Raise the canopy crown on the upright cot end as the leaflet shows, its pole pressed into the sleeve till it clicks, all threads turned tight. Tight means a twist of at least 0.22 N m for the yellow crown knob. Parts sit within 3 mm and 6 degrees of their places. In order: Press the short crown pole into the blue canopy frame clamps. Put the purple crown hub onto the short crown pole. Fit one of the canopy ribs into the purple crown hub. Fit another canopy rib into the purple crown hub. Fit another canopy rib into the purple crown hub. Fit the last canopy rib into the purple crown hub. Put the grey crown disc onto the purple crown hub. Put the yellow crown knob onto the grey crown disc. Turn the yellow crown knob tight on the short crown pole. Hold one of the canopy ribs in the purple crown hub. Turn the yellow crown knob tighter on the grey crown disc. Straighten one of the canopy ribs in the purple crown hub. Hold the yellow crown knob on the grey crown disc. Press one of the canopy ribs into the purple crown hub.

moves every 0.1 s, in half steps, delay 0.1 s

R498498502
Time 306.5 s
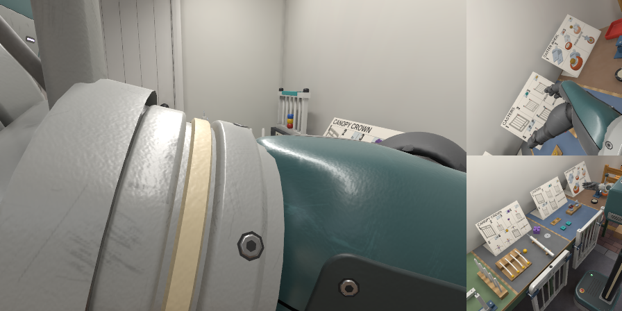C514 R533515280567513573569524432096t515488623i521606624m504606625r487607622l472604602e409538273

hold
Ri501500500r500489501l500498501
Ri502500500m501500500r500458494l502476507
Ri502500500m502500500r502437467l506446496
Rm502500500r503450448l507440468
Rl505462455
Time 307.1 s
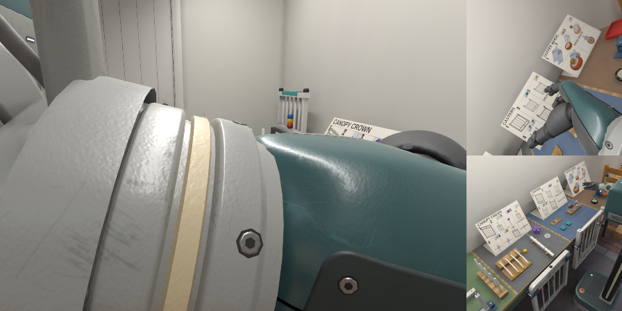C514 R533515280567513573569524432096t515488623i523605624m505606625r488561613l474576609e409538273

Rl501489465
Rl500500486
Rr500501495l500501494
R498494502
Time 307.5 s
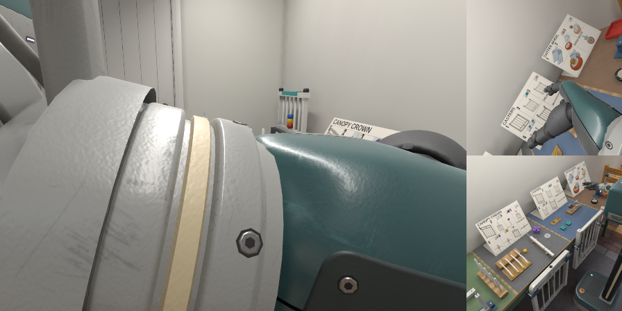C514 R533515280567513573569524432096t515488623i523606624m506606625r490539571l478538563e409538273

R498482502e500482498
R500464502e502464498
R498450502e502454498
R498448502e503454495
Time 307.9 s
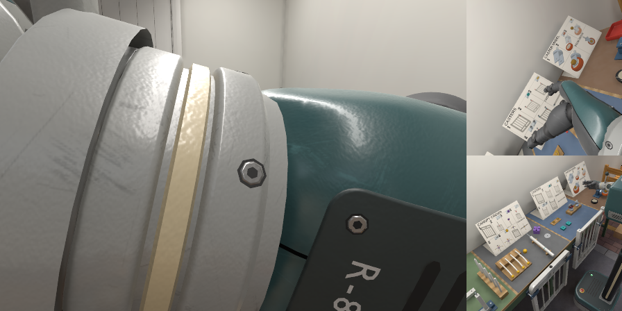C514 R533511280567513573569524432096t515488623i523606624m506606625r490540566l479539560e409535273

R498450502e501456496
R500454502e502456498
R498462502e498456498
R498476502e494462501
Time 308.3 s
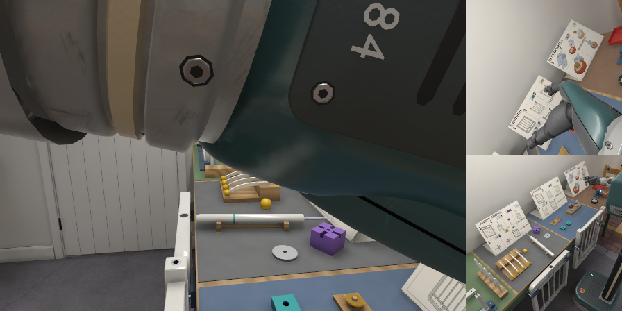C514 R533501280567513573569524432096t515488623i523606624m506606625r490540566l479539560e409525272

Re494480501
hold
hold
hold
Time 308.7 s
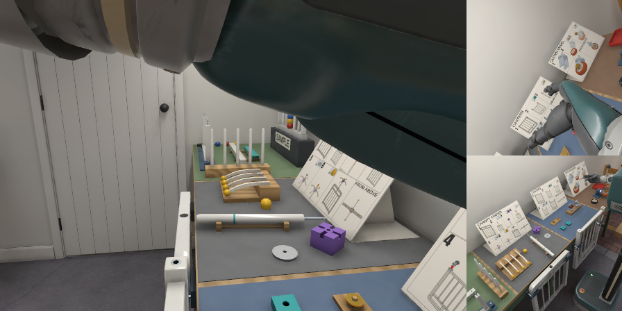C514 R533498280567513573569524432096t515488623i523606624m506606625r490540566l479539560e408521273

hold
B500500502
B500500508
B500501518
B500502528
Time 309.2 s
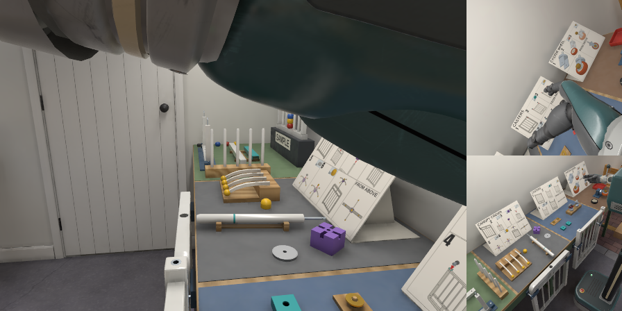C514 R534498281567513573570524432096t515488623i523606624m506606625r490540566l479539560e409521273

B500502538
B500502547
B500502556
B500503563
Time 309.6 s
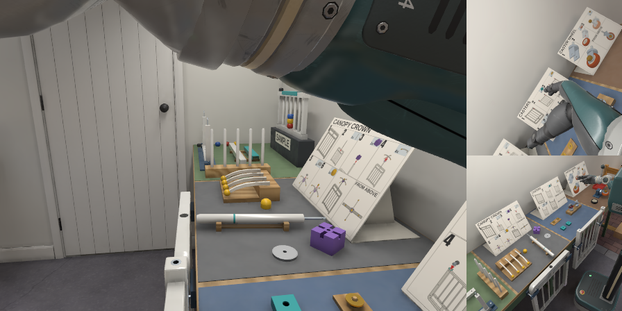C514 R539498295559513580576524440096t515488623i523606624m506606625r490540566l479539560e416521274

B500503569
B500504573
B500504578
B500504581
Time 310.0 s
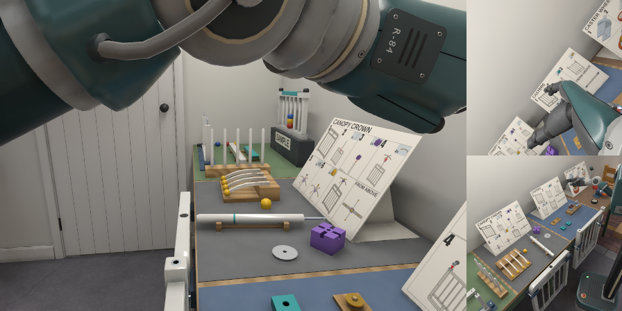C514 R545498324542513590587524456096t515488623i523606624m506606625r490540566l479539560e428521279

B500503583
B500504582
B500504581
B499504579
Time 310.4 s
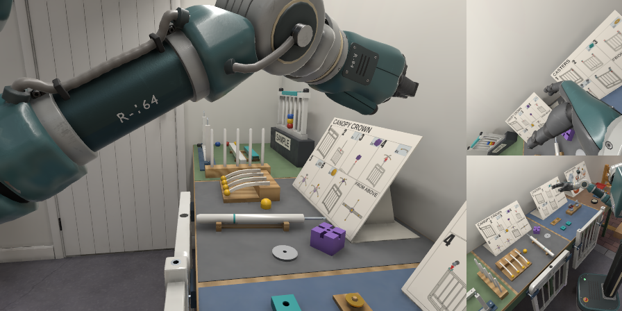C514 R545498360519513597595524478096t515488623i523606624m506606625r490540566l479539560e442521288

B499503576
B500503571
B500503565
B500503559
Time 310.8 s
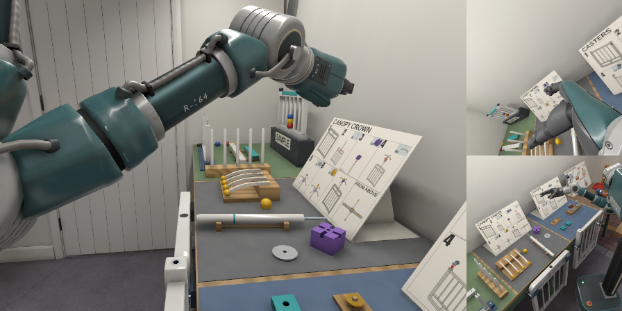C514 R536498392497513599597524500096t515488623i523606624m506606625r490540566l479539560e452521300

B500502551
B500502542
B500502532
B500501523
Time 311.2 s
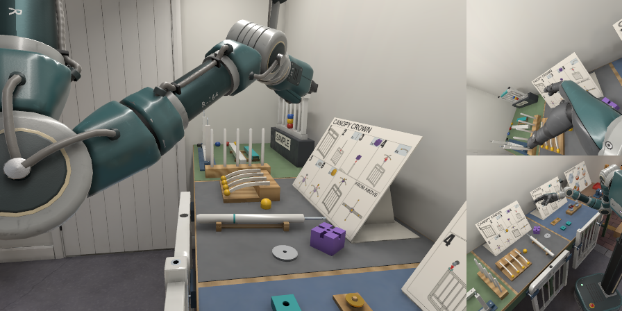C514 R526498413481513597596524515096t515488623i523606624m506606625r490540566l479539560e458521308

B500500513
hold
hold
hold
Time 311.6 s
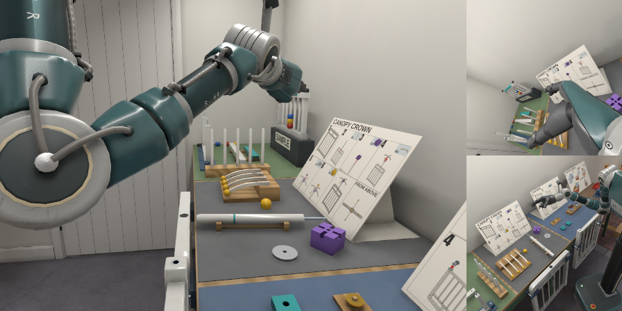C514 R523498419477513596595524520096t515488623i523606624m506606625r490540566l479539560e459521311

hold
hold
R494520501498498498500t500505501i500492501m500495500
R490542504493496495500t500510501i500486501m500489500
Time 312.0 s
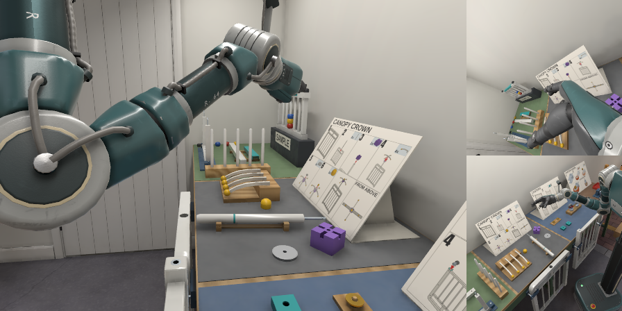C514 R523498418477513596595524519096t515488623i523605624m506606625r490540566l479539560e459521311

R483564505486490486500t500511501i500486500m500488500
R477574506480482477500t500513500i501489500m500488500
R475578506477476469500t500512500i501488500m500488500
R477574506476474465500t500512500i500494500m500488500
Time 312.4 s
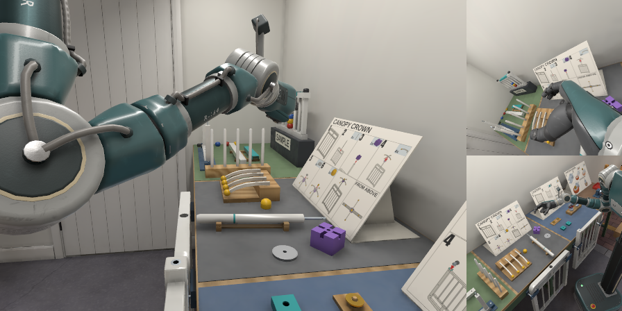C514 R519513419470527592595514527071t515503624i524587625m506591625r490540566l479539560e460518306

R479568505478474463500t500506500i500495500m500494500
R479564505480474463500t500504500i500497500m500495500
R480558503484474460500t500499500i500499500m500499500
R484554502486472460500t500507500i500496500m500496500r500500499l500501499
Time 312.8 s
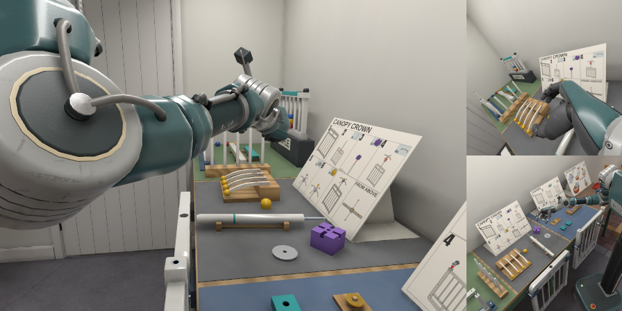C514 R515528420464549579590494544054t515511624i524580625m506582625r490540566l479539560e469511299

R486552504486472460500t500502500i500499500m500498500r500500499l500501500
R488550504488472459500t500504500i500497500m500497500
R488548504489472459500t500499500i500501500m501500500r500500501
R490548504489472459500
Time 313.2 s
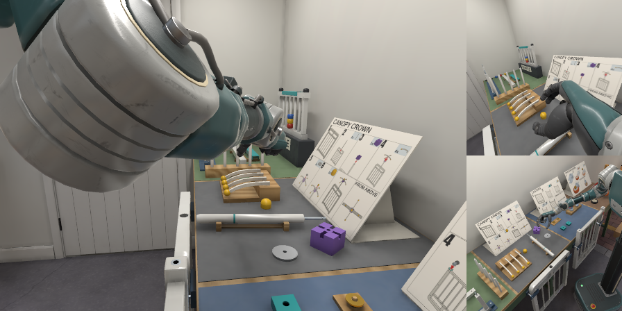C514 R513540420467567567574474563048t515515624i524578625m506579625r490540566l478540560e483502296

R493548505491472459500m500501500
R495546505493472459500
R497546507493472459500
R497546507493472459500
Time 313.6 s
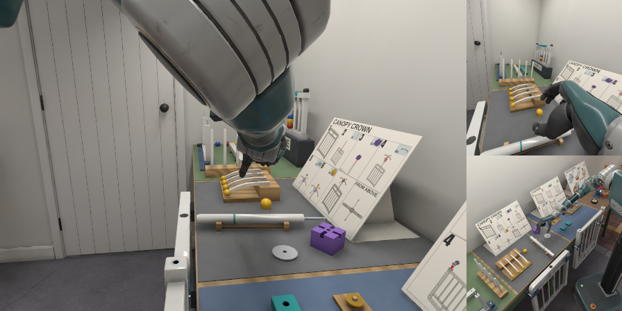C514 R512552421478580555545458579050t515514624i524579625m506579625r490540567l478540560e503489302

R499548506495472458500
R501550506497472458500
R501554508496472460500
R500560510496474464500
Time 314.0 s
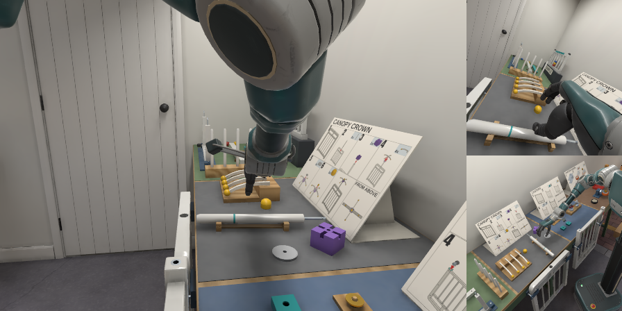C514 R513562422491586550518452586050t515514624i524579625m506579625r490540567l478540560e509486309

R500562512496480476500
R498562512498490488500
R498550511499496496500
R495538507
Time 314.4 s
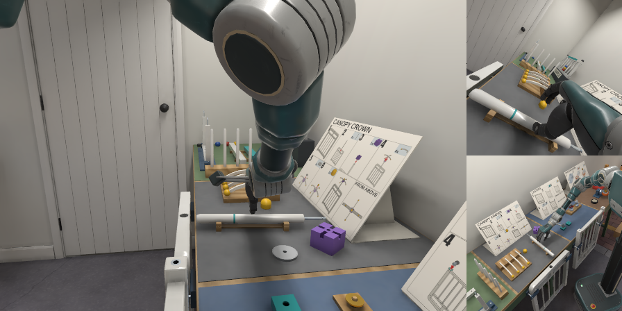C514 R514575424498588548500452588050t515514624i524579625m506579625r490540567l478540560e511489319

R499518504
hold
hold
hold
hold
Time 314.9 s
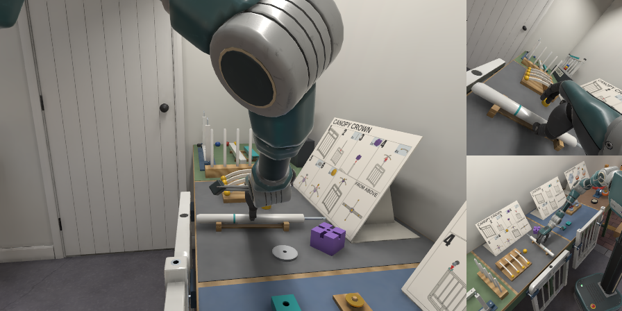C514 R514579425498588548500452588050t515514624i524579625m506579625r490540567l478540560e511492322

hold
R496498499
hold
R495498497
hold
R496498499
hold
Rt500503500i500497500m500497500
R498508498t500505500i500495500m500495500
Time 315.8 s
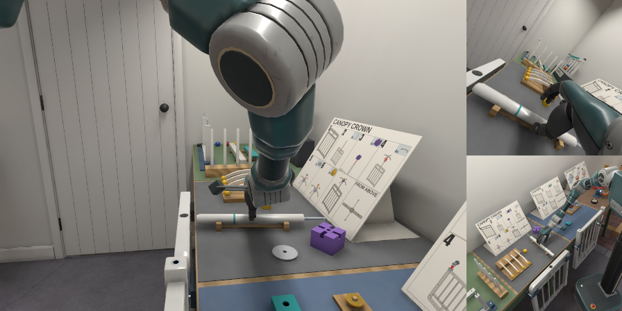C514 R514579425498588548500452588050t515514624i524579625m506579625r490540567l478540560e510493322

R500520500t500505500i500495500m500495500
R502528502498500500500t500501500i500499500m500499500
R501532504t500507499i499497499m500496499r500500498l501500499
R499528504t500501500i500499500m500499500r500500499l501499500
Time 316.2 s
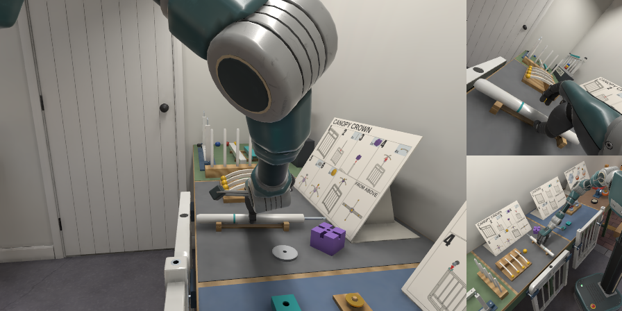C514 R514583425498588547500453588041t515518624i524575625m506575625r490540567l478540560e510494324

R496522503t500504500i500497500m500497500
R498512500500500500500t500499500i500500501m500501500r500500501
hold
Ri500501500m500501500
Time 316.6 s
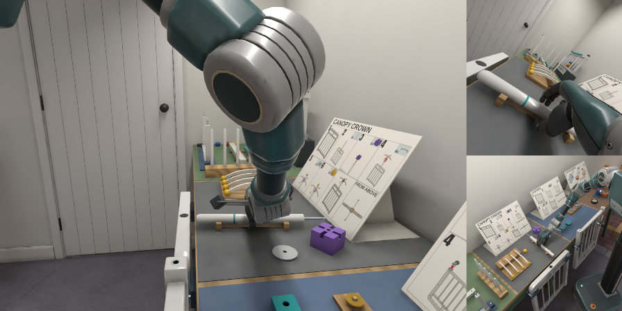C514 R514588426497588547500453588036t515522624i524572625m506572625r490540566l479539560e508497327

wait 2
R496498501t500504500i500495500m500495500
hold
Rt500504500i500495500m500495500
R498498500t500503500i500495500m500495500
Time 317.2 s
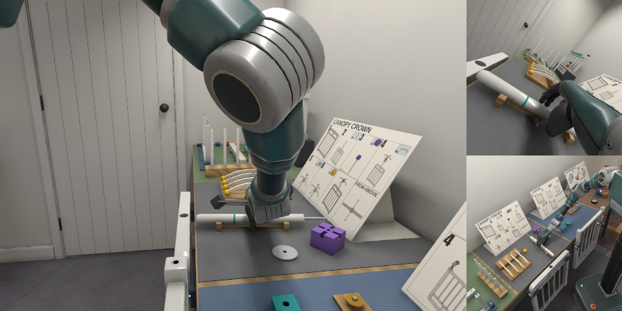C514 R514588426497588547500453588031t515523624i524569626m506570625r490540566l479539560e508497327

Rt500503500i500495500m500495500
Rt499503500i500495500m500495500
Rt499503500i500494500m500495500
Rt500501500i500499500m501500500
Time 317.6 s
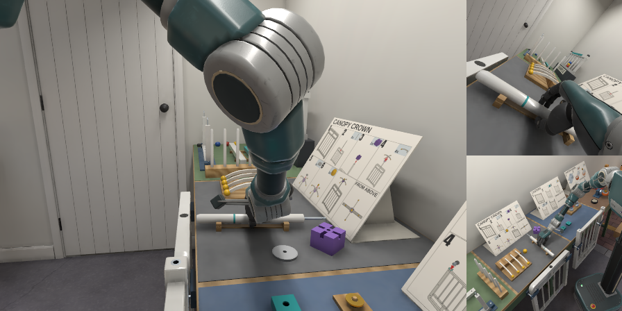C514 R514588426497588547500453588022t515527624i524564626m506564625r490540566l479539560e508497328

Rt501510498i499495498m500496498r500500499l500501499
R498498498t502521493i498490496m499491495r500500497l500500497
R498494498t503529489i498485494m499486493
R498488498t503527490i498486495m499487494r500500497l501500497
R498478498t503527490i498485495m499486495r500500497l501501497
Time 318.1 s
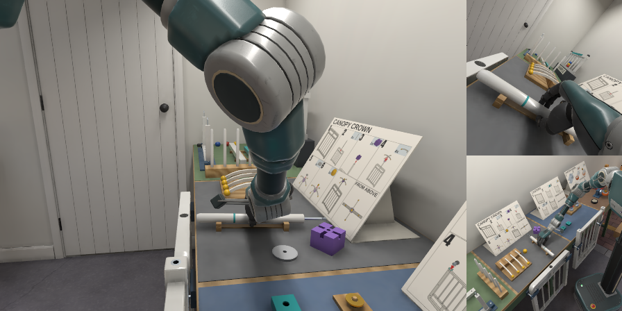C514 R514587426497588547500453588018t515529624i524562625m506563624r490540563l479539557e509497327

R496472501r500500497
R496470499r500500497l500500498
R496470499t503528489m500487494r500500497l500500498
R498480498
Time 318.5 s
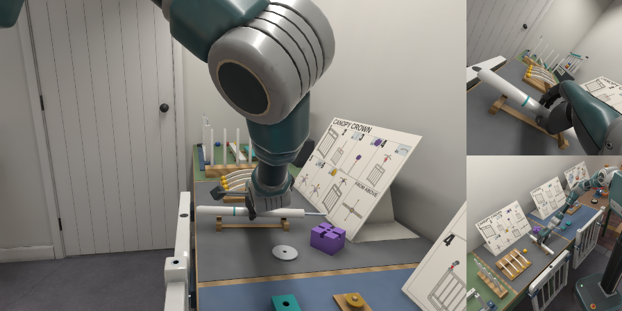C514 R514582426497588547500453588018t515529624i523562625m506562625r491540560l479540554e510495325

hold
Rr499501498l500501498
hold
hold
Rr500502499l500501499e493506497
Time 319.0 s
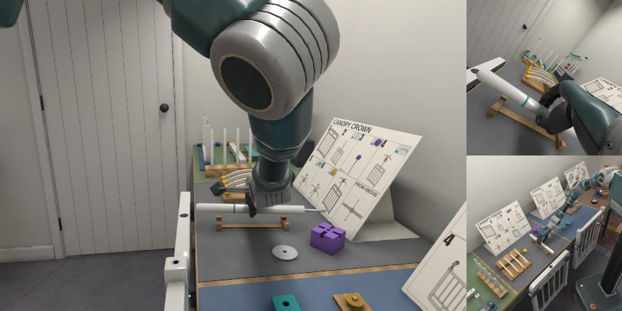C514 R514581426497588547500453588018t516529624i524562625m507562625r490541557l479541551e510493324

Re489512492
Re484516490
Re484516490
R498496500e485514492
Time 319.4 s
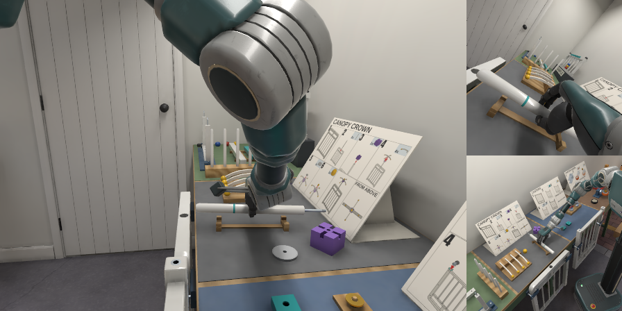C514 R514581426497588547500453588018t516529624i524562625m507562625r490542556l478542551e508496322

Re485514492
R500492500
R498480498
R494460501501500494500
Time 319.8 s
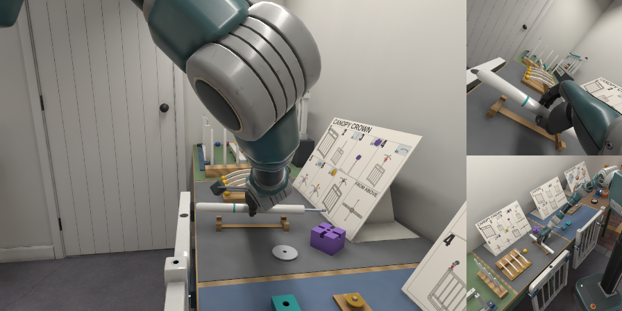C514 R514580426497588547500453588018t516529624i524562625m507562625r490542556l478542551e505498320

R480438503501502480500
R466424505499502466500
R451420512499502456500
R444426517498502450500e436542466
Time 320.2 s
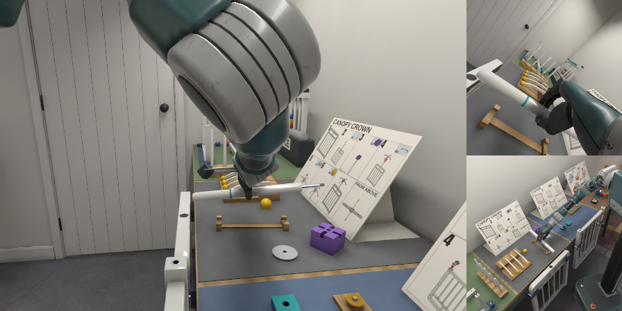C514 R510567427513588546493455589018t516529624i524562625m507562625r490542556l478542551e503497313

R442436517498504448500e428550479
R442444517499504445500
R440452518499502445500
R438458518498502446500
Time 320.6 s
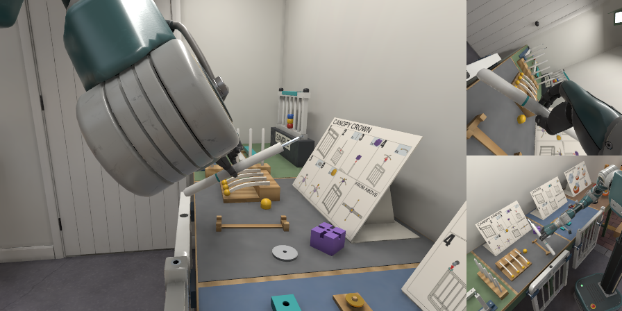C514 R499554431546577544478462590018t516529624i524562625m507562625r490542556l478542551e487508308

R436462520498504448500
R434466520500504447500
R432472521499504445500
R428478521498502446500e405532525
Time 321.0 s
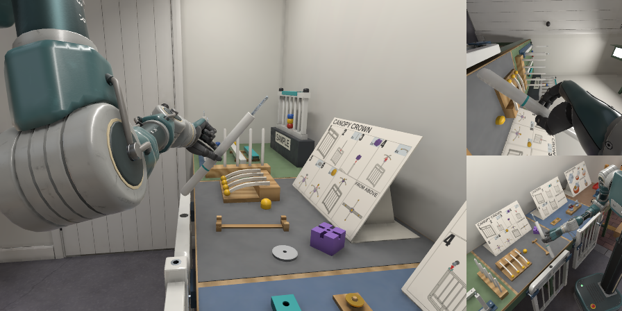C514 R487546435573554542467474591018t516529624i524562625m507562625r490542556l478542551e467519311

R425484526496502448500e436522530
R423490528498502448500e469516537
R423506526498502452500e493514544
R431522523499502458500e516514548
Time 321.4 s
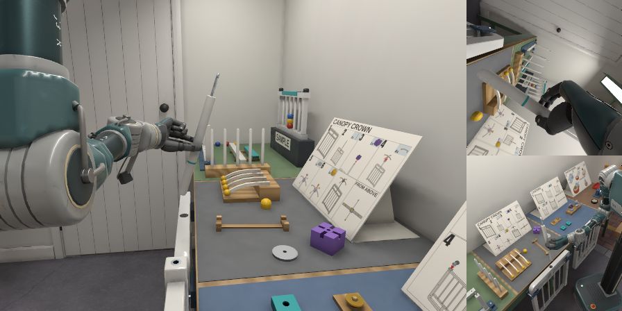C514 R472542441589524540462490592018t516529624i524562625m507562625r490542556l478542551e452524317

R448540518500502464500e520510548
R469550511500500472500e512508539
R485548504500500486500e504504524
R494536501499500496500
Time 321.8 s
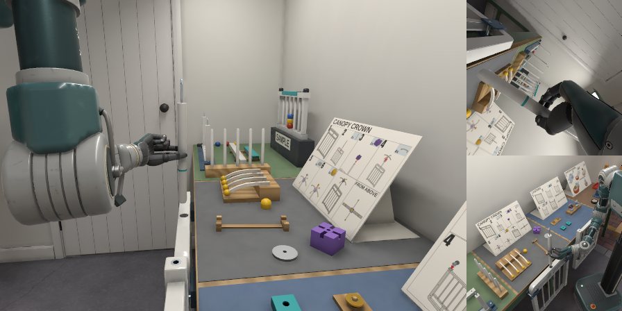C514 R463550444592502539461499592018t516529624i524562625m507562625r490542556l478542551e454526327

R498518498
hold
hold
hold
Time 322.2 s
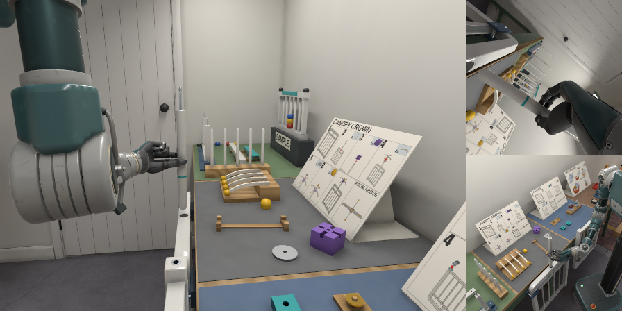C514 R463553444592502539461500592018t516529624i524562625m507562625r490542556l478542551e454527329

hold
R498500500
R498504498500500498500
R498508498
R498512498498500498500
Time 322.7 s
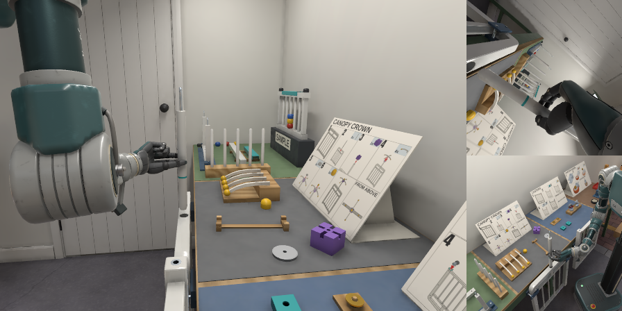C514 R463554444592502539461500592018t516529624i524562625m507562625r490542556l478542551e454527329

R498512498498500498500
R498510498
R498510498500500498500t501527490r500501500
R498510498
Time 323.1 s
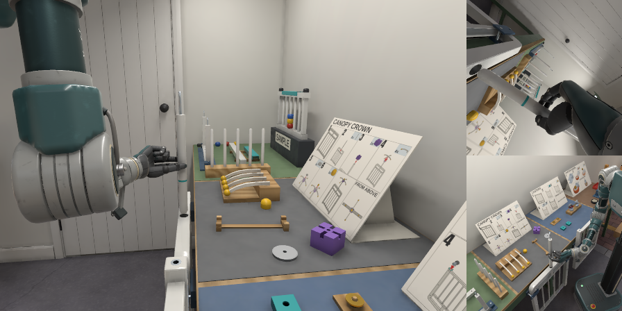C514 R463557444592501539461501592018t516529624i524562625m507562625r490542556l478542551e454527329

R498510498
R498510498
R496512499
R496512501
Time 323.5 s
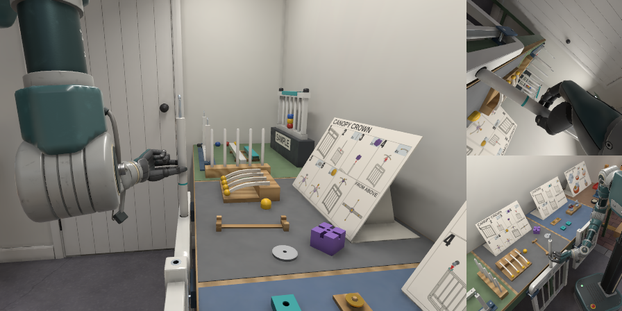C514 R463559444592501539461502592018t516529624i524562625m507562625r490543556l478542551e455527330

R496510501
R498510498
R498506498
hold
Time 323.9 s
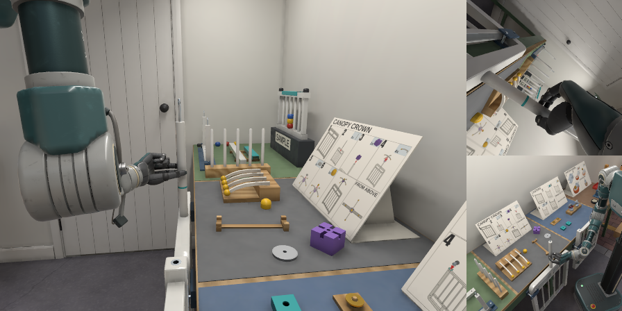C514 R463562444592501539461502592018t516529624i524562625m507562625r490543556l478542551e454527331

hold
R498514500
R498530500
R498544498
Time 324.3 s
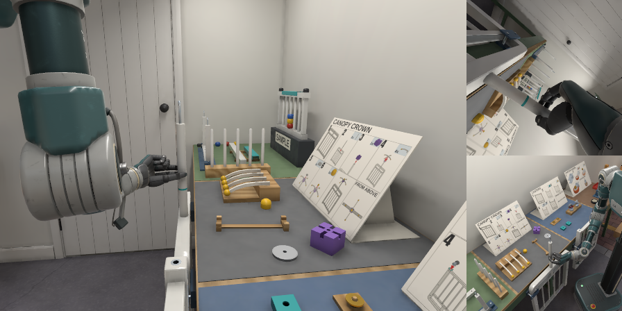C514 R463564444592501539461502592018t516529624i524562625m507562625r490543556l478542551e454527332

R496550499
R494554499
R496552501
R498548498
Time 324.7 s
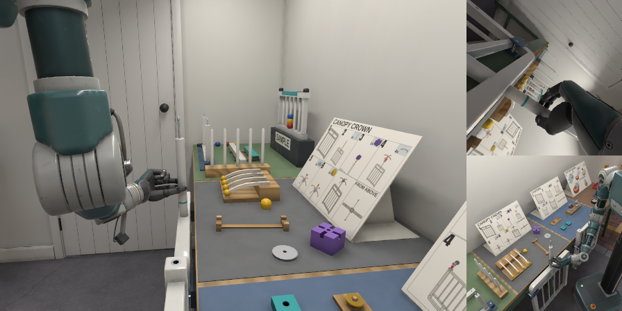C514 R463574444592501539461502592018t515529624i524562625m507562625r490543556l478542551e454528337

R496540499
R496532499
R494526499
R494522499
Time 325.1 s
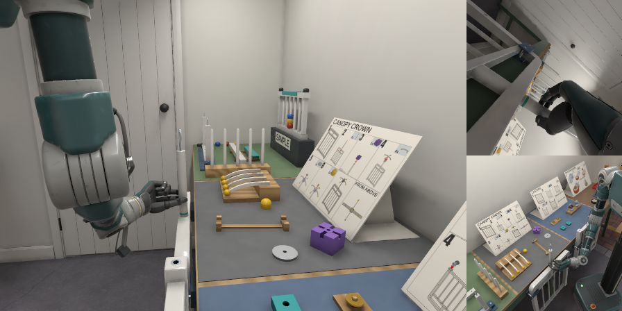C514 R463582444592501539461502592018t515529624i524562625m507562625r490543556l478542551e452528342

R494518499
R493520497
R495520497t506528489i499487495
hold
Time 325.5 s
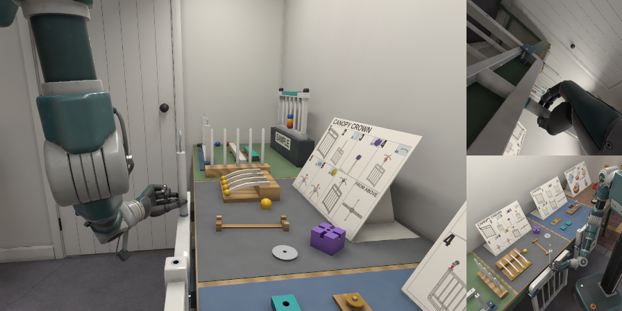C514 R463584444592500539461501592018t510528624i523561625m506562625r490543556l478542551e452528345

R495514497t510529489
hold
Rt511530489
R493510497
R493504497t512531489
R495498497
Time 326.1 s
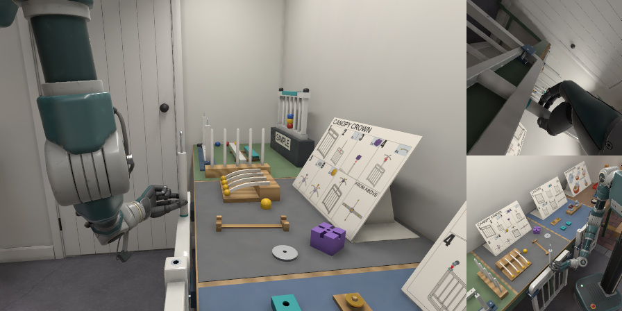C514 R463585444592500539461501592018t510527624i524560625m506561625r490543556l478542551e451528346

R495496497t512531488
R495496497
R496496499
hold
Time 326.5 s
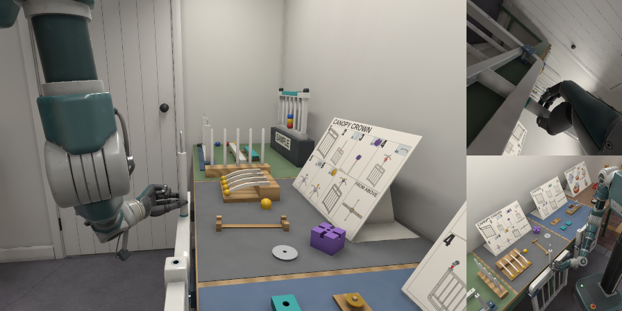C514 R463584444592501539461502592018t512528624i525561625m507561625r490543556l478542551e452528344

Rt511530488i496486495
hold
hold
R494496499
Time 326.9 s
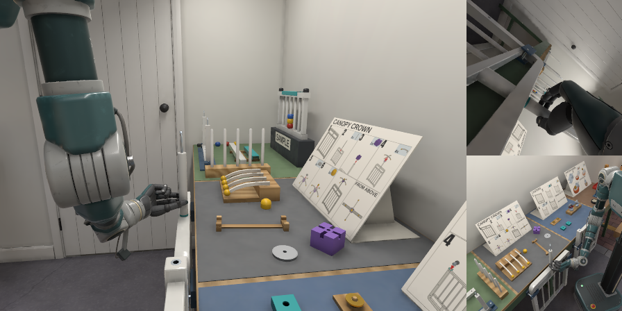C514 R463584444592501539461502592018t513528624i523561625m507561625r490543556l478542551e452528344

R496494499
R496494499
hold
hold
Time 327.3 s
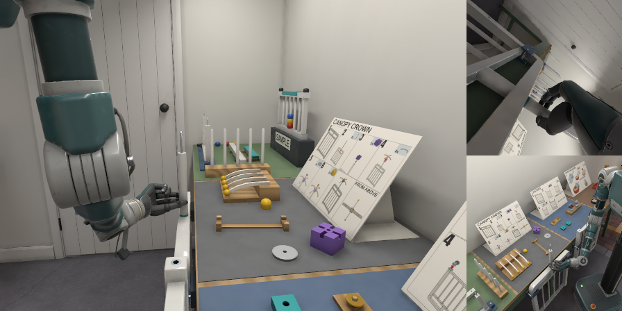C514 R463584444592501539461502592018t515528624i523562625m507561625r490543556l478542551e452528343

R496492499
R496490499
hold
hold
hold
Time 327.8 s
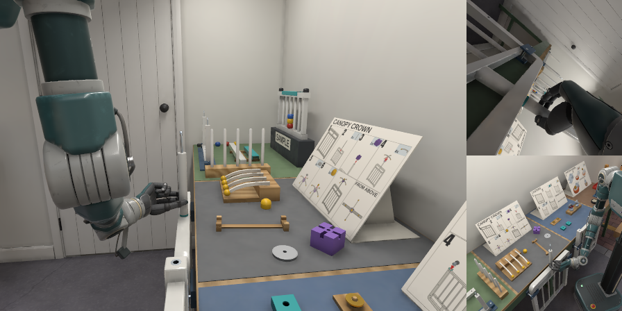C514 R463583444592501539461503592018t517528624i523562625m507561625r490543556l478542551e452528342

R498498498500500500500
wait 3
R498498498500500500500
hold
hold
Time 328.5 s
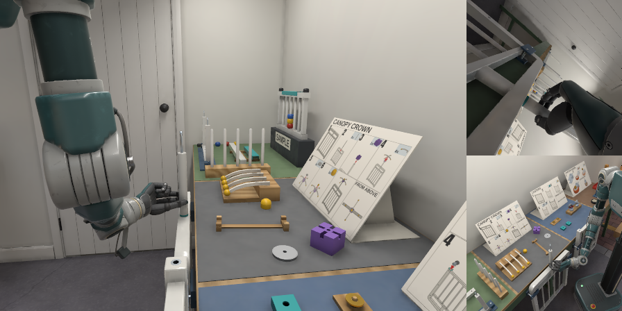C514 R463583444592501539461503592018t517528624i523562625m507561625r490543556l478542551e453528342

hold
Rt504521493i499490497m499491496
Rt501506498i500497499m500497499
Rt500499500i500501500m500501500
Rt500499500i499501500m500501500
R498500498t500499500i499502500m500502500
Rt500498500i500502500m500502500
R498500500t500494500i500506500m500507500r500499502l500499501
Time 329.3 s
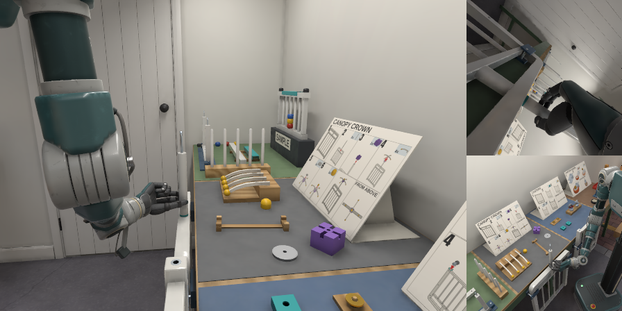C514 R463583443592501539461503592023t517526624i523564626m507564625r490543556l478542551e453528342

Rt499491500i501510500m500511500r500497503l500499503
Rt499494500m499509500r500498506l500498506
Rt499497500r500499505l501499505
Ri500502500r500499504l500500502
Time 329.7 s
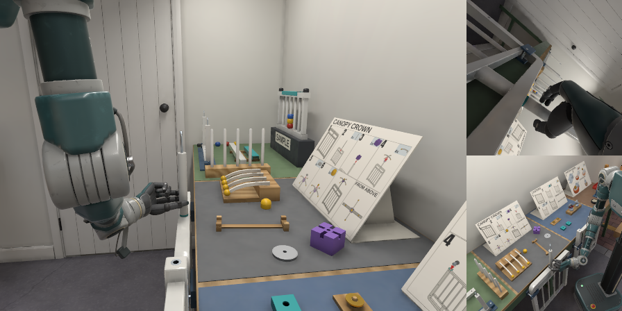C514 R463583444592501539461503592040t516519624i524573626m507574625r490540560l478540554e453528342

Rt499500500r500499503l500500502
Rr500500502
Rr500500502
Rl501500502
Rr500500501
hold
R495496497t500497500i500503500m500504500
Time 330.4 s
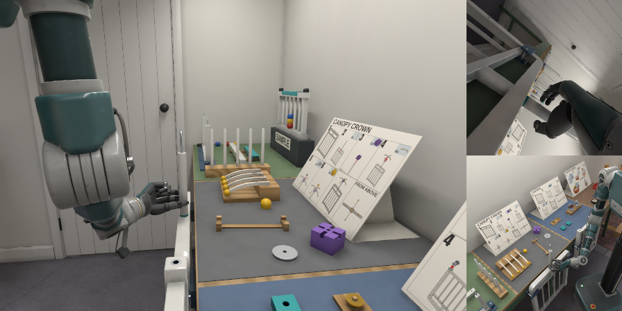C514 R463583444592501539461503592042t515518624i524575626m506575625r490540566l479539559e453528342

R485478492502500500500t500491500i500509500m500509500
R473458484t500486500i500514500m500514500
R467440469t500483500i500517500m500516500
R470428452t500487500m500512500
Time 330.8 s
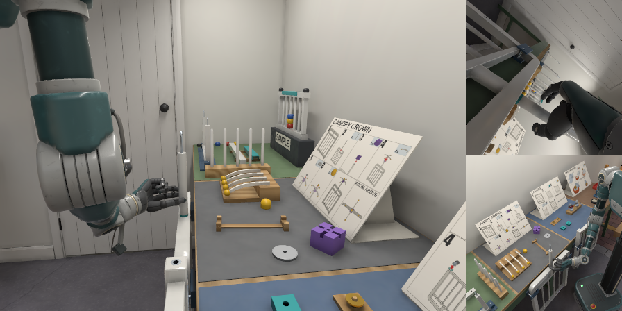C514 R460579442592501539461502592059t515510624i524584626m506584625r490540566l479539559e452528339

R489426433
R512432419504502499500
R534442410513508506500i500501500
R549452411524514512500
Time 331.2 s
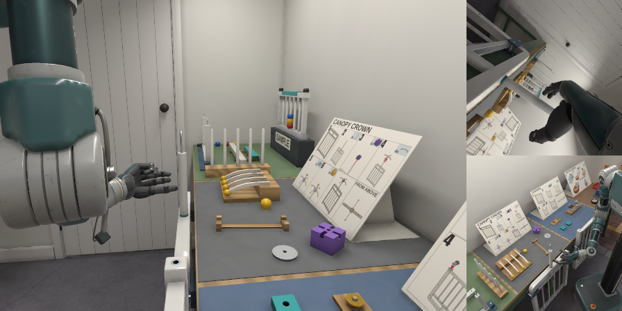C514 R458564429592502539461502592083t515497624i524596626m506596625r490540566l479539559e455525321

R557464422533518517500
R556474434540522522500
R556480445542524524500
R555486453543524526500
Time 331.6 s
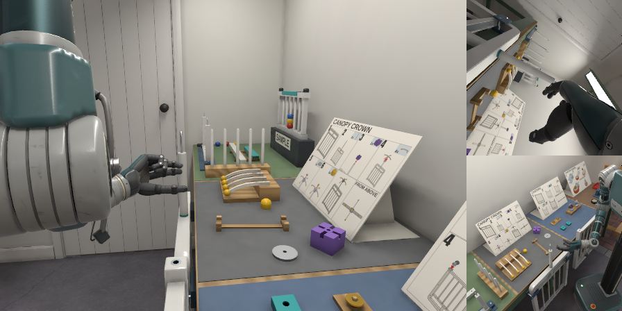C514 R470556412596507528474477594084t515497624i524596626m506596625r490540566l479539559e462519309

R554488459543524526500
R553490461543524526500
R553492465542524524500
R554492467542524524500
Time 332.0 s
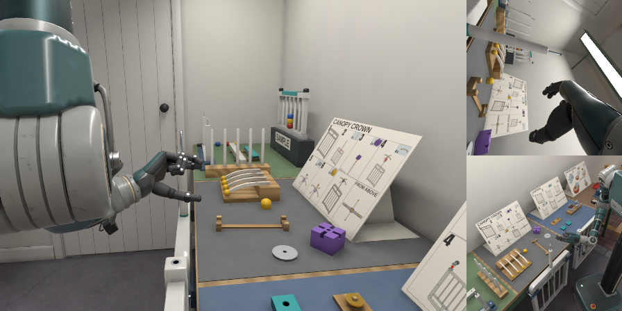C514 R482554402597519516497446584084t515497624i524596626m506596625r490540566l479539559e463517306

R554494469543524526500
R553494473543522526500
R553496475540522524500
R555496477540524524500
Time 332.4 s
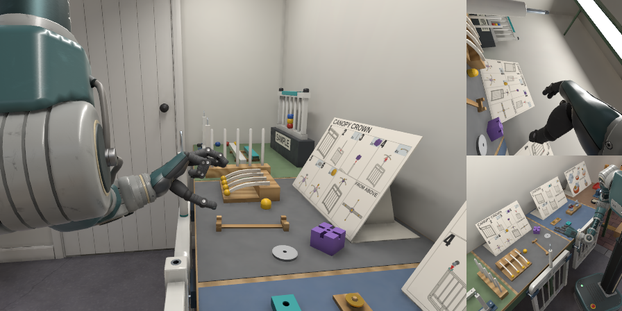C514 R493553395594534508522425562084t515497624i524596626m506596625r490540566l479539559e463517304

R555498479541524526500
R554498481541522526500
R554498483541522526500
R557498487543524526500
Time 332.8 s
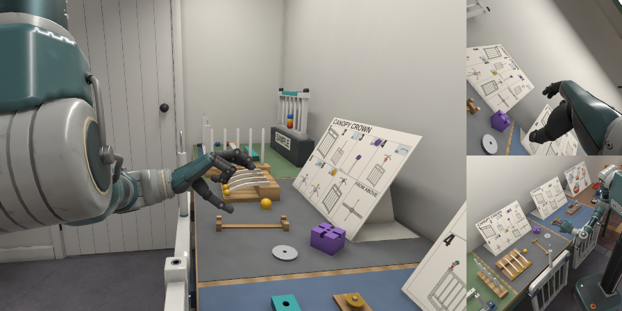C514 R505553390587549505545417533084t515497624i524596626m506596625r490540566l479539559e463516304

R559500489541524526500
R559502491540522524500
R560502493540522524500
R560504497541522526500
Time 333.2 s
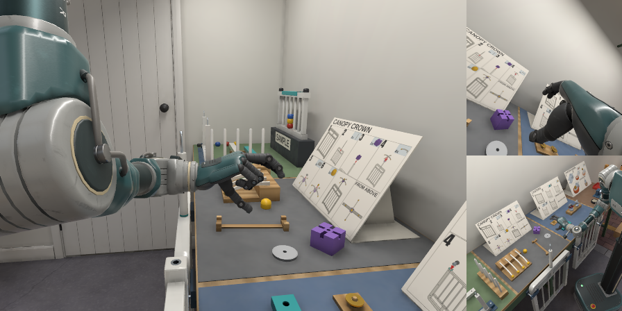C514 R518554387577563508564423498084t515497624i524596626m506596625r490540566l479539559e462517305

R561506501541522526500
R561508504543522526500
R564512510543522526500e511512531
R565516514541522526500e516512538
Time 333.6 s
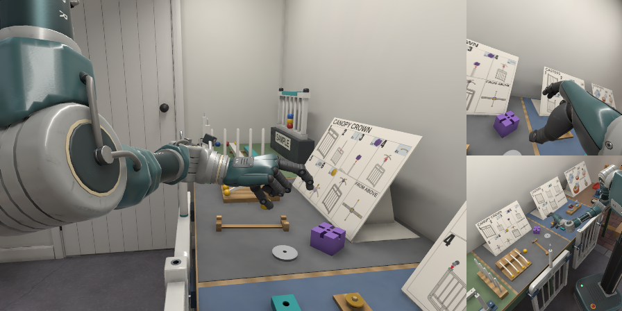C514 R531556388566573517574442465084t515497624i524596626m506596625r490540566l479539559e463519309

R564520520541522526500e515514546
R561526527541522526500e514516552
R558540531541522526500e514516561
R550552533538522524500e512514563
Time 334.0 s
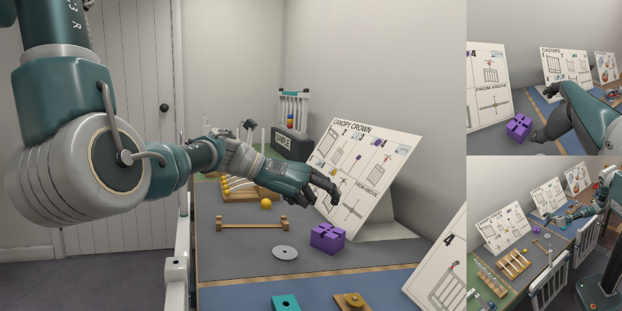C514 R544561392555578531574471439084t515497624i524596626m506596625r490540566l479539559e465522318

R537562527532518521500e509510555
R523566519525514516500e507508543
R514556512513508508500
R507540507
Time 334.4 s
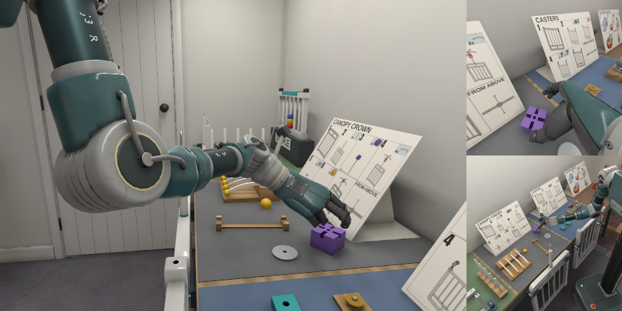C514 R553574399548577542567499426084t515497624i524596626m506596625r490540566l479539559e467524329

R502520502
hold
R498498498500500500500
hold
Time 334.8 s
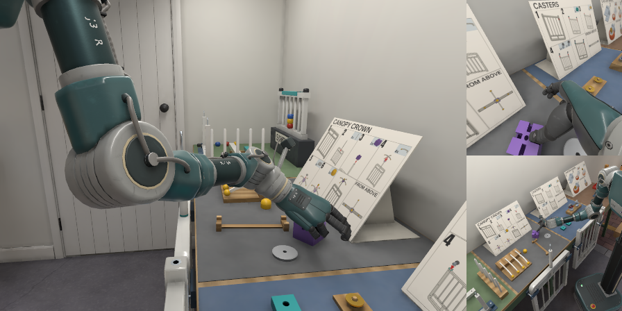C514 R554580400548577543566501425084t515497624i524596626m506596625r490540566l479539559e467525333

hold
R497482507502496500500
R494466515502490502500
R489458522501482506500
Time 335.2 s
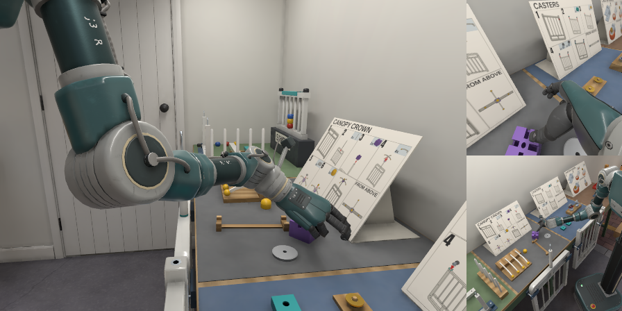C514 R554579401547576544567502426084t515497624i524596626m506596625r490540566l479539559e468525332

R488462526498476511500
R499476522492472515500e542482481
R510490515487470522500e558476485
R513500508486464525500e564470482
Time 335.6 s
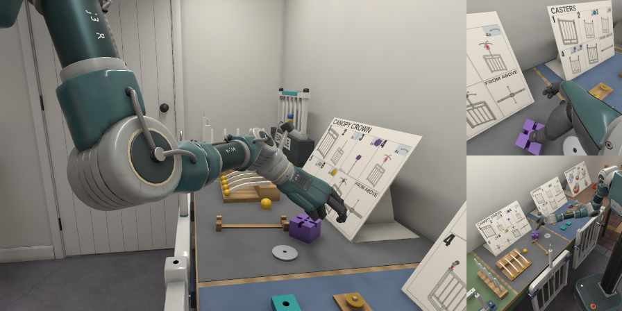C514 R552572406534580549577505437084t515497624i524596626m506596625r490540566l479539559e472523329

R511502508486460527500e564466480
R505502507490456524500e563462478
R501498508493452521500
R497494509497450517500
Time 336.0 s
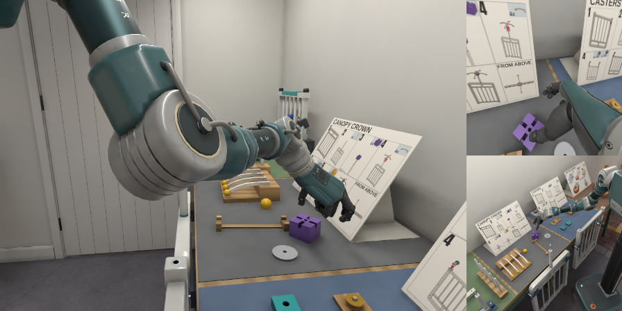C514 R554573408505589546590516460084t515497624i524596626m506596625r490540566l479539559e485516325

R497490509498448514500
R497486509504448512500
R499484508507448507500
R501482506511448502500
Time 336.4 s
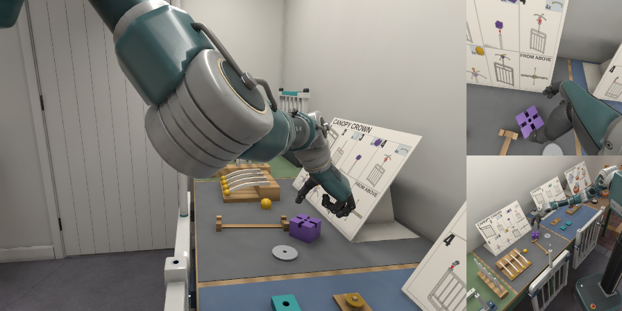C514 R553571410479588542596526495084t515497624i524596626m506596625r490540566l479539559e496507320

R505478503514448500500
R508476499517450495500
R512476496521452491500
R515484490524456488500
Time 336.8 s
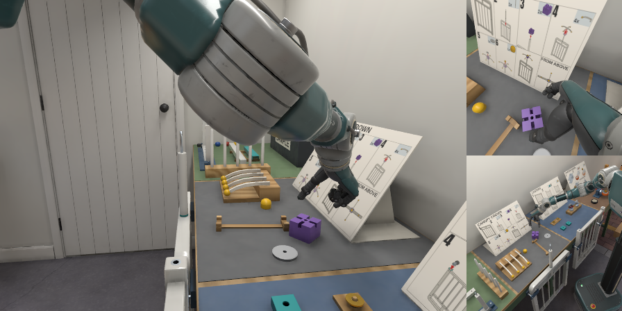C514 R554567411463584540591524533084t515497624i524596626m506596625r490540566l479539559e504498317

R516494487526460488500
R505514491525466490500
R490530500523472492500
R473546510520476497500
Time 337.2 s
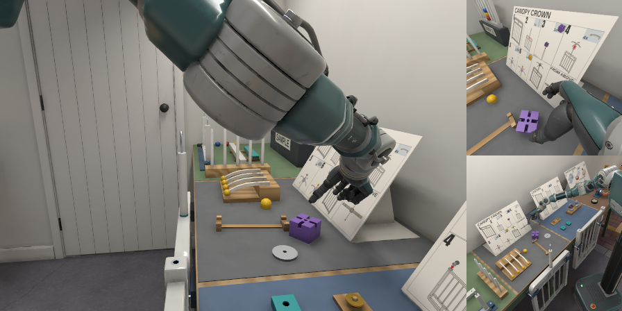C514 R558566409458580543579509561084t515497624i524596626m506596625r490540566l479539559e504499318

R464552518516480499500
R470548517
R481538511504496499500
R492520503
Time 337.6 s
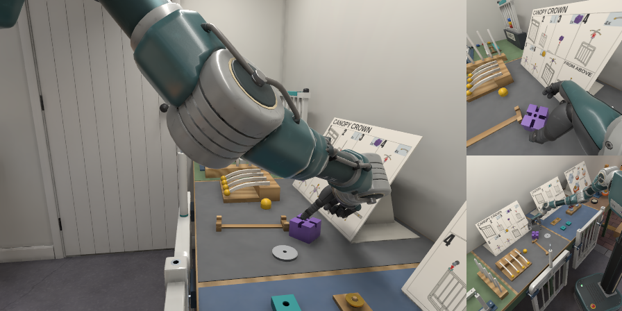C514 R552576412453575546570501571084t515497624i524596626m506596625r490540566l479539559e498508328

hold
hold
hold
hold
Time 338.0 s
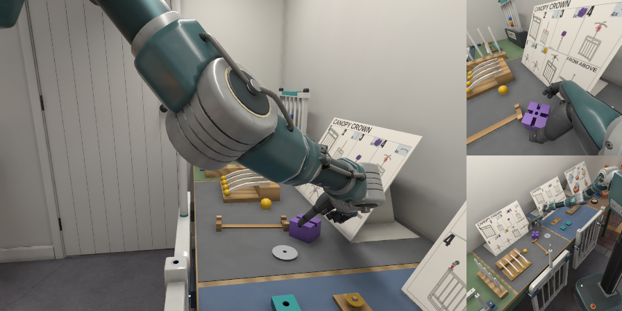C514 R551579413453575546570500572084t515497624i524596626m506596625r490540566l479539559e497509330

R492508503498500500500
R489520508
R486530512498500500500
R485534510
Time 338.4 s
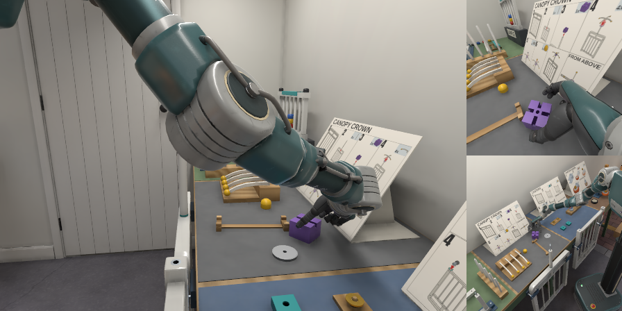C514 R550582414452575545570501572084t515497624i524596626m506596625r490540566l479539559e497510332

R487530508
R493522505
R496510501
hold
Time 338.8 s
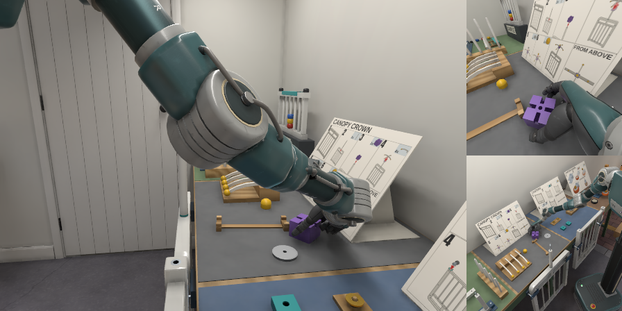C514 R548588416452575545570502572084t515497624i524596626m506596625r490540566l479539559e496511338

hold
hold
hold
R496498501t500503500i500498500m500497500
Rt500505500i500496500m500495500
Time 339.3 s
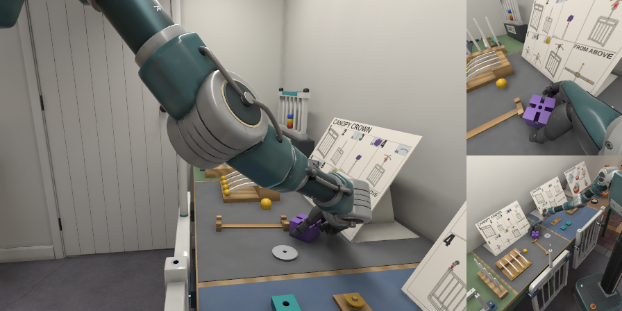C514 R548588415452576545570502572084t515497624i524596626m506596625r490540566l479539559e496511338

Rt500505500m500495500
Rt500505500i500496500m500495500
Rt500505500i500496500m500495500
Rt500505500i500496500m500495500
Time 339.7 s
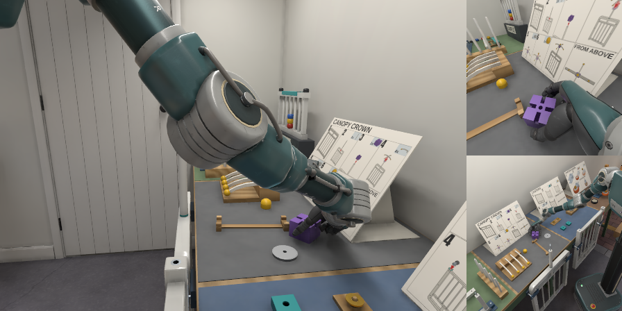C514 R548589416452576545570502572072t515504624i524591626m506590625r490540566l479539559e496511338

Rt500505500i500496500m500495500
Rt500505500i500496500m500495500
Rt500504500i500496500m500495500
Rt500504500i500496500m500495500
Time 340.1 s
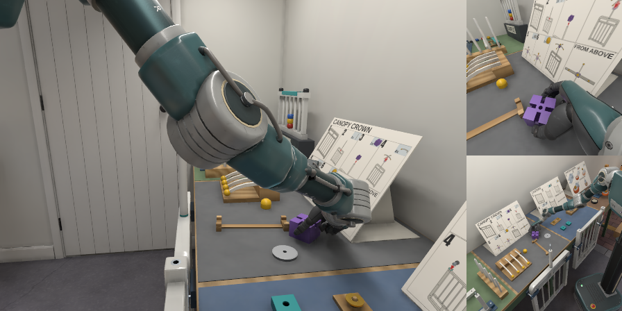C514 R548589416452576545570502572059t515510624i524586626m506582625r490540566l479539559e496511338

Rt500504500i500496500m500495500
Rt500499500i500496500m501500500
Ri500495500m500501500
Ri500495500
Rt500501500i500500499m500499500
Rt500514499i500496499m500494498r500501499l500500499
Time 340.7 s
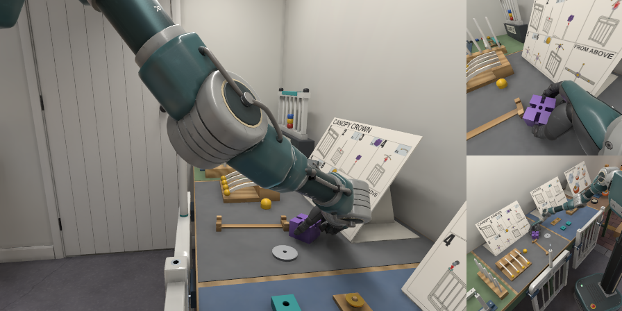C514 R548589416452576545570502572057t515509624i524580626m506582626r490540566l479539559e496511338

Rt501526497i499491499m500488498r500500497l500500497
Rt502532494i499485498m499485496
Rt502530494r500500497l501500497
Rt502531493i499483497m500483496r500500497l501501498
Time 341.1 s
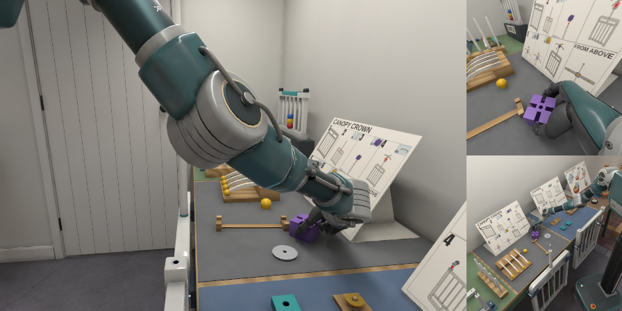C514 R548589416452576545570502572052t515513624i524580625m506580625r490540563l479539557e496511338

Rr500500497l501501498
Rr500500497l500500498
hold
R498494498m499484496r500501497l500500498
R496480499
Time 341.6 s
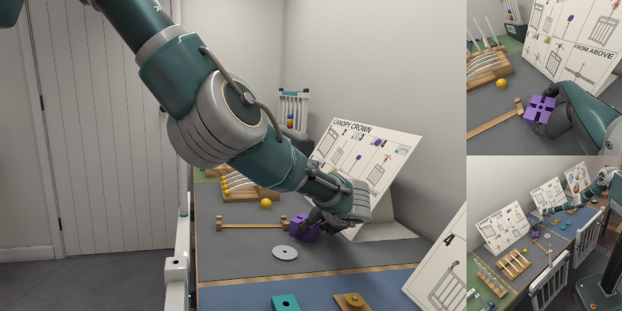C514 R548589416452576545570502572052t515513624i524579625m507580625r491540559l479540554e496511338

R492462499500498500500
R473442506500492500500t503531493i498484498r499501499l500501499
R450428516500486500500
R429418525500478500500
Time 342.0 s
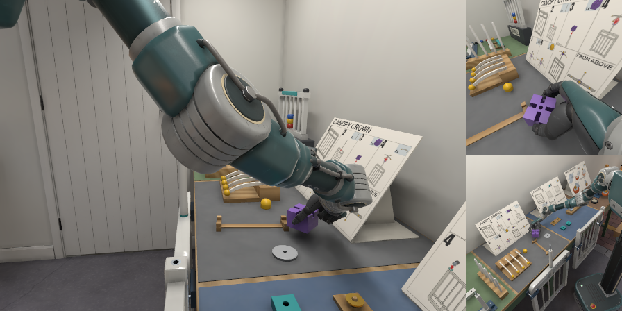C514 R545580417451576543567502574052t515513624i524580625m506580625r490541557l479541552e496510331

R416412530500472500500r500501499l500501499e519470454
R408412533500470500500e525468468
R406414535500466502500e525470482
R404416535500464502500
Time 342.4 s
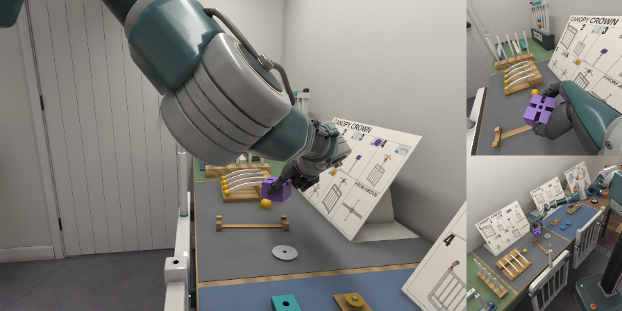C514 R527562423444576532551502586052t515513624i523580625m506580625r490542556l478542551e499505321

R404416535502462500500
R404418535502462500500
R403420538500462502500
R403422538500462502500
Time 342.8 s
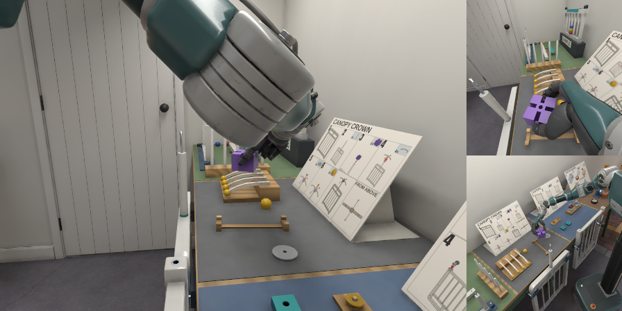C514 R507545430437576516526501596052t515513624i523580625m506580625r490542556l478542551e504500321

R401422538500464500500
R399424538500466500500
R399426538500468502500
R398432536500470502500
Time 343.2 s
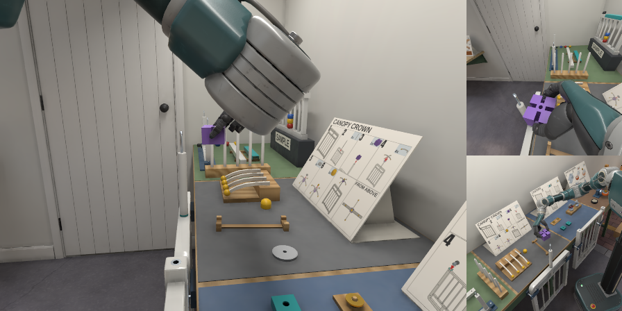C514 R486529438435576499501502600052t515513624i523580625m506580625r490542556l478542551e508499331

R402442534502474500500
R418462529502482500500
R439484522500490502500
R465508510500494500500
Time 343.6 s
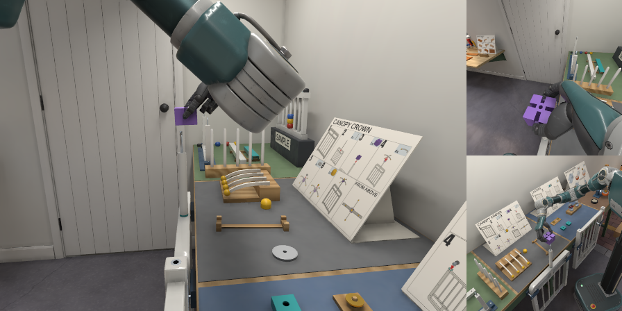C514 R468519444436576488484501599052t515513624i523580625m506580625r490542556l478542551e508500345

R486524502
R496520499
R498508498
hold
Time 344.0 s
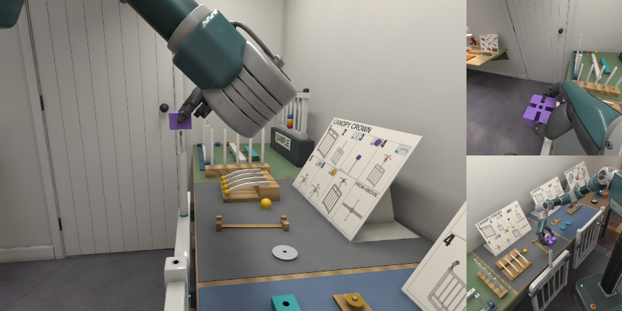C514 R465523445436576487482501598052t515513624i523580625m506580625r490542556l478542551e506502347

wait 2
R498502498500500502500
R497506496
R497508496503498504500
R497510496
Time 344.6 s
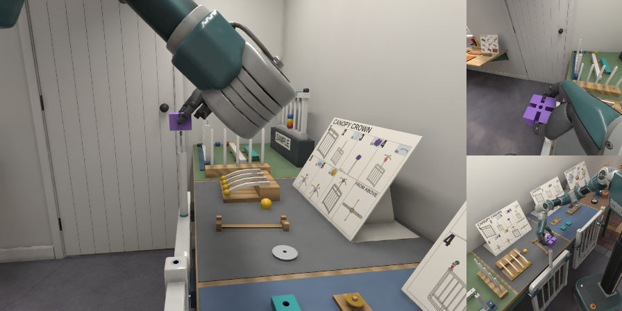C514 R465524445435575487482501598052t515513624i523580625m506580625r490542556l478542551e506503347

R495510497
R496510499
R496510499
R496512499
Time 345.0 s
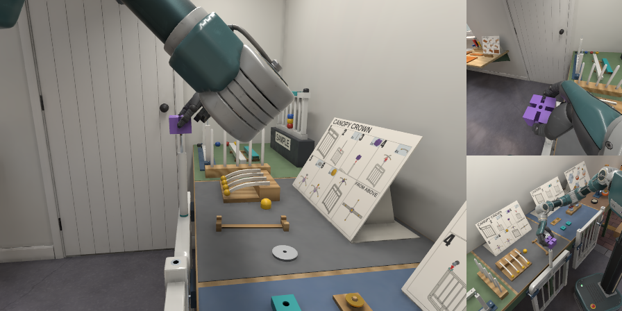C514 R465526445434574488481500598052t515513624i523580625m506580625r490542556l478542551e505504346

R496512499
R496510499
R496510499
R496514499
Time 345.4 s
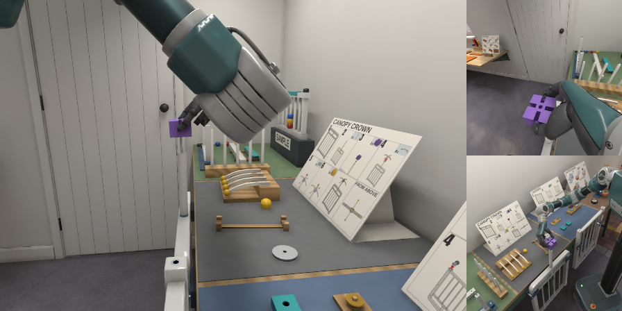C514 R465528445434574488481500598052t516513624i523580625m506580625r490542556l478542551e504504346

R496494501
hold
hold
hold
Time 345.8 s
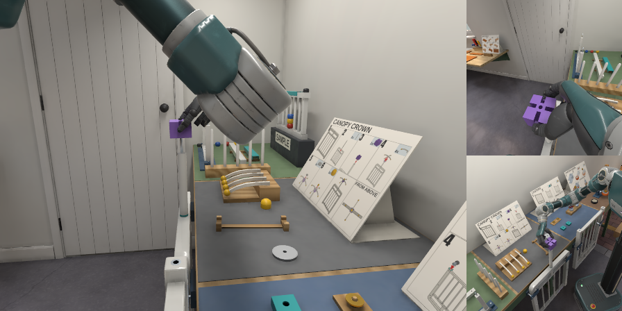C514 R465528445434574488481500598052t516512624i523579625m506580625r490542556l478542551e504504346

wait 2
R498486498
R498476498
R498472498t501531493r500501500
R498476498
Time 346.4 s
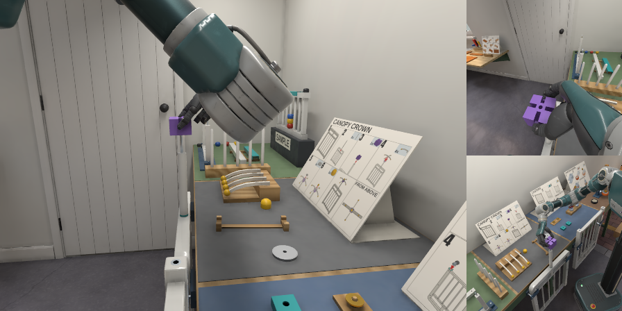C514 R465526445434574488481500598052t516513624i523579625m506580625r490542556l478542551e505504346

R498484498
hold
R498498498
hold
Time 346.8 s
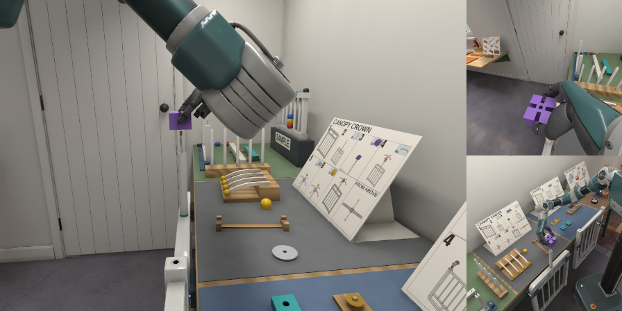C514 R465522445434574488481500598052t515513624i523579625m506580625r490543556l478542551e506503347

hold
R498502498
R498506498
R498510498498500500500
R495510497
R495510497
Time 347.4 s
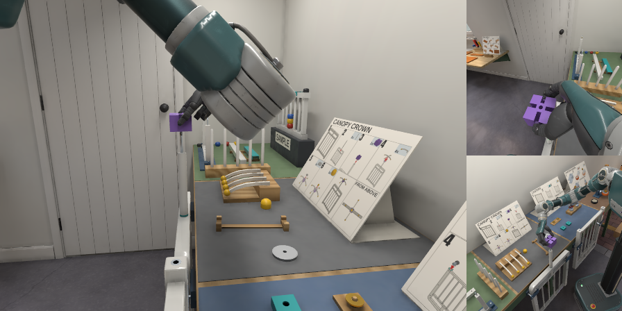C514 R465524445434574487481501598052t515513624i523579625m506580625r490543556l478542551e505503346

R496510499
R498512498
R496510499
R496510499
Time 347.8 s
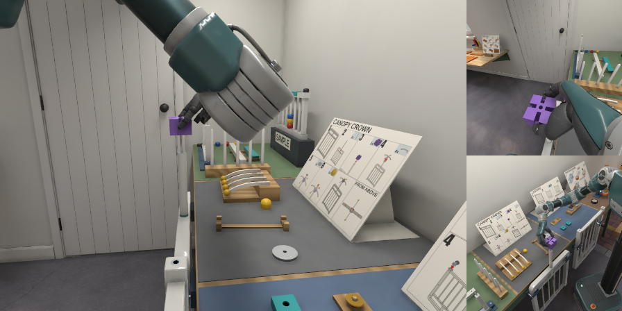C514 R465527444434574487481501598052t515513624i523579625m506580625r490543556l478542551e505504346

R496510499
R496512499
R496510499
R496510499
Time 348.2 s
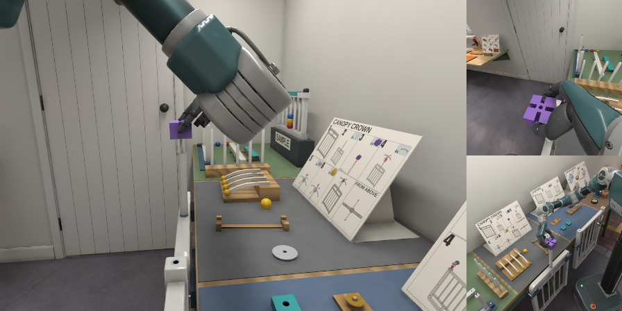C514 R465529444434574487481501598052t514513624i523579625m506580625r490543556l478542551e504504346

R496510499
R496512499
R496512499
R496510499t504531493
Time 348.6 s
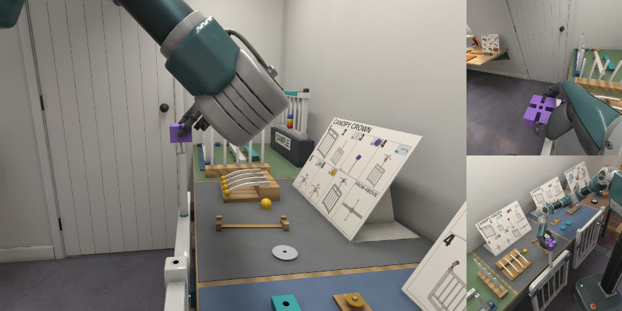C514 R465532444434574487481501598052t514513624i523579625m506580625r490543556l478542551e503505346

R496510499
R495512497
R495512497
R496510499
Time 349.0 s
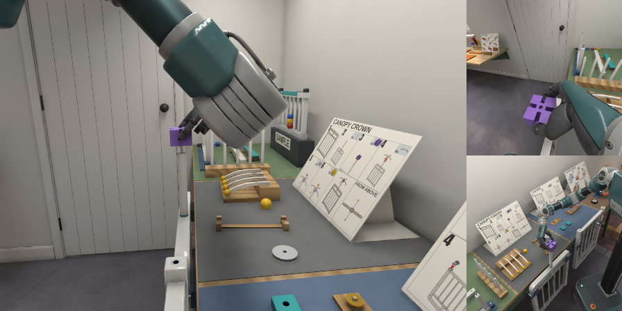C514 R465534444434574487481501598052t515513624i523579625m506580625r490543556l478542551e503506345

R496510499
R494512499
R493512497
R493512497
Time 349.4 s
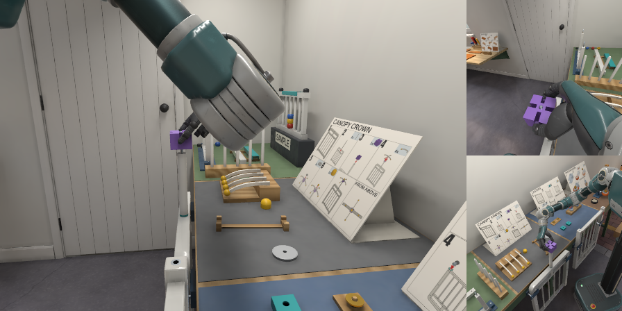C514 R465537444434574487481501598052t515512624i523579625m506580625r490543556l478542551e502506345

R493512497
R494512499
R493512497
R493510497
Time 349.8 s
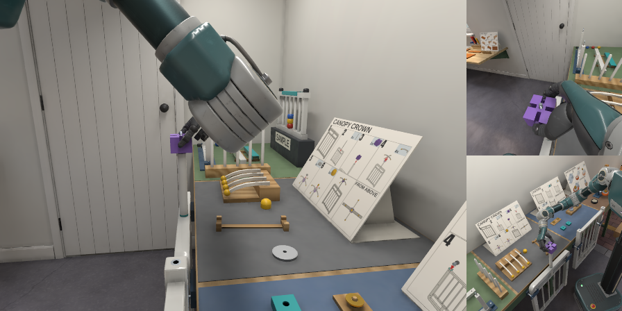C514 R465539444434574487481501598052t515512624i523579625m506580625r490543556l478542551e501507345

hold
R496496499
hold
hold
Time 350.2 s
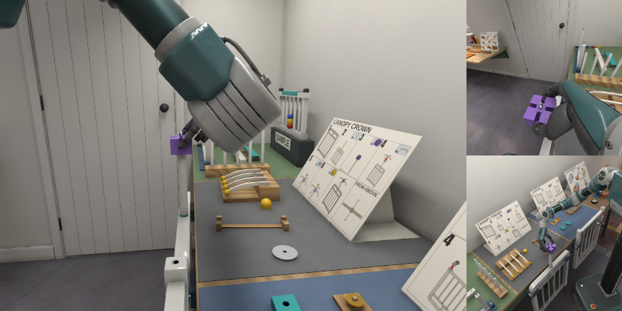C514 R465540444434574487481501598052t515513624i523579625m506580625r490543556l478542551e501507345

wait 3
Rt502518498i500491499m500491499
R493498497t500502500i500499500m500499500
Rt500499500i500501500m500501500
Rt501499500i500502500m500501500
R496498499t501498500i500502500m500501500
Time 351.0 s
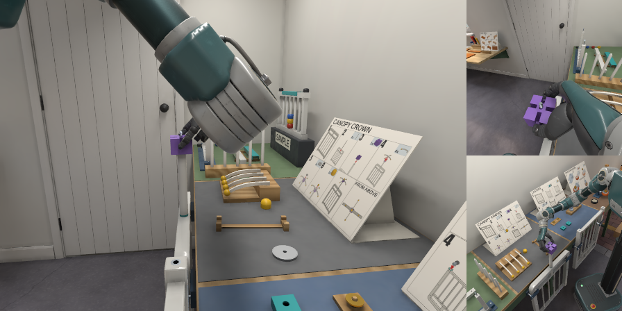C514 R465539444434574487481501598055t514511624i523581625m506581626r490543556l478542551e501507345

Rt501498500i500502500m500502500
Rt500493500i500507500m500508500r500498502l500499501
Rt500493500i500508500m500509500r500499504l501498505
Rm500505500r500497505l500499503
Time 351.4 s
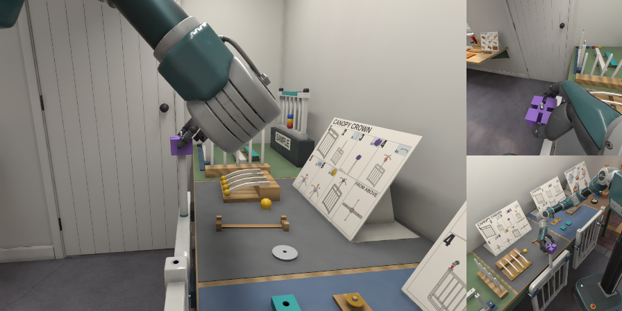C514 R465539444434574487481501598062t515508624i523584626m506585626r490542556l478542551e501507345

Rt500498500r500499506l500499506
Rl500499504
Rt500501500r500501503
Rr500500502
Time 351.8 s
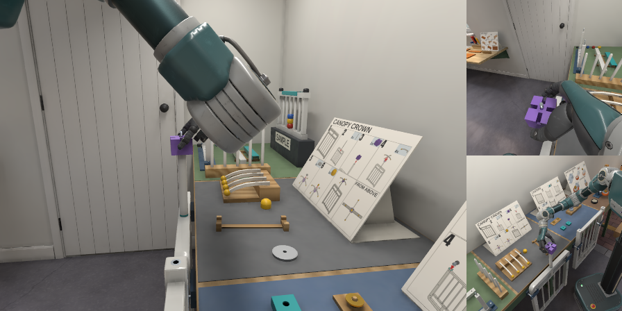C514 R465539444434574487481501598073t515502624i523590626m506590626r490540563l478540558e501507345

R498498498r500500502l501500501
R500492498
R502486500
R504478501
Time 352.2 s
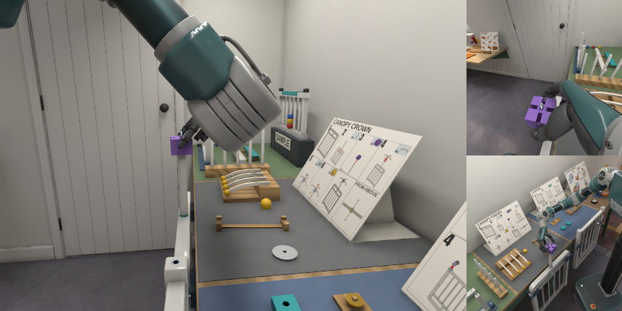C514 R465538444434574487481501598072t515503624i523590626m506590626r490540566l479539559e501507345

R506470501
R506466501
R506468499
R504476499
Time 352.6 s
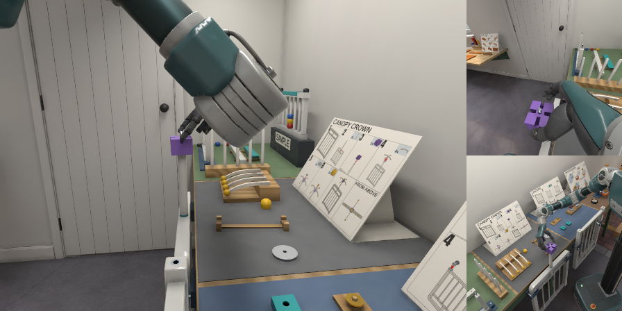C514 R467532445434574487481501598072t515503624i523590626m506590626r490540566l479539559e503505346

hold
hold
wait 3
Rt500499500i499502500m500496499
Rt500494500i497507500m499481492
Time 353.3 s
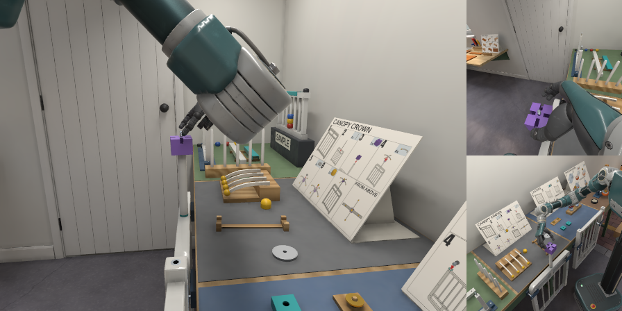C514 R467530445434574487481501598072t515503624i523590626m506590626r490540566l479539559e504504346

Rt500489500i494510500m499459472
Rt501487499i494511499m500461456
Rt501491498i495508498m501477464
hold
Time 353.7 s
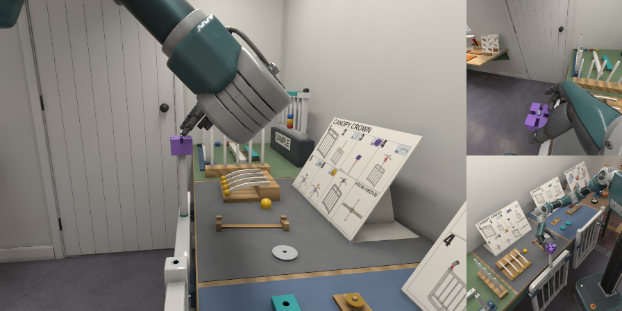C514 R467530445434574487481501598068t515492624i518602625m505550597r490540566l479539559e504504346

Rm500498493
Rm501500494
hold
R502500502500500498500t500510502i500496501m500500498
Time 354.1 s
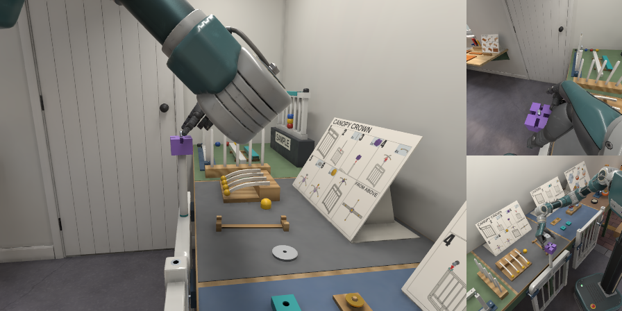C514 R467530445434574487481501598071t515488623i515606624m506543576r490540566l479539559e504504346

R514504510501500494500t500516502i500491502
R530510522504502485500t500517501i500489501
R544514534506502475500t500512500i500487500
R553516542509504464500t500511500i500488500
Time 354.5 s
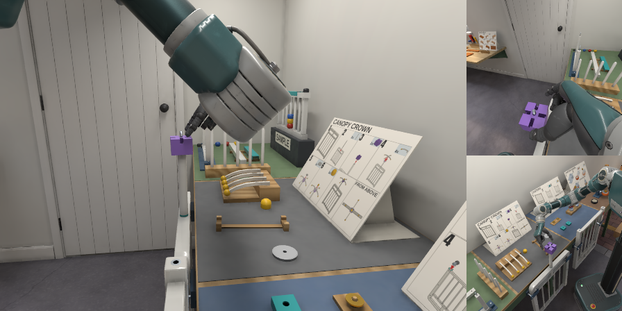C514 R471532447438577488482501598052t516503625i515597626m506543574r490540566l479539559e505504348

R558520546511504456500t500513500i500488500
R558522544513504451500t500515500i500487500
R553522540513504451500i500488500
R551524539512504449500t500507500i500488500
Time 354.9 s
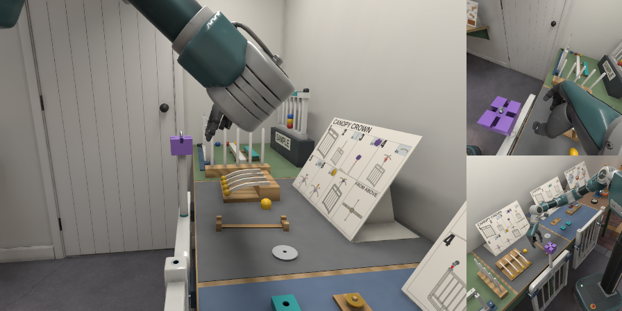C514 R484537457463593495484499599029t516518625i515580625m506543574r490540566l479539559e507501354

R548528537512506449500t500502499i500495499
R546530535512506449500t500498500i500499500
R544536536512504449500t500499500i500499500
R544540534514504449500t500510498i501489498m500500499r500500499l500500499
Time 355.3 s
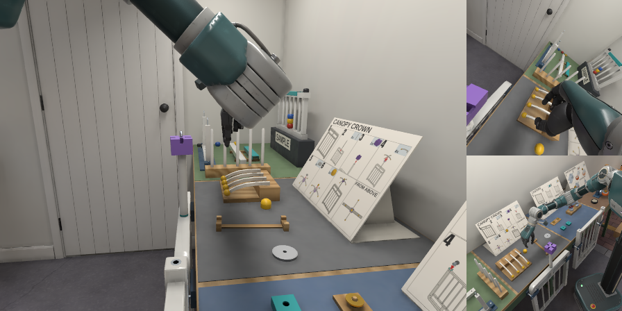C514 R497543465498600504486496599018t515524624i515571625m506543574r490540566l479539559e506501358

R541550532514504449500t500502500i500498500m500501500r499500500l500500501
R539562526513506451500t500506499i500495499l500499500
R531574519513506451500t500496501i499504501m500500501r500500501l500500501
R524584512511504456500t500502500i500498500r501500500
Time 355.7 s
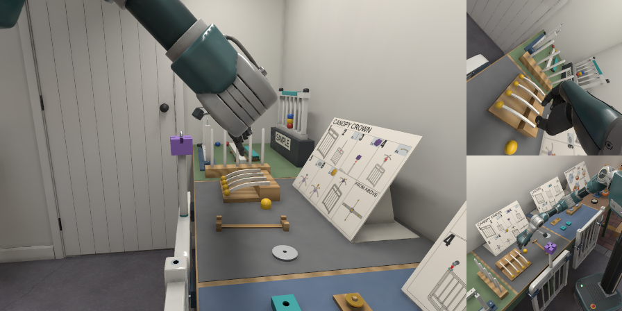C514 R508554473533593512487492599012t515528624i516567625m506544574r490540566l479539559e501505361

R517584507509502464500t499497501i499502501
R513574504506502477500
R508556501504500487500r499500500
R506538499501500496500t500499500
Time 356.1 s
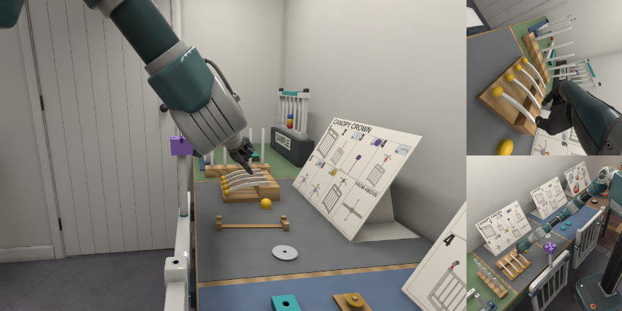C514 R514570475556581516486490599014t515526624i515568625m506543574r491540566l479539560e490513363

R504518499
hold
hold
hold
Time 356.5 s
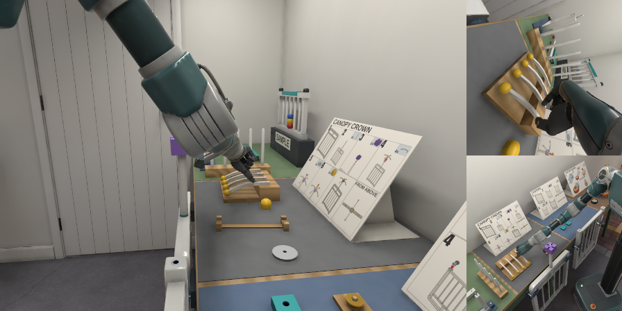C514 R515575476557580517486489598015t515525624i515568626m506543574r490540566l479539560e487514365

hold
R502512500t500501500i500499500
R506526499t501506499i501494499m500500499l500500499
R508530501498500500500t500502500i500497500m500501500
R504524501t500504499i500495499m500500499
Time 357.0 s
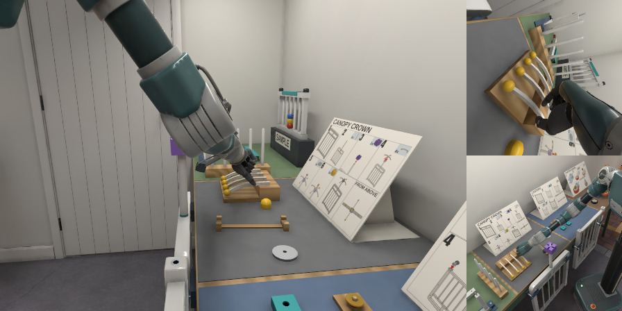C514 R516579476557580517486490598011t515528624i516565625m506543574r490540566l478539559e487514366

R500514502t501509498i501491498m500500497r500500497l501500498
Rt500499500i500501500m500500501r501500500l501500500
Rr500500501
Rm500500502
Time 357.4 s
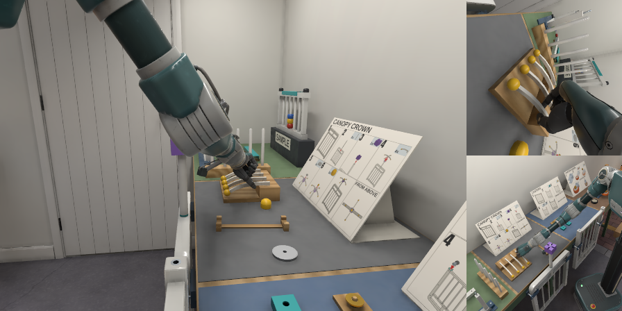C514 R517581476557580516486490599005t515532623i516561625m506543573r490540565l479539558e485515368

Rt500498501l500500501
hold
R498498498
hold
Rt500504500i500498500
R500498498t500506500i500496500
hold
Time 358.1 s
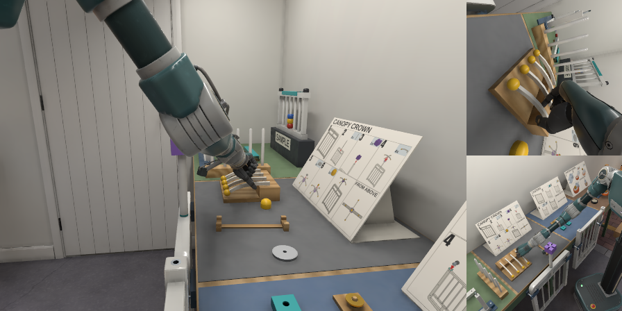C514 R517581476557580516486490599008t515530625i516564625m506544574r490540566l479539560e485515368

Rt500505500i500496500
R498498500t500505500i500496500
Rt500505500i500496500
Rt500505500i501496500
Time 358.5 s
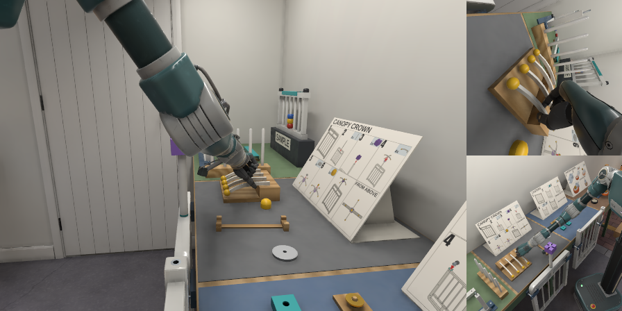C514 R517581476557580516486490599000t515537625i516559625m506543574r490540566l479539560e486514368

Rt500501500i500499500
R498498498t501511496i502489496m500500499r500500498l500500499
Rt503522490i504479490m500500497r500500497l500500497
Rt503529486i505473486l501500497
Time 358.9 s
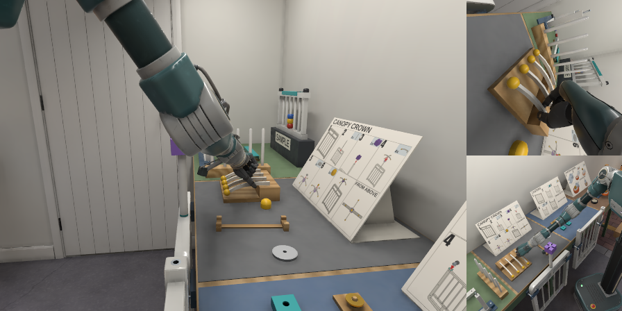C514 R517581476557580516486490599000t515539625i516557625m506544574r490540565l479539559e486514368

Rm500500497r500500497
Ri505474487m500500497r500500497l501501498
R498494498m500500497l501500498
R496482499m500500497r500500497l500500498
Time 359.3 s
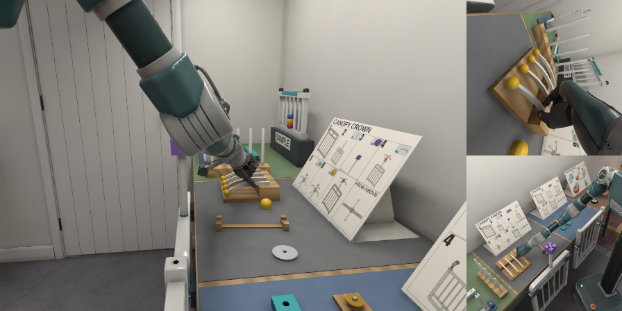C514 R517581476557580516486490599000t515540624i517556625m506544570r490540562l479540556e486514368

R496464499m500500497l500500498
R498442498
R498422498t504527487m500500497r500501497l500501498
R498400498
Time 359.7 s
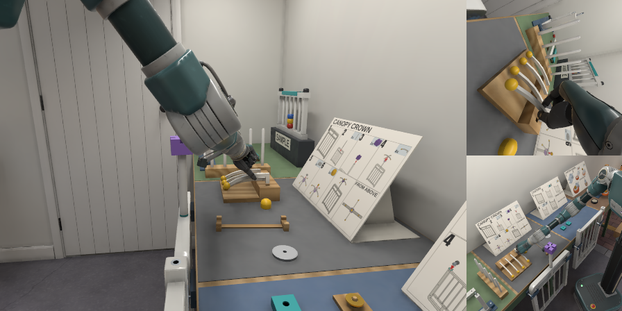C514 R517572476557580516486490599000t515540624i517556625m506544566r490540559l479540553e489513365

R496386499
R498380498m500501498r500501499l500501499e547464493
R495382497
R491390495
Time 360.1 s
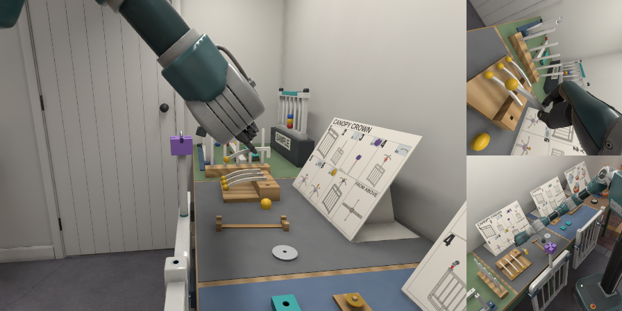C514 R517549476558580516486490598000t515540624i517556625m506545564r490541557l478541552e497508362

R480404491r500501499
R458422478
R436440466
R414454455
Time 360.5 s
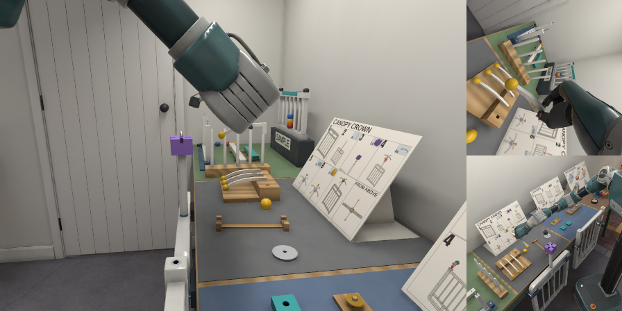C514 R511530473557580516486490598000t515540624i517556625m506545563r490542556l478542551e503503361

R403460451
R394468446500500500500
R392474446
R392480444500496500500
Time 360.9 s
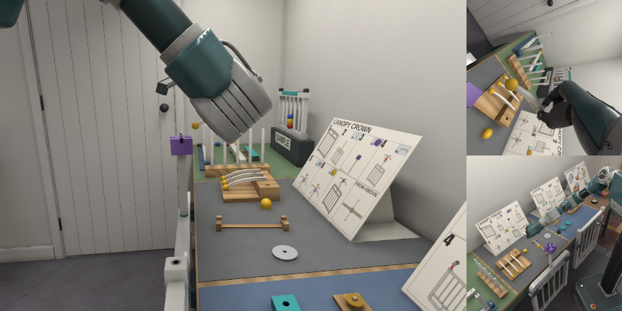C514 R491522462557580517486489598000t515540624i517556625m506545563r490542556l478542551e500507358

R390484444500494500500e473522498
R390490444498492498500
R390494444498490498500
R394500446500490500500
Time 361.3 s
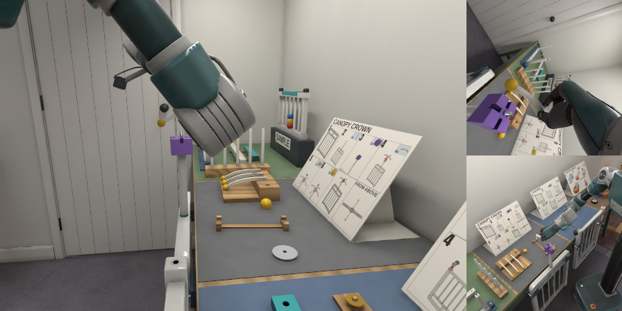C514 R469519451557580520480490598000t515540624i517556625m506545563r490542556l478542551e494512357

R401506449500492500500
R418518458500494500500
R438526469500496500500
R465532483
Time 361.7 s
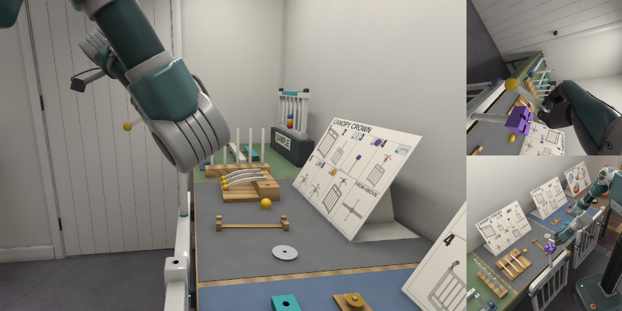C514 R450521441556580523475489596000t515540624i517556625m506545563r490542556l478542551e485518356

R485532494498498500500
R498520498t505527487r499501500
hold
R498500498
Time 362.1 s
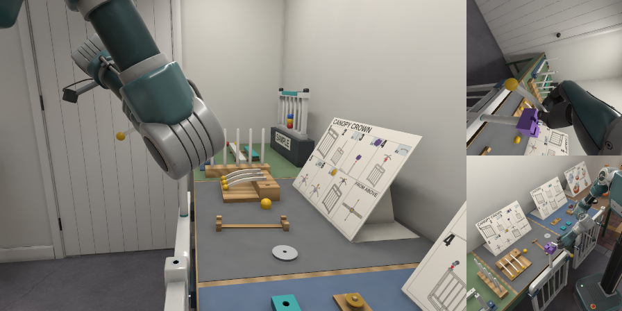C514 R447526440555580523474490596000t515540624i517556625m506545563r490543556l478542551e483519353

hold
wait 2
R498504498500502502500
R498508498
R498510498500502502500
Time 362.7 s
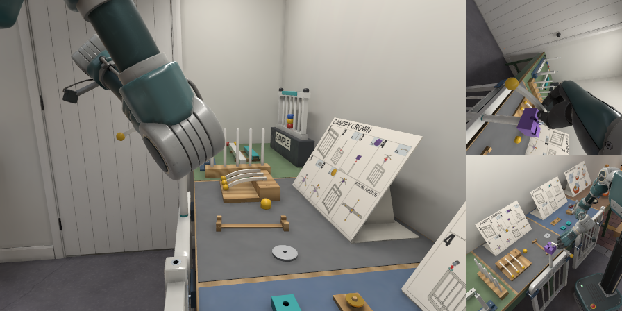C514 R447527440555580523475490596000t516540624i517556625m506545563r489543556l478542551e483519352

R500510498500502502500
R500512498500502502500
R498512498
R496510499
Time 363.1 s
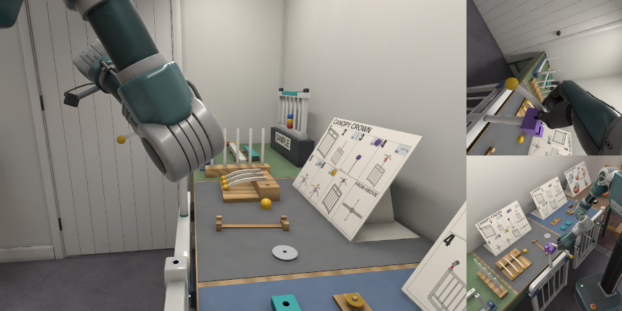C514 R448530439554581522476489597000t516540624i517556625m506545563r489543556l478542551e482520351

R496510499500502500500
R496512499
R496512501
R496510501
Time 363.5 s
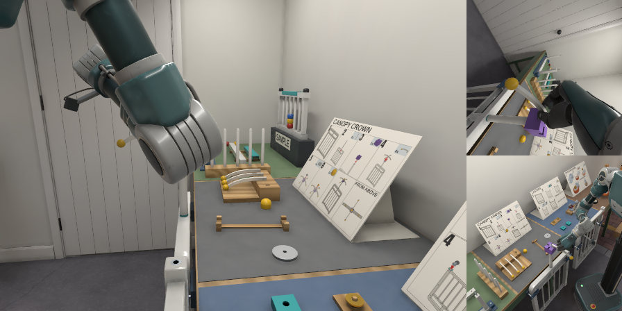C514 R447532439554581522477490597000t516540624i517556625m506545563r489543556l478542551e482520350

R498510500500502500500
R496510501e502498500
R496510501500502500500e502498502
R496512501500502500500
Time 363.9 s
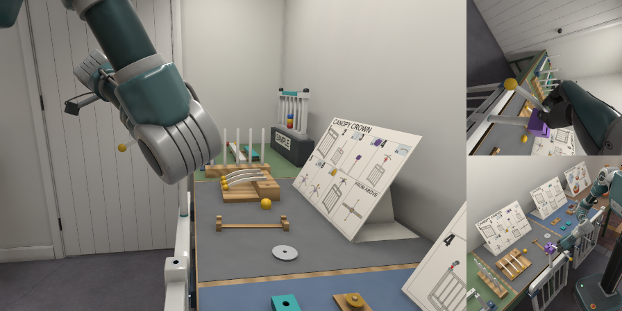C514 R447534440554581521478490597000t516540624i517556625m506545563r489543556l478542551e482520349

R496512501500502500500
R496510499500502500500
R496510499500502500500
R496510501500502500500
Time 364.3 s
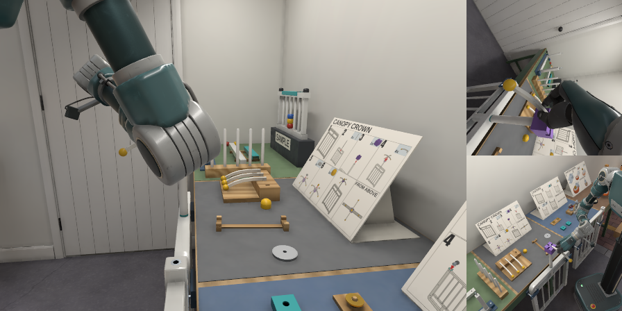C514 R447537440555581520480490597000t515540624i517556625m506545563r489543556l478542551e481520349

hold
R498500498500500500500t506527487
hold
hold
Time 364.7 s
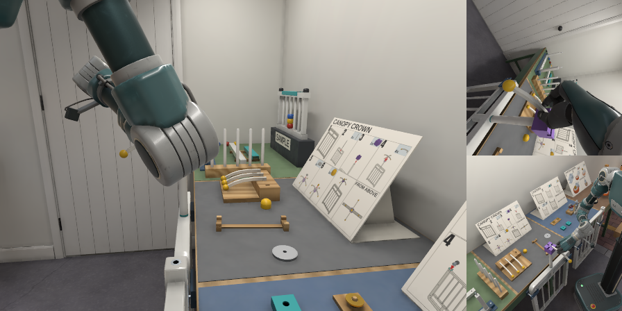C514 R447537440555581520480489597000t515540624i517556625m506545563r489543556l478542551e481521349

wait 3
R498500498499500504500
R500500498497500509500
R500504498496500511500
R500510498497500509500
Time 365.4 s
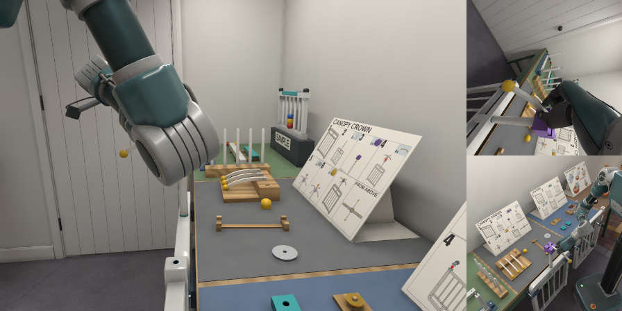C514 R447537440552583519481489598000t515540624i517556625m506545563r489543556l478542551e481520349

R500510498
hold
R500510500498500500500
hold
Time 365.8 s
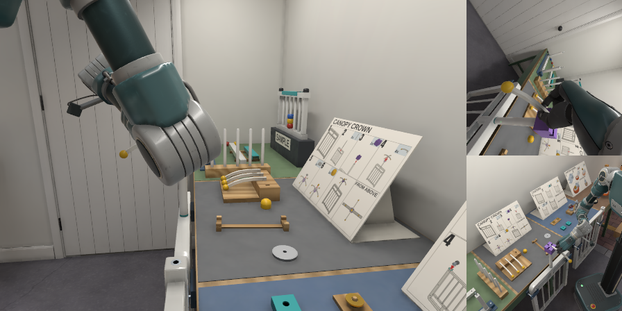C514 R447537440549585519481489598000t515540624i516556625m506545563r489543556l478542551e482520348

hold
R500508498497500505500
R502508498495500509500
R502514500494502511500t508527487
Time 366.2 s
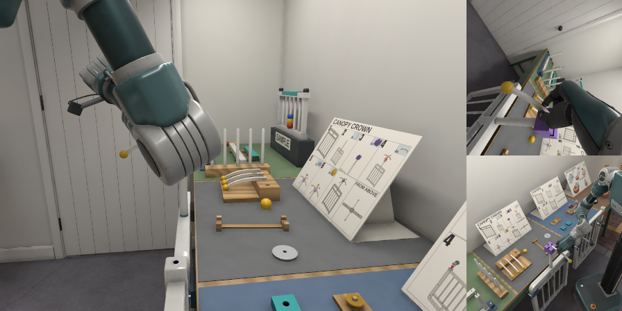C514 R447537440547586518481490598000t515540624i516556625m506545563r489543556l478542551e482520348

R502518500495502509500
R502518498
R502518498
Rt504527487
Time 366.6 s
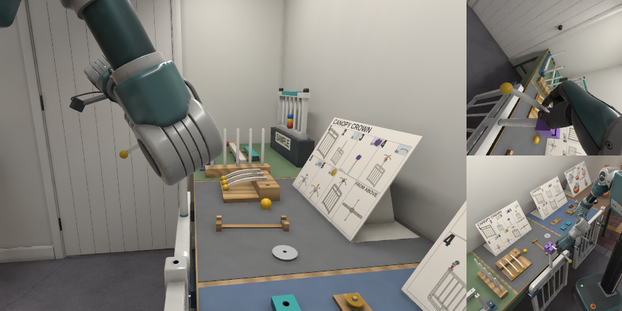C514 R447538440543589517482490598000t515540624i516557625m506545563r489543556l478542551e482520348

R502518500496500501500
hold
R502516500
R502514500
R502506500
R502494500
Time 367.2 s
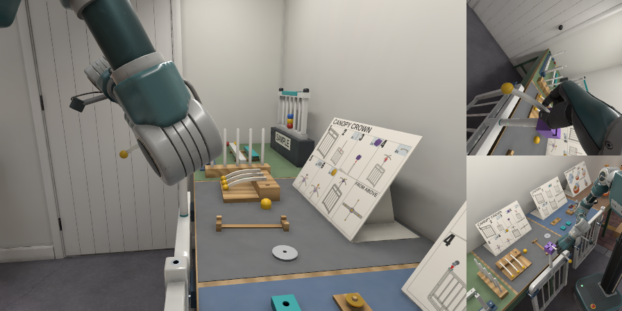C514 R447538440543589516482490598000t513541623i516557625m506545563r489543556l478542551e482520348

R502482502
R502470502
R500468498
R498474498
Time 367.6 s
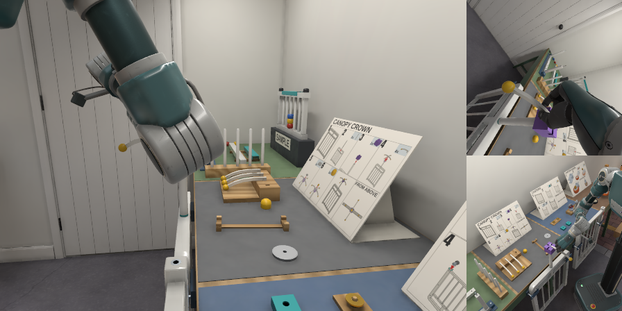C514 R448535440543589515483492598000t514541623i517557625m506545563r489543556l478542551e483520349

R498484498
hold
hold
hold
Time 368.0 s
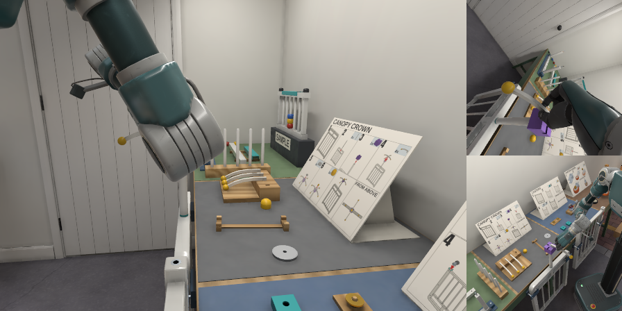C514 R448531440543589515482491598000t514541623i517557625m506545563r489543556l478542551e483520351

hold
R496498499
R496492499502502498500
R496488499
R496488501502502498500
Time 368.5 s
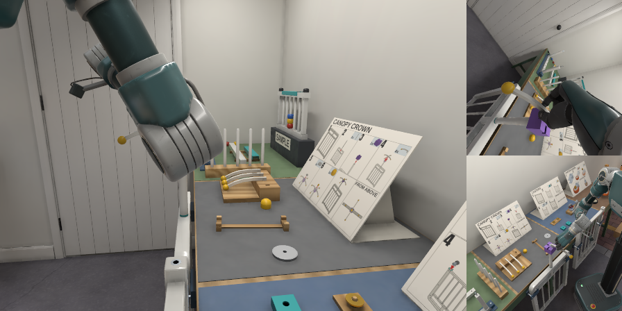C514 R448530440543589516483491598000t514541623i517557625m506545563r489543556l478542551e482520351

R498490500502504498500t506526487
R498498498
R496506499502502500500
R496512499
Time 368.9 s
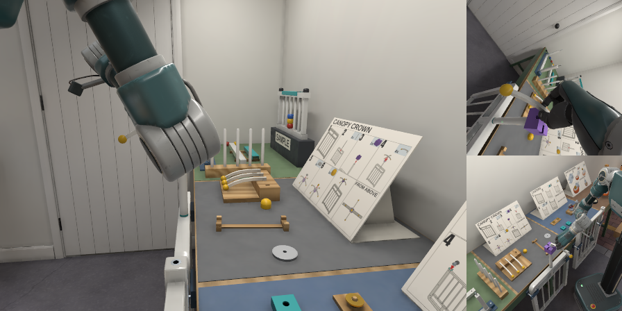C514 R448529440545588516485490598000t514541623i517557625m506545563r489543556l478542551e481520352

R496512499
R498512498
R498512498
R498512498
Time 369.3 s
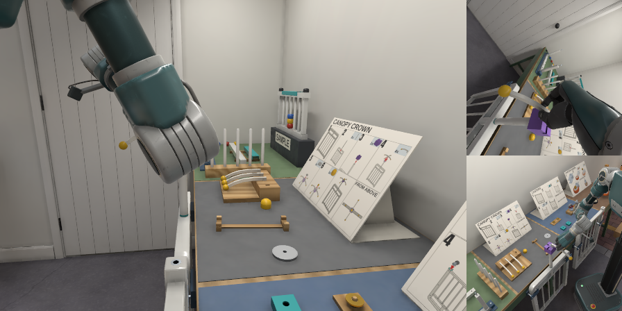C514 R448532440544588516485490598000t514541623i517557625m506545563r489543556l478542551e481520351

R500512500
R500512500500502500500
R500512500
R500512500
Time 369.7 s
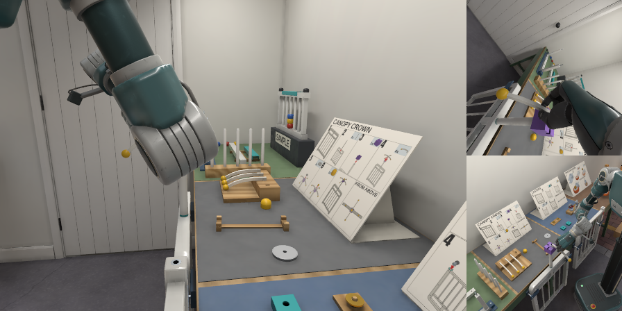C514 R447534440545588516486490598000t514541623i517557625m506545563r489543556l478542551e481521350

R500514500
R500514500t507526487
R500512500500502500500
R500512500
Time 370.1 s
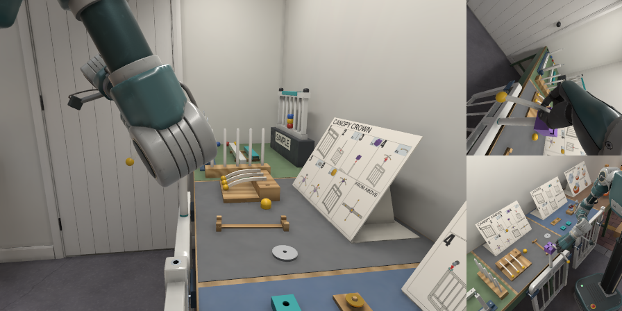C514 R447537440545588515486490599000t514541623i517557625m506545563r489543556l478542551e480521348

R498510500
R498498498
R500498500
hold
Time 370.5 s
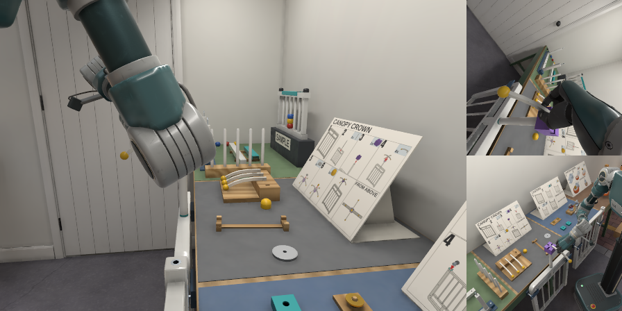C514 R447537440545588515487490599000t514541623i517557625m506545563r489543556l478542551e480521348

hold
hold
hold
R502500500501500504500
R504500499500500510500
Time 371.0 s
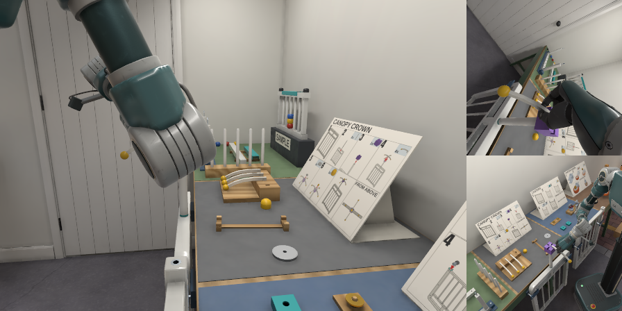C514 R447537440544588515487490599000t515541623i517557625m506545563r489543556l478542551e480521348

R506502499499500516500
R506506499499500516500
R506512501498500514500
R506516499500502510500
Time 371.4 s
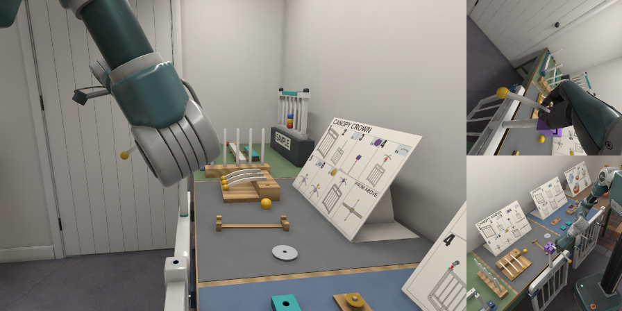C514 R448537440535593515488488599000t515541623i517557625m506545563r489543556l478542551e482520346

hold
R504514499
R504514501496500501500
hold
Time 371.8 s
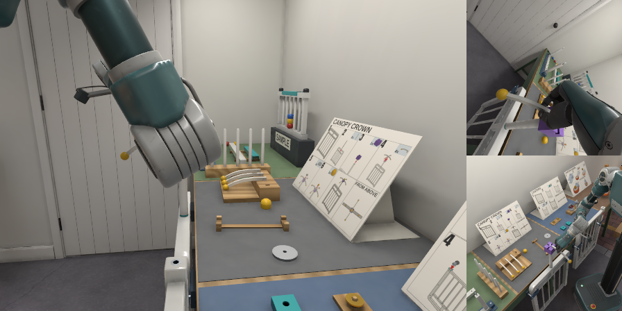C514 R448537440531594516489487599000t514541623i517557625m506545563r489543556l478542551e482520345

hold
R506514501497500507500
R508514501496500513500
R510516500497502517500
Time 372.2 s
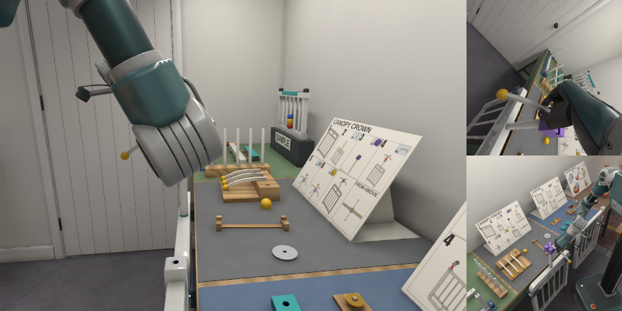C514 R448537440528595515488488599000t514541623i517557625m506545563r489543556l478542551e483520345

R510518500497502517500
R508522501496500515500t507525489i505472486
R500512500498500512500t503522489i504477488
hold
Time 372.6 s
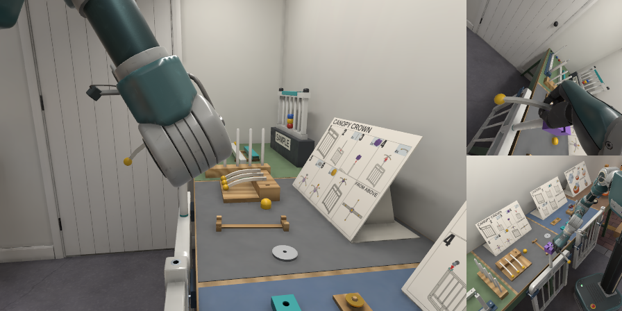C514 R450541440516598512491489599000t516545622i517553624m506545563r489543556l478542551e486518342

hold
hold
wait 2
R498500498
R498494498
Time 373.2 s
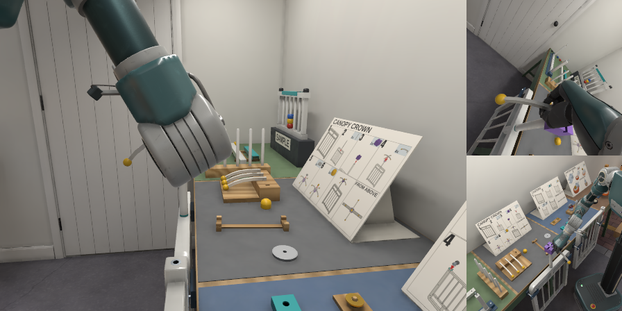C514 R449541440515598512491489599000t514545622i517553624m506545563r489543556l478542551e485518342

R498484498
R498472500
R498464500
R498464500
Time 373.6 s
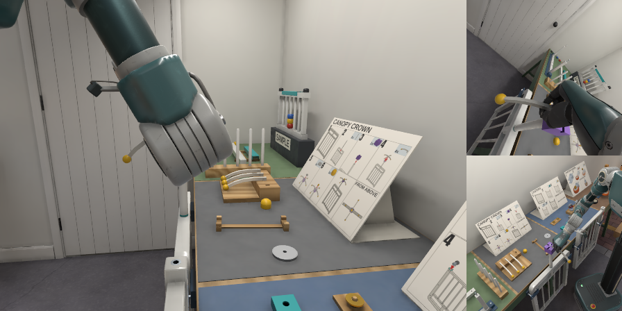C514 R449537440515598512491489599000t514545622i517553624m506545563r489543556l478542551e486518344

R498468498
R498480498
R496490499
hold
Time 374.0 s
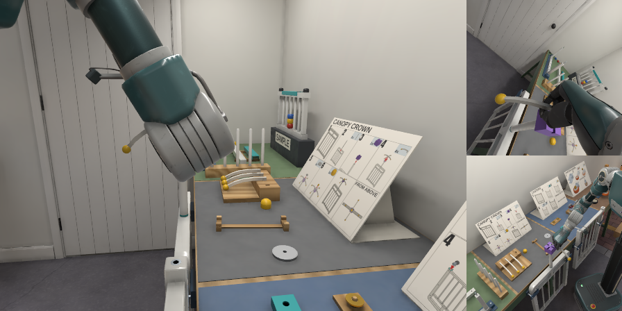C514 R449532440515598512491489599000t514545622i517553624m506545563r489543556l478542551e486518346

hold
hold
hold
R498498500501498504500
R500496500502498510500
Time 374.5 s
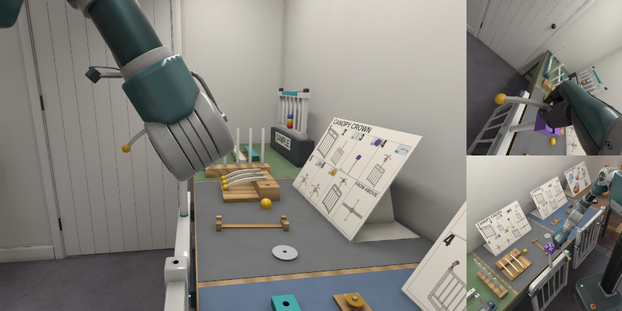C514 R449531440515598512491489599000t514545622i517553624m506545563r489543556l478542551e486518346

R502498498503498518500
R502498498504498524500
R502498498502496528500
R502498500503496530500
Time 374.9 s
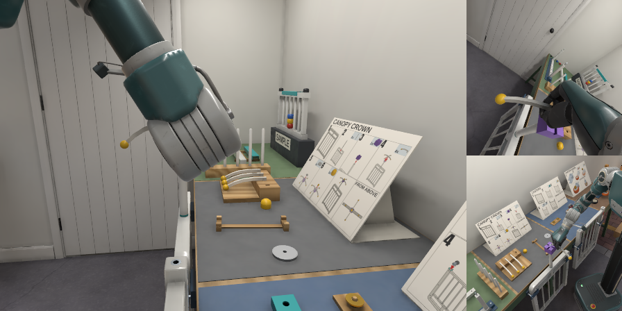C514 R449531440501599514491486599000t514545622i517553624m506545563r489543556l478542551e489516342

R502500500502496528500
R500502498502496524500
R500502498503498518500
R500500498502500512500
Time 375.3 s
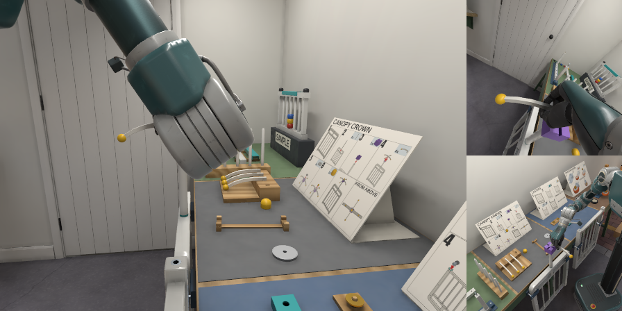C514 R450531440482597516491483598000t514545622i517553624m506545563r489543556l478542551e492514337

R498500500
hold
hold
hold
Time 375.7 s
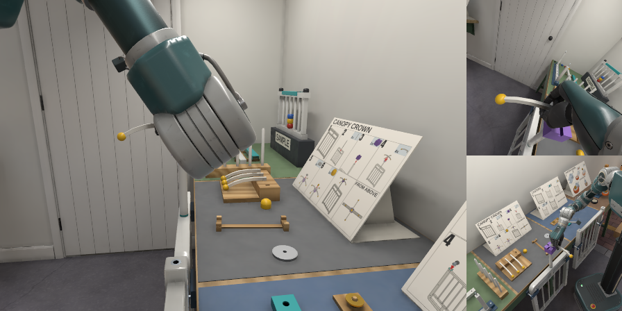C514 R450531440478596516492482598000t514545622i517553624m506545563r489543556l478542551e493513336

hold
R497502496
R497506496502498500500
R497510496
R495512497
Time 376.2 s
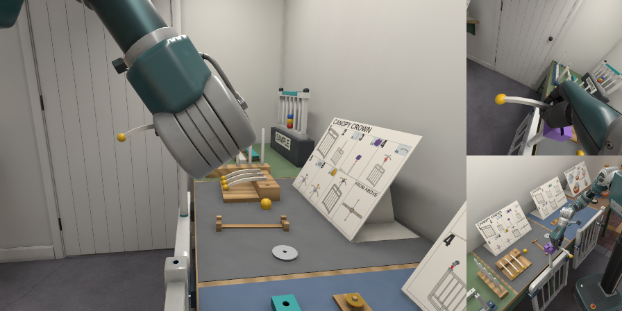C514 R450532440478596517491481598000t514545622i517553624m506545563r489543556l478542551e493513335

R495512497
R496510499
R498510500
R498510500500502500500
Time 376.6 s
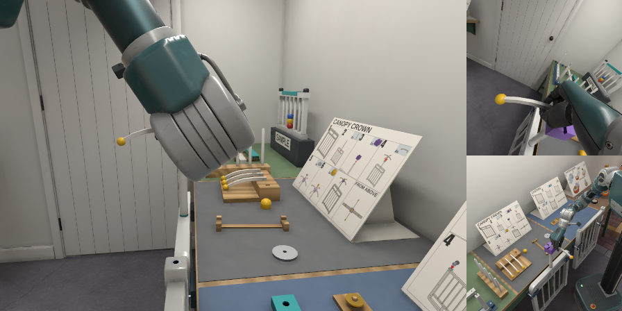C514 R449535440478596517491481598000t514545622i517553624m506545563r489543556l478542551e492513334

R496512499
R496512499
R496510499
R498510500500502500500
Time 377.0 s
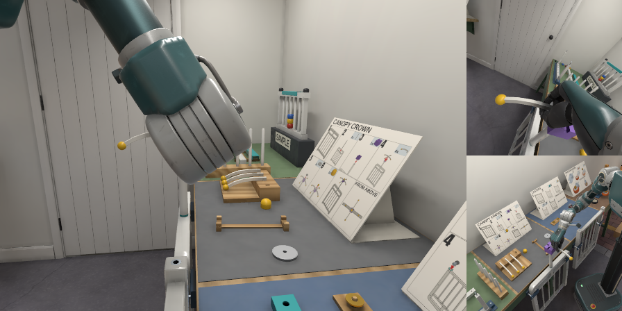C514 R449538440478596517492481598000t514545622i517553624m506545563r489543556l478542551e491514333

R496512501
R496512499
R498510498500502498500
R498510500
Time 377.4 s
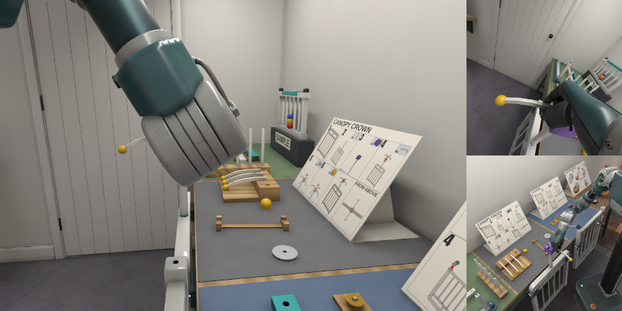C514 R449540440478596517493481598000t514545622i517553624m506545563r489543556l478542551e490515332

R496510501
R496510501
hold
Rt504521490
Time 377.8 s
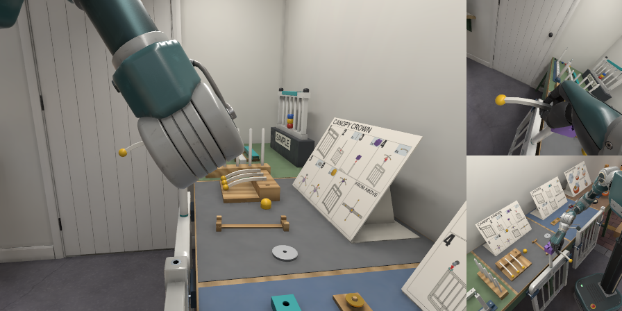C514 R449542440479596517494481598000t514545622i517553624m506545563r489543556l478542551e489515332

Rt503513494i502484493m500500499l500500499
R498500498
Rt502509497i502489496
Rt501503499i501497499m500500501l500500501
Rt500500499i500500499
Rt500500499i500501499
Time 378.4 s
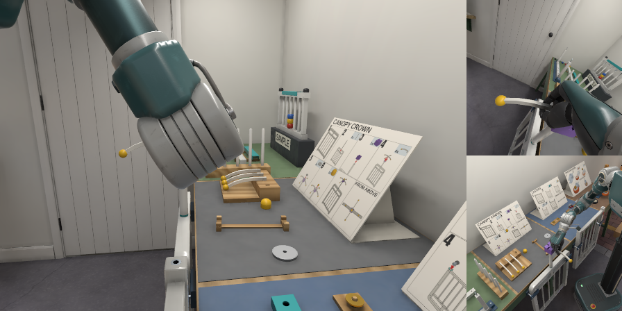C514 R449542440479596517494481598000t514544622i517554625m507545562r489543556l478542551e489515332

Rt500499500i500501500
Rt500498500i500502500
Rt500491501i499507500m500500502r500499502l501500501
Rt501489502i499506501m500498504r501496504l502497504
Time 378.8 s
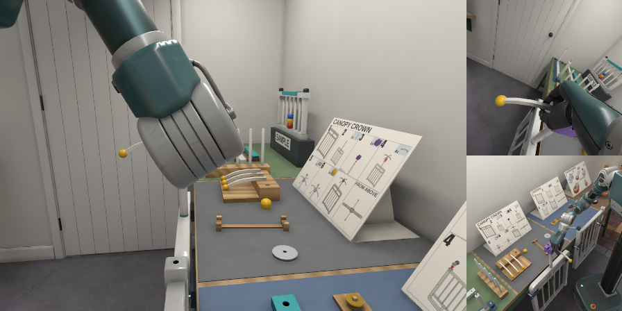C514 R449542440479596517494481598000t513542622i517557624m507545563r489543556l477542551e489515332

Rt501490502i499506501m500497505r501498505l501498504
Rt501494502m500500505r501497507l501497506
Rt501496501m500500504r500501508l500500507
Ri500501500m500500503r500501508l500501507
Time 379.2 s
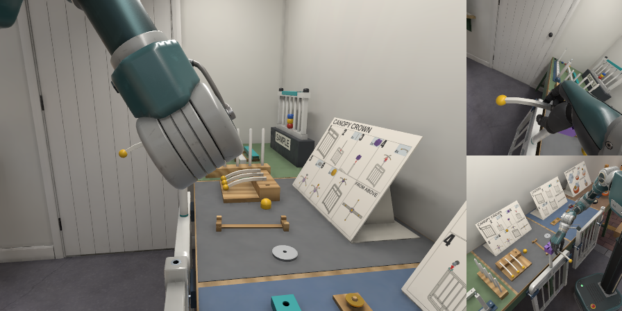C514 R449542440479596517494481598008t514530624i516564625m507543569r491539564l479538557e489515332

R498500502500500500500m500499504r499501506l500501505
Rm499500503l500501504
hold
Rm500501501r500500502l500500502
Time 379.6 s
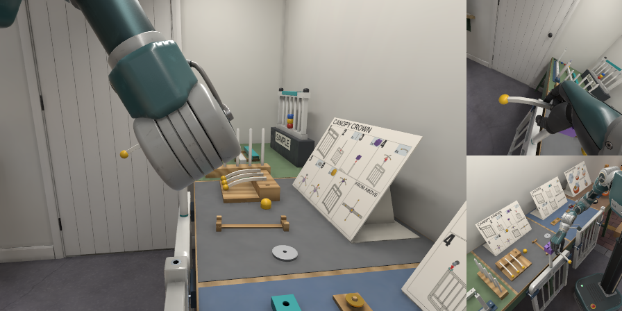C514 R449542440479596518494481598009t515529625i516565625m506543573r490540570l480539563e488515331

hold
R498496502t500496500i499504500r500500501
R492482501l499500500
R482462503r500500499
R470446505500500502500i500501500r500499497l500500499
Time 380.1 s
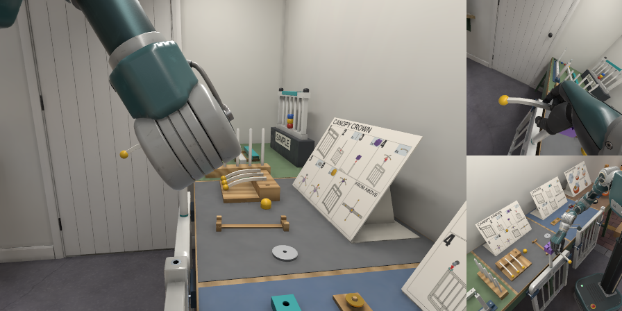C514 R448540440480596517494481598014t515526625i515567625m507543574r490540571l479538564e488516332

R470440515r500500498l500500498
R482448537r500500498
R498458563r500500498l500500498
R516466587r500500498l500500498
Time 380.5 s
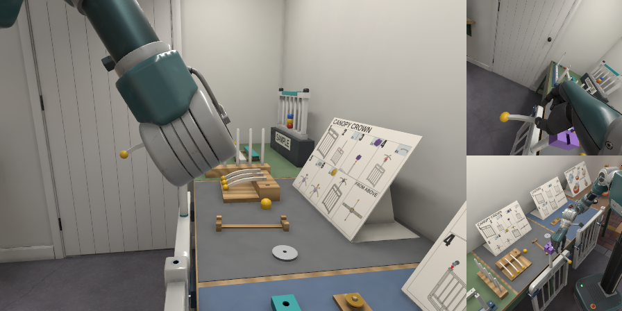C514 R444529444479596518494481598015t515525625i515568625m507543574r490540569l479539562e487517341

R530474603
R545484606r500501499
R556496600501504496500
R571506588506510489500
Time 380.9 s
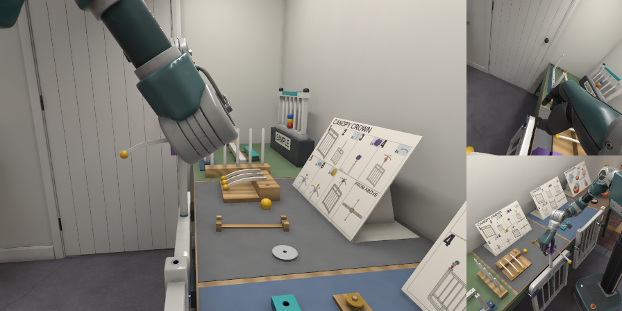C514 R450524465478596517494481598015t515525625i515568625m507543574r490540567l479539560e488515361

R581516576509516482500
R589528565510518476500
R592538554510516472500
R592550542507514467500
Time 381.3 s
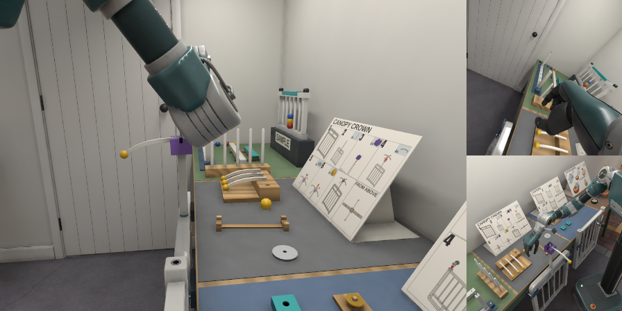C514 R467527482491597523501477597015t515525625i515568625m507543574r490540566l479539560e489511371

R590562532506510463500
R586572521505506457500
R585578511504502451500
R582582503500498449500
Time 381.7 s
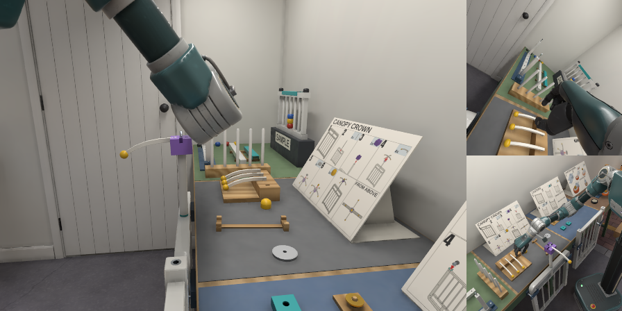C514 R488540490517595526501473596015t515525625i515568625m507543574r490540566l479539560e489510373

R577588500496494450500
R568592495489494453500
R559592489484494462500
R544582483484496474500
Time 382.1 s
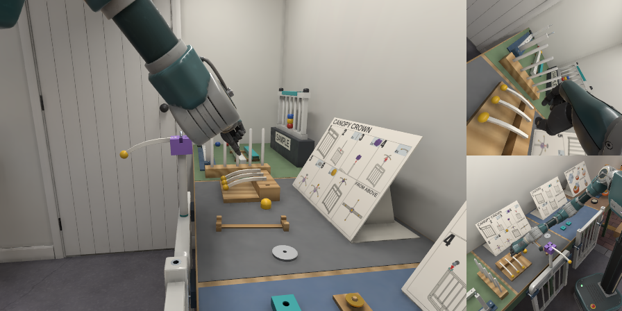C514 R506557491548584524490478597015t515525625i515568625m507543574r490540566l479539560e488511374

R530570483486500486500
R517554489493502493500
R510536496497500496500
R502518500
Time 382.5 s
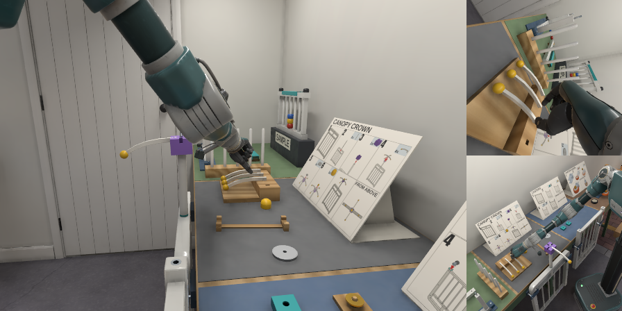C514 R514572488558580517487489599015t515525625i515568625m507543574r490540566l479539560e485511378

hold
hold
hold
hold
R498512498t500503500i500497500
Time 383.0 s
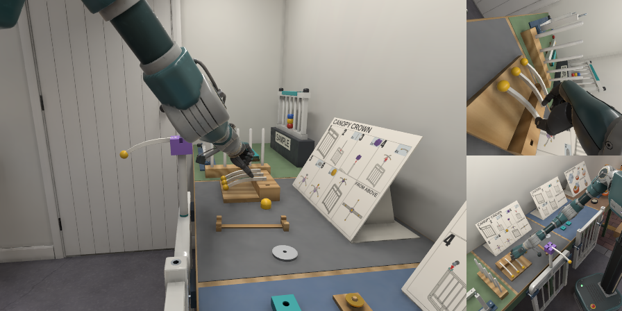C514 R514575488558579516486490598015t515525625i515568625m507543574r490540566l479539560e484511379

R500526500500500502500t500506499i500495499r500500499l500501499
R502528502t500502500i500499500
R504522501t500505499i500496499
R502514498t501510497i501490497m500500497r500500498l500500498
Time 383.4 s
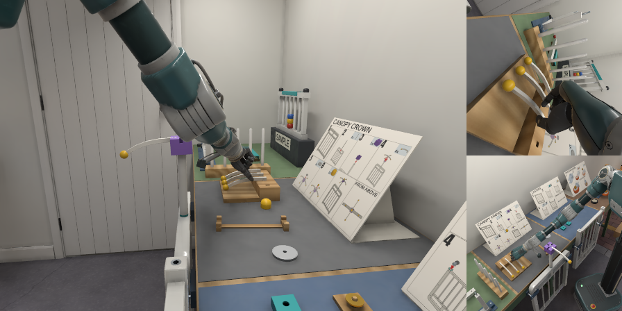C514 R515579489558580516486490599010t515529624i515565625m507543574r490540566l479539559e482511381

R498504498t500501500i500499500m499500500r500500501l500500501
Rt500495501i500504501m500500501r500500501
Ri499506502
hold
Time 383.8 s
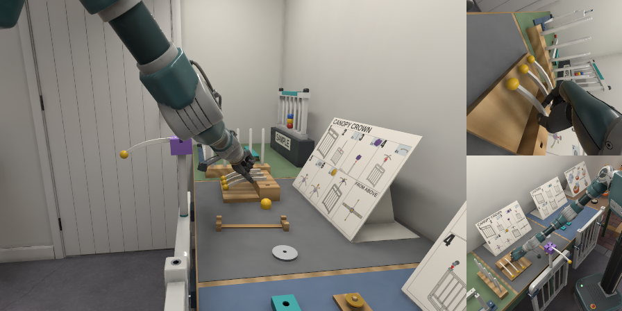C514 R515581489558580517486490598006t515532624i516563624m506543574r490540566l478539559e481511382

hold
hold
Rt500505500i500497500
Ri500495500
Rt500505500
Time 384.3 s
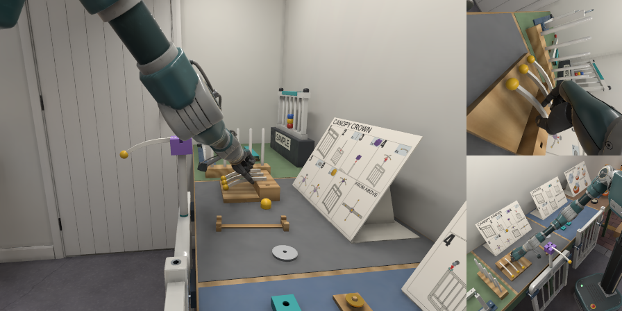C514 R515581489558580517486490598010t515529624i515565625m507543574r490540566l478539560e481511382

Rt500504500i501495500
Rt500504500i501495500
Rt500504500i501495500
Rt500504500i501495500
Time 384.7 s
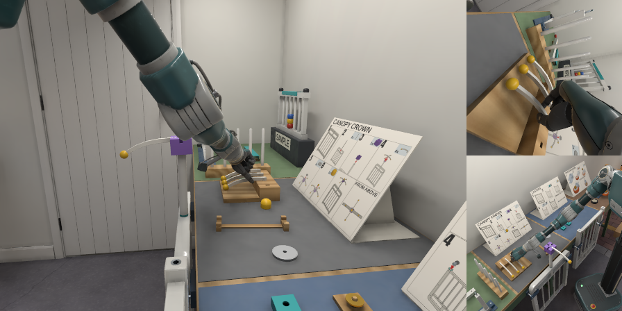C514 R515581489558580517486490598001t515535624i516558626m507543574r490540566l478539560e481511382

Rt500501499i500498499
Rt501512496i502487495m500500498r500500498l501500498
Rt503523490i504478489m500500497r500500497
Rt503529487i505473486m500500497r500500497l501500497
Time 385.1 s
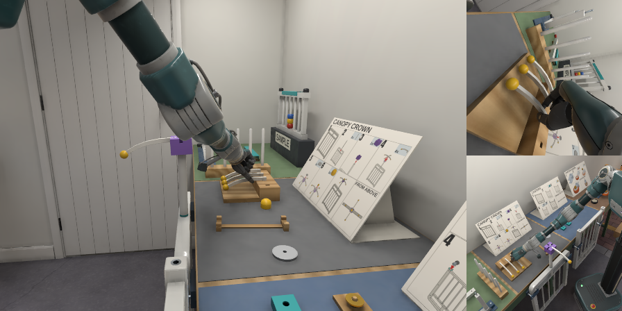C514 R515581489558580517486490598000t515536624i516555625m507543574r490540566l479539559e481511382

Rm500500497r500500497
Rm500500497r500500497l500500498
Rm500500497r500500497l500500498
Rm500500497r500500497l500500498
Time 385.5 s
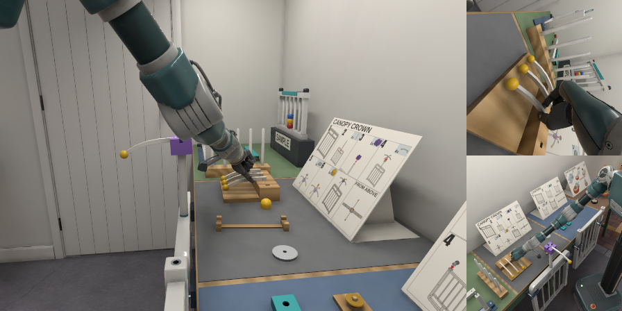C514 R515581489558580517486490598000t515538624i517555625m507544570r490540562l479540556e481511382

R498492498
R498478498m500500497r500501497l500501498
R496460501502498500500
R493438507506496497500t504527487m500500497l500501498
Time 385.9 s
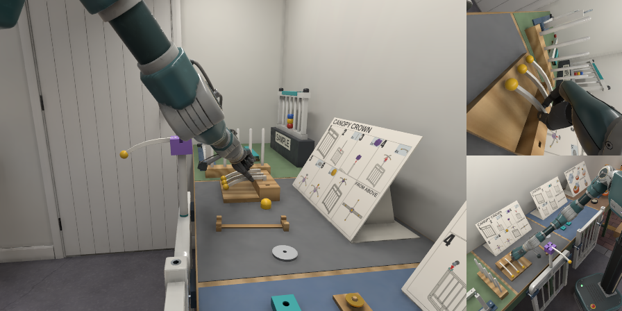C514 R515579489558580516486490599000t515538624i517555625m507544566r490540559l479540554e482511381

R492418513514492496500
R486402527525484494500m500501498r500501499l500501498e534492474
R481392531535476492500e530494473
R470388529541470491500e523498468
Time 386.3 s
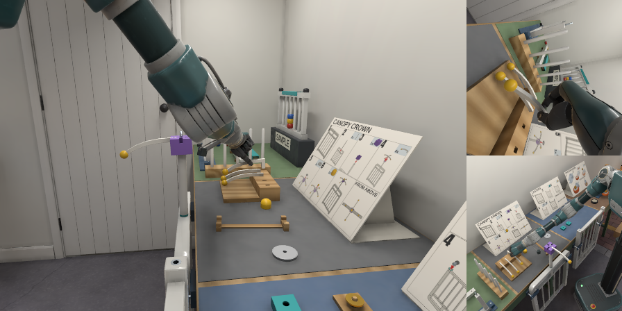C514 R514563492558576528480480596000t515538624i517555625m507544564r490541557l478541552e488510376

R463390520543468491500r499501499
R455392509541464493500
R445394501540460494500
R440400489536458494500
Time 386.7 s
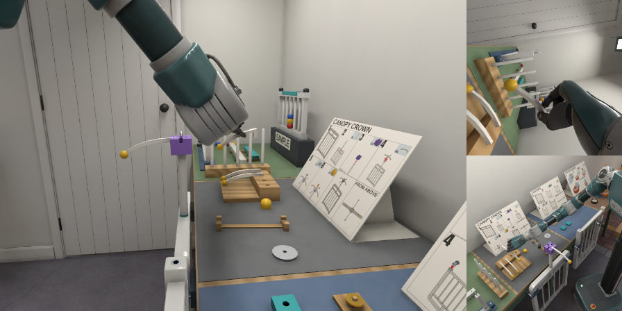C514 R507540499551560562457455579000t515538624i517555625m507545563r490542556l478542551e493510368

R432408480532456495500
R426416469527454494500
R420426458523450492500
R419438448517448491500
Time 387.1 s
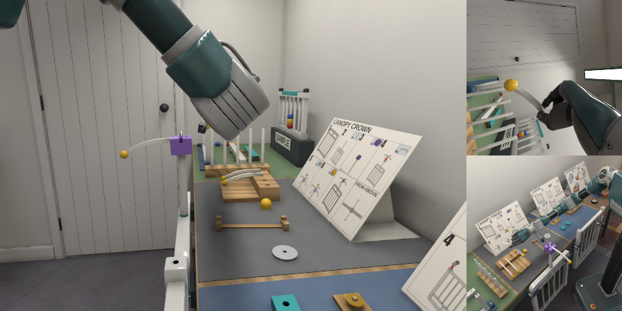C514 R493519496530540586435442550000t515538624i517555625m507545563r490542556l478542551e500506361

R419450438511448490500
R422464427504448487500
R428480418499448484500
R437494411493448481500
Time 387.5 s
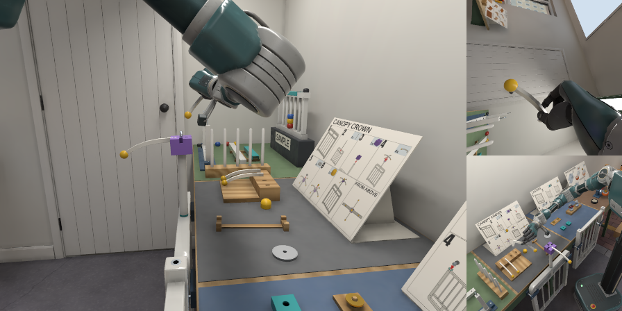C514 R475507484499531595418445517000t515538624i517555625m507545563r490542556l478542551e512495355

R447506405486450478500
R458516401481454473500
R472524397477460471500
R487532395471466468500
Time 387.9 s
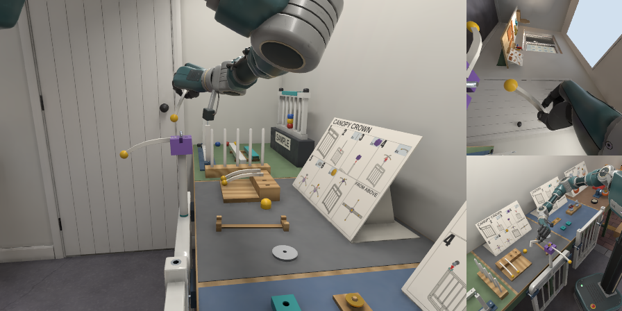C514 R463508464472541587409459490000t515538624i517555625m507545563r490542556l478542551e522479350

R504536394468470467500
R518536396466478465500
R527534401466484465500
R527532415471492472500
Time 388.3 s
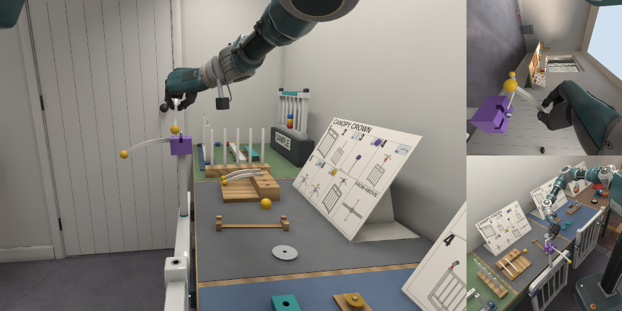C514 R463516441468564569405477477000t515538624i517555625m507545563r490542556l478542551e527464343

R520532436477498481500
R509534466484500490500
R500532490
R498520498
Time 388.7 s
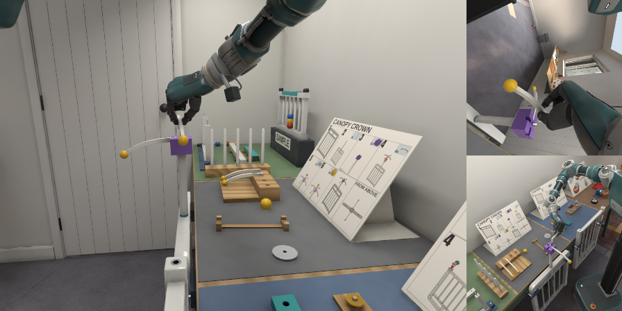C514 R468523427476579557404487477000t515538624i517555625m507545563r490542556l478542551e528458337

hold
Rt505527487r500501500
R498498498
hold
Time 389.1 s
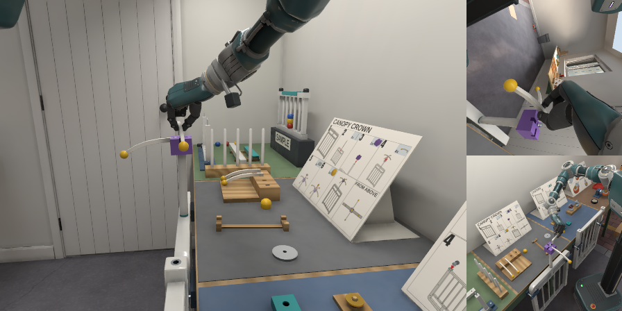C514 R468526427476579556404487477000t515538624i517555625m507545563r490542556l478542551e528459338

hold
hold
R496500501498506498500
R492502503495514495500
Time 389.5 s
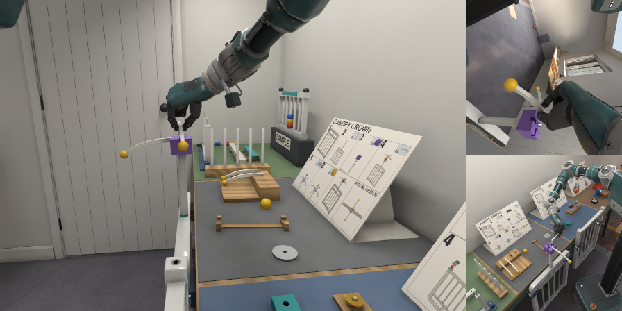C514 R468526427476580556403487477000t515538624i517555625m507545563r490543556l478542551e528459338

R492504503495512495500
R494508501
R498510500
R498512498
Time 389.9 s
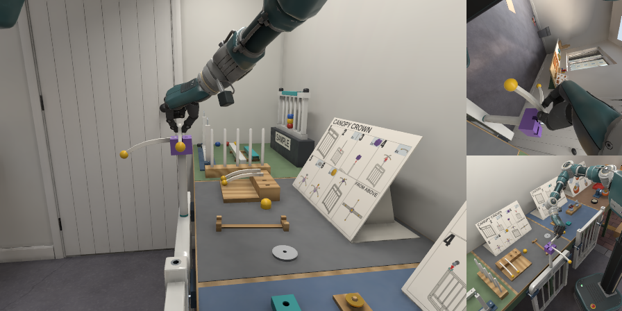C514 R468528428482582555402489484000t515538624i517555625m507545563r490543556l478542551e528459338

R498510498
R496510499
R496510501
R498510498
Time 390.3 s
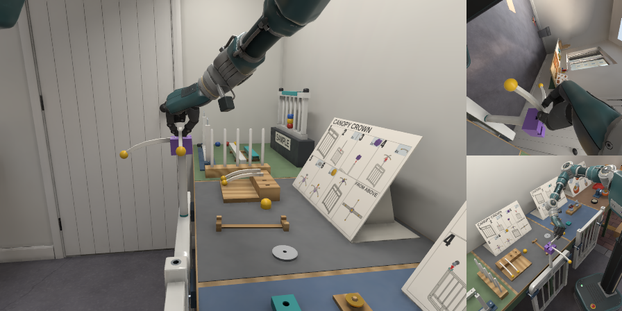C514 R468530428482582555402489484000t515538624i517555625m507545563r490543556l478542551e528460339

R498510498
R498512498
R496512499
R496510499
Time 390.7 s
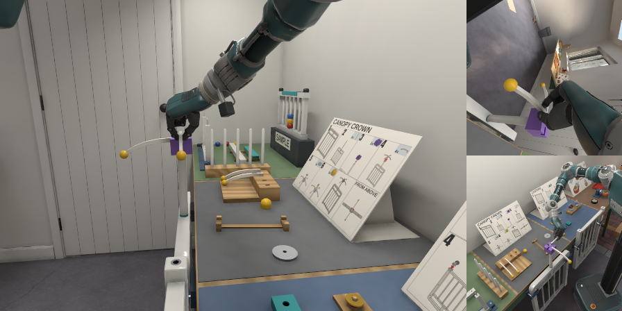C514 R468533428482582555402489484000t515538624i517555625m507545563r490543556l478542551e528461339

R498510498
R498510498
R498510498500502500500
R498510498
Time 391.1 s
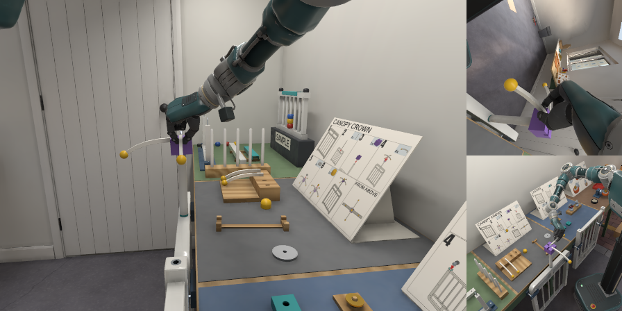C514 R468535428482582555402489484000t515538624i517555625m507545563r490543556l478542551e527462340

R498512498
R498508500
hold
hold
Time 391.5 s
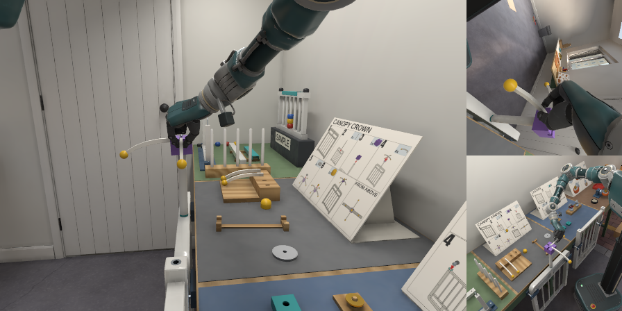C514 R468537428482582555402489484000t515538624i517555625m507545563r490543556l478542551e527463340

R496500499
hold
Rt503514495i502486495
Rt499500500i500499500
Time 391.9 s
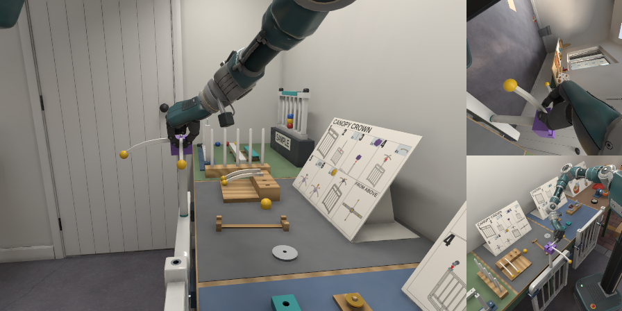C514 R468537428482582555402489484000t515538624i517555625m507545563r490543556l478542551e527463340

Rt500499500i500501500
Rt500499500
Rt500499499i500502499
Rt500498500i500502500
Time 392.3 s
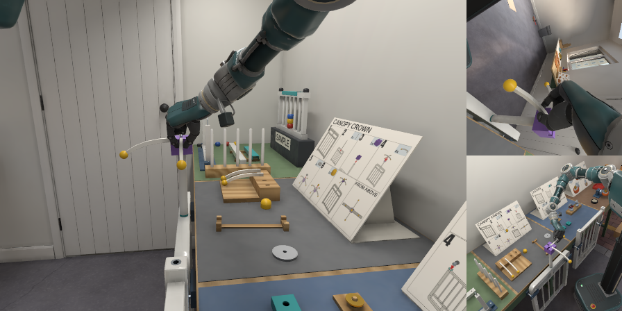C514 R468537428482582555402489484000t515536624i516557625m507545563r490543556l478542551e527463340

Rt500493500i499508500m500499504r500498503l500499503
Ri499507500r500497504
Rm500498505r500498506l501498506
Rm499500506l500499503
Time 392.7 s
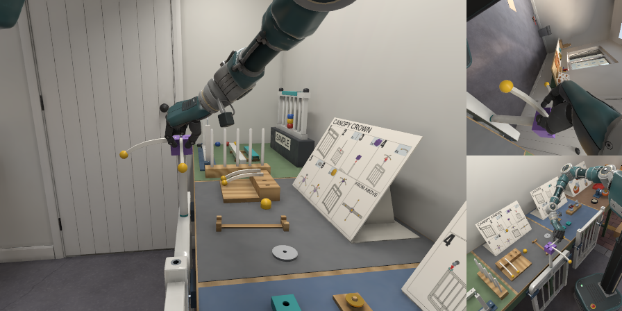C514 R468537428482582555402489484009t515530624i516564625m507544567r490541559l478541553e527463340

Rl500500503
Rm500501504r500500502l500500502
Rr500500502
Rm500500502r500500502
Rr500500502l501500501
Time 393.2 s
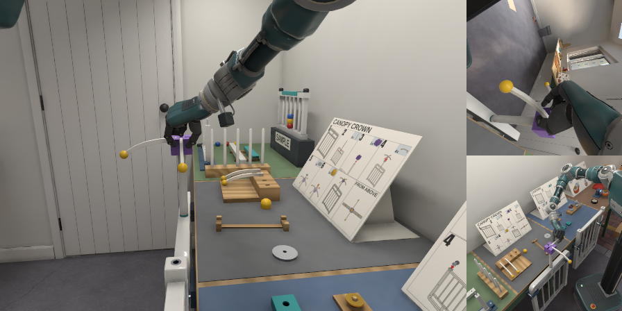C514 R468537428482582555402489484011t515529624i516565625m506544573r490540564l478540558e527463340

R498490500t500497500i499503500l501500501
R498476500502502502500m500500501
R500466510507508505500l500499501
R504466528511514508500
R512472549514522512500
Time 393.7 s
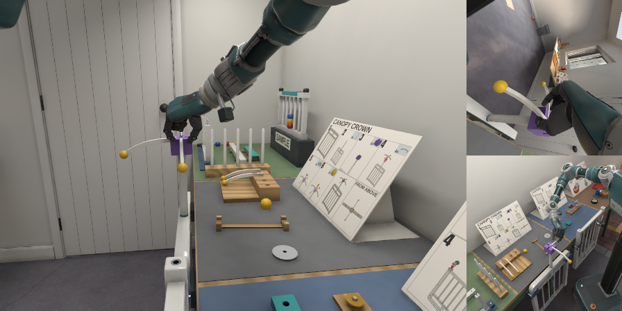C514 R468533429482580557402488487014t515526624i515568625m506543574r490540566l479539559e527462339

R519478570515532518500
R529482578513540520500
R536484577513544520500
R544488572511546520500
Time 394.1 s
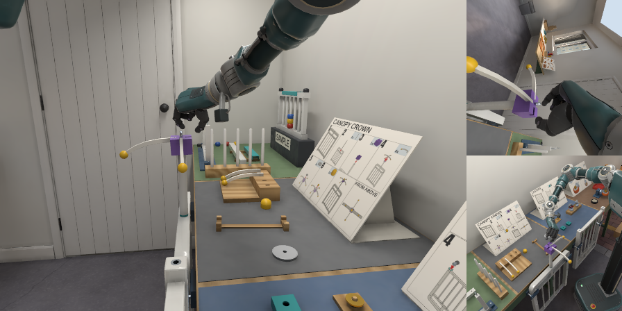C514 R473528443487572568403476506015t515526624i515568625m506543574r490540566l478539560e527465340

R551494567509548519500
R558500562507548517500
R565506554504550515500
R570512548500550514500
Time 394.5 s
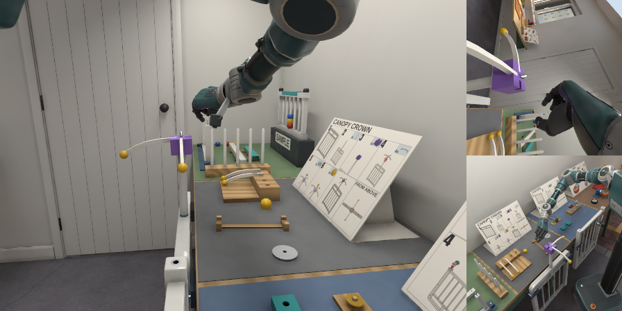C514 R485527458501567574415462536015t515526624i515568625m506543574r490540566l478539560e524473341

R573518539498550512500
R578526530494550511500
R578534522490550512500
R577540514487550510500
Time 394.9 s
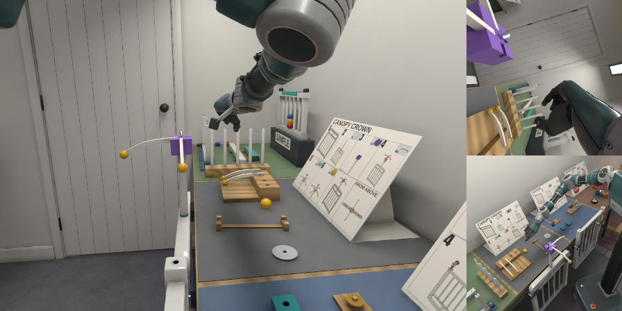C514 R501531466521570569437456564015t515526624i515568625m506543574r490540566l478539560e521480342

R576546504485548508500
R572552495481548507500
R571556487479546507500
R566560480477546508500
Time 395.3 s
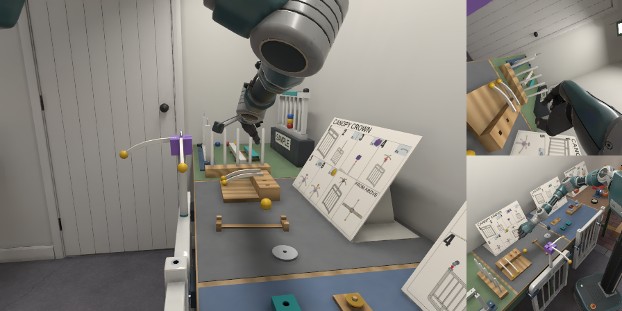C514 R519541467536579550467461586015t515526624i515568625m506543574r490540566l478539560e520482346

R560562472475544508500
R554560467473540506500
R546554468475534506500
R536544472479528505500
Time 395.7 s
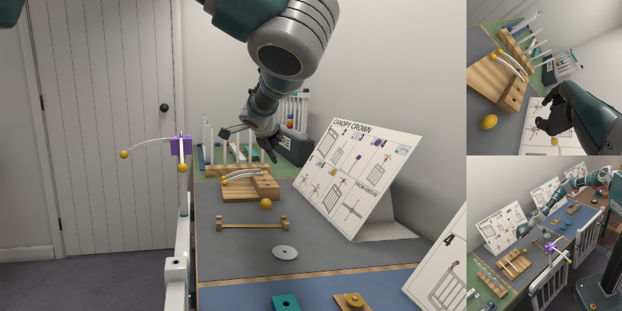C514 R533555460543588522498477597015t515526624i515568625m506543574r490540566l478539560e519483351

R528532475484522502500
R518520483490514502500
hold
hold
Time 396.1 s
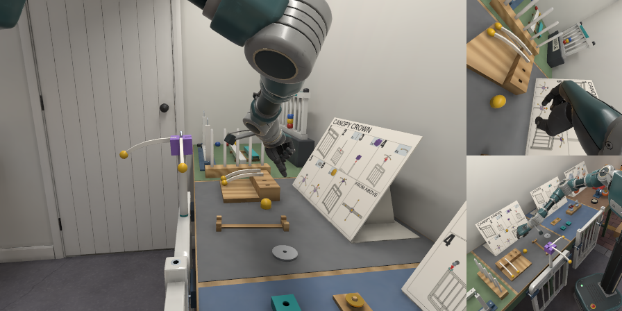C514 R539563455542591504514489598015t515526624i515568625m506543574r490540566l478539560e519484354

hold
hold
R498498498 B500500501
B504499510
B510498527
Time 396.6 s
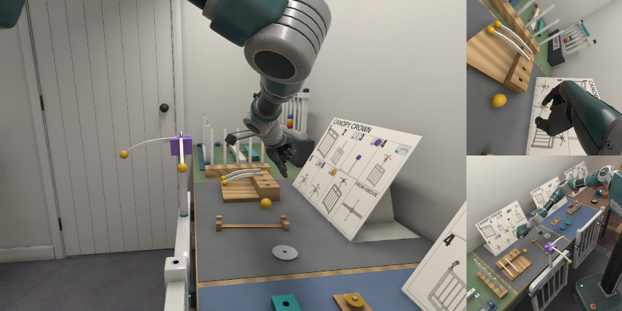C514 R539563455542591504515489598015t515526624i515568625m506543574r490540566l478539560e519484354

B516497545
B521496558
B523496562
B522496559
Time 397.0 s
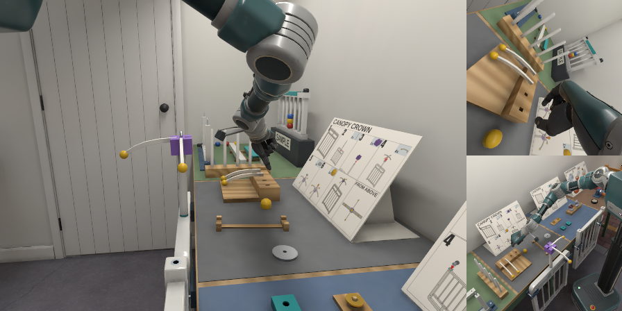C514 R527563479541591509501489599015t515526624i515568625m506543574r490540566l478539560e520484373

B518497549
B512497533
B505499514
hold
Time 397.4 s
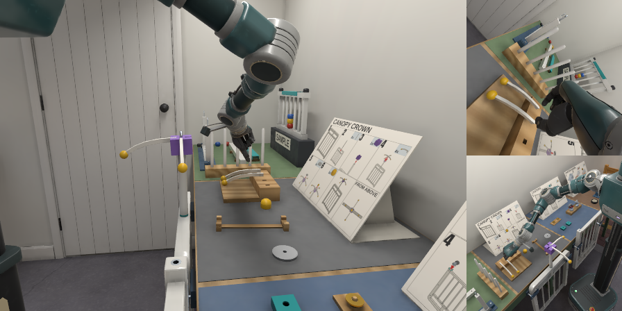C514 R512563501540591514488490599015t515526624i515568625m506543574r490540566l478539560e519484397

hold
hold
hold
hold
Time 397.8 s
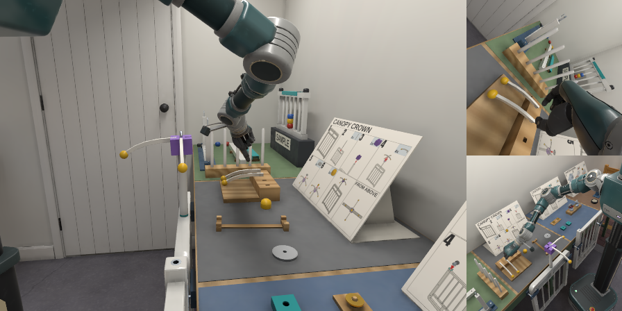C514 R513563499540591514489489599015t515526624i515568625m506543574r490540566l478539560e519484397

hold
hold
hold
hold
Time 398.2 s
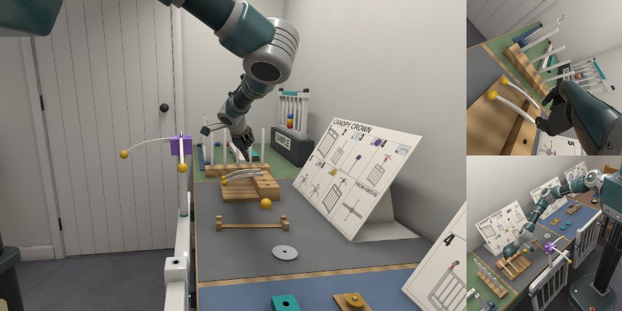C514 R512563500540591514488489599015t515526624i515568625m506543574r490540566l478539560e518484397

hold
R496514501
R496530501
R498542502
R502542502
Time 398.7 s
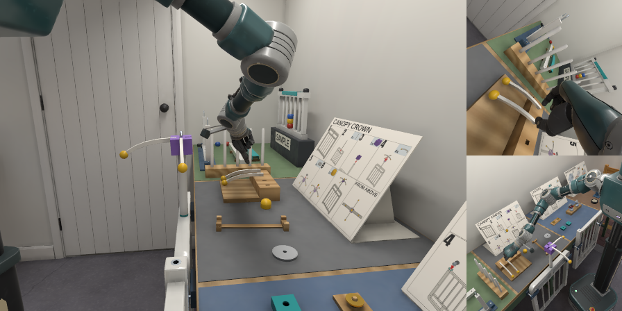C514 R512566500540591514488489599015t515526624i515568625m506543574r490540566l478539560e517486398

R504534501
R504524499
R500512498
hold
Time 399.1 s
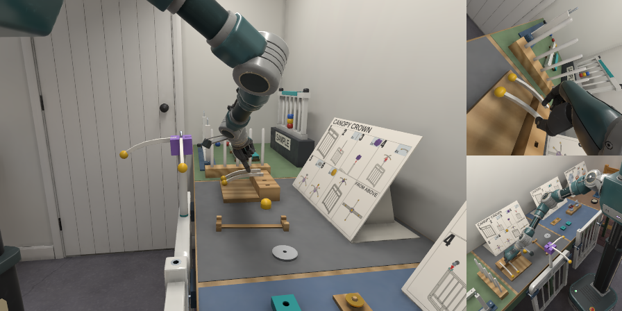C514 R513574501540591514488489599015t515526624i515568625m506543574r490540566l478539560e514490400

hold
R498498498500500498500
hold
hold
hold
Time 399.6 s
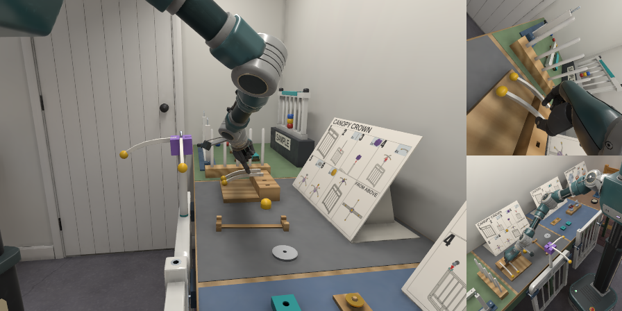C514 R513575501540590514488490599015t515526624i515568625m506543574r490540566l478539560e513491400

R502512500
R504524501500502498500t501507499i501494499m500500499r500500499l501501499
R502528502t500501500i500499500m499500500r500500501l501500500
R500522502t500504499i500496499m500500499r501500500
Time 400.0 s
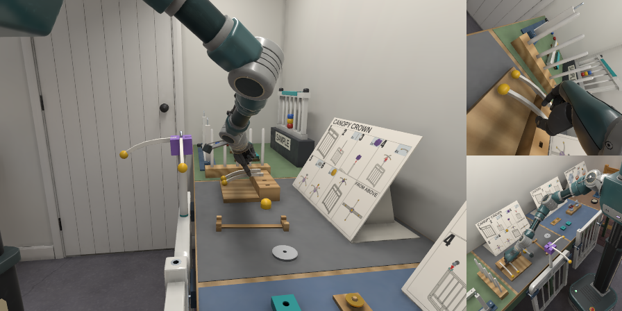C514 R514578501541590514489490599010t515529624i515565625m506543574r490540565l479539559e512492401

R500512498t501512497i502488497m500500497r500500498l500500498
Rt500499500i500500501m500500501r499500500l500501500
Rt501505499i501495499m500500499r500500499l500500499
R500498498t499493502i498507502m500500502r500500501l500500501
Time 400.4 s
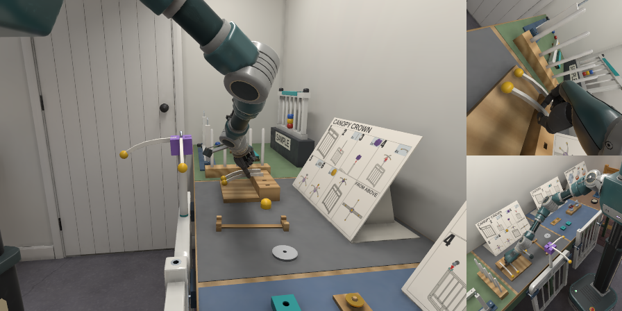C514 R514581501541590514489490599003t516533622i516561624m506543573r490540565l479539559e510494401

Ri499504501r500500501
hold
hold
Rt500505500i500495500
hold
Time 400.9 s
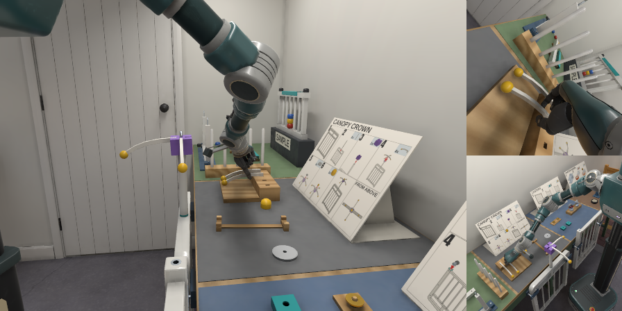C514 R515581501541590514489490599010t515529624i515565625m506543574r490540566l479539559e510494401

Ri500495500
Rt500503500i501495500
Rt500503500i501495500
Ri501494500
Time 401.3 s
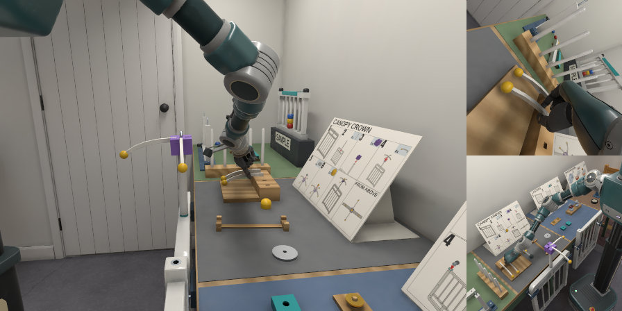C514 R515581501541590514489490599002t515534624i516559626m506543574r490540566l479539559e510494401

Rt500503501i501494500
Rt501505499i501494498
Rt502516493i503484492m500500497r500500497l500500498
R498500498t503527487i505475486l501500497
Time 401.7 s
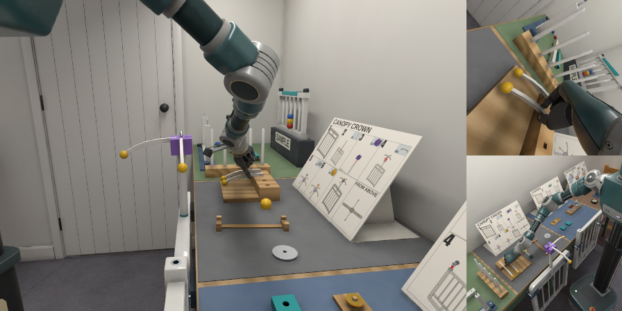C514 R515580501541590514489490599000t515535625i517555626m506543574r490540566l479539559e510494401

Rt503528487i504473485m500500497r500500497
Rm500500497r500500497l501501497
Ri505473486m500500497
Rm500500497r500500497l500500498
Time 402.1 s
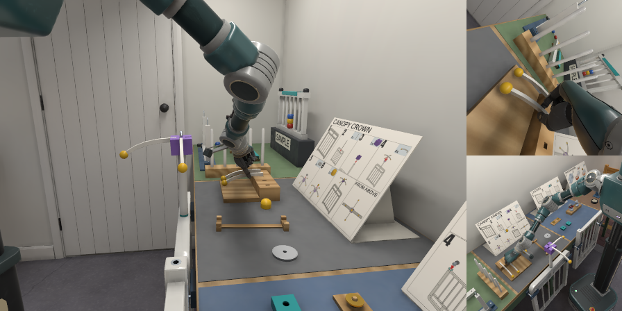C514 R515581501541590514489490599000t515537623i517554625m506543570r490540562l479540556e510494401

Rm500500497r500501497l500500498
R498490498
R498474498t504527488m500500497r500501497l500501498
R498452498500498498500
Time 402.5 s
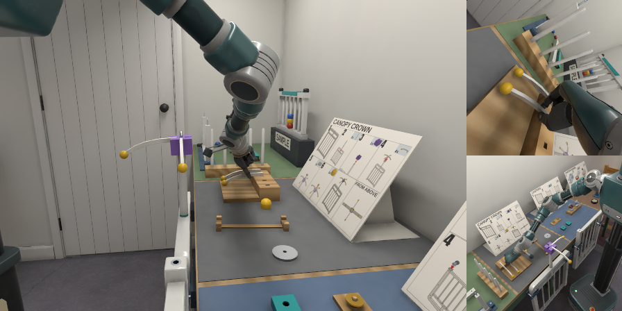C514 R515580501541590514489490599000t515537623i517554625m506544567r490541559l479540553e510494401

R498434500
R493428507501488496500m500501498r500501499l500501499e532456499
R478436518503472491500
R466444526506460489500
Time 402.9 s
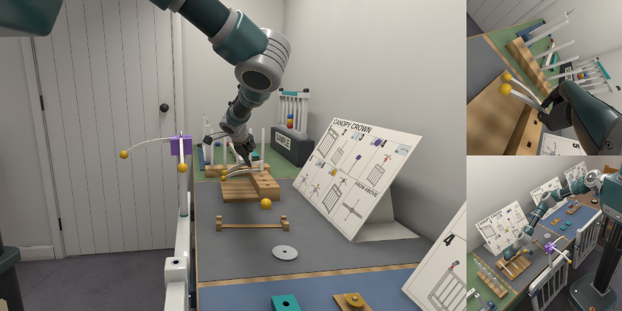C514 R514568502542589516485490598000t515537623i517554625m506544564r490541557l478541552e516487400

R456448527508454489500t505526488r500501499
R451448522508452489500
R448450518508450489500
R446454515509448491500
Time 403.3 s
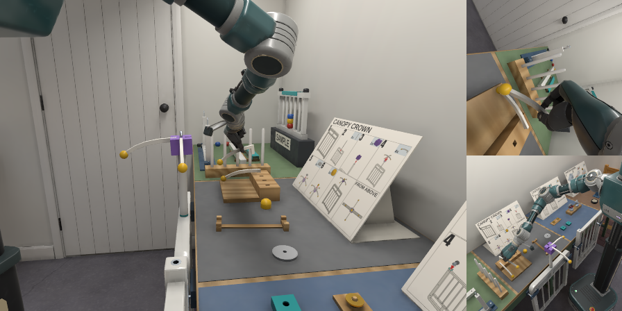C514 R506557509542584534454488588000t515537623i517554625m506545563r490543556l478542551e519480401

R445458509507448491500
R444460503507450491500
R443462497507450491500
R442466491505450491500
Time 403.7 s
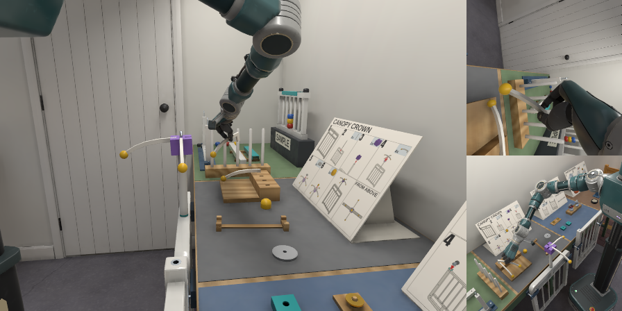C514 R495547512532579552424488564000t515537623i517554625m506545563r490543556l478542551e522469405

R445466484505450491500
R446468480505450491500
R447472474502450489500
R451474469502450489500
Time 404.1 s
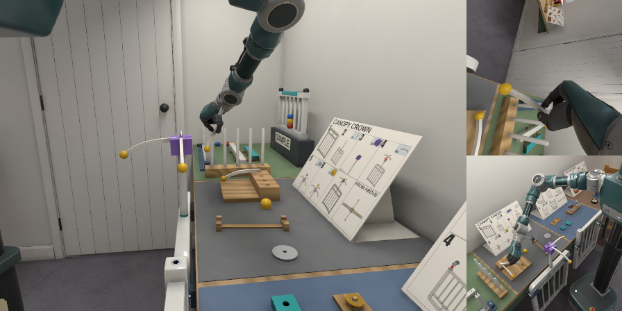C514 R482540510515575565406492532000t515537623i517554625m506545563r490543556l478542551e522455412

R452476467502448489500
R456478462502448489500e490466516
R461478460500448490500e495476509
R467480455500450490500e500484500
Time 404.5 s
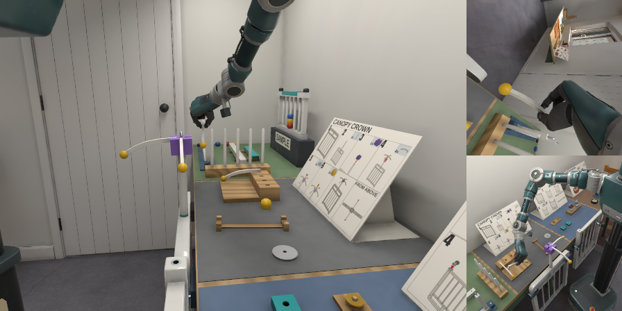C514 R472535504496572569400499495000t515537623i517554625m506545563r490543556l478542551e520445416

R470482452500450490500e502490498
R476484449498448488500e502494498
R480482449498448488500e502496498
R485482446498450488500e505502493
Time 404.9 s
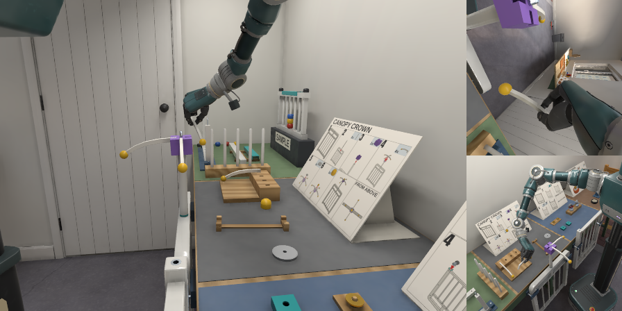C514 R466531494476573564409507459000t515537623i517554625m506545563r490543556l478542551e521442415

R491484445496450488500e505506493
R499484443496450488500e505508493
R503482445494450487500e503506495
R509480444494450487500e500496500
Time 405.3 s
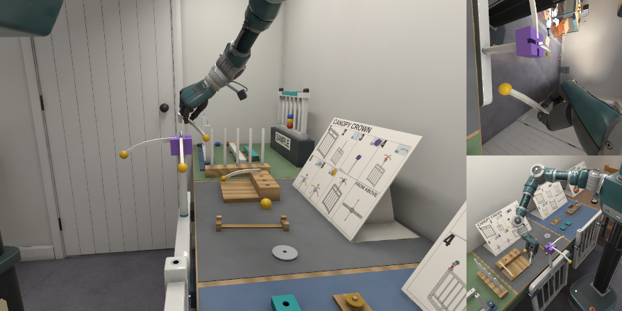C514 R464528482461577551431512429000t515537623i517554625m506545563r490543556l478542551e522442413

R514478445492450487500
R518478447490450485500
R522476450490450485500e497494505
R527472453488450486500
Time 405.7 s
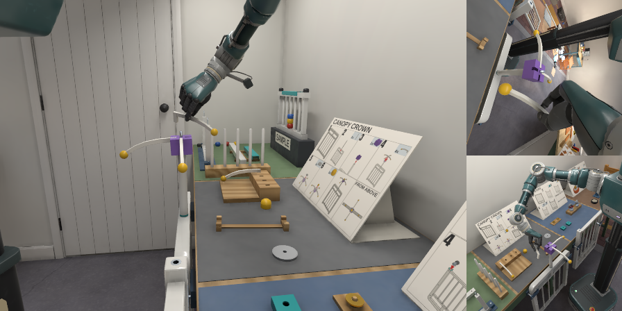C514 R467524469453583531462513408000t515537623i517554625m506545563r490543556l478542551e522439413

R530470457487452484500
R530478457483454484500t506526488
R529496453478458487500
R529510453474466490500
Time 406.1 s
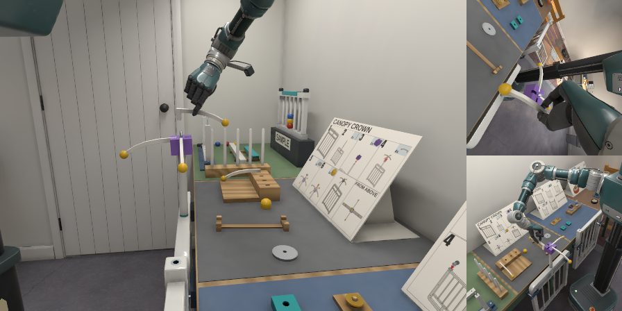C514 R474519459455589507497506400000t515537623i517554625m506545563r490543556l478542551e521437415

R529518455474472492500
R523522466481482495500
R509528480489492498500
R499522492
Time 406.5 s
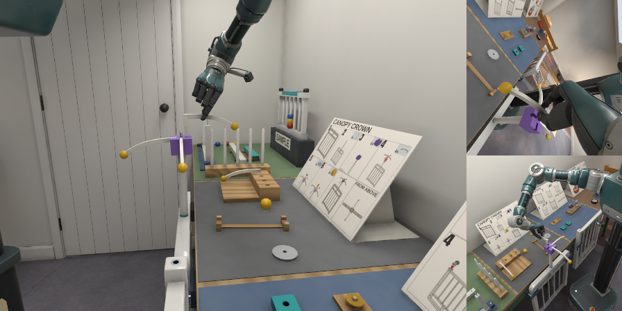C514 R481522449461590483517489402000t516537623i517554625m506545563r490543556l478542551e518438418

R497512496500498498500
hold
hold
hold
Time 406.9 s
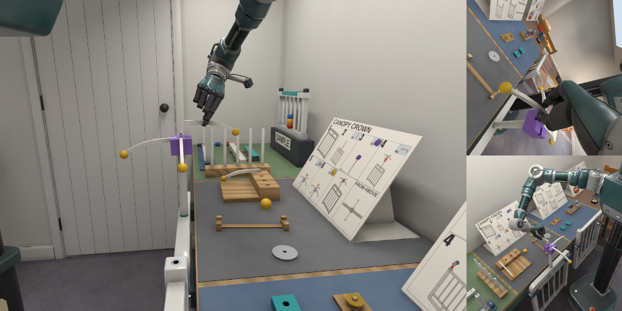C514 R481525448462590480519487403000t516537623i517554625m506545563r490543556l478542551e517440419

hold
R496500499
R495504495502502498500
R497508492501504496500
R496508490501502496500
R497508492501502496500
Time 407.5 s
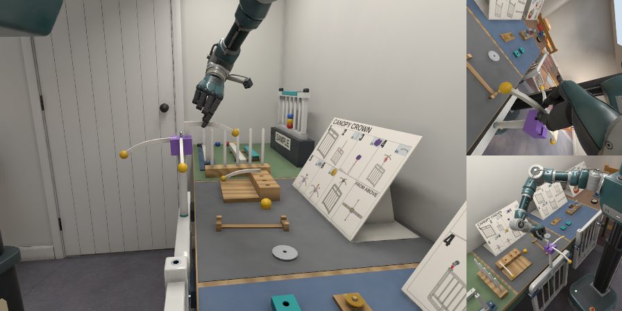C514 R481526448463591482518487402000t516537623i517554625m506545563r490543556l478542551e518440419

R497510496
R500510498
R498510498
R498512498
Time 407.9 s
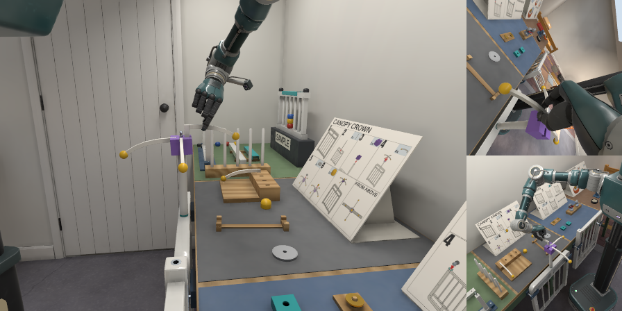C514 R481528447465592482516488402000t516537623i517554625m506545563r490543556l478542551e518441419

R496512499
R494510499e500516502
R493510497e500518500
R495498497
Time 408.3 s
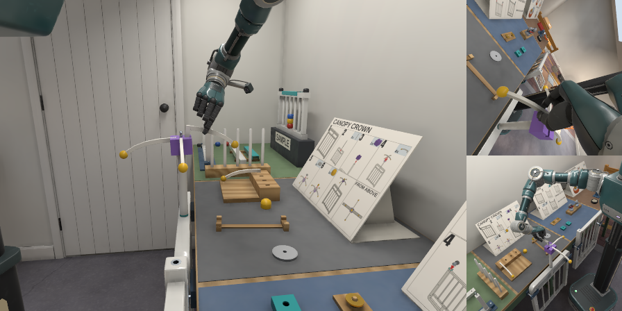C514 R481531448465592482517488402000t516537623i517554625m506545563r490543556l478542551e517443420

R493492497e496490503
Re497492505
hold
hold
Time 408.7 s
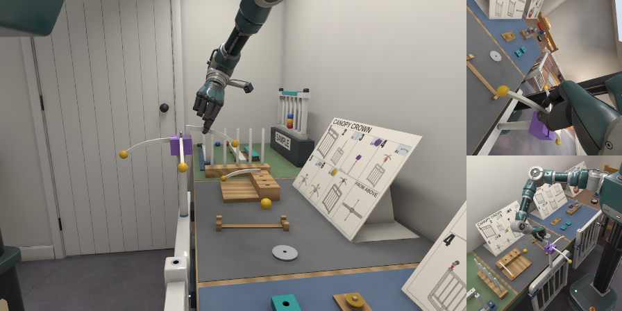C514 R481530448465592482517488402000t516537623i517554625m506545563r490543556l478542551e517442420

hold
R491496497501500494500
R489492498504498487500
R489490498505498483500
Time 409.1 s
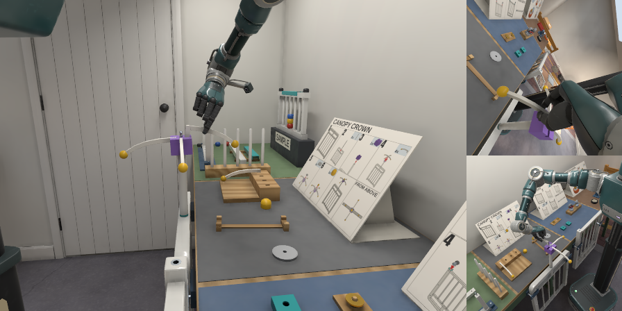C514 R481530447466592482516487402000t516537623i517554625m506545563r490543556l478542551e517442420

R491492495505500481500e498496502
R491492497503500483500e500502500
R493494497504500487500e500504500
R496496499503500491500
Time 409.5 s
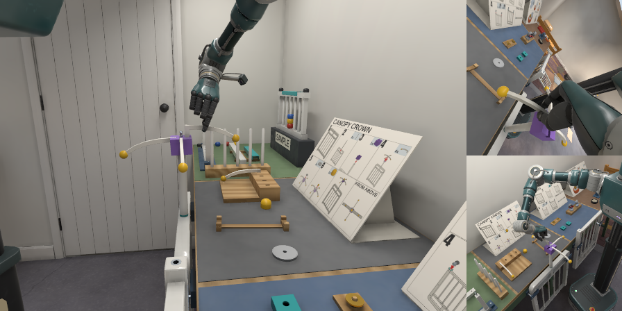C514 R481528447478596485516489402000t516537623i517554625m506545563r490543556l478542551e517441420

hold
hold
hold
hold
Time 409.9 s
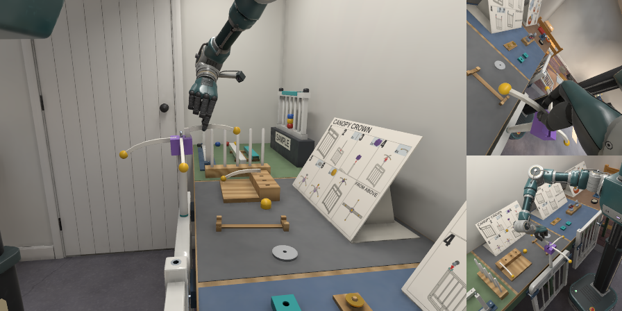C514 R480528448481597486515489402000t516537623i517554625m506545563r490543556l478542551e517440420

R500502498497500509500
R502506498495498517500
R502506500495498519500
R502504500497500517500
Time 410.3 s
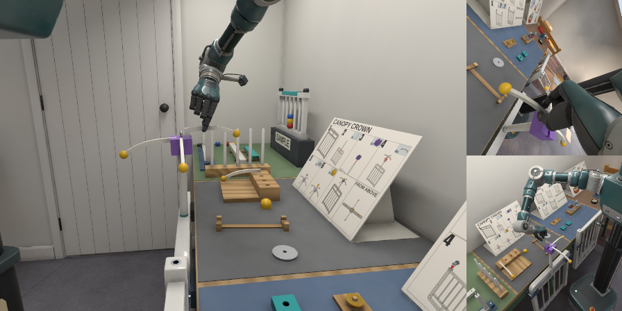C514 R481529447474595484517488402000t516537623i517554625m506545563r490543556l478542551e517442420

R500502498
R500500498501500504500
hold
hold
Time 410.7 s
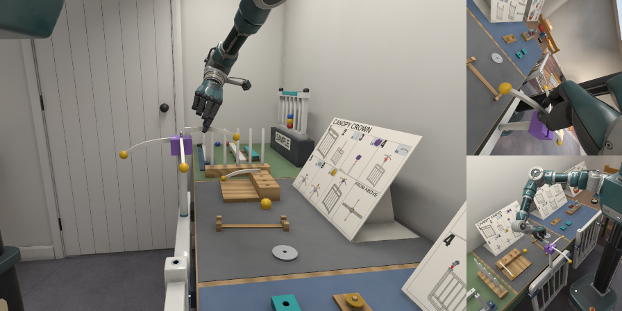C514 R481529448468593483518488402000t516537623i517554625m506545563r490543556l478542551e518443419

hold
R497502496
R495504497
R495508497500498500500
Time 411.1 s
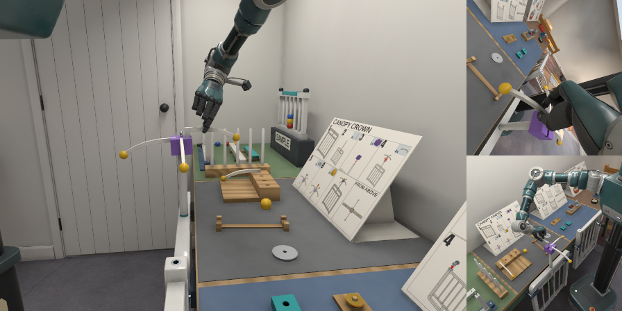C514 R481530447468593483518488402000t516537623i517554625m506545563r490543556l478542551e518443419

R498510498
R498510498
R498510498
R498510498
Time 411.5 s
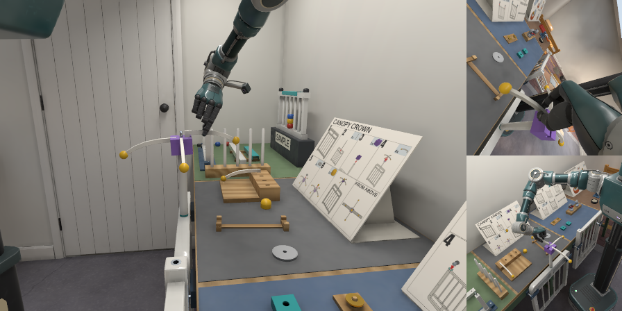C514 R481532447468593482519488402000t516537623i517554625m506545563r490543556l478542551e518445419

R498510498
R498510498
R498510498
R498510498
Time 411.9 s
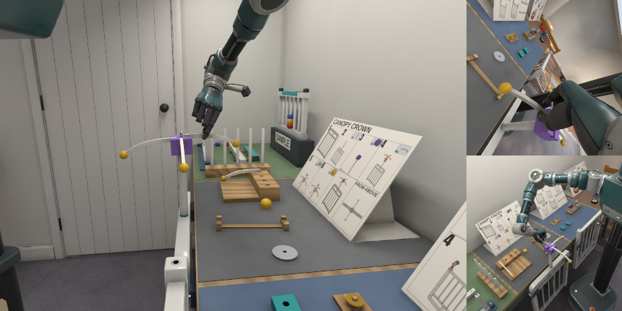C514 R481535448468593482518488402000t516537623i517554625m506545563r490543556l478542551e517446420

R498508498
R498506498
hold
hold
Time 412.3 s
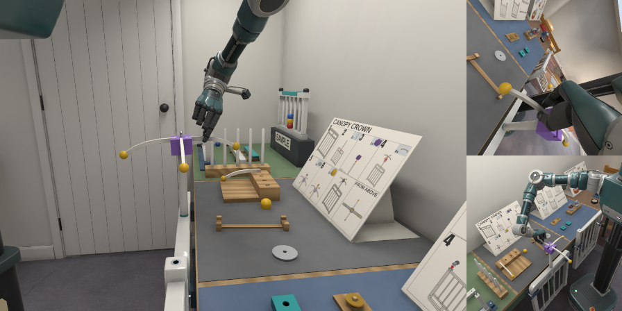C514 R481536448468593482519488402000t516537623i517554625m506545563r490543556l478542551e517447421

Rt504525489i505474487
Rt502513496i502487495
Rt500499500i501500500
Ri500501500
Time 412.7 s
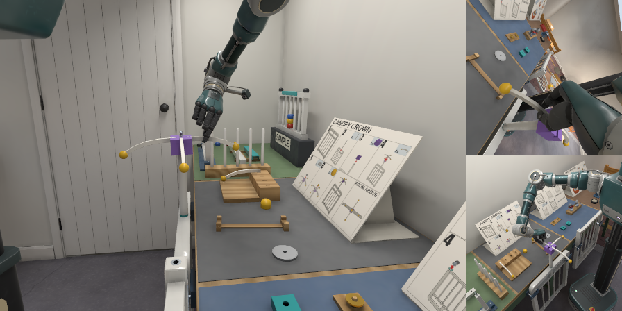C514 R481536448468593482519488402000t515537624i517554625m506545563r490543556l478542551e517447421

Rt501499500i500502500
Rt500499500
Rt500497500i499503500
Rt500492500i499509499m500499504r500498503l500500502
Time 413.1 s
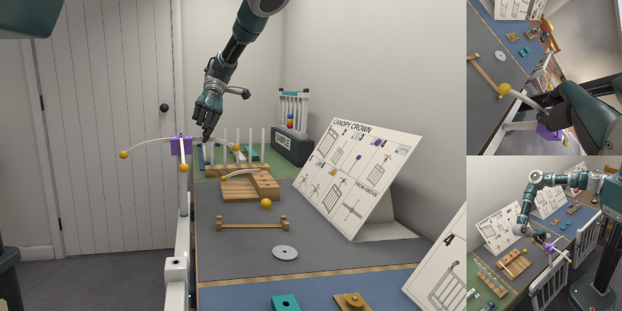C514 R481536448468593483519488402001t516535624i517557626m506545563r490543556l478542551e517447421

Rt500494500i499508499r500498506l500499503
Rt499497500i499505500m500498505r500499505l501497504
Rm500500506r500500503l501498505
Rr500500502l500500503
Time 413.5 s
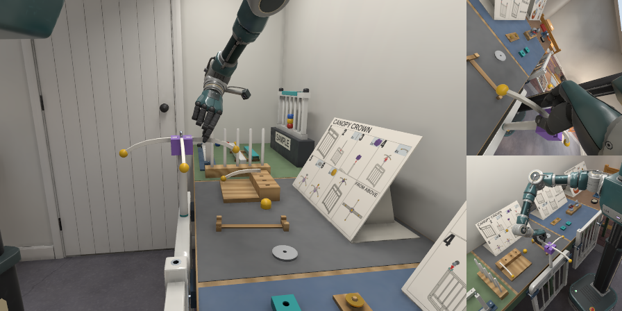C514 R481536448468593483519488402010t515529624i515565625m506543568r490541561l478540555e517447421

Rm500501504r500500502l500500503
Rr500500502
Rm500500502r500500502
Rt500499501i500501500r500500502l501500501
R500486500t500497501i500503500
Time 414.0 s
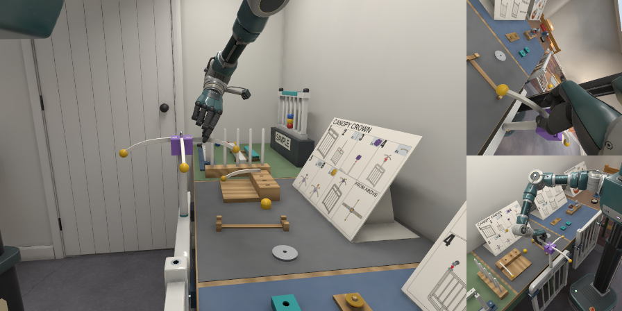C514 R481536448468593483519488402010t515529624i515565625m507543574r490541564l478539559e517447421

R502468502500496500500t500497500i500503500r500500502
R508458511500486500500
R514460526502472500500
R519474542502460500500
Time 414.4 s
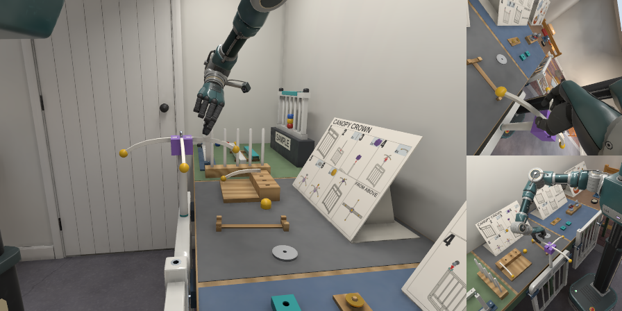C514 R483530449469593480525488404015t515526624i515568625m507543574r490541566l479539559e517445420

R523488553504452499500
R523502555504448499500
R520508551504446499500
R519512546504446499500e463500536
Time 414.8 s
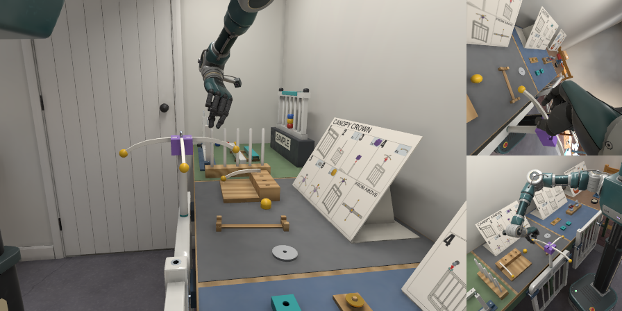C514 R488528461476593473557491418015t515526624i515568625m507543574r490541566l479539559e510443428

R517514544504446499500e466496530
R517516542506444501500
R514518540506444501500
R514518538506446499500
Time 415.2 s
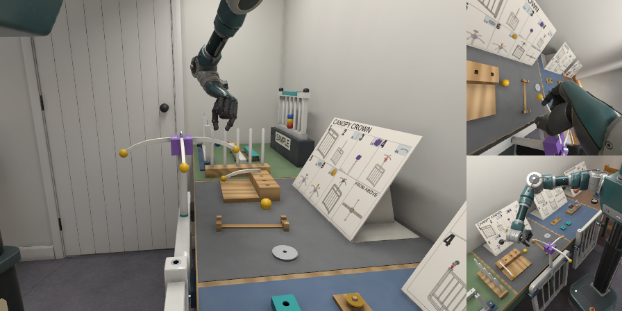C514 R493532471488594468587494451015t515526624i515568625m507543574r490541566l479539559e503443434

R512518537506446499500
R512518537506446501500
R512518535506446501500e506512497
R511518533506446501500
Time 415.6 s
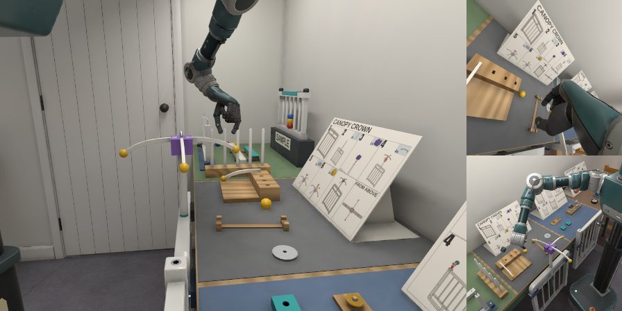C514 R496535478499595469598496483015t515526624i515568625m507543574r490541566l479539559e501443436

R511520533504446499500
R511520533504446499500
R509520533506446501500
R511520531506446501500
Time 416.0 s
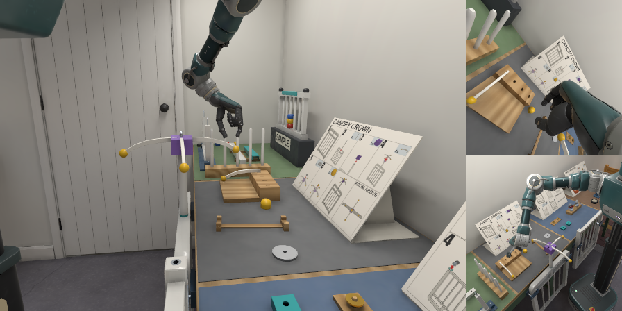C514 R500540486510596473597496523015t515526624i515568625m507543574r490541566l479539559e502444435

R513522530506446501500
R513524528506446501500
R513524530506446501500
R513524530506448501500
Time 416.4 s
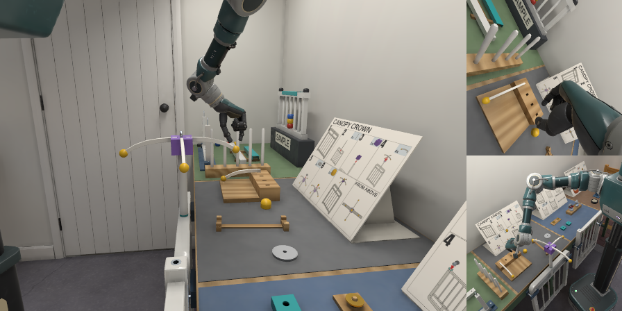C514 R503545493519597482581495559015t515526624i515568625m507543574r490541566l479539559e505444433

R513526530505448503500
R515530530505446503500e545566450
R517532530506446501500e543566449
R525534528508448501500
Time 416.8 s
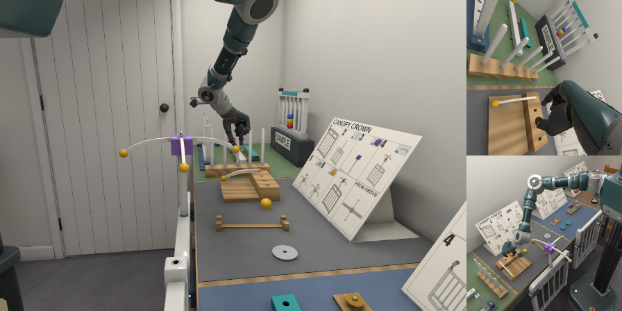C514 R506551501522597492552495585015t515526624i515568625m507543574r490541566l479539559e511450427

R515534534507446503500e509532482
R514544534504446501500e505546481
R517548532506448501500e498556486
R516552526507454503500e489560494
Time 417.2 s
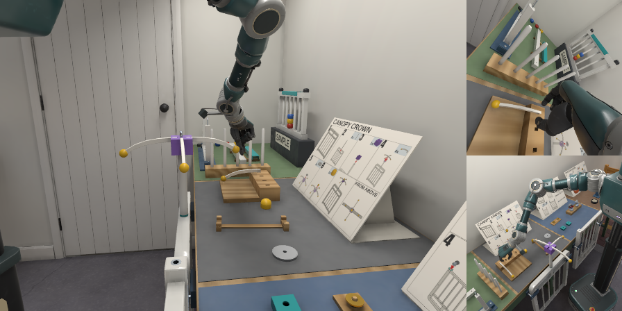C514 R510560509522597504515492599015t515526624i515568625m507543574r490541566l479539559e514458422

R515556518505462503500e480560499
R510552511504476501500e476560502
R505544503504490499500e476554502
R500530500e480538503
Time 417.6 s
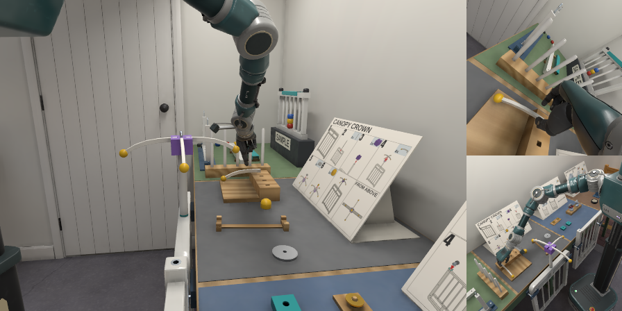C514 R513571513519597511492490599015t515526624i515568625m507543574r490541566l479539559e510470422

R500512498e488520502
Re496508499
hold
hold
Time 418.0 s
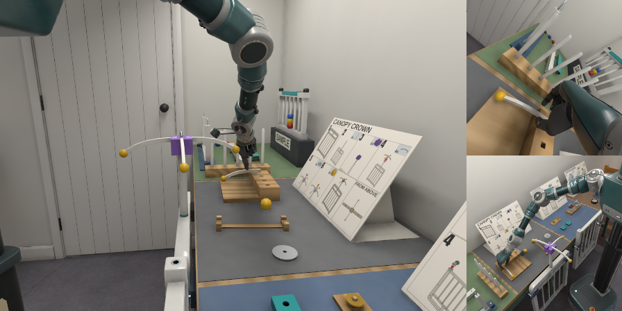C514 R513574513520597512492489599015t515526624i515568625m507543574r490541566l479539559e508474421

R497498496
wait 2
R498500498
R498510500t501502500i500498500
R498522500498498500500t501509498i501491498m500500498r500500498l500500499
R500528498t500502500i500498500m499500500r500499500l500500501
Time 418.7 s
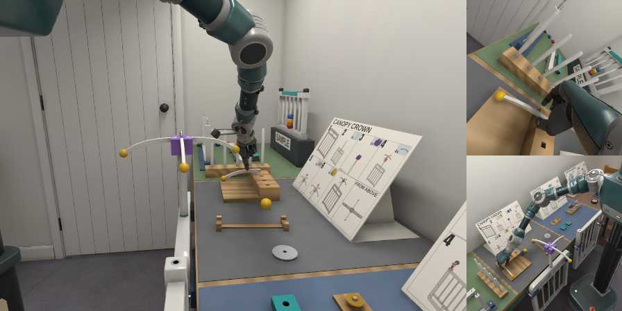C514 R513575514519597512492489599014t515526624i515567625m507543574r490541566l479539559e508475422

R500522500t501508498i501493498m500500499r500500498l500500499
R497512496t500497501i499503501m500500501r500500501l500500501
Rt500501500i500498500r499500500l500500499
Rt499496501i499504501l500500501
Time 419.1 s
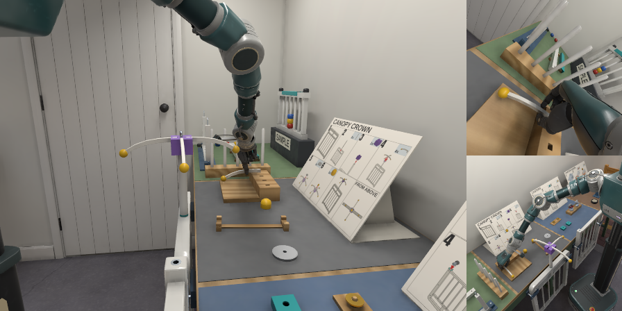C514 R513580514519598511491490599005t516532623i516561624m506543573r490540565l479539559e503478424

hold
R497498496
hold
hold
hold
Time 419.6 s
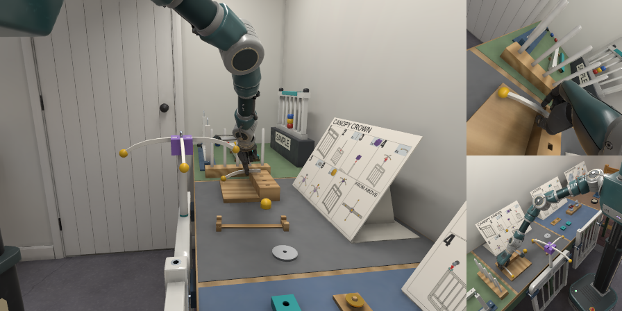C514 R514580514519597511491490599010t515529624i515565625m506543574r490540566l479539560e503478424

hold
R497498494
R497498492
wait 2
R495496497
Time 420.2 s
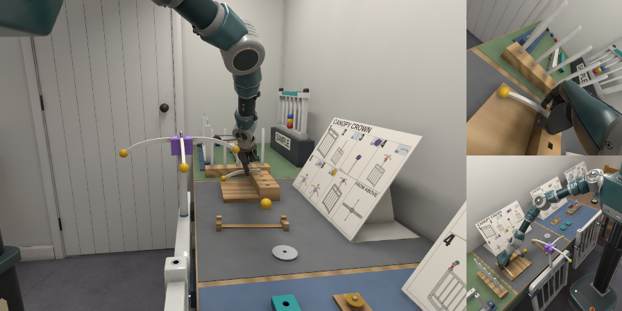C514 R514580514519597511491490599010t515529624i515565625m506543574r490540566l479539560e504478424

hold
Rt500504500i500496500
hold
Rt500504500i500496500
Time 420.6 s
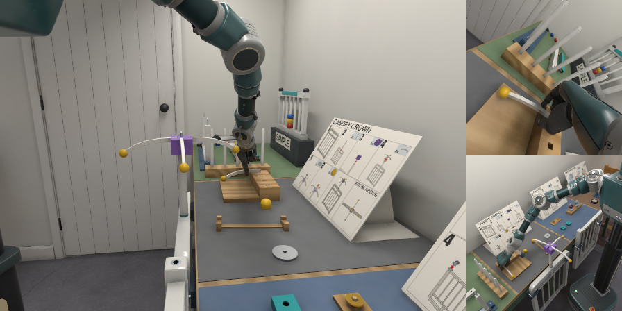C514 R513580514519597511491490599008t515530624i515563625m506543574r490540566l479539560e504478424

Rt500503500i500495500
R497498496t500503500
Rt500503500i501495500
Rt500503500i501495500
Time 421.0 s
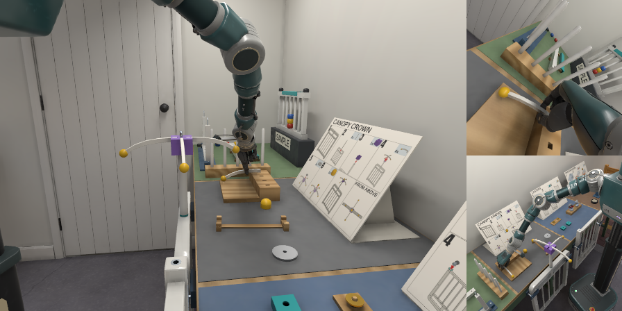C514 R514580514519597511491490599001t515535624i516558626m506543574r490540566l479539560e504478424

Rt500503500i501495500
Rt500504499i500495498
Rt502515494i503485493m500500498r500500498l500500498
Rt503525489i505476487m500500497r501500497l501500497
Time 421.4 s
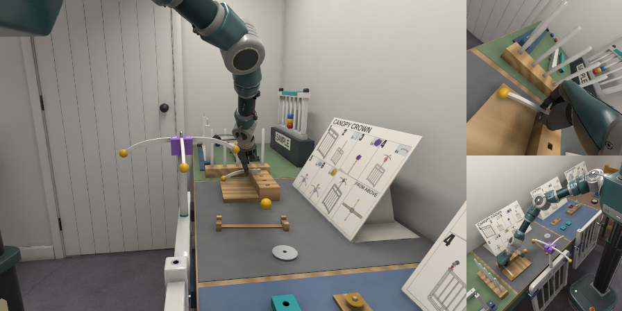C514 R513580514519597511491490599000t515536624i516555626m506543574r490540566l479539560e504478424

Rt503528487i505474486m500500497
Ri504474486m500500497r500500497l501501497
Rm500500497r500500497
Rt504526488m500500497r500500497l500500498
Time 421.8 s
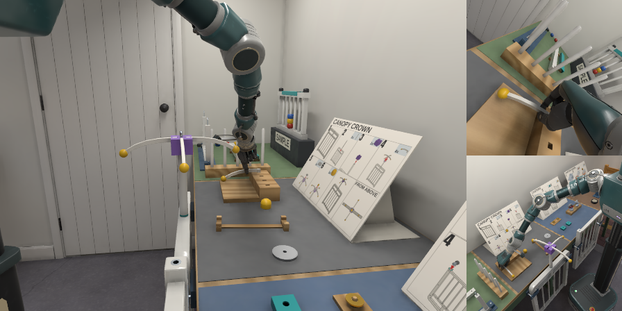C514 R513580514519597511491490599000t515538623i517554625m506544570r490540562l479540556e504478424

Rm500500497r500500497l500500498
hold
R497490496m500500497r500501497l500501498
R497474496
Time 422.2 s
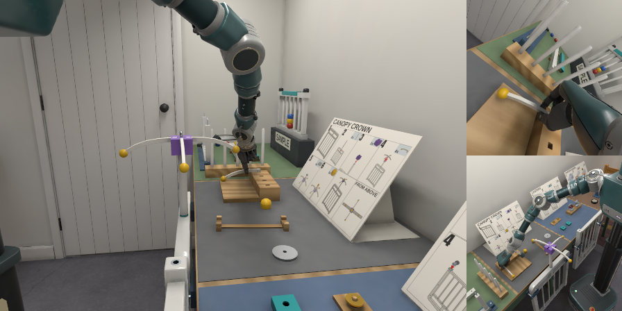C514 R513580514519597511491490599000t515538623i517554625m506544567r490540559l479540553e504478424

R495454495500502500500m500500497l500501498
R493434493500504500500m500501498r499501499e539460480
R485422484500512500500e547460466
R468416467500524500500e550464458
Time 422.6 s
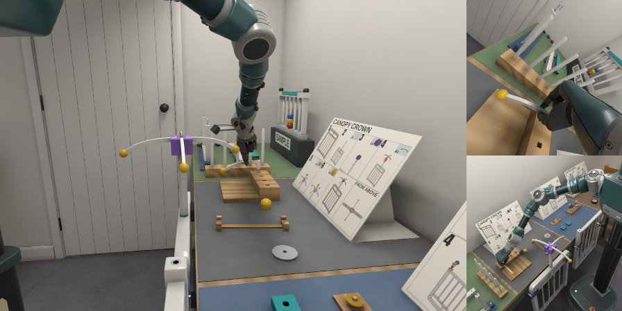C514 R513569513520597511494490599000t515538623i517554625m506544563r490541557l478541551e510472421

R452416455502536500500r500502499
R443420446502544500500
R440426443500548500500
R440434443500550500500
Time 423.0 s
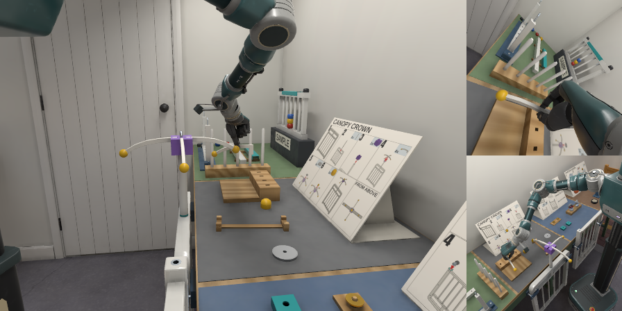C514 R504552504522597507520489597000t515538623i517554625m506545563r490543556l478541551e519466411

R443442444500552500500
R443448446500552500500
R443450446500552500500
R443452444500552500500
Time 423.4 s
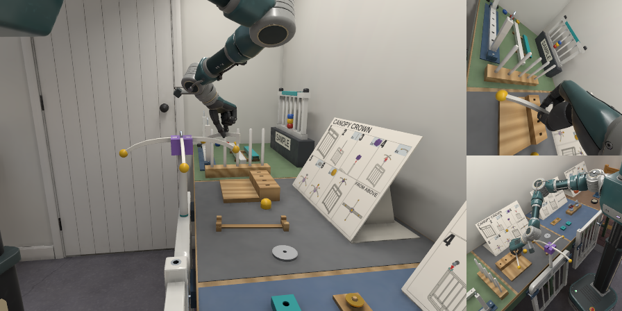C514 R492540492523597500554488583000t515538623i517554625m506545563r490543556l478541551e520465412

R440454443500552500500t505526488e473504537
R440456441498552500500e469486547
R436456439498550500500e464470556
R433454436498550500500e461460559
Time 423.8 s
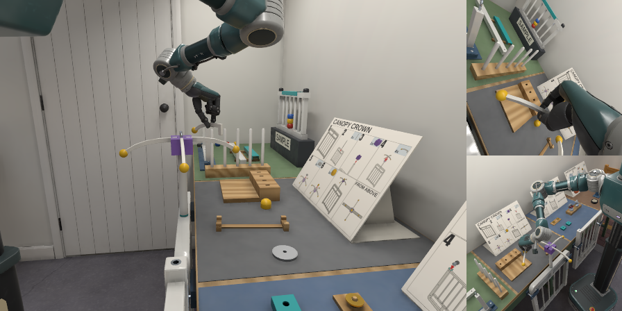C514 R480530480521598493581487557000t515538623i517554625m506545563r490543556l478541551e515464419

R431458432498550500500e455456560
R428460430498546500500e446430565
R435472437498538498500e450430556
R451488449498528498500e460456539
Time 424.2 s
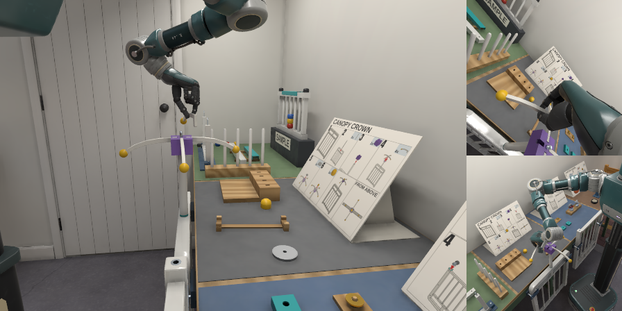C514 R466521466517598487595487528000t515538623i517554625m506545563r490543556l478541551e506454431

R468510465498518500500e468482525
R483526484498508500500e478488518
R493524495e484488513
R496512499
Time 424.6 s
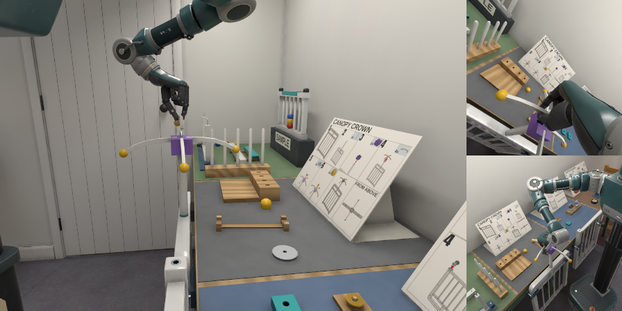C514 R461523460516598485597487518000t515538623i517554625m506545563r490543556l478541551e499447437

Rt506526488
hold
hold
hold
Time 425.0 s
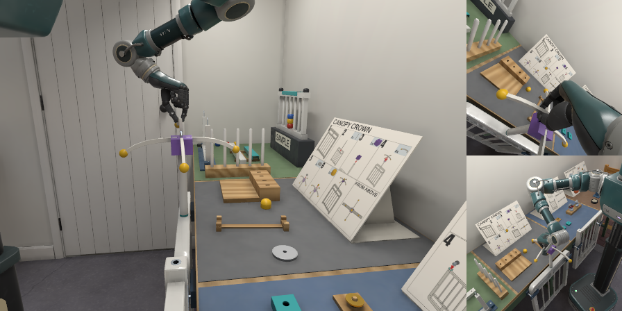C514 R461524460516598485597487518000t516538623i517554625m506545563r490543556l478541551e498446438

hold
R498500498
R498500500
R498500500
hold
R498500498
hold
R498500498500502500500
R500502498501506504500
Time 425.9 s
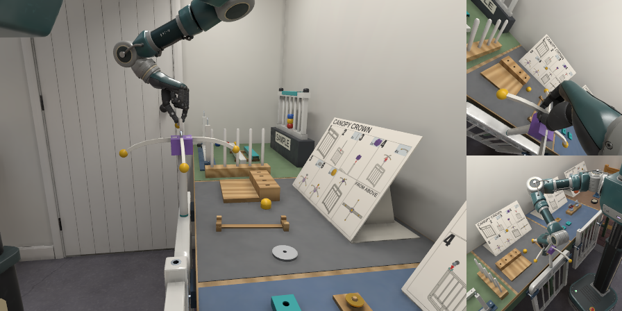C514 R461524460516597485597487518000t516538623i517554625m506545563r490543556l478541551e498447438

R502506498503508506500e509492494
R502508498503506506500e500484500
R500508498e494488503
R498506498e494496503
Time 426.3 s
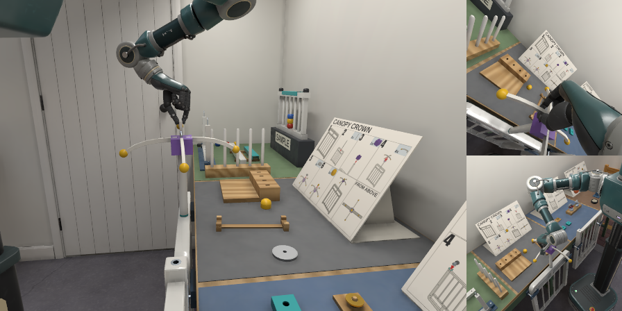C514 R461526460512598485599490514000t516538623i517554625m506545563r490543556l478541551e499445438

hold
hold
hold
hold
R496500499500500498500
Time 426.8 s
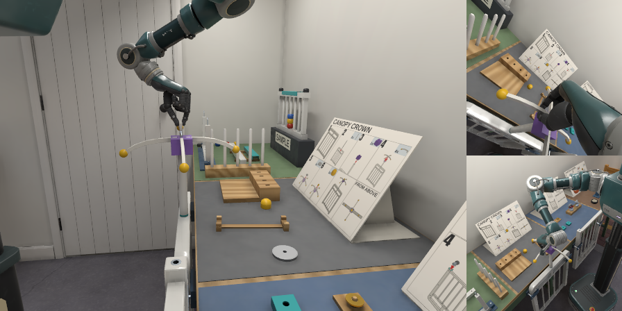C514 R461527460512598485599490513000t516538623i517554625m506545563r490543556l478541551e498444438

R496500499501500496500e491494507
R496504499e489492508
R496506499e493494505
R498510498e495498505
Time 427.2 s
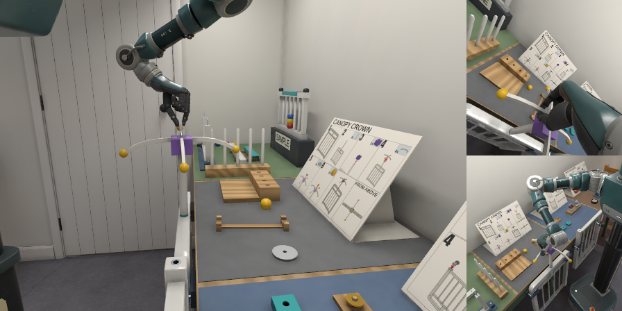C514 R461527461514598486598488513000t516538623i517554625m506545563r490543556l478541551e496444439

R498512498e495498505
R498512498e496502503
R498510498e496504503
R498510498
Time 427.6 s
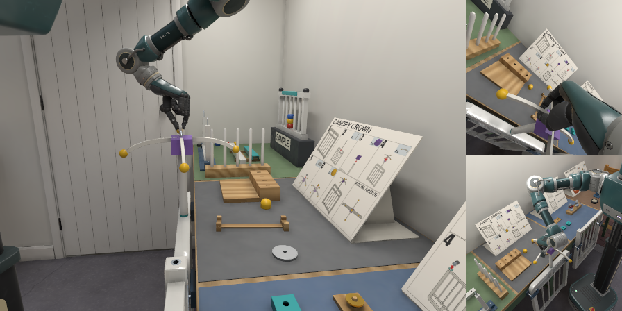C514 R461530461514598486598488513000t516538623i517554625m506545563r490543556l478541551e495443440

R498510498
R497510496t506527487i504475487
R498510498
R498510498
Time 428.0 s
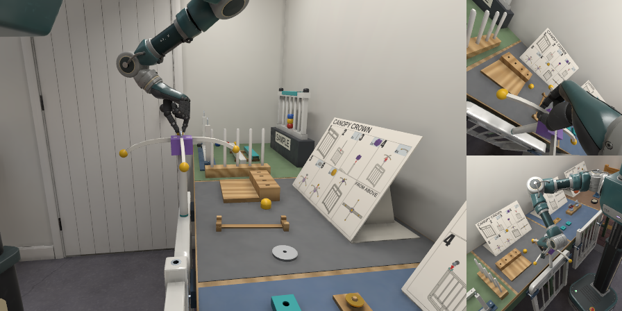C514 R461532461514598486598488513000t516538623i517554625m506545563r490543556l478541551e494445440

R498512498
R498510498
R498510498
R498508498
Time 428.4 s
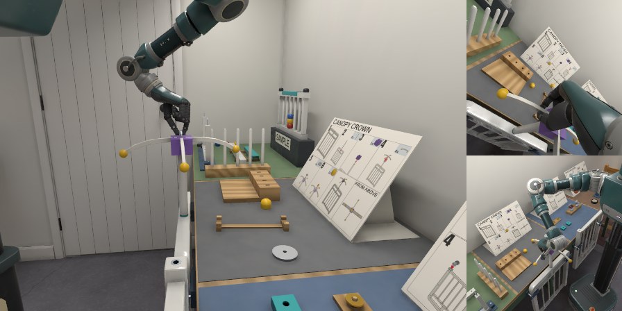C514 R461535461514598486598488513000t516538623i517554625m506545563r490543556l478541551e494446441

R498506498
hold
R496500499
hold
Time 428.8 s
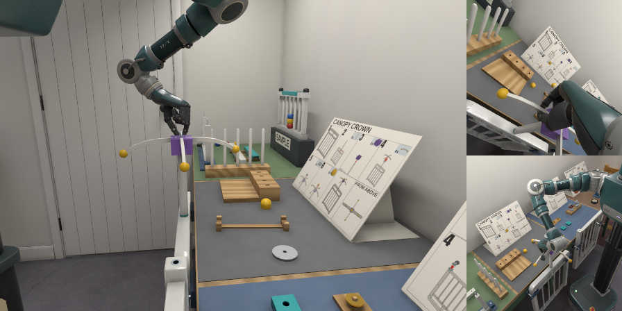C514 R461536461514598486598488513000t516538623i517554625m506545563r490543556l478541551e494447441

hold
Rt505523490i504477488
Rt502511496i501489496
Rt500499500i501500500
Ri500501500
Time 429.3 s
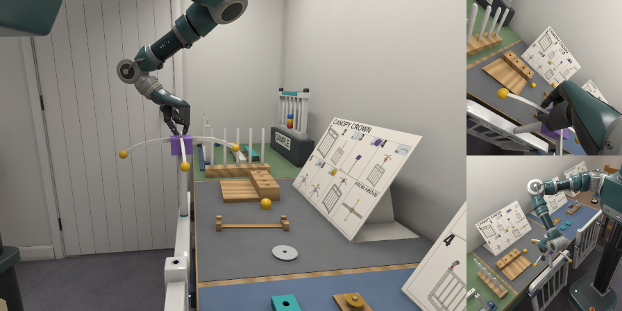C514 R461536461514598486598488513000t516538623i516555625m506545563r490543556l478541551e493447441

Rt501499500i501502500
Rt501499500i500502500
Rt501497500i500503500
Rt500493500i499507500m500500502r500498504l500500503
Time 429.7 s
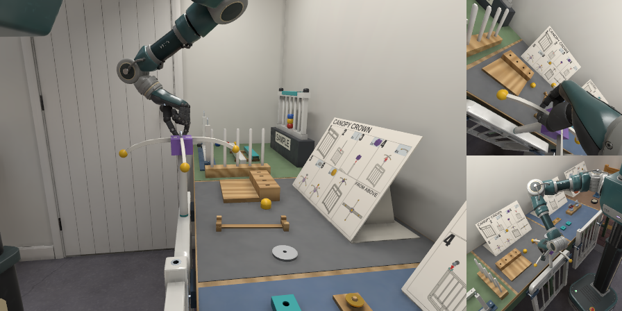C514 R461536461514598486598488513001t516535624i517557625m506545563r490543556l478541551e493447441

Rt499495500i498506500m500499507r500499504l500499503
Rm500499505r500498507l501498506
Rt499499501i499502500m500498505r500499504
Rm500499504r500500503l500500503
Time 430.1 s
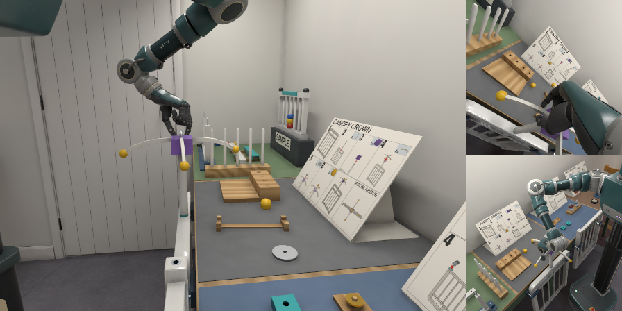C514 R461536461514598486598488513009t515530624i515564625m507544568r490541560l478540555e493447441

Rr500500502l500500502
Rm500500502r500500502l500500502
Rm500501502r500500502
Rt500499500r500500502
R498484498502504498500t500494500i500506500r500499501
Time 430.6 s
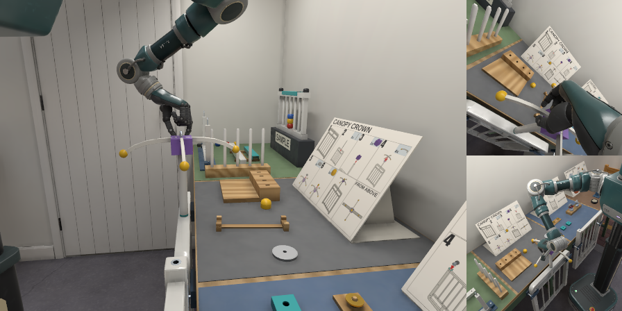C514 R461536461514598486598488513010t515529625i515565625m507543573r490541565l478539559e493447441

R498464498502506498500t500488500i500512500
R503444493503514495500t500484500i500516500
R513432482505526491500t500483500i500517500
R529438467506534489500t500487500i500512500e511448490
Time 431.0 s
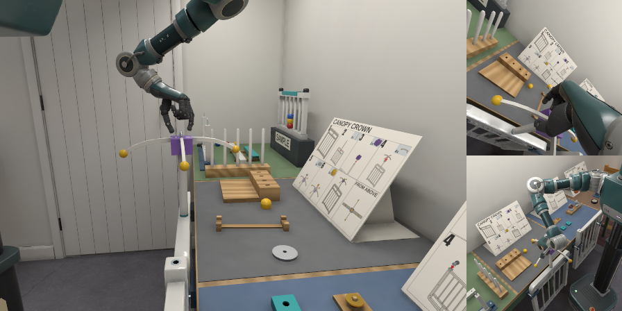C514 R461530461515598486599486508027t515518625i515576626m507543574r490540566l478539559e495444440

R545456454506538487500e516446485
R556478443508542487500e521460480
R563496437510548484500i500501500e536486472
R563510437509550482500e538506472
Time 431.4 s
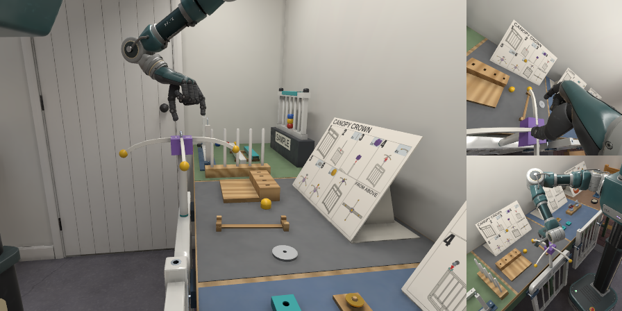C514 R471520452520597487596478480045t515505625i515588626m507543574r490540566l478539559e499434437

R559520440509552482500
R554524443509552482500
R550528446510550484500
R549530450510550484500
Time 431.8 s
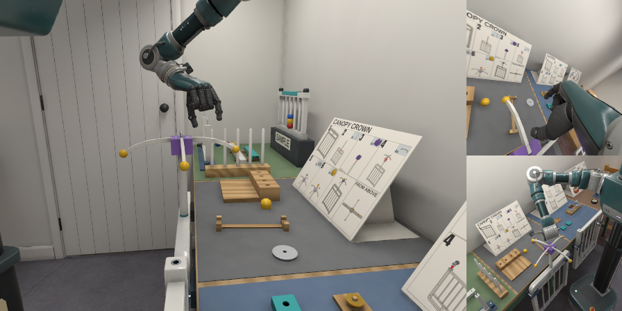C514 R484523440527595486578470445046t515505625i515589626m507543574r490540566l478539559e507437431

R547532452510550484500e540532459
R545534452509550482500
R545536452509550482500
R543538455510550484500
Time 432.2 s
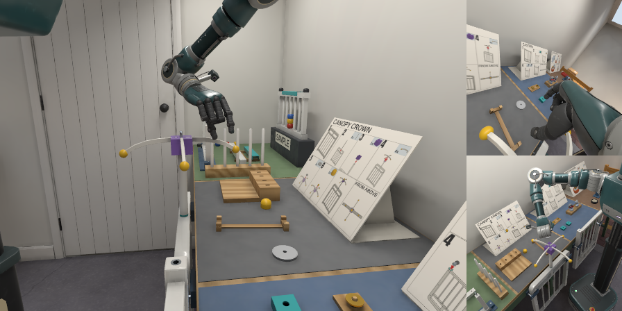C514 R495530429532593482549467419046t515505625i515589626m507543574r490540566l478539559e515443423

R544540457512550484500
R544542457512550484500
R542542457510550484500e530532447
R542546457510550484500e529534443
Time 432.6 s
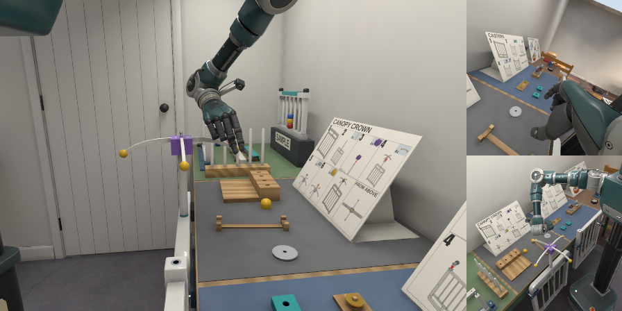C514 R505539420536590476512471405046t515505625i515589626m507543574r490540566l478539559e521448414

R542550457511550482500e524532448
R542552459511550482500e522532446
R540554459512550484500e518532449
R542562457512550484500
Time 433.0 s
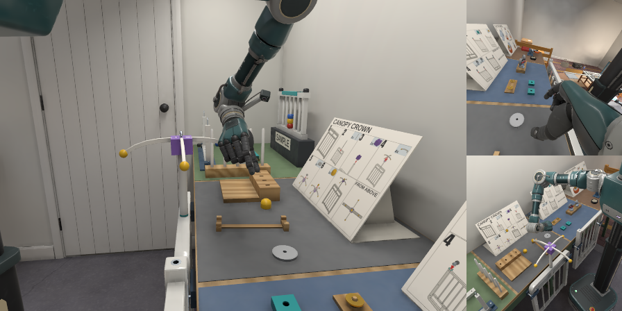C514 R515550411537588469473479406046t515505625i515589626m507543574r490540566l478539559e527455403

R542568457512550484500
R540578457512550484500
R538586460512548484500
R531588467510542486500
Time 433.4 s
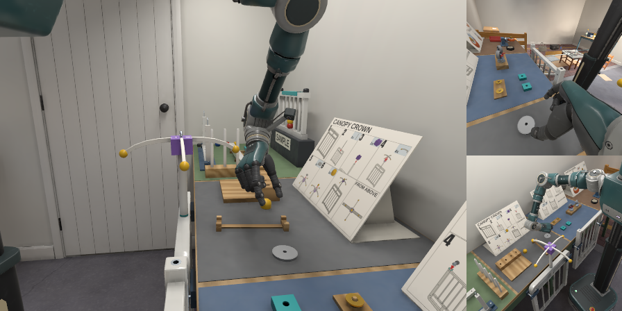C514 R524564402535586463439491422046t515505625i515589626m507543574r490540566l478539559e528461396

R522584474509532491500
R511568482505518495500
R506550489504508497500
R501530494
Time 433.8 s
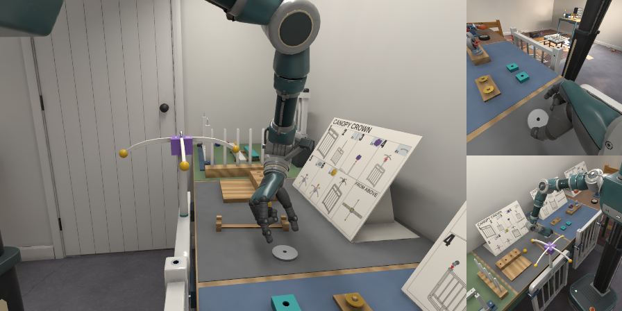C514 R530582396532585459421500438046t515505625i515589626m507543574r490540566l478539559e525471396

hold
hold
hold
hold
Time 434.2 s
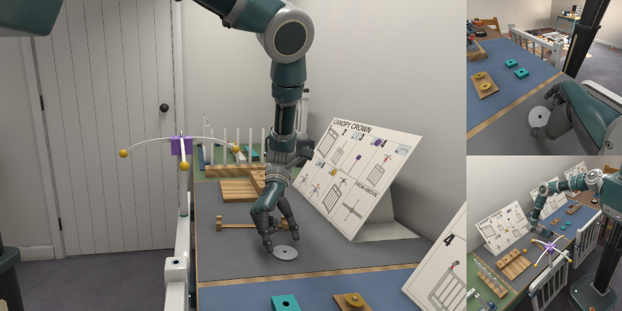C514 R530586395532585459421501439046t515505625i515589626m507543574r490540566l478539559e524474397

hold
R504508497500498500500
R508518497
R506520497500498500500
R502516498
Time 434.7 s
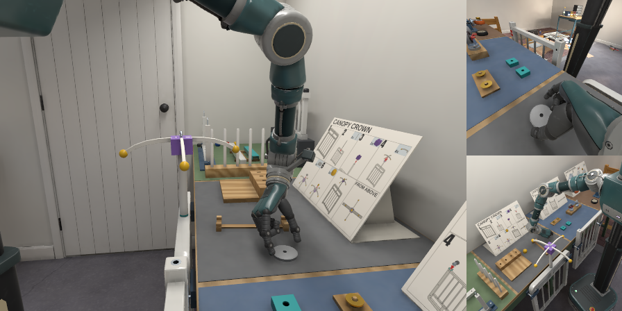C514 R531588395532585459421500439046t515505625i515589626m507543574r490540566l478539559e523476398

R500510498
hold
hold
hold
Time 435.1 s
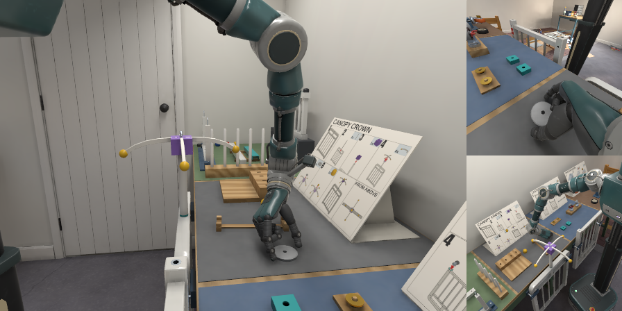C514 R532591395532585459421500438046t515505625i515589626m507543574r490540566l478539559e521479399

hold
Rt500503500i500496500
hold
Ri500496500
Rt500502500i500496500
Rt500502500i500496500
Rt500502500i500495500
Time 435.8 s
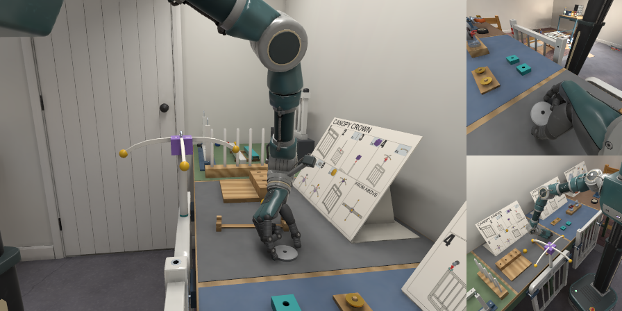C514 R532591395532585459421500438041t515508625i515584626m507543574r490540566l478539559e521479398

Rt500503500i500495500
Ri500495500
Rt500503500i500495500
Rt500503500i500495500
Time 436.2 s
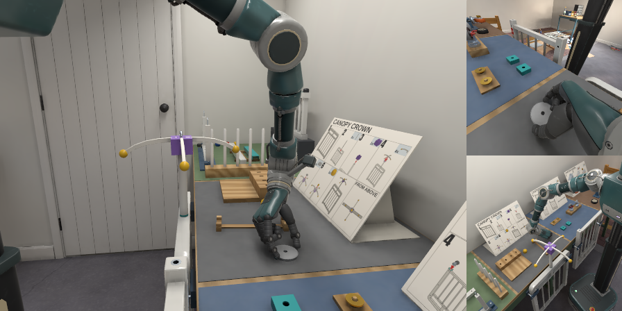C514 R532590395532585459421500438035t515511625i515578626m507543574r490540566l478539559e521479398

Rt500504500i500498500
Rt500502499i500497499
Rt500509499i500490498m500500498r500501498l500500498
Rt501509499i501489498m500500497r500500497
Rt500510499i501489498m500500497r500500497l501500497
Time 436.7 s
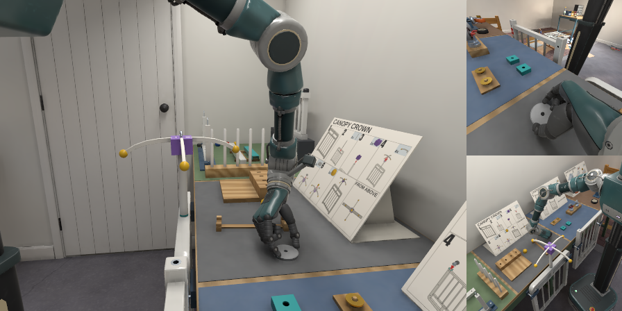C514 R532590395532585459421500438029t515514624i515572625m507543573r490540565l478539559e521479398

R500498498t500510499i501490498m500500497r500500497
R500496498t500511499i501489498m500500497r500500497l501501498
R498494498t500513498i501488497m500500497r500500497l500500498
R498492498i501487497m500500497r500500497l500500498
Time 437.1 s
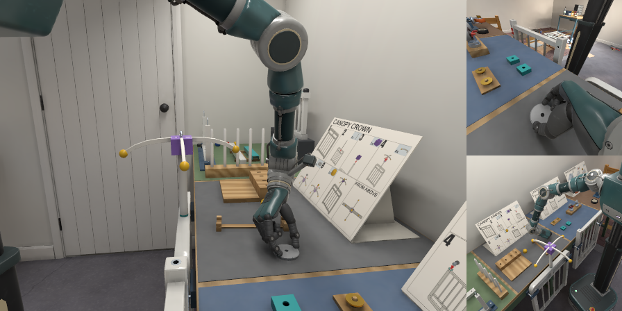C514 R532590395532586460421501438026t516516624i515570625m507543569r490540562l479540556e521478398

R497490496t500509499i501492499m500500497l500500498
R497488496t500505499i501495499m500500497r500501498l500501498
R498488498m500501498
R498490500r500501499l500501499
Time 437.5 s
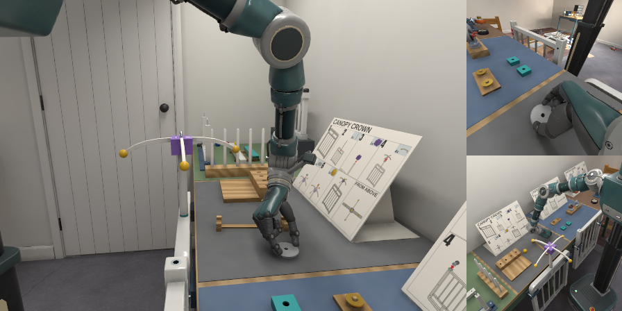C514 R532589395532585459421500438025t516516624i515569625m507544565r490540559l479540553e522477398

Rm500501500r499502500
hold
R497498496
hold
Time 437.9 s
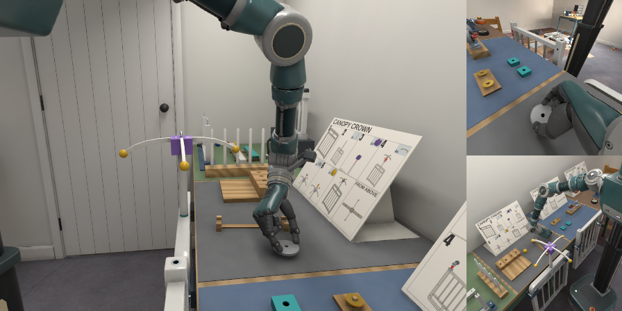C514 R532587395532585459421500438026t516516624i515569625m507545564r490542558l478541552e523476397

hold
R496482501
R492464503500502500500
R478444512502506500500
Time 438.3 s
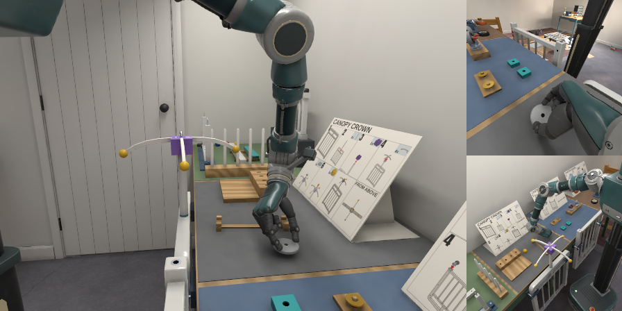C514 R531585395532585459421500438026t516516624i515569625m507545564r490543558l478541552e523475397

R461430522500512500500e520450489
R445418537500518498500
R434412545498522498500t500507499i501494499
R427412550498526500500t500508500i501493499r500500499
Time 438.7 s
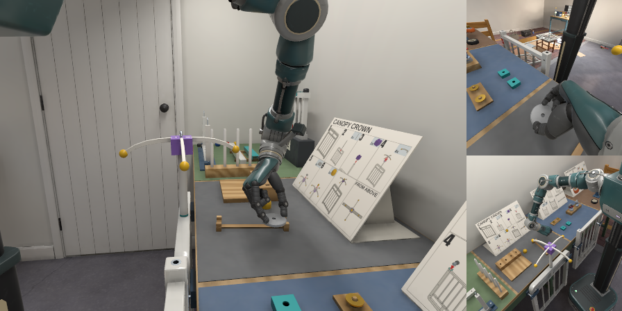C514 R523570401529585457416501446026t516516624i515569625m507545564r490543558l478541552e528464394

R425414550498528500500t500510499i501491498m500500499r500500498l500500499
R423416553500530500500t500511499i501490498
R421418553500530500500t500512498i501488497
R421420553498532500500t500513498m500500499r500501499
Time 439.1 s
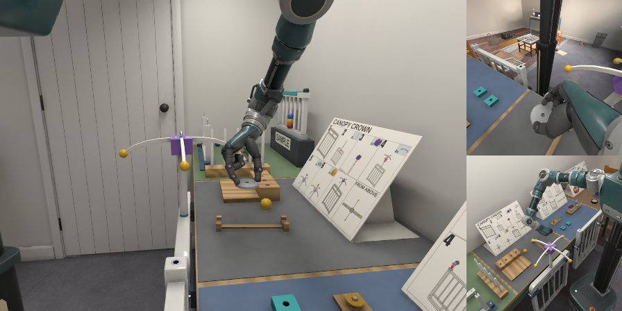C514 R507552413520585452407501464026t515516624i516569625m507545564r490542557l478541551e531457391

R420422555498532500500t501513498l500501500
R420424555498532500500e500478510
R418426556500530500500
R416430558500530500500
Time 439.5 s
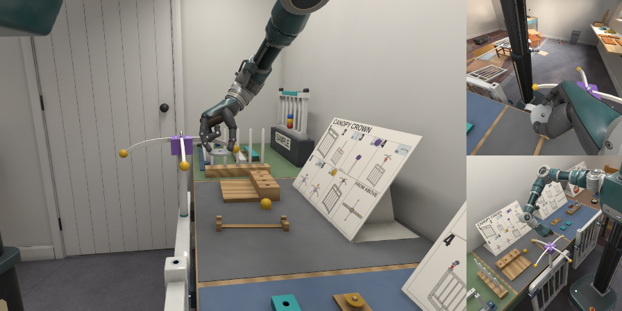C514 R490536424508585448401501487026t515516624i515569625m507545563r490543556l478542551e531452392

R414434558500528500500
R414442558500524500500
R420452557500520500500
R434474545500514502500
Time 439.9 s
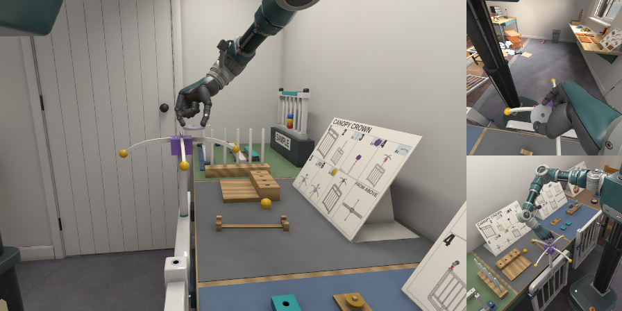C514 R471523437499585447400502505026t515516624i515569625m507545563r490543556l478542551e529450397

R452496532500510502500t501512498i502489497
R472516517500506500500t501513498i502488497
R488526504t501508499i501492498
R497522496t500504499i500496499
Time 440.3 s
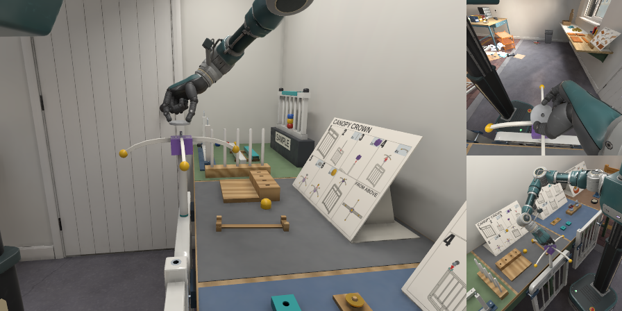C514 R463523444495585447401502511026t515516624i516569625m507545563r490543556l478542551e526450404

Rm500500501r500499501l501499501
hold
Rt500505500m500500502
hold
hold
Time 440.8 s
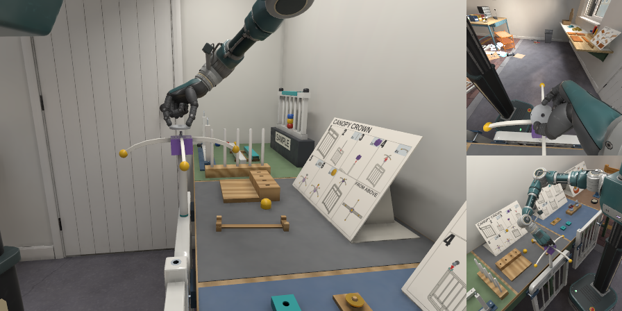C514 R463525443495585447401502511026t515516624i516569625m507545564r490542557l478541552e526452405

R498500500
R501502504498500500500
R501506504
R498508500498500500500
R498510498
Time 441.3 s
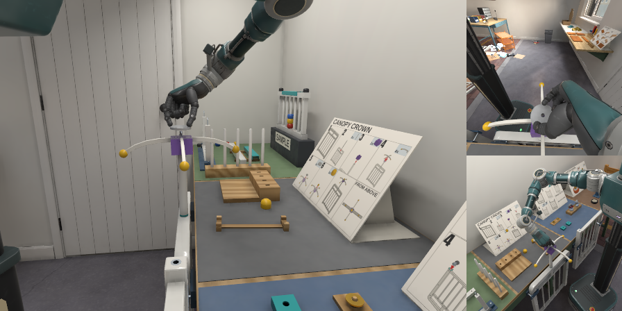C514 R463525444495584446401501512026t515516624i516569625m507545565r490542557l478541552e526452406

R497510496
R497510496
R498510498
R498512498
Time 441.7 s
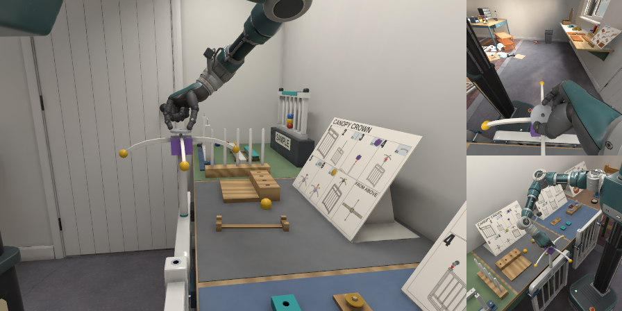C514 R463528444495584446401501512026t515516624i516569625m507545565r490542557l478541552e525453406

R498512498e497500507
R498510498
R498508498
hold
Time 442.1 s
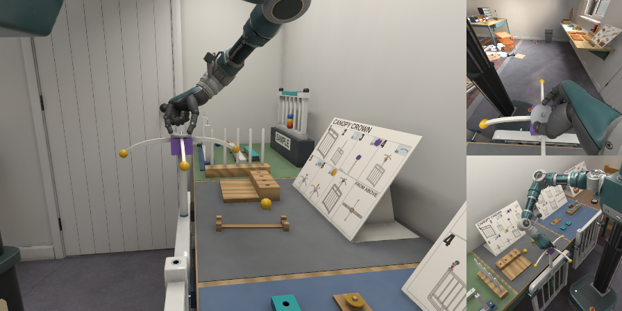C514 R463530444495584446401501511026t515516624i516569625m507545565r490542557l478541552e525453407

hold
hold
Rt500504499i500497499m500499501r500500501l500500501
Rt500499500i500504500m500499504r500499504l501498502
Rt500494500i500512501m500500506l501498506
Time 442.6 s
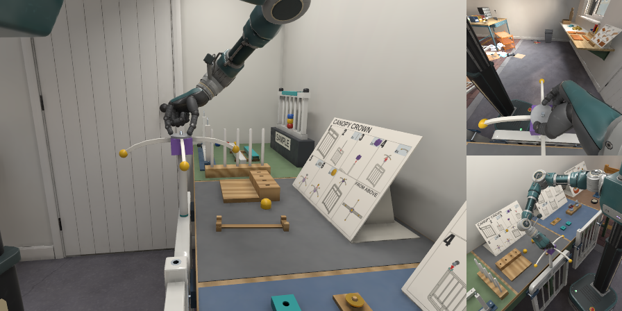C514 R463531444495584446401501511026t515516624i515569625m507544565r490542557l478541552e525454407

Rt500492500i500515501m499500506r500498507l500499504
Rm499500506r500499505l500500502
Rr500499503l500500502
Rm500500502r500500502
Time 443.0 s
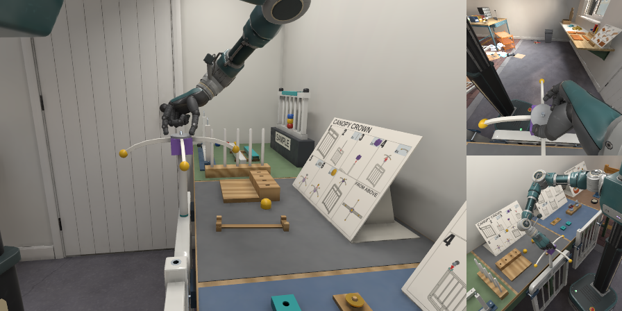C514 R463531444495584446401501512039t515510624i515584626m506544573r490540565l478539557e525454407

Rr500500501
Rl500500501
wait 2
R498498498l501500501
R496490501
R497478505
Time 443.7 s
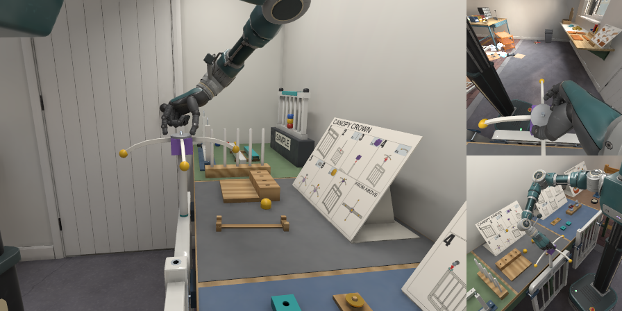C514 R463531444495584446401501512041t515508624i515585626m506544575r490540566l479539559e525454407

R499470506
R499464506
R499468504
R498482502
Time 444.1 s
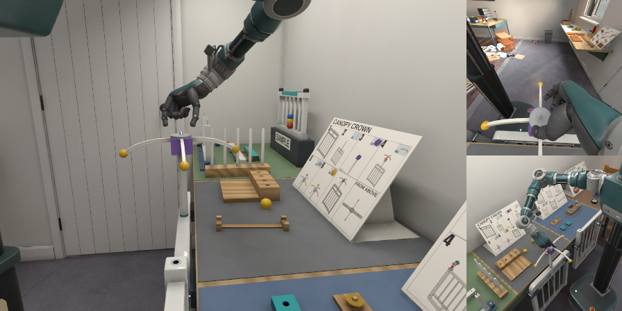C514 R464524446495584446401501512041t515508624i515585626m506544575r490540566l479539560e525452407

hold
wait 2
Ri500501500
Rt500496501i501506501m500501509
Rt500489501i504513500m499507529
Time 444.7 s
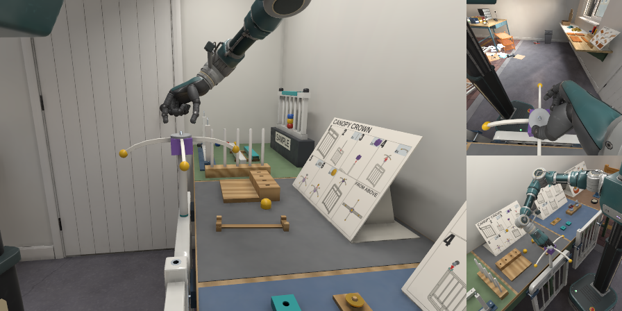C514 R464523446495584446401501512041t515508624i515585626m506544575r490540566l479539560e525451407

Rt500484499i506514499m499534546
Rt500484498i506513498m500554538
Rt500490498i505509498m501548519
Rm501530503
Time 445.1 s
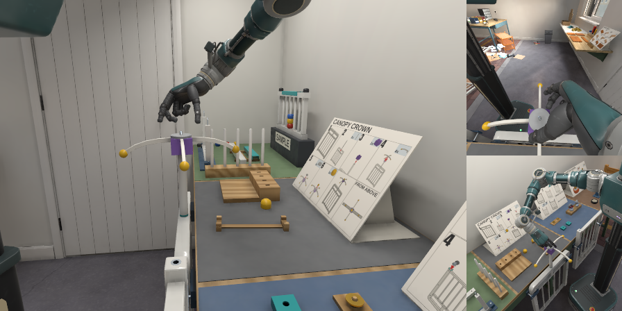C514 R464523446495584446401501512080t515492624i521601625m505575622r490540566l479539560e525451407

Rm501514500
hold
B501500500
B507502500
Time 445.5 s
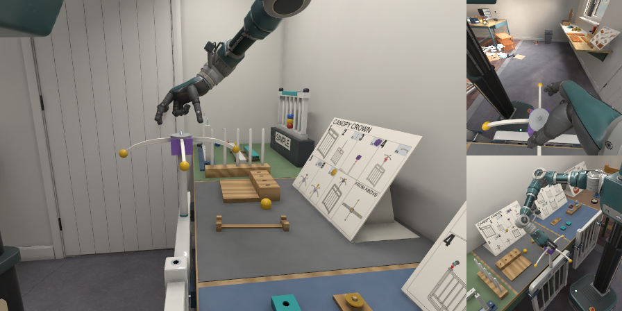C514 R464523446495584446401501512096t515488623i524606624m506606625r490540566l479539560e525451407

B516504500
B527507500
B537510500
B544512500
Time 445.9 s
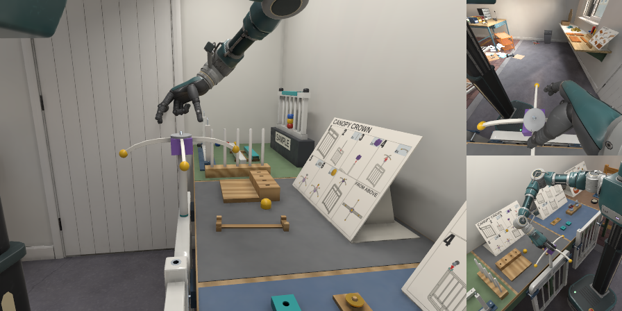C514 R463523451495584446401501512096t515488623i524606624m506606625r490540566l479539560e524451413

B546512500
B546512500
B542511499
B536509499
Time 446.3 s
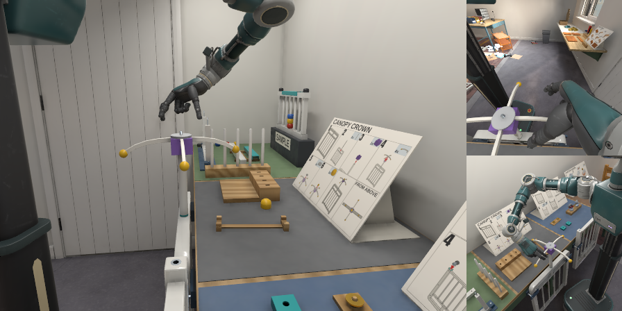C514 R460523472495584446401501511096t515488623i524606624m506606625r490540566l479539560e521451433

B527507500
B517505500
hold
hold
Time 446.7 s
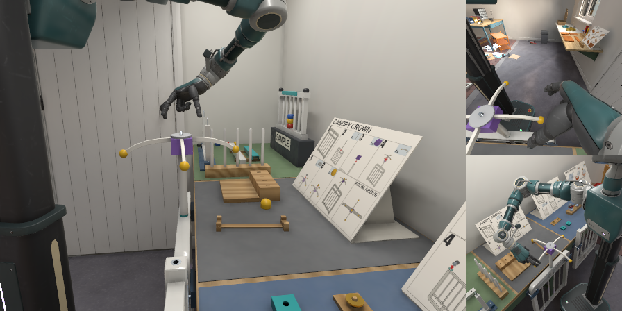C514 R458523485495584446401501512096t515488623i524606624m506606625r490540566l479539560e520451444

hold
hold
hold
hold
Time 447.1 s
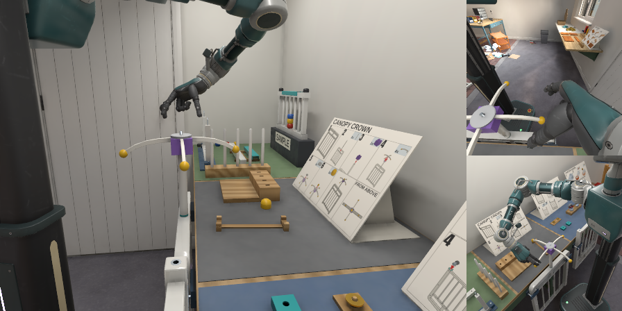C514 R458523483495584446401501512096t515488623i524606624m506606625r490540566l479539560e520451444

hold
hold
hold
hold
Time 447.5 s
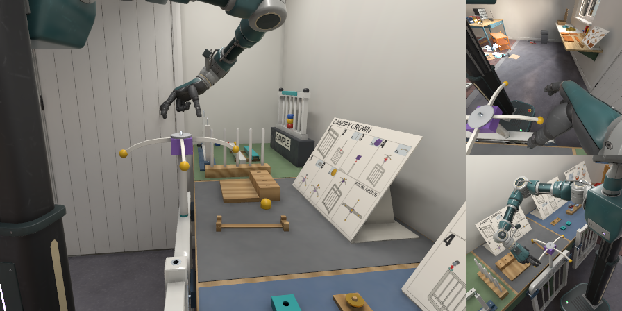C514 R458523484495584446401501512096t515488623i524606624m506606625r490540566l479539560e520451445

hold
hold
hold
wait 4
R514512496507498503500t500508502i500492502m500496500
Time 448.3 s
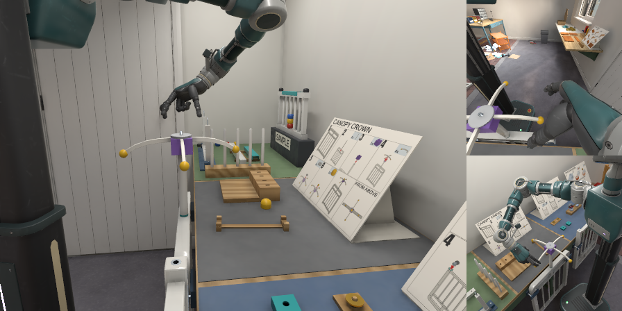C514 R458523484495584446401501512096t515488623i524606624m506606625r490540566l479539560e520451445

R533526491513494504500t500514502i500486502m500491500
R554538485519488505500t500515501i500485501m500488500
R570546483525482506500t500511500i500489500m500488500
R582554479529474506500t500509500i500490500m500488500
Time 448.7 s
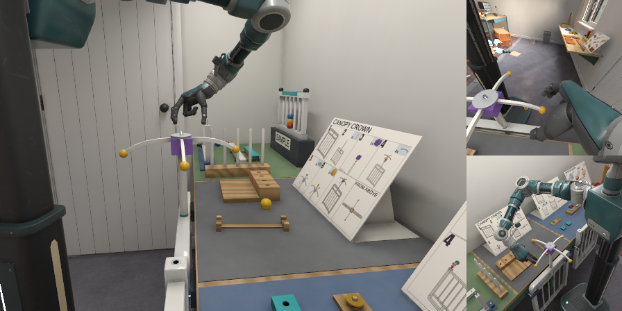C514 R467530483495589455400497505075t515503625i524591626m506596625r490540566l479539560e521452441

R588558478533466503500t500509500i500491500m500488500
R589558476533462501500t500505500i500496500m500494500
R589556474530460499500i500497500m500495500
R587554472528458498500t500498500i500499500m500499500
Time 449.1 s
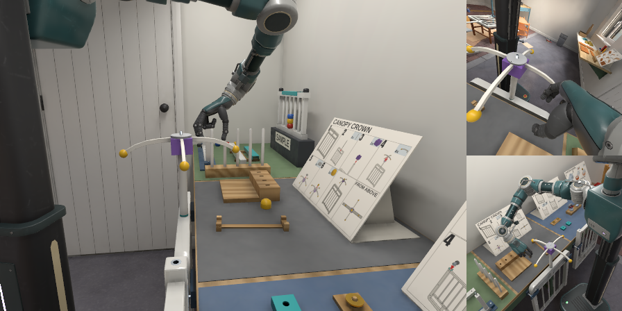C514 R486542479501597476402496480056t515511625i524582626m506584625r490540566l479539560e524455433

R586554470526456498500t500505499i499496499m500496499r500500499l500500499
R588554466522456499500t500500499i500499500m500498500r500501500l500500499
R591556461518454499500t500503500i500498500m500497500r500501500e501508492
R588558456514454500500t499500500i500501500m500500501r500500501l500500501e499510496
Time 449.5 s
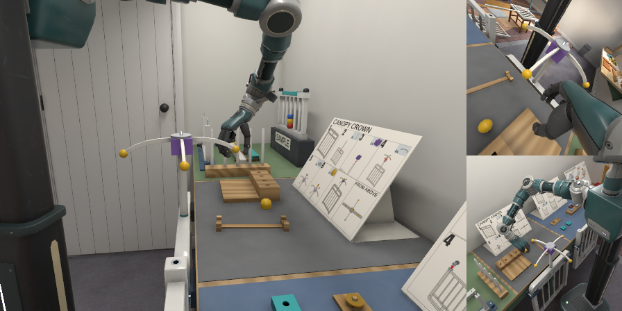C514 R506554473506600494413502450052t515513624i524579625m506580625r490540566l479539559e525457428

R584560452511456502500t500501500e496518503
R575564450505460503500m500501500
R563566450499466504500
R540566459495476505500
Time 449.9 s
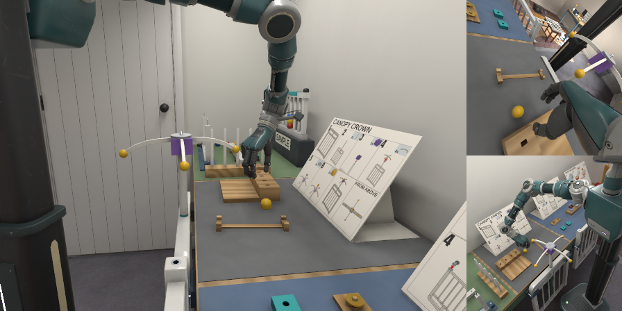C514 R523568464504600502432504427051t515514624i523580625m506580626r490540567l479539560e525460428

R520562473494486503500
R506550485496492501500
R499536494
R498518498
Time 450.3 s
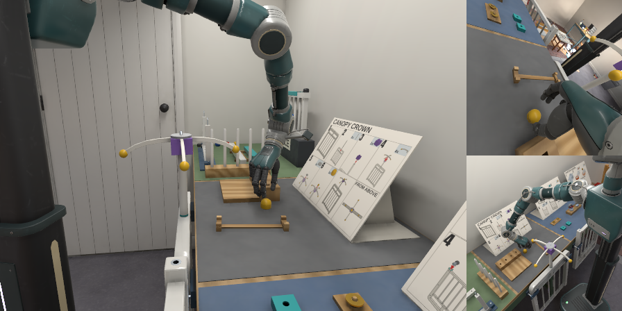C514 R528580459501600498440499420051t515514624i523580625m506580625r490540567l479539560e521469433

hold
R498498498
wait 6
R498506500502502500500t500501500m500499500r500500499
R498516500t500508500i500496500m500496499r500500498l500500499
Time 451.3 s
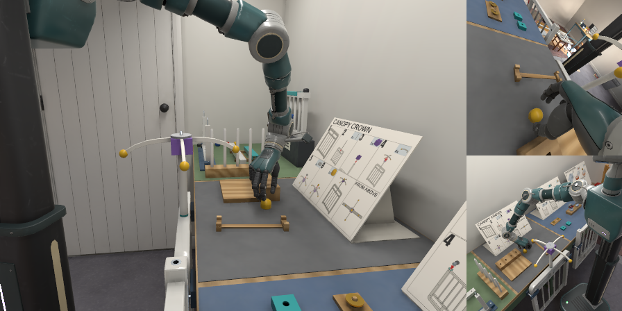C514 R528582459501600498440500420051t515514624i523580625m506580625r490540567l479539560e520471435

R498526500502502502500t500502500i500498500m500498500r500500499
R498530500t500505500i500497500m500497500
R498526498t500499500i500499500m500499500r500500501l501500500
R498518498t500499500
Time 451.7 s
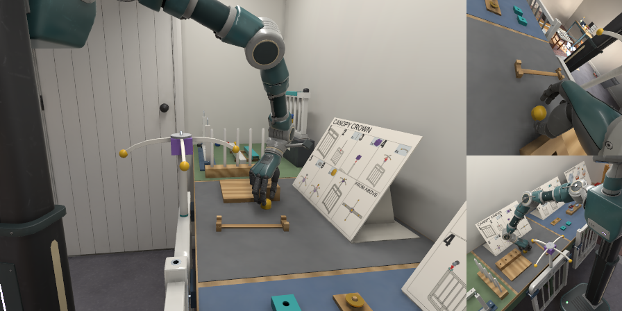C514 R528587459501600500438500421045t515518624i523577625m506578625r490540565l478539559e517476436

R500508498
hold
hold
hold
hold
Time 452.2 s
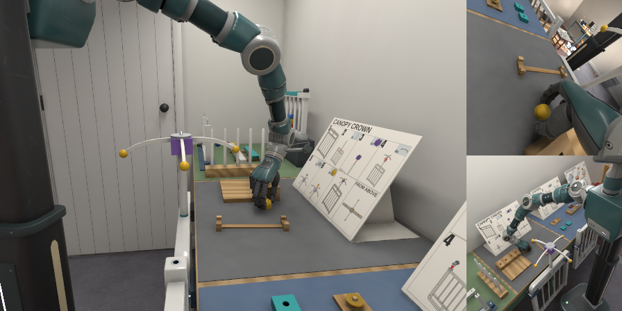C514 R528590459501600500438500421045t515517624i523577625m506577625r490540566l479539559e515478438

Rt500505500i500495500m500496500
hold
Ri500495500m500496500
Rt500504500i500495500m500496500
Rt500504500i500495500m500496500
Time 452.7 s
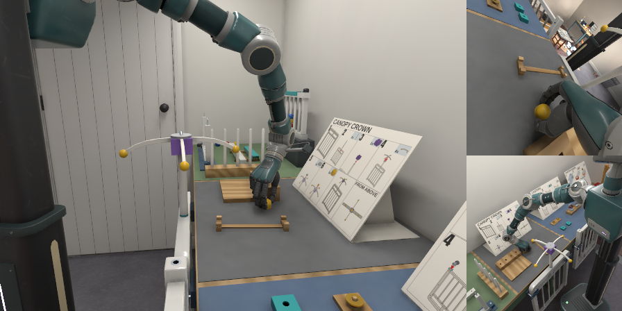C514 R528590459501600500438500421035t515522624i523571625m506572625r490540566l479539559e515478438

Rt500504500i500495500m500496500
Rt500504500i500495500m500496500
Rt500499500i500495500m500501500
Rt500504499i500499499m500499499
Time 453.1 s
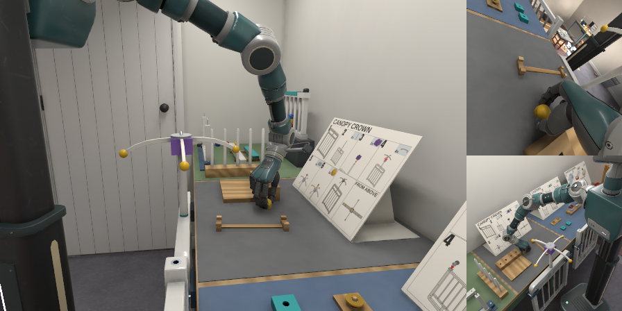C514 R528590459501600500438500421028t515524625i524566626m506569625r490540566l479539559e515478438

Rt501511497i499497498m500496498r500500498l500500498
Rt501514497i499496499m500494499r500500497
Ri499495499r500500497l501500497
Rt501511498r500500497
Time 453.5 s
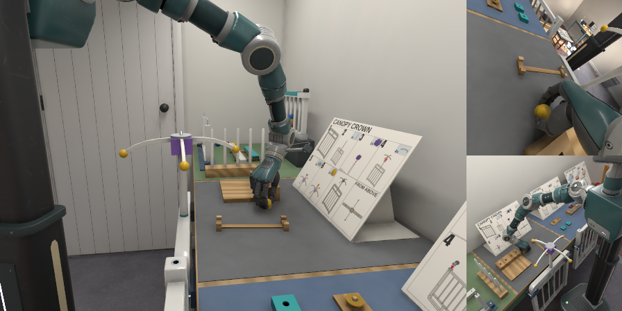C514 R528590459501600500438500421027t515526624i523566625m506569625r490540564l479539558e515478438

Rm500494498r500500497l501501498
Ri499494499r500500497l500500498
hold
Rt501512497m500494498r500500497l500500498
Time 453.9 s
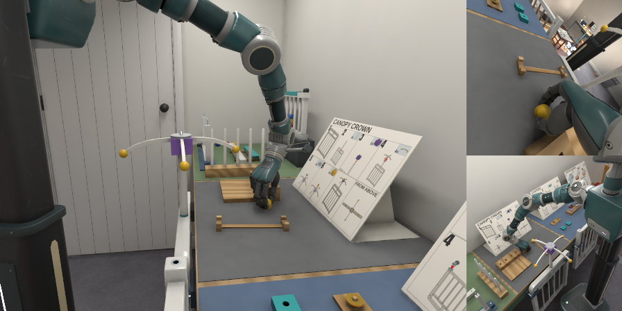C514 R528590459501600500438500421026t515526624i523566625m506569625r490540560l479539555e515478438

R496492499t501513497i500494498l500501498
R496480499r500501498l500501498
R498464498t501514497m500493498r500501498
R497446496i499494498l500501499
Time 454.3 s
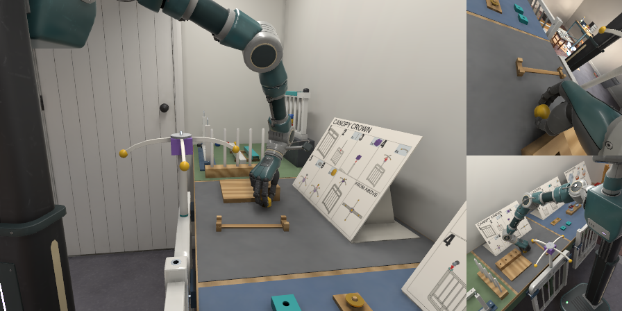C514 R528587459501600500439500421026t515526624i524565625m506569625r491540558l479540552e516477437

R497432496t501514496r499501499l500501499
R497424496t501515496m500492497
R498430498i499493498r499501499l500501499
R498444498t501515496r500502499
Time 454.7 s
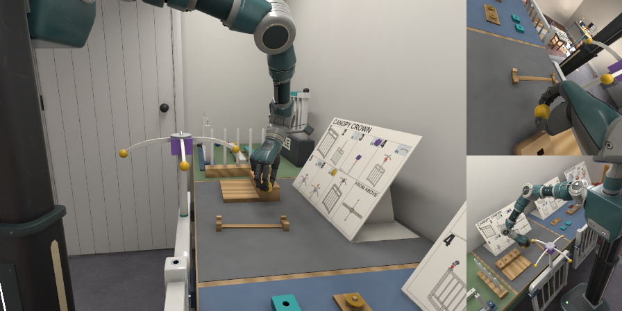C514 R528573459501600500439500421026t515526624i524565625m507569625r490541557l478541551e522466431

R498464498500500500500t501516496m499492497
R498484498
hold
hold
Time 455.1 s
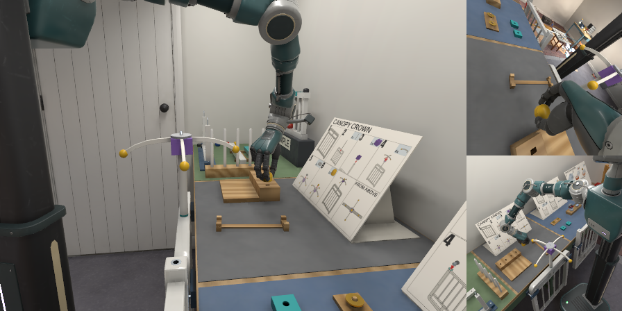C514 R528567459501600500439500421026t515526624i524565625m506569625r490543556l478542551e525461427

hold
hold
B497502493
B492506479
B487511463
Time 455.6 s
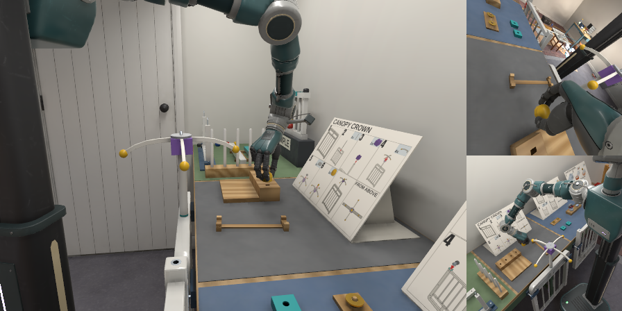C514 R528567459501600500438500421026t515526624i524565625m506569625r490543556l478542551e525461426

B483515450
B479518440
B476521432
B475522427
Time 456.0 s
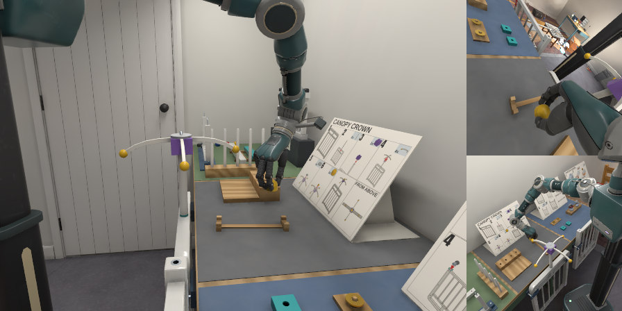C514 R529567435501600500428500431026t515526624i524565625m506569625r490543556l478542551e521461403

B475523425
B475522427
B477520433
B480518441
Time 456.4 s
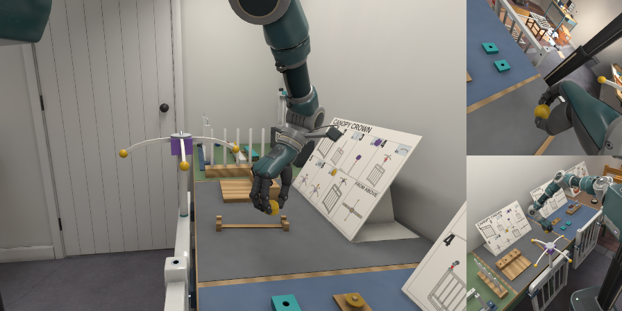C514 R523567397501600500415500448026t515526624i524565625m506569625r490543556l478542551e509461368

B484515452
B488510464
B493505479
hold
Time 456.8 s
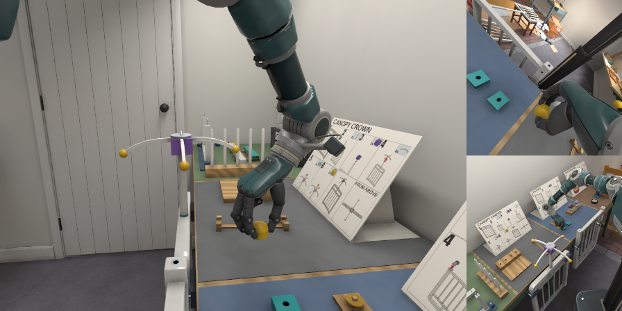C514 R514567373501600500408501461026t515526624i524565625m506569625r490543556l478542551e496461346

hold
hold
hold
hold
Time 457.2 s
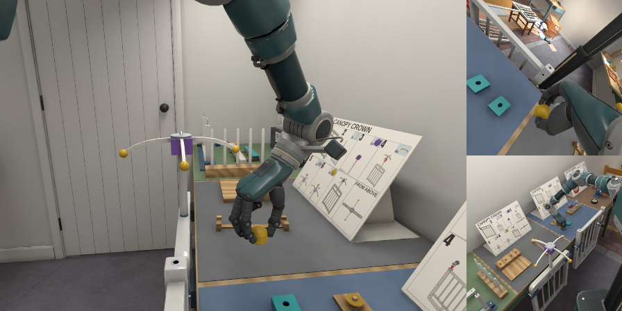C514 R514567371500600500407500462026t515526624i524565625m506569625r490543556l478542551e495461344

hold
hold
hold
hold
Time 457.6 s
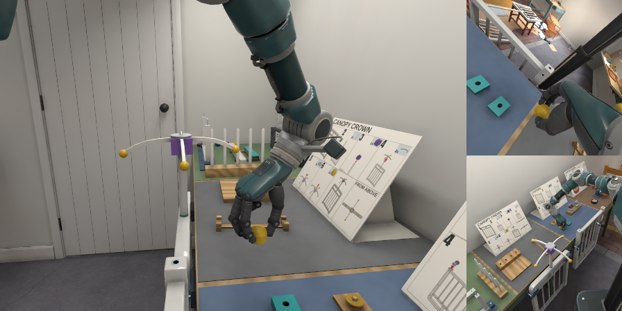C514 R514567371501600500407500462026t515526624i524565625m506569625r490543556l478542551e495461344

R485488521502498500500
R474480543508494501500
R471478561520482501500
R475482571531468501500
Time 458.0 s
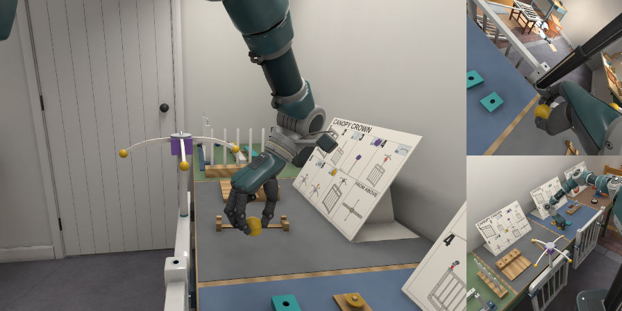C514 R511565377500600504409502459026t515526624i524565625m506569625r490543556l478542551e495460344

R478482576536458500500
R480482576536454498500
R483484570534452497500
R484484565532450495500
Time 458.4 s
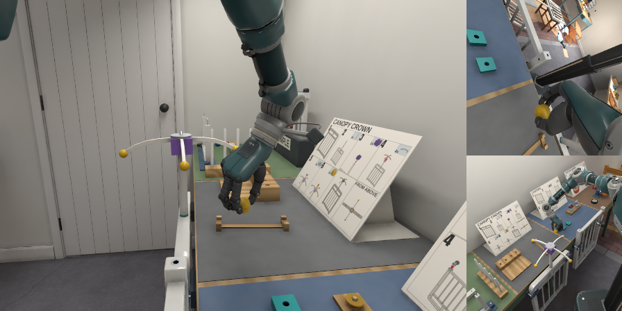C514 R507561393495596528425515435026t515526624i524565625m506569625r490543556l478542551e495459344

R485484559529450493500
R484482555527450492500
R484482553527448492500
R483482549525446490500
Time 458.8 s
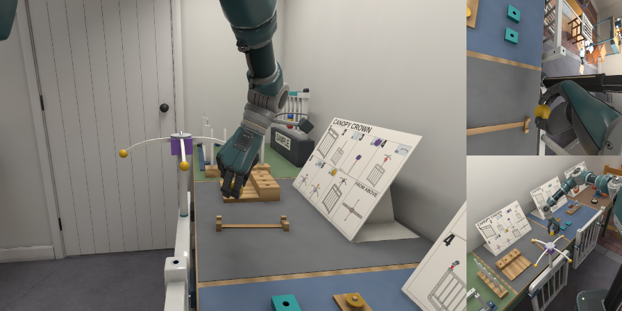C514 R504558407486589544454534418026t515526624i524565625m506569625r490543556l478542551e496458346

R485480547523446490500e504492512
R485478545520448489500e504492510
R485478543520448489500e504492510
R484478541520446487500
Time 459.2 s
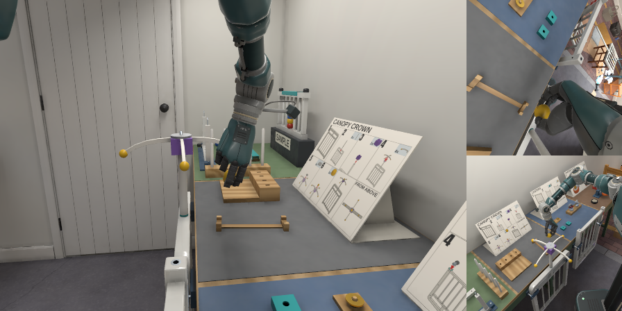C514 R501554417473582550491550414026t515526624i524565625m506569625r490543556l478542551e497457348

R484478539518446487500
R482476537518446485500
R481474535516446485500
R481472533514446486500
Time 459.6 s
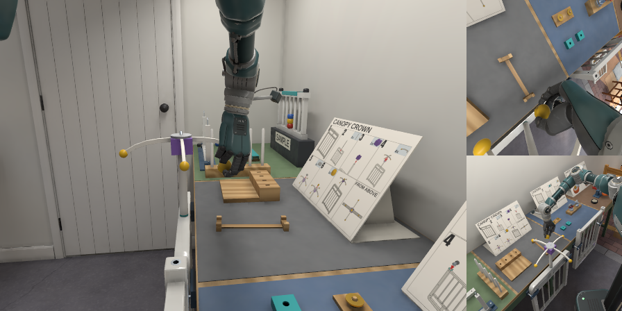C514 R497549425461579548530560426026t515526624i524565625m506569625r490543556l478542551e497456349

R481472533514444484500
R481472533514444484500
R481470531513446482500
R480468529513446482500
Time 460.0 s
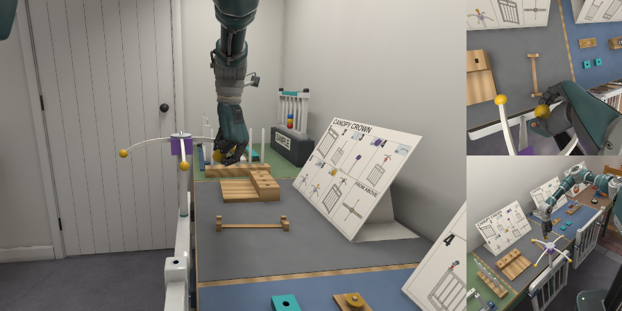C514 R493543432452579537562561451026t515526624i524565625m506569625r490543556l478542551e498455350

R480468527511446480500
R478468528511446480500e503486506
R478466528511446480500
R478464526511446478500
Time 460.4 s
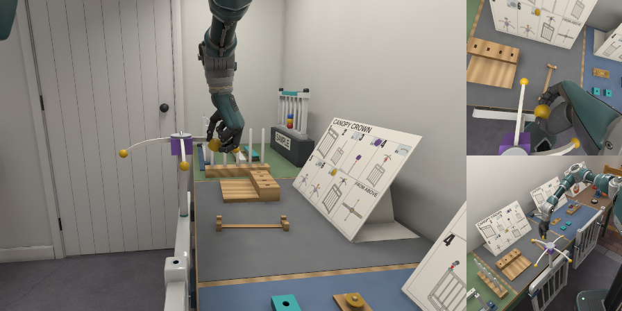C514 R490537437451584525584553486026t515526624i524565625m506569625r490543556l478542551e498453351

R475462524508448476500
R473460522508448476500
R473460522508448476500
R473460520508448474500
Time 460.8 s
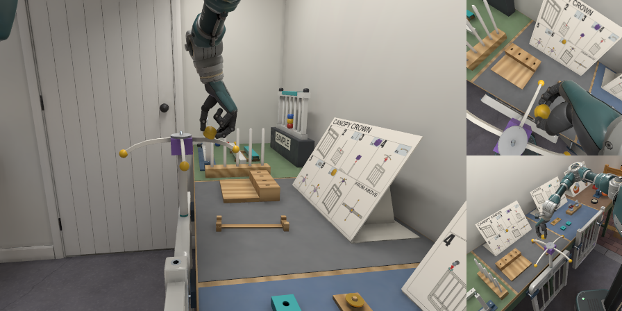C514 R485529442458590512589538523026t515526624i524565625m506569625r490543556l478542551e498451352

R471458521510448472500
R469456519510448472500
R464454516508450472500e502480498
R459454512508450472500
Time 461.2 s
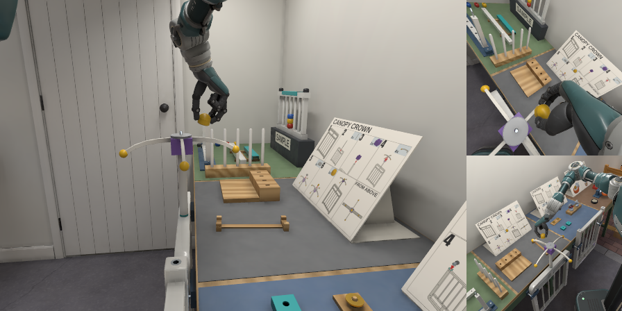C514 R481521446474596505579519558026t515526624i524565625m506569625r490543556l478542551e498449352

R453456509508450472500
R450462504508450472500
R444478495504454477500
R443500485499462484500
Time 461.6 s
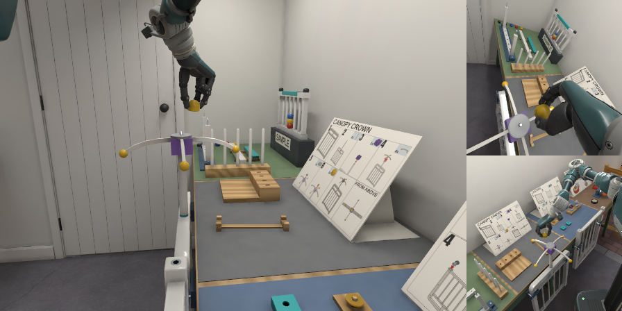C514 R472512448493600504555501584026t515526624i524565625m506569625r490543556l478542551e499446352

R454532481497474492500
R471556482496484499500
R484560490
R493548497
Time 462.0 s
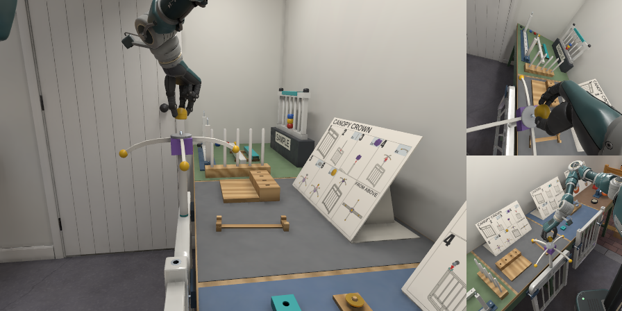C514 R464520444497600501539501592026t515526624i524565625m506569625r490543556l478542551e499448353

R496526499
hold
R496498499500500498500
hold
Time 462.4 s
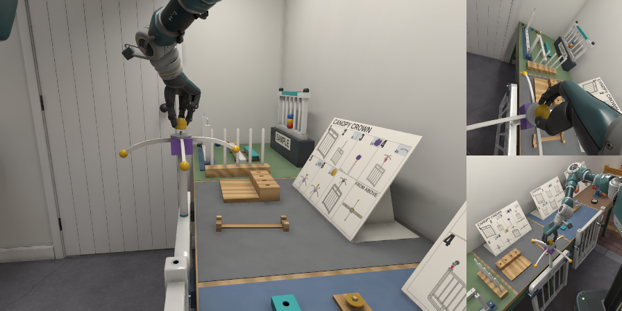C514 R464525444497600500539501592026t515526624i524565625m506569625r490543556l478542551e499451354

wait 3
R498500500
R498502502
R499506504
R497508505
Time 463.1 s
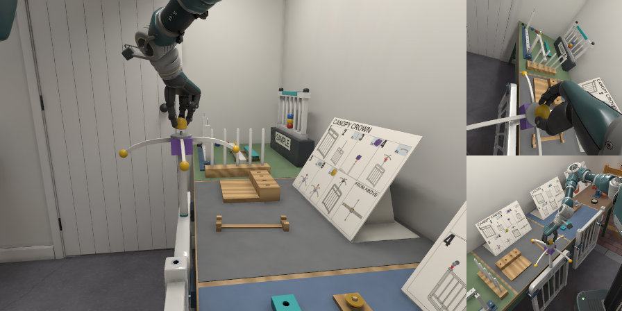C514 R464525444498600500539501592026t515526624i524565625m506569625r490543556l478542551e499451354

R496510501498500498500
R496510499
R498512498
R498510498
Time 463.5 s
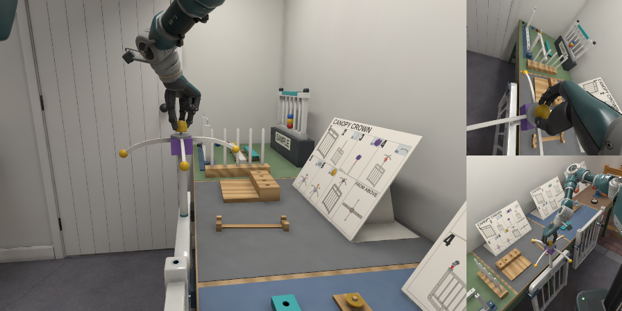C514 R464527445498600499539501592026t515526624i524565625m506569625r490543556l478542551e499452356

hold
hold
R498500500500528500500t502514496i498494498m501493497e501504520
R498498502500556500500t501511497i498495499m501494498
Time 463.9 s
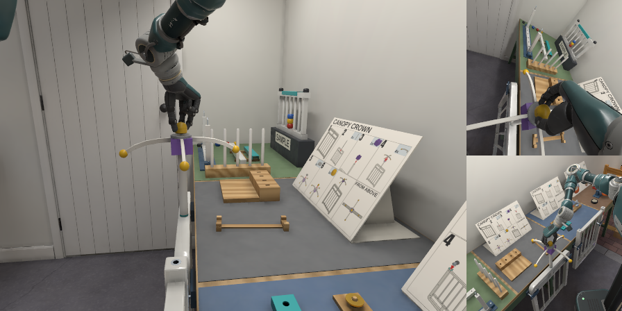C514 R464528444498600499539501592026t515526624i524565625m506568625r490543556l478542551e499453356

R498498502500568500500t501508498i499496499m500495498
R498498502500568498500t501507498i499497499m500496499
R498498502500570498500t501507499i500498500m500497500
R498498502500570498500t501506499r500500501l500499501
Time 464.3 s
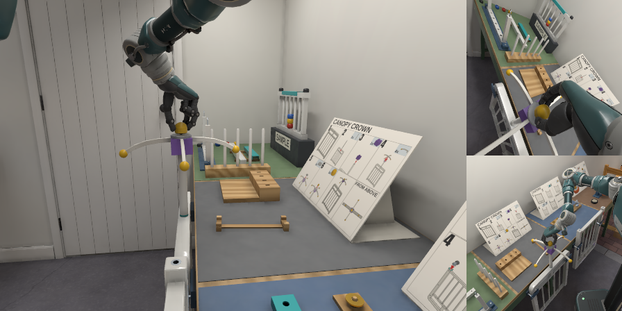C514 R464528445498600500575501566027t515525624i523565625m507569624r490543556l478542551e499457367

R498498502500568500500i500499500l501499501
R498498500500568500500t502505499m500498499r500499502l501499502e488510567
R498500500500568500500e489486573
R498500502498568498500r500499502e489476573
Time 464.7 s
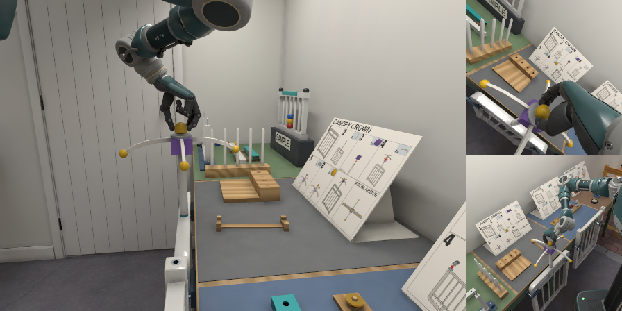C514 R465528445499600501598501522027t515525624i524565625m507569625r490543557l478541552e497462381

R498498502498568500500l500500501e486470567
R498498500500564500500e489462556
R498498498500542500500t501503499l500500501
Rt501503500m499496499r500500501
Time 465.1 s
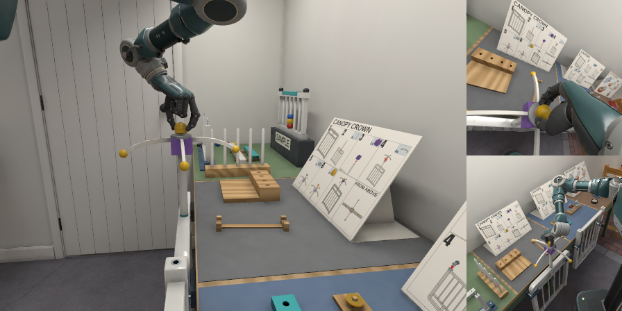C514 R465528446500600502597500474027t516526624i524565625m507570625r490542559l478541553e494456395

R496498499498502500500
hold
hold
R498500498500526500500e495480519
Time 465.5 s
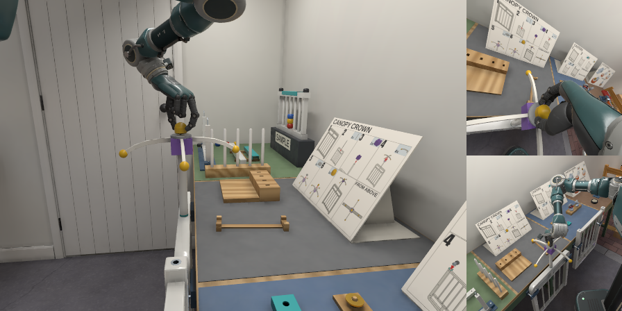C514 R465528446501600501595500467027t516526624i524565625m506570625r490542560l478541554e493456397

R497500496500554500500e490462536
R498498498500566500500e488456538
R498498498498564500500e487454534
R497498496500564500500e487460530
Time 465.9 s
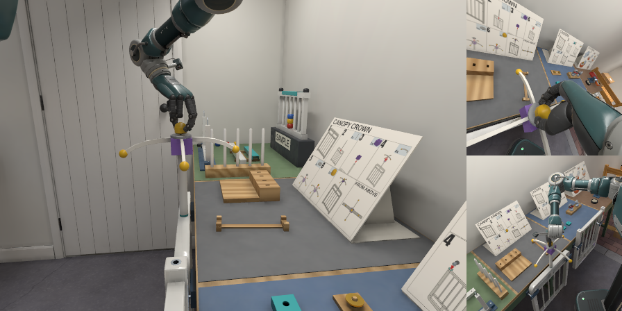C514 R465528445501600501580500440027t517526624i524565625m506570625r490542560l478541554e492449402

R498498498500564500500t499503499m500496499
R498498498500566500500e500504500
R498498498500564500500
R498500498500564500500
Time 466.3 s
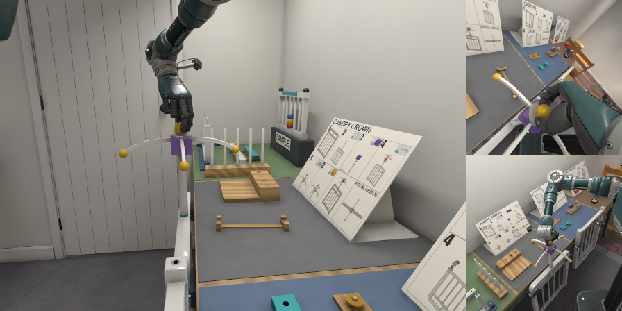C514 R466528445502600501544500410027t516526624i524566625m506570625r490542560l478541554e490445406

R496500499500564500500
R496498499500564500500
R496498499500564502500
R496498499500564502500
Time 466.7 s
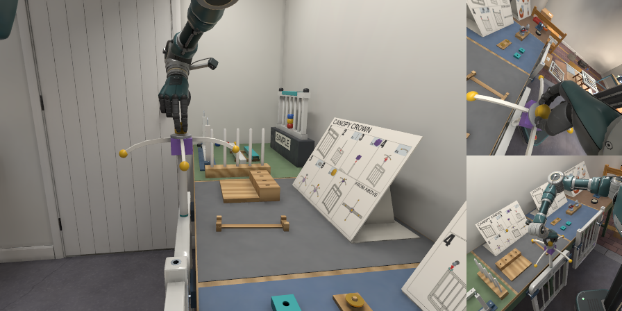C514 R466528445502600499498499400027t516526624i524566625m507570625r490542560l478541554e491448403

R496498499502564500500e512506472
R496500499502564500500
R496498499500560500500
R496498501500538500500
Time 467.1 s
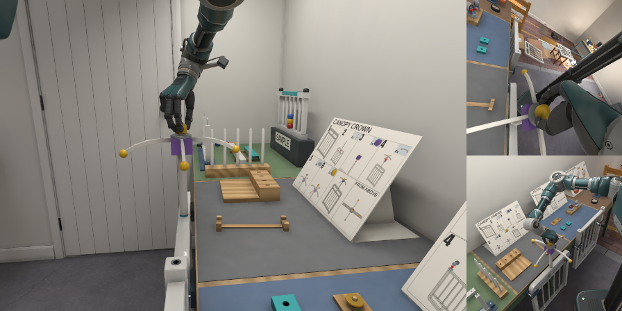C514 R466528444502600499453500412027t516526624i524566625m507570625r490542560l478541554e494450397

R496498503502514500500
hold
hold
R496498501500526500500t498502500
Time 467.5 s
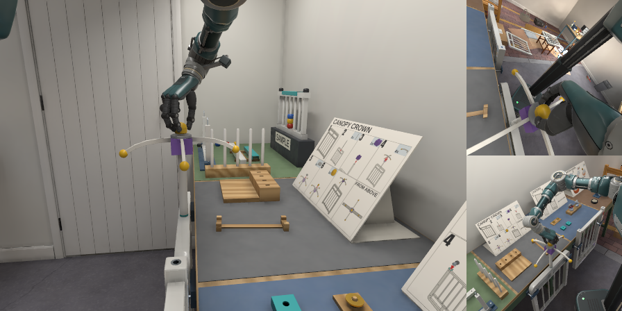C514 R466528444501600498438500421027t516526624i524566625m507570625r490542560l478541554e495451394

R496498501500554500500
R496498501502566500500
R496498501502566500500
R494498501502566500500e512494449
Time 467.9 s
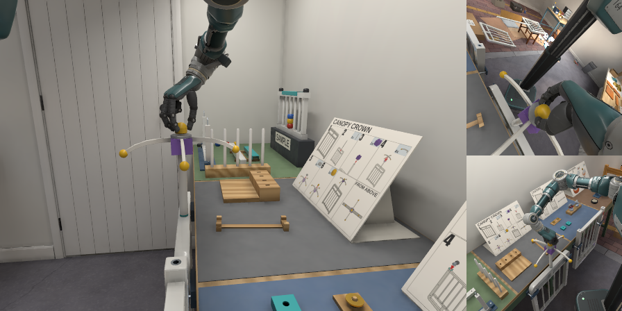C514 R466528444501600498417500444027t516526624i524566625m507570625r490542560l478541554e497451388

R494500501502566500500
R496498503502566500500
R496498501500566500500
R496500501502566500500
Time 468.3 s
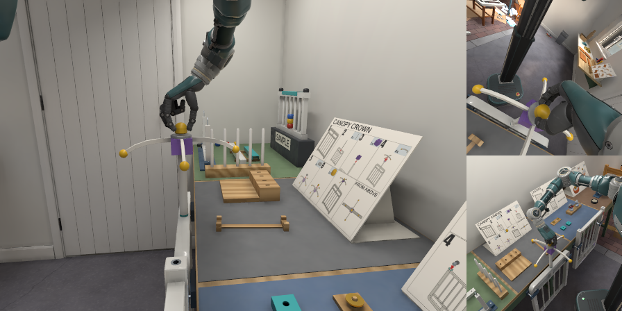C514 R465528443500600497401500489028t515525625i524566625m507570625r490542560l478541554e499451377

R496500501502566500500
R496498501502566500500
R496500501502566498500
R496500501502566498500
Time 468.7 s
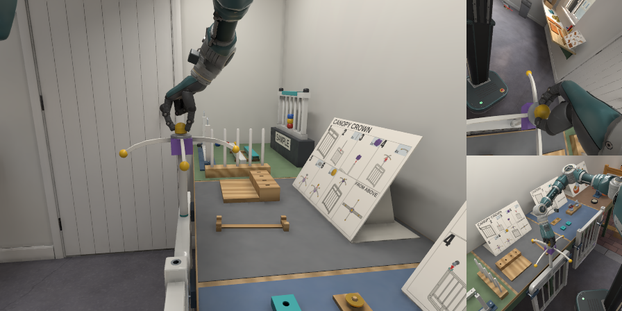C514 R465528443499600497409500542028t515525625i524566625m507570625r490542560l478541554e500449362

R496498501500562500500
R496498503500540502500
Rt500504499m500497499
hold
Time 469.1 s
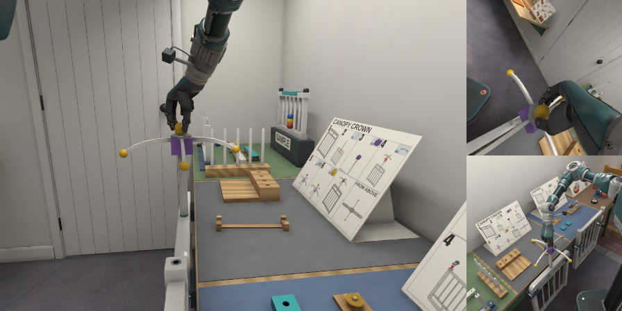C514 R464528444498600498429500571028t515525625i524566625m507570625r490542560l478541554e499448356

hold
R498500500t500502500i500499500m500499500
R500502500500498498500t499500500i500499500m499500500
R500502500500490498500t500499500i500501500m500501500
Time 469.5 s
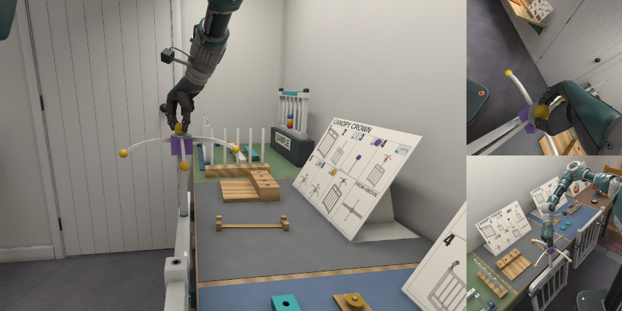C514 R464528444498600498430500571028t516524625i524566625m507569625r490542560l478541554e499448356

R500502500500478498500t499498500i500502500m500502500
R500502500500446500500t500497500i500503500m500503500
R500502498500412500500t500497500i500503500m500503500
R498500500500394500500t500496500i499503500e501508585
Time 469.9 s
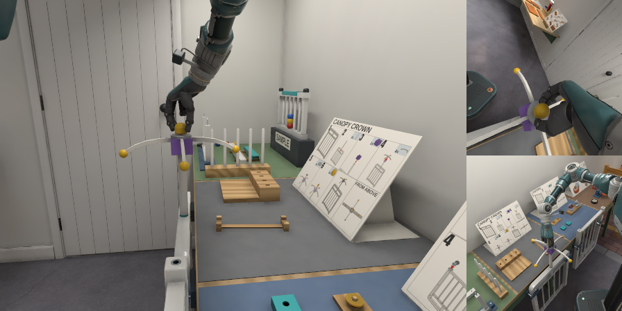C514 R465528444499600498413500550034t515522625i524570626m506572625r490542560l478541554e499449359

R498498500498390500500
R498498500498388500500
R496498499498386500500
R498498500500388498500
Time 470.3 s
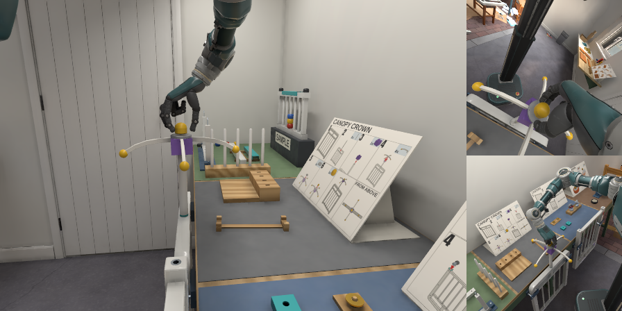C514 R466529444500600498404500472039t515518625i523572626m506573625r490542560l478541554e499451378

R498498500500388498500t500501500i500502500r500500502l500499502
R498498500498388498500r500499504l500499504e476486579
R498498500498388498500r500498503
R498498502498388498500r500499503l501499502
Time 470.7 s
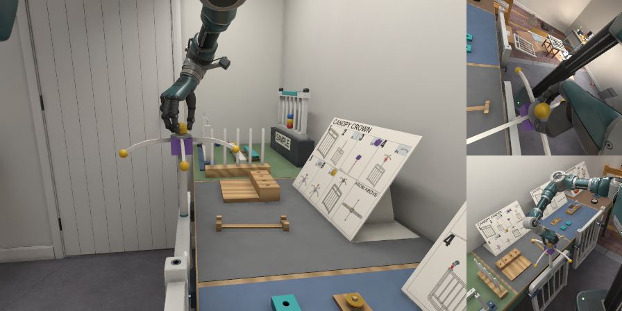C514 R466528445501600500454500411039t515519625i523574626m506574625r490541563l478540557e494450396

R496500501500388498500r500500502l501500501
R496500501500388498500
R496498501500388498500l500500501e488472526
R494498503500388498500r500500501
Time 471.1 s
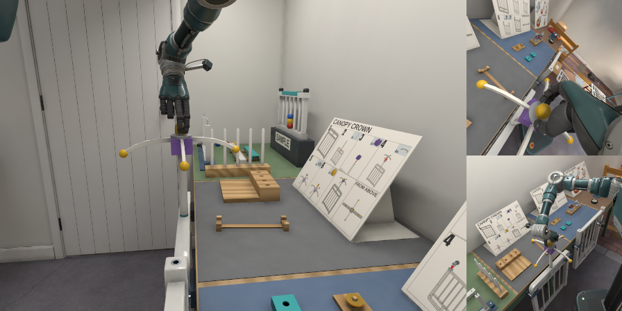C514 R466528445501600501533500406039t515519625i523574626m506574625r490541565l479540558e491447405

R494498501500390498500
R494498499500390498500
R494498499500390500500
R494500499500390500500
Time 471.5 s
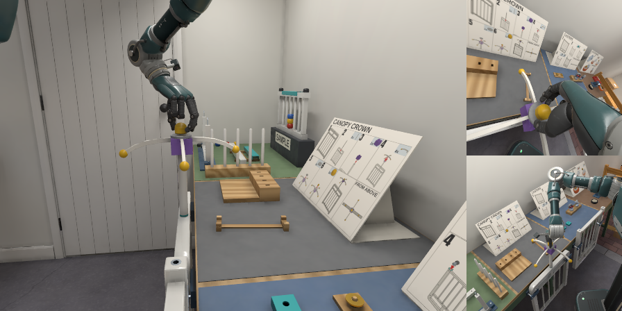C514 R465528446501600501592500460039t515519625i523574626m506574625r490540566l479539559e490441405

R494500499500390500500e523482442
R493500497500390500500e536508405
R495498497502394500500e538522379
R497498496502430500500e522522409
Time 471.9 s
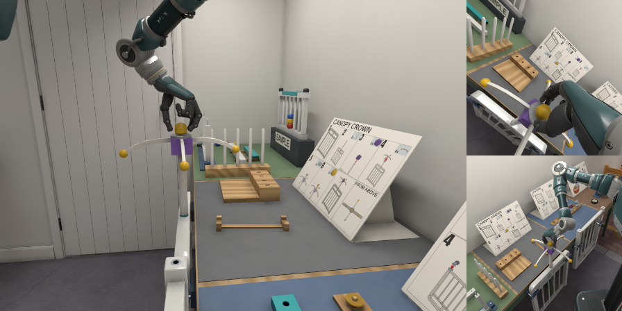C514 R464529445499600500592501538039t515519625i523574626m506574625r490540566l479539559e495437393

hold
R496500503502496500500
hold
hold
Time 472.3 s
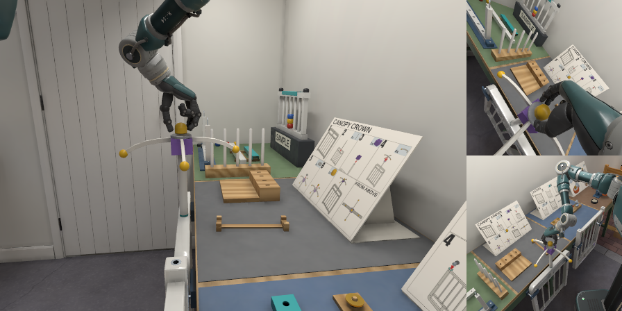C514 R465528445499600501582500558039t515519625i523574626m506574625r490540566l479539559e498440382

hold
hold
hold
R498500500
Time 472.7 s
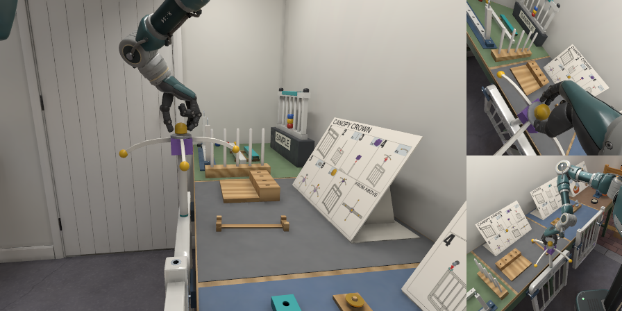C514 R465528445499600501582500557039t515519625i523574626m506574625r490540566l479539559e498440381

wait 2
R498500498
hold
Rt500506500i500494500m500495500
hold
Rt500506500i500494500m500495500
Rt500500499i500493500m500495500
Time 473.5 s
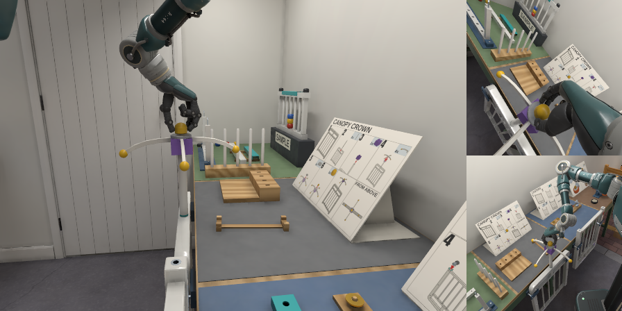C514 R465529445499600501582500557032t515523625i523570626m506570625r490540566l479539559e498440381

Ri500494500m499500500
Rt500502499i500498499m500499499
Rt500507499i500499499m500498499r500500499l500500499
Rr500500498l500500498
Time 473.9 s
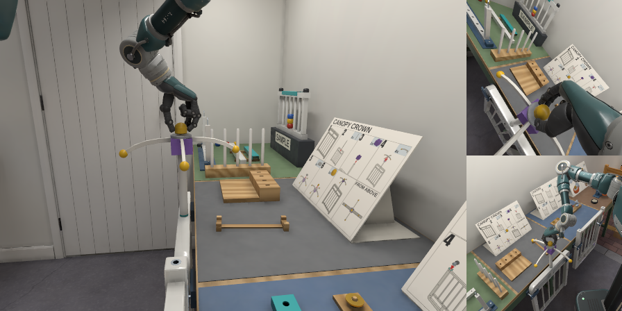C514 R465529445499600501582500557029t515522624i524565626m506568625r490540566l479539559e498440381

R498498498500516500500r500500497
R498498500500546500500i500498499l501501498
R498500502498572500500i499497499r500501498
R498500502498582500500
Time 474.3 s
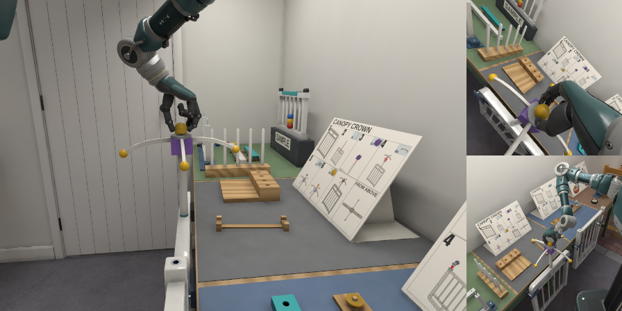C514 R465529445499600502592500538028t515524624i524566625m506569625r490540563l479540557e498442385

R500498500500582498500
R500498498500582498500t502505500i500498500l500500499e483522547
R500500498500584500500e483508545
R500500498500584500500e481492546
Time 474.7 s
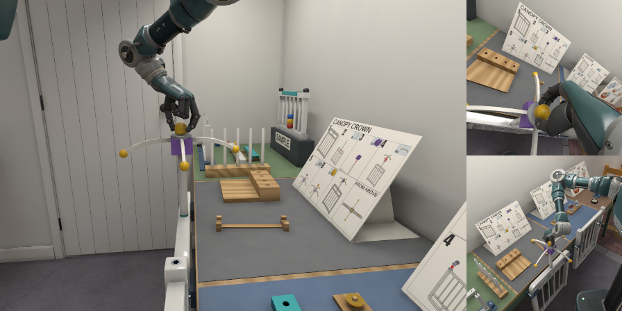C514 R465529445500600502598500479028t514524625i524565625m506568625r490541562l479540556e494448396

R500498498500582500500e484488537
R500500498498582500500e485482533
R500500498498582500500e491490520
R498498498500582500500
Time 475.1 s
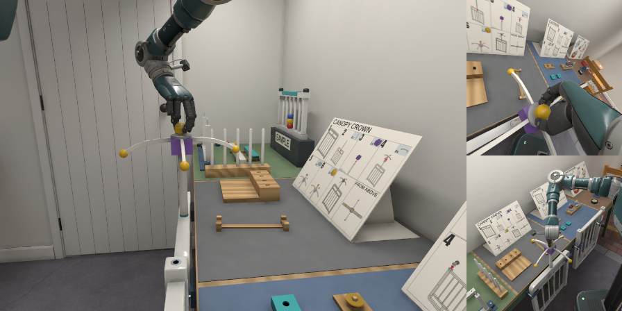C514 R466529445501600501568500427028t514524625i524565626m506569625r490541562l479540555e491445404

R498500498500582500500
R500500498500582500500
R498500498500584500500
R497500496500584500500e510512476
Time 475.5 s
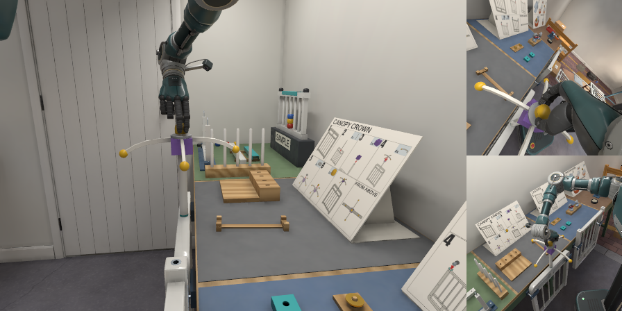C514 R466529444502600500514500401028t514524625i524565626m506569625r490541562l479540555e491448404

R497500496500582500500t503504499
R498500498500582500500
R496500499502582500500
R496498499502582500500
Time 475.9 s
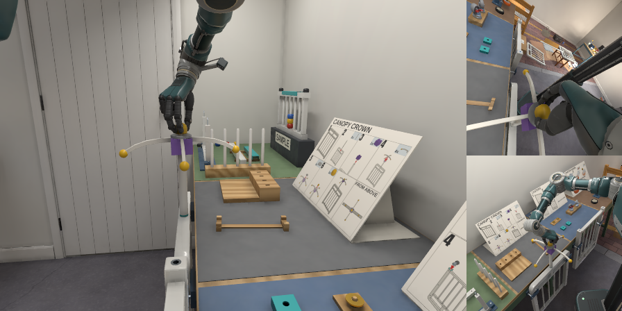C514 R466529444501600498455499411027t516525624i524565626m506569625r490541562l479540555e493451398

R496498499500582500500
R496500499500582500500
R496500499502582500500
R496500499502582500500
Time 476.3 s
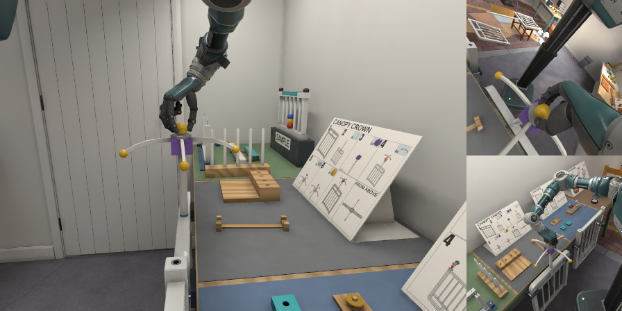C514 R465529444501600498412500452027t517525624i524566626m506569625r490541562l479540555e497453387

R496498499500582500500
R496498499500582500500
R496500501502582500500
R496500501502582500500
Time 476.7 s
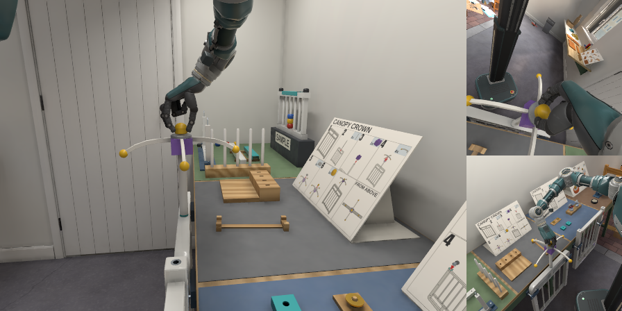C514 R465529443500600497401500511027t517525624i524566626m506569626r490541562l479540555e499453372

R496500501502582498500
R496500501502582498500t499503499m500496498
R496498501502568500500
R496498501502536500500
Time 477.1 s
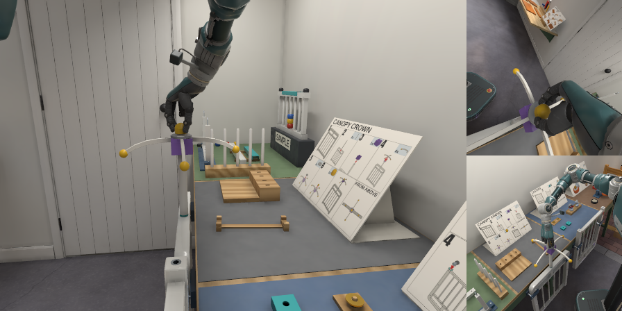C514 R465529444499600497424501565028t517525624i524566626m507569625r490541562l479540555e499451358

hold
hold
hold
R500500498t500502500i500499500m500498500
R502502498500496498500t500501500i500499500m500499500
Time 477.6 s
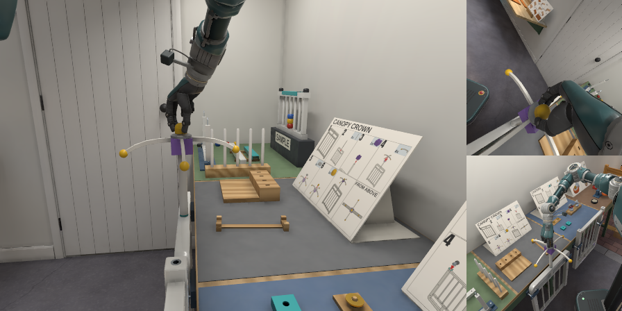C514 R464529444498600498430500572028t516524624i524565626m507569625r490541562l479540555e499451355

R502500500500490498500t500499500i500501500m500501500
R500500500500478500500t500498500i500501500m500501500
R500502498500442500500t500497500i500502500m500502500
R500502498500408498500t500496500i499502500m500502500
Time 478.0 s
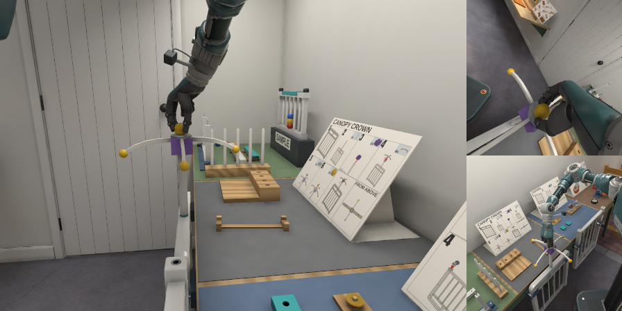C514 R465529444498600498425500566030t516524624i525568626m507571625r490541562l479540555e499451356

R498502500500390498500t500497500i499502499m500503499e502510589
R498500500500388500500i499502499m500503499
R498496500498388500500m500502500
R498496500498388500500m500499500
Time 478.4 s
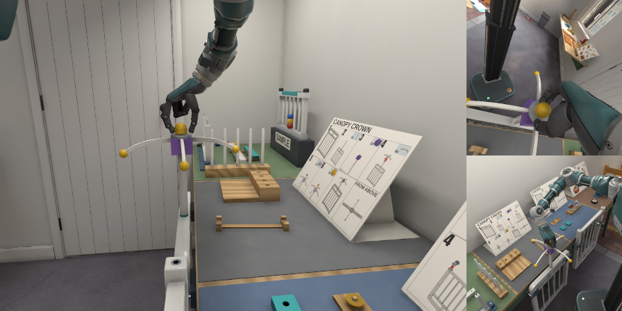C514 R466529444500600498400500500038t516520624i524571625m507574625r490541562l479540555e499454373

R498498500500388498500i500503500r500500502l500500501e482494592
R498500500500388498500t499500500l500499502
R498498502500388498500i500502500l500499503
R496500503498388498500r499500502
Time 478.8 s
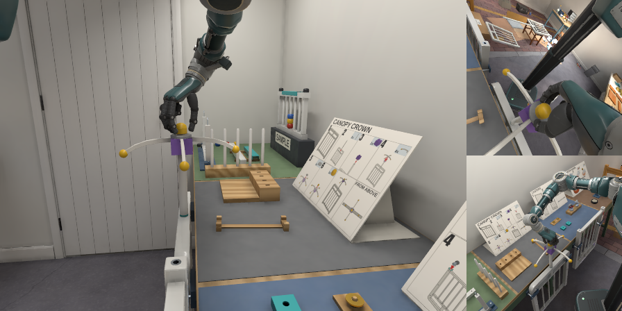C514 R466529444501600499431500428039t516520624i524574625m507574625r491541563l479540556e496453391

R496500503499388496500i500499500l500500502
R496498503499388496500e480464552
R496498501500388498500m499500501r500499501e483450543
R496498501500388498500
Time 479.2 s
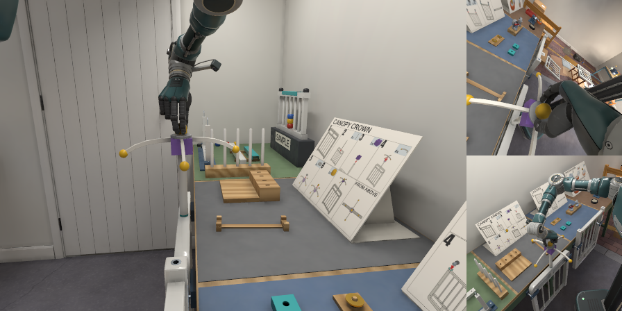C514 R466529445501600500505500400039t515520624i524574625m507574625r490541565l478539559e491450403

R496500501500388498500
R496500501500390498500e498468502
R494498501500390500500e506472487
R492498499500390500500
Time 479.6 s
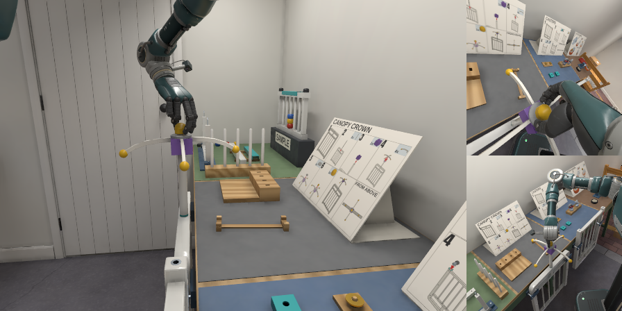C514 R466529445501600501576500436039t515520624i524573625m506574626r490540566l478539559e490442406

R493498497500390498500
R494500499500390500500e528496431
R494500499500390500500e539508399
R495500497502398500500e536522381
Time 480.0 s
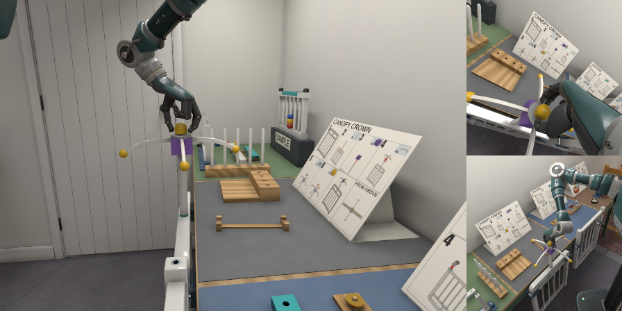C514 R465529445500600501599500511038t515520624i524573625m506574626r490540566l478539559e494437398

R495496497502434500500e522518411
R498498498
hold
hold
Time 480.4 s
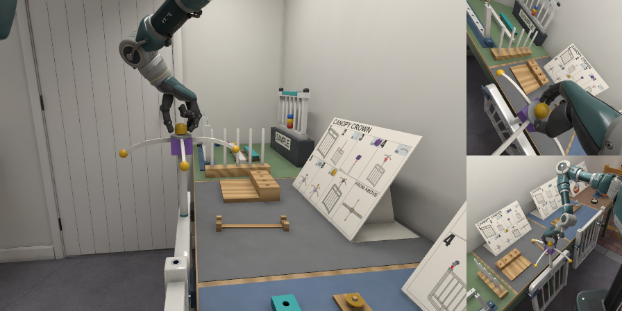C514 R465529444499600501582500557038t515520624i524573625m506574626r490540566l478539559e498440381

hold
hold
Rt500505500i500495500m500494500
hold
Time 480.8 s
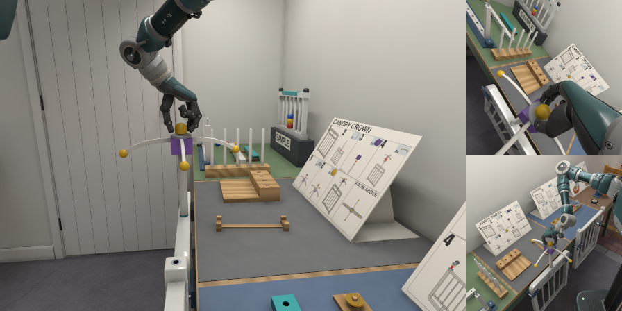C514 R465529445499600501582500557038t515520624i524573625m506574626r490540566l478539559e498441381

Ri500495500m500494499
Rt500499500i500495500m500494499
Ri500495500m501499500
Ri500495500
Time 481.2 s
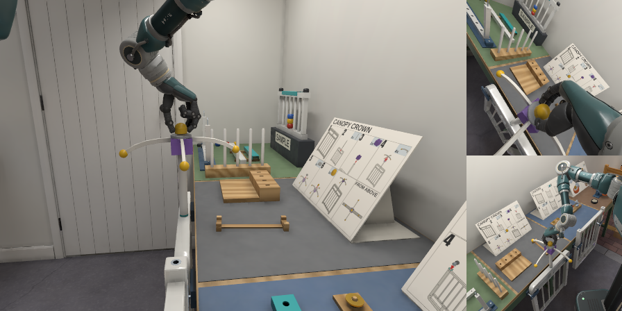C514 R465529445499600501582500557030t515523624i524567625m506568626r490540566l478539559e498441381

Rt500504499i500500499m500498499
Rt500505500m500497499r500500498l501500498
R496500499500518498500i499500500r500500497
R496498501500550500500i499498500l500500497
R496500503500574500500t501503499r500501498
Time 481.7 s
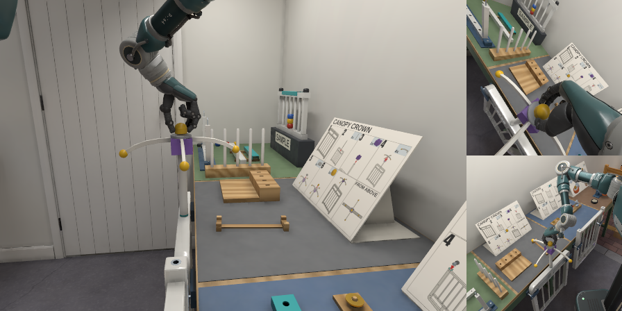C514 R465529445499600501585500553029t515523625i524567625m507568626r490540564l479539558e498441383

R496500503500582500500r500501498
R496500501500582498500
R496500499500582498500
R496500499498584500500e483510545
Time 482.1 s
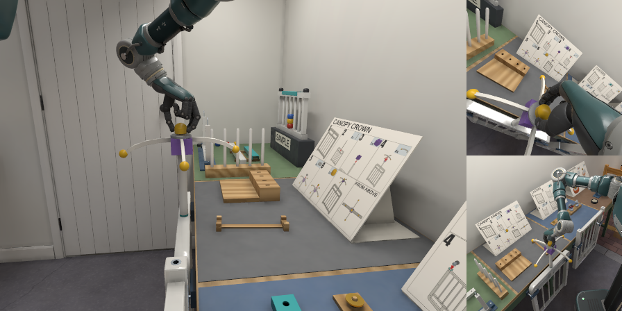C514 R465529445500600502600500499028t515524624i523566625m507569626r490541562l478539556e495448394

R496500499498584502500i500499500e480482550
R496500499500584500500e483472543
R496498499500584500500e485478533
R496498501500582500500
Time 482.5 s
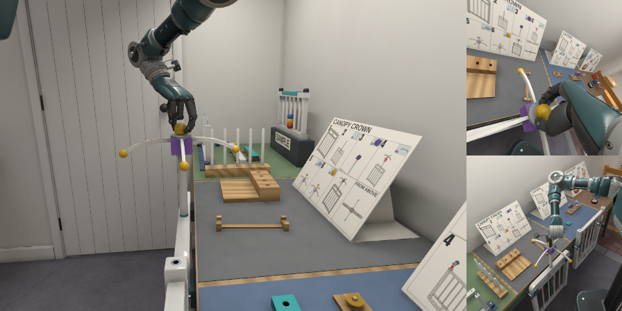C514 R465529445501600501582500442028t516525624i524566625m507569626r490541562l478539556e491447404

R496500501500582500500
R496500501500584502500m499495498e500504500
R494500501500584502500e502490498
R494500503500584500500
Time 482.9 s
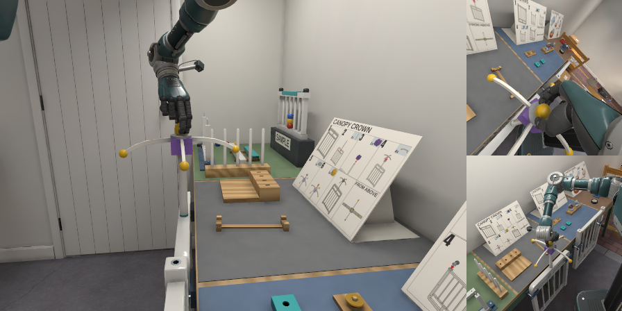C514 R465529445502600500535500406028t516525624i524567626m507570626r490541562l478539556e490447406

R496498503500584500500t499501500
R496498503502584502500
R496500503502584500500i500497499
R496500503502584500500
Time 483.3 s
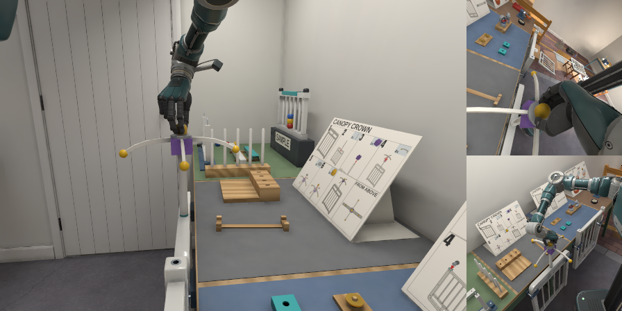C514 R465529445502600499475499403029t516525624i524567626m506569626r490541562l478539556e492448402

R498498502502584500500m500495499
R498498502502584500500
R498500502502584500500
R498500502502584500500
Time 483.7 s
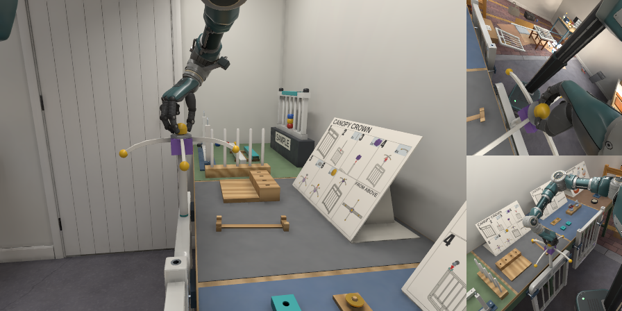C514 R465529444502600497425499434029t516524624i525567625m506569626r490541562l478539556e495451392

R498498502502584500500
R498498502504584499500
R498500502504584499500
R500500502502584500500
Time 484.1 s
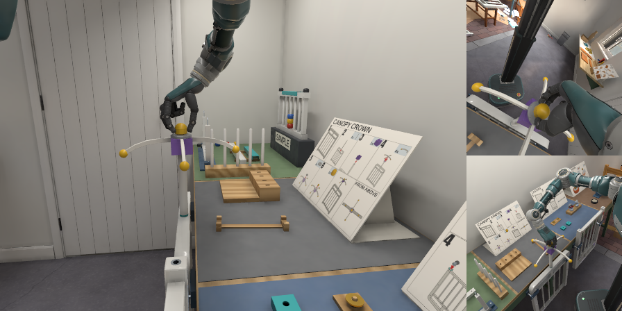C514 R465529444500600497401500489029t516524624i525567625m506568626r490541562l478539556e499452378

R500498502502584500500
R498500500502584500500
R498500500502584500500
R498498500502564500500
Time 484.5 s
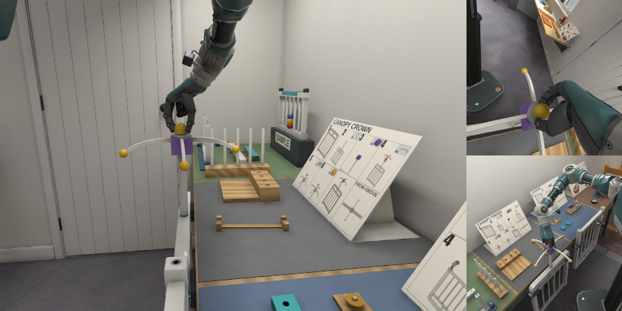C514 R465529444499600497412501548029t516523624i524567625m506568626r490541562l478539556e499450363

R498498500502532500500
hold
hold
R496500499t501502500i499498500m500498499
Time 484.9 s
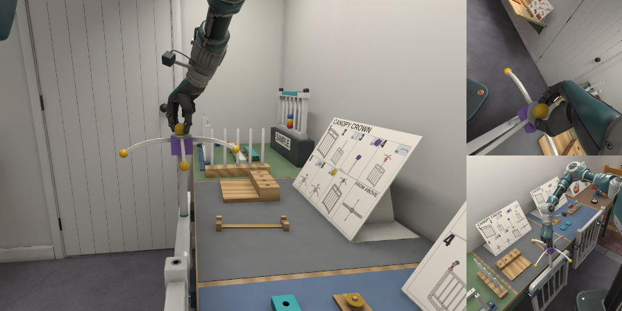C514 R465529445499600498430500572029t515523624i524567625m506567625r490541562l478539556e499449357

R495500497500498500500t500501500i500499500m500499500
R495500497500490500500t500499500i500501500m500501500
R495500497500478500500t500499500i500502500m500502500
R497500496498446498500t500498500i500502500m500502500
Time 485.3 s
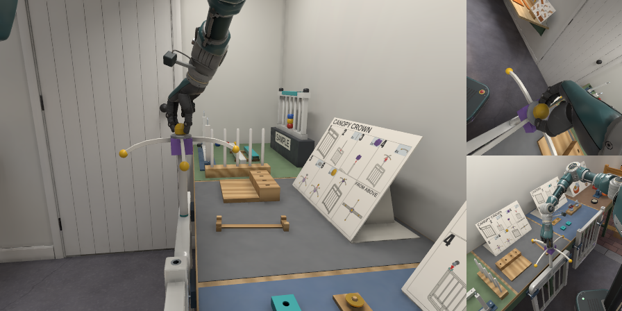C514 R465529444499600499427500568030t515522624i524568626m506568626r490541562l478539556e499449357

R498500498498414498500t500497500i500502500m500503500e503512568
R498500502500396500500t500497500i500503500m500503500
R498500502500390502500t500499500
R498500500500388500500
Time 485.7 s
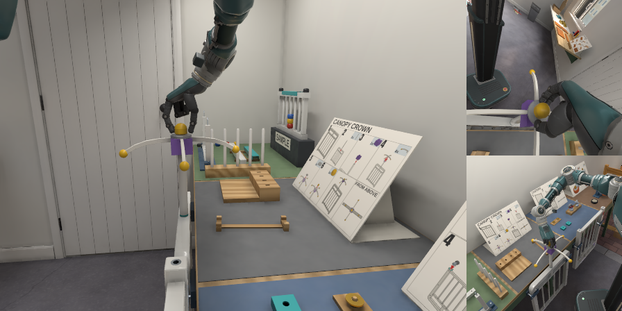C514 R465530444500600498401500512037t514519624i524571626m506572626r490541562l478539556e499451369

R500498500500388498500i500502500m500502500r500500502l500500502e485498598
R500498500500388498500
R498498502498390498500i499501500r500500502
R498498502498390498500r500500502l501500502
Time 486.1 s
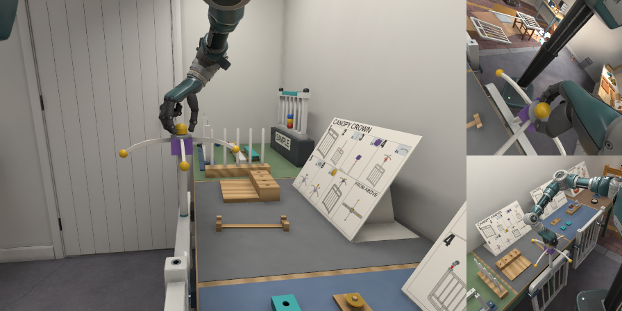C514 R465529444500600499423500436039t515520624i524573626m506574626r490541563l478539558e497452388

R498498502500388498500e476486567
R498500502500388498500r500500502
R498500502499388496500r500499501
R496500503502390498500
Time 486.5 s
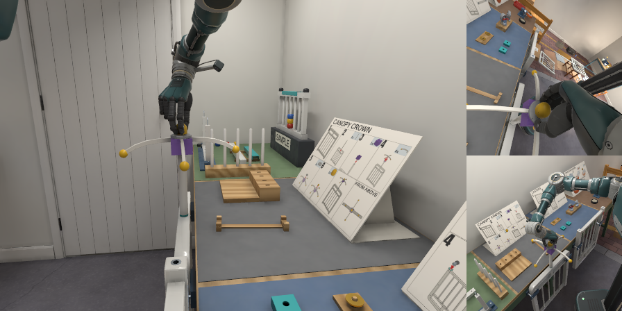C514 R465529445501600499493499400039t515520624i523573626m506574626r490541566l479539559e492450402

R496498503502390498500e490470524
R496498501500390498500
R494498501500388498500
R494498501500390500500
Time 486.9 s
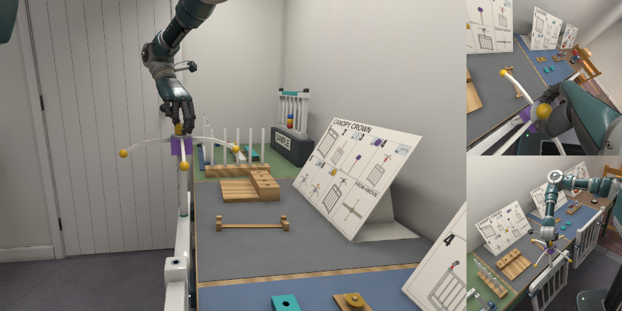C514 R465529446501600501568500426039t515520624i523573626m506574626r490540566l479539559e490444407

R494500499500390500500
R493500497500390500500
R493500497500390500500e525480441
R494498499500390500500e536506407
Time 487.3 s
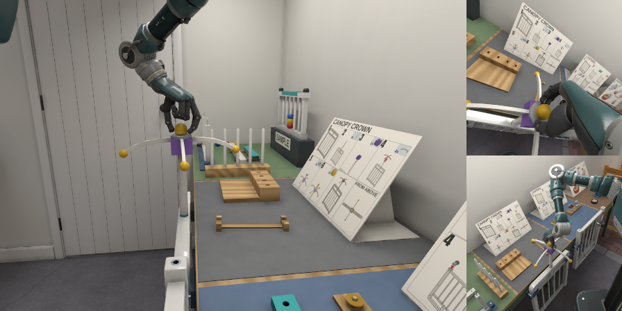C514 R465529446500600501600500499039t515520624i523573626m506574626r490540566l479539559e492438402

R494500499502396500500e540532378
R497500496502430500500e525530403
hold
R496498503502496500500
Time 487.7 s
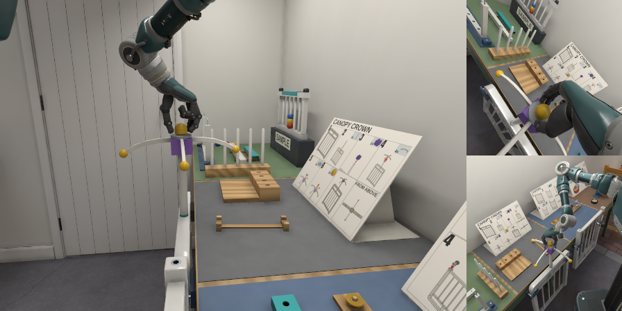C514 R465529445499600500583500556039t515520624i523573626m506574626r490540566l479539559e498441383

hold
hold
Rt500502500i500497500m500497500
Rt500505500i500494500m500494500
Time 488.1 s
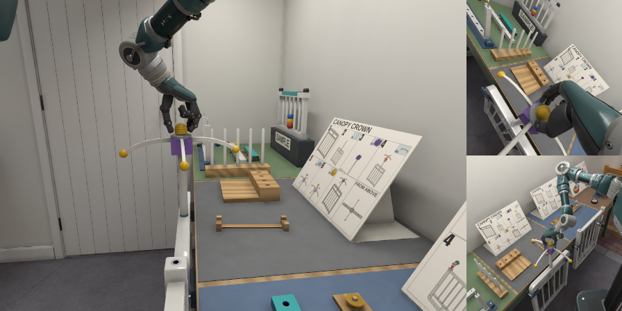C514 R465529446499600501583500556039t515520624i523573626m506574626r490540566l479539559e498441382

Ri500494500m500494500
R496500501t500505500i500494500m500494500
Rt500499500i500494500m500499500
Ri500494500m500499499
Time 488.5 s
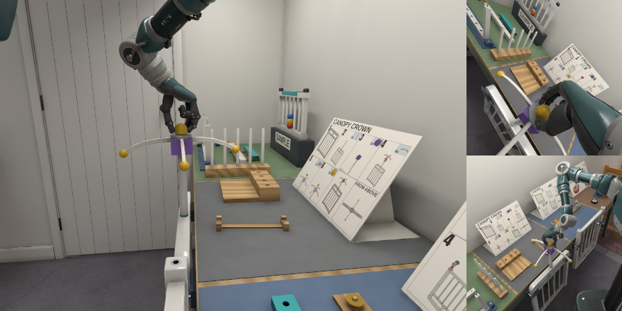C514 R465529445499600501583500556029t514524625i523566626m506569626r490540566l479539559e498442382

Rt501501500i500498500m500498499
Rt501506499i500498499m500496499r500500499l500500499
R496500499500504500500r500500498l500500498
R496500501500530500500i500497499r500500497l500500497
R498500500500560500500m500496499
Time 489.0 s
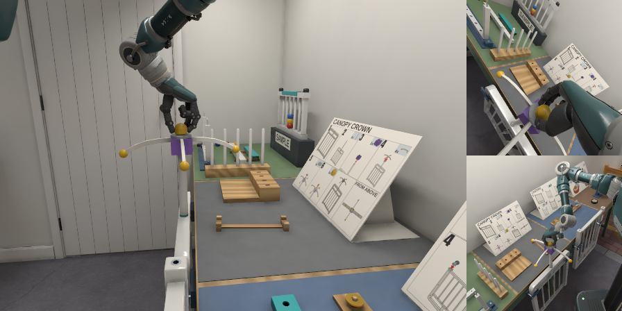C514 R465529445499600501585500553027t515524624i524564626m506568626r490540564l479539558e498443384

R498500502500578500500r500501498
R498500500500584500500
R498498500498584500500
R498500498498582500500e481516548
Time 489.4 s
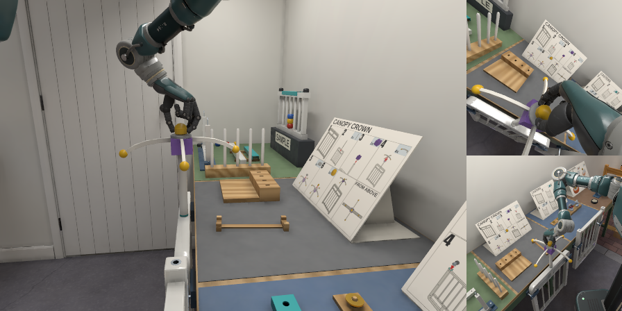C514 R465529446500600502600500508027t514524624i524563625m506568626r490541562l478539556e496448393

R498500498500582500500e478484554
R496498499500584500500e479480548
R496498499500584500500e484480537
R496500499500584500500
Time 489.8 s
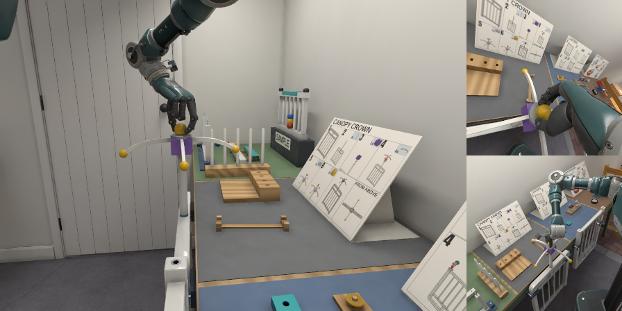C514 R465529445501600502587500450027t514524624i524563626m506569626r490541562l478539556e492447403

R496498499500584500500e492496515
R496500499500584502500e495494509
R496500501500584502500
R496500501500584502500
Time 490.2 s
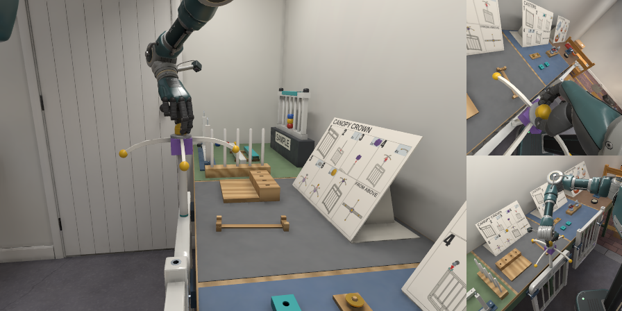C514 R466529445502600501543500410027t515525624i524564626m507569626r490541562l478539556e490446406

R496500501500582500500
R496500501500582500500
R494500501502584500500
R494500501502584500500e516508461
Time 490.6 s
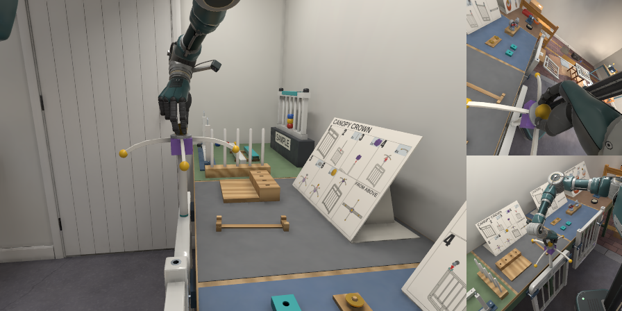C514 R466529444502600498484499401027t515525624i525564626m507569626r490541562l478539556e492449403

R494500501502584502500
R496498503502584502500
R496498503502584500500
R496500503502584500500
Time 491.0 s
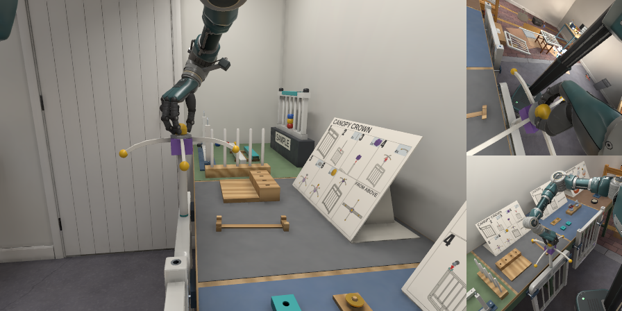C514 R465529444501600498431499428027t516525624i525564626m507569626r490541562l478539556e495451393

R494500503502584500500
R496498503502584500500
R496498503502584500500
R497500505504584499500
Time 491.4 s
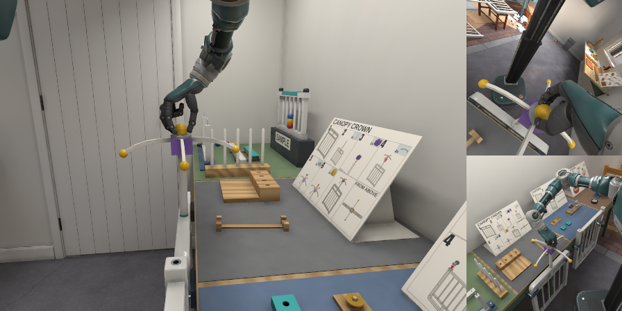C514 R465529443500600496402500479027t516524624i525564626m506568626r490541562l478539556e498452380

R497500505504586499500t498503499i499498499r500500499l501501499
R497498505502584500500
R499498504502584500500
R499498504502580500500
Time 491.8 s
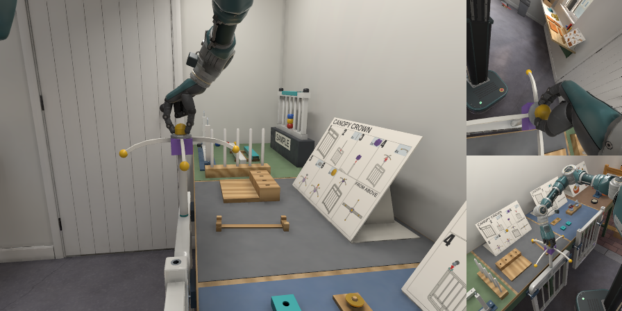C514 R464530444499600497408500539027t516523624i524564625m506568626r490541561l479540555e499451365

R498498502502554500500
hold
hold
hold
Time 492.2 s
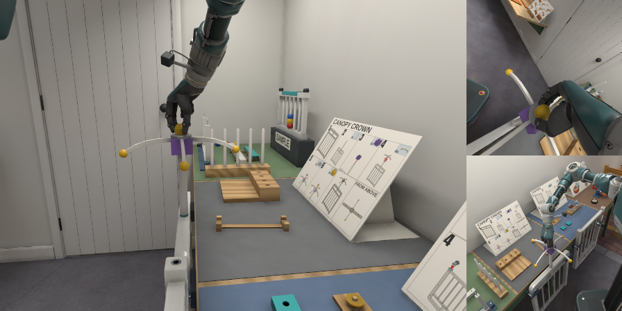C514 R464530444498600498430500571027t515523624i524564625m506567626r490541561l479540555e499449357

R500498500t499504500m500497499
R500498500502498498500t499502500i500499500m500499500
R500498500500490498500t500499500i500501500m500501500
R502498500500476498500i500501500m500501500
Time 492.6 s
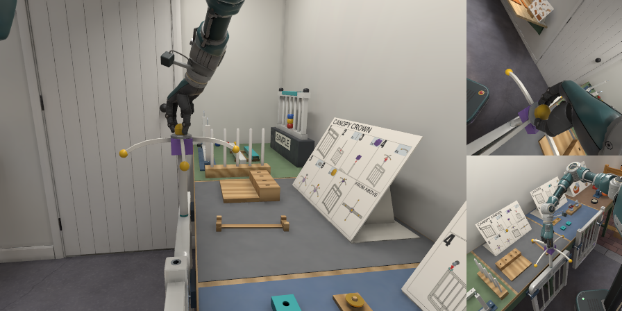C514 R464530444499600498429500571028t515523624i524564625m507568626r490541561l479540555e499449356

R502500500500442498500t500498500i500502500m500502500
R500500500500410500500t500497500i500502500m500502500
R500500500500392500500t500495500i499503500m500504500
R500498498500388500500t500498499i499502499
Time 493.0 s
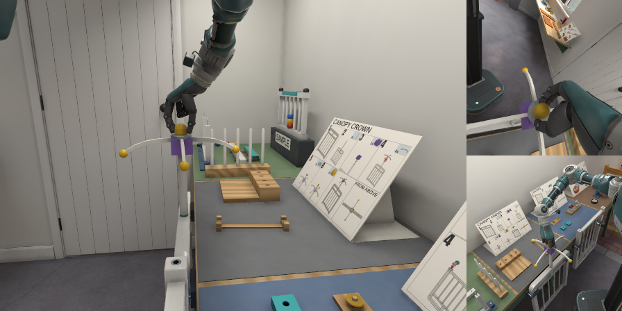C514 R465530444500600498405500531034t515520624i525569626m507571626r490541561l479540555e499451364

R498498498498386500500t500501500e490500603
R498498500498388500500t500501500
R498498502500388498500
R498498500500388498500i500501500m500501499r500500501l500500501
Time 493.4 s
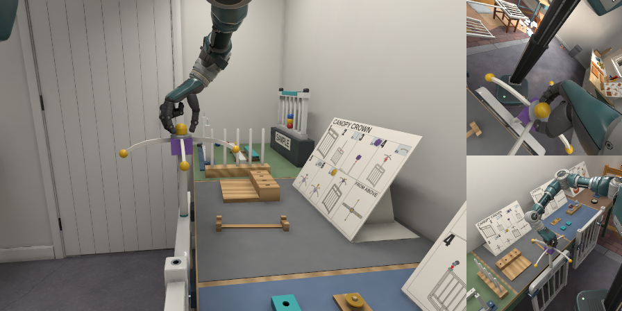C514 R466529444501600499412500452038t515519624i524571625m507573626r490541561l479540555e498452384

R498498500498388498500
R498498502498388498500
R496498503498388498500i500502500r500500501l500499501e477484558
R496498503500388498500r500500502l500500502
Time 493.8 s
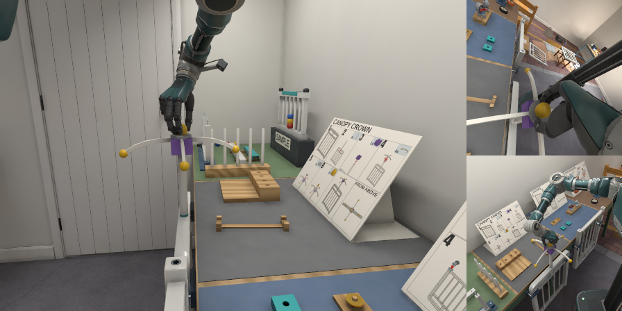C514 R466529445501600500474500403039t515519624i524572625m507574625r490541562l479540556e493452399

R496498501500388498500l500500502
R496500501500388498500r500500502
R496500501500388498500e494468515
R494500501500390498500m500499500r500499501l500499501
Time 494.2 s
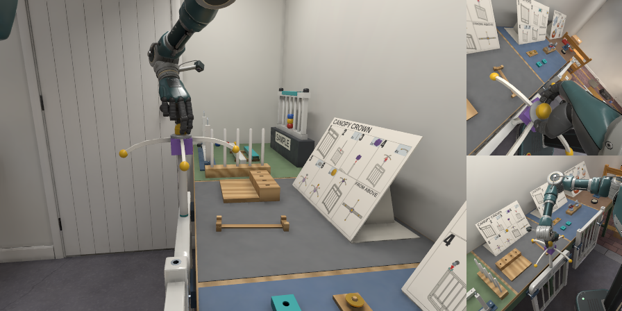C514 R465529446501600501553501415040t515519624i524574625m507575625r490541565l478540558e490447405

R494498501500390498500r500499501
R494498499500392498500
R493498497500392500500
R494498499500390500500e525480439
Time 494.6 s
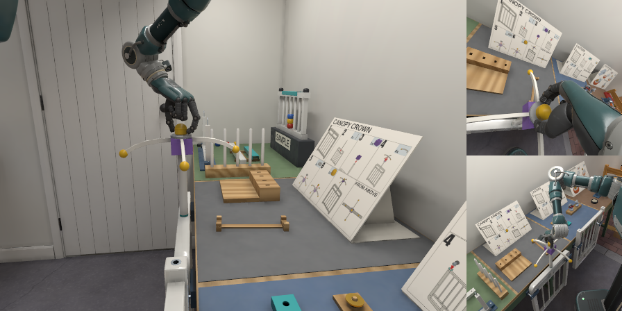C514 R465530446501600502598500479039t515519624i524574625m507574625r490540566l478539559e491440404

R494498499500390500500e536506405
R495500497500398500500e535526385
R497500496502436498500
R498498498502476498500e509508464
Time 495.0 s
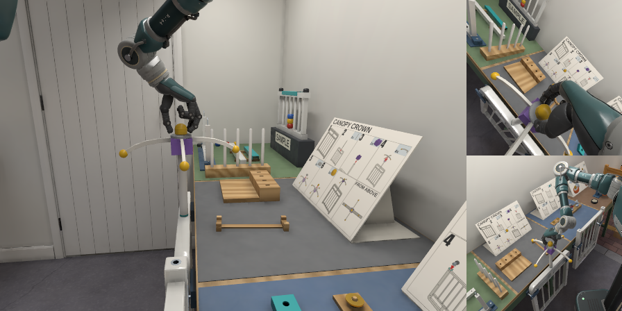C514 R465530445499600500586501552039t515519624i524574625m507574625r490540566l478539559e497440387

hold
hold
R498500500
hold
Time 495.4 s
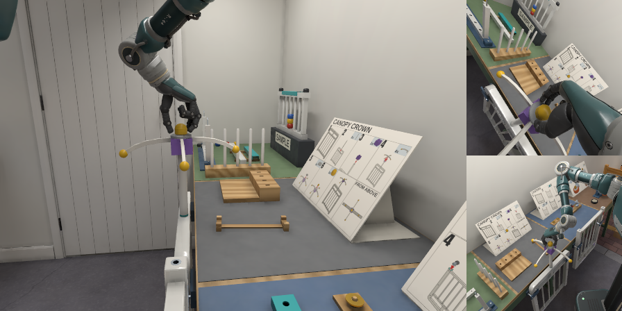C514 R464529445500600501583500556039t515519624i524574625m507574625r490540566l478539559e498441383

Rt500504500i500496500m500495500
hold
Rt500504500i500496500m500495500
Rt500504500i500496500m500495500
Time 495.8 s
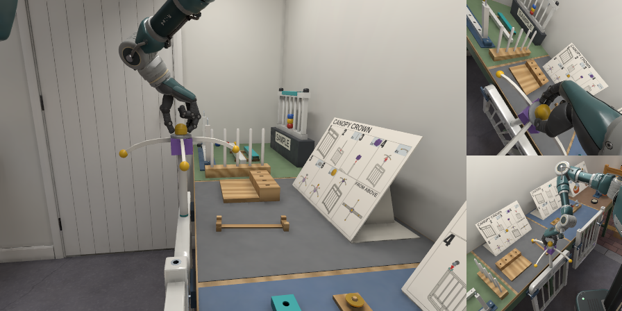C514 R465530445500600501583500555032t515523624i524570625m507570625r490540566l478539559e498441383

Ri500496500m500499500
Rt500498500i500496500
Ri500496500m500500499
Ri500496500
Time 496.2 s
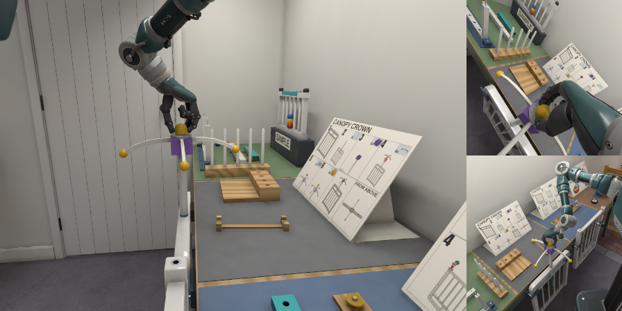C514 R465529445500600501583500555030t515522624i524566625m507569626r490540566l478539559e498441383

Rt500502500i499500500m500498500
Rt500505500i499500500m500497500r500501499l501500499
Rr500501498l501501498
Ri500498499r500500497
R498500500500518500500r500500497l500501498
R498500500500550500500
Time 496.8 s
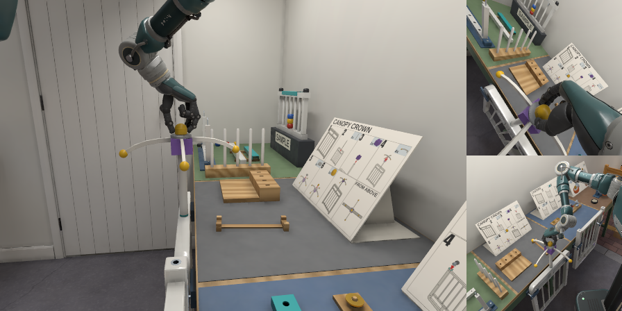C514 R465529445500600501584500554028t515524625i523565625m507569626r490540563l479540557e498441383

R498500500500572500500m499497499l500500499
R498500500500580500500i500499500
R498500500500582500500
R498498498500582500500
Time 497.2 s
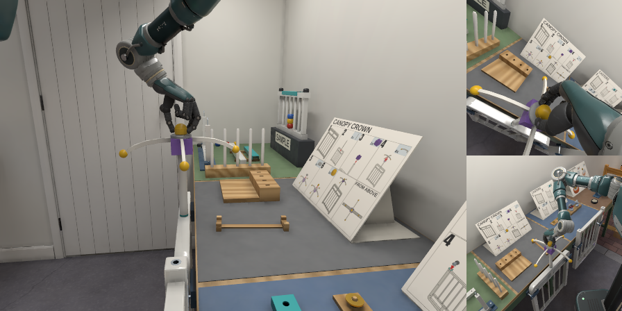C514 R465530446500600502600500506028t515524625i524565625m506569626r490540562l479540556e496446392

R498500498500582500500t501503499m500496499e483508543
R498500498498582500500e480482550
R496498501498582500500e482478541
R496498499500582500500m500497499e487482530
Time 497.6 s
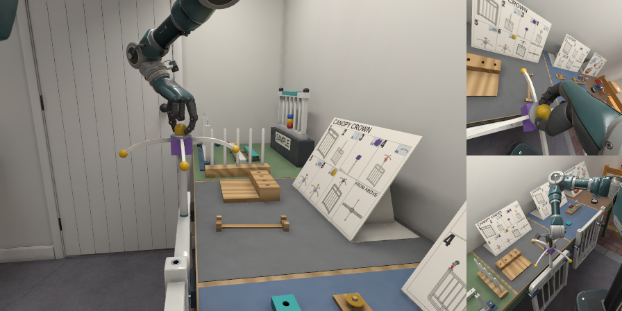C514 R465529445501600501585500448027t515525624i524565625m506569626r490540562l479540556e492448402

R498500498500582500500
R498498498500582500500
R496498499500582500500e501516496
R496500499500582500500
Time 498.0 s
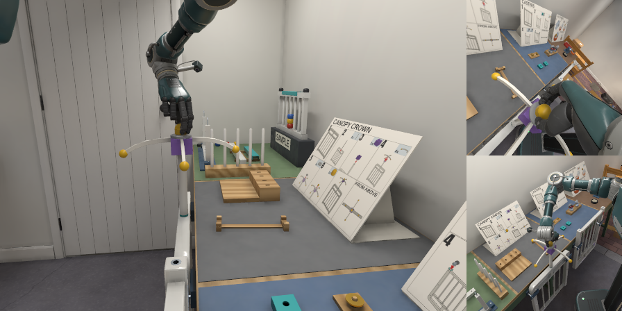C514 R466529445502600500541499409027t516525624i524565625m506570626r490540562l479540556e490448406

R496500499502582502500m500495499
R496500499502584502500
R496498501502582500500t499501500
R496500501500582500500
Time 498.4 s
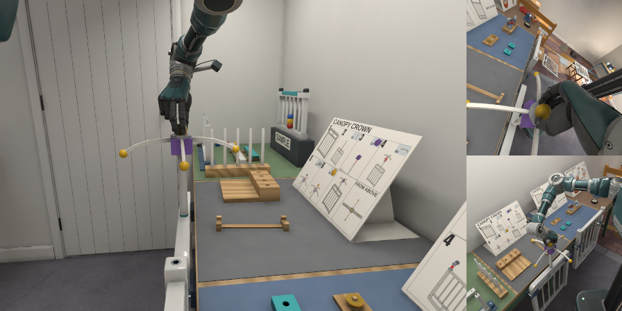C514 R466529444502600499481499402027t516525624i524566625m507570626r490540562l479540556e492451402

R496500501502582502500
R496500501502582500500m500495498
R496500501502582500500
R496500503502584500500
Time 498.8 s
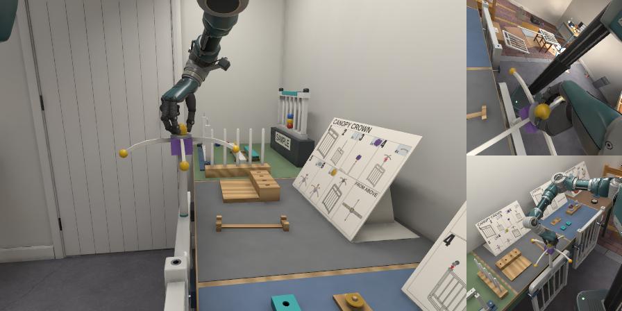C514 R465529444502600497429499429028t516525624i524566625m507569626r490540562l479540556e495454394

R496498503502584500500
R496498503504582499500
R496500501504582499500
R498500500502582500500
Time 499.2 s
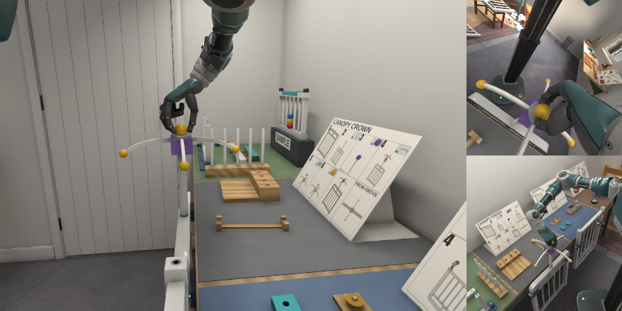C514 R465530444500600497402500482028t516524624i524566625m507568625r490540562l479540556e498455380

R498498502502582500500
R498500502502584500500
R496500501502584500500
R498500500502582498500
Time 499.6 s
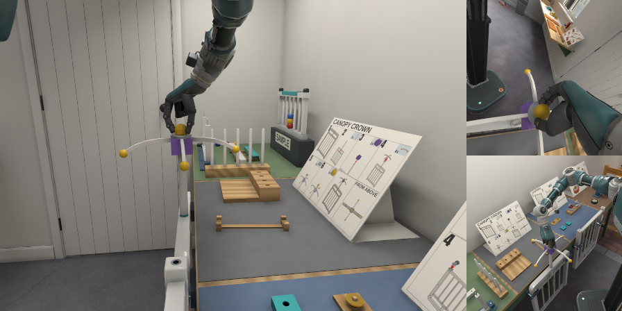C514 R465530444499600497409500542028t516523624i524566625m507568625r490540562l479540556e499454365

R496498501502564500500
R496498501502532500500
hold
R498498500500500500500
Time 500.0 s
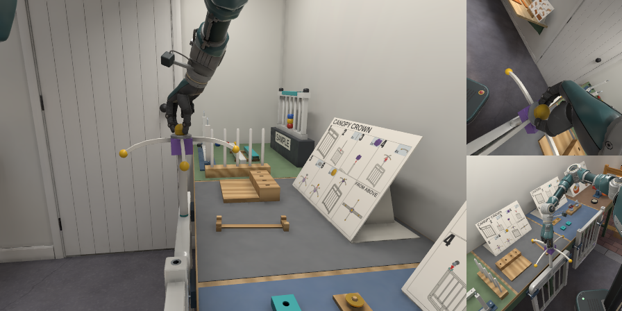C514 R464530444499600498430500571028t515523624i524565625m507568625r490540562l479540556e499452355

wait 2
R498500498t500502500m500499500
R498500498500498498500t499500500i500499500m500499500
R498500498500490498500t500499500i500501500m500501500
R498500498500476500500t500498500i500502500m500502500e502498512
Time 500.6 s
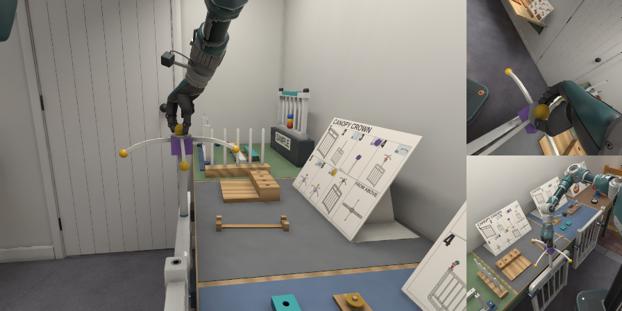C514 R465530444499600498430500571029t515523625i524566625m507568626r490540562l479540556e499452355

R500500498500444500500t500497500i500503500m500503500
R500500498500410500500t500497500i500503500m500503500
R498500500498394500500i500503500m500503500
R498500500498390500500t500499500
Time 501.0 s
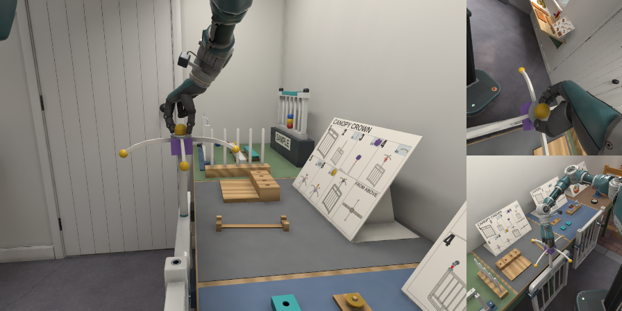C514 R465530444500600498408500539036t515520625i524570626m507571626r490540562l479540556e499453363

R498498500500388500500i500503500m500502500r500500501l500500501
R498498500500388500500r500500502l500500502
R498498500500390498500t500501500l500499502e482494592
R498500500497390496500i499501500m499500500r500500502l500500502
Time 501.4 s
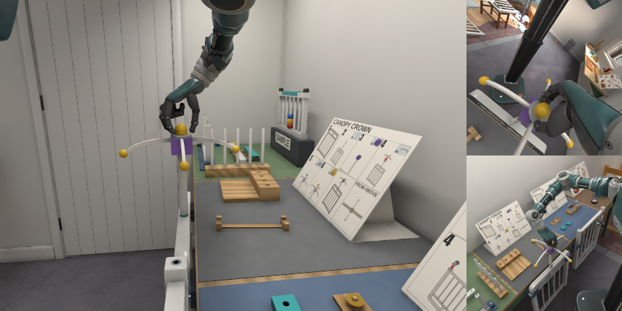C514 R465530444500600499408499461039t515519625i524573626m507574626r490540563l478540557e497456382

R498498502497390496500r500500502l500500501
R498500502500390498500l500500501
R498498502500388498500e480482554
R496500501500388498500e478460556
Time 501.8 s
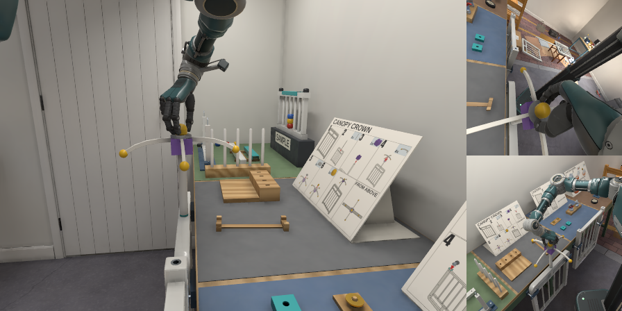C514 R465530445501600500473500404039t515520625i523574626m506574626r490540565l478539559e492453400

R494498503500390498500
R496498503500390498500e487464530
R496498501500390498500
R496498501500390498500
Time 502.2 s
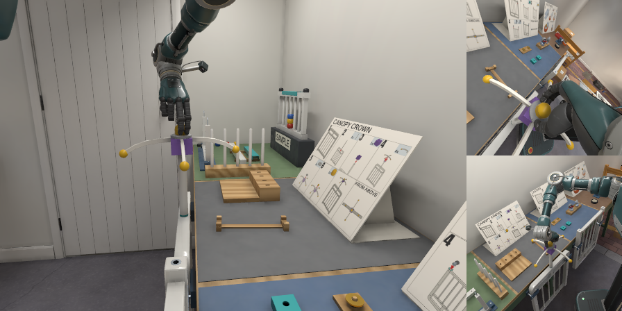C514 R465530445501600501543500410039t515520625i523574626m506574626r490540565l478539559e490446406

R494498499500392500500r500500501
R494500499500392500500
R494500499500390500500
R494500499500390500500e525480441
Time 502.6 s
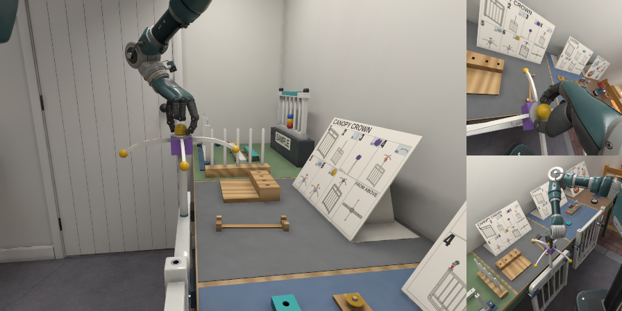C514 R465530446500600501595500468039t515520625i523574626m506574626r490540566l478539559e491440404

R494498499500392500500e535502412
R493498497502398500500e535520389
R495500497502436498500e525520417
R498500498502476498500
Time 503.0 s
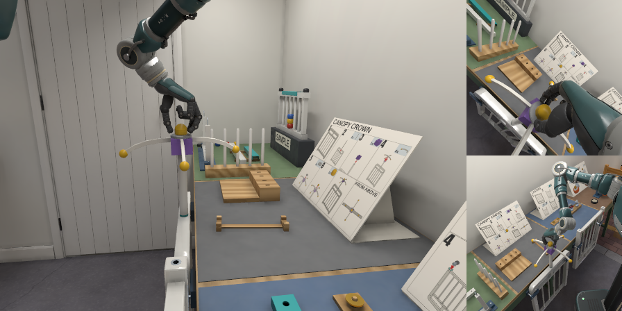C514 R464530445499600500589501545039t515520625i523574626m506574626r490540566l478539559e497439388

hold
R496500503
hold
hold
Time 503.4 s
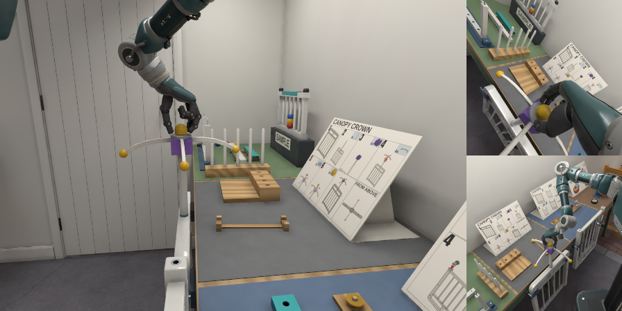C514 R464530446500600501584500554039t515520625i523574626m506574626r490540566l478539559e498440384

R498488498
R498476498500502500500
R502464488500510500500
R506460471500522500500
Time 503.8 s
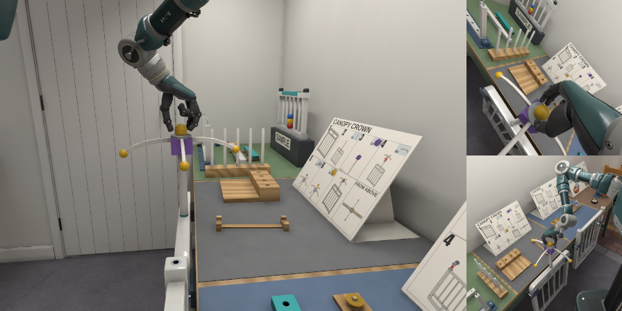C514 R465527445500600501584500554039t515520625i523574626m506574626r490540566l478539559e498439383

R510474446500536500500
R514494433500546500500
R513524441500540500500
R508548460500528500500
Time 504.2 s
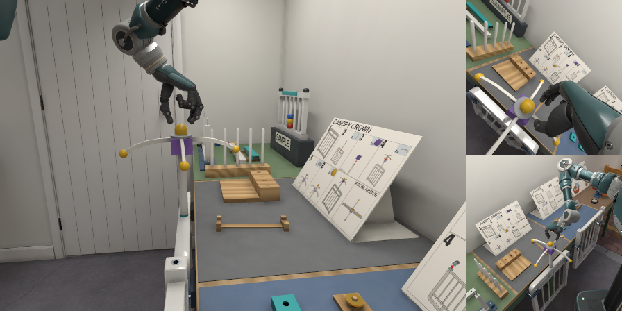C514 R467522435500600501595500532039t515520625i523574626m506574626r490540566l478539559e499438377

R501558482498514500500
R497554494e499524516
R496542499
R496530499
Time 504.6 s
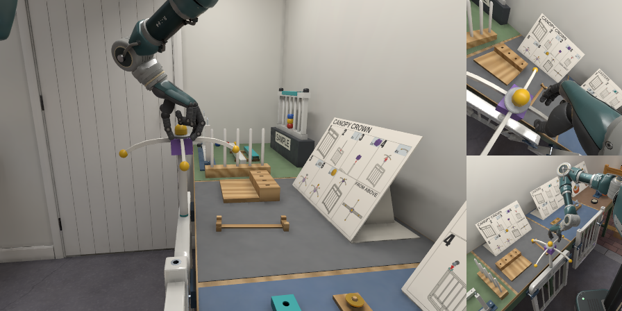C514 R469533430500600501598500520039t515520625i523574626m506574626r490540566l478539559e499445378

R498514498
hold
hold
hold
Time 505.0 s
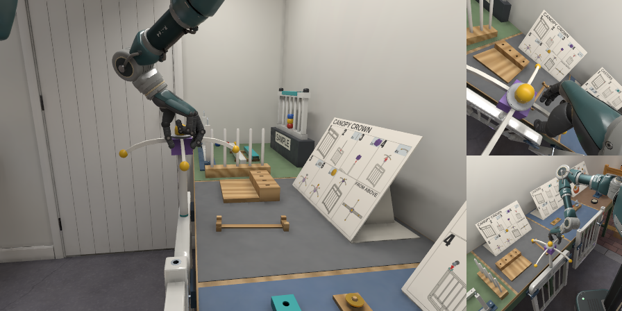C514 R469537430500600501598500520039t515520625i523574626m506574626r490540566l478539559e499447379

hold
hold
R496498503
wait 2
R496500501
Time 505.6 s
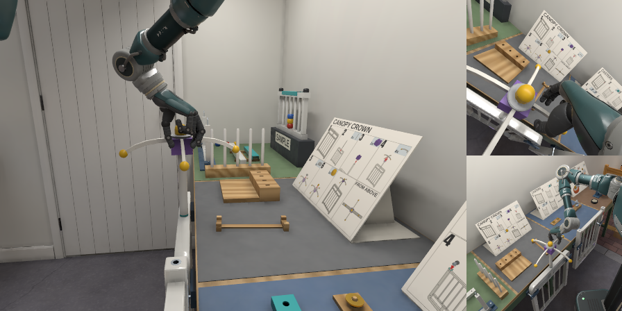C514 R469537430500600501598500520039t515520625i523574626m506574626r490540566l478539559e499447380

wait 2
Rt500505500i500495500m500494500
hold
Rt500505500i500495500m500494500
Rt500505500i500494500m500494500
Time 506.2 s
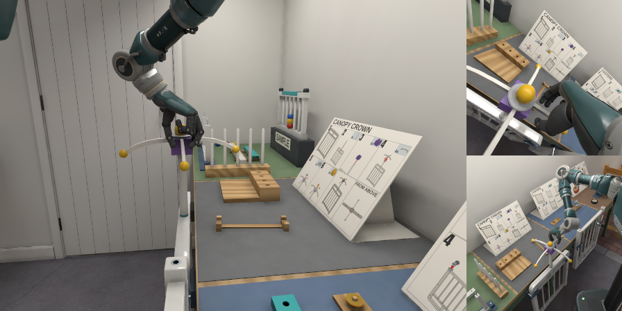C514 R468537430500600501598500520030t515524625i523569626m506569626r490540566l478539559e499447380

Rt500504500i500495500m500494500
Rt500505500i500494500m500494500
Rt500505500i500494500m500494500
Rt500505500i500494500m500494500
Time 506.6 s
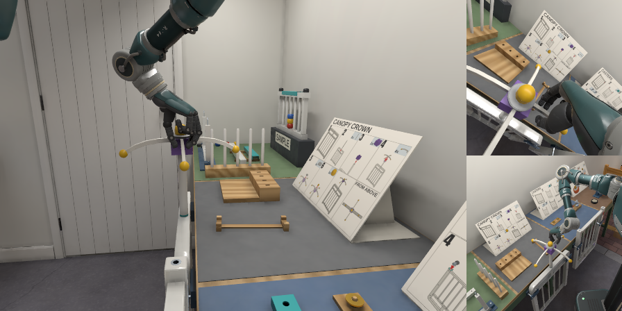C514 R468537430500600501598500520018t515529625i523563626m506562626r490540566l478539559e499447380

Rt500505500i500494500m500494500
Rt500505500i500494500m500494500
Rt499505500i500494500m500494500
Rt500502499i500498499m500498499
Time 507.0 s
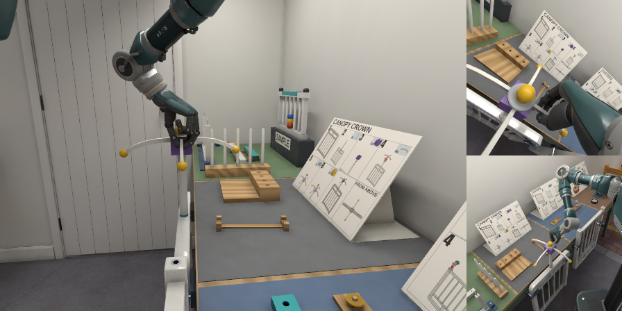C514 R468537430500600501598500520006t515534625i524555626m506555626r490540566l478539559e499447380

Rt500507497i499497498m500497497r500500499
Rt501512496i499496498m500495497r500500497l501500497
Rt501514496i499494498m500494497
Rt501513496r500500497
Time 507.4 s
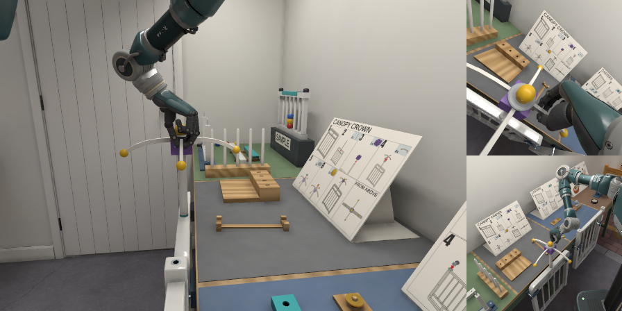C514 R468537430500600501598500520004t515536624i524555625m506554626r490540564l479539558e499447380

Rt501513496m499493497r500500497l501501498
Rl501501498
Rr500500497l500500498
Rl500500498
Rr499500497l500500498
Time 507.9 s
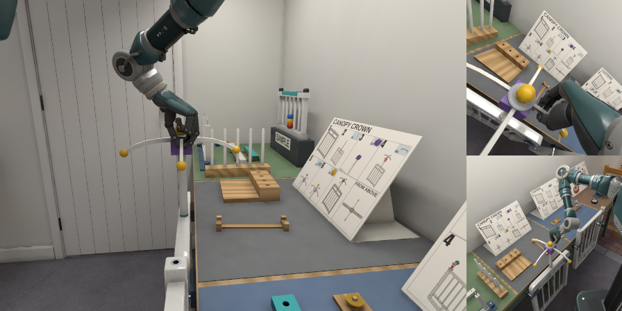C514 R468537430500600501598500520003t515536624i524555626m506554626r491540560l479540554e499447380

R498498500500502500500
R496498499500504500500r500501498l500501498
R494498499502504498500
R494500499502506498500
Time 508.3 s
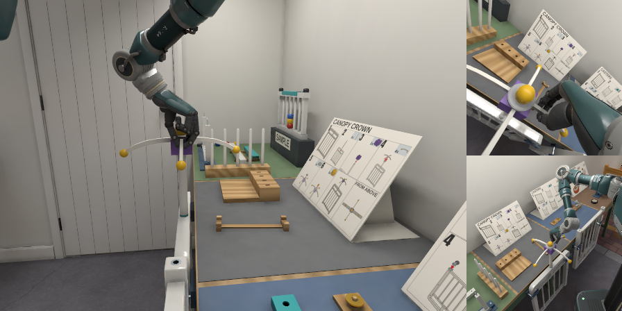C514 R468537430500600501598500518003t515536624i524554626m506554626r490541558l479541552e499447380

R494500499500506500500r499501499l500501499
hold
hold
Rr500502499
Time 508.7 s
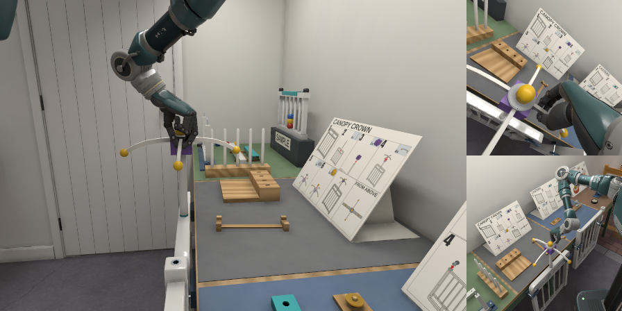C514 R468537430500600501599500515003t515536624i524554626m506554626r490542556l478542551e498448381

R500498498500498500500
R501498496500494500500
R502498498500494500500
R500498498500494500500
hold
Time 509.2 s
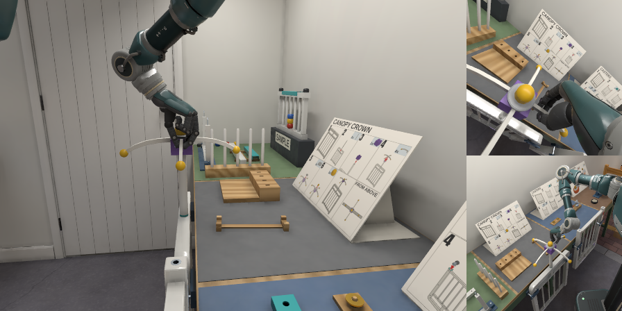C514 R468537430500600501598500518003t516536624i524554626m506554626r490543556l478542551e499448380

hold
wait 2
R500498498
R502498498500498500500
R502498498500496500500
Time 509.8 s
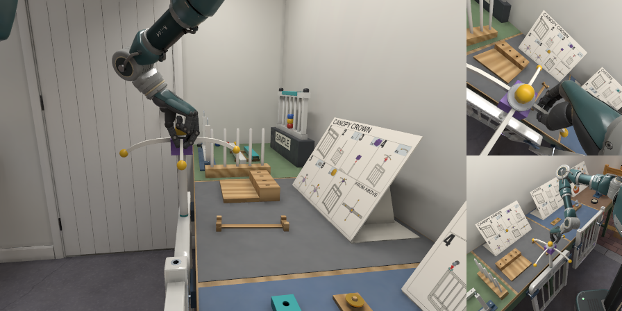C514 R469537430500600501598500520003t516536624i524554626m506554626r490543556l478542551e499447378

Re502504486
R498498498500498498500
hold
hold
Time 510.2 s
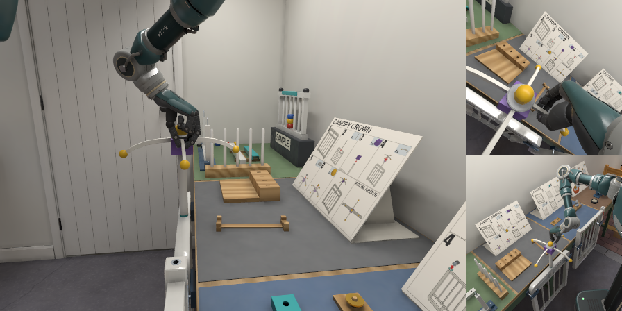C514 R469537430500600501598500522003t516536624i524554626m506554626r490543556l478542551e499448377

hold
R495500497500502500500
hold
R495498497500504500500
R495498497500504500500
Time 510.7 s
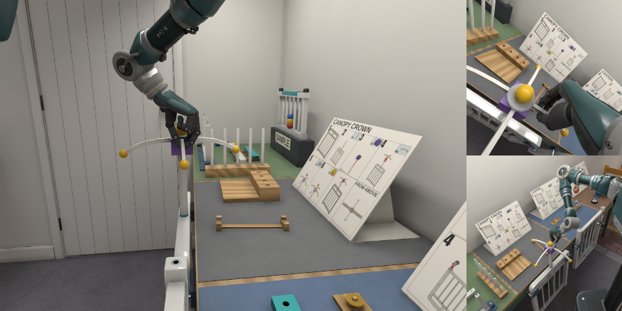C514 R469537430500600502598500522003t516536624i524554626m506554626r490543556l478542551e499448378

hold
hold
hold
hold
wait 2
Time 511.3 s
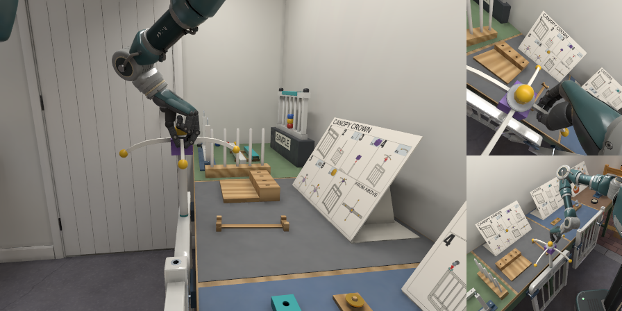C514 R469537430500600502598500520003t516536624i524554626m506554626r490543556l478542551e499448378

R500500498500498500500
hold
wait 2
Rt501507498i499497499m500496498
Rt501500500i500500501m500499500
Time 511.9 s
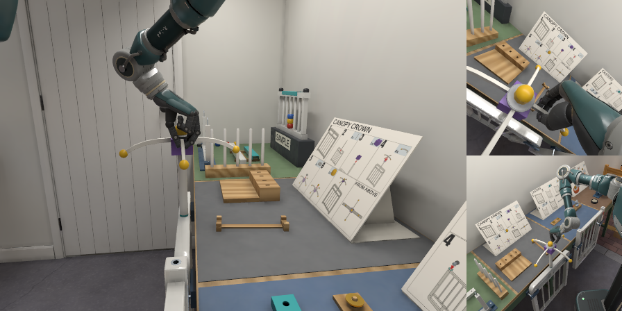C514 R469537430500600502598500521003t516536624i524554626m506554626r490543556l478542551e499448377

Rt500499500i500501500m500501500
Rt500499500i500502500m500502500
Rt499498499i500503499m500503499
Rt499498500i500503500m500503500
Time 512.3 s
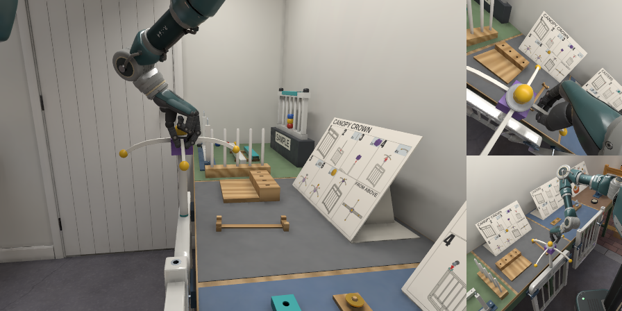C514 R469537429500600502598500521007t516534625i524556626m506556626r490543556l478542551e499448377

Rt499492500i500509500m500510500r500498504l500499503
Rt499488500i500514500m500514500r500499503
Rt500488500i500514500m500514500r500498507l501498506
Rt500493500r500500504l500499503
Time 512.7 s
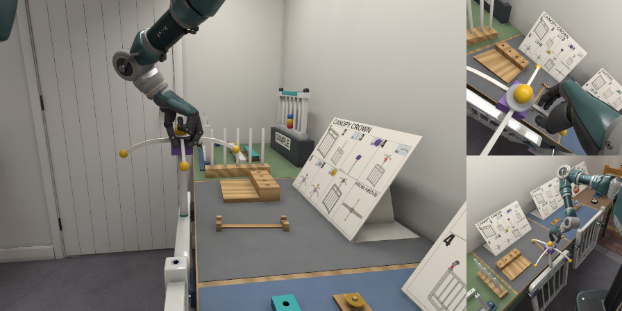C514 R469537429500600502598500521024t515526625i524565626m506565626r490542559l478541553e499448377

Rm500504500r500500504l500500503
Rr500500502l500500502
Rr500500502
hold
Rr500499501l500500501
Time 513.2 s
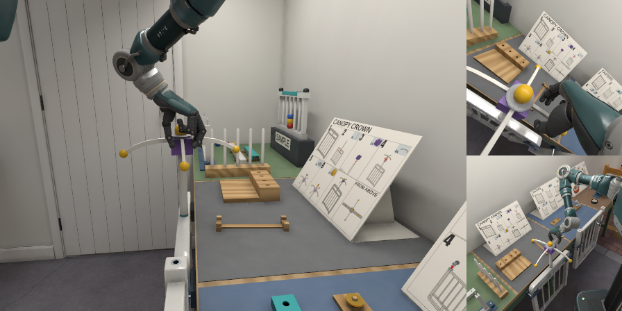C514 R469537430500600502598500521040t515519625i524574626m506574626r490541565l478540558e499448377

Rr500499501
R496492499
R496480499r500500501
R496462501l501499501
R498446500
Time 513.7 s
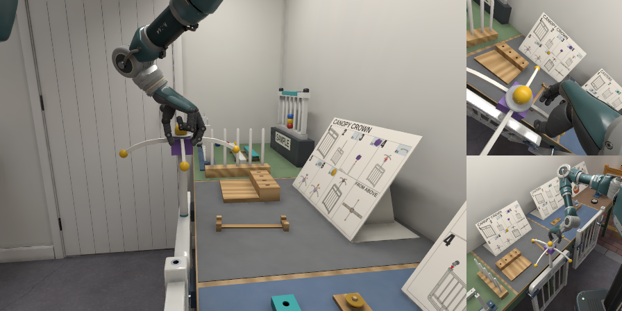C514 R469534430500600502598500521040t515519625i524574626m506574626r490540566l478540559e499447377

R494442511498494500500
R487446530498480500500
R482464551500466500500
R480486566500454500500
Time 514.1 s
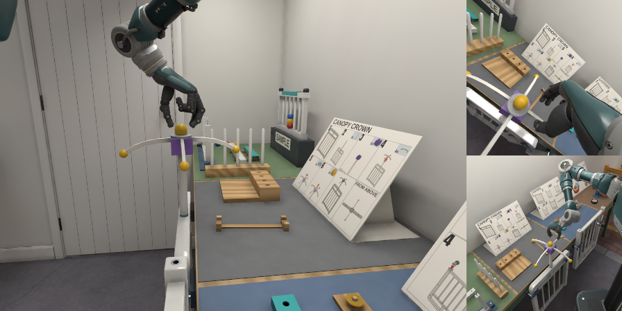C514 R468523434499600501595500530040t515519625i524574626m506574626r490540566l479539560e499441375

R481508560500458500500
R486528541502472500500
R491536520502486500500
R495532505500494500500
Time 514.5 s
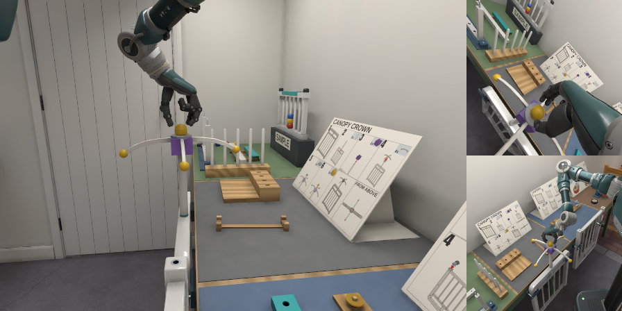C514 R465526445499600501585500553040t515519625i524574626m506574626r490540566l479539560e499439380

R496520501
hold
hold
hold
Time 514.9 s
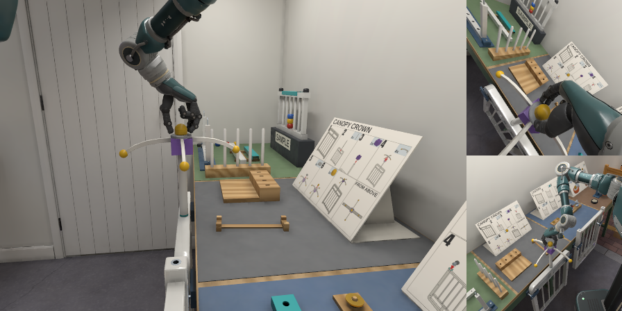C514 R465530445499600501584501554040t515519625i524574626m506574626r490540566l479539560e498442382

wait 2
Rt500506500i500494500m500494500
hold
Rt500505500i500493500m500494500
Rt499500500i500493500m500494500
Ri500493500m500499500
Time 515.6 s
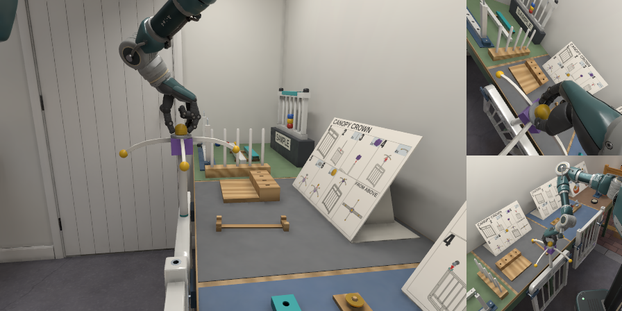C514 R465529445499600501584501554029t515523625i524567626m506569626r490540566l479539560e498442382

Rt500502500i500498500m500498499
Rt500507499i499498499m500497498r500500499l500500499
Rr500500497l500500498
R496500499500518500500l500500497
R498500500500550500500t500505499r500500497
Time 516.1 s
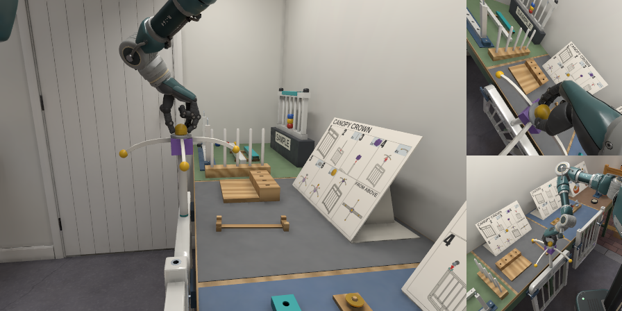C514 R465529445499600501585501553028t515524625i524565626m506568626r490540564l479539558e498442382

R500500500500572498500m500496499l500501498
R500500500500580498500e485524557
R500500500500582500500
R500500498500582500500
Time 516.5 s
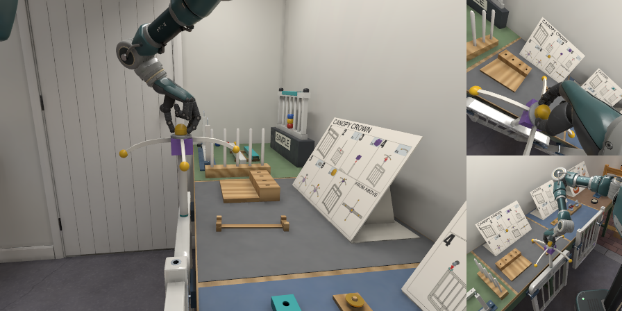C514 R465529445500600502600500504028t514524625i524565626m507568626r490540562l478540556e496447392

R500500498500582500500e483508543
R500500498498582500500t503505499r500501499e481482548
R498498498498580500500e481468546
R498498498500580500500e487478530
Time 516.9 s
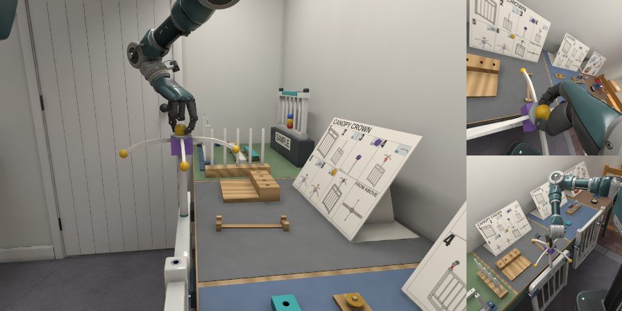C514 R466529445501600501585500447027t515524625i524564626m507568626r490541562l478540556e492448401

R500498498500582500500
R499498496500582500500e498510502
R497500496500582500500e500498500
R497500496500582500500
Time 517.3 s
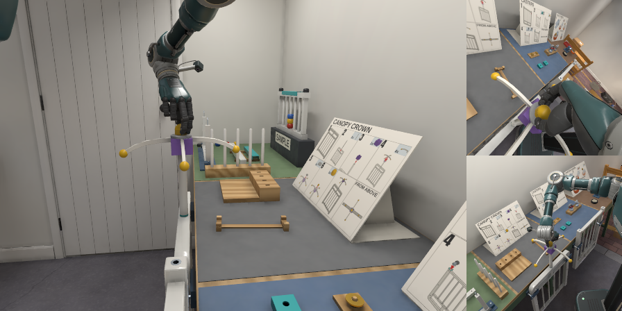C514 R466529444502600501540500408027t516524624i524564626m507568626r490541561l478540556e490447405

R497498496500580500500
R497500496500580500500
R497500496500580500500
R497498496500582500500e515506465
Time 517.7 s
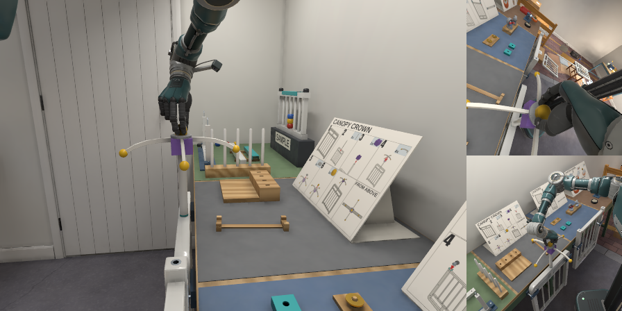C514 R466529444502600499482500402027t516524624i524564626m507568626r490541561l478540556e492448402

R496500499500582500500
R496500499500582500500
R495498497502580500500e519518438
R496498499502580500500t500504499
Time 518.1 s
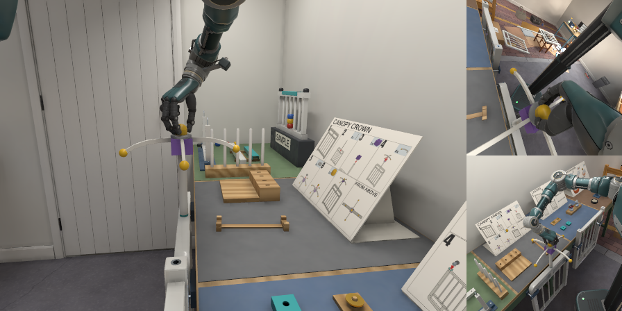C514 R466530443502600498429500429027t516524624i524564626m507569626r490541561l478540556e495450394

R496500499502582500500
R494500499500582500500
R494498499500580500500
R494498503502580500500
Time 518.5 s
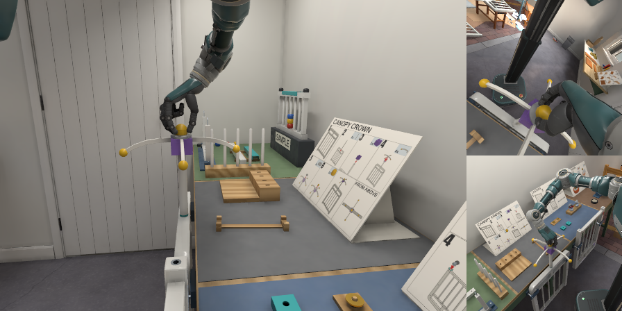C514 R465530443501600497402500481026t515525624i524563626m507569626r490541561l478540556e498452380

R496500503502582500500
R496500503502582500500
R496500501502582500500e500484433
R496498503502582500500
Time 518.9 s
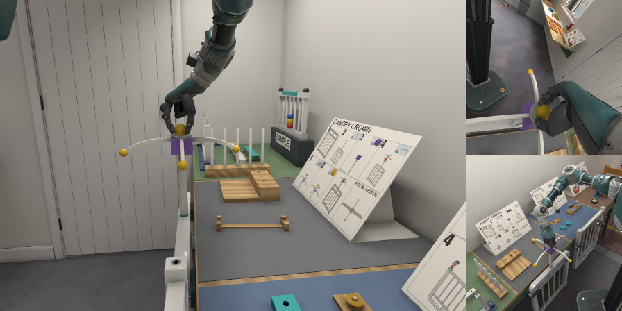C514 R464530443499600497408500539027t515525624i524564626m507569626r490541561l478540556e499452365

R496498503502564500500
R496498501502532500500
hold
hold
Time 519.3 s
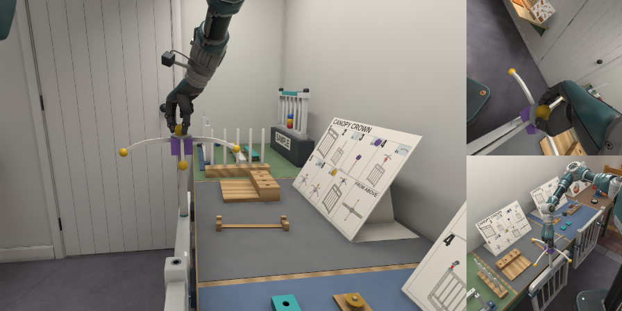C514 R464530443498600498429500570027t515525624i524564626m507569626r490541561l478540556e499449356

R500500502t501503500m499496499
R500500502500496498500t500501500i500499500m500499500
R500500502500490498500t499500500i500501500m500501500
R500500502500478498500t499499500i500502500m500502500
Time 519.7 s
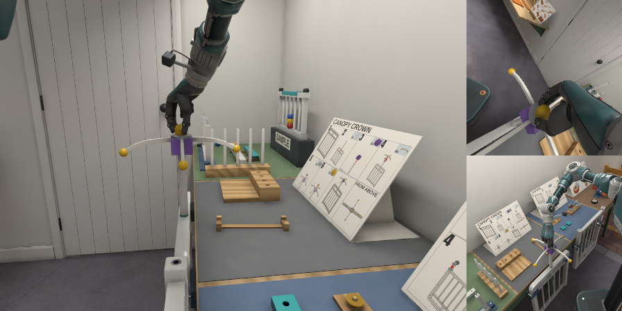C514 R464530443498600498428500569028t515524624i524564626m507570626r490541561l478540556e499449357

R500502500500448498500t499498500i500502500m500502500
R500502500500418498500t500497500i499502500m500502500
R500500500500402500500t500495500i499505500m500504500r500500501l500500501
R498498498500398500500t500497500i499508499m500503499r500500502l500500502
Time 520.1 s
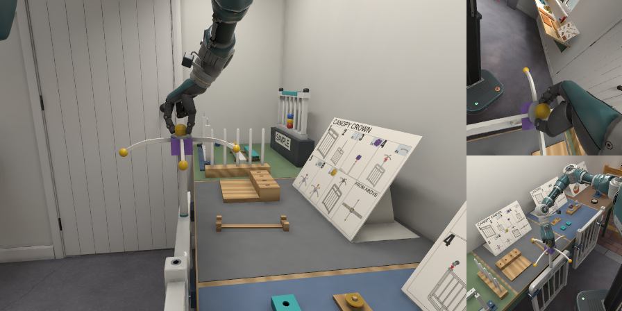C514 R465530444500600498406500533034t515522624i524569626m507572626r490541561l478540556e499451363

R498498498498398500500t500499500i500507499m500501499l501499503
R498498498498400500500i500503499r500500502e488502591
R498500500500400498500i500499500r500500502l500500501
R498500500500400498500l500500501
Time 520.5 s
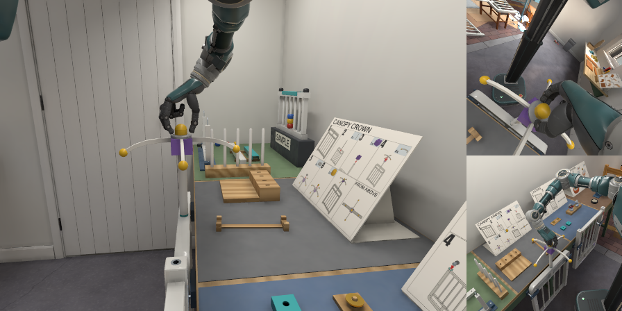C514 R465530444500600499407500463040t515520624i523575625m507574625r490541564l479539559e498453381

R496500501498398498500r500499501
R498498500498406498500r500499501
R498498500498440498500e486492541
R498498498498476498500
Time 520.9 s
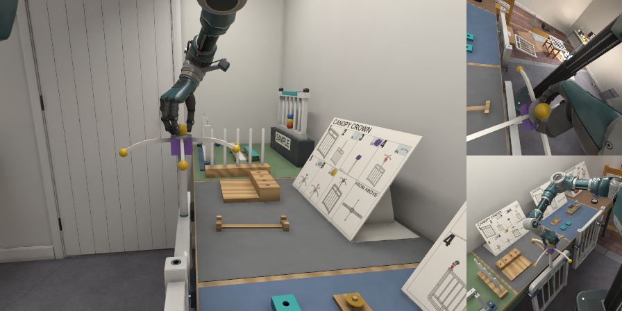C514 R465530444501600499451500413039t515520624i523574625m507574625r490540566l479539559e494452396

hold
R498500498500500500500
Rt500502500i500498500m499497500
Rt500505500i500496500m499495500
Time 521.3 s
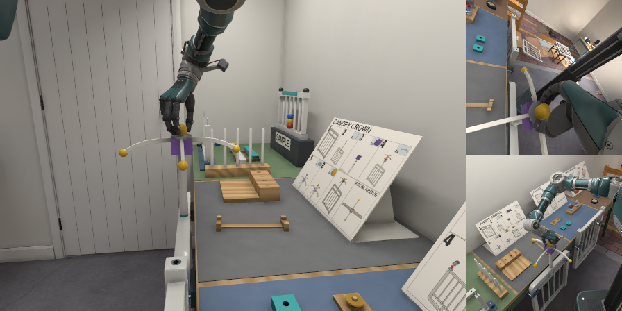C514 R466530444501600499455500411039t515520624i523574625m507574625r490540566l479539559e493451398

Ri500496500m500495500
Rt500504500i500496500m500495500
Rt500504500i500496500m500500499
Rt500499500i500496500
Ri500495500m500501500
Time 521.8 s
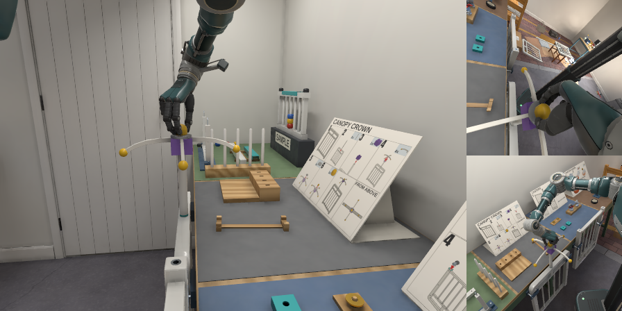C514 R466530444502600499455500411030t515525624i523568625m506571625r490540566l479539559e493451398

Rt500504499i500499499m500496499
Rt501512497i500496498m500493498r500500498l500500498
Rt501514497i499495498m500493498r500500497l501500497
R496498501500502500500i499494499
R496498499500512500500r500500497l501501497
R498498498500524500500m500493498r500500497
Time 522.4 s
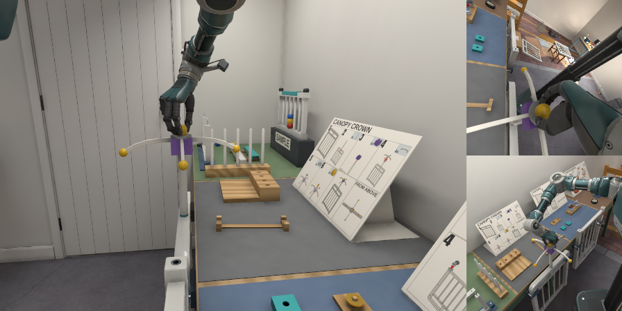C514 R465530444501600499454500411027t515527624i524567625m506570625r490540563l479539557e493451398

R498498498500532500500t501512497l500500498
R496498499500534500500t503514496i499493498m499491497r500500497l500500498
R496498499500534500500t504516496l500500498
R496498499500532500500t505517496i499493498m499490497r500501497l500501498
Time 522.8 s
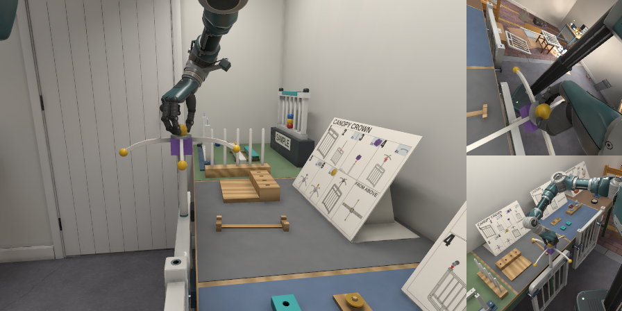C514 R466530444501600498435499424026t513526624i524566625m506570625r491540559l479540554e495452394

R496498499502532500500l500501498
R498498498502534500500
R498498498500534500500r499501499l500501499
R496498501500532500500
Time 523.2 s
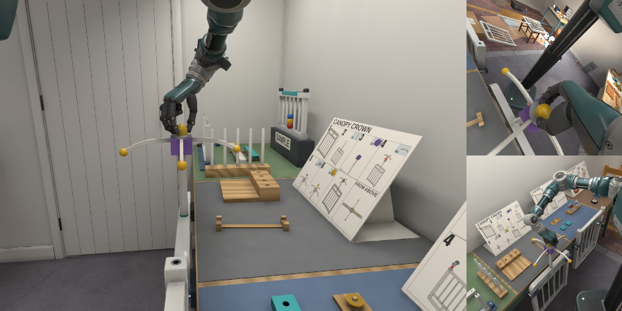C514 R466530444501600498419500441026t512527624i524566625m506570625r491541557l479541551e496453389

R496498501500520500500
Rt507517495r500502499
hold
hold
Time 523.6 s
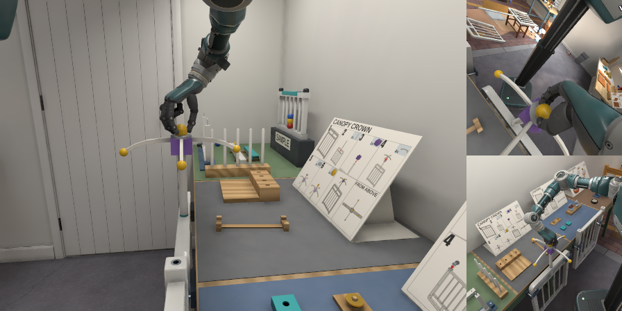C514 R466530444501600498413499451026t512527624i524565625m506570625r490543556l478542551e497453386

Rt504508498i499497499m500494498r499500500
Rt499500500i500499500m500499500r500499500
Rt500499500i500501500m500501500
Rt500499500i500502500m500502500
Rt500498500i500502500m500502500
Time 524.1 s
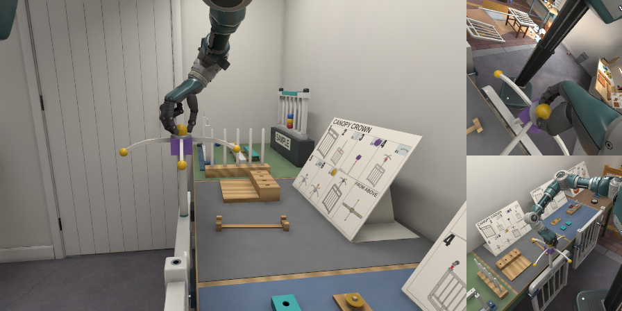C514 R466530444500600498413499451028t512525624i524566625m507571626r490542556l478542551e497453386

Rt500498500i500503500m500503500
Rt500498500
Rm499500500
Rt501498500i500501500m500498500r500499502l500499501
Rt502498500i500502500r500499504l501497503
Rt502499500l500498505
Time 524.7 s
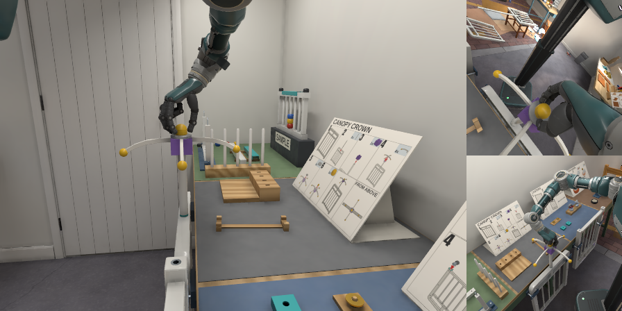C514 R466530444501600498413500451034t512523624i524570625m506574626r490542556l478541551e497453386

Rt502500500r500499506l500499503
Rl500500502
Rt501500500i499500500r500499504l501500502
hold
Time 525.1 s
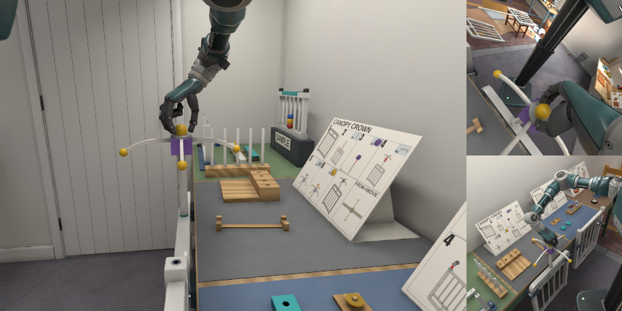C514 R466530444501600498413499451036t514522624i524572625m507573626r490540563l478539556e497453386

R498500498l500500502
Rl500500502
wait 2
Rt500504500i500496500m500494499r500500501l500500501
hold
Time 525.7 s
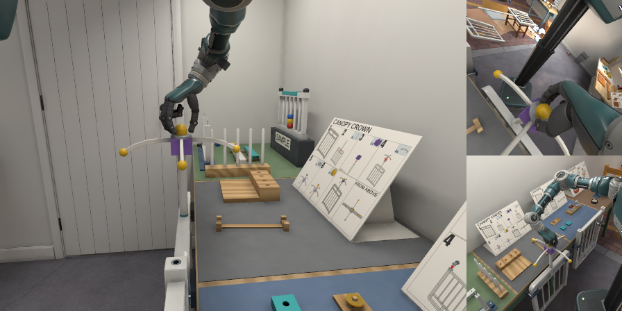C514 R466530444501600498413499451035t515522624i523572625m507572626r490540565l479539559e497453386

Rt500504500i500496500m500499500
Rt500503500i500496500m500501500
Rt500499500i500496500
Rt500501500i500499500m500497499
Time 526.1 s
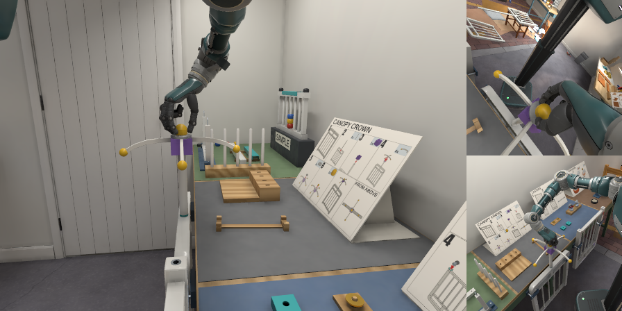C514 R466530444501600498413499451029t515525624i524567625m507572626r490540566l478539560e497453386

Rt501508498i500497499m499493498r500501498l501500498
Rt501510498i499496499r500500497
R496500499500506498500t501508499l501501497
R496498499500518500500t501509498i499496499m500494498r500500497
R498498498500524500500t501511498i500495499m500493498r500500497l501500498e505496479
R498498498500528500500t502513497m500492498r500500497l500500498
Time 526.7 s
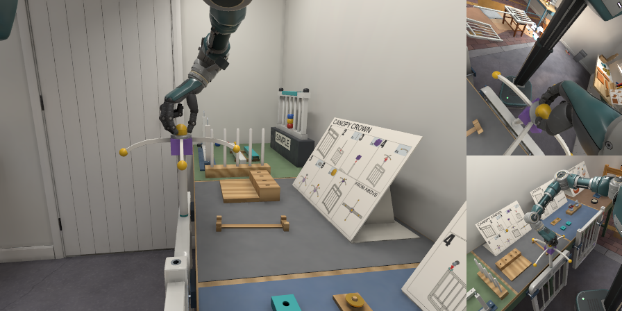C514 R466530443501600498410500456027t514526624i523566625m506570625r490540562l479540556e497453384

R496498499500528500500t503515496i499494498m500491497r500500497l500500498
R496498499502528500500t503516495i499494498m499489496l500500498
R496498499502528500500r500501497l500501498
R496498499500528500500t505515496l500501498
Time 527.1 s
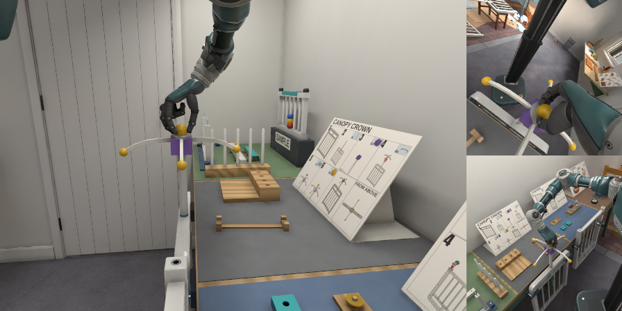C514 R466530443500600498403500475025t513527624i524564625m507571625r491540559l479540554e498453379

R496498501500522500500l500501498
Rt507516496i499496499r499501499
hold
hold
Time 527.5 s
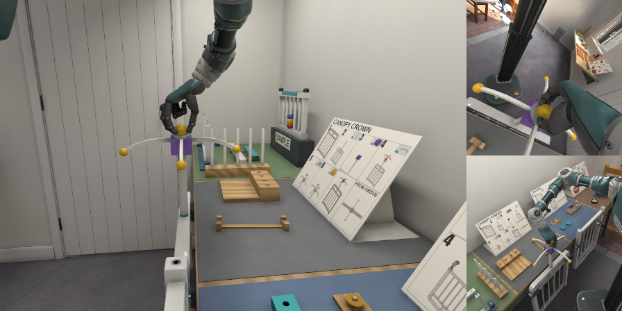C514 R466530442500600498401500489024t512528624i524564624m506571625r490541557l479541551e499453376

Rt503508498i499498499m500494498
Rt499500500i500499500m500499500r501500500
Rt500499500i500501500m500501500
Rt500499500i500502500m500501500
Rt500498500i500502500m500502500
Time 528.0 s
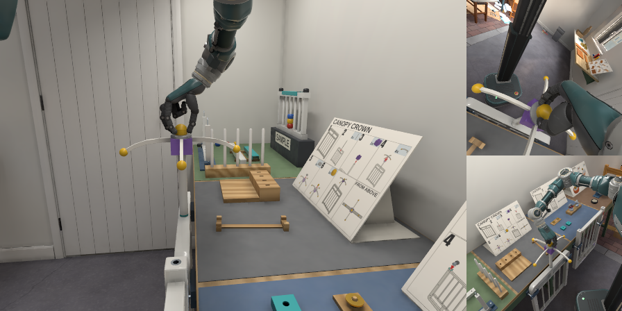C514 R465530443500600498401500489027t511526624i524565625m507572626r491541557l478541551e499453376

Rt500498500i500502500m500503500
Rt500498500i500502500
Rm499500500
Rm500498500
Rt501499500i500502500r499499502l500499502
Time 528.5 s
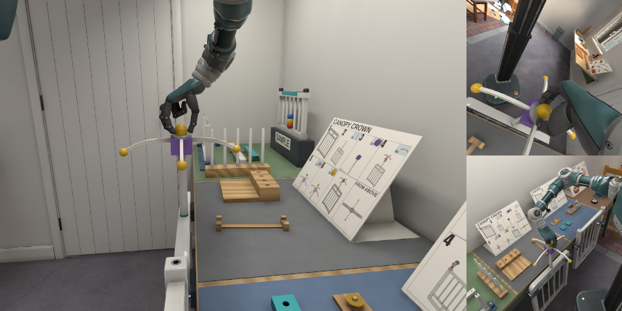C514 R466530443500600498401500489033t511524624i524568625m506575626r491541557l479541551e499453376

Rt502498500i500503500r499499506l500498505
Rt503498501m500499500
Ri499502501
R498492498r500500502l501500502
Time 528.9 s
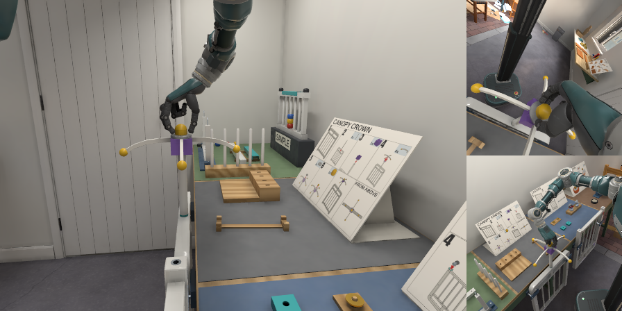C514 R466530443500600498401500489035t514522624i524571625m507573626r490540562l478539556e499453376

R498478498r500500502
R500466490r500500502l500500502
R501460469500498500500
R506468446i500501500r500500502l500500501
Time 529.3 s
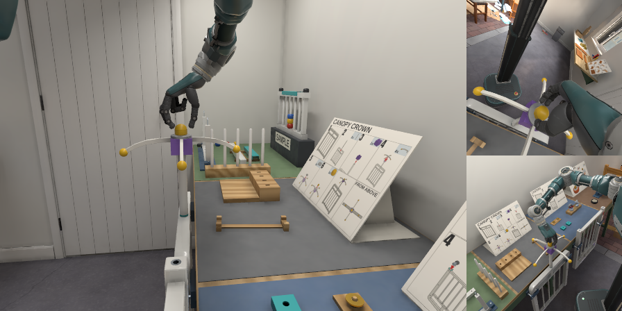C514 R466525441500600498401500489036t514521625i523572626m506572626r490540564l479539558e499451374

R509482426500496500500l501500501
R511496415500494500500
R511502413500494500500l500500501
R509518426498496500500
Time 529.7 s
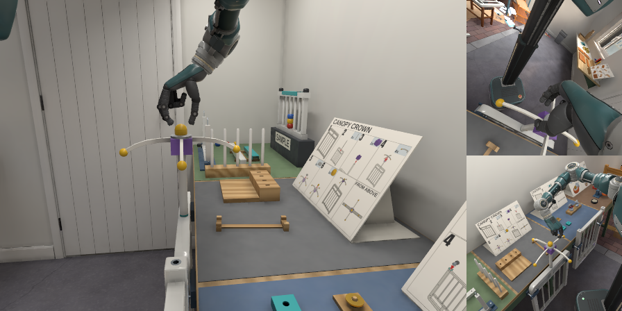C514 R469522426500600499401500486036t515521625i523573626m506572626r490540566l479539559e499448360

R504544447e495502466
R502562471498498500500e498508490
R501564492
R498554498
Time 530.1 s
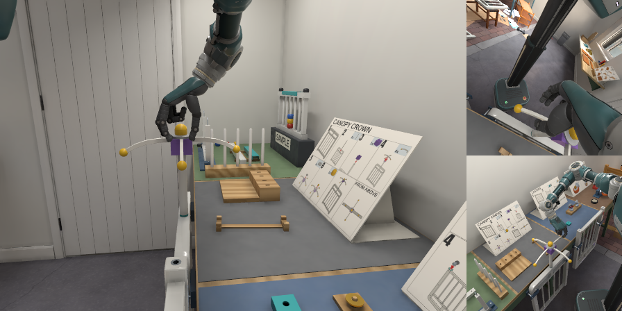C514 R470531416500600498401499484036t515521625i523573626m506572626r490540566l478539560e498449351

R496540499
R496524499
R496510499
hold
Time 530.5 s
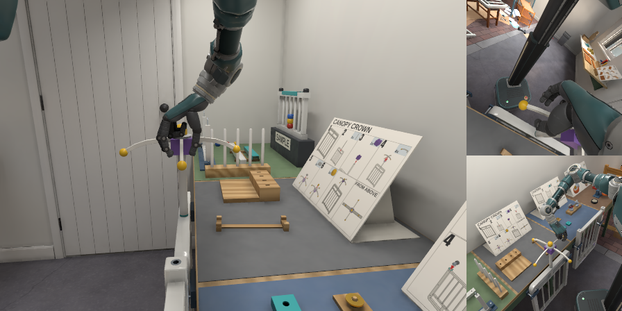C514 R470539416500600498401499484036t515521625i523573626m506572626r490540566l478539560e498453354

hold
Rt500504500i500496500m500496500
Rt500506500i500494500m500494500
Rt500506500i500494500m500494500
Rt500506500i500493500m500494500
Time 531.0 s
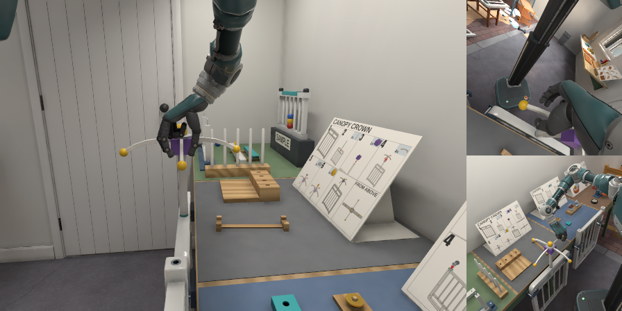C514 R470539416500600498401500484030t515524625i523569626m506569626r490540566l478539560e498453354

Rt500506500i500494500m500494500
Rt500505500i500493500m500494500
Rt500506500i500493500m500494500
Rt500506500i500493500m500494500
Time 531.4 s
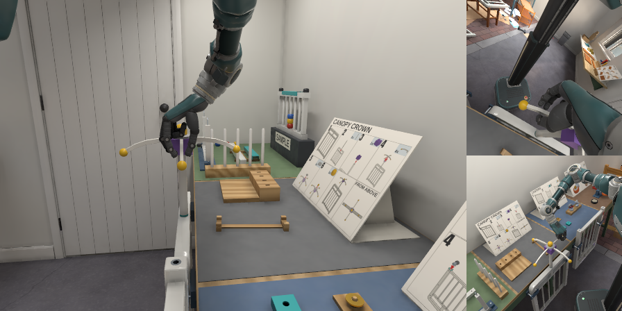C514 R470539416500600498401500484015t515532625i523562626m506561626r490540566l478539560e498453354

Rt500506499i500493499m500494499
Rt500506499i500493499m500494499
Rt500504499i500497499m500498499
Rt501509497i499496498m499497498r500500499l501500499
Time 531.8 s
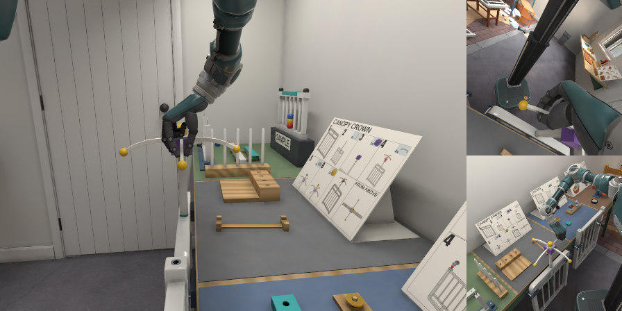C514 R470539416500600498401500484005t515535625i524555626m507556626r490540566l478539560e498453354

Rt502515495i498494497m499495497r500500497l501500497
Rt502515495i498493497
Rm500494497r500500497l501500497
Rr500500497l501500497
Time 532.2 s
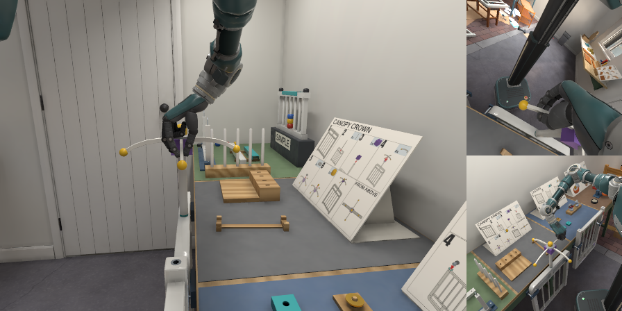C514 R470539416500600498401500484003t515537625i524555626m506556625r490540564l479539557e498453354

hold
Rr500500497l500500498
Rl500500498
Rr500501497
R494500499500502498500
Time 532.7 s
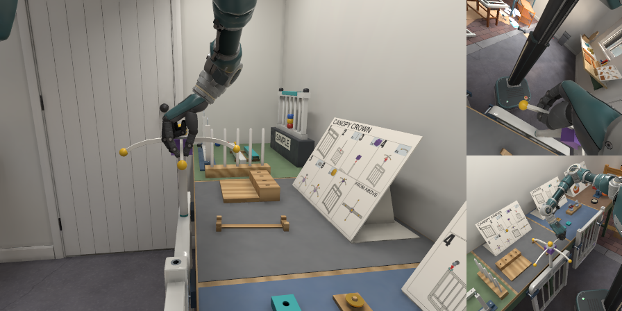C514 R470539416500600498401500484003t515537625i524555626m507555625r490540559l479539554e498453354

R492500499500506498500l500501499
R492498499500506500500
R492498499500506500500r499501499l500501499
hold
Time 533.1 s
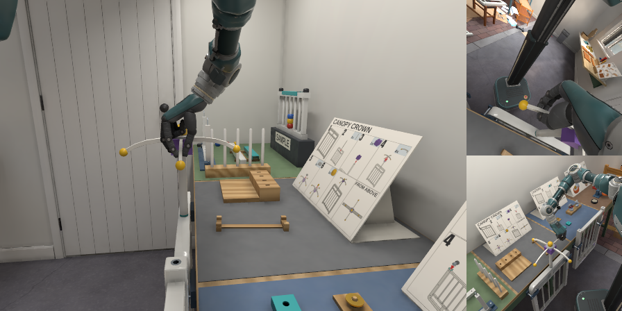C514 R469539416500600497401500487003t515537625i524555626m507555625r490541558l479540552e498453353

R494500499500504500500
Rr500501499l500501499
hold
hold
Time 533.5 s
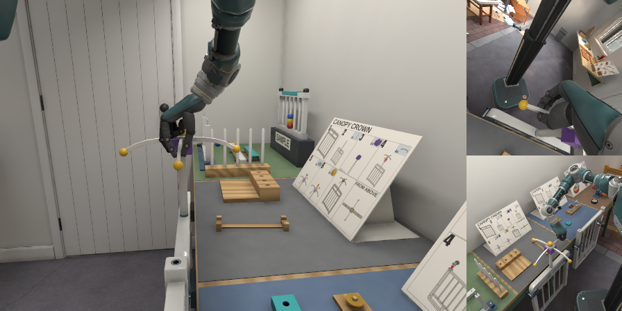C514 R469539416500600497401500489003t515537625i524555626m507555625r490542557l478541551e498453353

R496498499
R494498499502502500500
R494498499502504500500
R492500499500504500500
hold
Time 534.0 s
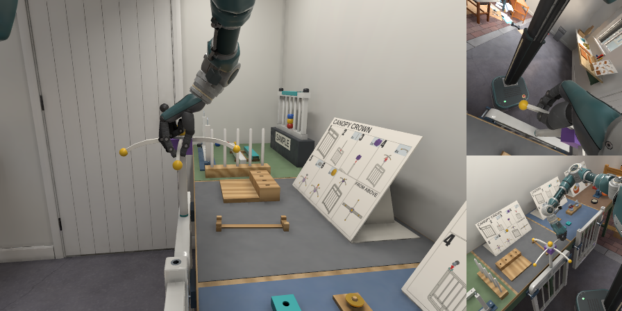C514 R468539416500600498400500491003t515537625i524555625m507555625r490542556l478541551e498453352

hold
R496498499
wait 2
R494500499500502498500
hold
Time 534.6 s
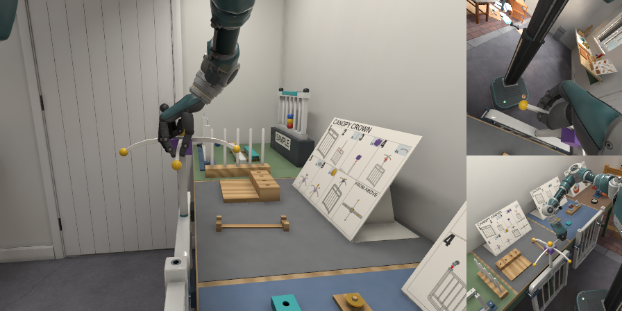C514 R468539416500600498400500492003t515536625i524555625m507555625r490542556l478541551e498453352

R494498499500502500500
R496498499
R498498500500496500500
R502500500500492500500
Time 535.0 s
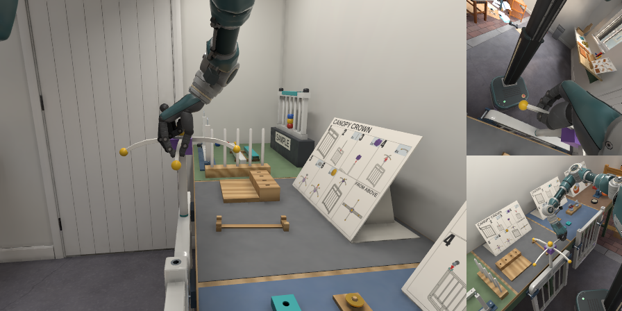C514 R468539415500600498400500493003t515536625i524554625m507555625r490542556l478541551e498453351

R504500501500492500500
R506498501500492500500
hold
hold
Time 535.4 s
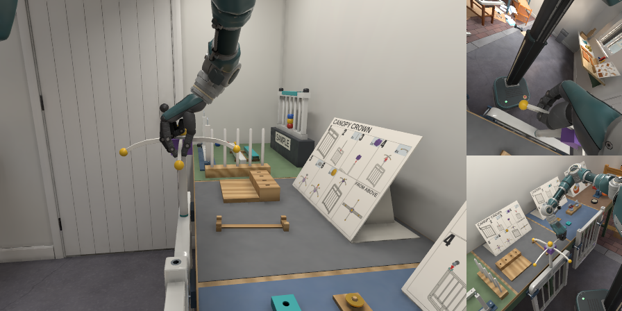C514 R469539416500600498401500487003t515537625i524555625m507555625r490542556l478541551e498453353

hold
Rt501511496i499495498m499496498r500501500
Rt500504499i500498500m500499500
Rt500499500i500501500m500501500r500499500
Rt500498500i500501500r500499500
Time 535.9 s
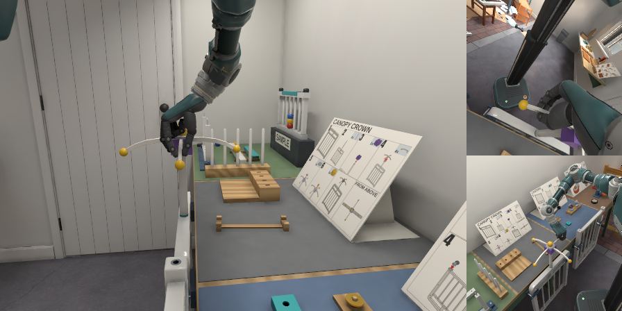C514 R469539416500600498401500487005t515536625i524556626m506556626r490543556l478541551e498453353

Rt500498500i500502500m500502500
Rt500498500i500502500m500502500
Rt500495500i500506500m500505500r500500501l500499501
Rt500491500i500511500m500510500r500498503l501498503
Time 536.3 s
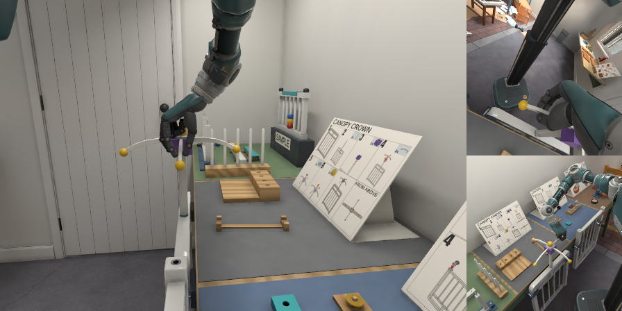C514 R469539416500600498401500487010t515533625i524558626m507558625r490542556l478541551e498453353

Rt500487500i500514500m500514500r500499506l501499505
Rt500491500i500511500
Rr500500503l500500502
Rr500500502l500500502
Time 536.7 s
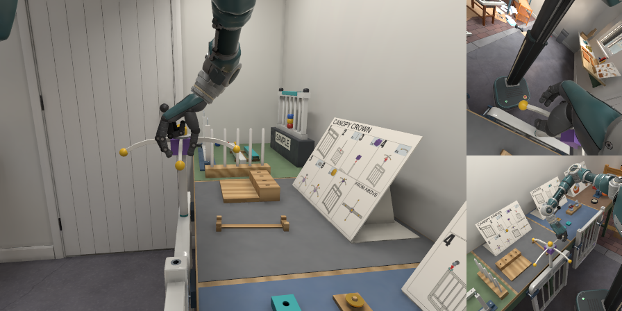C514 R469539416500600498401500487036t515521625i524572626m507572625r490541562l479540556e498453353

Rr500500502
Rr500500502l500500502
Rr500500502l500500502
Rr500500502
hold
R496486499
R496470499498500500500l501499501
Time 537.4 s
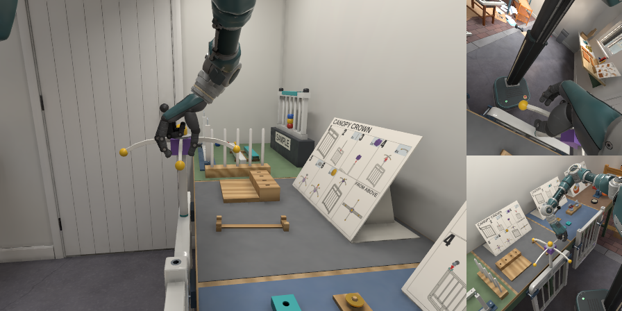C514 R469539416500600498401500487038t514520625i524573626m507573625r490540566l478540559e498453353

R496450501
R496438503500498500500
R496434513502486500500
R494440527502472500500
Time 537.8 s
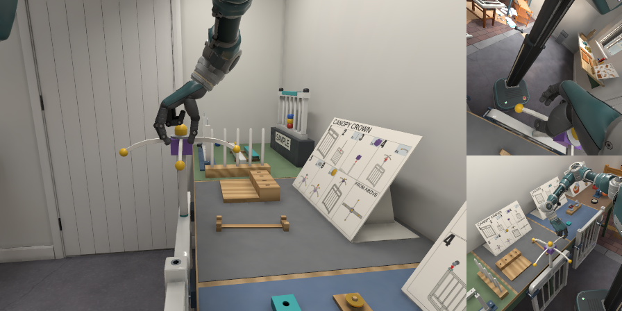C514 R469530416500600497401500486038t514520625i524573626m507573625r490540566l479539560e498450350

R492462550500452498500
R490486566498436498500e509492620
R490498575498428500500
R489500573500428500500
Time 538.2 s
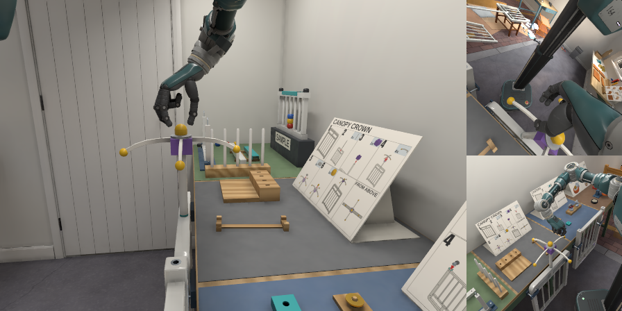C514 R468521425501600498410500455038t514520625i524573626m507573625r490540566l479539560e500448366

R487500569500430500500
R488504563500434498500
R491520548500452498500
R494534527500472500500
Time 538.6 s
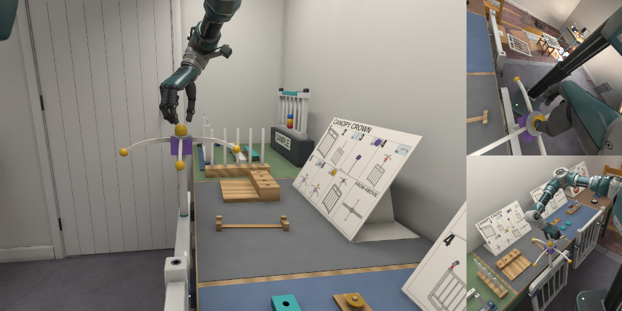C514 R466522440501600498444499417038t514520625i524573626m507573625r490540566l479539560e496448391

R496536511502488500500
R498528500
R498514498
hold
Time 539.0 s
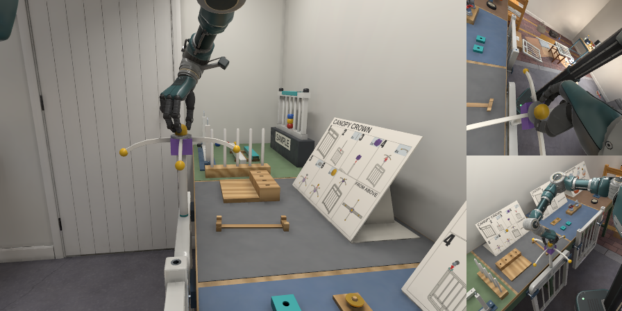C514 R466529444501600499455500411038t514520625i524573626m507573625r490540566l479539560e494452397

hold
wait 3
R494500501
hold
R494500501
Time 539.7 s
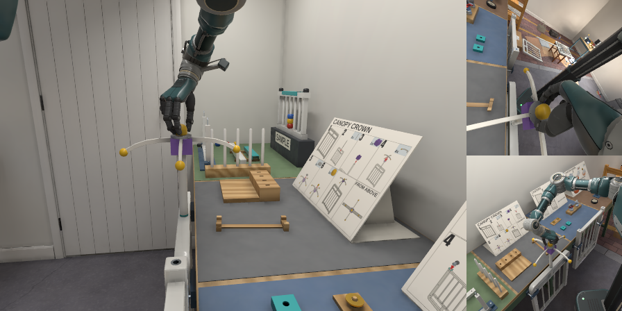C514 R466529444501600499455500411038t514520625i524573626m507573625r490540566l479539560e494452397

hold
hold
Rt501504500i500496500m500497500
Rt501506500i500493500m500495500
Rt500506500m500495500
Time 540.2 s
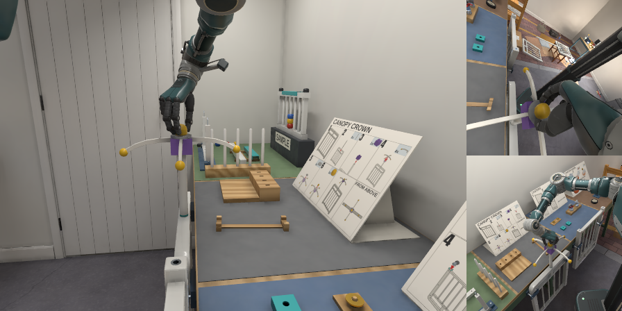C514 R465530444501600499455500411034t515522625i524571626m507572625r490540566l479539560e494452397

Rt500506500i500493500m500499500
Rt500505499i499496499m500497499
Rt501514496i499492497m499492497r500500498l500501498
Rt502519494i498490496m499490496r500500497l500500497
Rl501500497
R496498501500502500500t501518495m500490497r500500497l501500497
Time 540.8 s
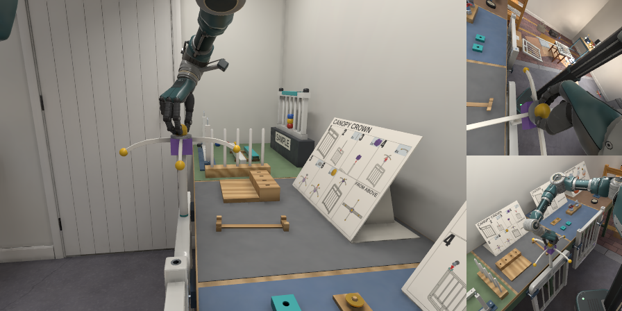C514 R465530444501600499455500411026t515527624i524567625m506569625r490540564l479539558e494452397

R496496501500512500500i499490498r500500497
R498496500500524500500r500500497l500500498
R496498499500530500500t502519495i498489498m500489497r500500497l500500498
R496498499500530500500t504521494i498488497m499487496l500500498
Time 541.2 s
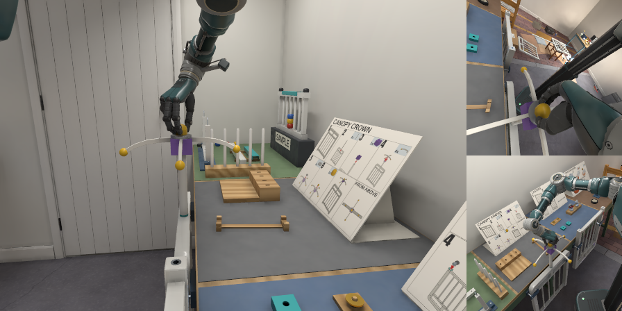C514 R466530444501600499448500415026t514527624i524566626m506570625r490540561l479539555e494452396

R496498501500530500500t506524492i498488496m499486495r500501497l500501498
R496498501500532500500t507525492l500501498
R494498501500532500500t509525491
R494498501500530500500m499485495r499501499l500501499
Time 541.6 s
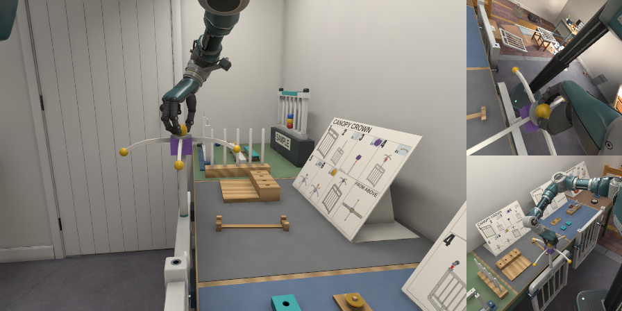C514 R466530444501600498430499428025t511527624i525564625m507570626r491541558l479540552e495453392

R494498501502520500500
Rt511525492r499501499l500501499
hold
hold
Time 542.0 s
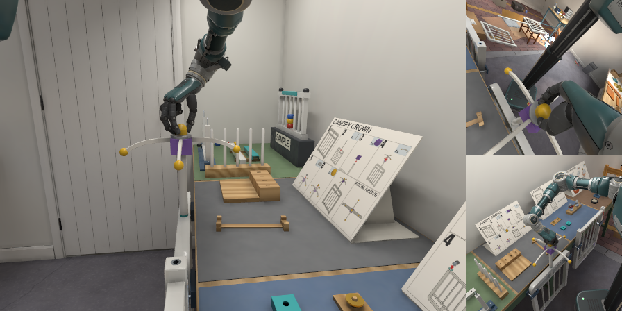C514 R466530444501600498421500438025t510527624i525564625m507570626r490542557l478541551e496454389

R496498501500500500500t512526491m498485494r500501499
hold
hold
Rt513526491
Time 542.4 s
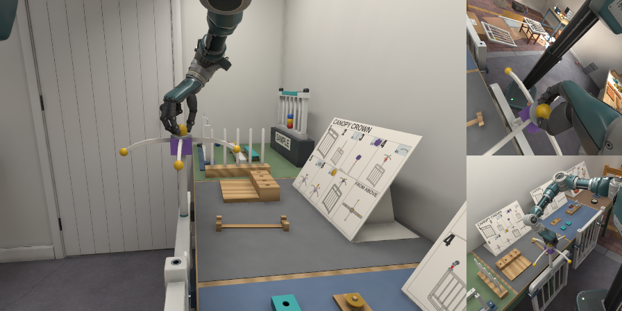C514 R466530444501600498422499438025t511527624i525564625m507570625r490543556l478542551e496454389

Rt508516496i498493498m499491497
Rt501503500i500499500m500498500
Rt499499500i500501500m500501500
R496500501t499499500i500501500m500501500
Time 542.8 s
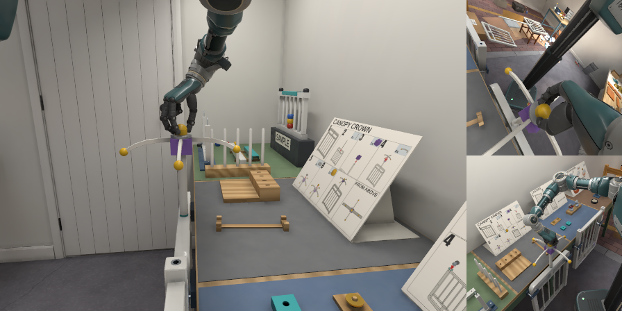C514 R466530444501600498422499438026t512526624i525565625m506570626r490543556l478542551e496454389

Rt500499500i500502500m500502500
Rt500498500i500502500m500502500
Rt501493500i499508500m500506500r500498502l500499502
Rt502494500i499508500m500504500r500499503l500499503
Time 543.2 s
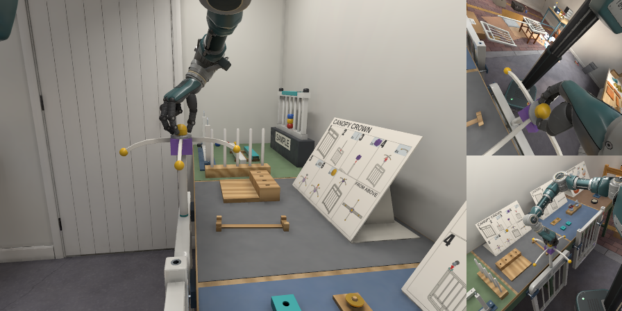C514 R465530444501600498421500438032t512524624i525568626m507573626r490543556l478541551e496454389

Rt503497500i499506500m500501500r500500505l501498506
Ri499501500m500497500r500499506l500500504
R498498498r500499503l500500502
Rr500500502l500500502
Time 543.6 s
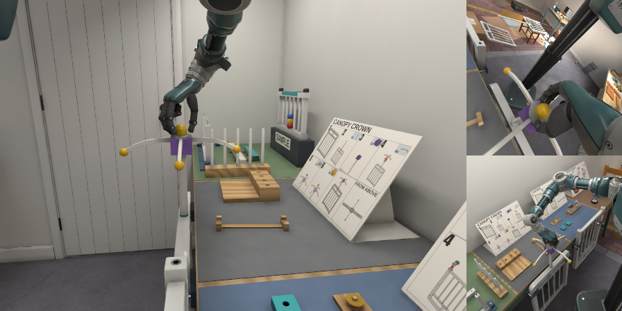C514 R466530444501600498421500438040t514519624i524575626m507575626r490541562l478540556e496454389

Ri500499500m500500499r500500502
hold
Rr500500502l501500502
R496494501t500501500r500500502
R496482501m500499500
R492470499500494500500l500499501
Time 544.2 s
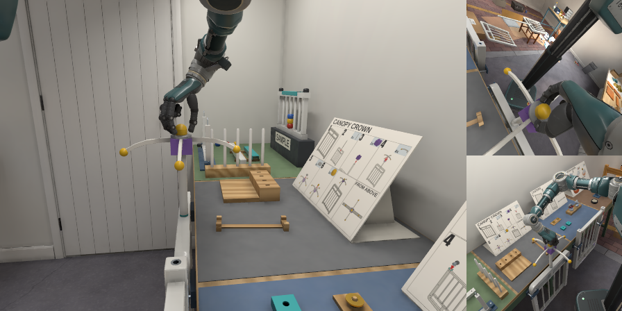C514 R466529444501600498421500438039t515520624i524574626m507574625r490541565l479540559e496453389

R479460495500480500500
R461462494500462498500
R444478493500444498500
R434494490500430500500
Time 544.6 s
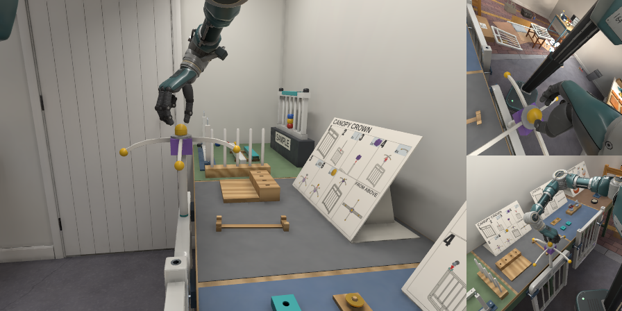C514 R462522443501600499431500428038t515520624i524574626m507573625r490541566l478539560e496450391

R430500491500426500500
R430500491500426500500
R429500489498426500500
R438510490498434498500e467498562
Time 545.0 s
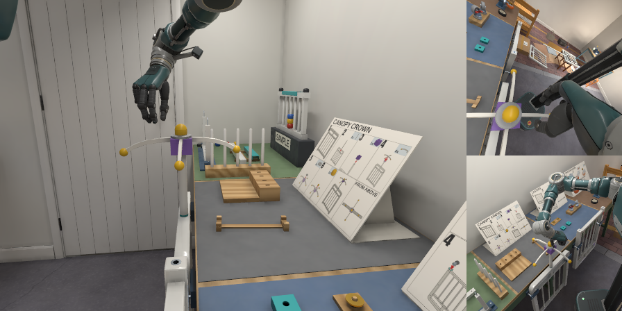C514 R448522442502600500476500403038t515520624i524574626m507573625r490541566l478539560e491450403

R454538493500452500500
R473560496500472500500
R487566496500488500500
R496556499
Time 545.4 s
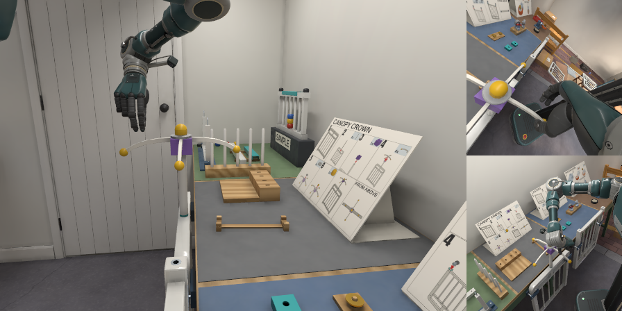C514 R438529440502600500513500401038t515520624i524574626m507573625r490541566l478539560e485453413

R498542498
R496528499
R496514501
hold
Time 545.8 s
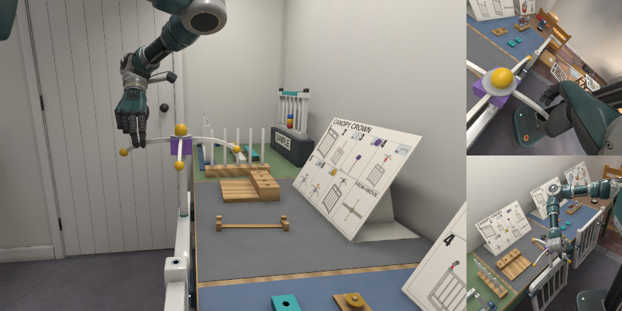C514 R438538440502600500515500401038t515520624i524574626m507573625r490541566l478539560e483459414

hold
Rt500502500i500498500m500499500
Rt500505500i500494500m500496500
hold
Rt500505500i500494500m500496500
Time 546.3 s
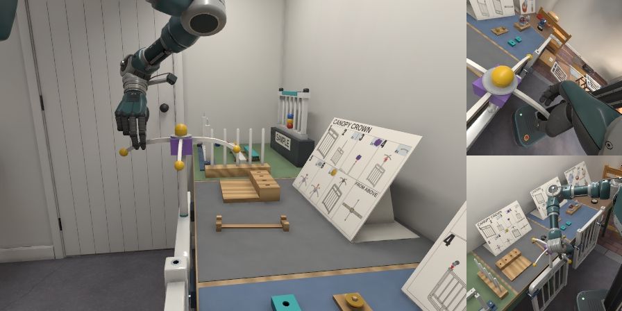C514 R438539440502600500515500401034t515522624i524571626m507572625r490541566l478539560e483459414

Rt500504500i500494500m500496500
Rt500504500i500494500m500496500
Rt500504500i500494500m500496500
Rt500505500i500494500m500496500
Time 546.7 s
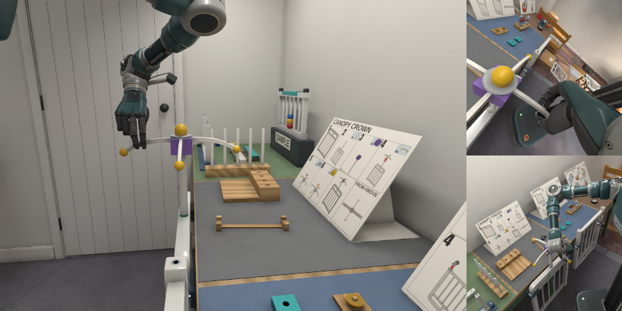C514 R438539440502600500515500401022t515528624i524563626m507566625r490541566l478539560e483459414

Rt500504500i500494500m500496501
Rt500505500i500494500m500496501
Rt500505500i500494500m500495500
Rt500505500i500494500m500494500
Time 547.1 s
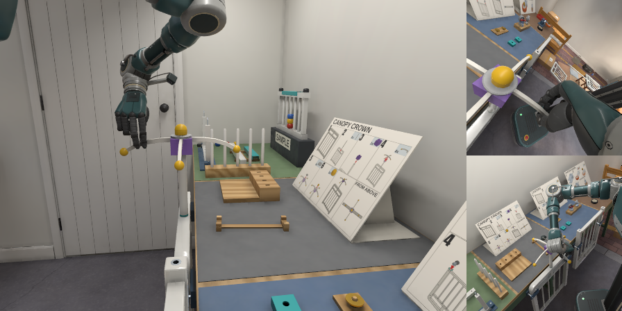C514 R438539440502600500515500401011t515533624i524556626m507561626r490541566l478539560e483459414

Rt500500499i500498499m500494499
Ri499499499m500494500
Rt500503499i499496498m500499499
Rt501511498i499495498m500499499r500500499l501500499
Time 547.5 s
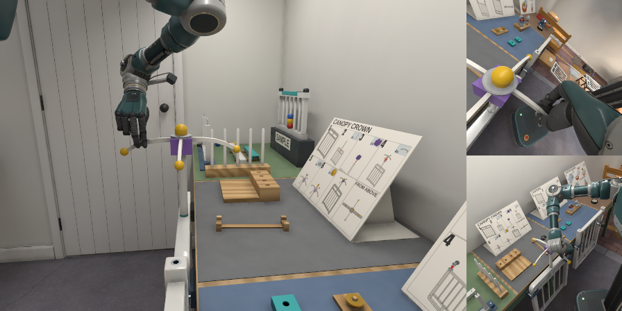C514 R438539440502600500515500401006t515532625i524553626m507554625r490541566l478539560e483459414

Rt501516496i499493498m499497498r500500497l501500497
Rt502519495i498492498m499496498
Rt501517494r500500497l501500497
Rt501515495r500500497l501501497
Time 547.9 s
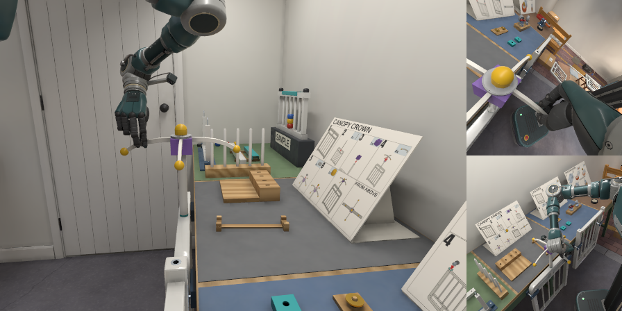C514 R438539440502600500514500401003t515534625i525552626m506553624r490540564l479539558e483459414

Rt501515495i498491497
Rr500500497l500500498
Rl500500498
Rr500501497l500500498
R497500496500498500500
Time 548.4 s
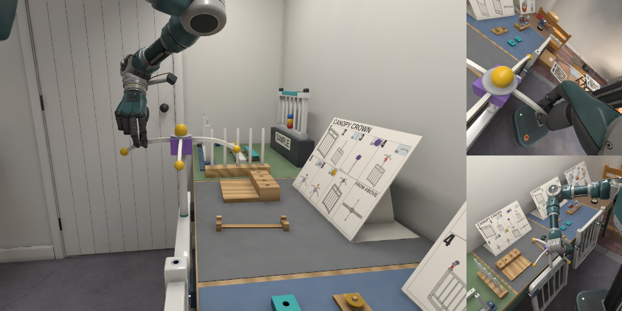C514 R438539440502600500514500401003t515535625i525553626m506553624r490540559l479539553e483459414

R497500494500496500500m500496498r500501498l500501498
R497498496500496500500
hold
Rr499501499l500501499
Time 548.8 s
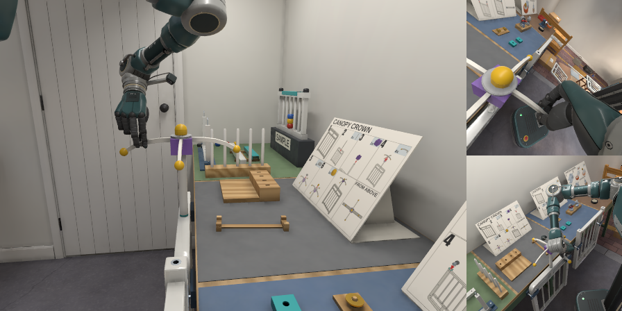C514 R438539439502600500516500401003t515535625i525552626m506553624r490541557l479540551e484459414

hold
Rt501513496i497492497m500497498
Rt500505498i499497499m500499499
Rt500499500i500501500m500501500r501499501l500499501
Ri500502501
Rt500499500i501506502m500502501
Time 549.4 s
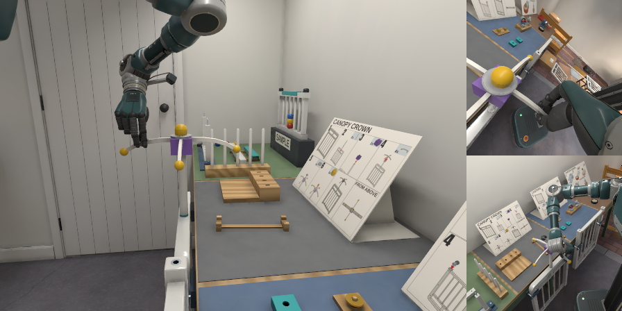C514 R438539439502600500516500401006t515532625i525552626m506554624r490541557l478541551e484459414

Ri501506501m500503500
Rt500496499i500505500m500505500
Rt500492500i499512499m500510501r499500503l501499502
Rt500493500i500513499m500510501r500499504l501499505
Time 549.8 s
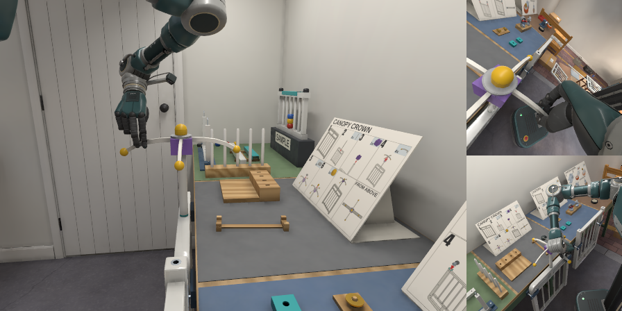C514 R438539439502600500516500401012t515530624i524556627m506558624r491541557l478540552e484459414

Rt500497500i499510499
Ri500504499m500503500r500501504
Rt500501500r499500504l500500502
Rm500501500r500500504
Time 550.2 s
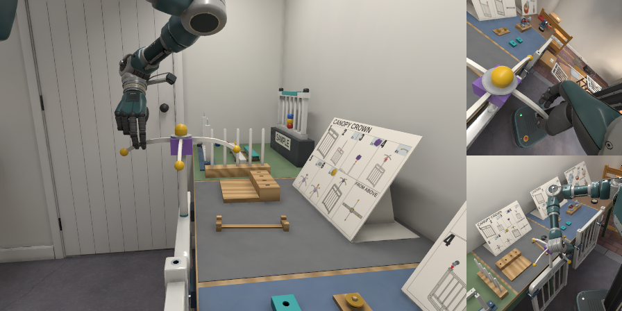C514 R438539439502600500516500401027t515525624i524568626m506567625r490541563l479539557e484459414

Rr500500502l500500502
Rr500500501
Rr500500501l500500502
hold
Rt500499500i500501500m500501500
R496486499t500494500i500506500m500507500
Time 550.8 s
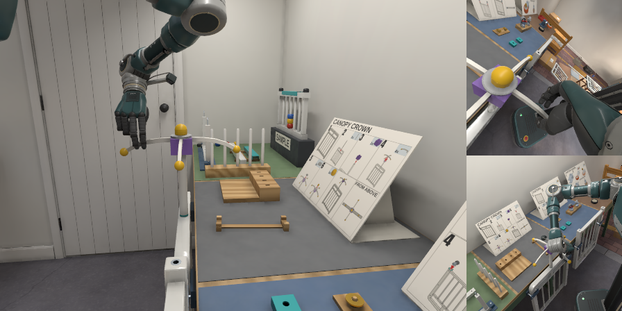C514 R438539439502600500516500401027t515526625i524568626m506568625r490540566l478539560e484459414

R495470497t500488500i500512500m500512500
R495448493t500484500i500516500m500516500
R494432485t500484500i500516500m500515500
R491426479e513450490
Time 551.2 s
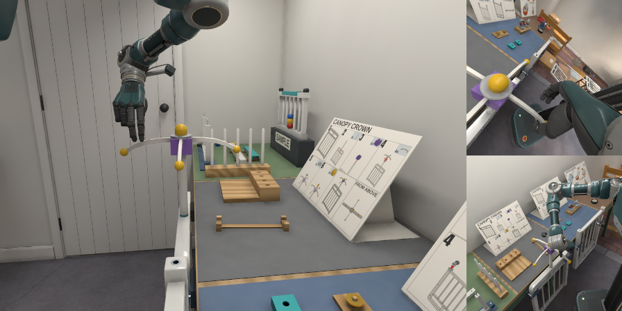C514 R438531438502600500516500401055t515512625i524582626m506582625r490540566l478539560e485456413

R488430474e511436492
R488442476e507444495
R491456479
R494474489
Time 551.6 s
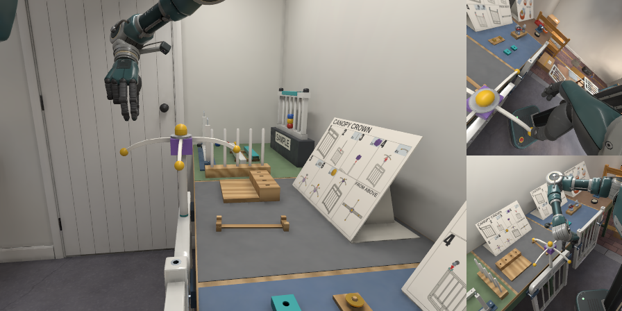C514 R436517433502600501516500401070t515504625i524590626m506589625r490540566l478539560e487444411

R495490495
hold
hold
hold
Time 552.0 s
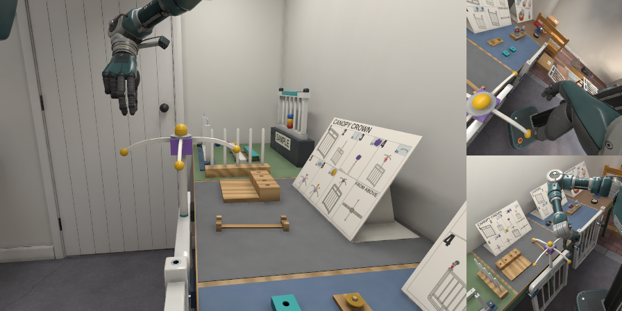C514 R436515432502600500516500401070t515504625i524590626m506589625r490540566l478539560e487442411

hold
hold
hold
hold
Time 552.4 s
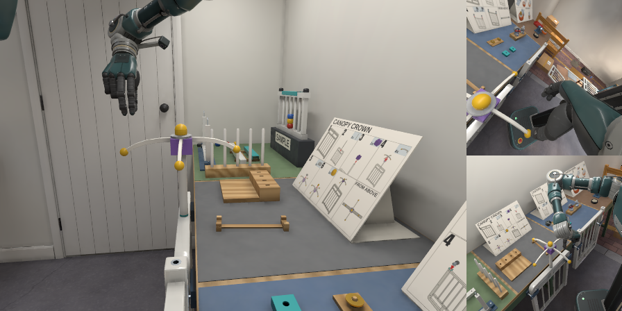C514 R436515432502600500516500401070t515504625i524590626m506589625r490540566l478539560e487442411

hold
hold
hold
hold
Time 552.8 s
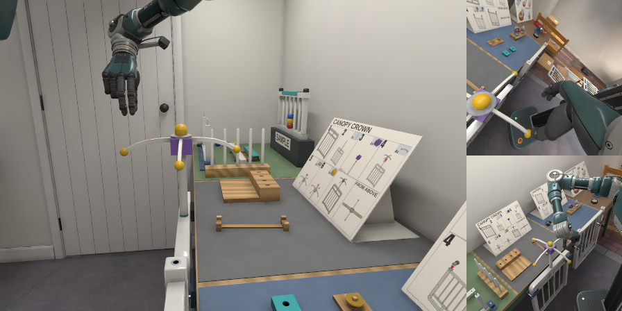C514 R436515432502600500516500401070t515504625i524590626m506589625r490540566l478539560e487442411

done
